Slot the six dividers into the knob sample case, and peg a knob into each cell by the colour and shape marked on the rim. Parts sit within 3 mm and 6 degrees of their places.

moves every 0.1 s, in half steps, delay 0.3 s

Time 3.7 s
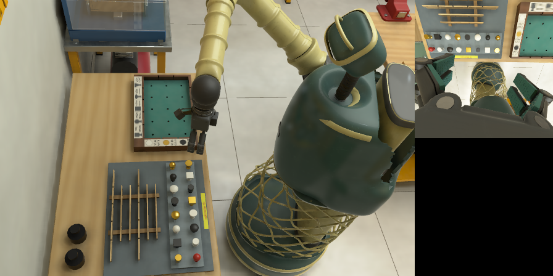C555 R515767438500600500518500598112e539695554

hold
B500500506
B500500521
R500500498 B500500538
R501502494 B500500551
R501500496 B500500555
B500500550
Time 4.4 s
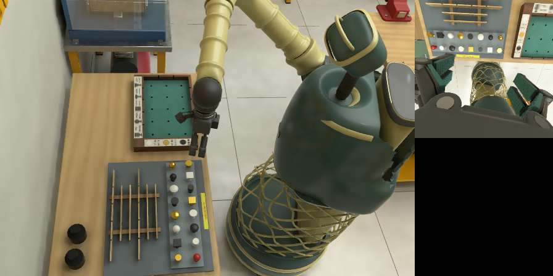C555 R517767433500600499514501599112e537695551

B500500536
B500500518
hold
R499500504
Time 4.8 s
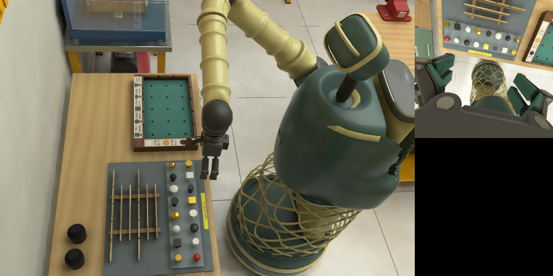C555 R524767413500600500499500600112e525695533

hold
hold
hold
R486514498500506500500
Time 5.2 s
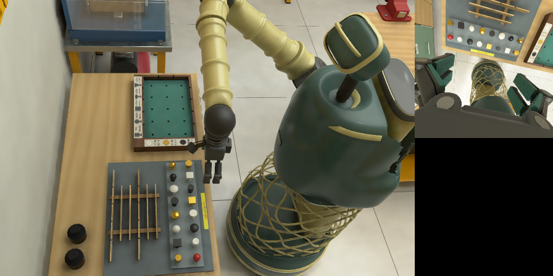C555 R525767411500600500497500600112e523695530

R471530496500512500460
R459542494500522500460
R454546493500530500460
R452548493500536500460
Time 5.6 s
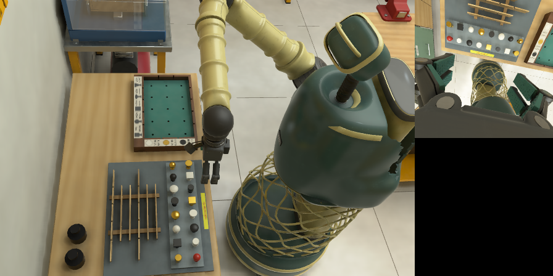C555 R523769411500600500500500600112e523696530

R452548493500536500460
R452546493500536502460
R454548493500536502500
R454548493498536502500
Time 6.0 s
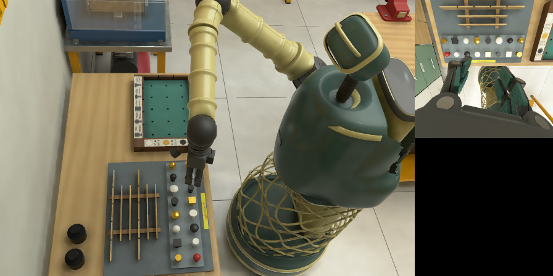C555 R513779410501600500523500597053e521699527

R453548495498536502500
R453546495500536500500
R452546493500536500500e494510477
R452548493500536502500
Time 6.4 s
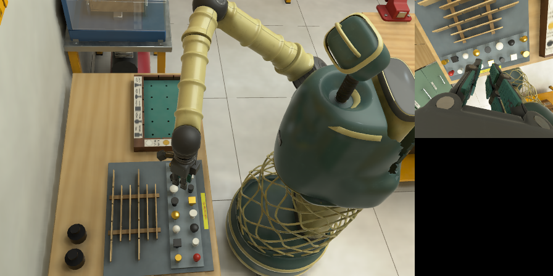C555 R502790408500600500548500588020e518702523

R454546493500536502500
R454548493500536502500
R452548493500536500500
R452548493498536500500
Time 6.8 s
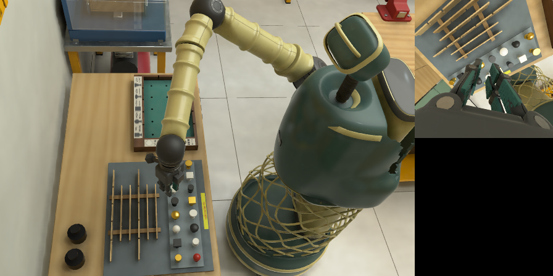C555 R492800407500600500570500571020e517705519

R452546493498536502500
R455548495500536502500
R454548493500536502500
R455550495500536502500
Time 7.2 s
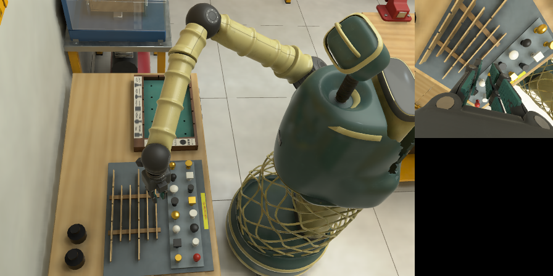C555 R482810406501600500587499550020e514710513

R459552496500536500500
R467554495498532500500e492524473
R475554496500524502500e494522475
R486540498500512502500e494518485
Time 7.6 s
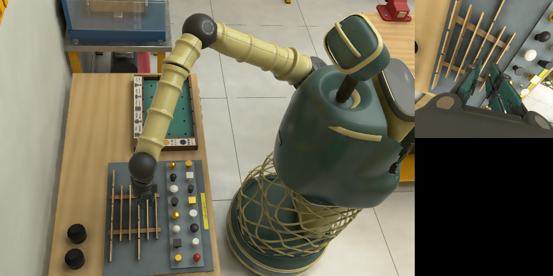C555 R472821405500600501597499525020e511716508

R496526499
R498516500
R502514500
R500508500
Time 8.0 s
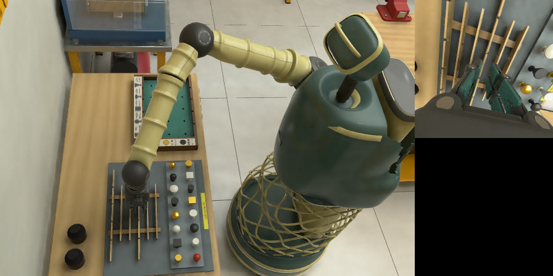C555 R467831404501600500599499510020e510722503

R500502500
hold
hold
hold
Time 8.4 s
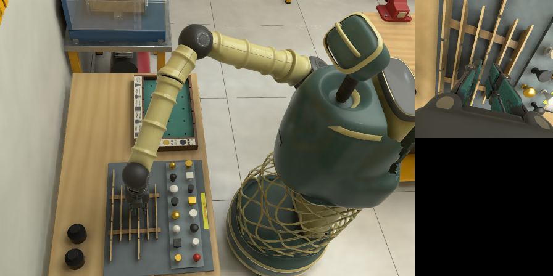C555 R467834404500600500599500510020e509723502

hold
hold
R502500498
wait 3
R497504505500502500500
R495512505
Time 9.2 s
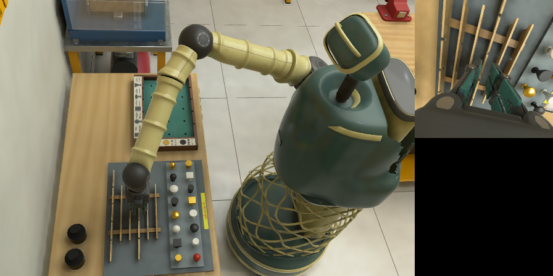C555 R467834404500600500599500510020e509723502

R497524505
R500532500
R500532500
R500524500
R500514500
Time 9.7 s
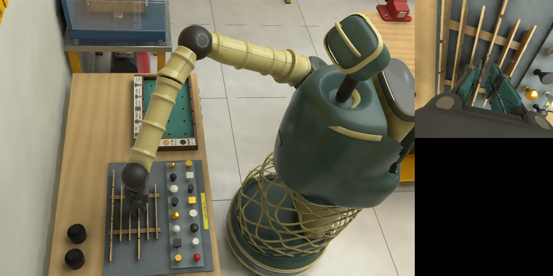C555 R466836405500600500600500510020e508725502

R500508500
hold
hold
R500498500500500500480
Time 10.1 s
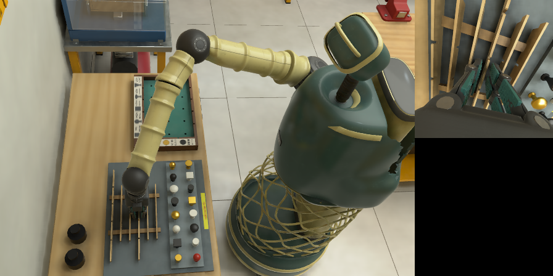C555 R466842404500600500600500510020e507728501

hold
hold
hold
hold
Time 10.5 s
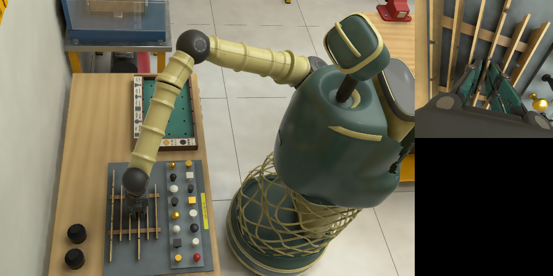C555 R466842405500600500600500510018e507728501

hold
R500478500
R503452504
R505430521
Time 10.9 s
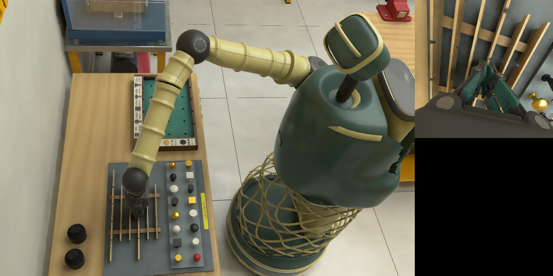C555 R466842405500600500600500510004e507728501

R511426545e517444548
R515448575500500500500e519444570
R521476596e515456585
R523494608
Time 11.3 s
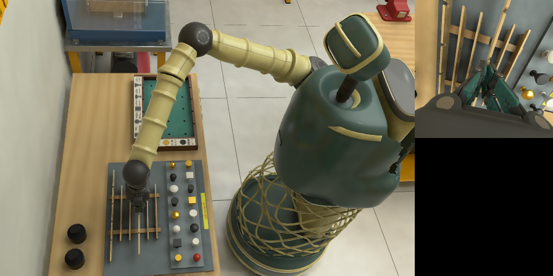C555 R467832408500600500600500510003e509723505

R523498610
R525500608
R523502610
R523500612e526476591
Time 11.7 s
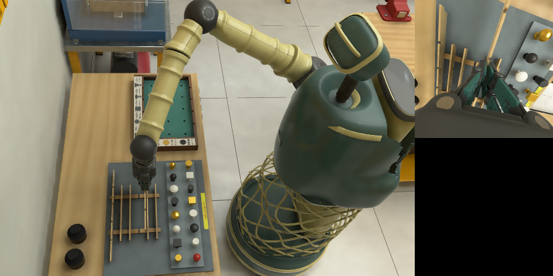C555 R472826428499600499600501510003e512712522

R523500612
R525498610
R523500610
R523500610
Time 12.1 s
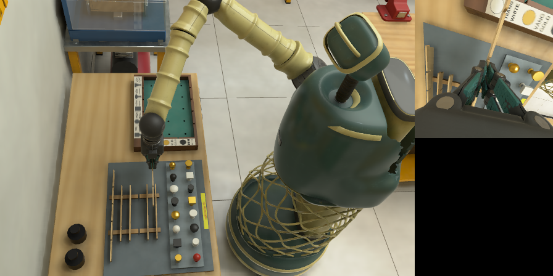C555 R477827451500600499600500510003e517708543

R523500610
R523500610e548492588
R523498610
R525498610
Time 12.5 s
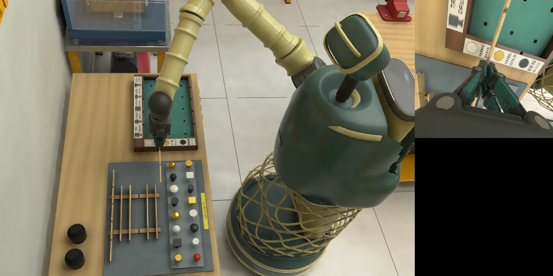C555 R482827475500600499600500510003e524705564

R523500610
R523500610
R523500610
R523500608
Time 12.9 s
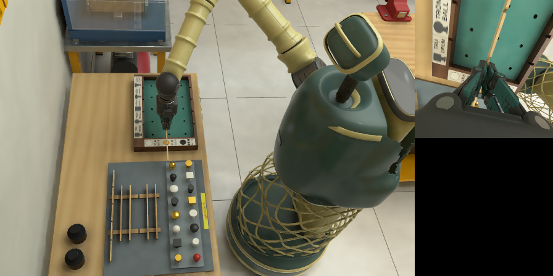C555 R488827498500600499600500510003e536705584

R522504602
R517512584
R512522563
R507524533
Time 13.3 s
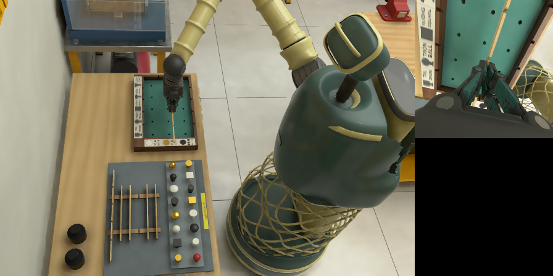C555 R493827521500600499600500510003e550708605

R502518512
R500514502
R500512500
R500508500
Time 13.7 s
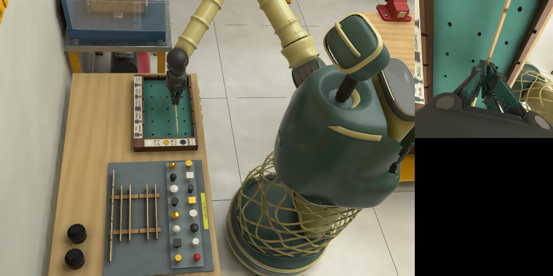C555 R495831532500600499600500510003e558713615

hold
hold
R500498498
hold
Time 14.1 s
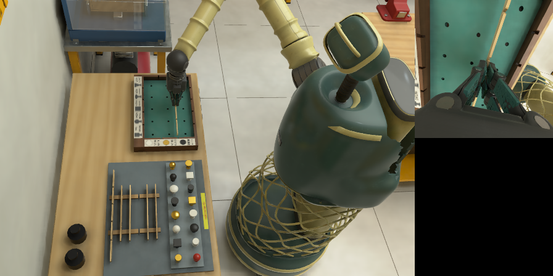C555 R495834533500600500600500510003e557714615

hold
R504510497502500502500
R506520497504500501500
R504522499
R502518502
R502512502
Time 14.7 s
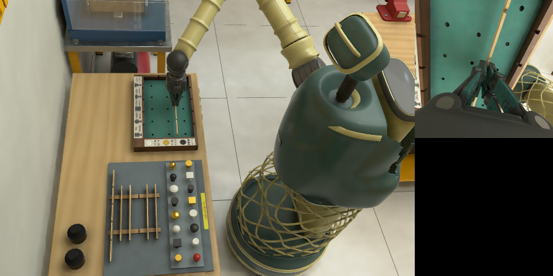C555 R495834533500600500600500510003e557714614

R502506498
hold
R501500496
R499504496
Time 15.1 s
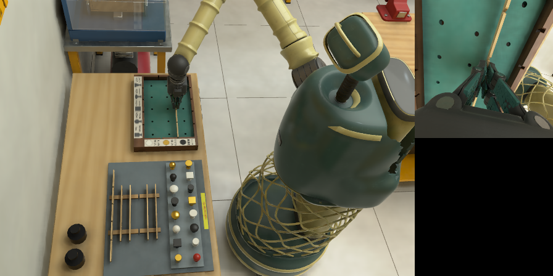C555 R496838533500600501600500510003e555715613

R500510498498500500500
R500512500
R500512498
R500510498500500500500
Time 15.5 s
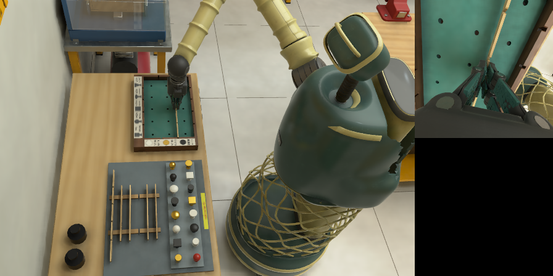C555 R496839532500600501600500510004e554715613

R500510498
hold
R502504500
hold
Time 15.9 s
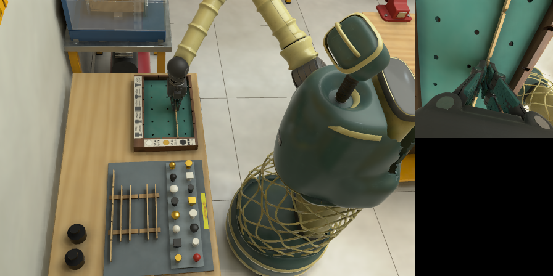C555 R496841532500600500600500510004e553716613

hold
R500502500498500498512
hold
R500500500
R502498500
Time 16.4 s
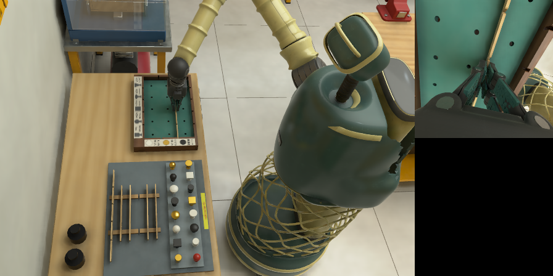C555 R496842532499600501599501510003e553716613

hold
hold
hold
hold
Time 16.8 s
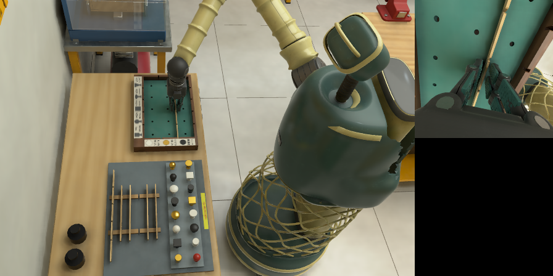C555 R496842532500600500599500510018e553717613

R500478498
R497456494
R490442471
R479444444500500500503
R469464418
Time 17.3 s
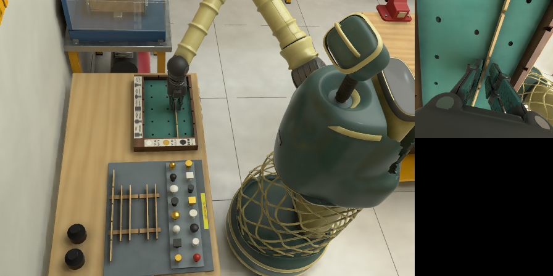C555 R496839532500600500599500510018e554716614

R463486404
R461500401
R458500399
R460500399
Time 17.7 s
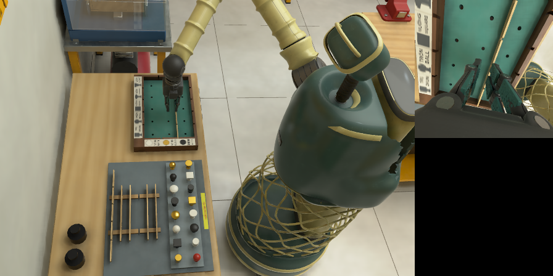C555 R491829519500600500599500510021e550710606

R462500399
R462502397
R460500399
R460500399e454504408
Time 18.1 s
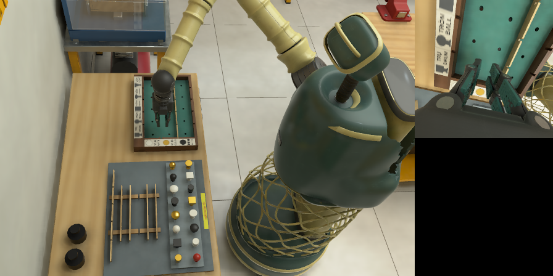C555 R482829498500600500599500510021e535708587

R460500399
R460500399
R461500401
R461502403
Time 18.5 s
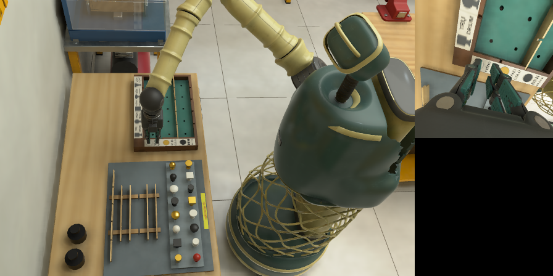C555 R473829476500600501599499510021e524709568

R461502401
R461500401
R461500401e476522411
R461500401e480524408
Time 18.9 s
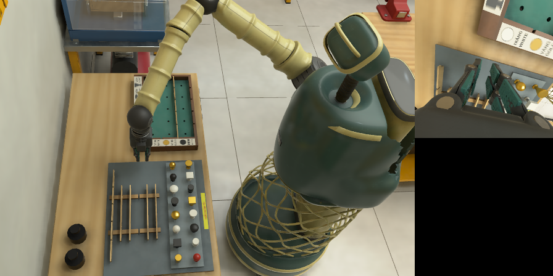C555 R465829455501600500600499510021e515713549

R461500401e480532410
R459500401e482536412
R459500403e486538409
R461502403e490542408
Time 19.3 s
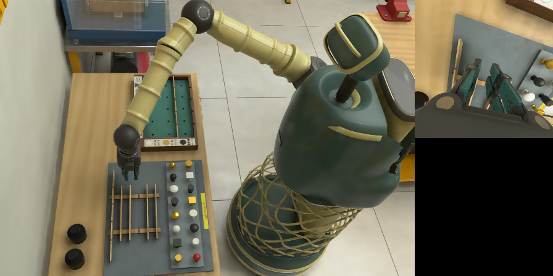C555 R456829434501600501599499510021e510718529

R464502408e495542412
R470504424e499536425
R475506441
R485508466
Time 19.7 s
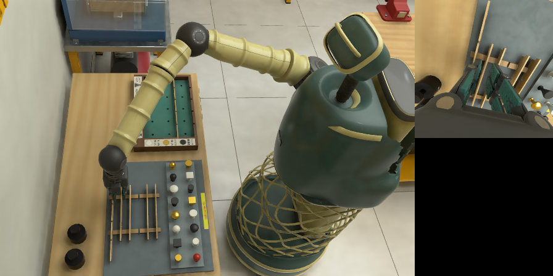C555 R447829413501600501599499510021e506727509

R493508483
R497510494
R500512498
R500510500
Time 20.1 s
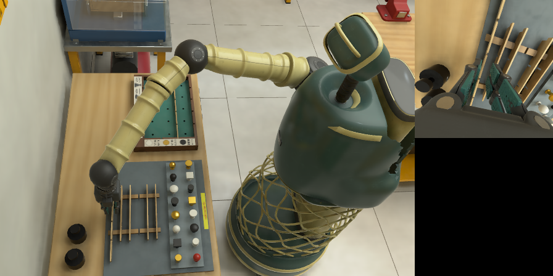C555 R443831402500600501600500510021e506734496

hold
R498498502
hold
hold
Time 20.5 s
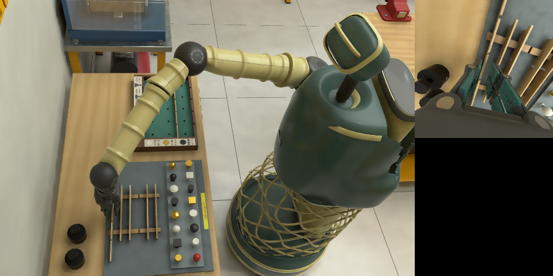C555 R443833402500600500600500510021e506736495

hold
R500522500
R500542502
R500546502
R500532500
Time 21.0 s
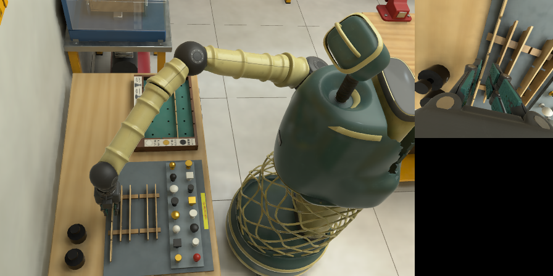C555 R442833402500600500600500510021e506736495

R502518500
R502510500
R500504500
hold
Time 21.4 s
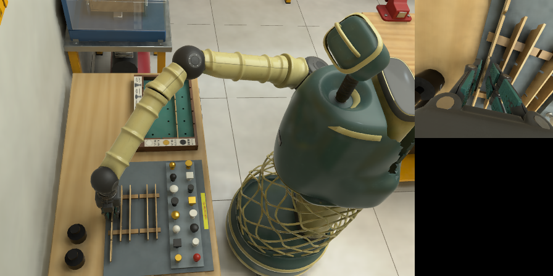C555 R442841402500600500599500510021e505740495

R500498500500500500479
hold
hold
hold
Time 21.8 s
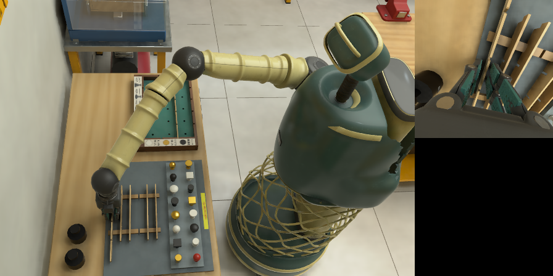C555 R442842402500600500600500510021e504741495

hold
hold
R500478500
R502452502
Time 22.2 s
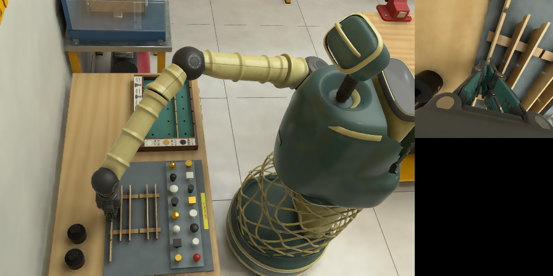C555 R442842402500600500599500510004e504741495

R507430521e510448527
R513426547e511434549
R518446576
R525476597
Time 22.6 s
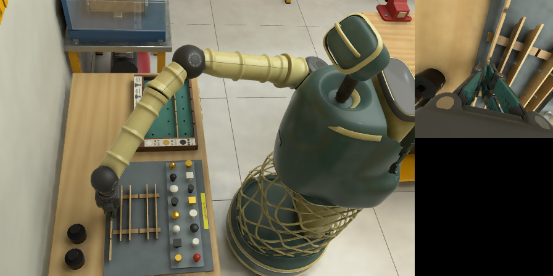C555 R442837402500600500600500510003e505738496

R528496607
R531500611
R531500611e515464597
R529500613e519466596
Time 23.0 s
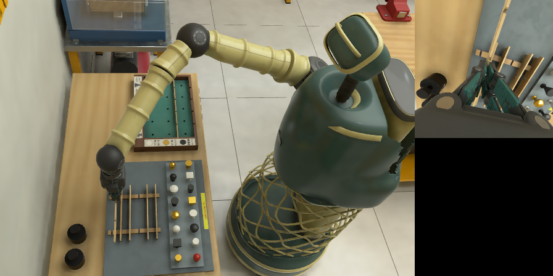C555 R447827417499600500599501510003e507725511

R527498611e523472598
R529500611e525478597
R529500611e529478597
R531500611e531480594
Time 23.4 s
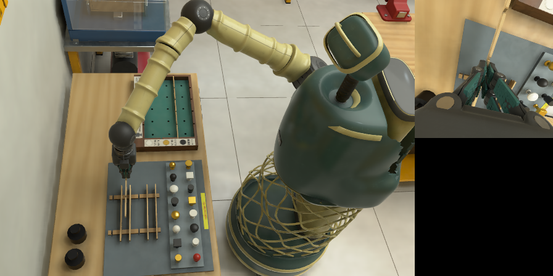C555 R453827440499600500599501510003e510718532

R529500611
R529500611
R529500611
R531500611
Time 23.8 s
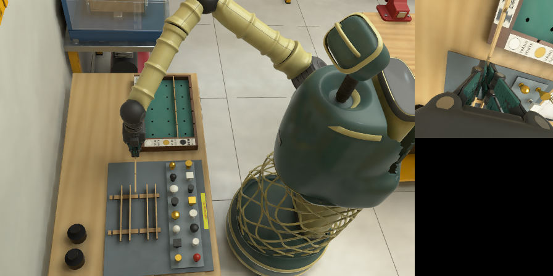C555 R460826463499600500599501510003e516713553

R529498609
R529500609e551496585
R529500611
R531500611
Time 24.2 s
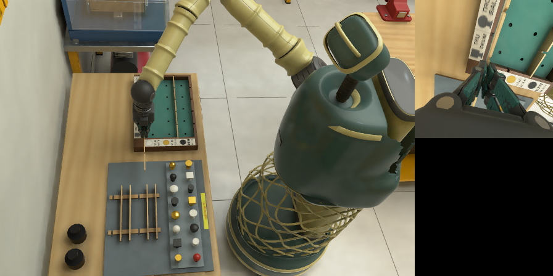C555 R466827487499600499599501510003e525711574

R529500609
R528502603
R523510584
R518520564
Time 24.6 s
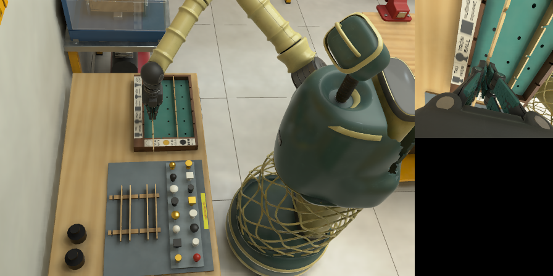C555 R473827510499600499599501510003e537711594

R508522537
R504518514
R500514502
R500512498
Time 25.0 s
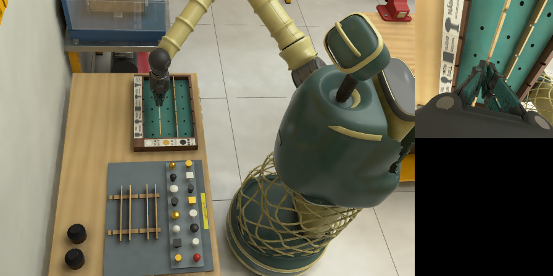C555 R478829528500600499599500510003e548715608

R500508500
hold
hold
R501498496
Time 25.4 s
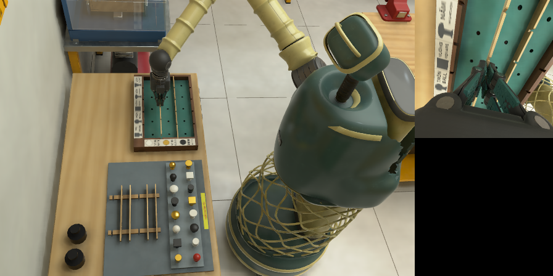C555 R479832530500600500599500510003e548716609

R499502496
R500514500502500500500
R501524504504500501500
R500524502
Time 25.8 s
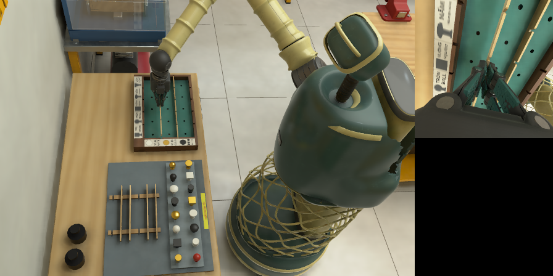C555 R479833530500600500599500510003e548717609

R500518500
R500510500
R500504500
R502502498
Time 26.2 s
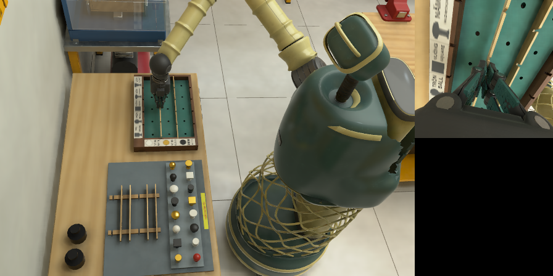C555 R479837531499600502599500510003e546717607

R501502496
R499504496
R500508498498500498500
R500512498
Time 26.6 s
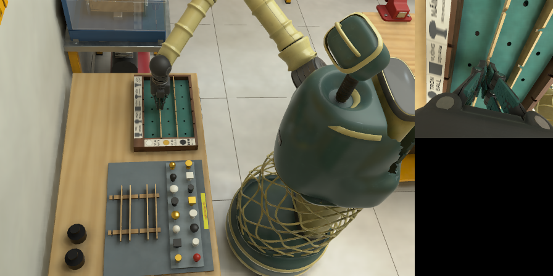C555 R479839531499600502599500510003e545718607

R500512498498500500500
R500512498
R500510498
hold
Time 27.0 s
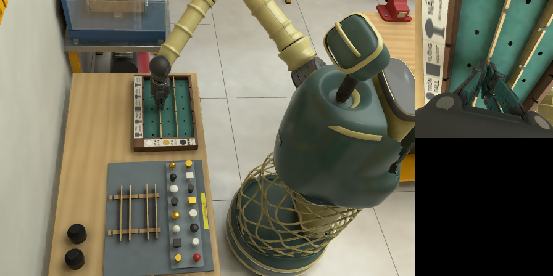C555 R479840531500600500599500510003e545719607

hold
R500504498500500500512
R500502498
hold
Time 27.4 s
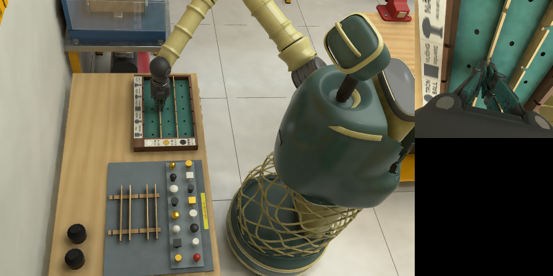C555 R478842531500600500599500510003e544720607

hold
R502498502
hold
hold
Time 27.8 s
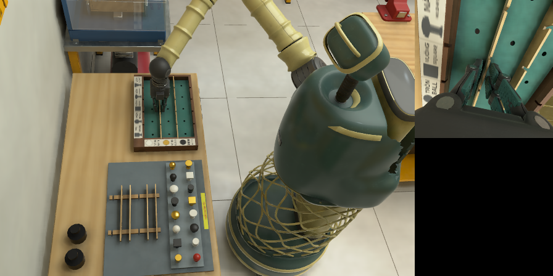C555 R478842530500600500599500510018e544720607

hold
R500476498
R501454492
R503440465
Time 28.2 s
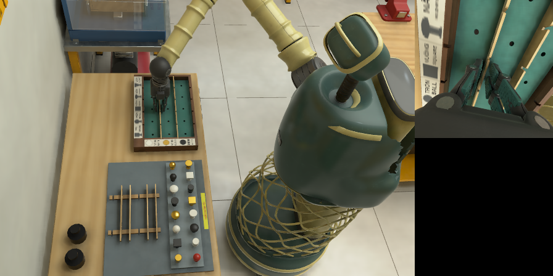C555 R479842531500600500599500510018e544720607

R502444435500500500503
R502466409500500500503
R504488392500500500503
R505500388
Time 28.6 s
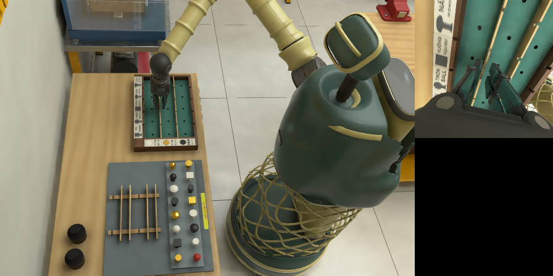C555 R479832526499600500599501510018e546716607

R505500388
R505500388e452484410
R505500386e454486408
R505500386e456492408
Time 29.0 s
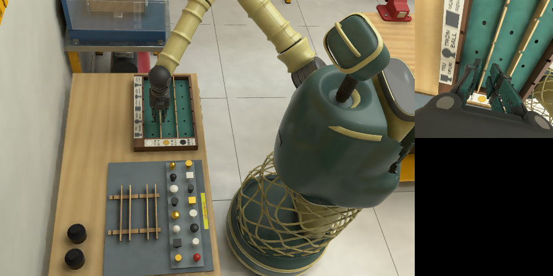C555 R479829504500600501599500510021e537711592

R505500386e460496409
R505500388e464500408
R503500388e466502410
R505500388e470502408
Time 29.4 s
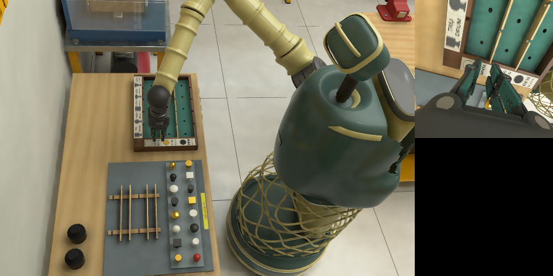C555 R480829479500600501599500510021e526708572

R505500388e474504407
R505500388498500500500e476508409
R503500390e480510410
R503500390e484512409
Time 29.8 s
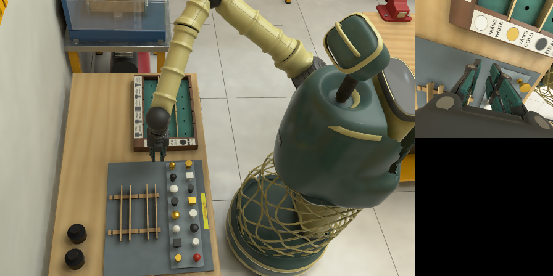C555 R481829455500600501599500510021e519707551

R505500390e486516409
R505500390e488516409
R506500396e493518412
R505504410e495518426
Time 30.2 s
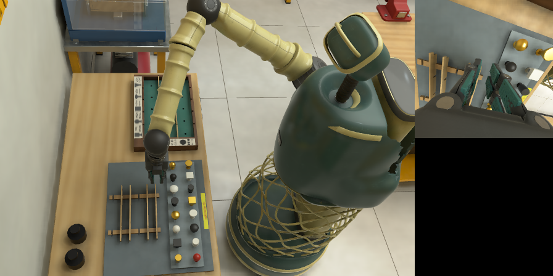C555 R481829431500600501600500510021e514710531

R502506431e497518442
R501506455e498512462
R502510475e497510480
R500510490e497508490
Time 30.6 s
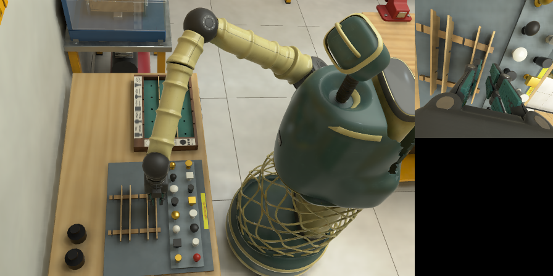C555 R482830410500600501600500510021e512714512

R502512498e497506496
R500508502e500502500
hold
hold
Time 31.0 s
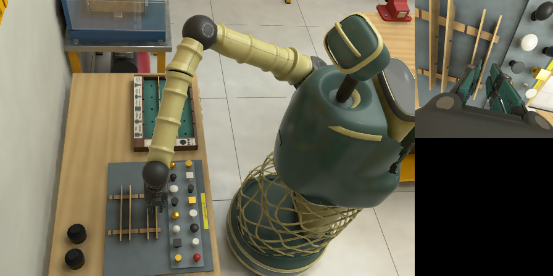C555 R482832405500600500600500510021e512716506

hold
R500522500
R500542500
R500544500
R500532500
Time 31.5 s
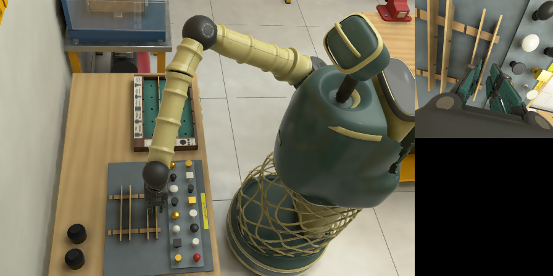C555 R482833406500600500600500510021e512716506

R502520500
R502510500
R500504500
hold
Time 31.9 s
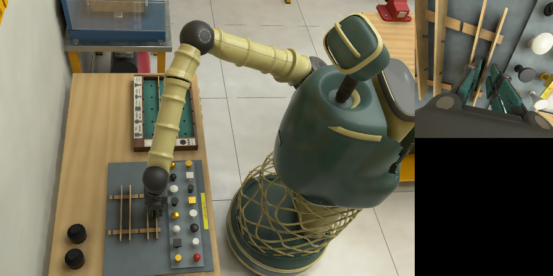C555 R482841406500600500600500510021e510721504

R500500500500500500479
hold
hold
hold
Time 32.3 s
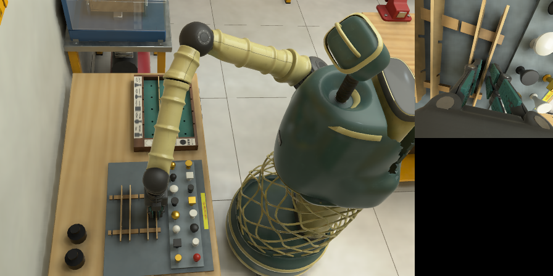C555 R482842406500600500600500510021e509722504

hold
hold
hold
hold
R500476500
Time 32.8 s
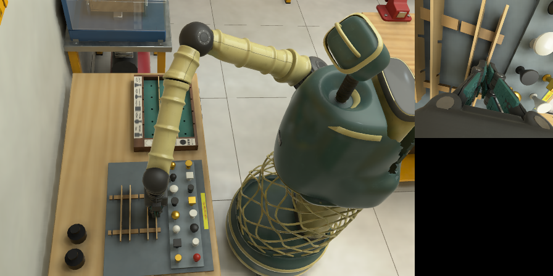C555 R482842406500600500600500510004e509722504

R501452504
R501432520e515458532
R501428544500498498500e516452552
R499448573500490498500
R500476595500480498500
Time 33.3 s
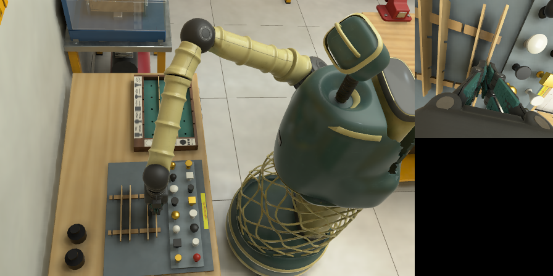C555 R482836407499600500599501510004e510719505

R500494607500472500500
R500498609502468500500
R501500611502464500500e509500602
R499500611502464500500e514502603
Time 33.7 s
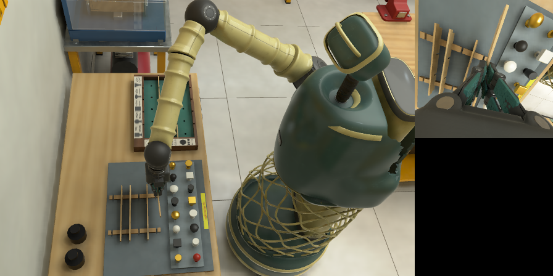C555 R483827423500600499598501520004e513711521

R501500611502464498500e518506604
R501500611502464498500
R500500609502464500500
R500500609502464500500
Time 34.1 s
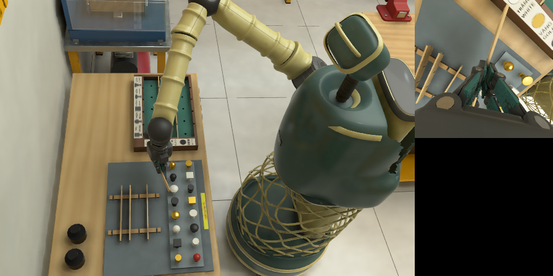C555 R483826447499600499589501545004e515711544

R500500609502464500500
R500500609502464500500
R500500609502464500500
R500500609502464500500
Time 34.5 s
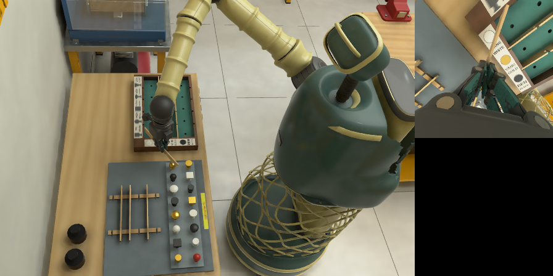C555 R484827471500600500574501567004e521714567

R500500609502464500500
R498498609502464500500
R500498609502464500500
R500500609502464498500
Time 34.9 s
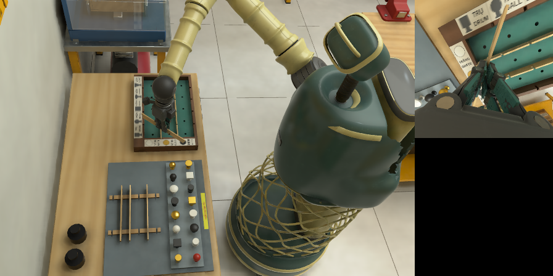C555 R484827494499600500553501585004e530718589

R501500611502464498500
R500498609502464500500
R500498609502464500500
R500500609502464500500
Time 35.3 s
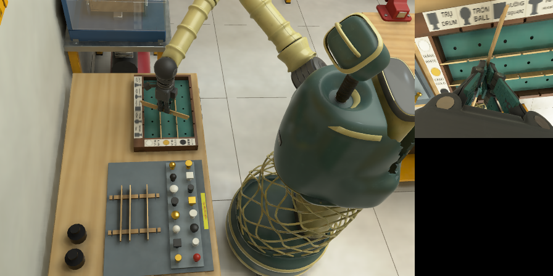C555 R484827518500600500528500596004e543724609

R500502607502468500500
R499504601502472500500
R498510581502482500500
R499518557502492500500
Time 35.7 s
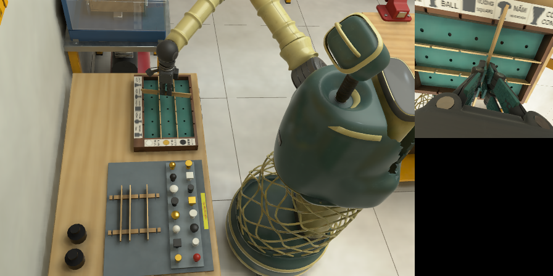C555 R485827541500600499502501600004e559732625

R501520530
R500516510
R498514502
R500512500
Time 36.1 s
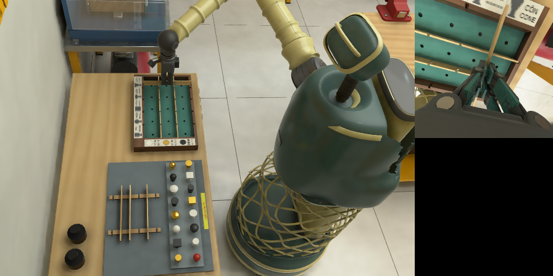C555 R485830557500600500490500600004e569739634

hold
R500502498
hold
R499498496
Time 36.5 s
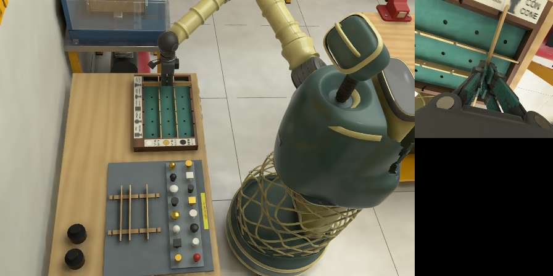C555 R485833558500600500490500600004e570740634

R500498498
hold
R500506498498498502500
R497518496499498506500
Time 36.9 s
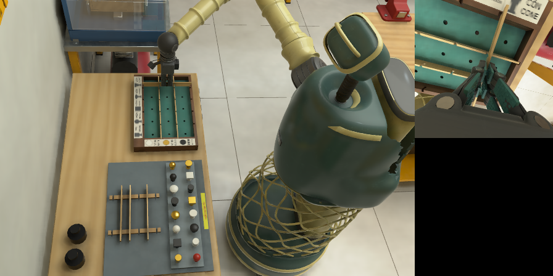C555 R485833557500600500490500600004e569740634

R497526496
R500522498
R502514500
R504506501500500502500
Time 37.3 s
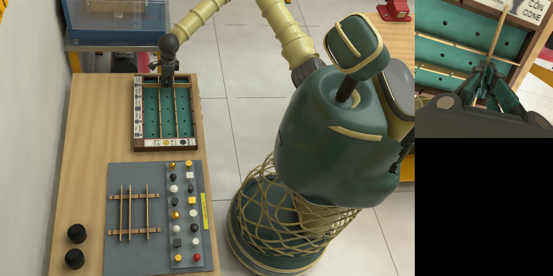C555 R484836557498600500490500599004e569741634

R504502499
R504502499
R502504500500500498500
R502508500501500496500
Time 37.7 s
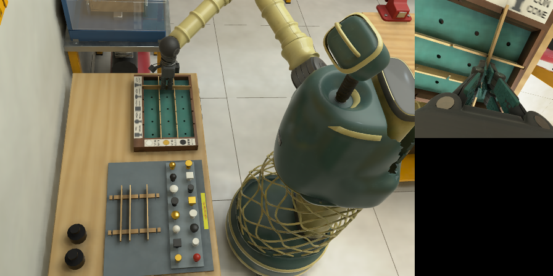C555 R485838557497600500490500599004e569742635

R500512498501500496500
R500514498
R498512498500500498500
R498508500
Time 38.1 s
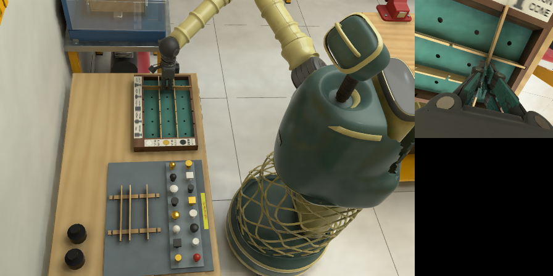C555 R485840557498600500490500599004e568742634

R500506500
hold
R500504498
hold
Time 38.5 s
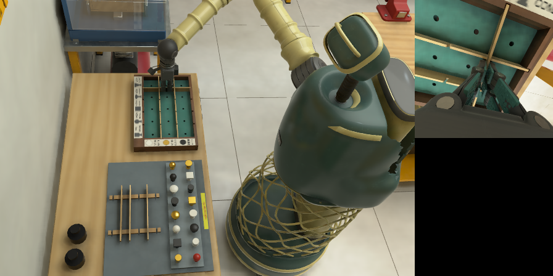C555 R484842557500600500490500599004e567742633

R500504500
R500502498500500500512
hold
R500500498
R502496500
hold
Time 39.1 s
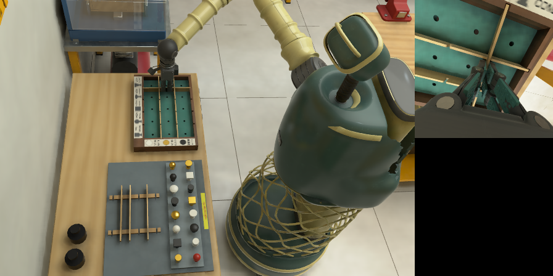C555 R484842557500600500490500599011e567742633

hold
hold
hold
hold
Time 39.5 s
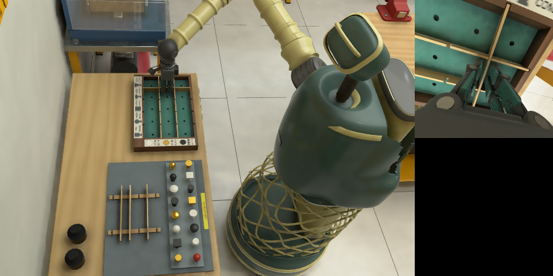C555 R485842557500600500490500599018e567742633

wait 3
R498500498
hold
hold
R502498500
R502494500
R500478498
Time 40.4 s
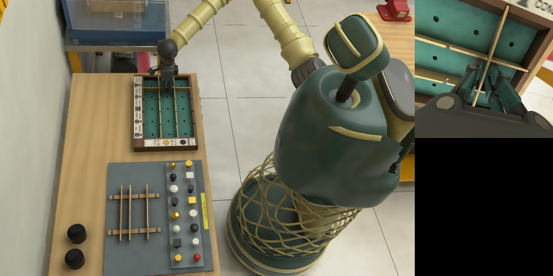C555 R484842557500600500490500599018e566742633

R499458492
R499444470500502500500
R499444439500504500503
R495462414500514500503
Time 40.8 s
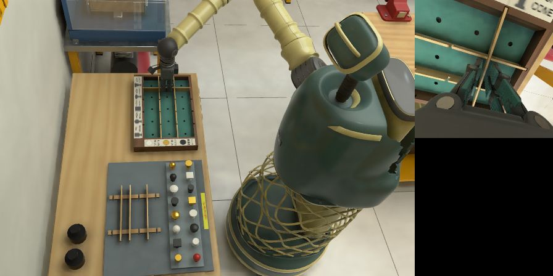C555 R484839557500600500490500599018e567741633

R493484398500524500500
R494498392500530500500
R494500392500534500500e427472432
R496500391498536500500
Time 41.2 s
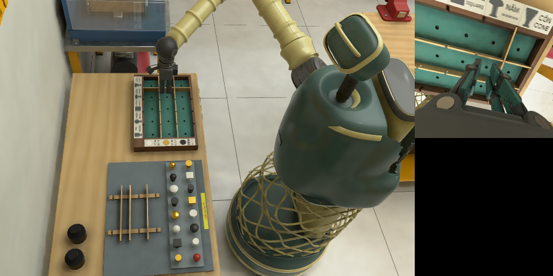C555 R483829543499600500497500600021e562734628

R496502391498536500500
R493500390498536500500
R493500390498536500500
R493500390498536500500
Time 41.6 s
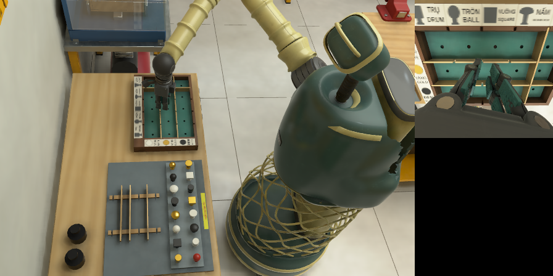C555 R482829520500600500522500597021e546727613

R494500392498536500500
R496500393500536500500
R494500392500536500500
R494500392498536500500
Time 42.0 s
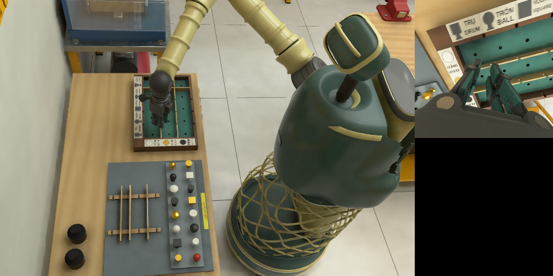C555 R480829497500600500547500588021e532721595

R494500396498536502500
R496500395498534502500
R494498392498534500500
R494500392498536500500
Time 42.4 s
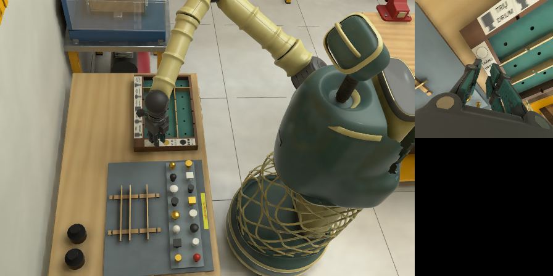C555 R479829474500600501569499572021e522717574

R494500394498536500500
R496500393498536500500
R496500393500536502500e486494395
R494500394500534502500e492494394
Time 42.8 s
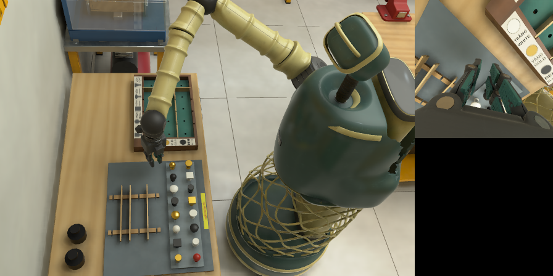C555 R477829451500600500586500551021e515716552

R494500394498534500500e494502398
R494500398498532500500
R495500404498528502500
R496502418498518502500
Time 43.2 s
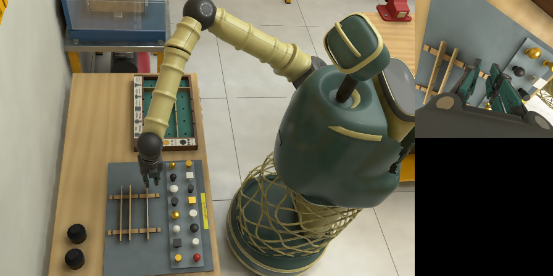C555 R476829428500600501596500527021e511715530

R497506438500508500500
R498508462
R499508482
R499510494
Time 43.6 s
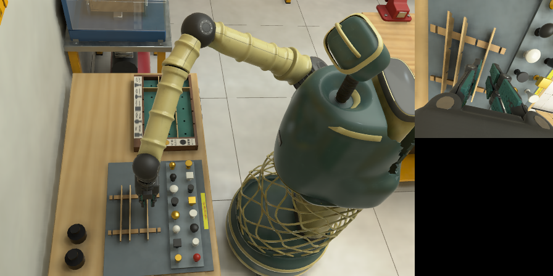C555 R474830409500600500600500510021e510718510

R500510500
R500508500
hold
R500500502
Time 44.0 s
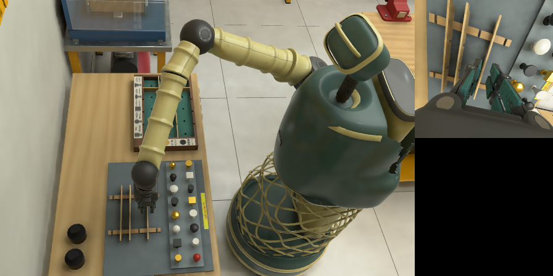C555 R474832405500600501600500510021e510720505

hold
hold
hold
R500520500
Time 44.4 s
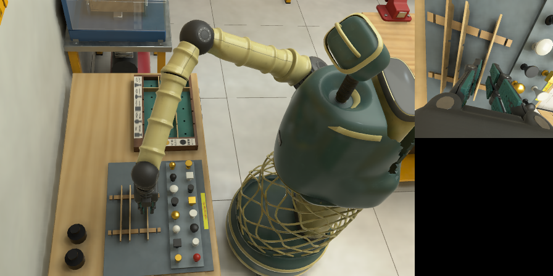C555 R474833405500600500600500510021e510721505

R500540500
R500546500
R500534500
R502520500e499504494
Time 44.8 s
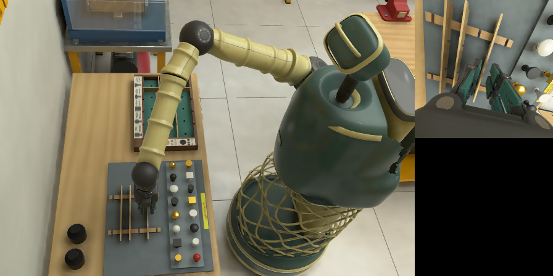C555 R474835405500600500600500510021e509722505

R502510500
R500504500
hold
R500500500500500500479
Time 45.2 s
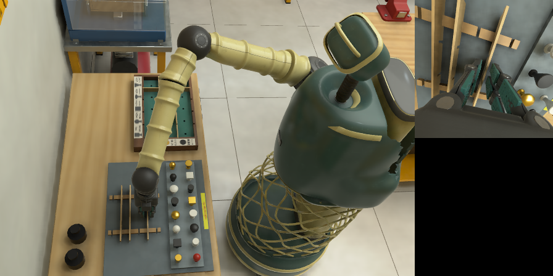C555 R474842405500600500600500510021e508725503

hold
hold
hold
hold
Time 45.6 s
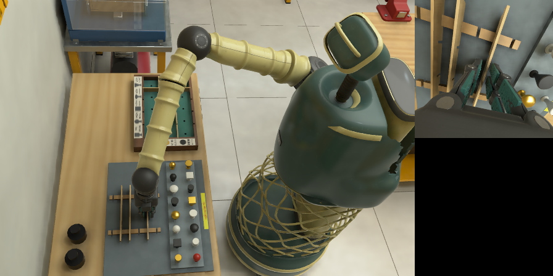C555 R474842405500600500600500510015e508725503

hold
R500476500
R501450504
R502430524
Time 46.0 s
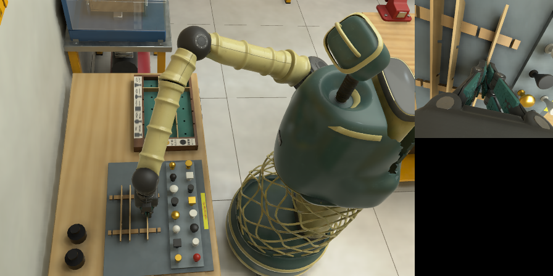C555 R474842405500600500600499510004e508726503

R503428548500498500500
R506450578500486500500e512458579
R507478596500474500500e508472594
R508494604500468500500e505488600
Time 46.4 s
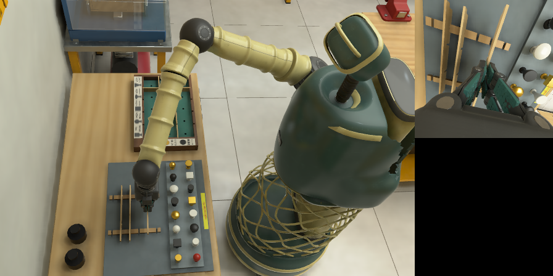C555 R475831408500600500600500510004e510720507

R508500604502464498500e505498600
R508500604502462498500e507502600
R508500604502462500500e511502601
R508500604502462500500e515504601
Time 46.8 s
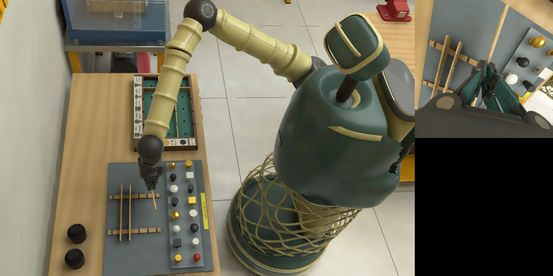C555 R476827429499600500596501529004e512714526

R508500604502462500500e519506600
R507500602502462498500e523508600
R507500602502462498500e527510597
R507500602502460500500e531512598
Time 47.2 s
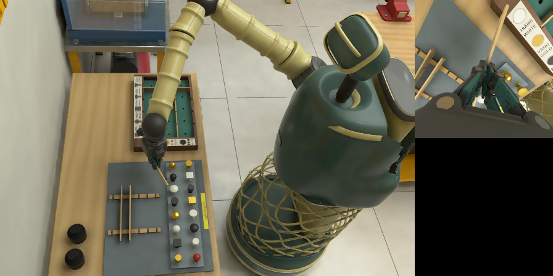C555 R478827451499600500584501555004e514714548

R507500602500462500500e535514596
R507500602502462500500
R507500602502462500500
R507500602502462500500
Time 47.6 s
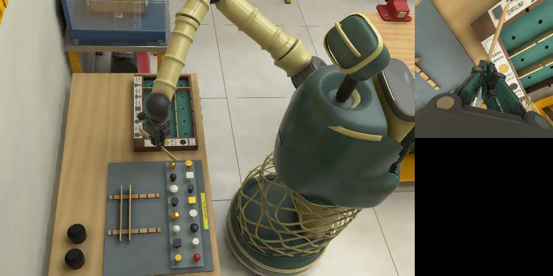C555 R480827473499600500564501577004e520716570

R507498602502462498500
R507498602502462498500
R507500600502462500500
R509500602502462500500
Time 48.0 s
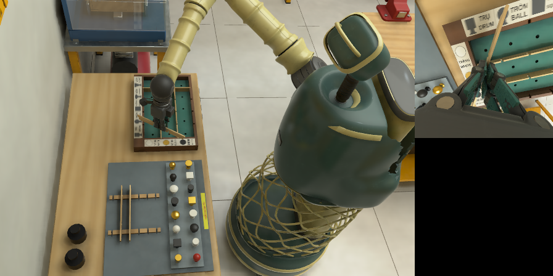C555 R482827495499600500540501592004e530720591

R509498602502462500500
R507498602500464500500
R507502598502466500500
R506512582502476500500
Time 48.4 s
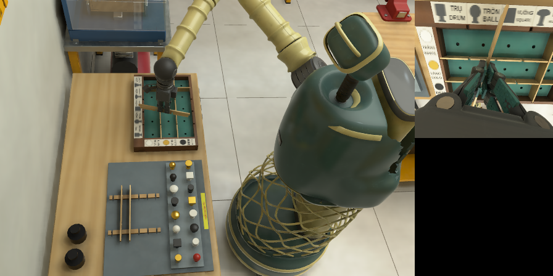C555 R484827517500600500512501599004e543726609

R505520562502488500500
R501520536
R500516514
R500514502
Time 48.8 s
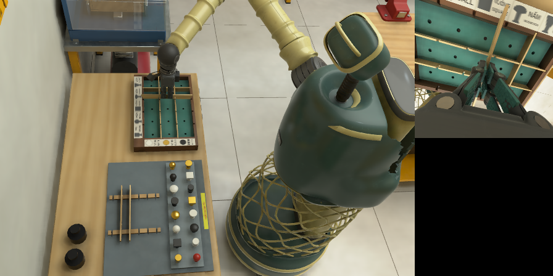C555 R486828536500600499491501600004e556732624

R500512498
R500508498
hold
hold
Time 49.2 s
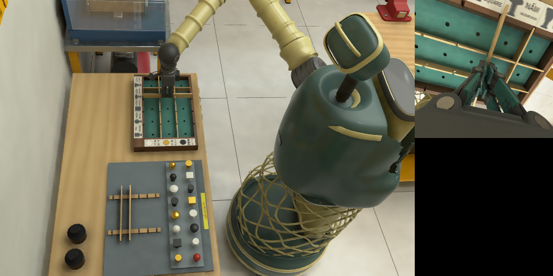C555 R486832540500600500490500600004e559735626

hold
R500512500500500502500
R500524500499498506500
R502526500
R502518500
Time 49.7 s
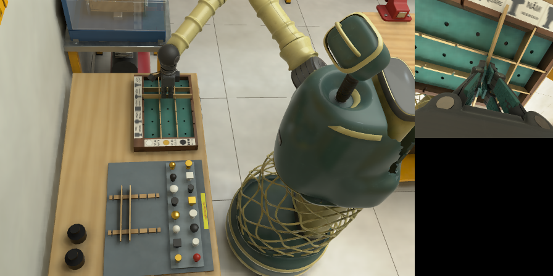C555 R486833540500600500490500600004e558735626

R500510498
R500504500
R504500501500500500500
R504502499
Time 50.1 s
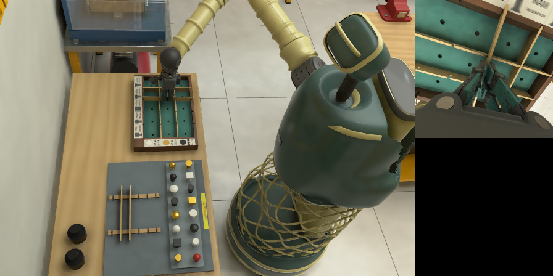C555 R486838540497600499489500599004e558737627

R502504500502500498500
R500508498501500496500
R500512498499500496500
R498514500500500498500
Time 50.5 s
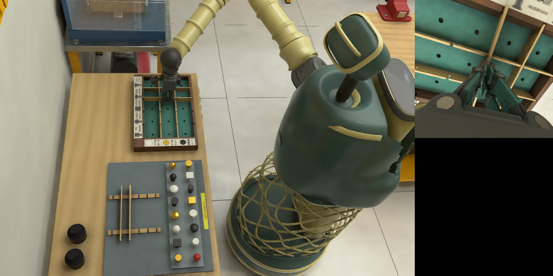C555 R487839540497600499490500599004e558737627

R498512500
R500508498
hold
hold
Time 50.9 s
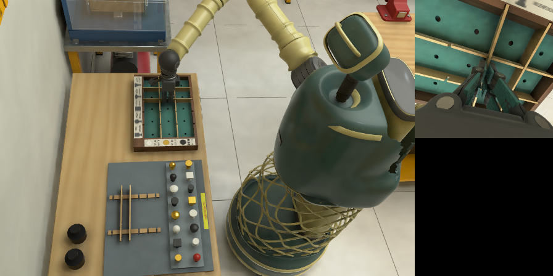C555 R486841540499600500490500599004e557738626

R500502498500500500512
R500500498
hold
hold
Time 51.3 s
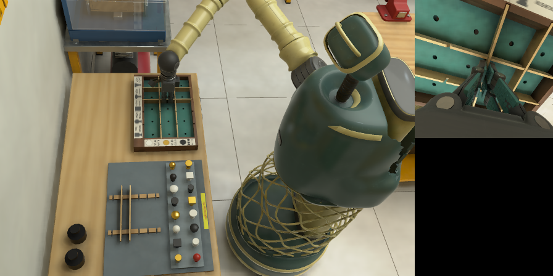C555 R486842540500600500490500599004e556738626

R502498500
hold
hold
R500476500
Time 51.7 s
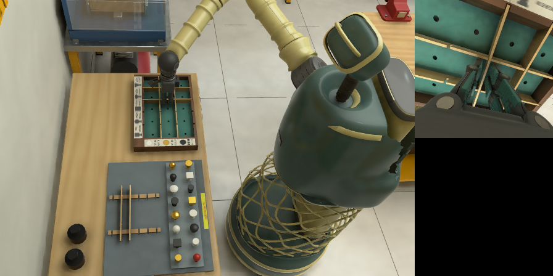C555 R486842540500600500490500599018e556738625

R499454494
R495442466500502500500e492478485
R488444435500506500503
R482466410500518500503
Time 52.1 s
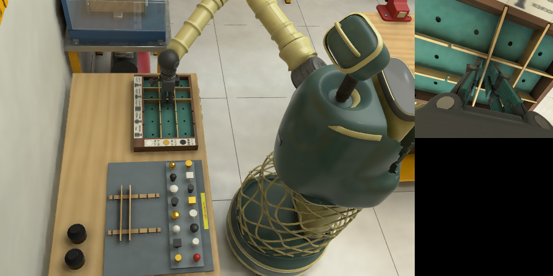C555 R486839540500600500490500599018e557737626

R480486398500528500500
R480500396500534500500
R480500398500538500500
R482500397500538500500
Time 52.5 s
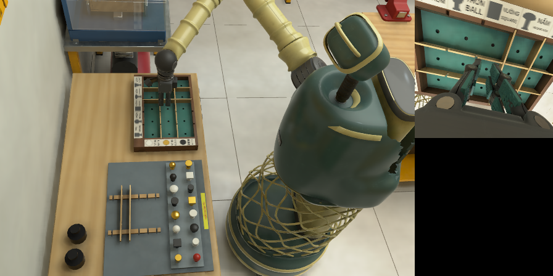C555 R483829525500600500499500600021e550731619

R480500396498538500500
R480500396498538500500
R480500398498538500500
R480500398498536502500
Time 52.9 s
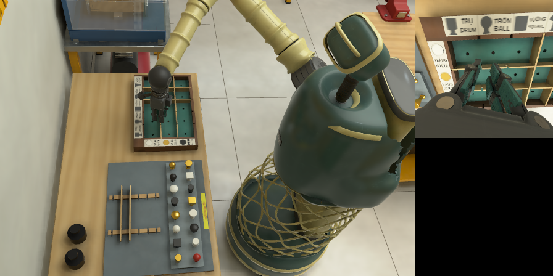C555 R479829503500600501526499596021e535724600

R480500398498536502500
R480498398498538500500
R481500400500538500500
R481500400500538502500
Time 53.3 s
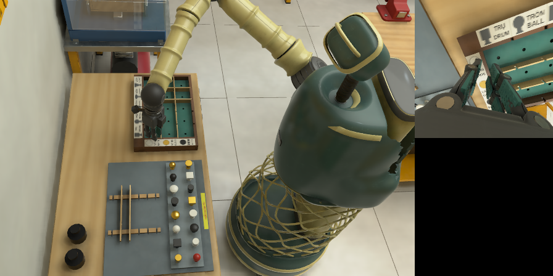C555 R474829481500600500552500585021e523721580

R483500399498538502500
R481498400498536500500
R481500400498536500500
R481500400500538502500
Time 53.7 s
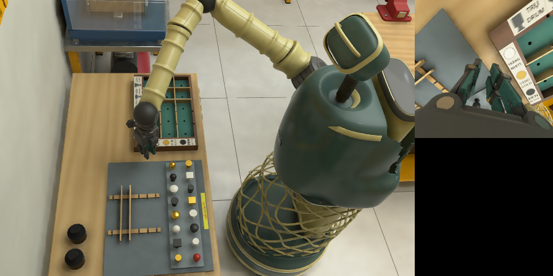C555 R470829460500600501574499567021e515719559

R483500399500538502500
R482500397498536500500
R480500398498536500500
R479500400498536502500e497508401
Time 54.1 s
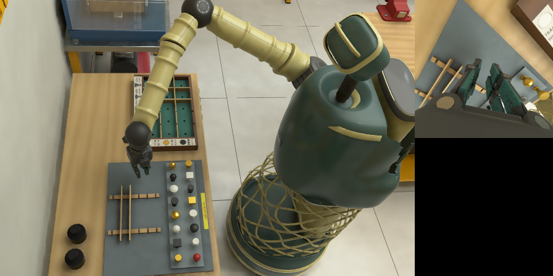C555 R465829438500600501590499544021e510720539

R481500404498534502500e501508403
R485502417498522502500
R488506433500512502500
R492508459
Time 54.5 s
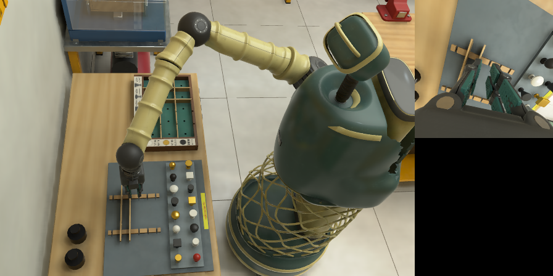C555 R461829416500600500598500518021e508722517

R497508478
R499510492
R500512498498500500500
R500508500
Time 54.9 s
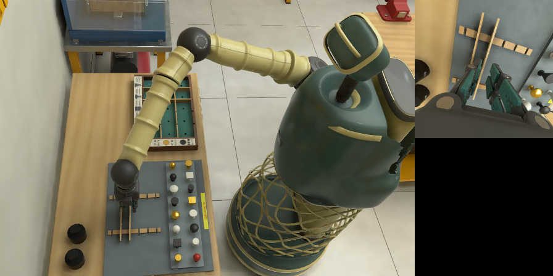C555 R458831404500600501600500510021e508726502

hold
R499498504
hold
R500500500
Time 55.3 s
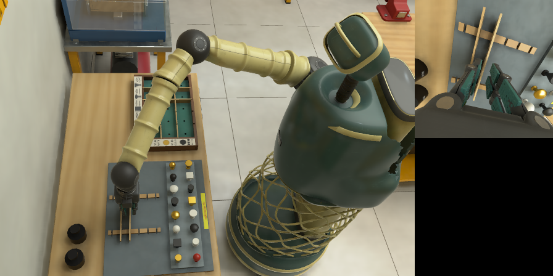C555 R458833403500600500600500510021e507728502

hold
hold
R502500500
hold
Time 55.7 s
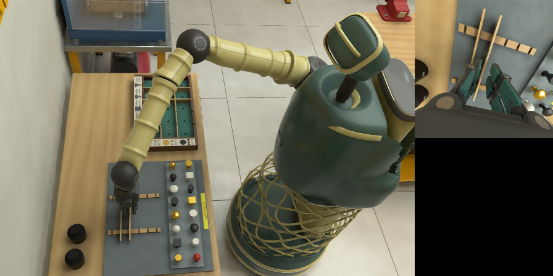C555 R458833403500600500600500510021e507728502

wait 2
R500520500
R500540500
R500546500
R500534500
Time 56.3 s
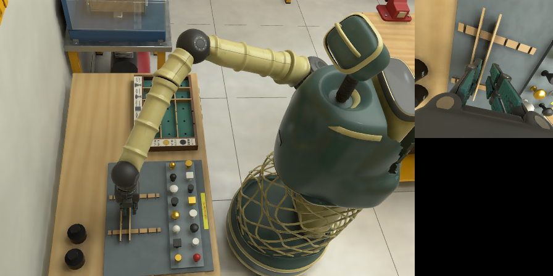C555 R458833403500600500600500510021e507728502

R500520502
R500510502
R500504500
hold
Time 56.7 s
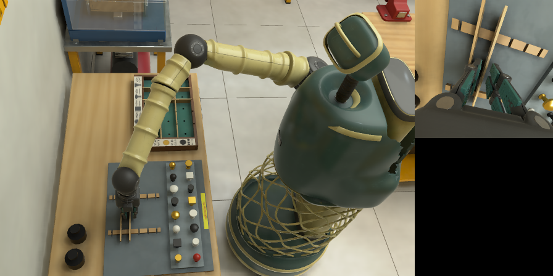C555 R459841403500600500600500510021e506732501

R500498500500500500479
hold
hold
R500500500
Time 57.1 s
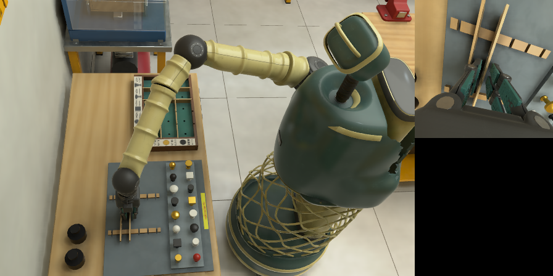C555 R458842403500600500600500510021e506733501

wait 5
R500500502
hold
hold
hold
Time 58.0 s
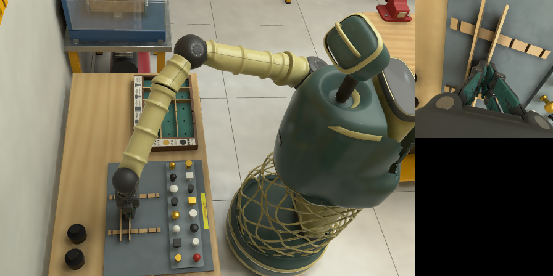C555 R458842404500600500600500510003e505733501

R500478500
R500452502
R505430521e514450526
R511426543500498500500
R517448570500486500500
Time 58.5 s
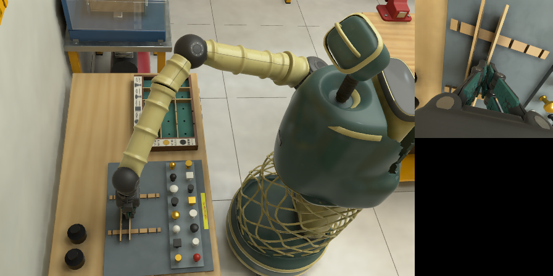C555 R458841404500600500600500510003e506732501

R521478588500474498500
R522496594500466498500
R522498590502464498500
R521498588502462500500e509488584
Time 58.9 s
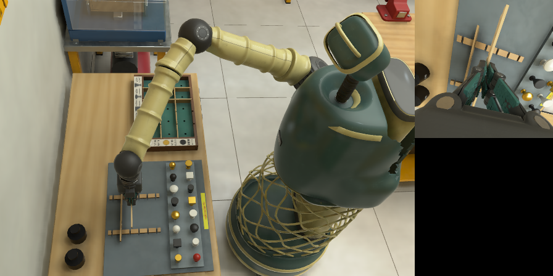C555 R461827413499600500599501514003e508722511

R520500592502462500500e511490587
R522502592502462498500e512496589
R522500590502462498500e516498589
R522500590502462500500
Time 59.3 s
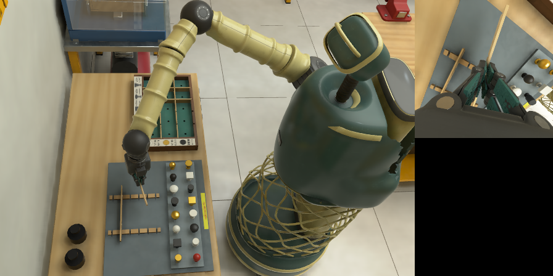C555 R465826432499600500592501539003e510719531

R521498588500462500500
R520500588500462498500
R520500590502462498500
R522500590502462500500
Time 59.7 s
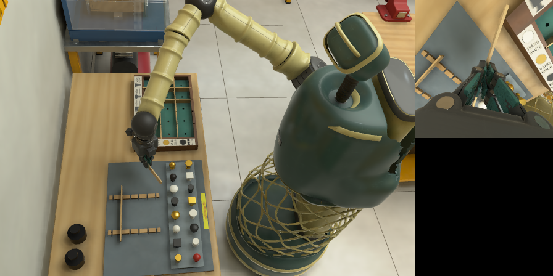C555 R470827452499600500577501564003e513718551

R523498587502462500500
R522500590502464500500
R520500590502464500500
R520500588502462498500
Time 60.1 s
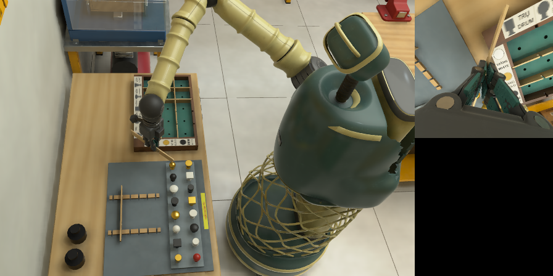C555 R475827471499600499556501583003e519720571

R521498588502462498500
R521500588502462500500
R522500590500462500500
R522500590500464500500
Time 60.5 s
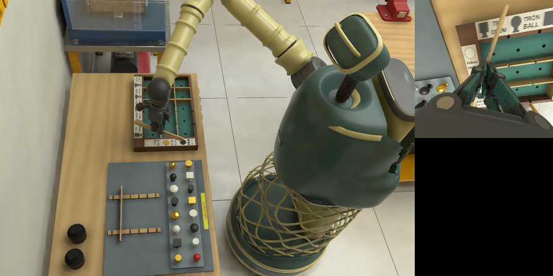C555 R480827490499600500531500595003e528723589

R521502586502466500500
R518510576502474500500
R515520558502486498500
R507522535
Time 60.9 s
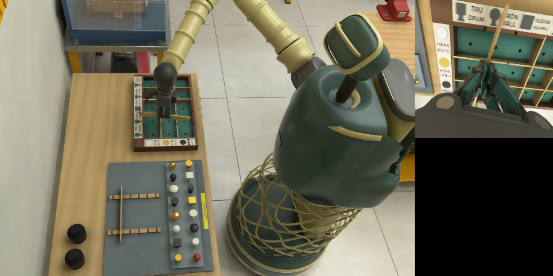C555 R485827509499600499503501600003e540727607

R502518514502498500500
R500514502
R502512498
hold
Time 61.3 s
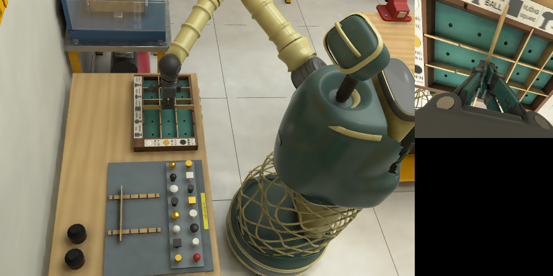C555 R488830522500600499490501600003e548732617

R500502500
hold
R500500498
hold
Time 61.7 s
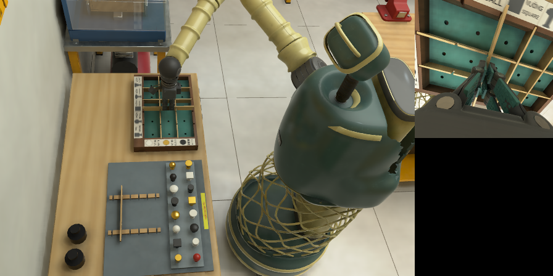C555 R488833523500600500490500599003e548732617

hold
R498512498499500504500
R496524499499500506500
R498526500
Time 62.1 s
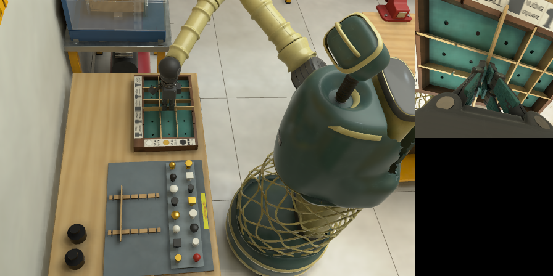C555 R488833522500600500490500599003e547732617

R500518500
R502510500
R504504499
R504504499
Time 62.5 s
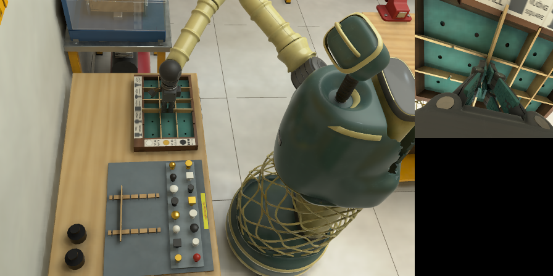C555 R487837523497600500490500599003e547734617

R504506501
R504510501500500498500
R502514500501500496500
R500518500
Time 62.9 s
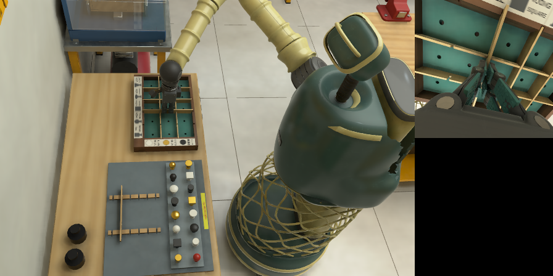C555 R488838522497600500490500599003e547734617

R498516498500500498500
R498514500
R498516498
R498518498
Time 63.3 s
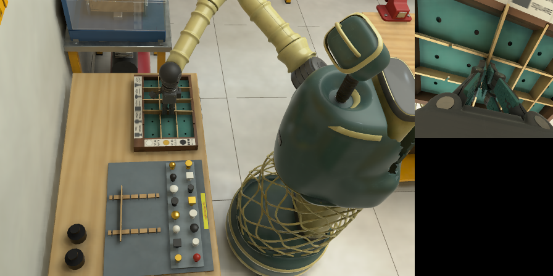C555 R488840523499600500490500599004e546735616

R498514498
hold
hold
R498502498500500502512
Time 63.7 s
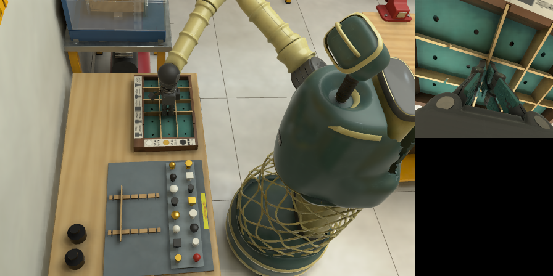C555 R488842523501600500490500599004e545736616

R498500498
R500500500
hold
hold
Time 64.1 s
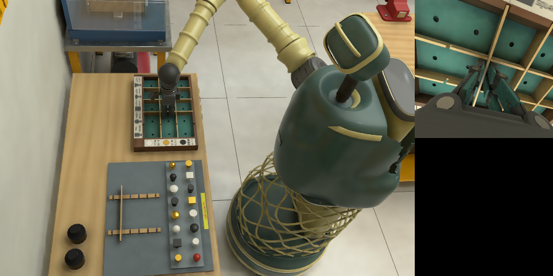C555 R487842522500600500490500599017e545736616

hold
hold
hold
R500476500
R499454494
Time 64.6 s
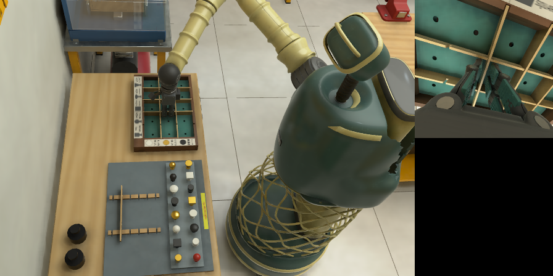C555 R488842523500600500490500599018e545736616

R491442467500502500500
R482446438500506500503
R475466419502518500503
R474486409500530500500
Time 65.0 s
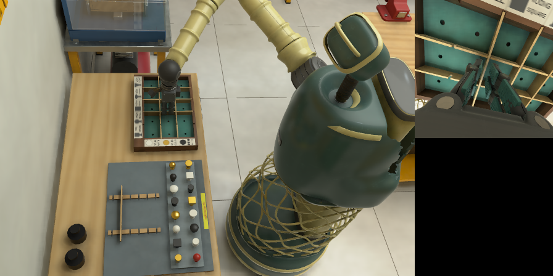C555 R487836522499600500490500599018e546734616

R474498409500534500500
R472500411500536500500
R474500411498538500500
R475500413498536500500
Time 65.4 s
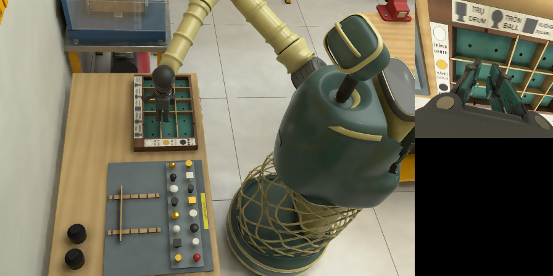C555 R482829504500600500506500600021e537727603

R474500411498536500500
R474500411498536502500
R476500411500538502500
R475498413500538500500
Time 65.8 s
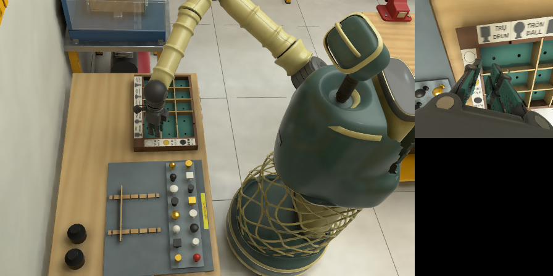C555 R476829486500600500533499595021e525723586

R475500413498536500500
R475500415498536502500
R475500413498538502500
R475500413500538500500
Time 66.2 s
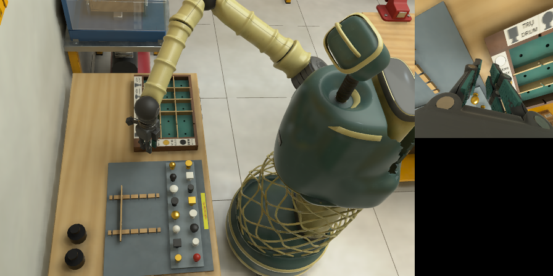C555 R470829466501600501558499582021e516722567

R475500413500536500500
R475500413498536502500
R477498413498536502500
R475500413500538502500
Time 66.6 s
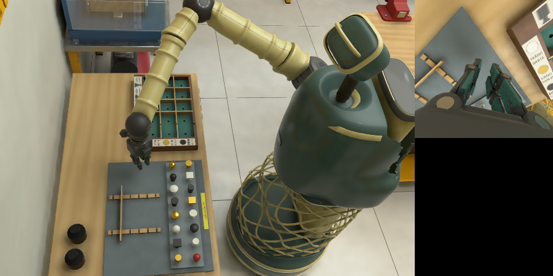C555 R464830448501600501578499562021e511722548

R475502413500538500500
R475500413498536500500e495510412
R475498413498536502500
R475500415500534502500
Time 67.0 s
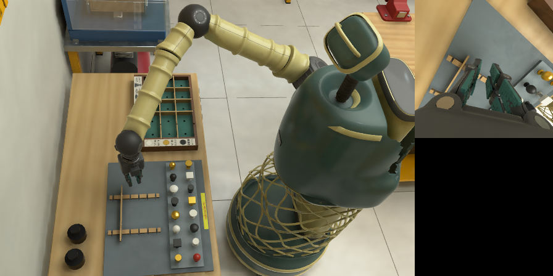C555 R459829429500600501592499538021e507723529

R478504422500524502500
R480506438498514502500
R488506461
R495508479
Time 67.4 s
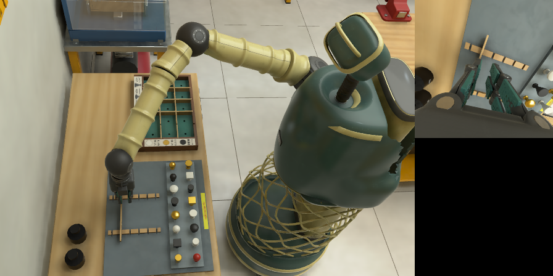C555 R453829410501600501599499514021e506727510

R498512490
R500512498
R500508500
hold
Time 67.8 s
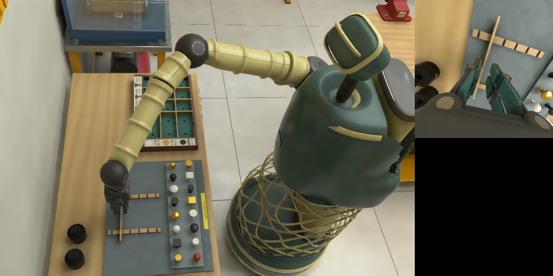C555 R451831403500600500600500510021e506731500

R498500502
hold
hold
hold
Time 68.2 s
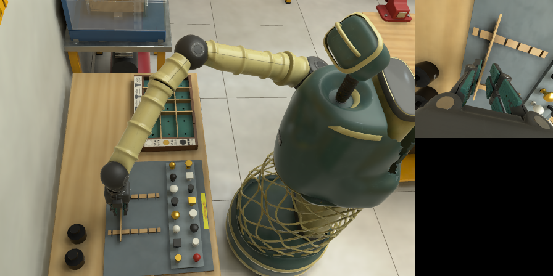C555 R451833402500600500600500510021e506732500

R500520500
R500540500
R502544500
R502532500
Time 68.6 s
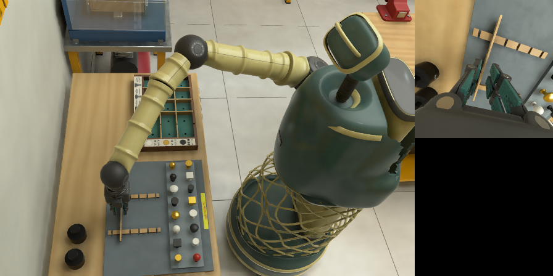C555 R450833403500600500600500510021e506732500

R502518500
R500510500
hold
hold
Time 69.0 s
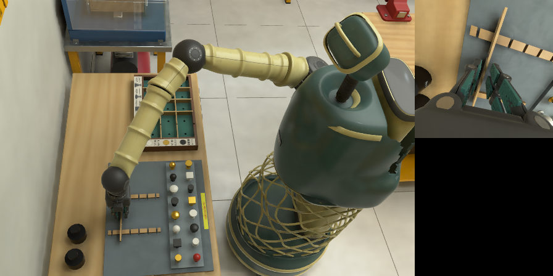C555 R450841403500600500600500510021e505737499

R502500500500500500479
Re503494495
R500500500
hold
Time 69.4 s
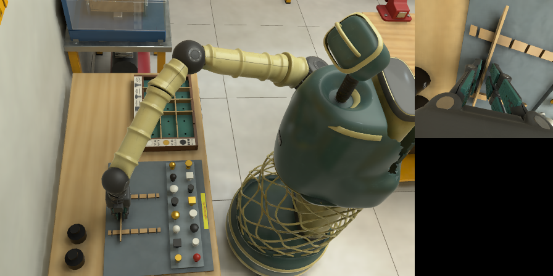C555 R450842403500600500600500510021e504738499

hold
hold
R500478500
R503454504
R507430519
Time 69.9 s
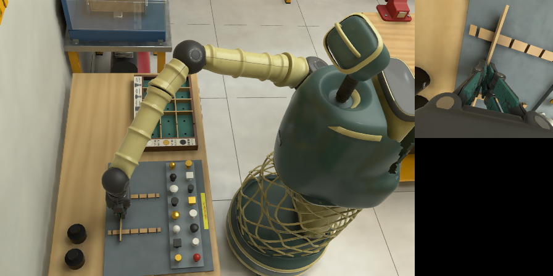C555 R450842403500600500600500510003e505737498

R514428538500498500500
R522448563500486498500
R530476580502474498500
R531494582502466498500e504474582
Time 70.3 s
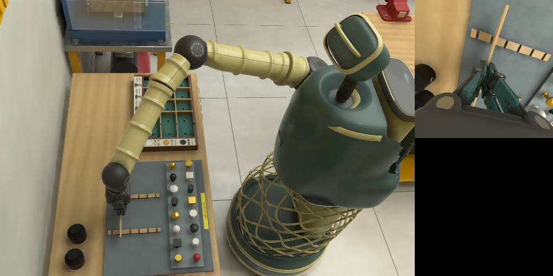C555 R451834404499600500600501510004e506732501

R530500578502462498500e506480578
R530500574500462500500
R528502577500464500500
R526500579502464498500
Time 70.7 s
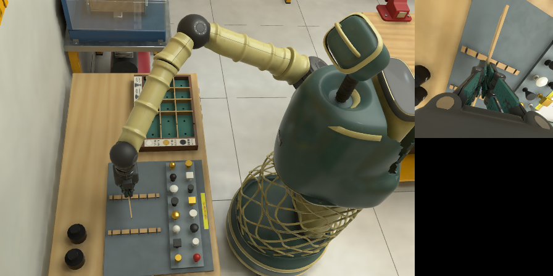C555 R457827420499600500597501526003e507723518

R528500577502462498500
R528500577502462498500
R528500577502462500500
R528498575500462500500
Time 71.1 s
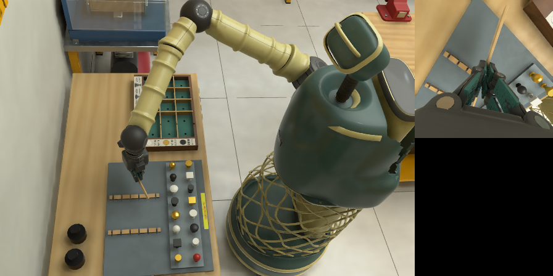C555 R463827436499600500586501552003e509721536

R528498575500464500500
R528500575502464498500e523498571
R528502575502462498500
R528500575502462500500
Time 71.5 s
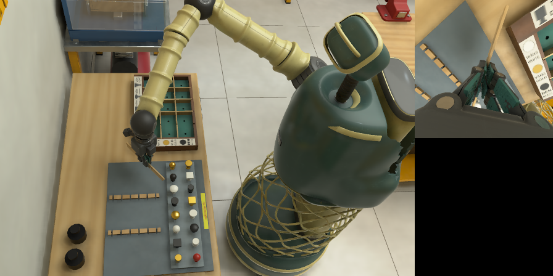C555 R469827452499600500567501574003e512721553

R528498577502464500500
R530498574502464498500
R528500575500462498500
R528500575500462500500
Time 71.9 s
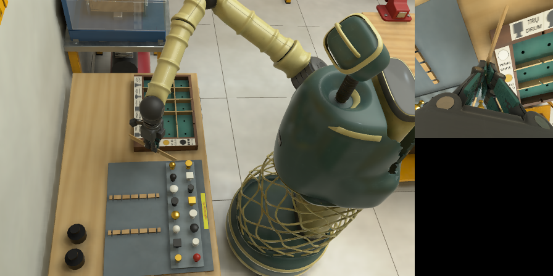C555 R475827468499600500544501590003e518721570

R528500577502464500500
R530500574502464500500
R527502573502464498500
R524510567502472498500
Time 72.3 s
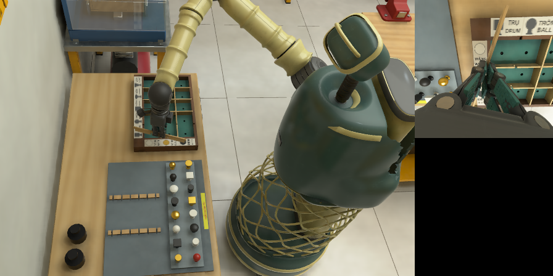C555 R482827485499600499518501598003e526723587

R521520558502484500500
R513522534
R506518513500498500500
R502516502
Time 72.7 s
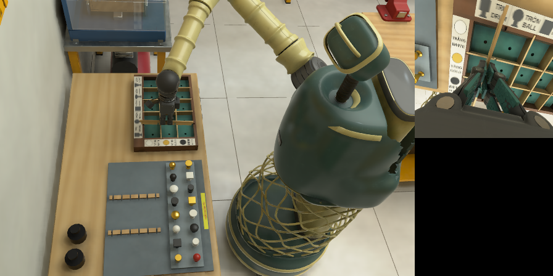C555 R488828500500600500493500600003e535727601

R500512500
R500506500
hold
hold
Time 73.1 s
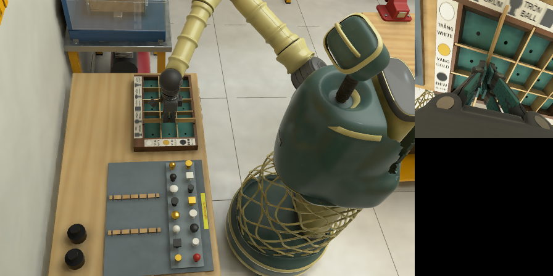C555 R490832505500600500490500599003e537729605

hold
R500500498
R500502498
R498512498500500502500
R498524500499500506500
R500524500
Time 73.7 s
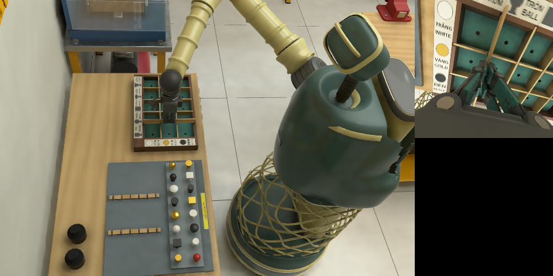C555 R490833505500600500490500599003e537729605

R500518500
R500510500
R502506500
R504502501
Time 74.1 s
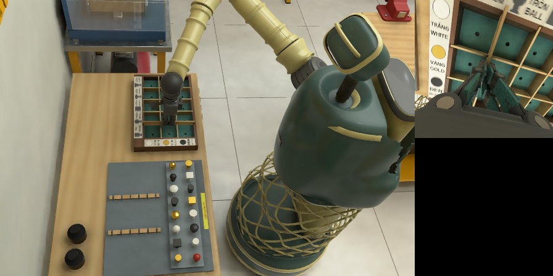C555 R489837505497600499490500599003e536731605

R504502501
R502504500502500498500
R500510498501500496500
R500514498501500496500
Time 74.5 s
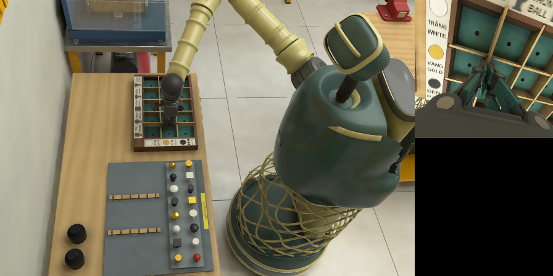C555 R490838505497600499490500599003e536732605

R498514500
R498510500
R500508498
R500506498500500500500
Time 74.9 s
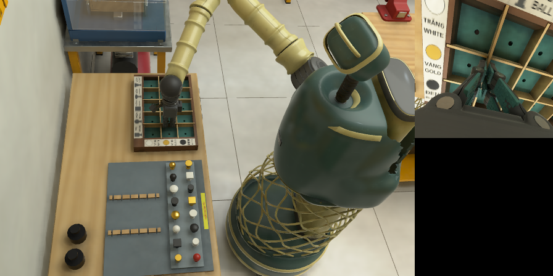C555 R490840505499600500490500599003e535732604

hold
hold
R500504498500500500512
R500502498
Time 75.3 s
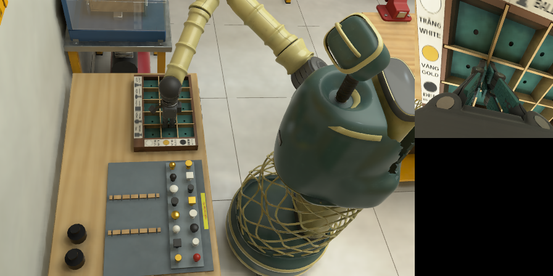C555 R489841505500600500490500599003e534733604

hold
hold
R502498500
hold
hold
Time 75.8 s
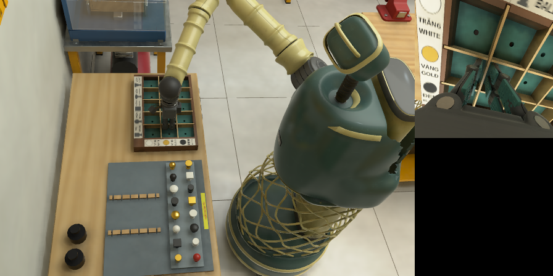C555 R489842505500600500490500599018e534733603

hold
R500478500
R503456495
R512442474
R524444446500500500522
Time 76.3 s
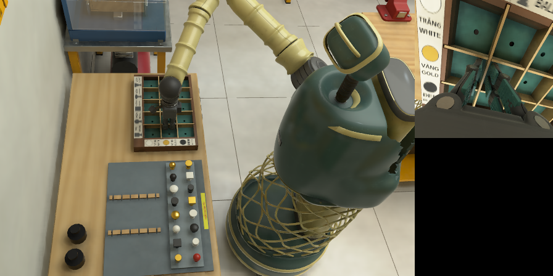C555 R489842505500600500490500599018e534733604

R534462420
R542484405
R545498398
R545502400
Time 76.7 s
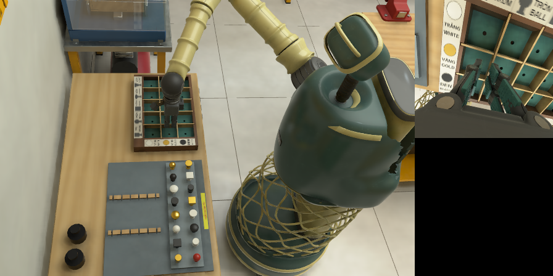C555 R492831500500600500490500599020e535727601

R545500400
R544500402
R539500413
R531500426
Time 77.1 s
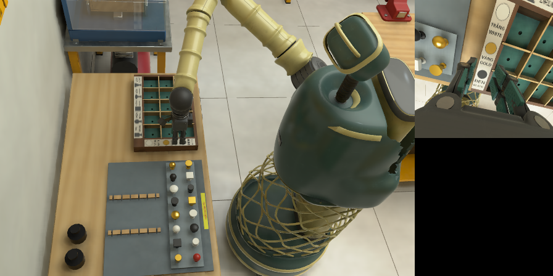C555 R501829479500600501490499599040e525721584

R523500450
R514500470
R506506487
R501510496
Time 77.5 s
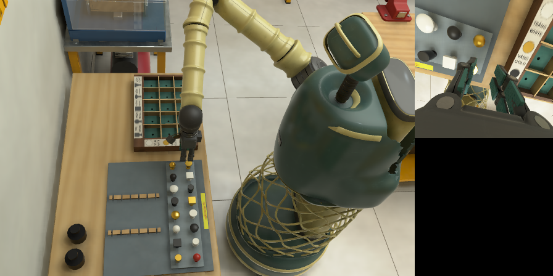C555 R509829460500600501490499599040e518718566

R500508500
hold
hold
R502506500
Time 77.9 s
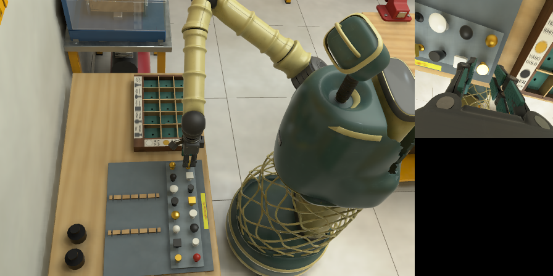C555 R511830456500600500490500599040e516718562

R506512497
R504518497e491514495
R502520498
R500518500
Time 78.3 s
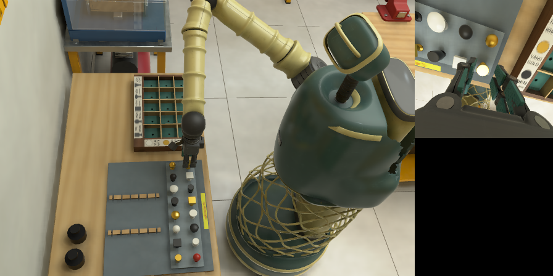C555 R511832456500600500490500599040e516719562

R500516500
R500510498
R500506498
hold
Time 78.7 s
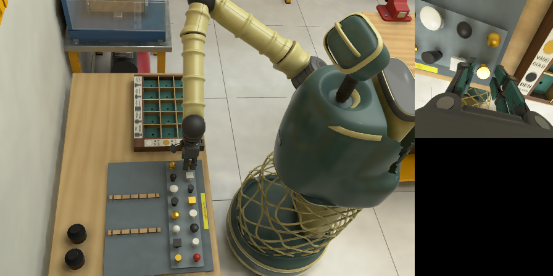C555 R512835456500600500490500599040e514721561

hold
R500498500500500500460
hold
hold
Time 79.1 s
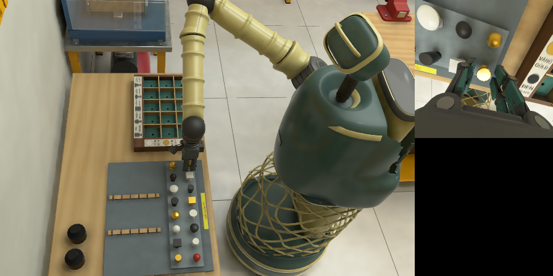C555 R512837456500600500490500599040e514722561

hold
hold
hold
R502480500
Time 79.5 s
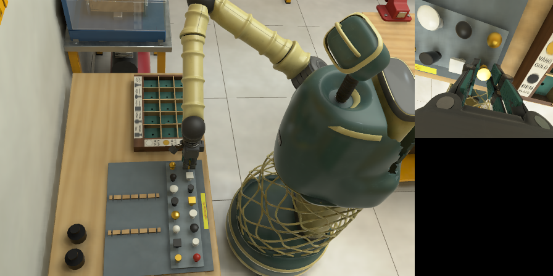C555 R512837456500600500490500599026e514722561

R501456504
R497434519
R490428538
R482448566
R477476588
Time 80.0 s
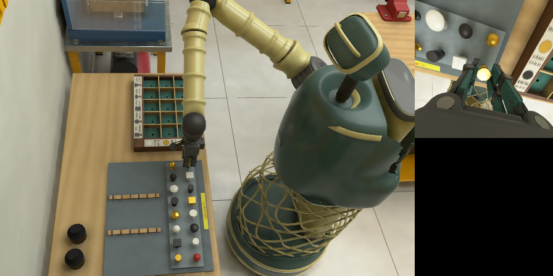C555 R512830456500600500490500599026e516720562

R475494601
R473498603
R473500603
R473500603
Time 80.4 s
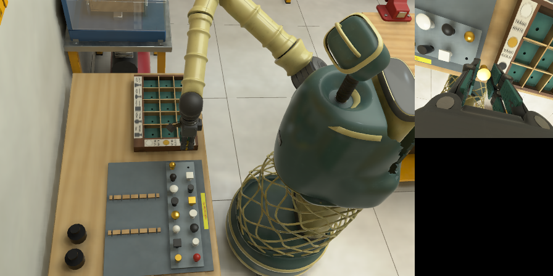C555 R508821472500600499490500599026e524717578

R471500604
R471500604
R473500603
R473500603
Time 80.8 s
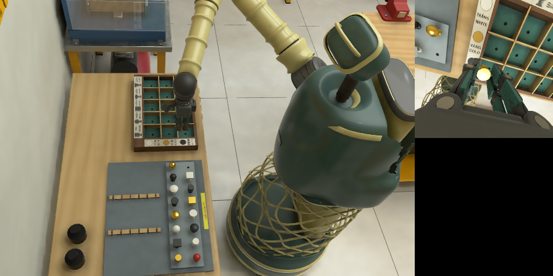C555 R502821494500600499490501599026e535721599

R473500603
R471500604
R471498602e557536558
R473498601
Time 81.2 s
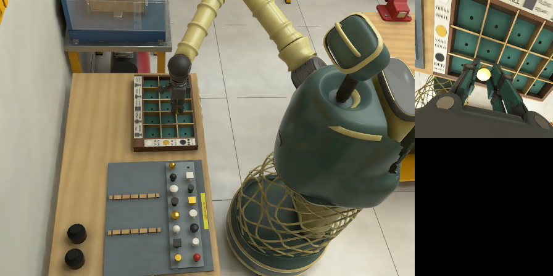C555 R496821516500600499490501599026e549727615

R473500603
R473500603
R473500599
R474500595
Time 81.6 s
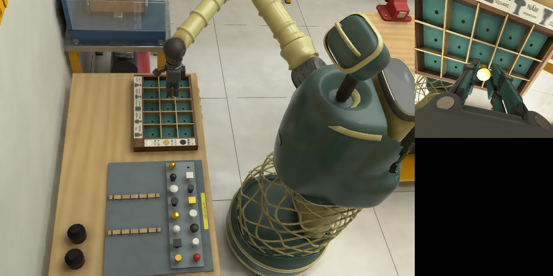C555 R491821538500600499490501599026e562735628

R478506580
R483512561
R489516536
R494514515
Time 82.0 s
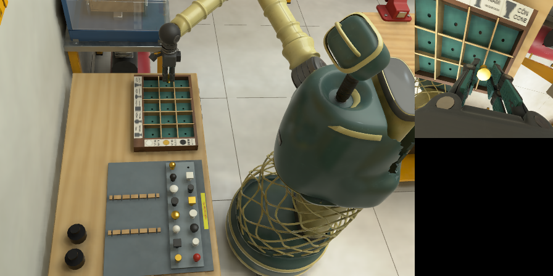C555 R485822559500600499490501599026e573741636

R499512504
R500512500
hold
hold
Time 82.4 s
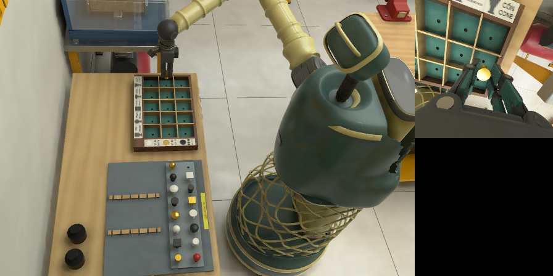C555 R483825566500600500490500599026e576744639

R500498498
hold
R500502498
R499518496
R501534496
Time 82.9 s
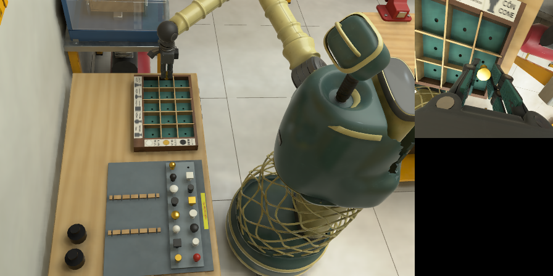C555 R484826566500600500490500599026e576744639

R501540496
R502536500
R502528500
R502522500
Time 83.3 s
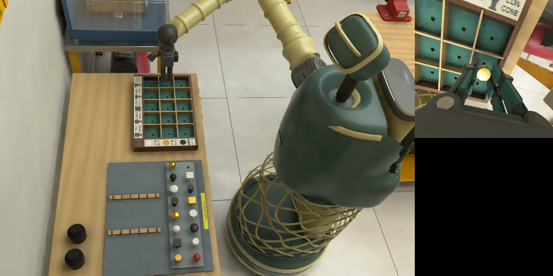C555 R484831566500600500490500599026e575745638

R502518500
R500514500
hold
hold
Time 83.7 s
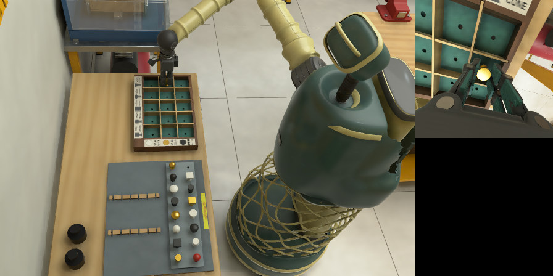C555 R484838566500600500490500599026e573746638

R500504498500500500510
R500502498500500500507
hold
hold
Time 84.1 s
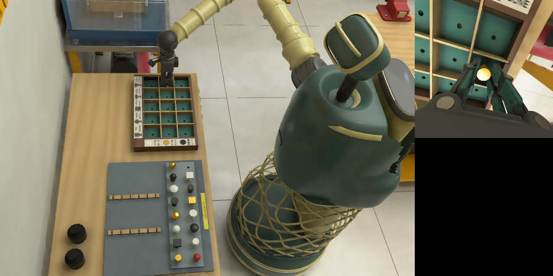C555 R484838566500600500490500599026e573747638

R500496500
hold
hold
hold
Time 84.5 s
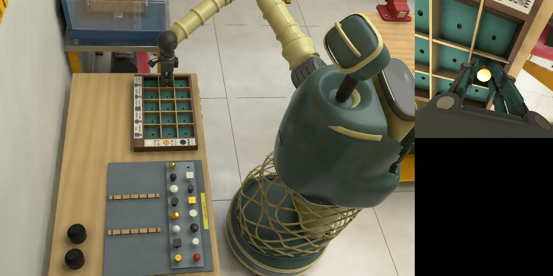C555 R484839566500600500490500599033e573747638

hold
hold
R500498498
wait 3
R502478498e507502503
R501456492
R504454461
R509466426500500500505
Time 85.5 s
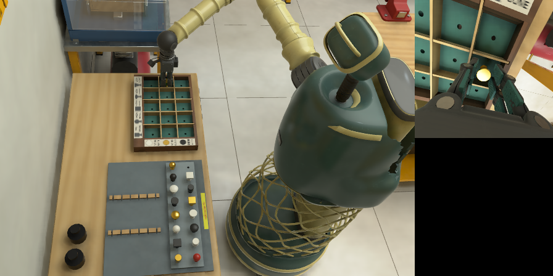C555 R484838566500600500490500599033e573747638

R511482401
R512492393
R514500391
R511502389
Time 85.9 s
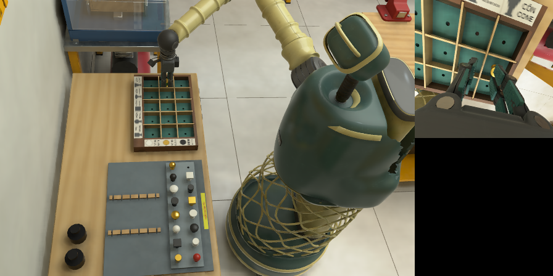C555 R485830555499600500490500599038e571743636

R511500389e430476442
R512500391e432478440
R513500389e431478432
R513500389
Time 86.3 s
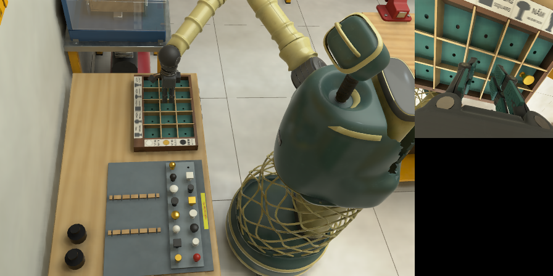C555 R487829532500600501490499599038e556735625

R513500389
R511500389
R512500391
R512500391
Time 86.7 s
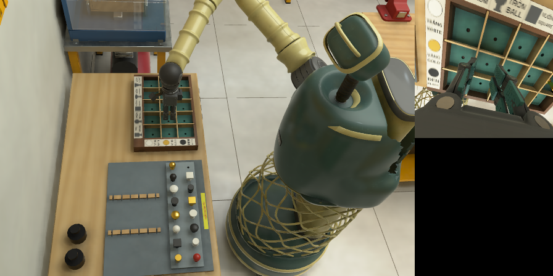C555 R490829508500600501490499599038e541730610

R514500391
R514500391
R512500393
R511500397
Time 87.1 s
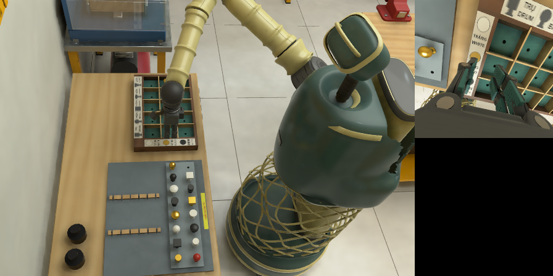C555 R492829485500600501490499599038e528725592

R511500411
R509500428
R505500453
R502500473
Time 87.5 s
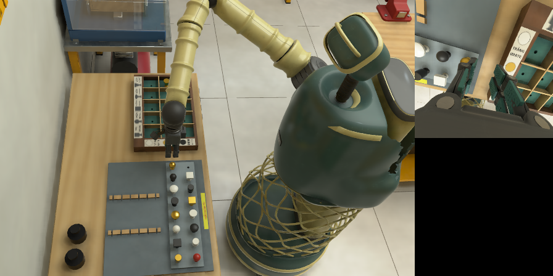C555 R494829463500600501490499599038e518723571

R502506488
R501510496
hold
hold
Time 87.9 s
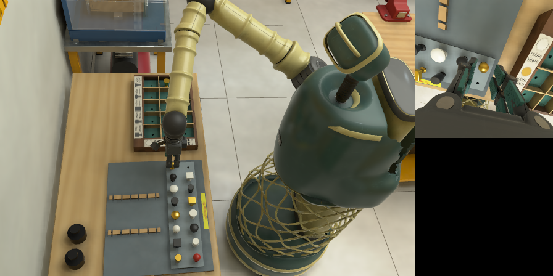C555 R495829454500600500490500599038e514722561

R500500502
hold
hold
hold
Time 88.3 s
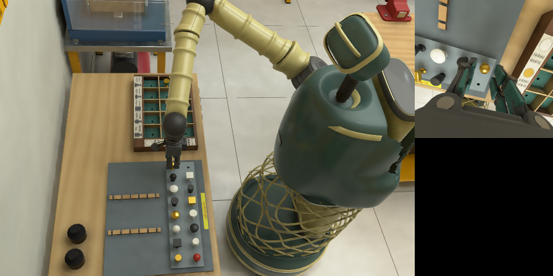C555 R495831453500600500490500599038e513723560

R500516502
R502534502
R502536502
R502526500
R500514498
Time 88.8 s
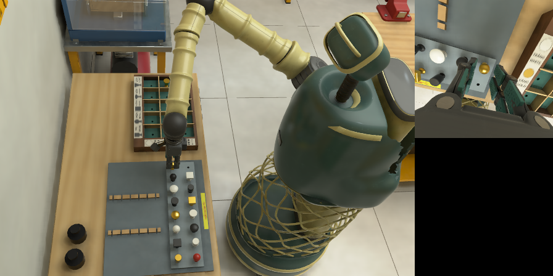C555 R495832454500600500490500599038e513724561

R500508498
R500504500
hold
R500500500500500500462
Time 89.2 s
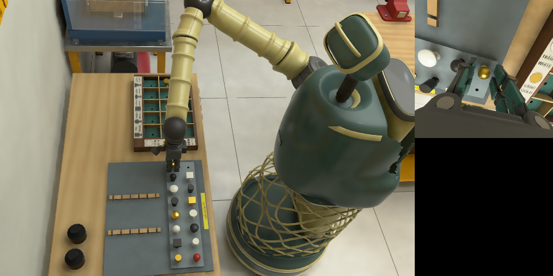C555 R495838454500600500490500599038e512727559

hold
hold
hold
hold
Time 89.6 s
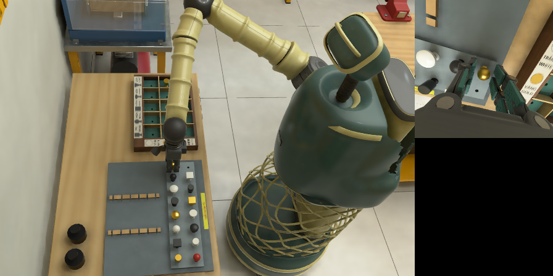C555 R495839454500600500490500599037e511727559

hold
R502478500
R500454502
R497434519
R496428541
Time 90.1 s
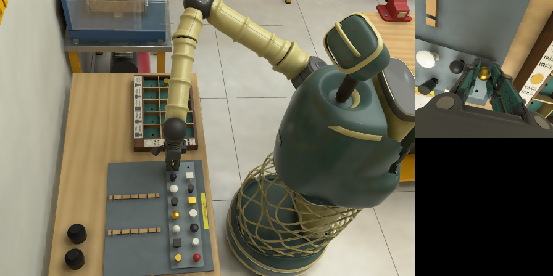C555 R495838454500600500490500599024e511727559

R491448572
R488476595
R488494605
R486498607
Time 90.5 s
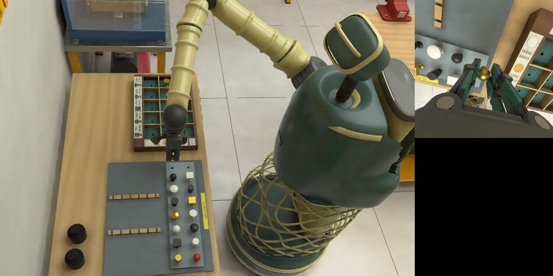C555 R495825460499600500490500599024e516721566

R488498607
R488500607
R486500607
R488502605
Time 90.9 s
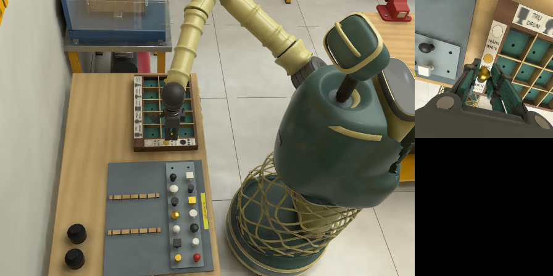C555 R492823483500600499490501599024e526722586

R489506589
R492512570
R494516543
R497518521
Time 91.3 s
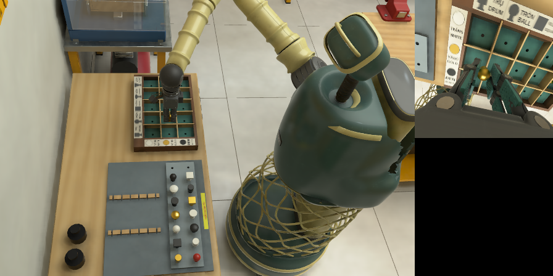C555 R490824505500600499490501599024e538726605

R499516506
R500514500
hold
hold
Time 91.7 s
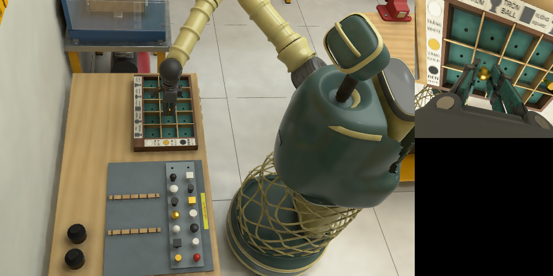C555 R489827514500600500490500599024e544729612

hold
R500516498e494514499
R498534498
R498540500
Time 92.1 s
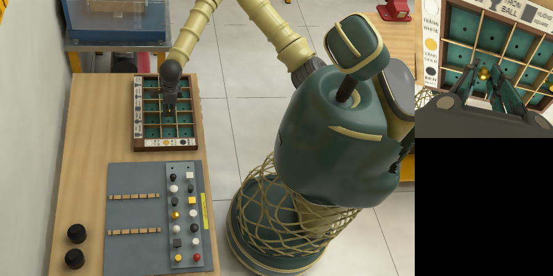C555 R489829514500600500490500599024e543730612

R500534500
R502528500
R502522500
R500518500
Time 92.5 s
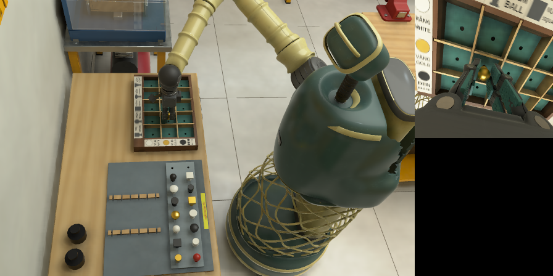C555 R488835514500600500490500599024e541733612

R500514498
R500508498
hold
hold
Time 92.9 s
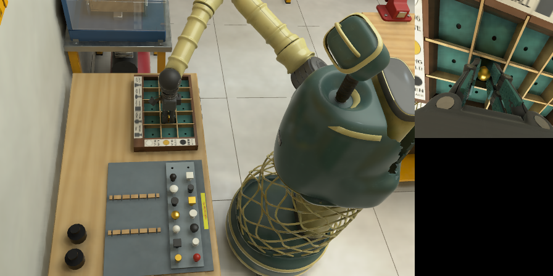C555 R489840514500600500490500599024e540735611

R500502498500500500510
R500502498500500500508
hold
R502498500
R502498502
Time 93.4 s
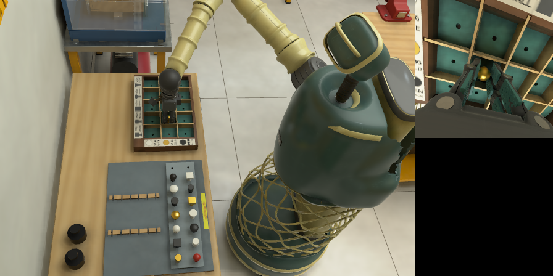C555 R489840514500600500490500599024e540735611

hold
hold
hold
R500478500
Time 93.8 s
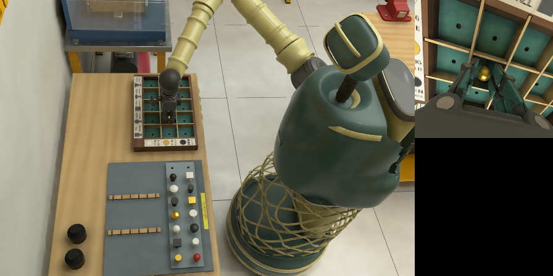C555 R489840514500600500490500599032e540735611

R501456496
R512446470
R521452438500500500507
R527470415
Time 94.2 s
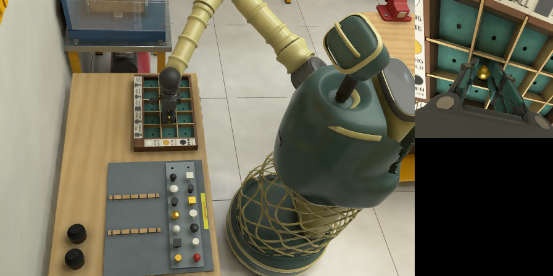C555 R489837514500600500490500599032e540735611

R534490402
R535500398
R535500396e446488421
R537500395
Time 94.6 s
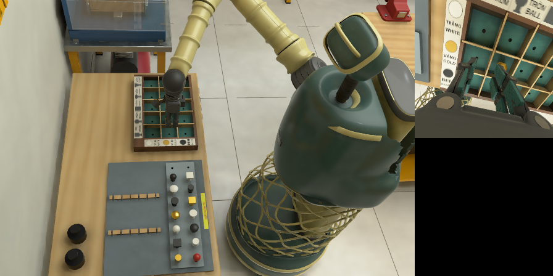C555 R493829500499600500490500599039e537728605

R537500397
R535500398
R535500396
R535500398
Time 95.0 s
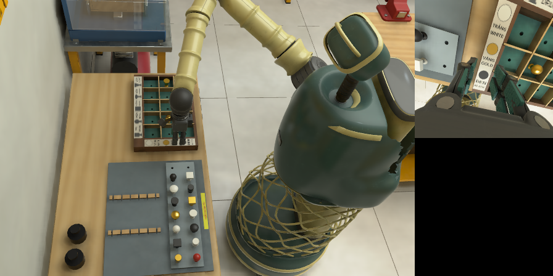C555 R501829478500600501490499599039e525724587

R534500402
R530500417
R524500432
R517500453
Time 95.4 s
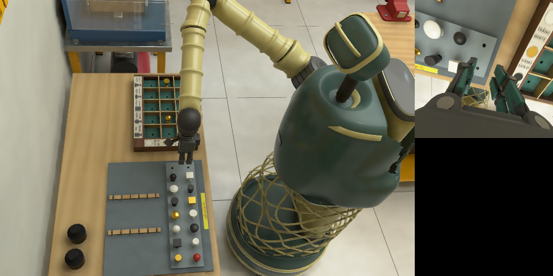C555 R508829456500600501490499599039e516721566

R510500472
R504506487
R500510498
R500508500
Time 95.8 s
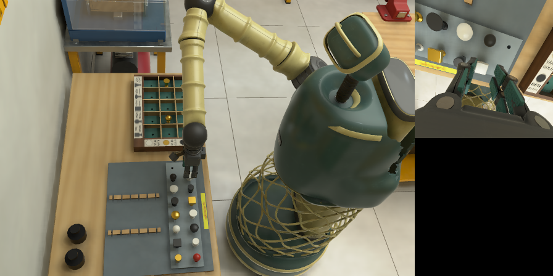C555 R513829443500600501490499599039e512720551

R500502500
hold
hold
R500512502500502500500
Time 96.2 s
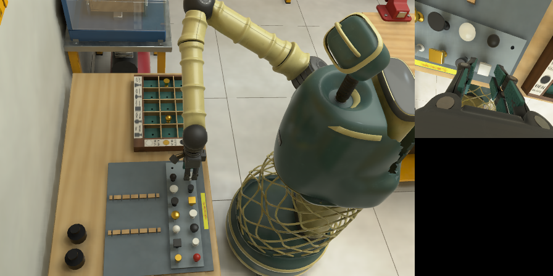C555 R513831442500600500490500599039e511721549

R501526504500504500500
R502528502
R502520500
R502512500
R500506500
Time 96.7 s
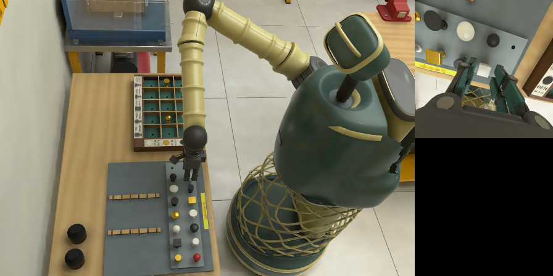C555 R513834442500600500491500600039e511722549

hold
R500502500500500500461
hold
hold
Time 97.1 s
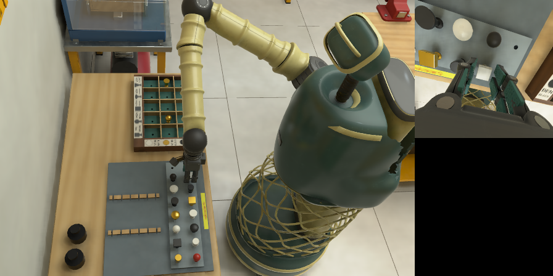C555 R513837442500600500492500600039e510724548

hold
hold
hold
R500476500
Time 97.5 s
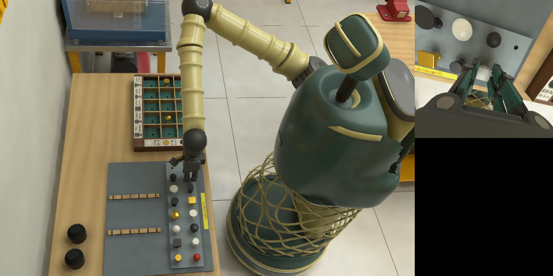C555 R513837442500600500492500600027e510724548

R498452502
R491432520
R480428541
R466450568
R455478588
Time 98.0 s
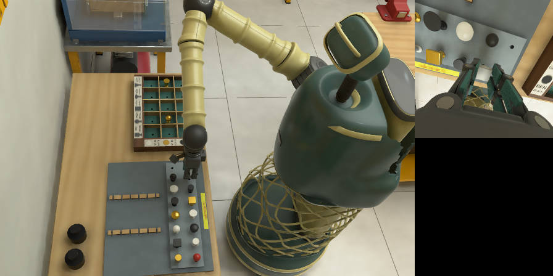C555 R513830443500600500492500600027e511721550

R450496597
R448500599
R450500599
R451500601502498500500
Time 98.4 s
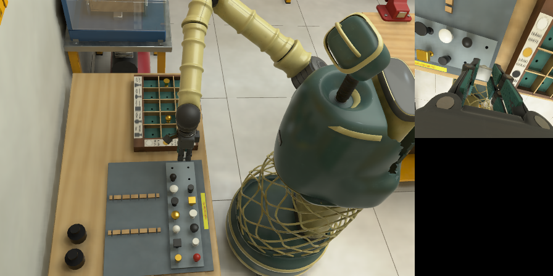C555 R505821459500600499492500600027e518718566

R451498601
R450498599
R450498597
R448500599
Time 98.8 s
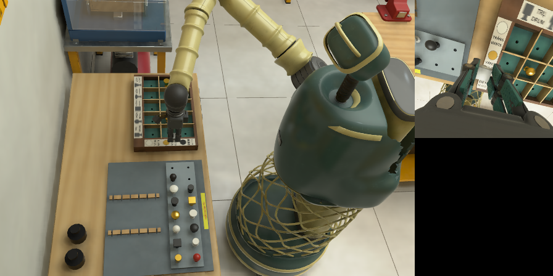C555 R494822480500600500491500600027e526722586

R448500599
R450498597
R452498596
R454500594500498500500
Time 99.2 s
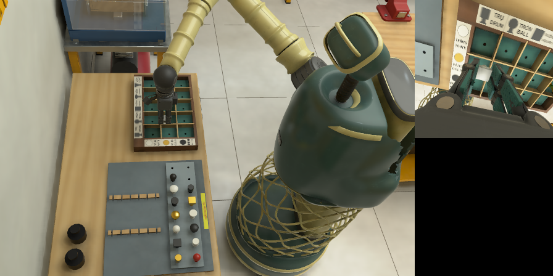C555 R483822502500600500491500600027e535727601

R458506581
R467512564
R479516536502500502500
R490514516
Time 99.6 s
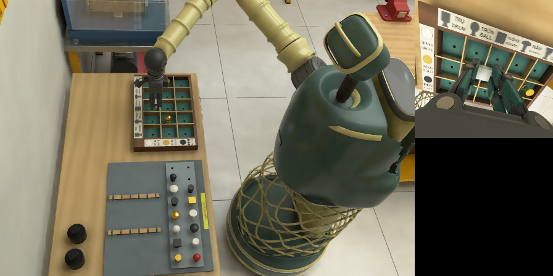C555 R473822522501600499490501599027e543731613

R498514502
R500512498
R502508498
hold
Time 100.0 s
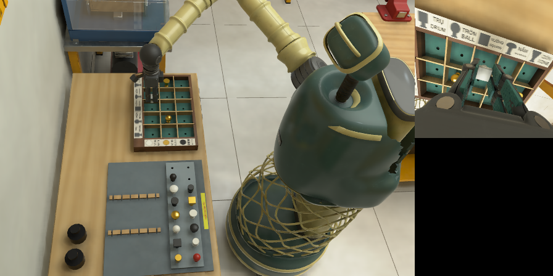C555 R470825530500600500490500599027e545734616

hold
R500498498
R500502498
R500518498
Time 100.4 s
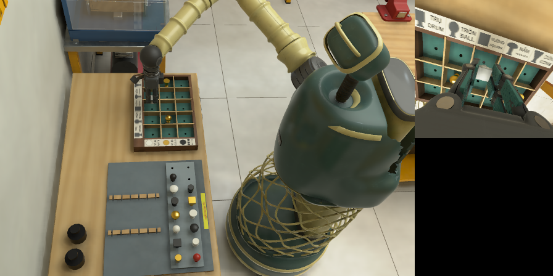C555 R470827530500600500490500599027e545735616

R500534498
R498540500
R500534502
R502526500
R502522500e496512501
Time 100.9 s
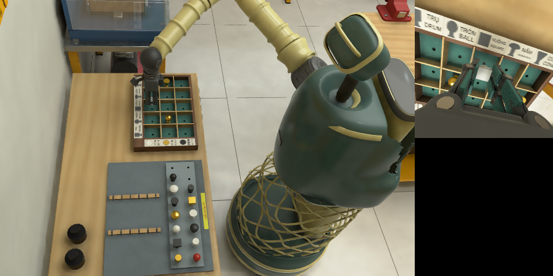C555 R470831529500600500490500599027e544736615

R500518500e496514501
R500514500
hold
hold
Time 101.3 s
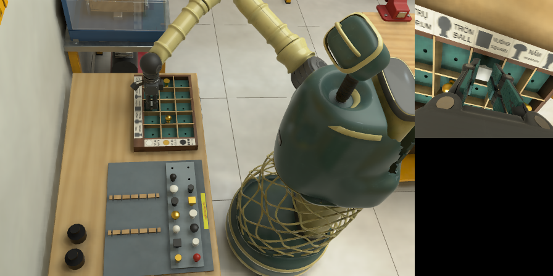C555 R470837530500600500490500599027e543739615

R500502498500500500510
R500500498500500500506
hold
R502498500
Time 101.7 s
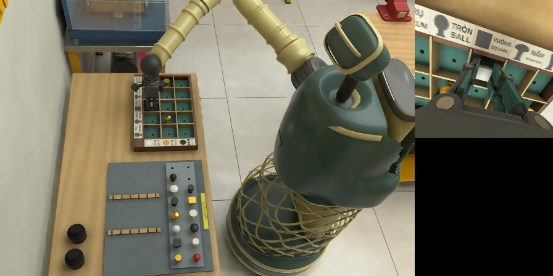C555 R470838530500600500490500599027e542740615

hold
hold
hold
hold
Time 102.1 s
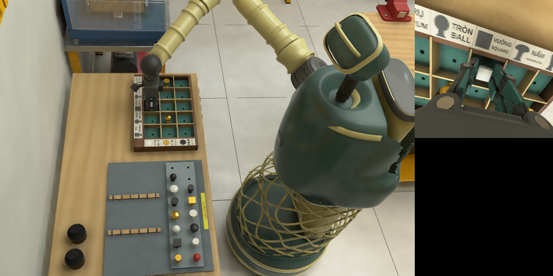C555 R470839530500600500490500599034e542740615

R500476498
R503456491
R512452462
R523464426502500500504
R530480402
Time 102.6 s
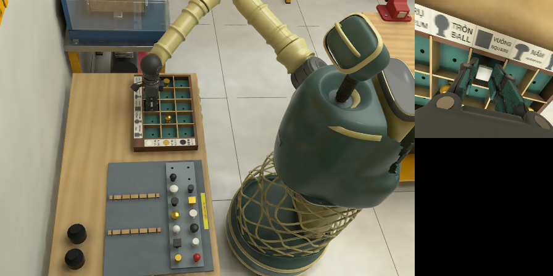C555 R469837530500600500490500599034e543739615

R532492392
R534500392
R534502392
R534500392
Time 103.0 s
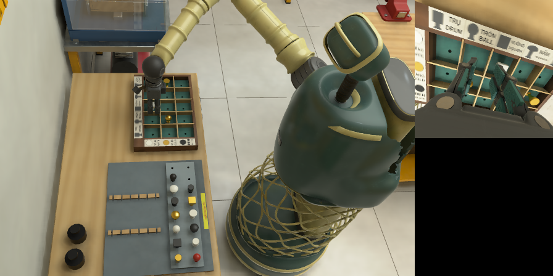C555 R474829516500600501490499599038e538733609

R534498392e453492430
R534500392e454494426
R534502392e457490420
R534500390
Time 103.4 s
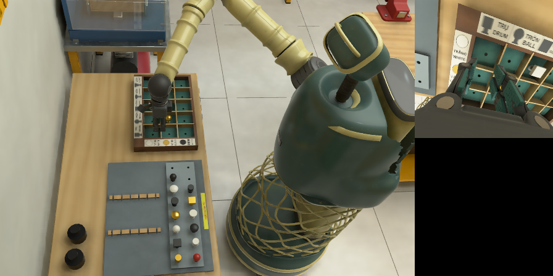C555 R481829493500600501490499599038e528729593

R534498392
R532500394
R531500398
R529500411
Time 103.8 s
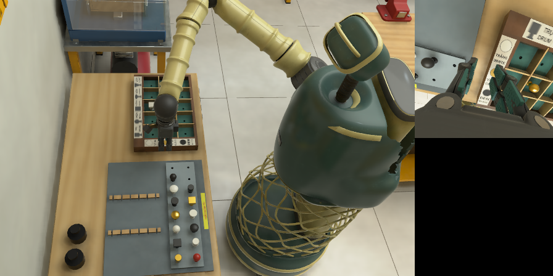C555 R488829469500600501490499599038e518727575

R525500427
R516500449
R510500470
R504506487
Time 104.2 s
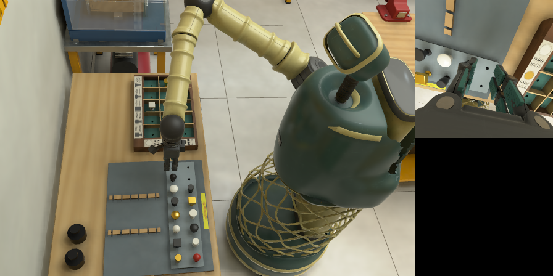C555 R494829448500600501490499599038e511725556

R502510498498500500500
R500508500
hold
hold
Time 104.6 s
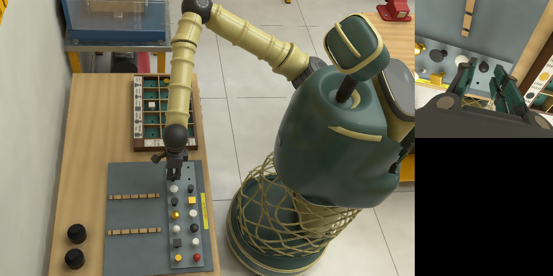C555 R497830440500600501490499599038e510725549

R500516502
R501534504
R502536502
R502526500
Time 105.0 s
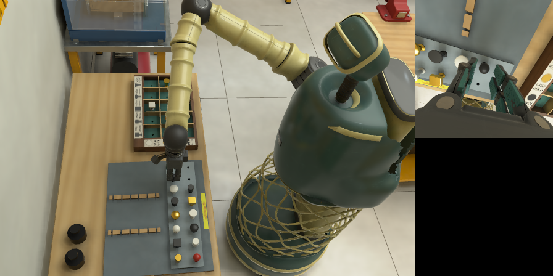C555 R497831440500600500490500599038e509726549

R500514500
R500508500
R500504500
hold
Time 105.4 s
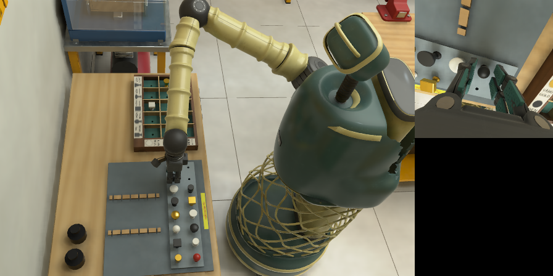C555 R497837441500600500490500599038e508729548

R500500500500500500462
hold
hold
hold
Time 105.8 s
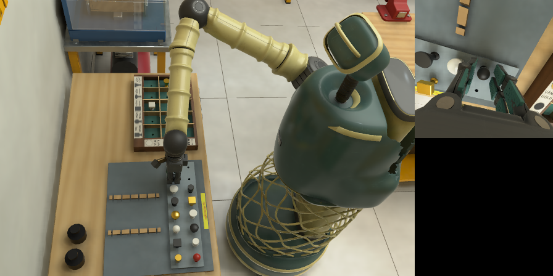C555 R497838441500600500490500599038e508729548

hold
hold
R500478500
R501452504
R503430522
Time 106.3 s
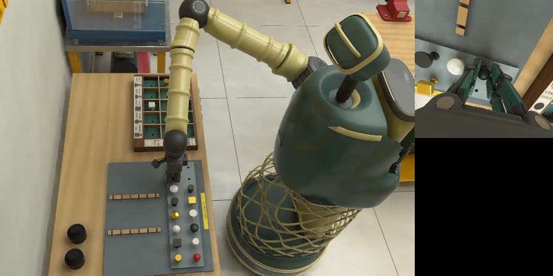C555 R497839441500600500490500599023e508730548

R507426545
R509450575
R511478601
R513494611
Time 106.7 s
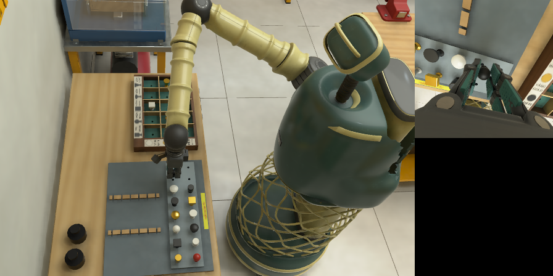C555 R497830443500600500490500599023e510725552

R513498613
R513500611
R513500613
R514502615
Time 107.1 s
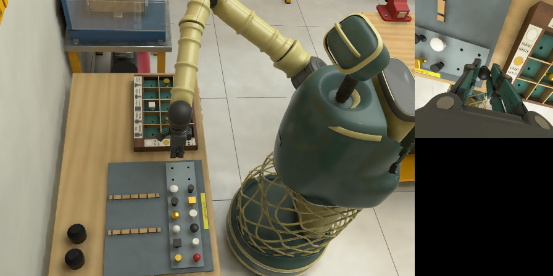C555 R499823462500600499490501599023e519722572

R514500615
R513500613
R515502609
R513506595
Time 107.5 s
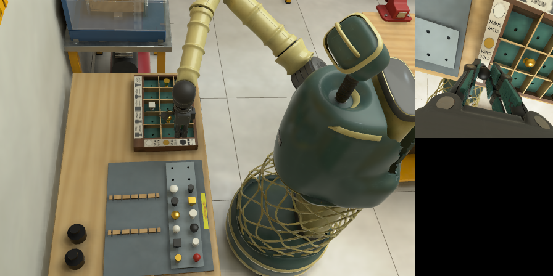C555 R503823486500600499490501599023e531724595

R509512575
R505516546
R501518522
R499518508
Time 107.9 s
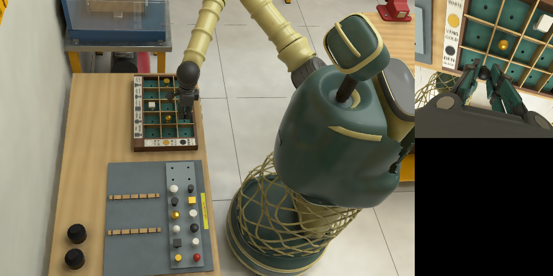C555 R506823509500600499490501599023e548729615

R500514502
R500508500
hold
hold
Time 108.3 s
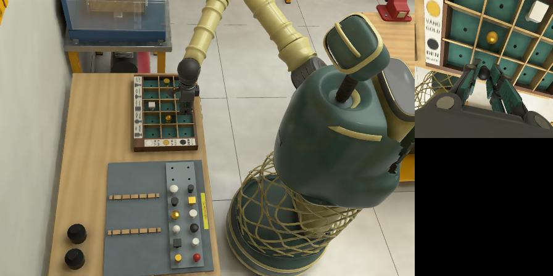C555 R506827516500600500490500599023e552732620

R502498498
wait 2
R500520498
R500538498
R500542498
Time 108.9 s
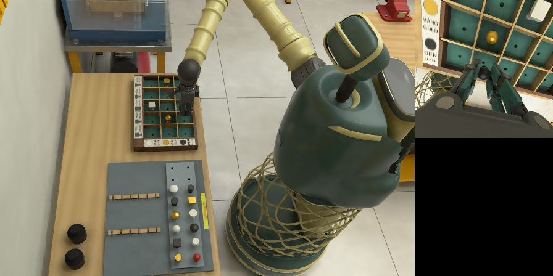C555 R506828516500600500490500599023e551732620

R500534500
R502528500e492518501
R502522500
R500518500
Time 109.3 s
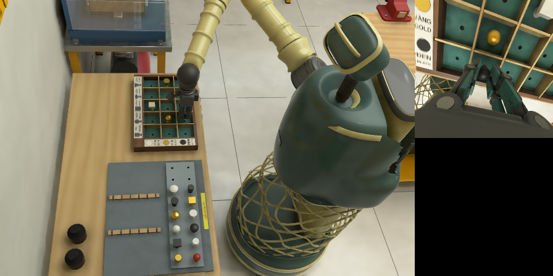C555 R506835515500600500490500599023e549734619

R500514500
R500508500
hold
R500506498
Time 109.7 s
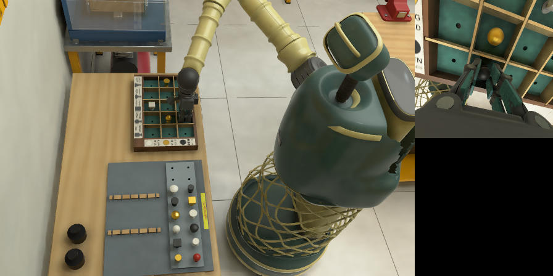C555 R506840516500600500490500599023e547737619

hold
R500506498500500500510
R500506498500500500507
R500502498
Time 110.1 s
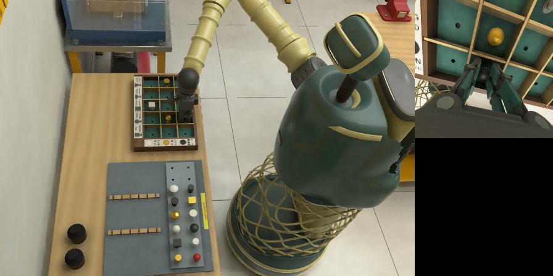C555 R506840516500600500490500599023e547737619

hold
R502496500
hold
hold
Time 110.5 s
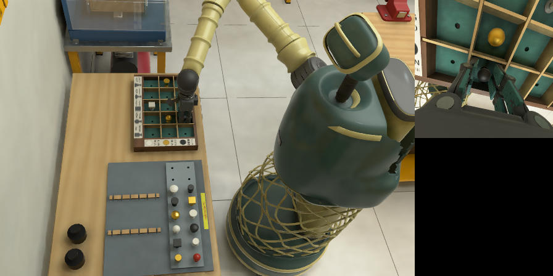C555 R506841515500600500490500599033e547738618

hold
hold
R500478500
R501458496
R503448469
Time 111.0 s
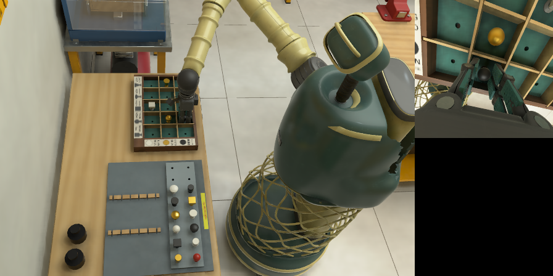C555 R506840515500600500490500599030e547737618

R506452436500500500505
R508470410
R510488395e428474416
R510498391
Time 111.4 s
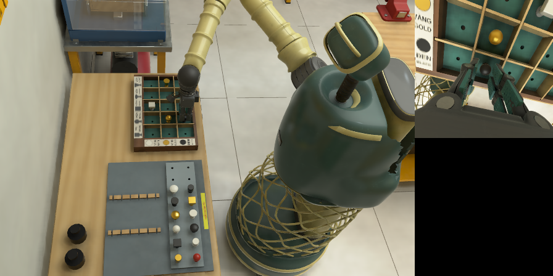C555 R507833513500600500490500599030e547734617

R510502391
R512502393
R512500391
R511500389
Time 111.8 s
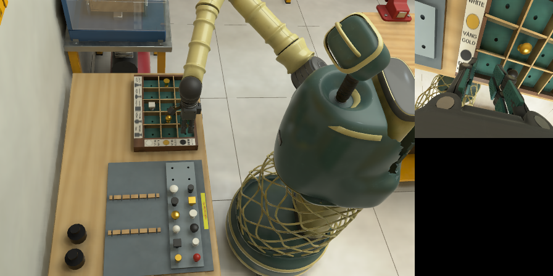C555 R508829492500600501490499599035e533727600

R509500389
R510500391
R510500391
R512502393
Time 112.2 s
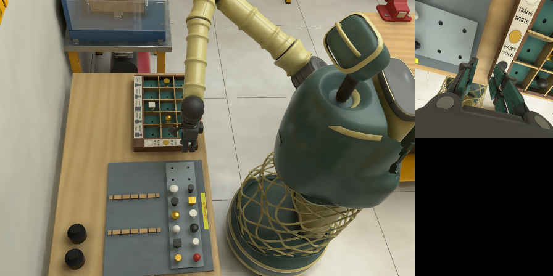C555 R511829469500600501490499599035e521723577

R511500397
R509500412
R508500430
R505500453
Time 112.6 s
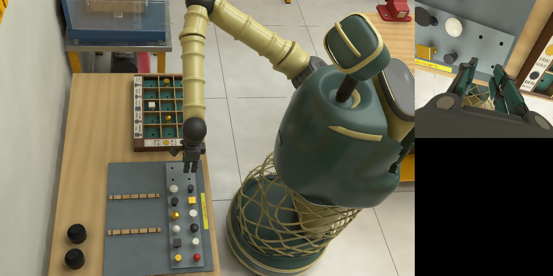C555 R513829446500600501490499599035e512722554

R502500471
R500506488
R499510496
hold
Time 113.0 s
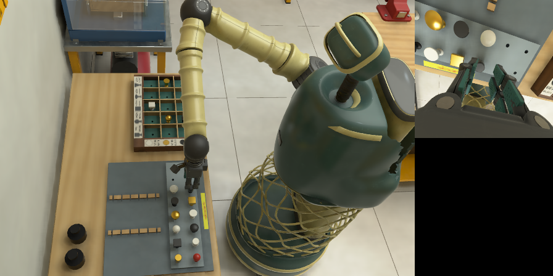C555 R514829430500600501490499599035e509722539

R500502500
R500500502
hold
hold
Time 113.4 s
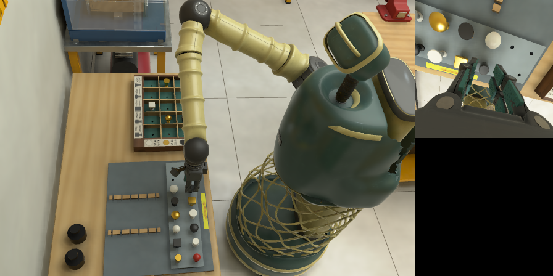C555 R514831429500600500490500599035e508723537

hold
R502514500
R502526500
R502528500
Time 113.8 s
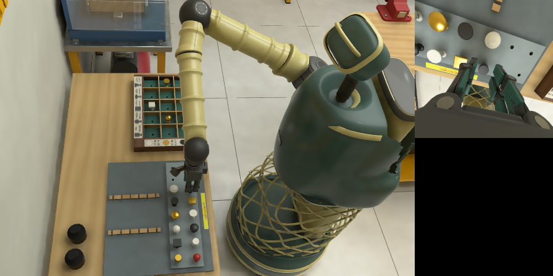C555 R514831429500600500490500599035e508723537

R500522500
R500514498
R500506498
hold
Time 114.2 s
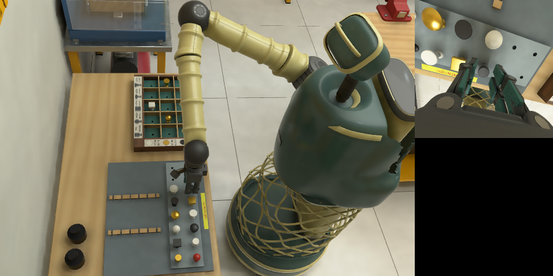C555 R514835429500600500490500599035e507725536

R502500500500500500465
hold
R500500500
hold
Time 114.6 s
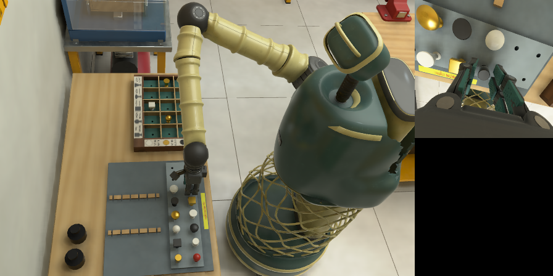C555 R514837429500600500490500599035e507726535

hold
hold
R500478500
R500456502
R499436518
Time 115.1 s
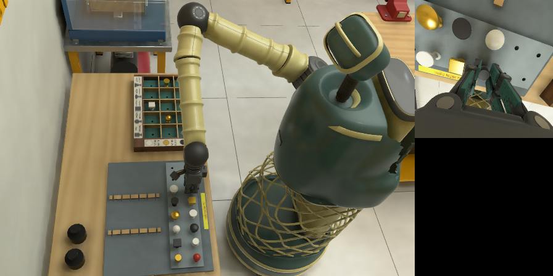C555 R514837429500600500490500599021e507726535

R498430539
R492446570
R492474592
R489492603
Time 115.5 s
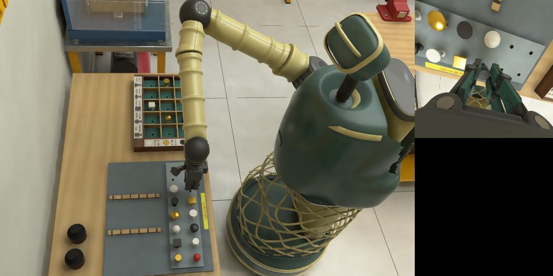C555 R514829430500600500490500599021e509722539

R490498605
R490500607
R488500609
R488500607
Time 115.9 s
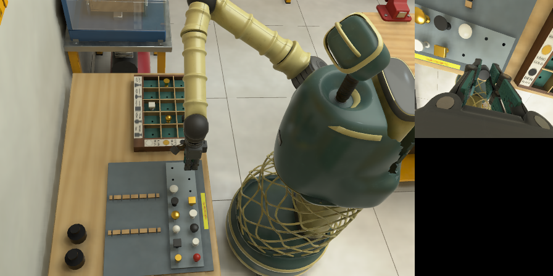C555 R513822448500600499490500599021e515719559

R490500607
R490500605e554524601
R489502601
R491508586
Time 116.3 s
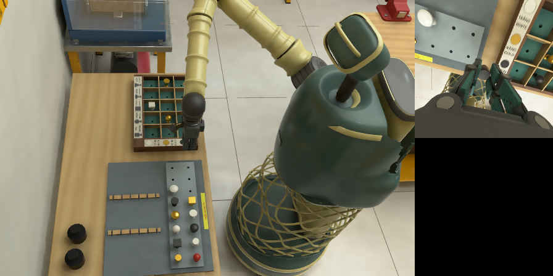C555 R510822471500600499490501599021e524721582

R492512568
R496516541
R499516520
R499516506
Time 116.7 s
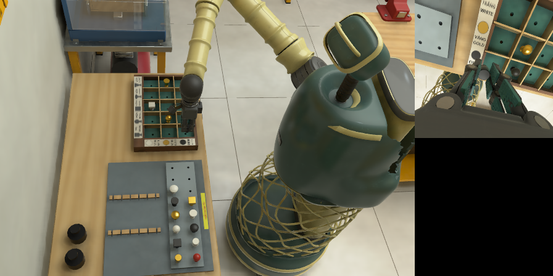C555 R509822492500600499490501599021e536726602

R500514500
hold
hold
hold
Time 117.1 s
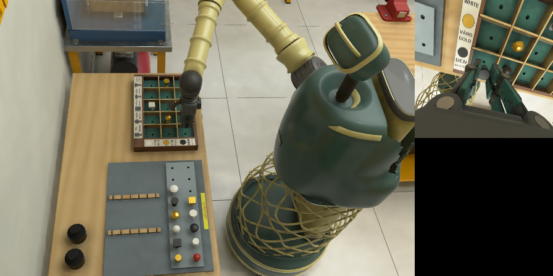C555 R508826498500600500490500599021e539729607

R500518498
R500536498
R500540500
R500534500
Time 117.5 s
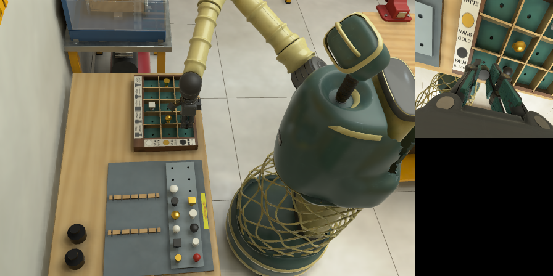C555 R508827498500600500490500599021e538729607

R500528500
R500522500
R500518500
R500514500
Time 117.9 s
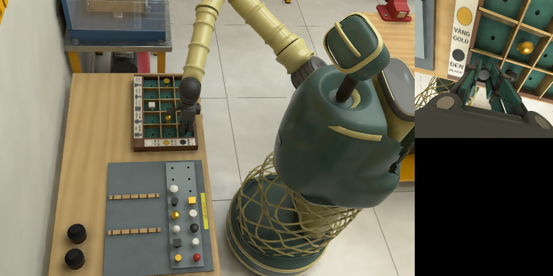C555 R508835498500600500490500599021e536732605

R500508500
hold
hold
R500504500500500500510
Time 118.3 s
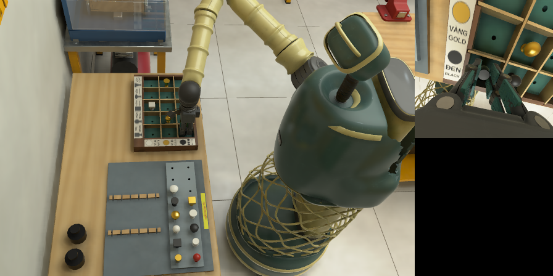C555 R508839498500600500490500599021e534734605

R500502500500500500507
hold
hold
hold
hold
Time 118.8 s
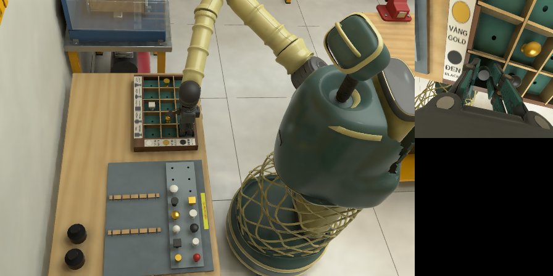C555 R508839498500600500490500599029e534734605

hold
R502480500
R501460494
R497454468
R491460439500500500515e470478452
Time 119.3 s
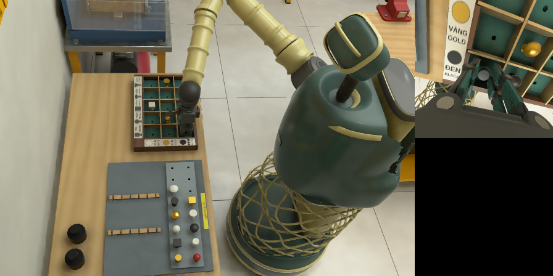C555 R508839498500600500490500599028e534734605

R487476415
R487492403
R488500397
R488500395
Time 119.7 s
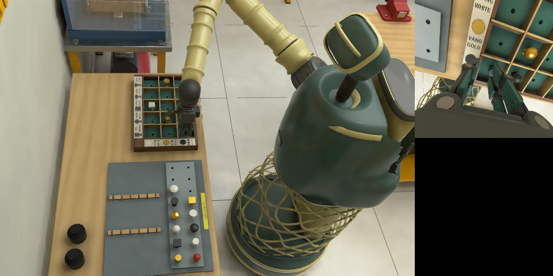C555 R507830490500600500490500599036e533729600

R486500397
R486500397
R488500397
R488500397
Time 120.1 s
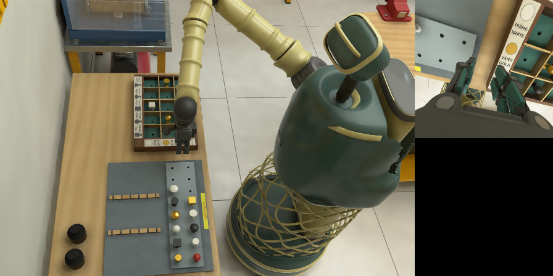C555 R504829468500600501490499599043e520726579

R487500399
R487500403
R489500417
R492500434
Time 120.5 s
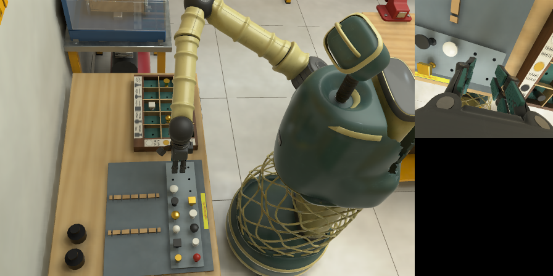C555 R501829446500600501490499599043e512725558

R493500457498500500500
R496500474
R498506488
R499510496
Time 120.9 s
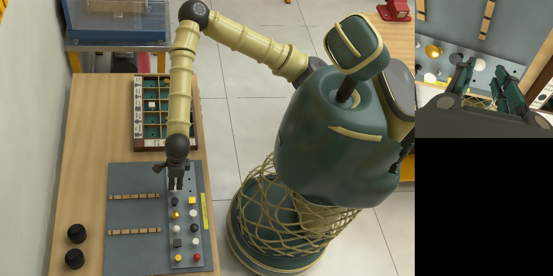C555 R498829429500600501490499599043e507727541

R500508500
hold
R500500502
hold
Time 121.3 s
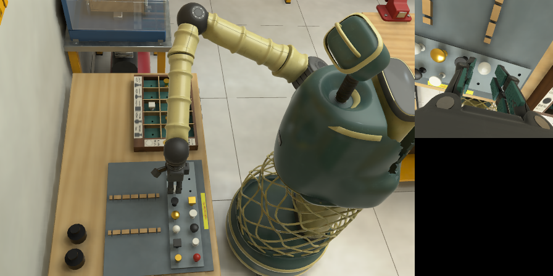C555 R498831427500600500490500599043e506728537

hold
hold
hold
R502500500
hold
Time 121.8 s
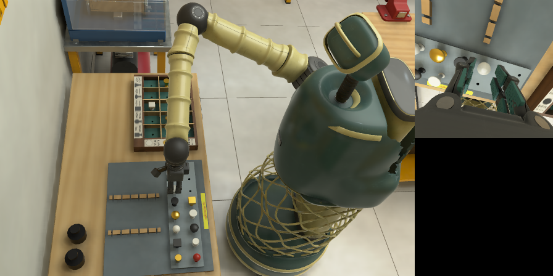C555 R498831427500600500490500599043e506728538

hold
R500500500
hold
R500508500
R502522502
R502528502
R500526500
R500518500
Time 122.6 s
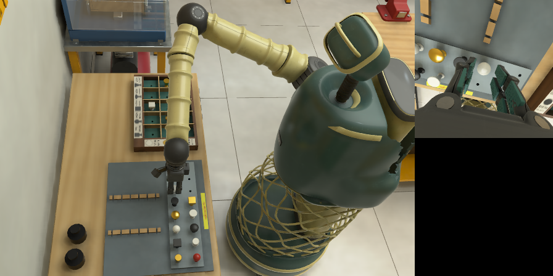C555 R498832427500600500490500599043e506729537

R500510500
hold
hold
R500500500500500500460
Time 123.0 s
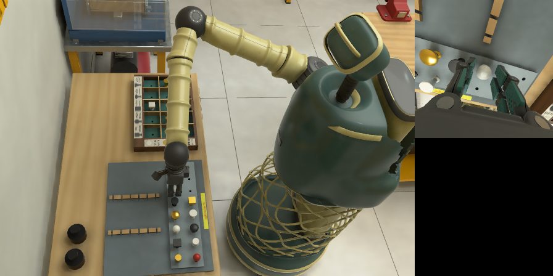C555 R498837427500600500490500599043e505731537

R500500500500500500460
R500500500500500500460
R500498500500500500470
hold
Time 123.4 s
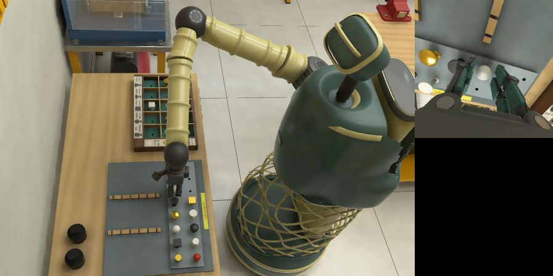C555 R498837427500600500490500599037e505732537

hold
R502500498
hold
R500500500
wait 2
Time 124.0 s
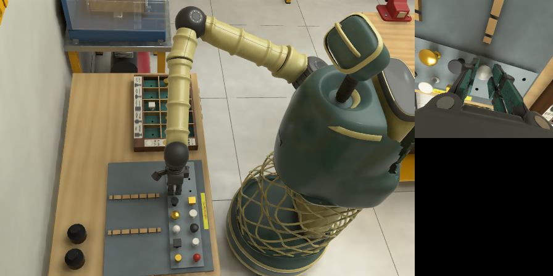C555 R498837427500600500490500599029e505731537

hold
R502476500
R501452504
R493432523
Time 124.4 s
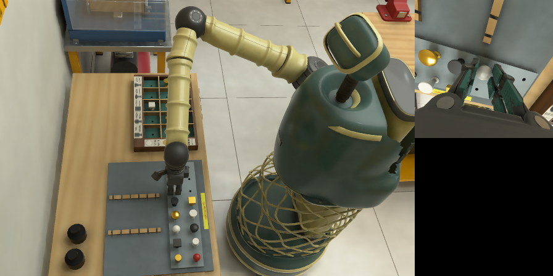C555 R498837427500600500490500599029e505732537

R487430548
R480450578
R475478599
R472496607
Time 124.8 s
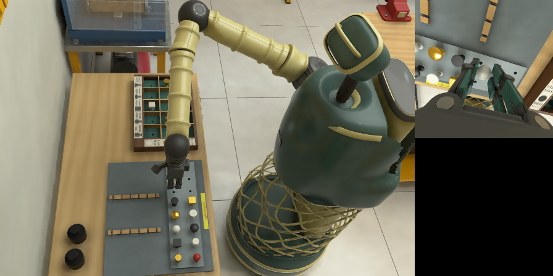C555 R497827431500600500490500599029e507727540

R470500610
R472500609
R472500609
R472500609
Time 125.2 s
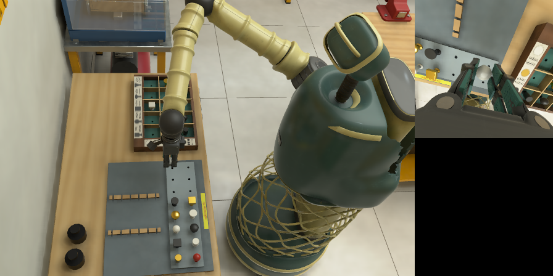C555 R492822452500600499490501599029e513725560

R470500610
R472498609
R472498609
R472498607
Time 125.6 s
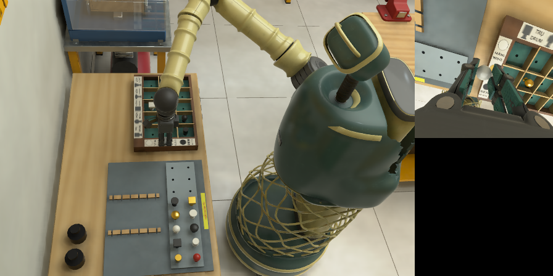C555 R486822476500600499490501599029e521727581

R470498608
R472500609
R472500609e551526567
R472498609
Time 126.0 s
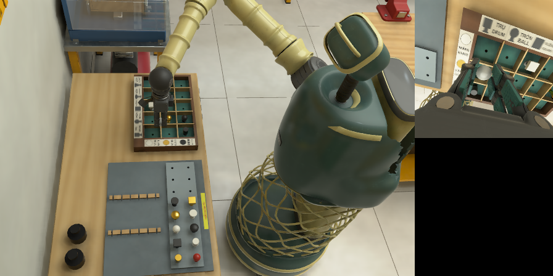C555 R480822499500600499490501599029e532730600

R472500607
R472500605
R473500603
R477504586
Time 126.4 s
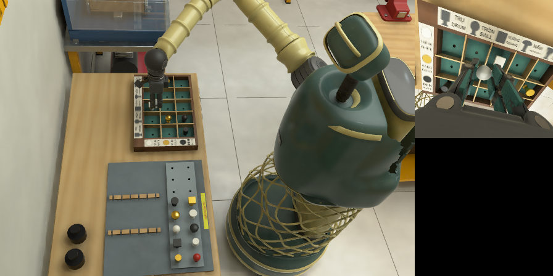C555 R474822523500600499490501599029e543736614

R482512567
R490516538
R495514517
R498512502
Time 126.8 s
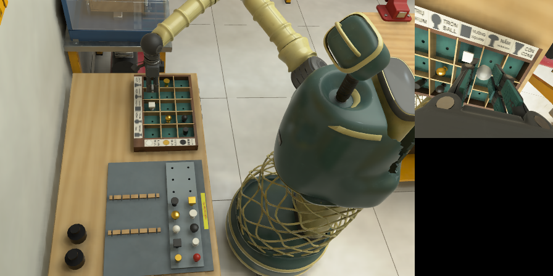C555 R469823543500600499490501599029e553740624

R500512498
hold
hold
hold
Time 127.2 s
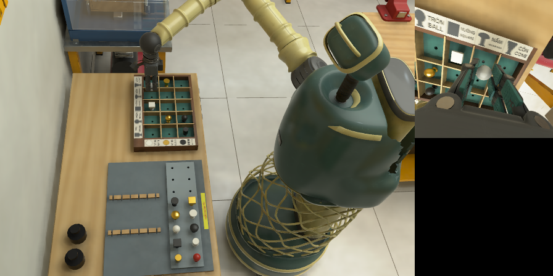C555 R468827547500600500490500599029e554742626

hold
R501518496
R501536496
R502542498
R500536500
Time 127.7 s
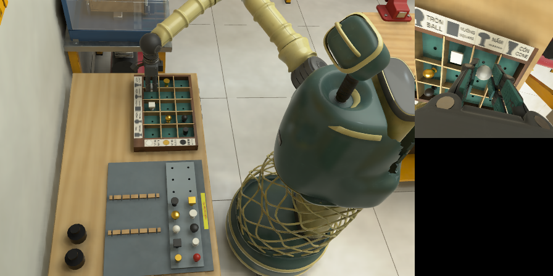C555 R468827547500600500490500599029e554742626

R500528502
R502522500
R502516500
R500512500
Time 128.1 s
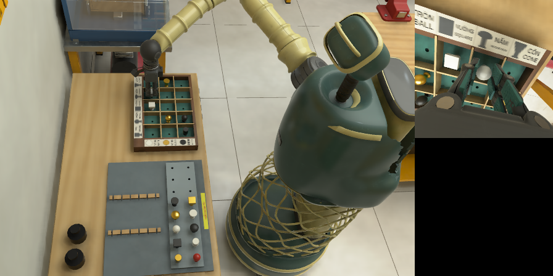C555 R468836547500600500490500599029e552744625

R500508500
Re498510500
hold
hold
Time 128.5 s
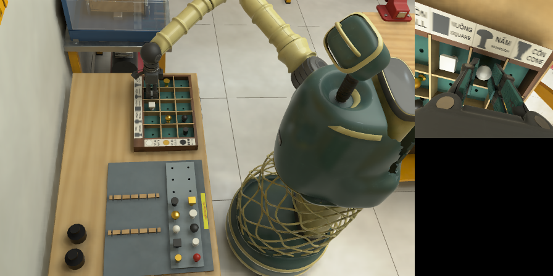C555 R468839547500600500490500599029e552746625

R500504500500500500510
R500502500500500500507
hold
hold
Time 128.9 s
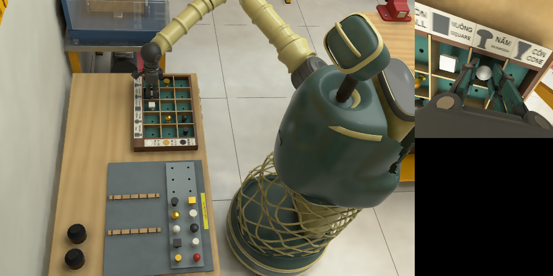C555 R468839547500600500490500599030e552747625

hold
hold
hold
hold
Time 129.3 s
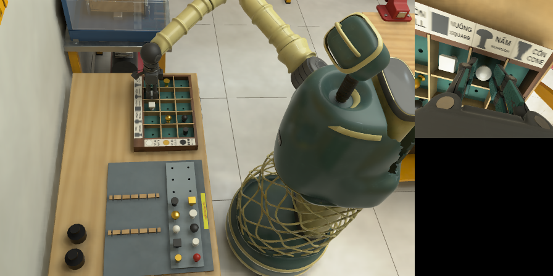C555 R468839547500600500490500599037e552747625

R502476498
R503454491
R514450461
R527462427502500500503
R534478404
R537492395
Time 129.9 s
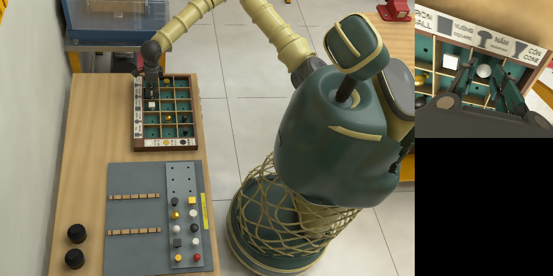C555 R468835547500600500490500599037e553745625

R538500393
R538500393e452486451
R541500395
R541500395
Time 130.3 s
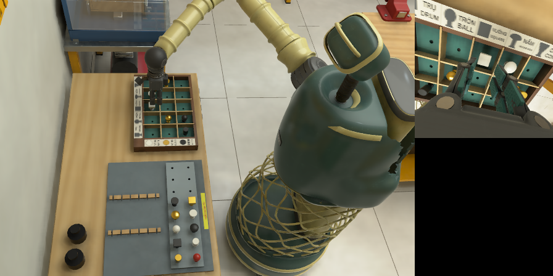C555 R475829528500600501490499599040e546739618

R538500393
R538500391
R538500393
R538500393
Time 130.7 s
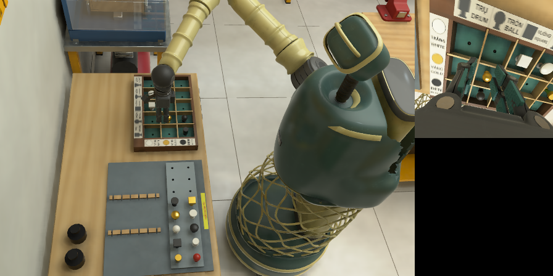C555 R483829506500600501490499599040e535735606

R539500395e454490424
R539500395e455494420
R541500395
R541500395
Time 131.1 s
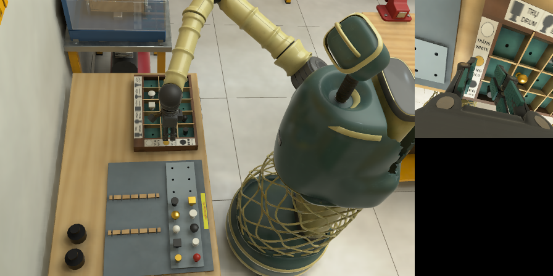C555 R491829482500600501490499599040e524730589

R538500393
R539500395
R539500395
R539500395498500500500
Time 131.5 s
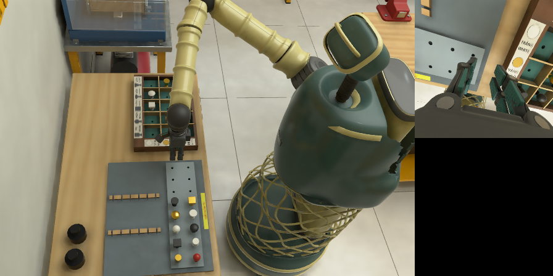C555 R500829460500600501490499599040e515728569

R539500395
R537498399
R533500414
R526500433
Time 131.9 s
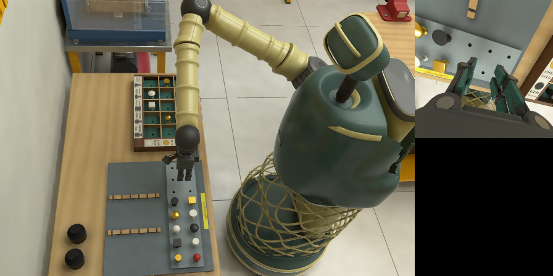C555 R508830437500600501490499599040e508727547

R516500457
R509500476
R504504489
R502510498
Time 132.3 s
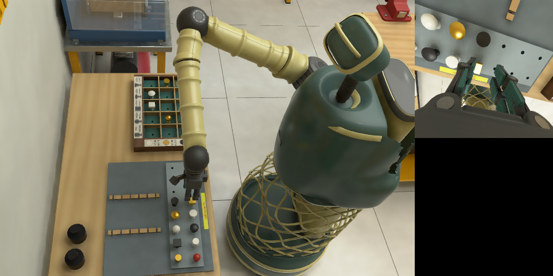C555 R514829419500600501490499599040e506727528

hold
hold
hold
R500514500
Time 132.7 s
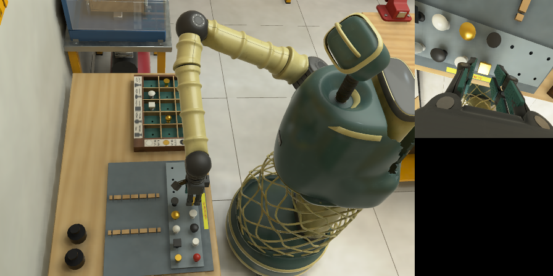C555 R515830415500600501490499599040e506727525

R500528500
R500528500
R500520500
R500512500
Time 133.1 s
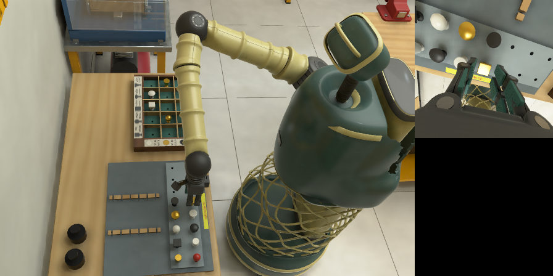C555 R515832415500600500490500599040e505728525

R500506500
hold
R500500500500500500460
R500500500
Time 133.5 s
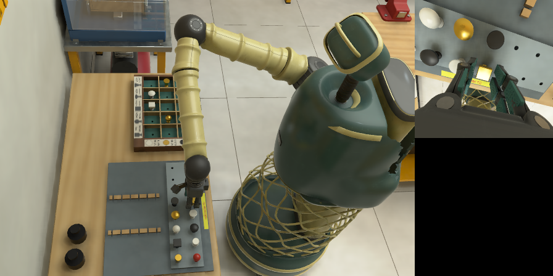C555 R515837415500600500490500599040e504731524

hold
hold
hold
hold
hold
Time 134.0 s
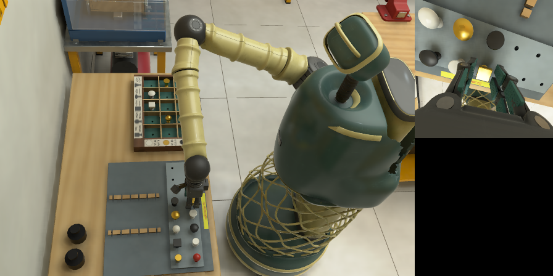C555 R515837415500600500490500599037e504731524

hold
R500478500
R501454504
R495432523
R489428546
R481450574
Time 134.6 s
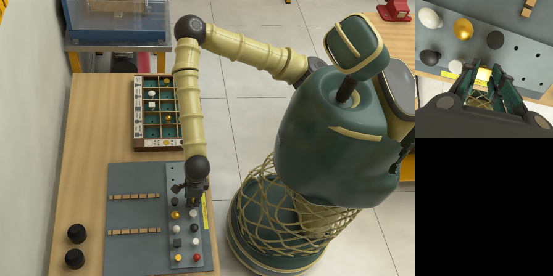C555 R515836415500600500490500599027e505730524

R476478593
R473494603
R474498605
R474500607
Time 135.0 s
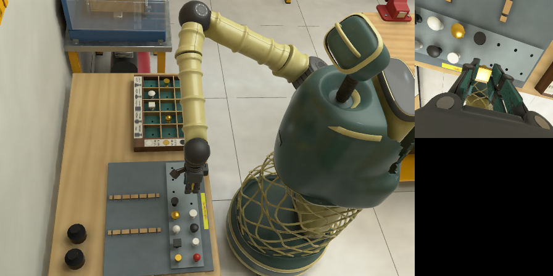C555 R513822425500600500490500599027e508723537

R472500607
R472500607
R474500607
R474500607
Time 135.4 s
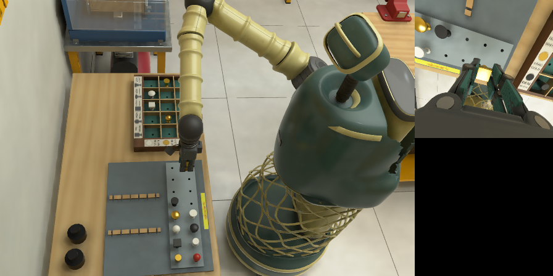C555 R508822447500600500490500599027e513724560

R474498607
R474498605
R474500605
R472500605
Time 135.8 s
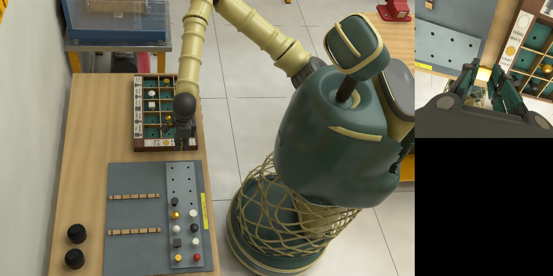C555 R502822471500600500490500599027e522726582

R472500607e557528584
R472498607
R474498605
R473498603
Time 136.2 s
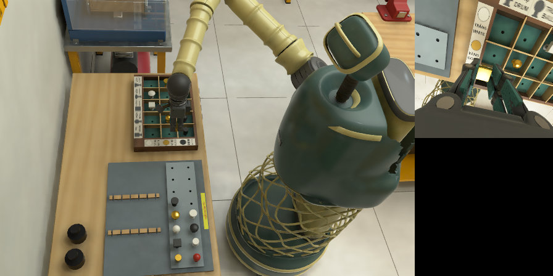C555 R497822493500600499490501599027e534730602

R475500599
R478508584
R484514565
R489516536
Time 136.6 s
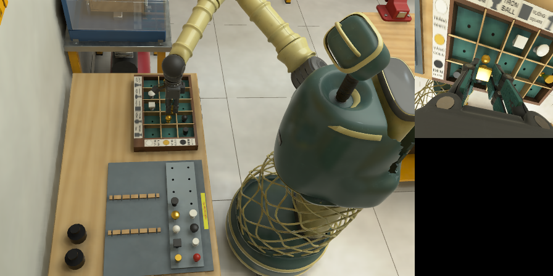C555 R491822516500600499490501599027e547736618

R494514515
R498512502
R500512500
hold
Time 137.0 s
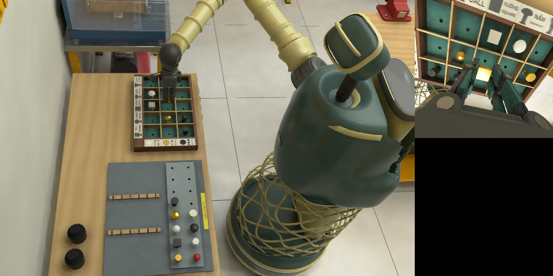C555 R488824531500600500490500599027e555740626

hold
hold
R499518496
R499536496
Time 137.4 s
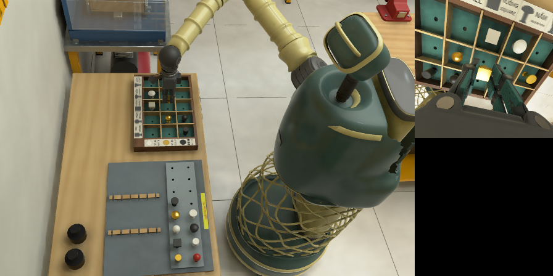C555 R487827532500600500490500599027e555741626

R500540498e490522498
R500532500
R502526500
R500522500
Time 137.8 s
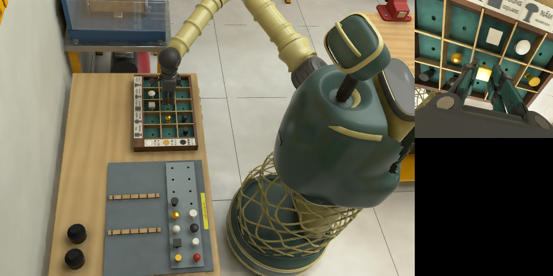C555 R487831531500600500490500599027e554742625

R500518500
R502514500
R502508500
hold
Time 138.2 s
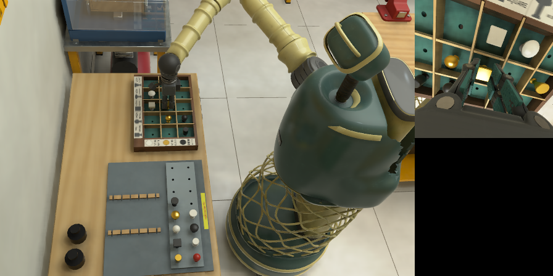C555 R487837531500600500490500599027e552745625

hold
R500502500500500500510
R500502500500500500506
R500500498
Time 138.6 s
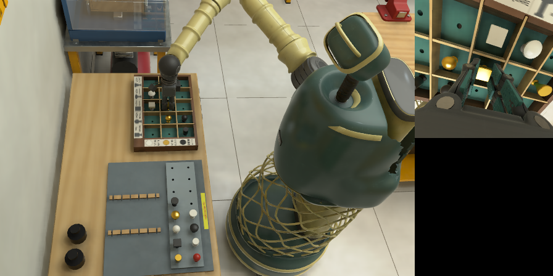C555 R487839531500600500490500599027e552745625

hold
hold
hold
hold
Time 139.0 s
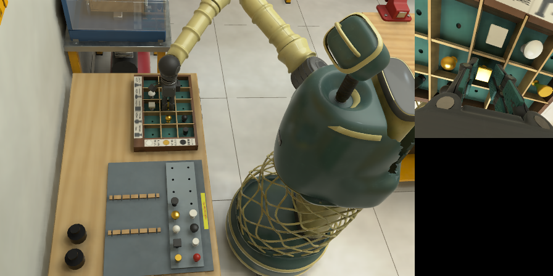C555 R487839531500600500490500599034e552746625

hold
R502476500
R503454491
R506452457
R508466420500500500506
R510484395
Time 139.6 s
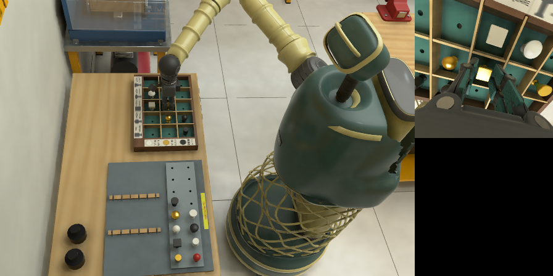C555 R487837531500600500490500599034e553745625

R513494387e428478428
R515500384
R513502387
R513500387
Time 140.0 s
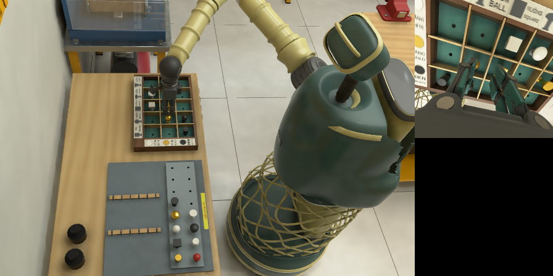C555 R489830517500600500490500599039e545738617

R513500387
R513500385
R512500383e442496402
R513500385
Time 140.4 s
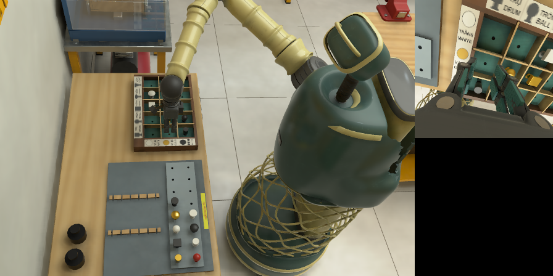C555 R491829493500600501490499600040e530734599

R513500387
R511498387
R513498387
R513500387
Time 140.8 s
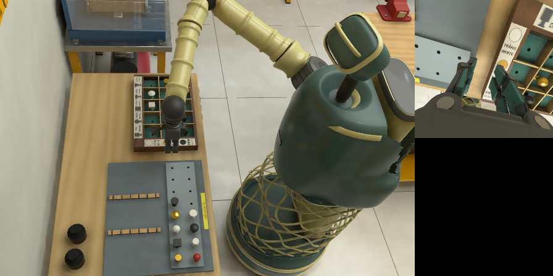C555 R494830468500600501490499599040e517732577

R511502389
R511500389
R512500393
R512500407
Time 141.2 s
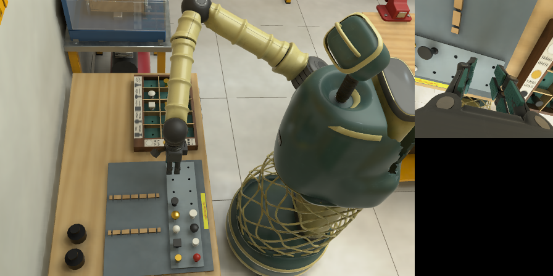C555 R496829443500600501490499599040e509730554

R509500426498500500500
R505498453
R502500471
R502506488
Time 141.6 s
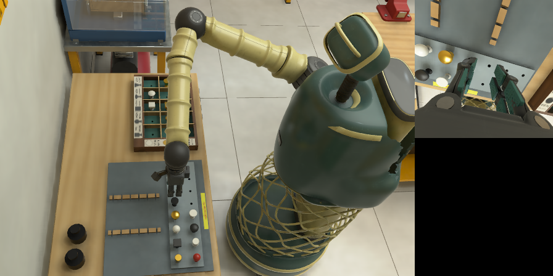C555 R498830421500600501490499599040e505731533

R501510496
R500508500
hold
R500500502
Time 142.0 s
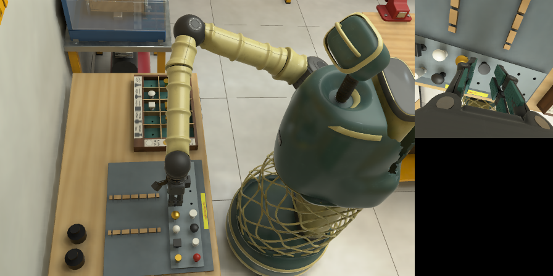C555 R499830413500600500490500600040e504732526

hold
hold
hold
R500512500
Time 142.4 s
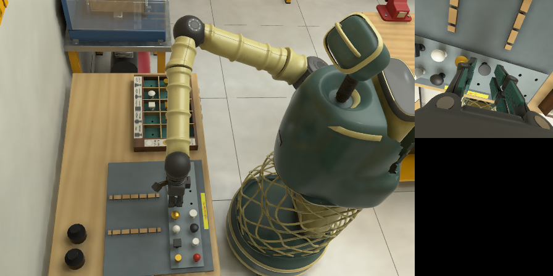C555 R499831413500600500490500600040e504733526

R500524502
R500526500
R500518500
R502510500
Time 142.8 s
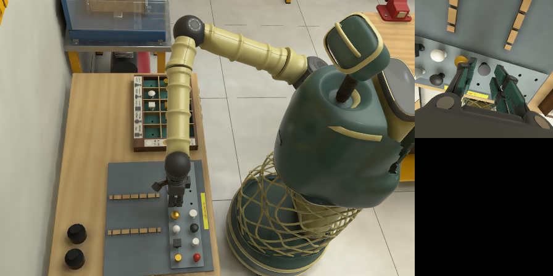C555 R499832414500600500490500600040e504733526

R502506500
hold
hold
R500500500500500500460
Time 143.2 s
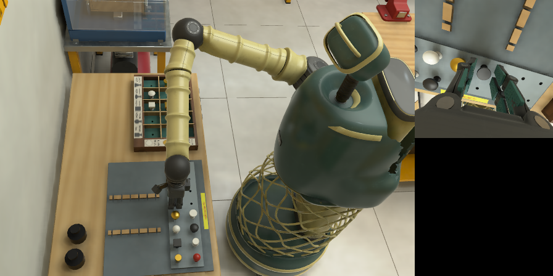C555 R499836414500600500490500600040e503735525

hold
hold
hold
hold
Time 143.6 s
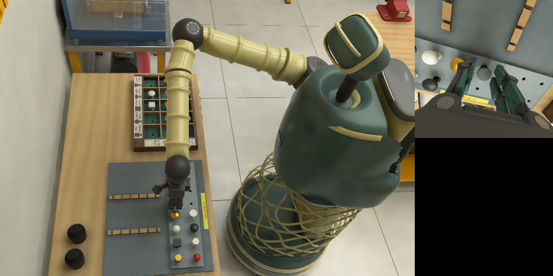C555 R499837414500600500490500600036e503736525

hold
R500476500
R501452504
R502432524
R501430548
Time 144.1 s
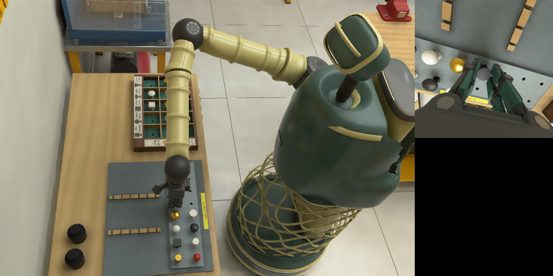C555 R499836414500600500490500600026e503736525

R500450577
R499478597
R500496607
R500500609
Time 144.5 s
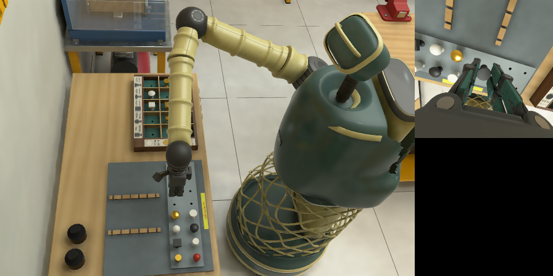C555 R499823421499600499490500599025e505729532

R500500609
R499500611
R499500611
R501500611
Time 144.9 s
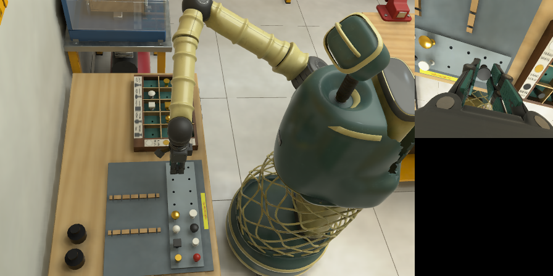C555 R500821444500600499490501599025e510727554

R501500611
R501498611
R500500609
R500500609
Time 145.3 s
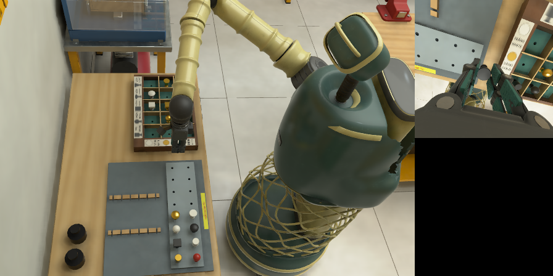C555 R500821468500600499490501599025e519727577

R498500609e565524595
R501500611e571528592
R499500611e574528586
R501500611e577530579
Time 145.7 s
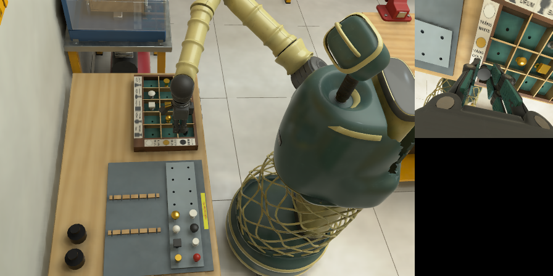C555 R500821491500600499490501599025e531730599

R501498611
R501498611
R499500611
R498500609
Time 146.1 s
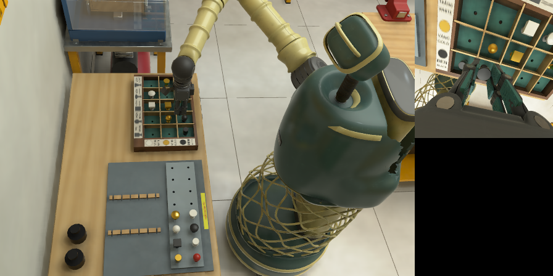C555 R501821515500600499490501599025e548736619

R498500609
R501498611
R500498609
R499502601
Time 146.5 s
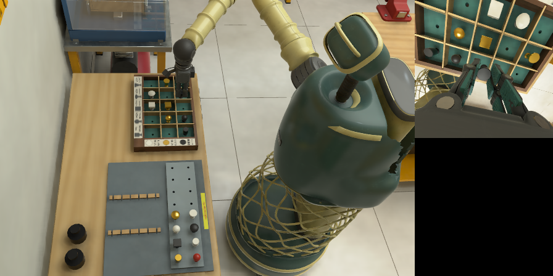C555 R501822539500600499490501599025e567744634

R499508583
R499514563
R499516536
R498514514
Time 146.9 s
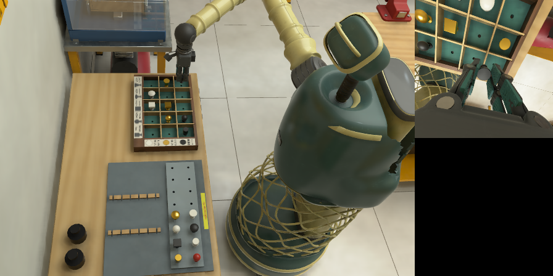C555 R501822561500600499490501599025e585753644

R498512502
R500510500
hold
R500502498
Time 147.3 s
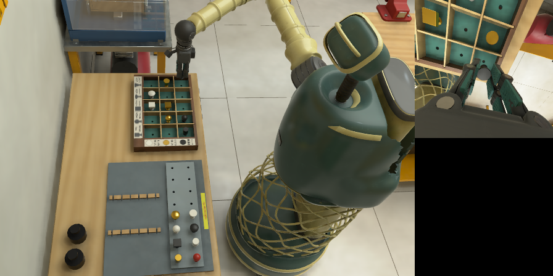C555 R501825568500600499490501599025e591757647

R500500498
hold
R500502498
R501518496e496506499
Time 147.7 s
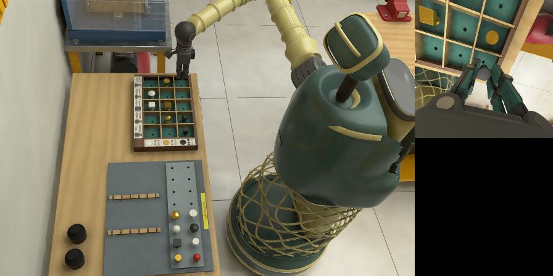C555 R501827568500600500490500599025e591757647

R501534494e491510497
R501540496e491510497
R500534498e494510499
R502528502
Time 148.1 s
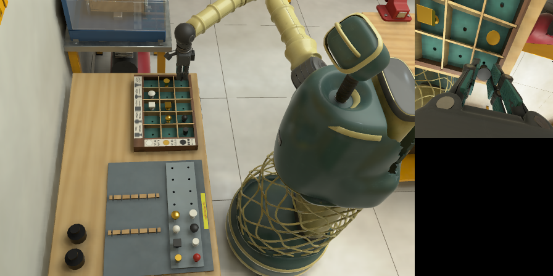C555 R501829567500600500490500599025e590758646

R502522502
R500516500
R500514498
hold
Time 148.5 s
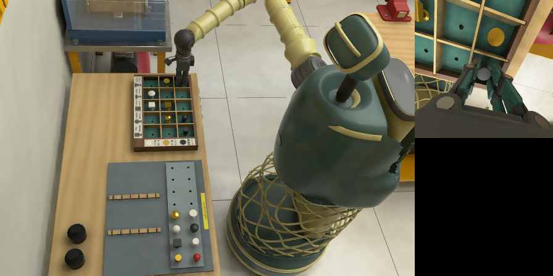C555 R501837567500600500490500599025e589760646

hold
R500504500500500498510
R500504498500500500507
hold
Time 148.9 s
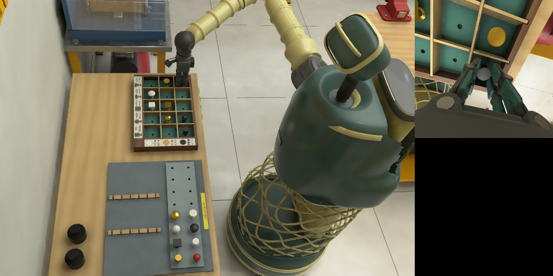C555 R501838567500600500490500599025e589760646

R502498500
hold
hold
hold
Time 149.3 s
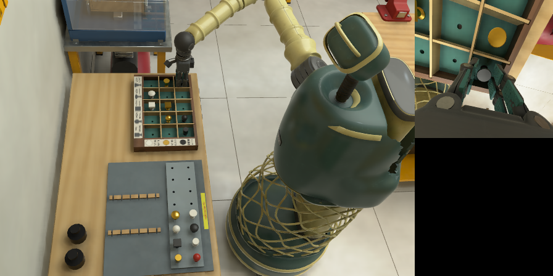C555 R501839567500600500490500599033e589760646

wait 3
R500498498
hold
hold
R500500498
hold
R500496500
R500474500
R501454492
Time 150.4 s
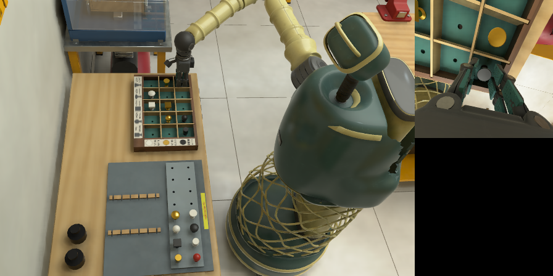C555 R501839567500600500490500599033e589760646

R505454455
R507468416502500498507
R510484393
R511494387500500500500
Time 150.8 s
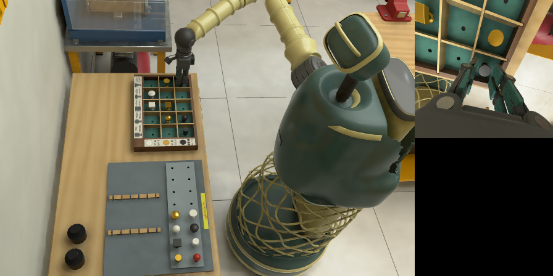C555 R501832566499600500490500600033e589759646

R513500387
R513500387e413464445
R513500385e412466441
R510500383e409468431
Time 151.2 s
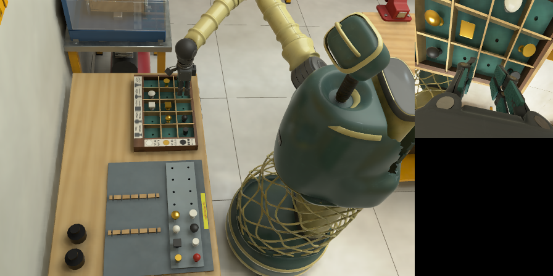C555 R503829544500600501490499600040e575750639

R510500383e410468427
R510500383e411474419
R513500385
R513500385
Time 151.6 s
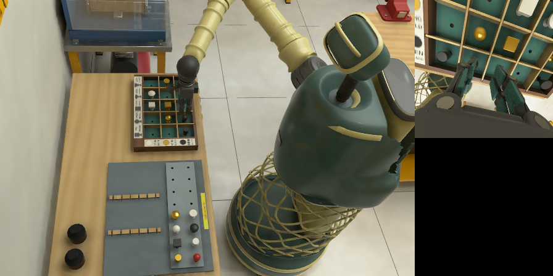C555 R506829519500600501490499600040e555742626

R513500385
R512500383
R511500385
R511500387e438492398
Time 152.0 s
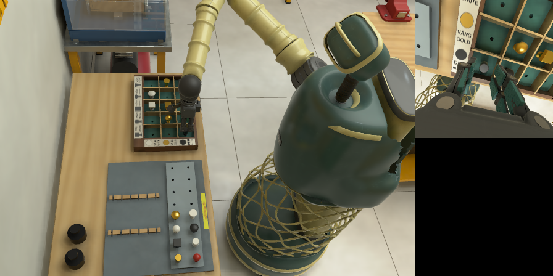C555 R508829495500600501490499600040e536735607

R513500385e442498396
R511500385
R511500385
R511500385
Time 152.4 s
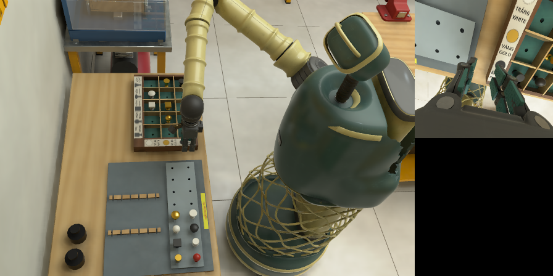C555 R510829470500600501490499599040e521731585

R511500385
R511500385
R513498385
R513500385
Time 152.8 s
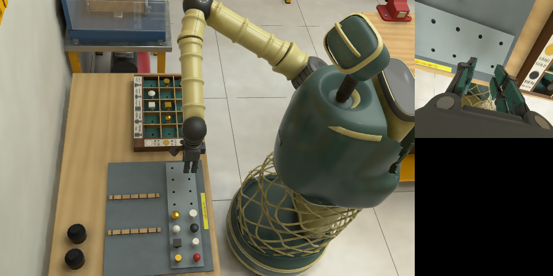C555 R513829446500600501490499600040e511730560

R511500389
R510500393
R508500410
R507500428
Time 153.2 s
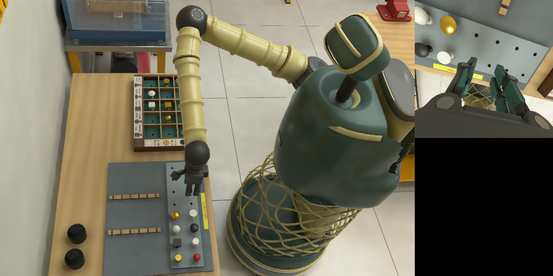C555 R515829422500600501490499600040e505730535

R503498455
R502500475
R500506490
R501510496
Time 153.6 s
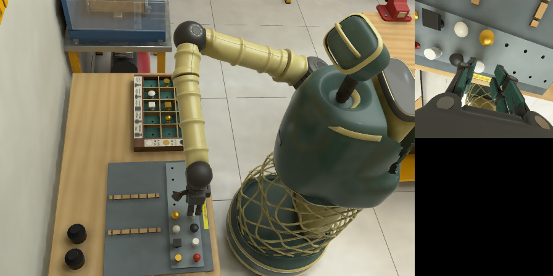C555 R517829404500600501490499599040e504731516

R500508500
hold
R498500502
hold
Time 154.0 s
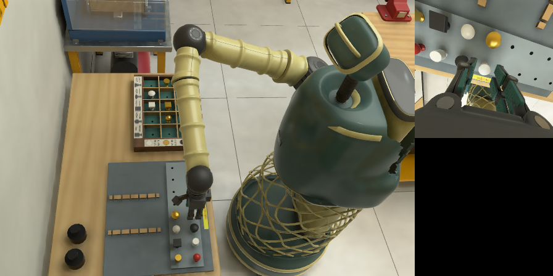C555 R517831402500600501490499600040e504732513

hold
hold
hold
R502500502
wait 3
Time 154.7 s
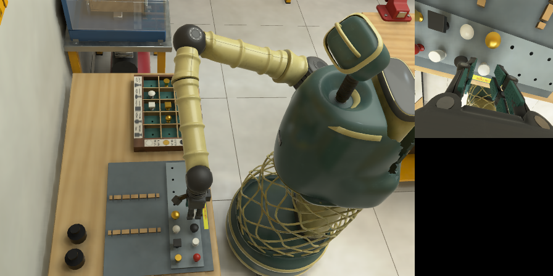C555 R516831402500600500490500600040e504733513

R500512498
R500524498
R500526498
R500520500
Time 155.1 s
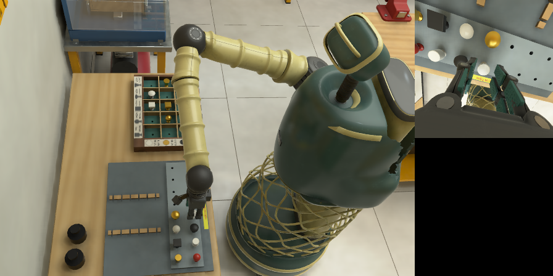C555 R517831402500600500490500600040e504732513

R502512500
R500506500
R500502500
R500502502500500500460
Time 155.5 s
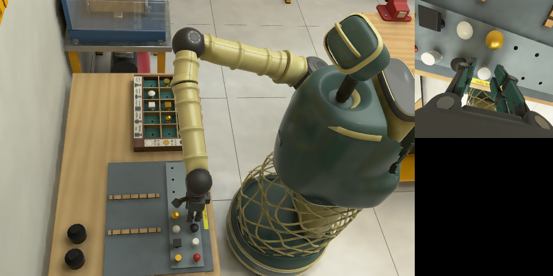C555 R517836402500600500490500600040e503735512

hold
R500500500
hold
hold
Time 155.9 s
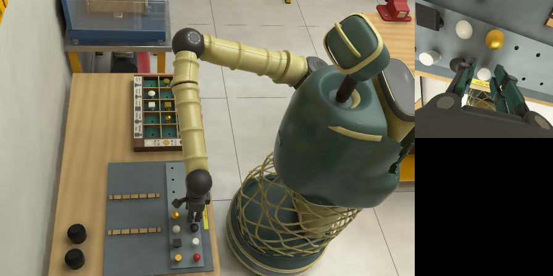C555 R517837402500600500490500600032e503736512

hold
R500476500
R499450504
R494432525
R485430549
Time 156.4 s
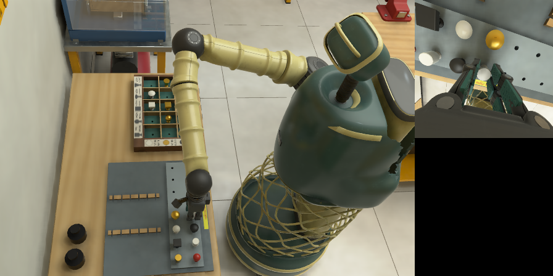C555 R517836402500600500490500600025e503736512

R473452577
R468480596
R465496604
R466500606
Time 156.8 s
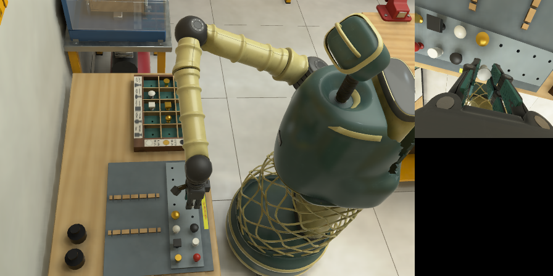C555 R514823409499600500490500600025e505729520

R468500606
R466500608
R464500609
R466498608
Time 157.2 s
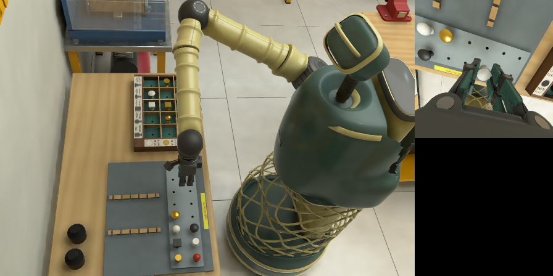C555 R507822432500600500490500599025e507728543

R466498606
R468500606
R465500604e539520597
R465498604
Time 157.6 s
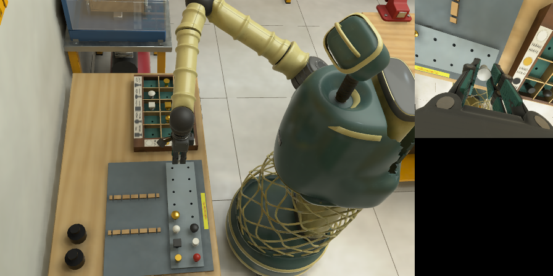C555 R500822455500600500490500599025e513729566

R466500606
R466500606
R468498606
R468498606
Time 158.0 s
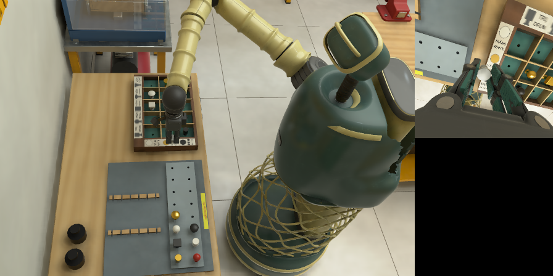C555 R493822478500600500490500599025e522733587

R466500606
R465498604
R465498604e554524563
R466498606
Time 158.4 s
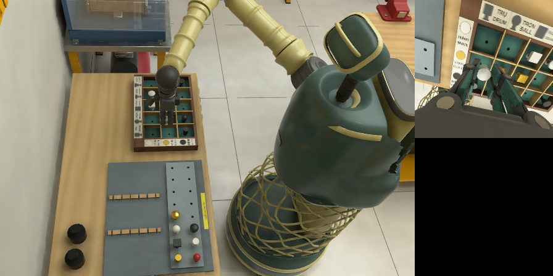C555 R486822501500600500490500599025e534736605

R466500606
R465498604
R467498604
R467498604
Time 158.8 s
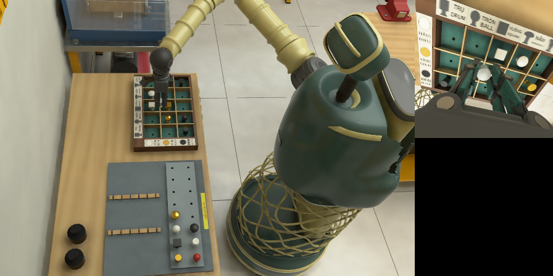C555 R479822524500600500490500599025e546741619

R467500602
R468502598e535524529
R474508579
R480514558
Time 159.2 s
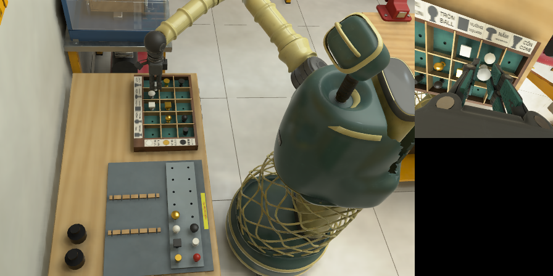C555 R472822547500600500490500599025e556745628

R489514532
R496512511
R500512500
R500512498
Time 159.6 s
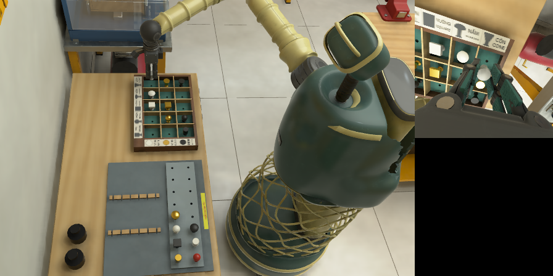C555 R467824563500600500490500599025e562749633

hold
hold
hold
hold
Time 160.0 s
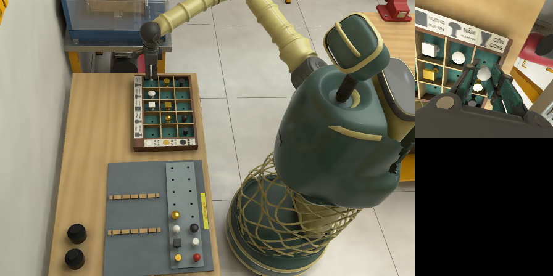C555 R467827564500600500490500599025e562750633

R500518500
R500534502
R500540502
R500534500
R502528500
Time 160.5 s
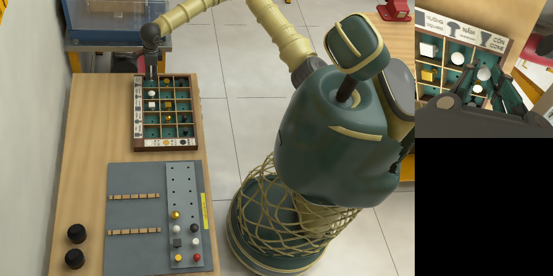C555 R467829564500600500490500599025e562750633

R500520500
R500516500
R502514498
R502508498
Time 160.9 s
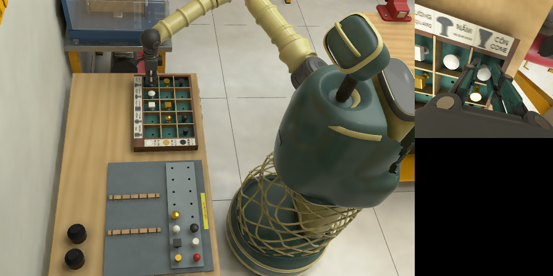C555 R467837564500600500490500599025e561753633

hold
hold
R500502500500500500510
R500502498500500500507
R500500500
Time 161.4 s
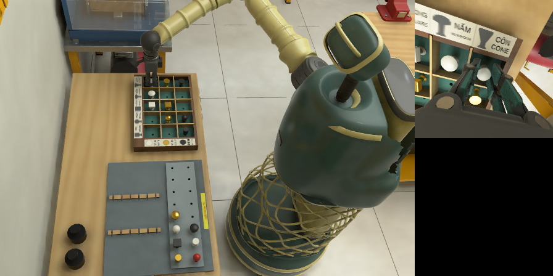C555 R467838564500600500490500599025e561753633

hold
R502498500
hold
hold
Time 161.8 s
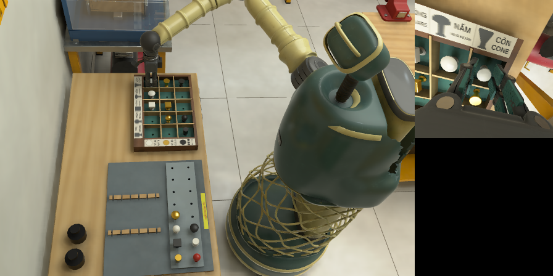C555 R466839564500600500490500599033e561753633

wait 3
R500498498
hold
R500498498
hold
hold
R500478498
R501456492
R508452462
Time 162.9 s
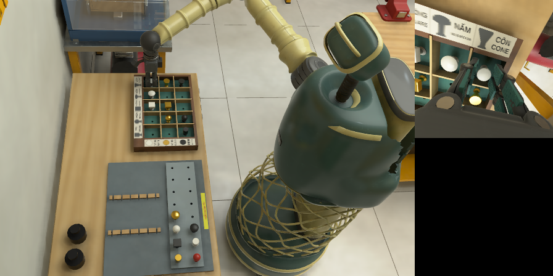C555 R466839564500600500490500599033e561753633

R515464427500500500510
R520482404e464486473
R522494395
R524500395
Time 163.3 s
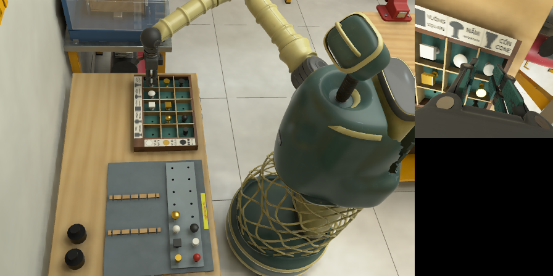C555 R468831559500600500490500599033e560751632

R522500393
R522500391
R524500393
R524498395
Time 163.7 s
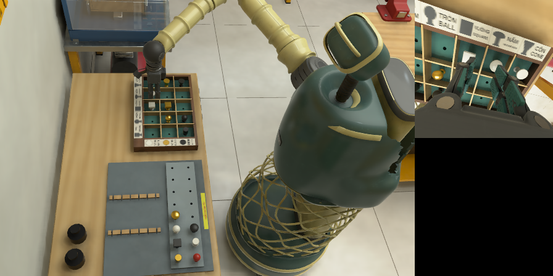C555 R472830537500600501490499599043e551747625

R522498391e445490442
R522500391
R522502393
R524498395
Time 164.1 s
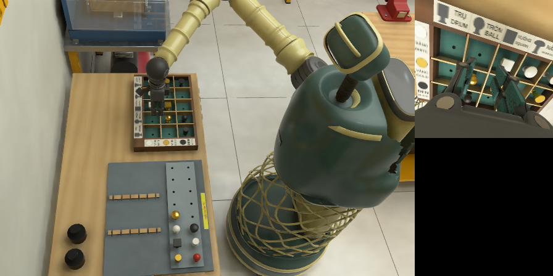C555 R477829514500600501490499600043e540742614

R525498397
R522500395
R522502395e451496420
R522500393
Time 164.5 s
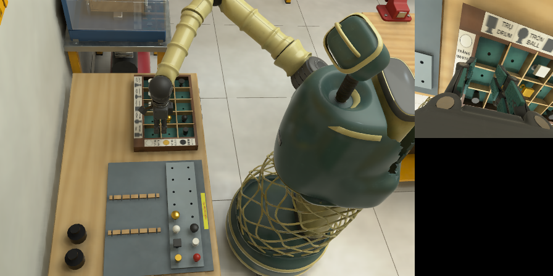C555 R482829491500600501490499600043e527739599

R522498395
R524498395
R524500393
R522500393
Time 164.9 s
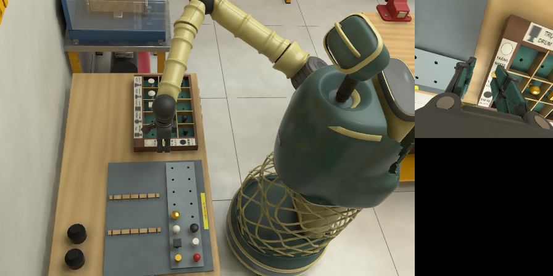C555 R486830469500600501490499600043e517737581

R522500395
R524500395
R524500395498500500500
R522500395
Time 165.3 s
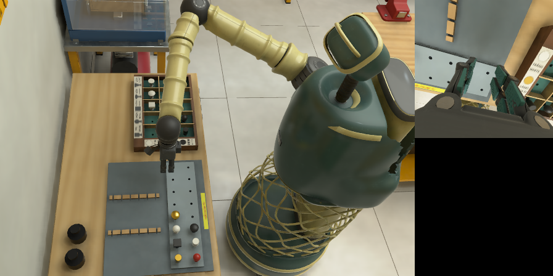C555 R491829446500600501490499600043e509735560

R522500395
R523500397
R522500404
R518500420
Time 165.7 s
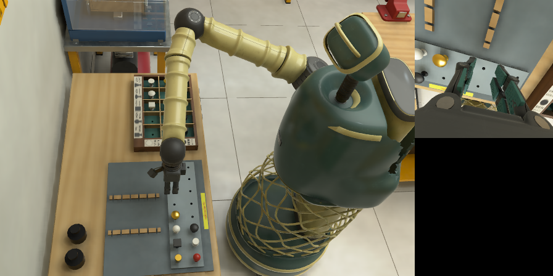C555 R495830423500600501490499600043e504735539

R515500439
R508498462
R505500479
R503506491
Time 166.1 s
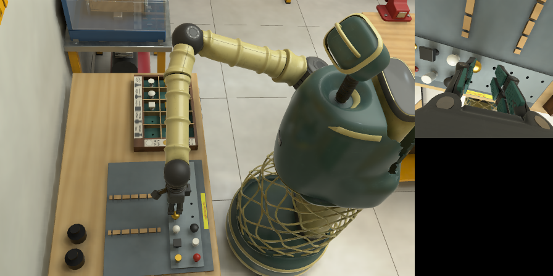C555 R500830404500600501490499600043e503736519

R502510498
hold
R500502500
R498500502
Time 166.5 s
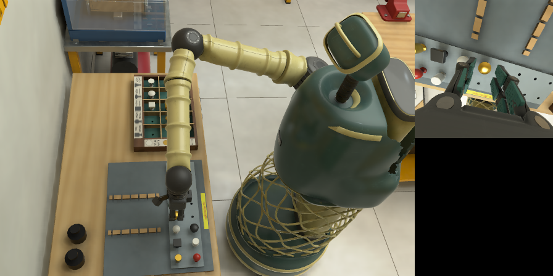C555 R500830400500600500490500600043e503737514

hold
hold
hold
R502500500
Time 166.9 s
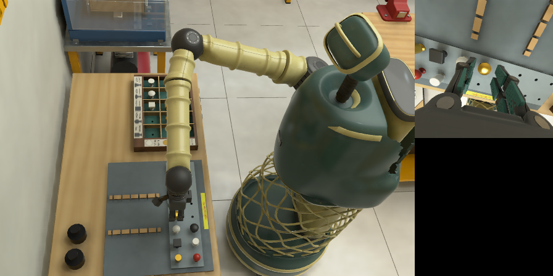C555 R500831400500600500490500600043e503737514

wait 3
R502514502
R502526502
R502528500
R500522500
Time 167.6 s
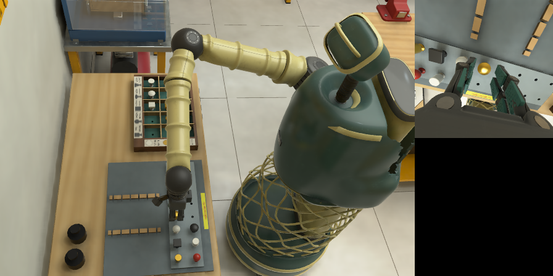C555 R500831400500600500490500600043e503737514

R500514500
R500508500
hold
hold
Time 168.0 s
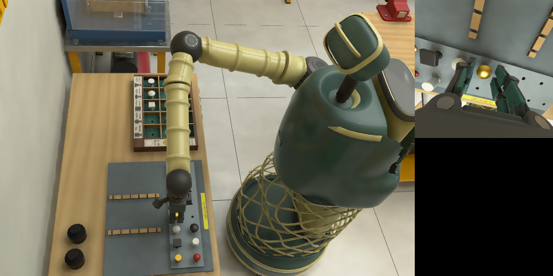C555 R501837400500600500490500600043e502740513

R500498500500500500460
R500498500500500500460
R500500500500500500460
hold
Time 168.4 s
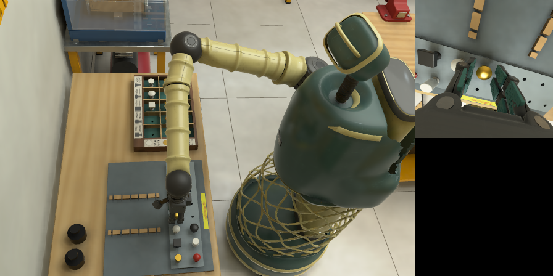C555 R501837400500600500490500600043e502741513

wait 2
R500478500
R501456504
R499434520
R496430543
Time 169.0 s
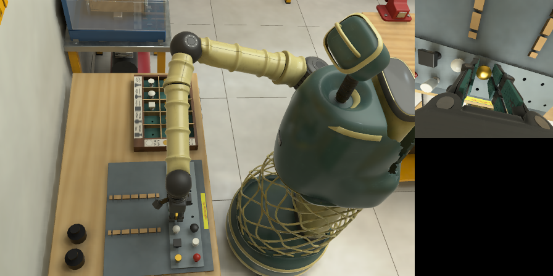C555 R501837400500600500490500600030e502741513

R491448572
R490478593
R487494603
R488498607
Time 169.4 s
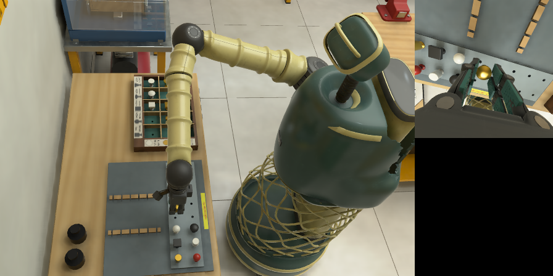C555 R500825405499600500490500599030e503734520

R488500607
R488500609
R488500607
R488500607e528508601
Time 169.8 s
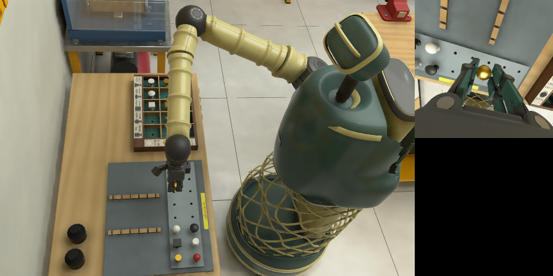C555 R498822426500600499490501600030e506731541

R488500607e532510600
R488500607e537508598
R488498605e540510593
R488498605
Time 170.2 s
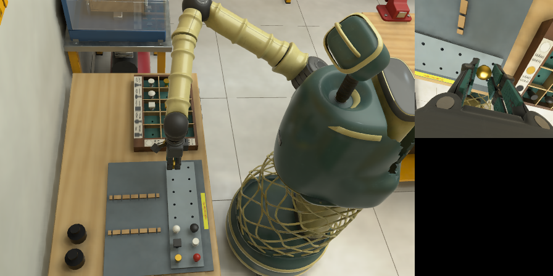C555 R496822449500600499490501600030e511732563

R488500607
R488500607
R490500605
R488498605
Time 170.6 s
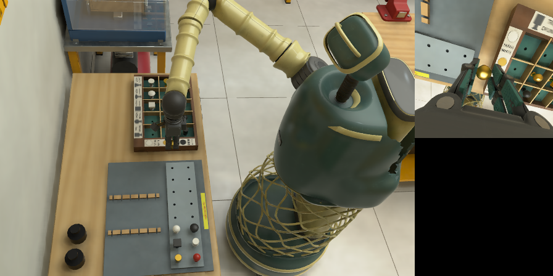C555 R494822472500600499490501599030e520734585

R488498605
R488500607
R490500605e563526571
R490498605e565526565
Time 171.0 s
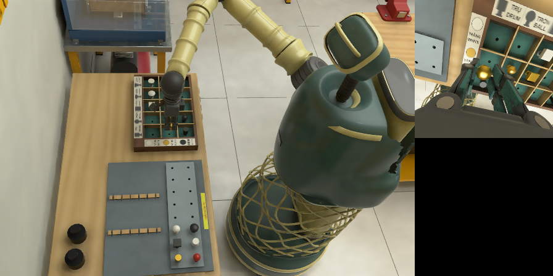C555 R491822495500600499490501599030e533737604

R488498605e566524561
R488498605e568526558
R489500603
R490502597
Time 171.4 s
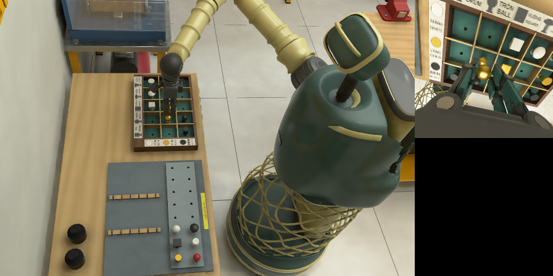C555 R489822518500600499490501599030e547742620

R492508578
R493512558
R495514531
R498512512
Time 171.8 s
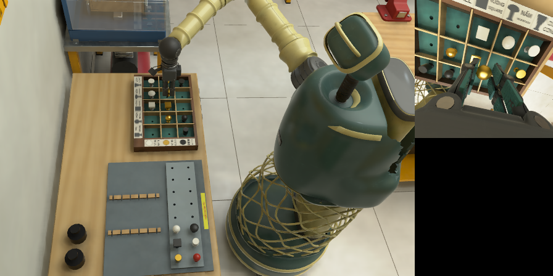C555 R487823540500600499490501599029e562747632

R500512502
R500510500
R500506498
R500502498
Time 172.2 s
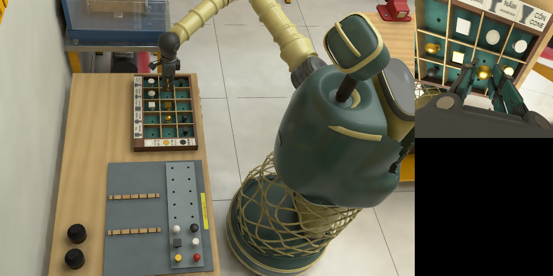C555 R486826549500600500490500599029e566750635

hold
hold
R500518498
R499536496
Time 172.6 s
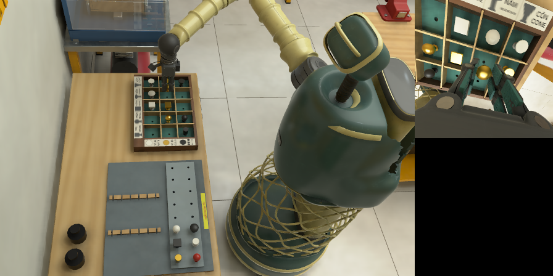C555 R486827549500600500490500599029e566750635

R499540496
R500534498
R502526500
R502522500
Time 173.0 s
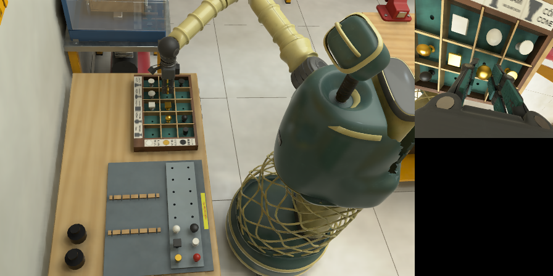C555 R486832548500600500490500599029e565751635

R500518500
R500514500
R502506500
R502506500
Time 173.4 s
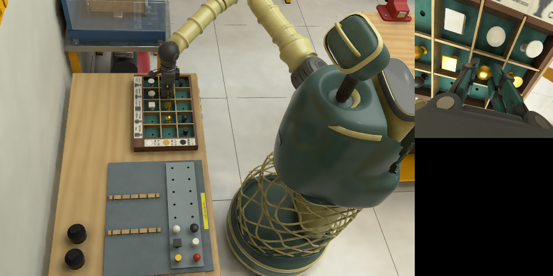C555 R486838549500600500490500599029e564753635

hold
hold
R500504500502500500510
R500502500500500500507
hold
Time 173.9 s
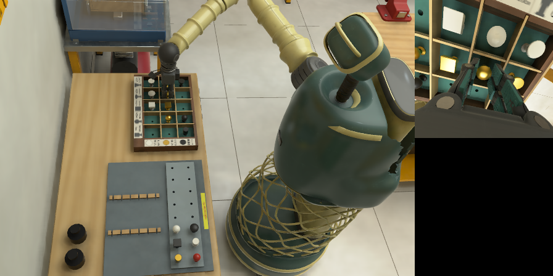C555 R486839549500600500490500599030e564753635

R502496498500500500500
R502498498
hold
hold
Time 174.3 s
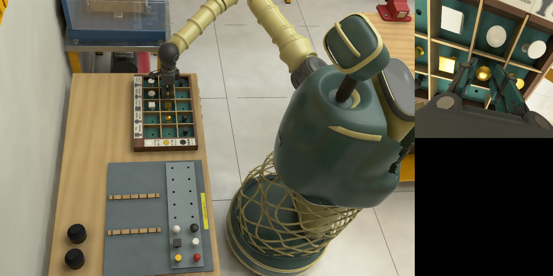C555 R486839549500600500490500599037e564753635

hold
R500474498
R501454492e504494501
R510452458
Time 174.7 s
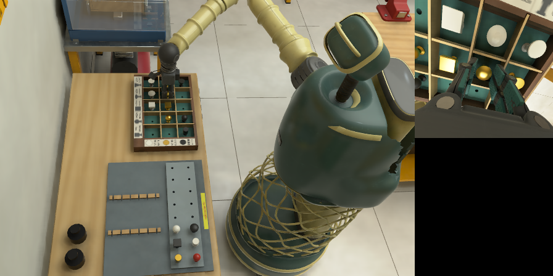C555 R486839549500600500490500599037e564753635

R517466423500500500506
R521482398
R522494391
R524498389
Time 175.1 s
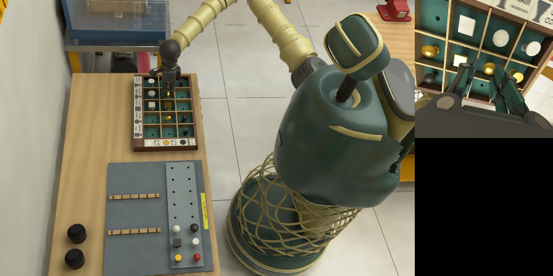C555 R487831543499600500490500599037e563752634

R524500389e430480440
R524500389e429484434
R524500389e428486426
R523498387
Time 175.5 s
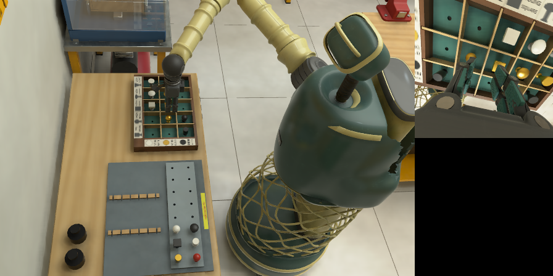C555 R492830520499600500490500600043e550745623

R523500387
R524500389
R522500389
R522500389
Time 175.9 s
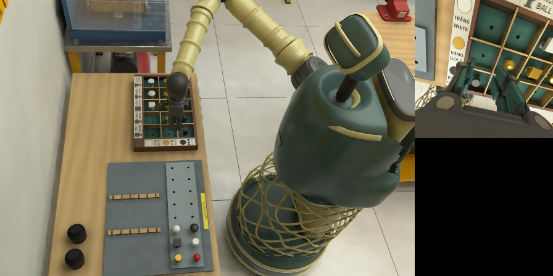C555 R496829496500600501490499600043e534741608

R524500389e445494403
R524500391e451498404
R524500391e455496402
R524498391e460496397
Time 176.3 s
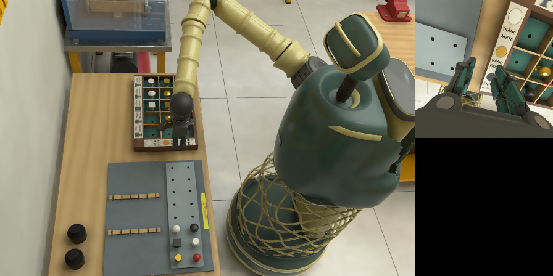C555 R501830472500600501490499600043e520736587

R524498389
R524500391
R524500391
R524500391
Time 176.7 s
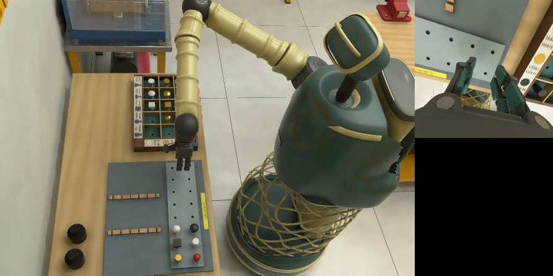C555 R506829449500600501490499600043e510735565

R522500389
R522498389
R524498391
R524500393
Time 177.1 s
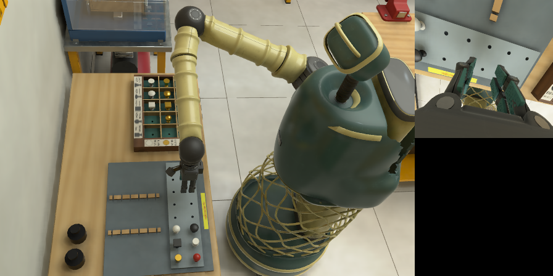C555 R511830425500600501490499600043e505735541

R521500400
R517500414
R514500433
R510500458
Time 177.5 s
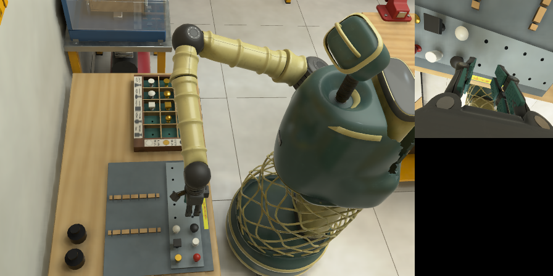C555 R515829402500600501490499600043e503735517

R505500477
R501504492
R502510498
R500508500
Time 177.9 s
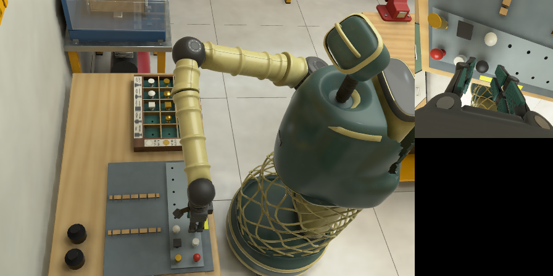C555 R518829389500600501490499600043e504737503

hold
hold
R500500502
hold
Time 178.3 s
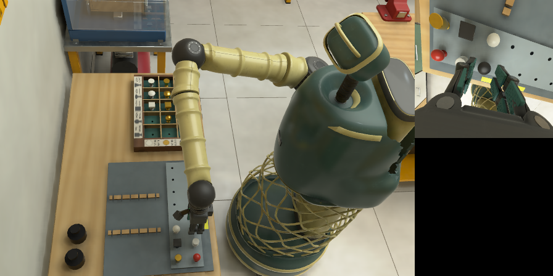C555 R518831388500600500490500600043e504738501

hold
R500514500
R500528500
R502530500
R502522500
R500512500
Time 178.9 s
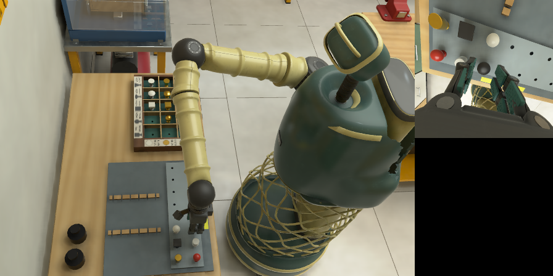C555 R518832389500600500490500600043e504738502

R500506500
R500502500
R500502500500500498460
R500500500500500498460
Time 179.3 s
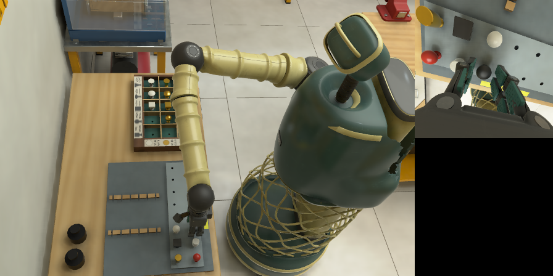C555 R518837389500600500490500599043e503741501

R500500500500500500462
hold
hold
hold
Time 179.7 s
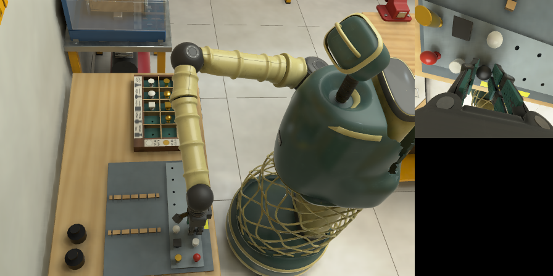C555 R518837389501600500490500600030e503742501

R500478500
R501452504
R497432523
R495430545
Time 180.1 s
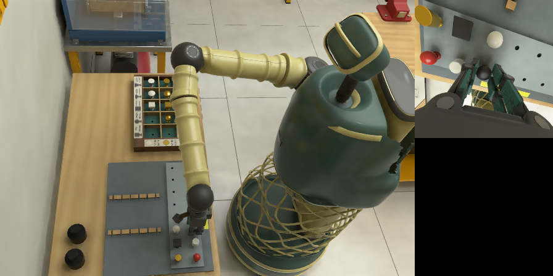C555 R518837389500600500490500599030e503742501

R491452574
R492478594
R490494607
R488498609
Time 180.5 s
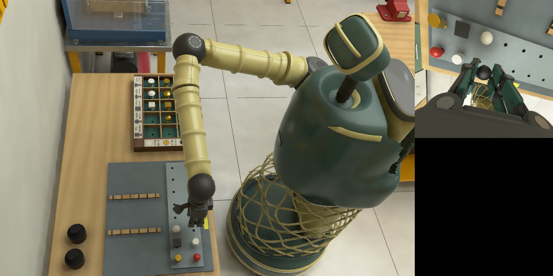C555 R517825393500600500490500600030e504734508

R488500609
R486502609
R488502609
R489502611
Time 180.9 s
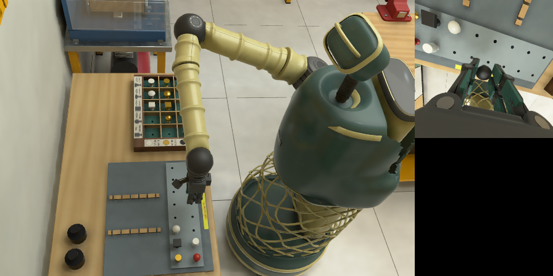C555 R516822415500600499490501599029e504731529

R488500609
R488500609e531508609
R488500609e537510608
R488500609e543512607
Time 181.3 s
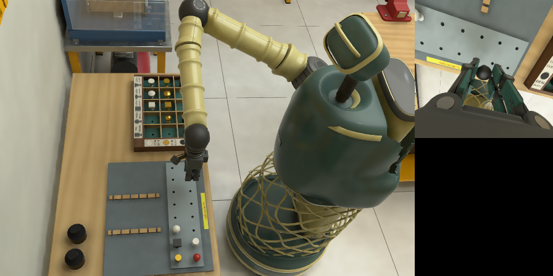C555 R513822438500600499490501599029e508731553

R490500609e548512604
R490500609e554510603
R488500609e558516598
R488500607
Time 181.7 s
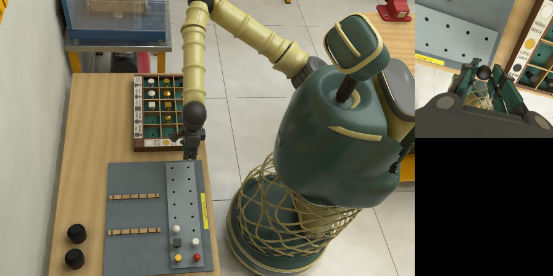C555 R511822462500600499490501599029e516733577

R488502609
R488500609
R488498609
R490500609e579528583
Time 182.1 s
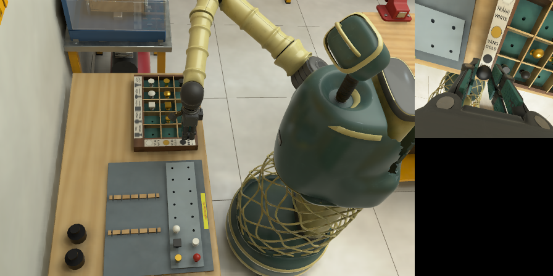C555 R509822485500600499490501599029e529736599

R490500609e580532577
R488500609e584532574
R488500609e583532564
R490500607e582536558
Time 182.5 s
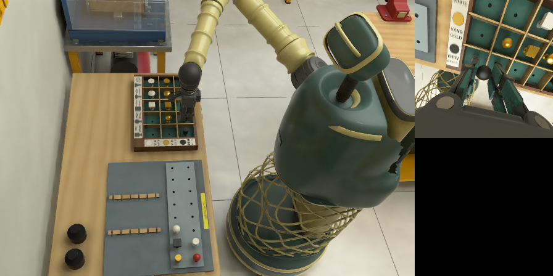C555 R507822508500600499490501599029e546741619

R490500605
R489502599
R490508582
R493514560
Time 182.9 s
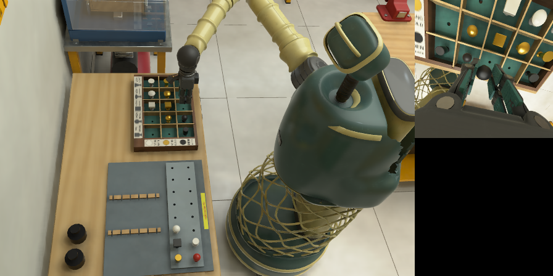C555 R505822531500600499490501599029e565749634

R497514533
R498512514
R498512502
R500512498
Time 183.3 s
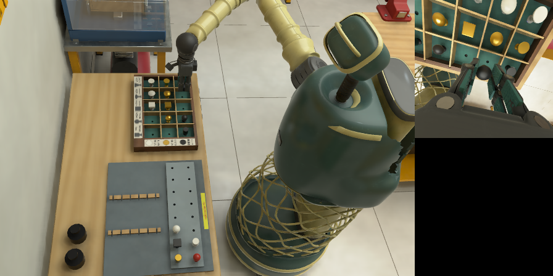C555 R503824549500600499490501599029e578754642

R500508498
hold
hold
R500516498
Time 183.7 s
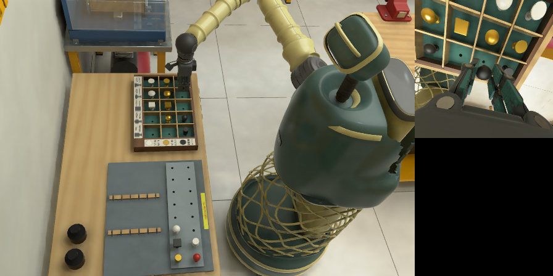C555 R503827550500600500490500599029e579755642

R499534496
R500540498
R502536500
R502528500
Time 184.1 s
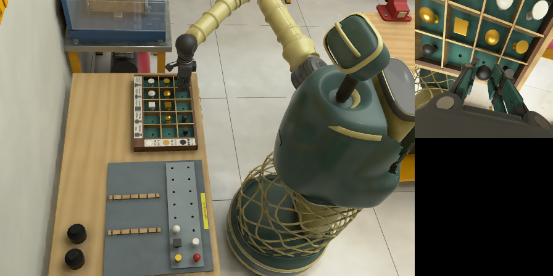C555 R503829550500600500490500599029e578756642

R500520500
R500516500
R502514500
R502508500
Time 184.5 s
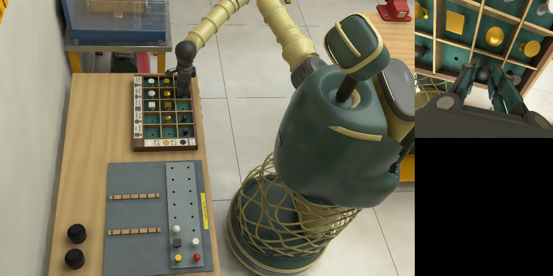C555 R503837550500600500490500599029e577758642

hold
hold
R500502500500500500510
R500502500502500500506
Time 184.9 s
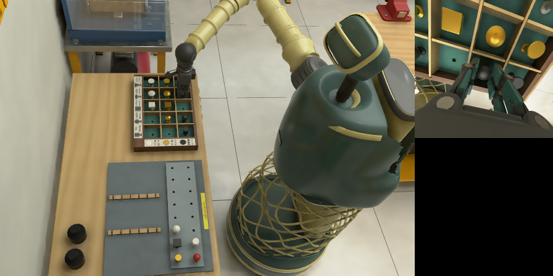C555 R503839550500600500490500599029e577758642

hold
R502498498500500500500
hold
hold
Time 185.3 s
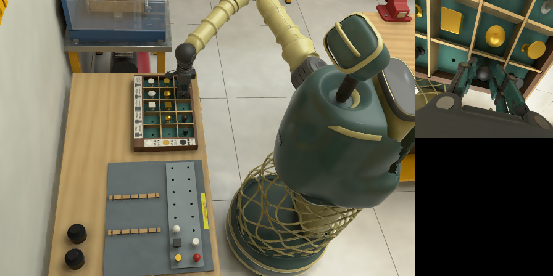C555 R503839550500600500490500599037e577758642

hold
hold
R500476500
R499454492
R500452458e474480486
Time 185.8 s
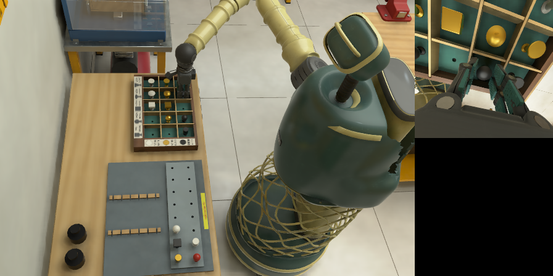C555 R503839550500600500490500599036e577758642

R500466419500500500503e438474467
R500484395
R501494389
R501498387
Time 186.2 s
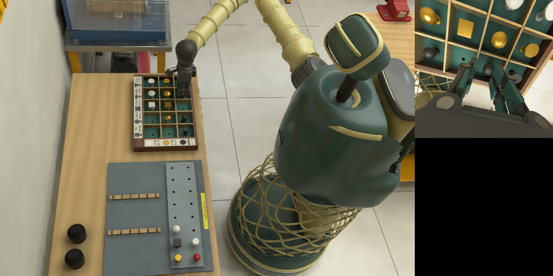C555 R503831545500600500490500599036e575755640

R499500387
R499500387e409478423
R501500385e413480420
R501500385e413484410
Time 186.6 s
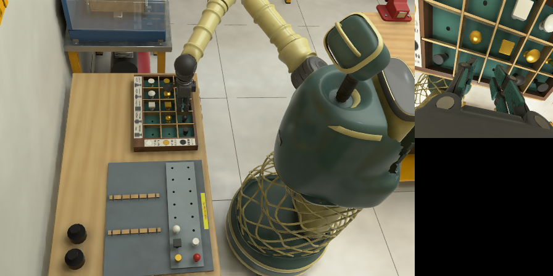C555 R503830521500600501490499599039e556748628

R501500385
R501500385
R501498387
R501498387
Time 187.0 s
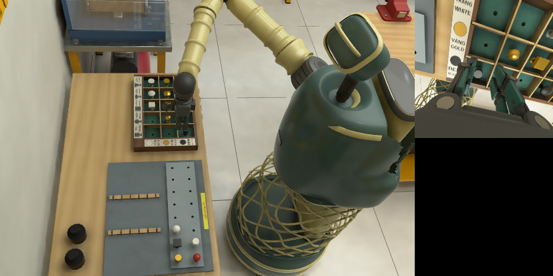C555 R503830497500600501490499599039e536743610

R499500387e440496398
R499500387e446500397
R501500389e452500396
R501500389
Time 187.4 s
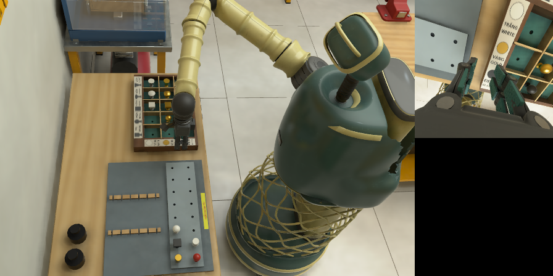C555 R503829473500600501490499599039e521738588

R499500387
R499500387
R501500387
R501500387
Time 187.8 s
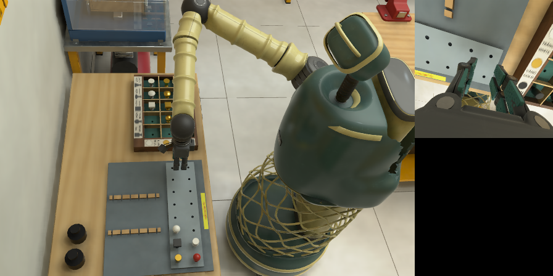C555 R502830449500600501490499599039e510738565

R499498387
R499498389
R502500391
R500500391
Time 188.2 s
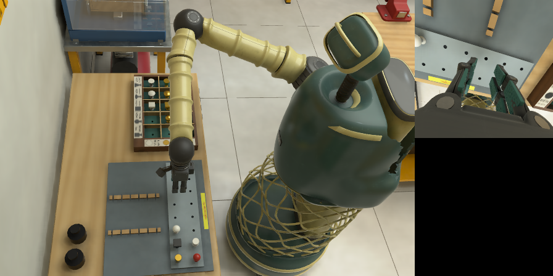C555 R502830424500600501490499599039e503738541

R498500395
R499500411
R500500431
R500498458
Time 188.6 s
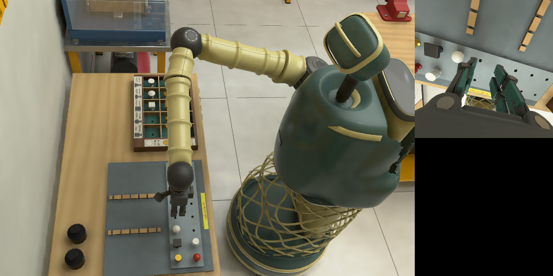C555 R502829401500600501490499600039e502740518

R500500476
R498506490
R498510498
R500508500
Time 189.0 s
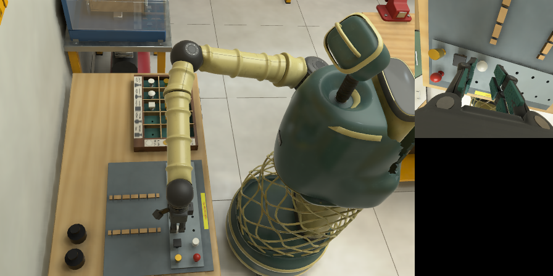C555 R502829388500600501490499600039e503742503

hold
R500500502
hold
hold
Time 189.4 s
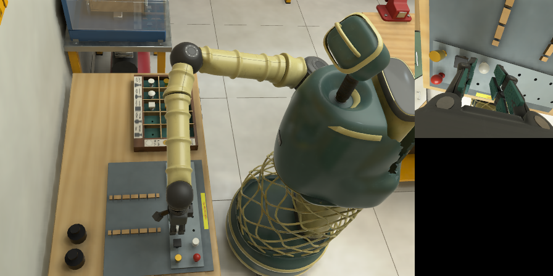C555 R502831387500600500490500599039e502743502

hold
R500516500
R502532500
R502536500
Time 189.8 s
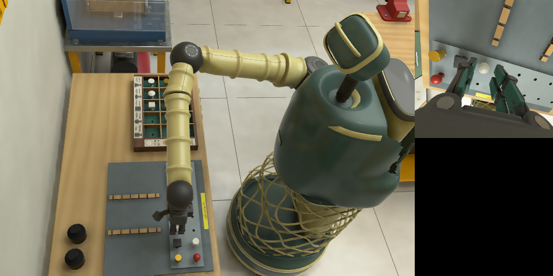C555 R502831387500600500490500599039e502743502

R500526500
R500514500
R500508500
hold
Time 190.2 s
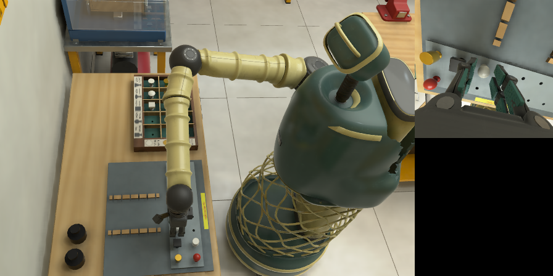C555 R502837387500600500490500599039e502745502

hold
R500500500500500500461
hold
hold
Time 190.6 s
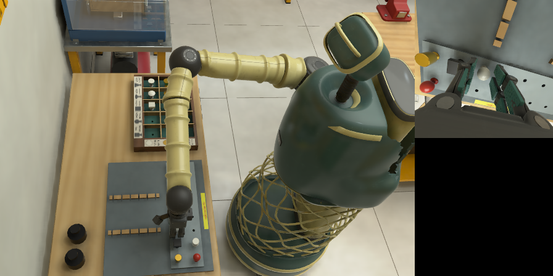C555 R502839387500600500490500599039e502747501

hold
hold
hold
R502478500
R500454502
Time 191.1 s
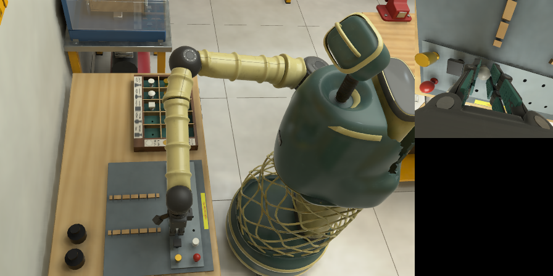C555 R502839387500600500490500599023e502747501

R495434521
R489430544
R481450574
R478476592
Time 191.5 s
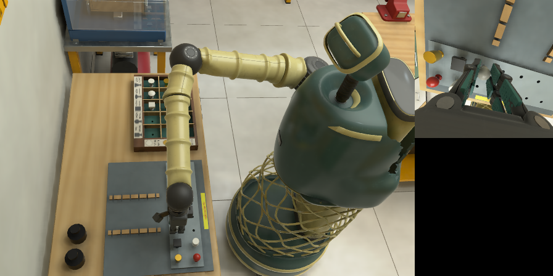C555 R502832388500600500490500599023e502744502

R475494603
R473498603
R473500603
R474500607
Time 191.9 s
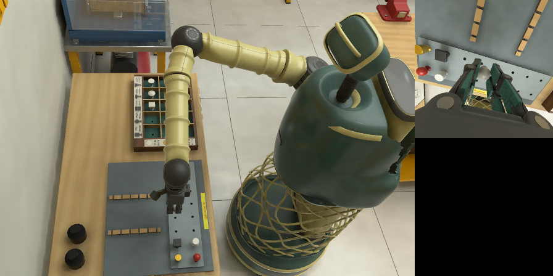C555 R498824404500600500490500599023e502738518

R472500607e514504603
R472498605e517506601
R473500603e521506596
R473500603e525504595
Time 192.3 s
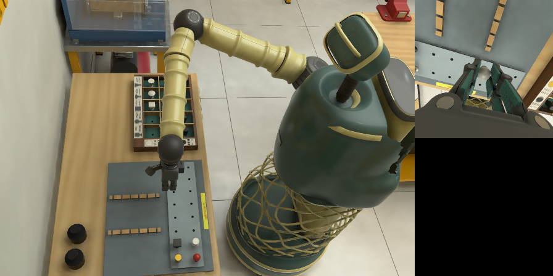C555 R492824427500600500490500599023e504737540

R476500605e528506593
R474500605
R473500603
R473498603
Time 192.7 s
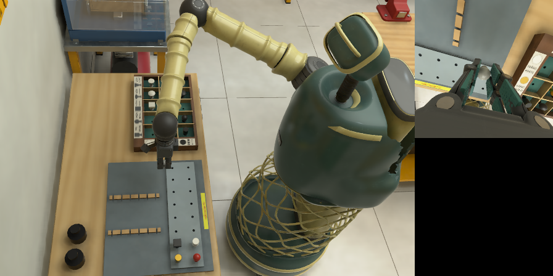C555 R487824450500600500490500599023e508738561

R475498603
R476500605
R474500605
R473498603e545516572
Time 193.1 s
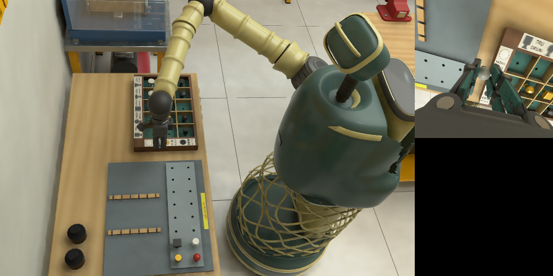C555 R481824472500600500490500599023e516740581

R475498601e547518570
R476502597
R480506580
R485510561
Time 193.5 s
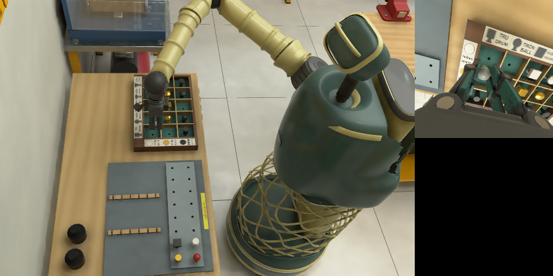C555 R476824495500600500490500599023e526742598

R491514536
R496514515
R498514502
R500512500
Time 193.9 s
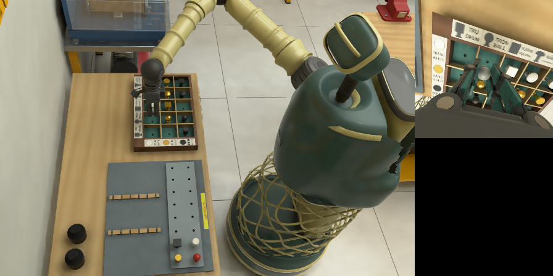C555 R472825511500600500490500599023e535745609

hold
hold
R500500498
R499500496
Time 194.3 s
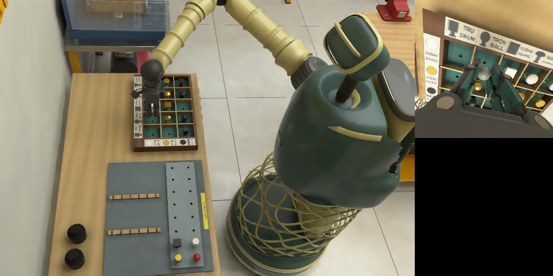C555 R472828512500600500490500599023e535747610

R499502496
R500516500
R498534502
R498540502
R500536500
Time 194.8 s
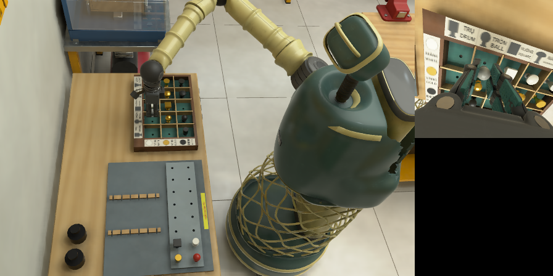C555 R472829512500600500490500599023e535747610

R502526500
R502520502
R500518502
R500516500
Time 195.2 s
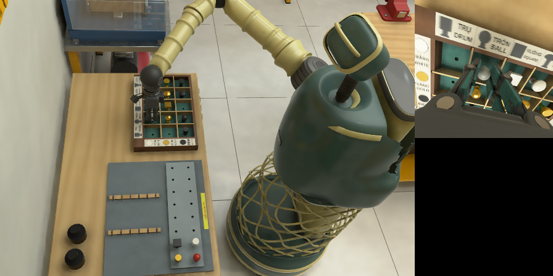C555 R471836512500600500490500599023e534750610

hold
hold
R500504498500500500510
R500502498500500500507
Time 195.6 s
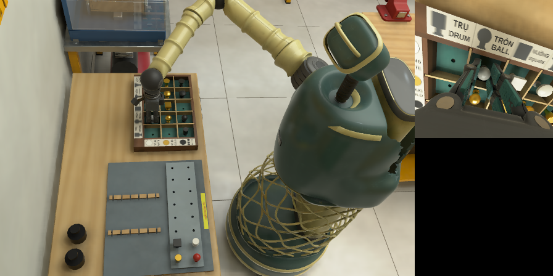C555 R472840512500600500490500599023e533751610

hold
hold
hold
hold
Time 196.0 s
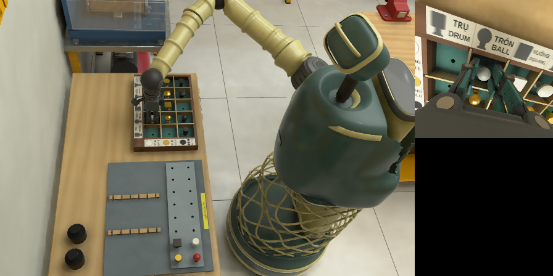C555 R471841512500600500490500599031e533751610

hold
R500476500e505498505
R503454493
R513448468
R523456436500500500505
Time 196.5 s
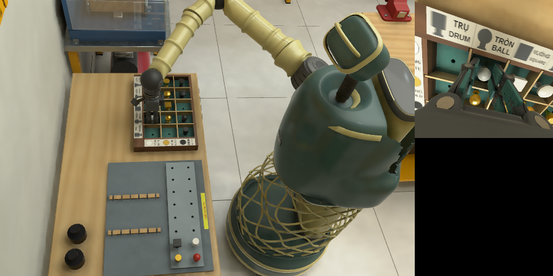C555 R471840512500600500490500599030e533751610

R531474412
R536490402
R537500397e451492433
R537500395
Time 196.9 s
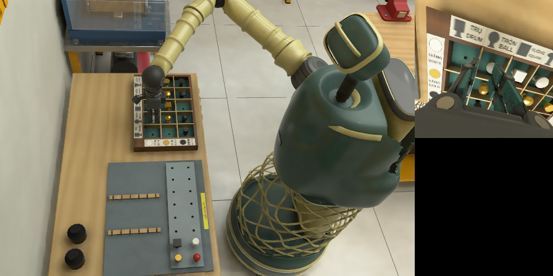C555 R474831506500600500490500599030e532747607

R537500395
R537498397
R537500397
R537500395e459498415
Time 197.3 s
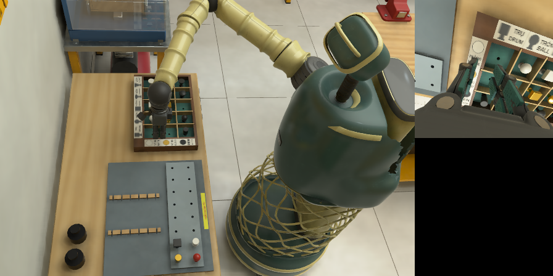C555 R481830484500600500490500600035e522744593

R537498395
R537498397
R537500397
R537500397
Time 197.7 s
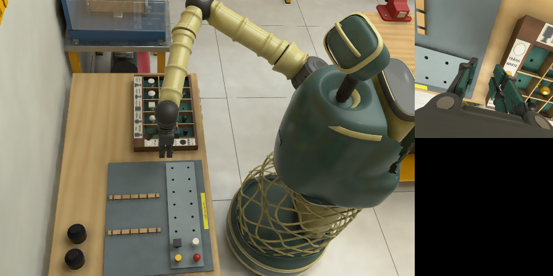C555 R489830462500600501490499600035e512742574

R537500399
R537500399
R537500397
R537500397e487508401
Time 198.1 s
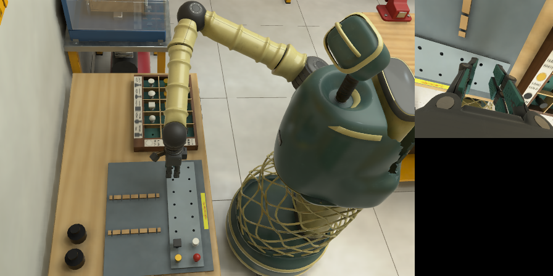C555 R496829439500600501490499600035e505740554

R537500397
R537500397
R537498397
R537498399
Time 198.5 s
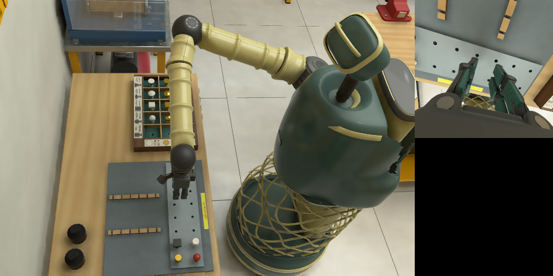C555 R504829417500600501490499600035e502740532

R538498401
R534500406
R528500421
R523500438
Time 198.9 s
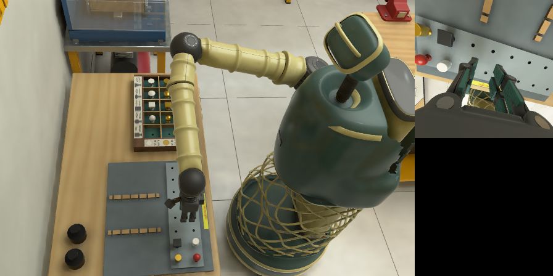C555 R512829395500600501490499600035e502741510

R514500461
R509500478
R503504491
R502510498
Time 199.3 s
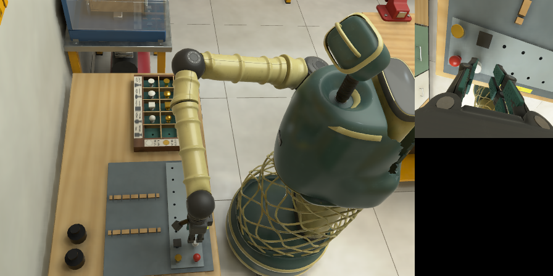C555 R518829378500600501490499600035e505742492

hold
hold
R498500502
hold
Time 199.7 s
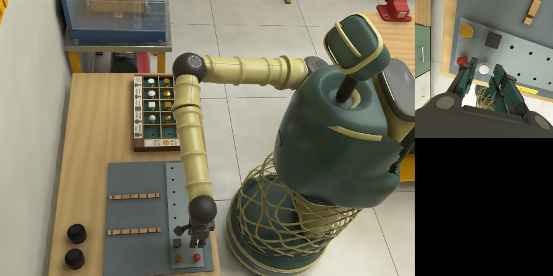C555 R519830375500600500490500600035e505743490

R500500500
hold
R502508500
R502522500
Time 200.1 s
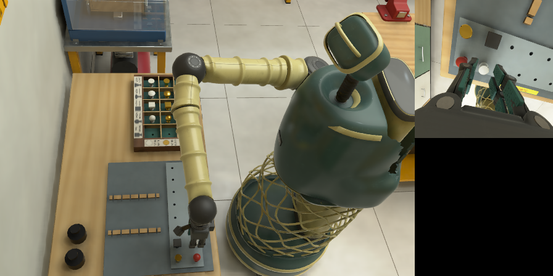C555 R519831375500600500490500599035e505743490

R502528500
R500526500
R500518500
R500510500
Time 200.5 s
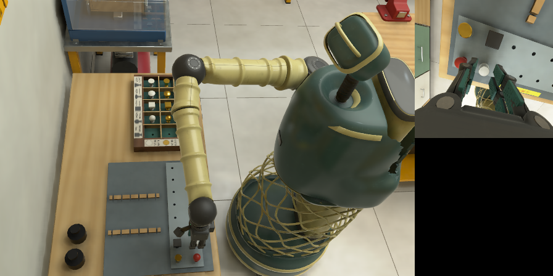C555 R519834375500600500490500599035e505745489

hold
hold
R500500500500500500465
hold
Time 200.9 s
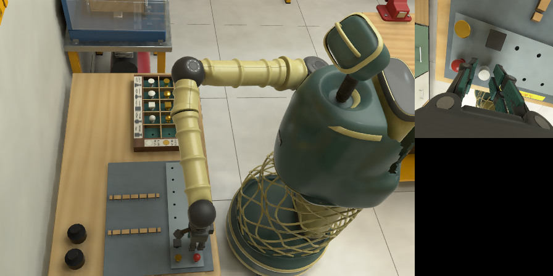C555 R519837375500600500490500599035e504747489

hold
hold
hold
hold
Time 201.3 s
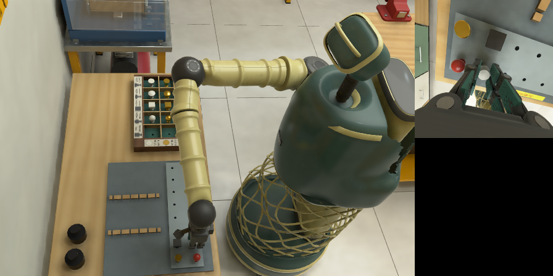C555 R519837375500600500490500599021e504747489

R500478500
R501454504
R493434521
R484430541
R472448569
R465476588
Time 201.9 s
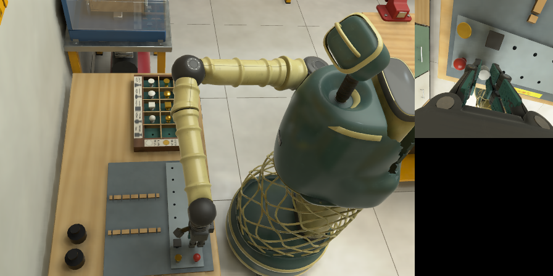C555 R519833375500600500490500600021e505744490

R460494597
R459500601
R461502601
R461500603
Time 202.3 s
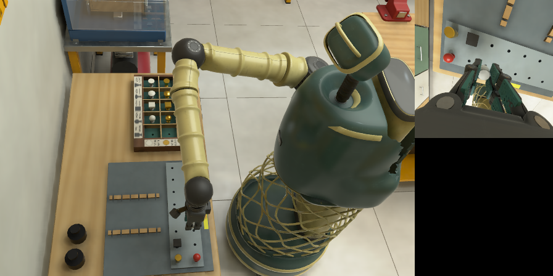C555 R514822389499600500490500599021e503738505

R459500601
R459500601
R460500599
R460498599
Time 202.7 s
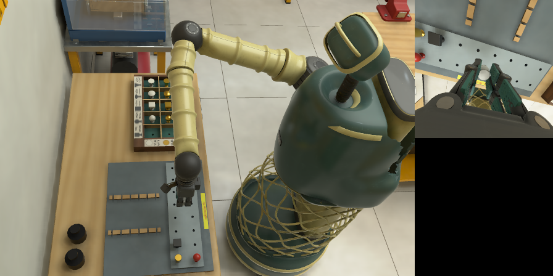C555 R506822410500600499490500599021e502737527

R460498599
R460500599
R461500601e524514591
R461498601
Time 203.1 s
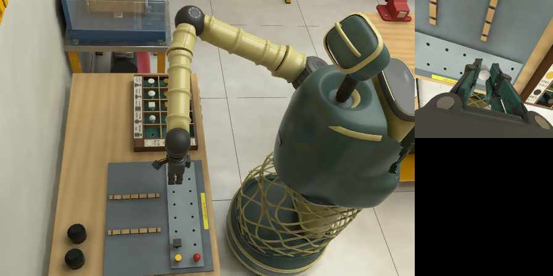C555 R497822432500600500490500599021e505738549

R461500601
R460500599
R460498597
R460498599
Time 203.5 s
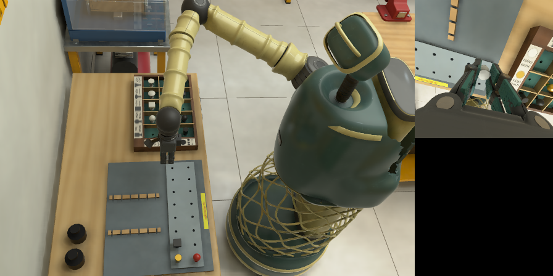C555 R489822454500600499490501599021e510740569

R462500597
R464502593
R469506578e530518552
R477510558
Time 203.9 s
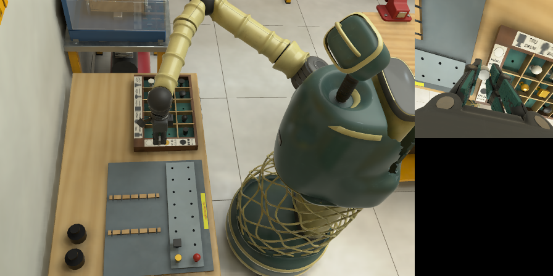C555 R480822476500600500490500599021e519741587

R487514534
R494514515
R498512502
R500510500
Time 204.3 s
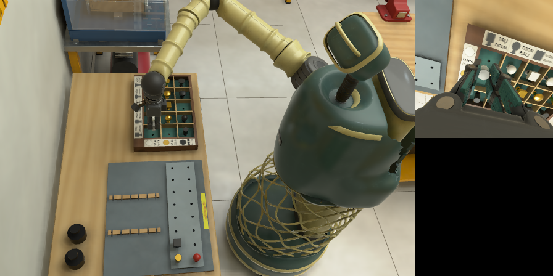C555 R474824493500600500490500599021e525745599

R500506500
hold
R500500498
R501500496
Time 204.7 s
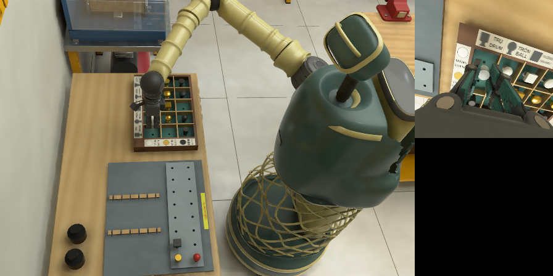C555 R473826495500600500490500599021e526746600

R502502498
R500518498
R500534498
R500540498
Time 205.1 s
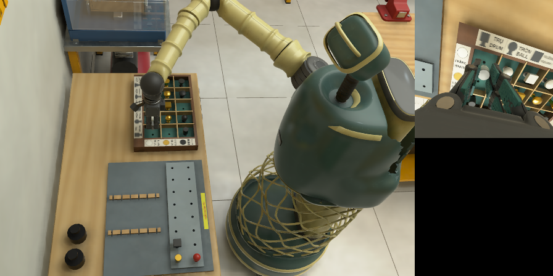C555 R473827495500600500490500599021e526746599

R500536500
R500528502
R500522500
R500518500
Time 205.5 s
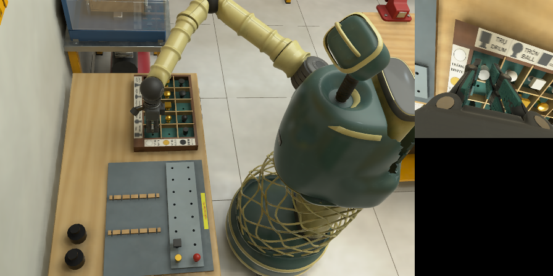C555 R473834495500600500490500599021e525749599

R502514500
R502508500
hold
hold
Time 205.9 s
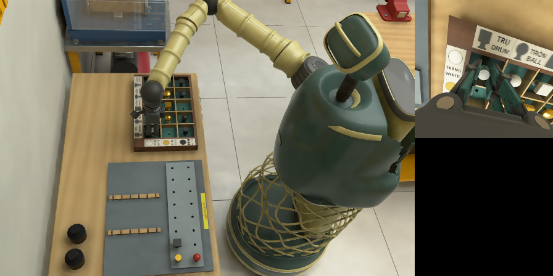C555 R473839495500600500490500599021e524751599

R500502500500500498510
R502502500500500498507
hold
R500498498
hold
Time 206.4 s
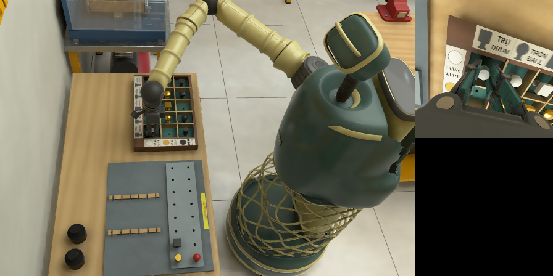C555 R473839495500600500490500599021e524751599

hold
hold
hold
R502478500
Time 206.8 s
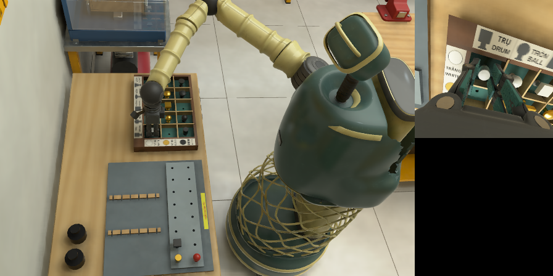C555 R473839495501600500490500599028e524751598

R503456493
R510452462e488480476
R519466426500500500511e470486450
R524484403e459486431
R526492395e455488420
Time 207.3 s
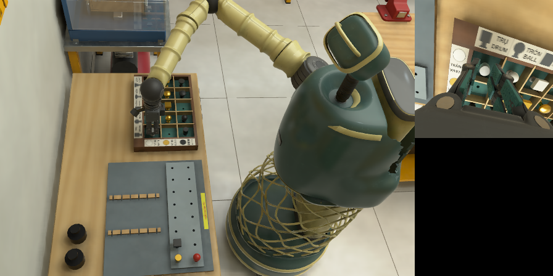C555 R474833494500600500490500600028e524749599

R528498393e454494414
R528500393500500500500
R528500393
R528500393
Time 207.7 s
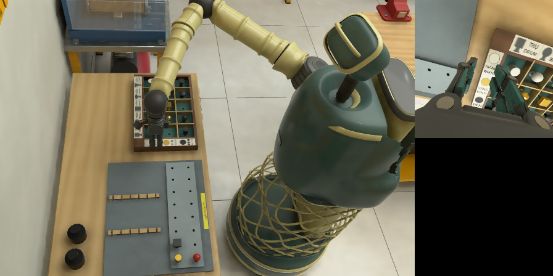C555 R478829473500600500490500600039e517746585

R526500393
R526500393
R528500393e475502405
R528500393e478508406
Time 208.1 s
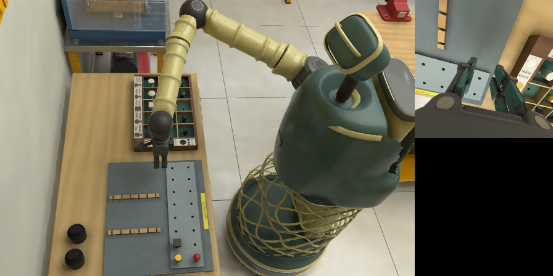C555 R484830450500600501490499600039e508744566

R528500395
R528500395
R528500395
R526498395
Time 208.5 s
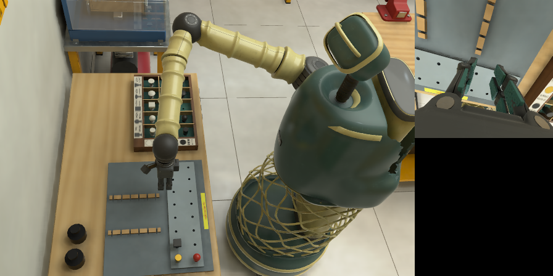C555 R490830427500600501490499600039e502744544

R528498395
R528498395
R526500395
R525500399
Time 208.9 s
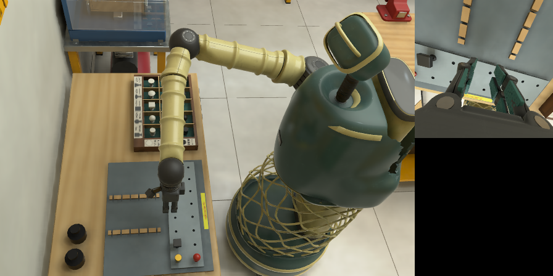C555 R495830404500600501490499600039e500745522

R524500415
R518500434
R512500458
R506502475
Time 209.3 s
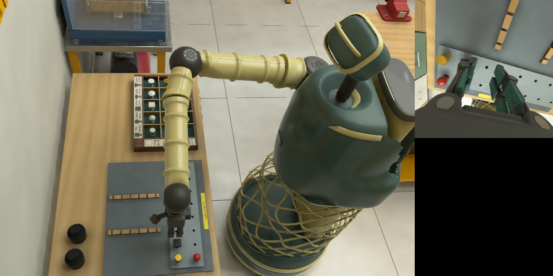C555 R501829382501600501490499600039e502746500

R502506490
R501510496
hold
hold
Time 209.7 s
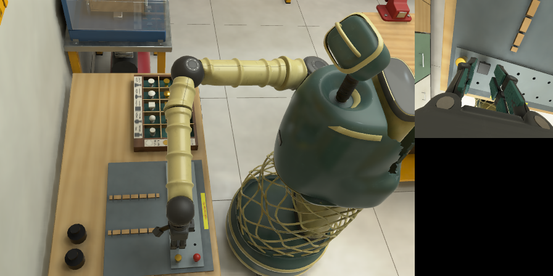C555 R503830373500600500490500600039e504747490

R498498502
hold
R500500502
hold
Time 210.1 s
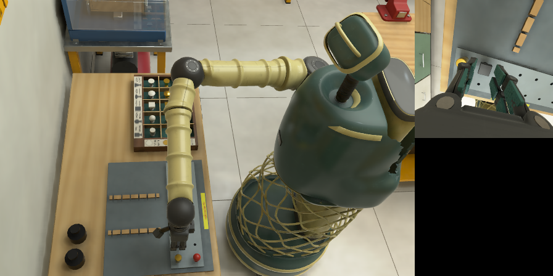C555 R503831373500600500490500600039e504748490

R502508500
R502520502
R502526502
R500522500
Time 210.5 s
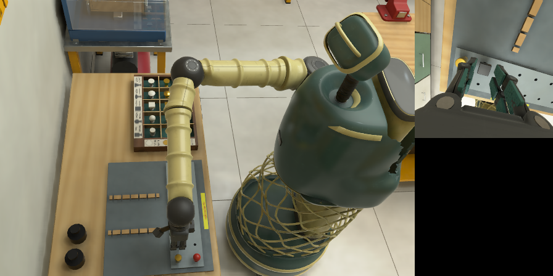C555 R503831373500600500490500600039e504748490

R500516500
R500510500
hold
R502502500
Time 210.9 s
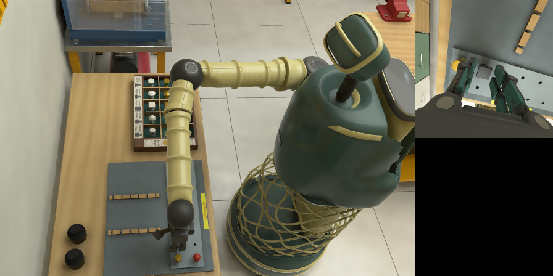C555 R503836373500600500490500600039e503750490

R502500500500500500461
hold
hold
hold
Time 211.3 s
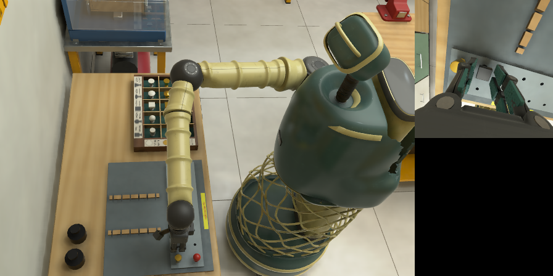C555 R503837374500600500490500600039e503751489

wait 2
R500476500
R501450504
R500432526
R500430553
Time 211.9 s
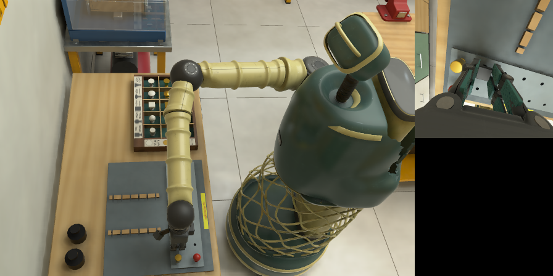C555 R503837374500600500490500600027e503751489

R499450583
R500478603
R499496613
R499500613
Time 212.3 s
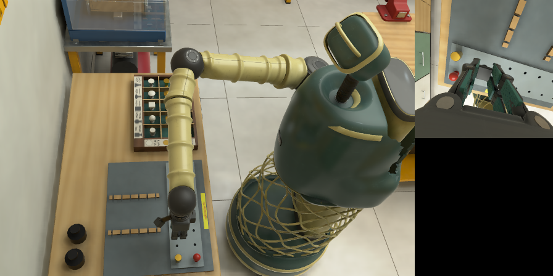C555 R503823381499600500490500600027e503744496

R499500615
R500500617
R500500617
R499500615
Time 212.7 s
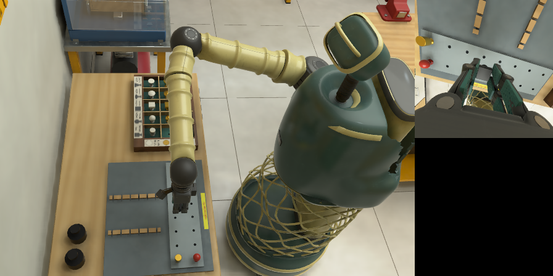C555 R504822405500600499490501599027e502740519

R499500615e519502612
R499502615e523508614
R499502615
R499500615
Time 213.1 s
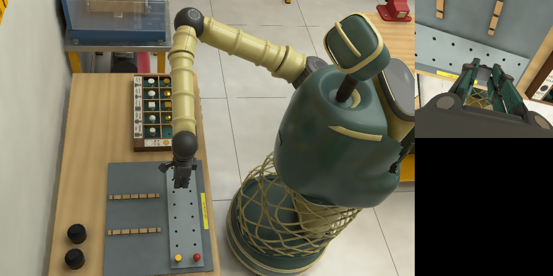C555 R504821429500600499490501599027e504738543

R499498615
R499500615
R499502615
R499500615e559514606
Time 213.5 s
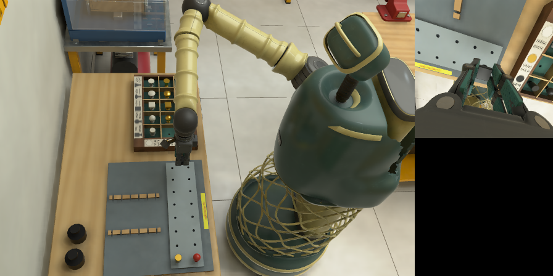C555 R504822454500600499490501599027e510739568

R499500615e565518605
R499500615e570518601
R499500613e573520596
R499500615
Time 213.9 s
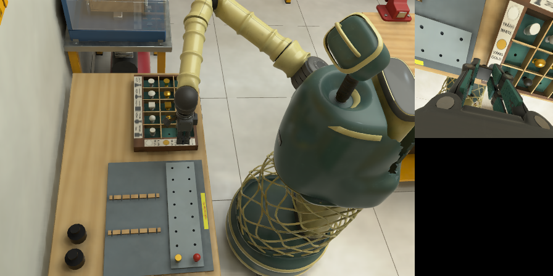C555 R504822478500600499490501599027e522740591

R499500615
R501500615
R501502613
R500502607
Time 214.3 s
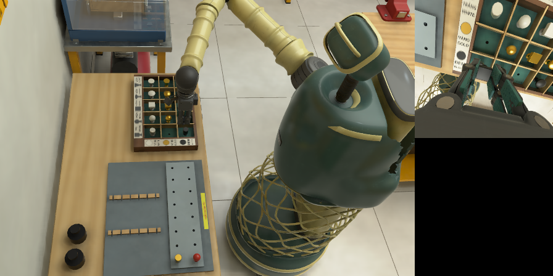C555 R504822503500600499490501599027e538745613

R499508589e571532554
R500514569
R500516540
R500516516
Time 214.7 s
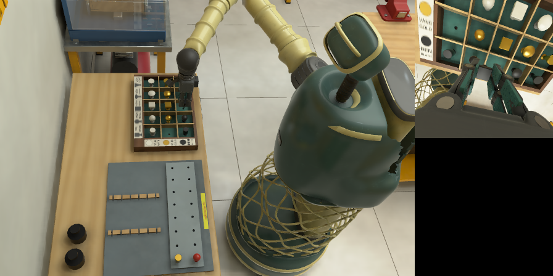C555 R505822526500600499490501599027e558749630

R498514502
R498512500
R500506500
hold
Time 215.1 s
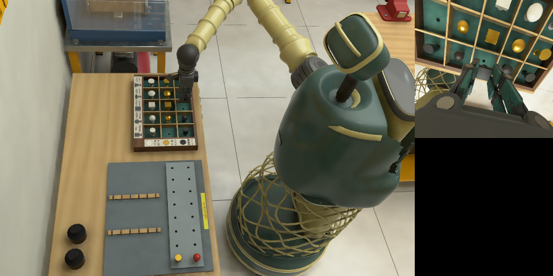C555 R505825533500600500490500599027e565754635

hold
R500500498
hold
hold
R502516498
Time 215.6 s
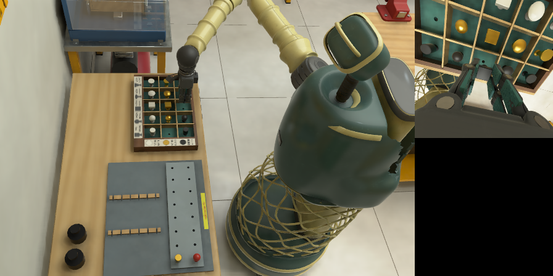C555 R505827533500600500490500600027e565754635

R501534496
R501540496
R500536500
R500528500
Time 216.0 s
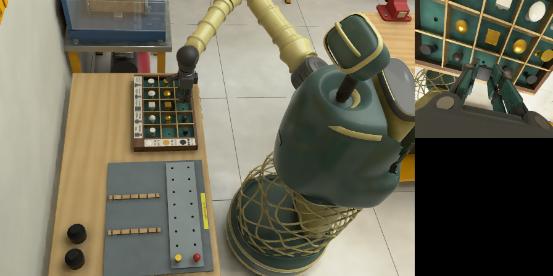C555 R505828533500600500490500600027e565755635

R500522500
R502518498
R502514500
hold
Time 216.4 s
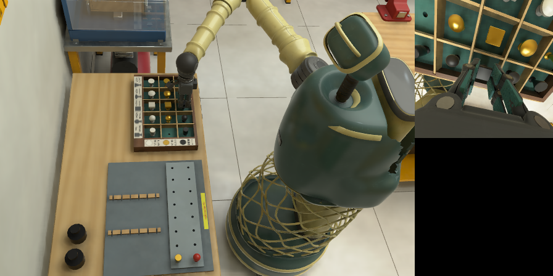C555 R505836533500600500490500599027e563757635

hold
R500504500502500500510
R500502500502500500506
hold
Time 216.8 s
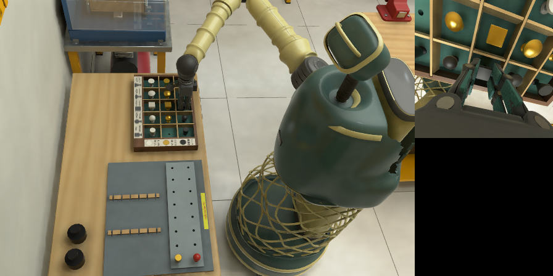C555 R505838533500600500490500600027e563758635

hold
hold
hold
hold
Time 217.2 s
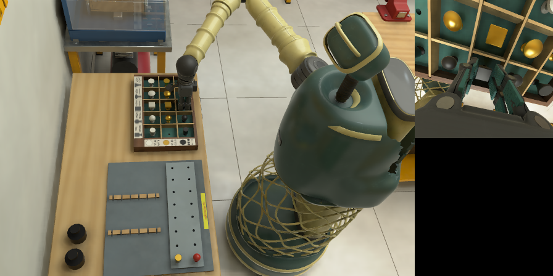C555 R505839533500600500490500600034e563758635

hold
R502476498
R501454492
R500454458e473480482
R500468421e437478457
R500484397
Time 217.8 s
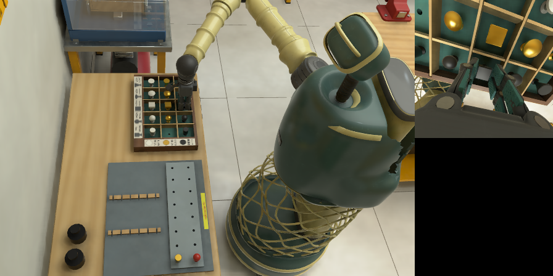C555 R505837533500600500490500600034e563757635

R502494391
R501498389
R499500387498500500500e415484418
R501500387e418488411
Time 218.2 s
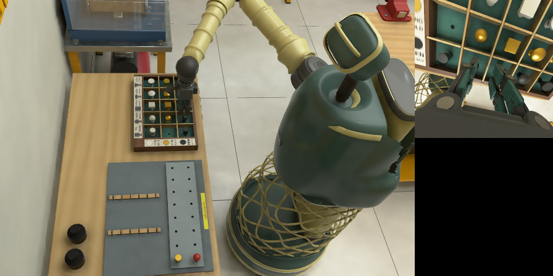C555 R505830519500600501490499600034e552752626

R501500389e423486409
R501500387e427488404
R501500387e432492401
R501500389e438492400
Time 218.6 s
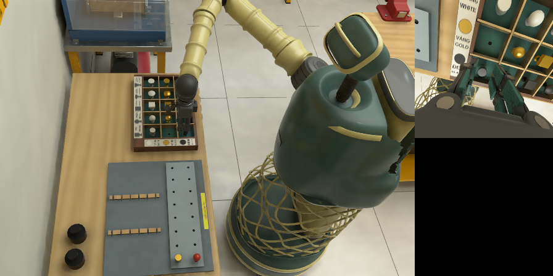C555 R505830495500600501490499600034e533747608

R501500389e444492397
R501500389e450494396
R501500389e454500396
R500500391
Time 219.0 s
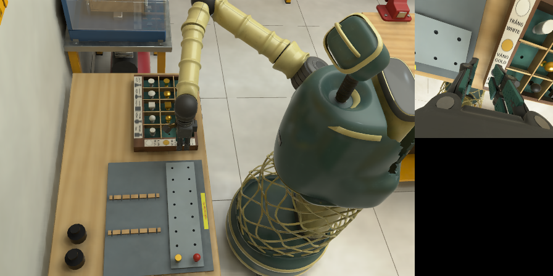C555 R505829471500600501490499600034e517744586

R500500391
R500500391
R501500389
R502500391e480512396
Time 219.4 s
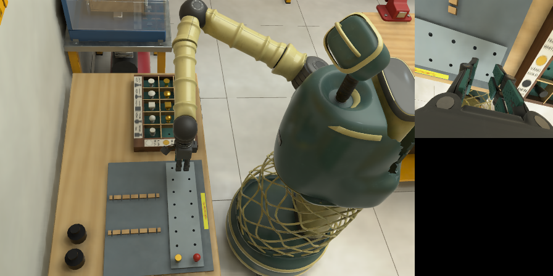C555 R505829447500600501490499600034e507743562

R499500389e484514397
R499500389
R500500391
R502500391
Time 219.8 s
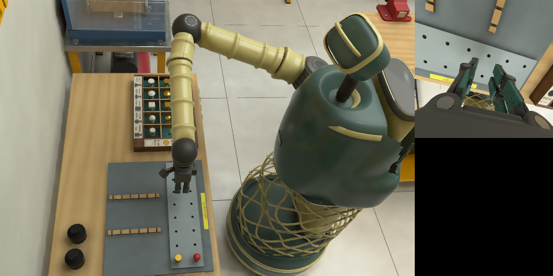C555 R505829423500600501490499600034e502744539

R500498391
R499500389
R500500391
R500500393
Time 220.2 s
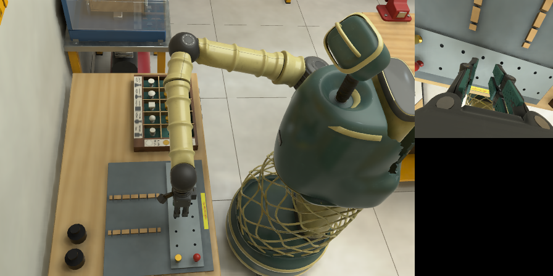C555 R505830399501600501490499600034e500746515

R499500399
R499500415
R498500436
R498498462
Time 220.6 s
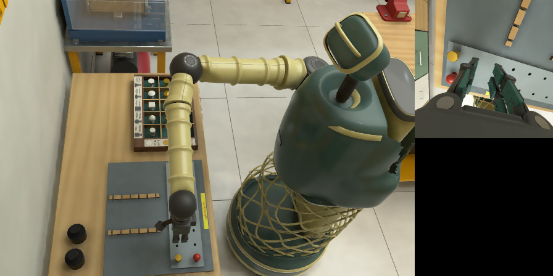C555 R504829376501600501490499599034e503749492

R499500478
R497504490
R500510498
hold
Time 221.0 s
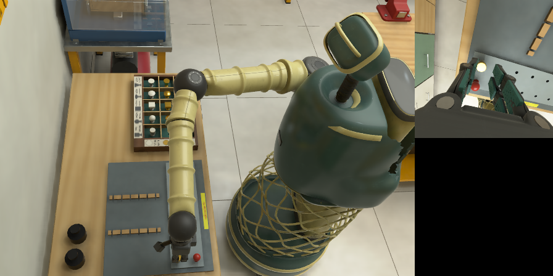C555 R505830361500600501490499600034e507751478

hold
R498500502
hold
hold
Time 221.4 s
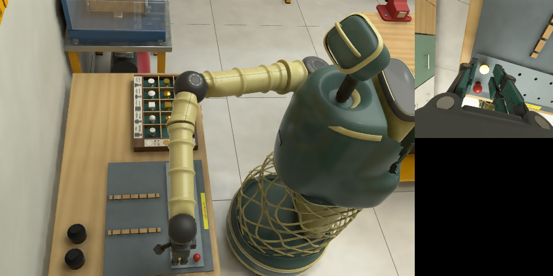C555 R504831360500600500490500600034e507752477

hold
R500514500
R502526500
R502528500
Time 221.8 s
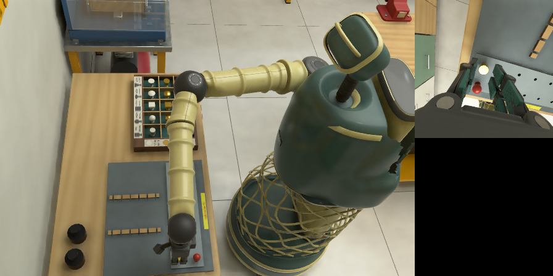C555 R504831360500600500490500600034e507752477

R500520500
R500512500
R500508500
hold
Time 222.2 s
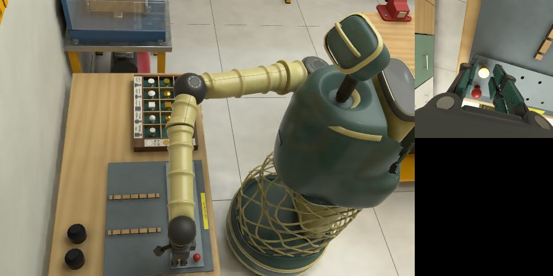C555 R504836360500600501490499600034e507754477

hold
R500498500500500500466
hold
hold
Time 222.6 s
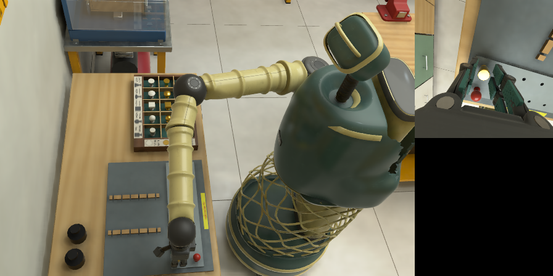C555 R504837360500600500490500600034e507755477

hold
hold
hold
R500478500
R501456504
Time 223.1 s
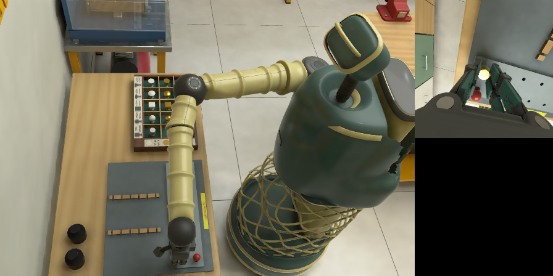C555 R504837360500600500490500600021e507755477

R499434520
R496430543
R491448572
R490476593
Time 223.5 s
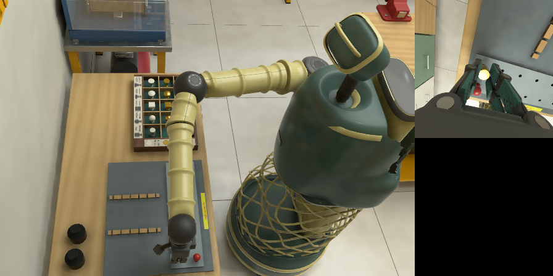C555 R504831361500600500490500600021e507753478

R487494603
R488498605
R488500607
R488500609
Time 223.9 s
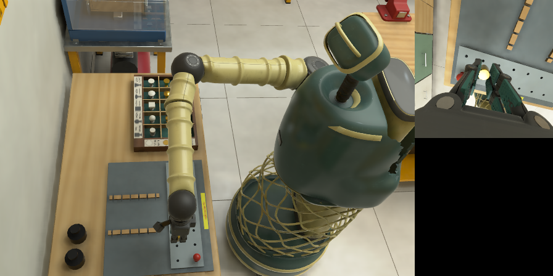C555 R503822377499600500490500600021e504745492

R486500609
R486500609
R488500607
R488500607
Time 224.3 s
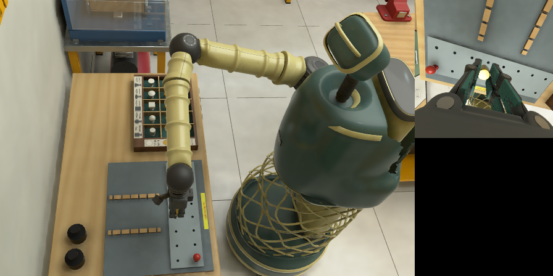C555 R500822400499600500490500600021e501743514

R488500607
R488502609
R488500607e520508606
R488500607
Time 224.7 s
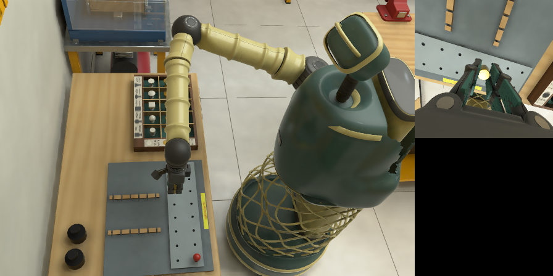C555 R498822423500600500490500600021e502742537

R488500607
R488500607
R488500607
R488500607
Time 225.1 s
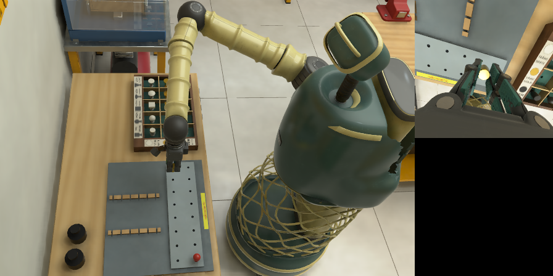C555 R496822446500600500490500600021e506743560

R490500605e547512596
R490500605e551514593
R487500603e551516585
R488502597e553512579
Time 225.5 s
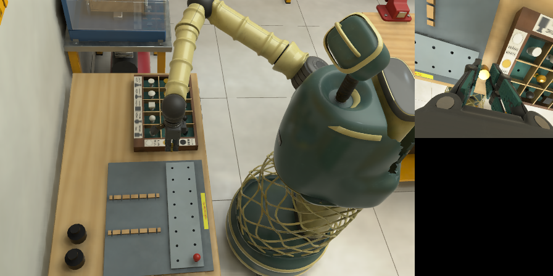C555 R494822469500600500490500600021e515743581

R492508578
R495514557
R497514533
R498514514
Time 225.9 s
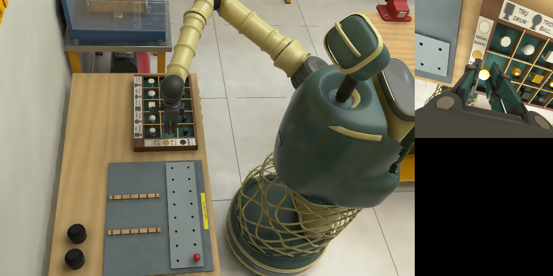C555 R491823490500600500490500600021e527746601

R499512504
R500512500
hold
R502502498
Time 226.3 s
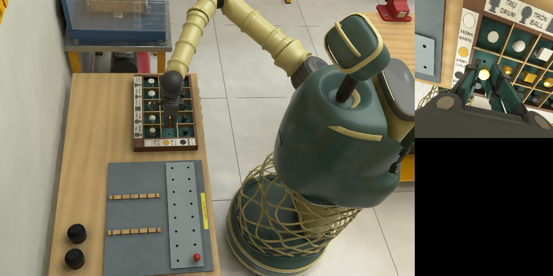C555 R491826496500600500490500600021e531748607

hold
hold
R500518500
R498536500
R498540500
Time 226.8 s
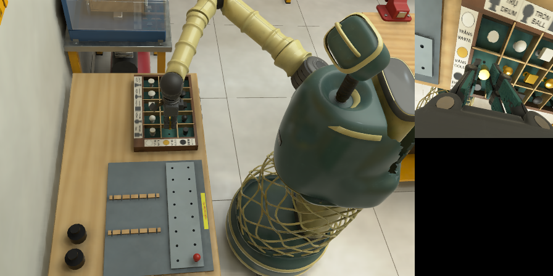C555 R491827496500600500490500600021e531749607

R498534500
R502528500
R502522502
R500516500e498516502
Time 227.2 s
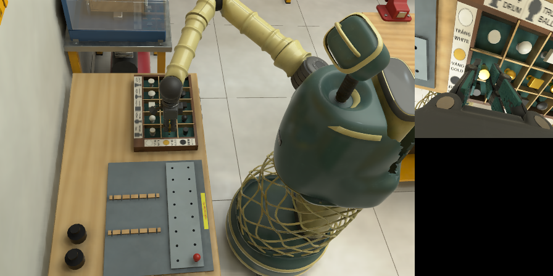C555 R490833497500600500490500600021e530751606

R500514500
hold
hold
R500506500500500500510
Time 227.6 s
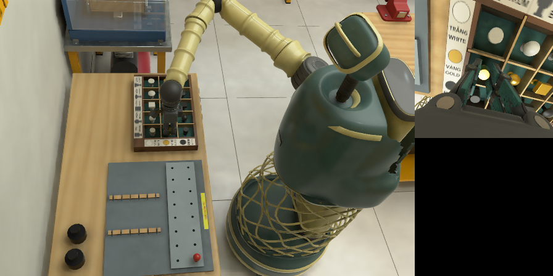C555 R491838497500600500490500600021e530754606

R500504500500500500506
hold
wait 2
R500502500
hold
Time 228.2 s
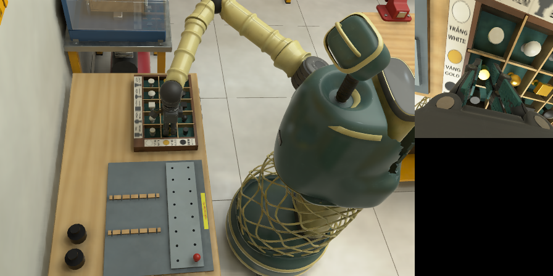C555 R491838497500600500490500599021e530755607

hold
hold
R500480500
R500458500
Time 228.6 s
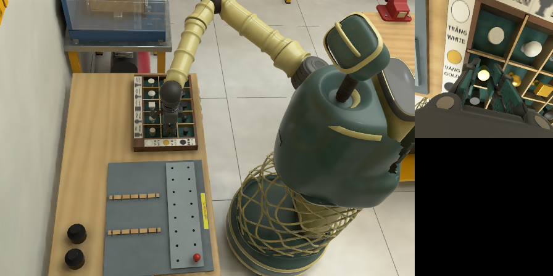C555 R491839497500600500490500599027e530755607

R502430500
R502412500
R504402501e517460507
R509398507e522462513
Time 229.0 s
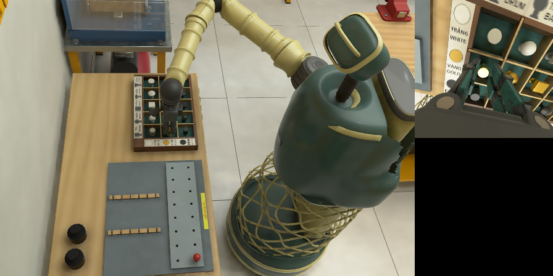C555 R491835497500600500490500600027e530753607

R523402517e529462518
R537412529500500498540
R555444544500500498540
R570474558502500500540
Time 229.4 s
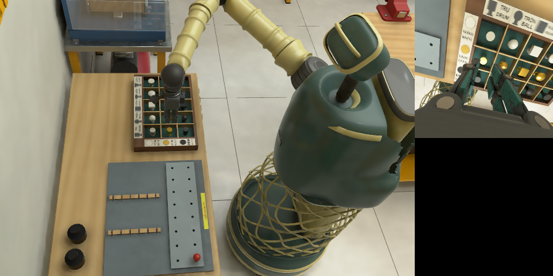C555 R492815498500600500490500600027e534744609

R575492565502500500540
R576498563502500498540
R567500555502500498529
R556502546
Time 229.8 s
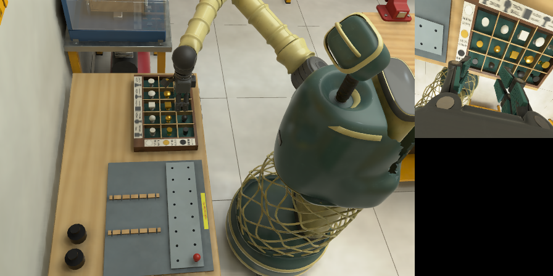C555 R503802507499600500490500599067e546740618

R537502533e539522532
R523502519
R509502509
hold
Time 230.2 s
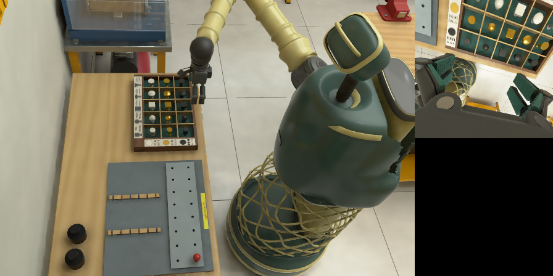C555 R517801518499600500490500599112e560743630

hold
hold
hold
hold
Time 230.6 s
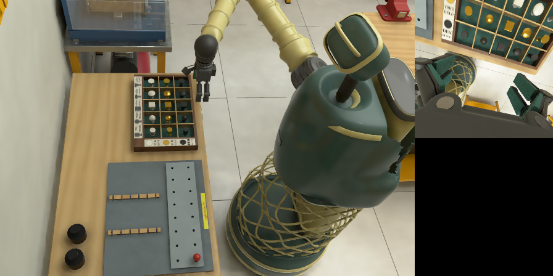C555 R520801521500600500490500599112e563745632

R502500498
hold
hold
hold
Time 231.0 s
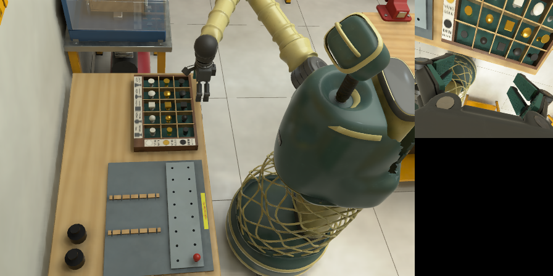C555 R520801521500600500490500599112e563745632

hold
hold
hold
hold
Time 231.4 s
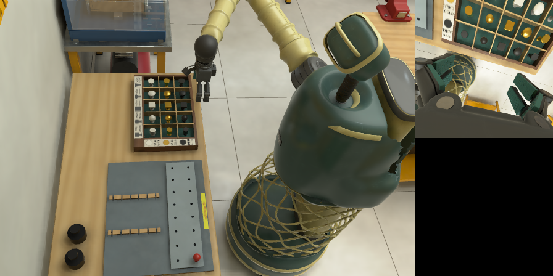C555 R520801521500600500490500599112e563745632

done
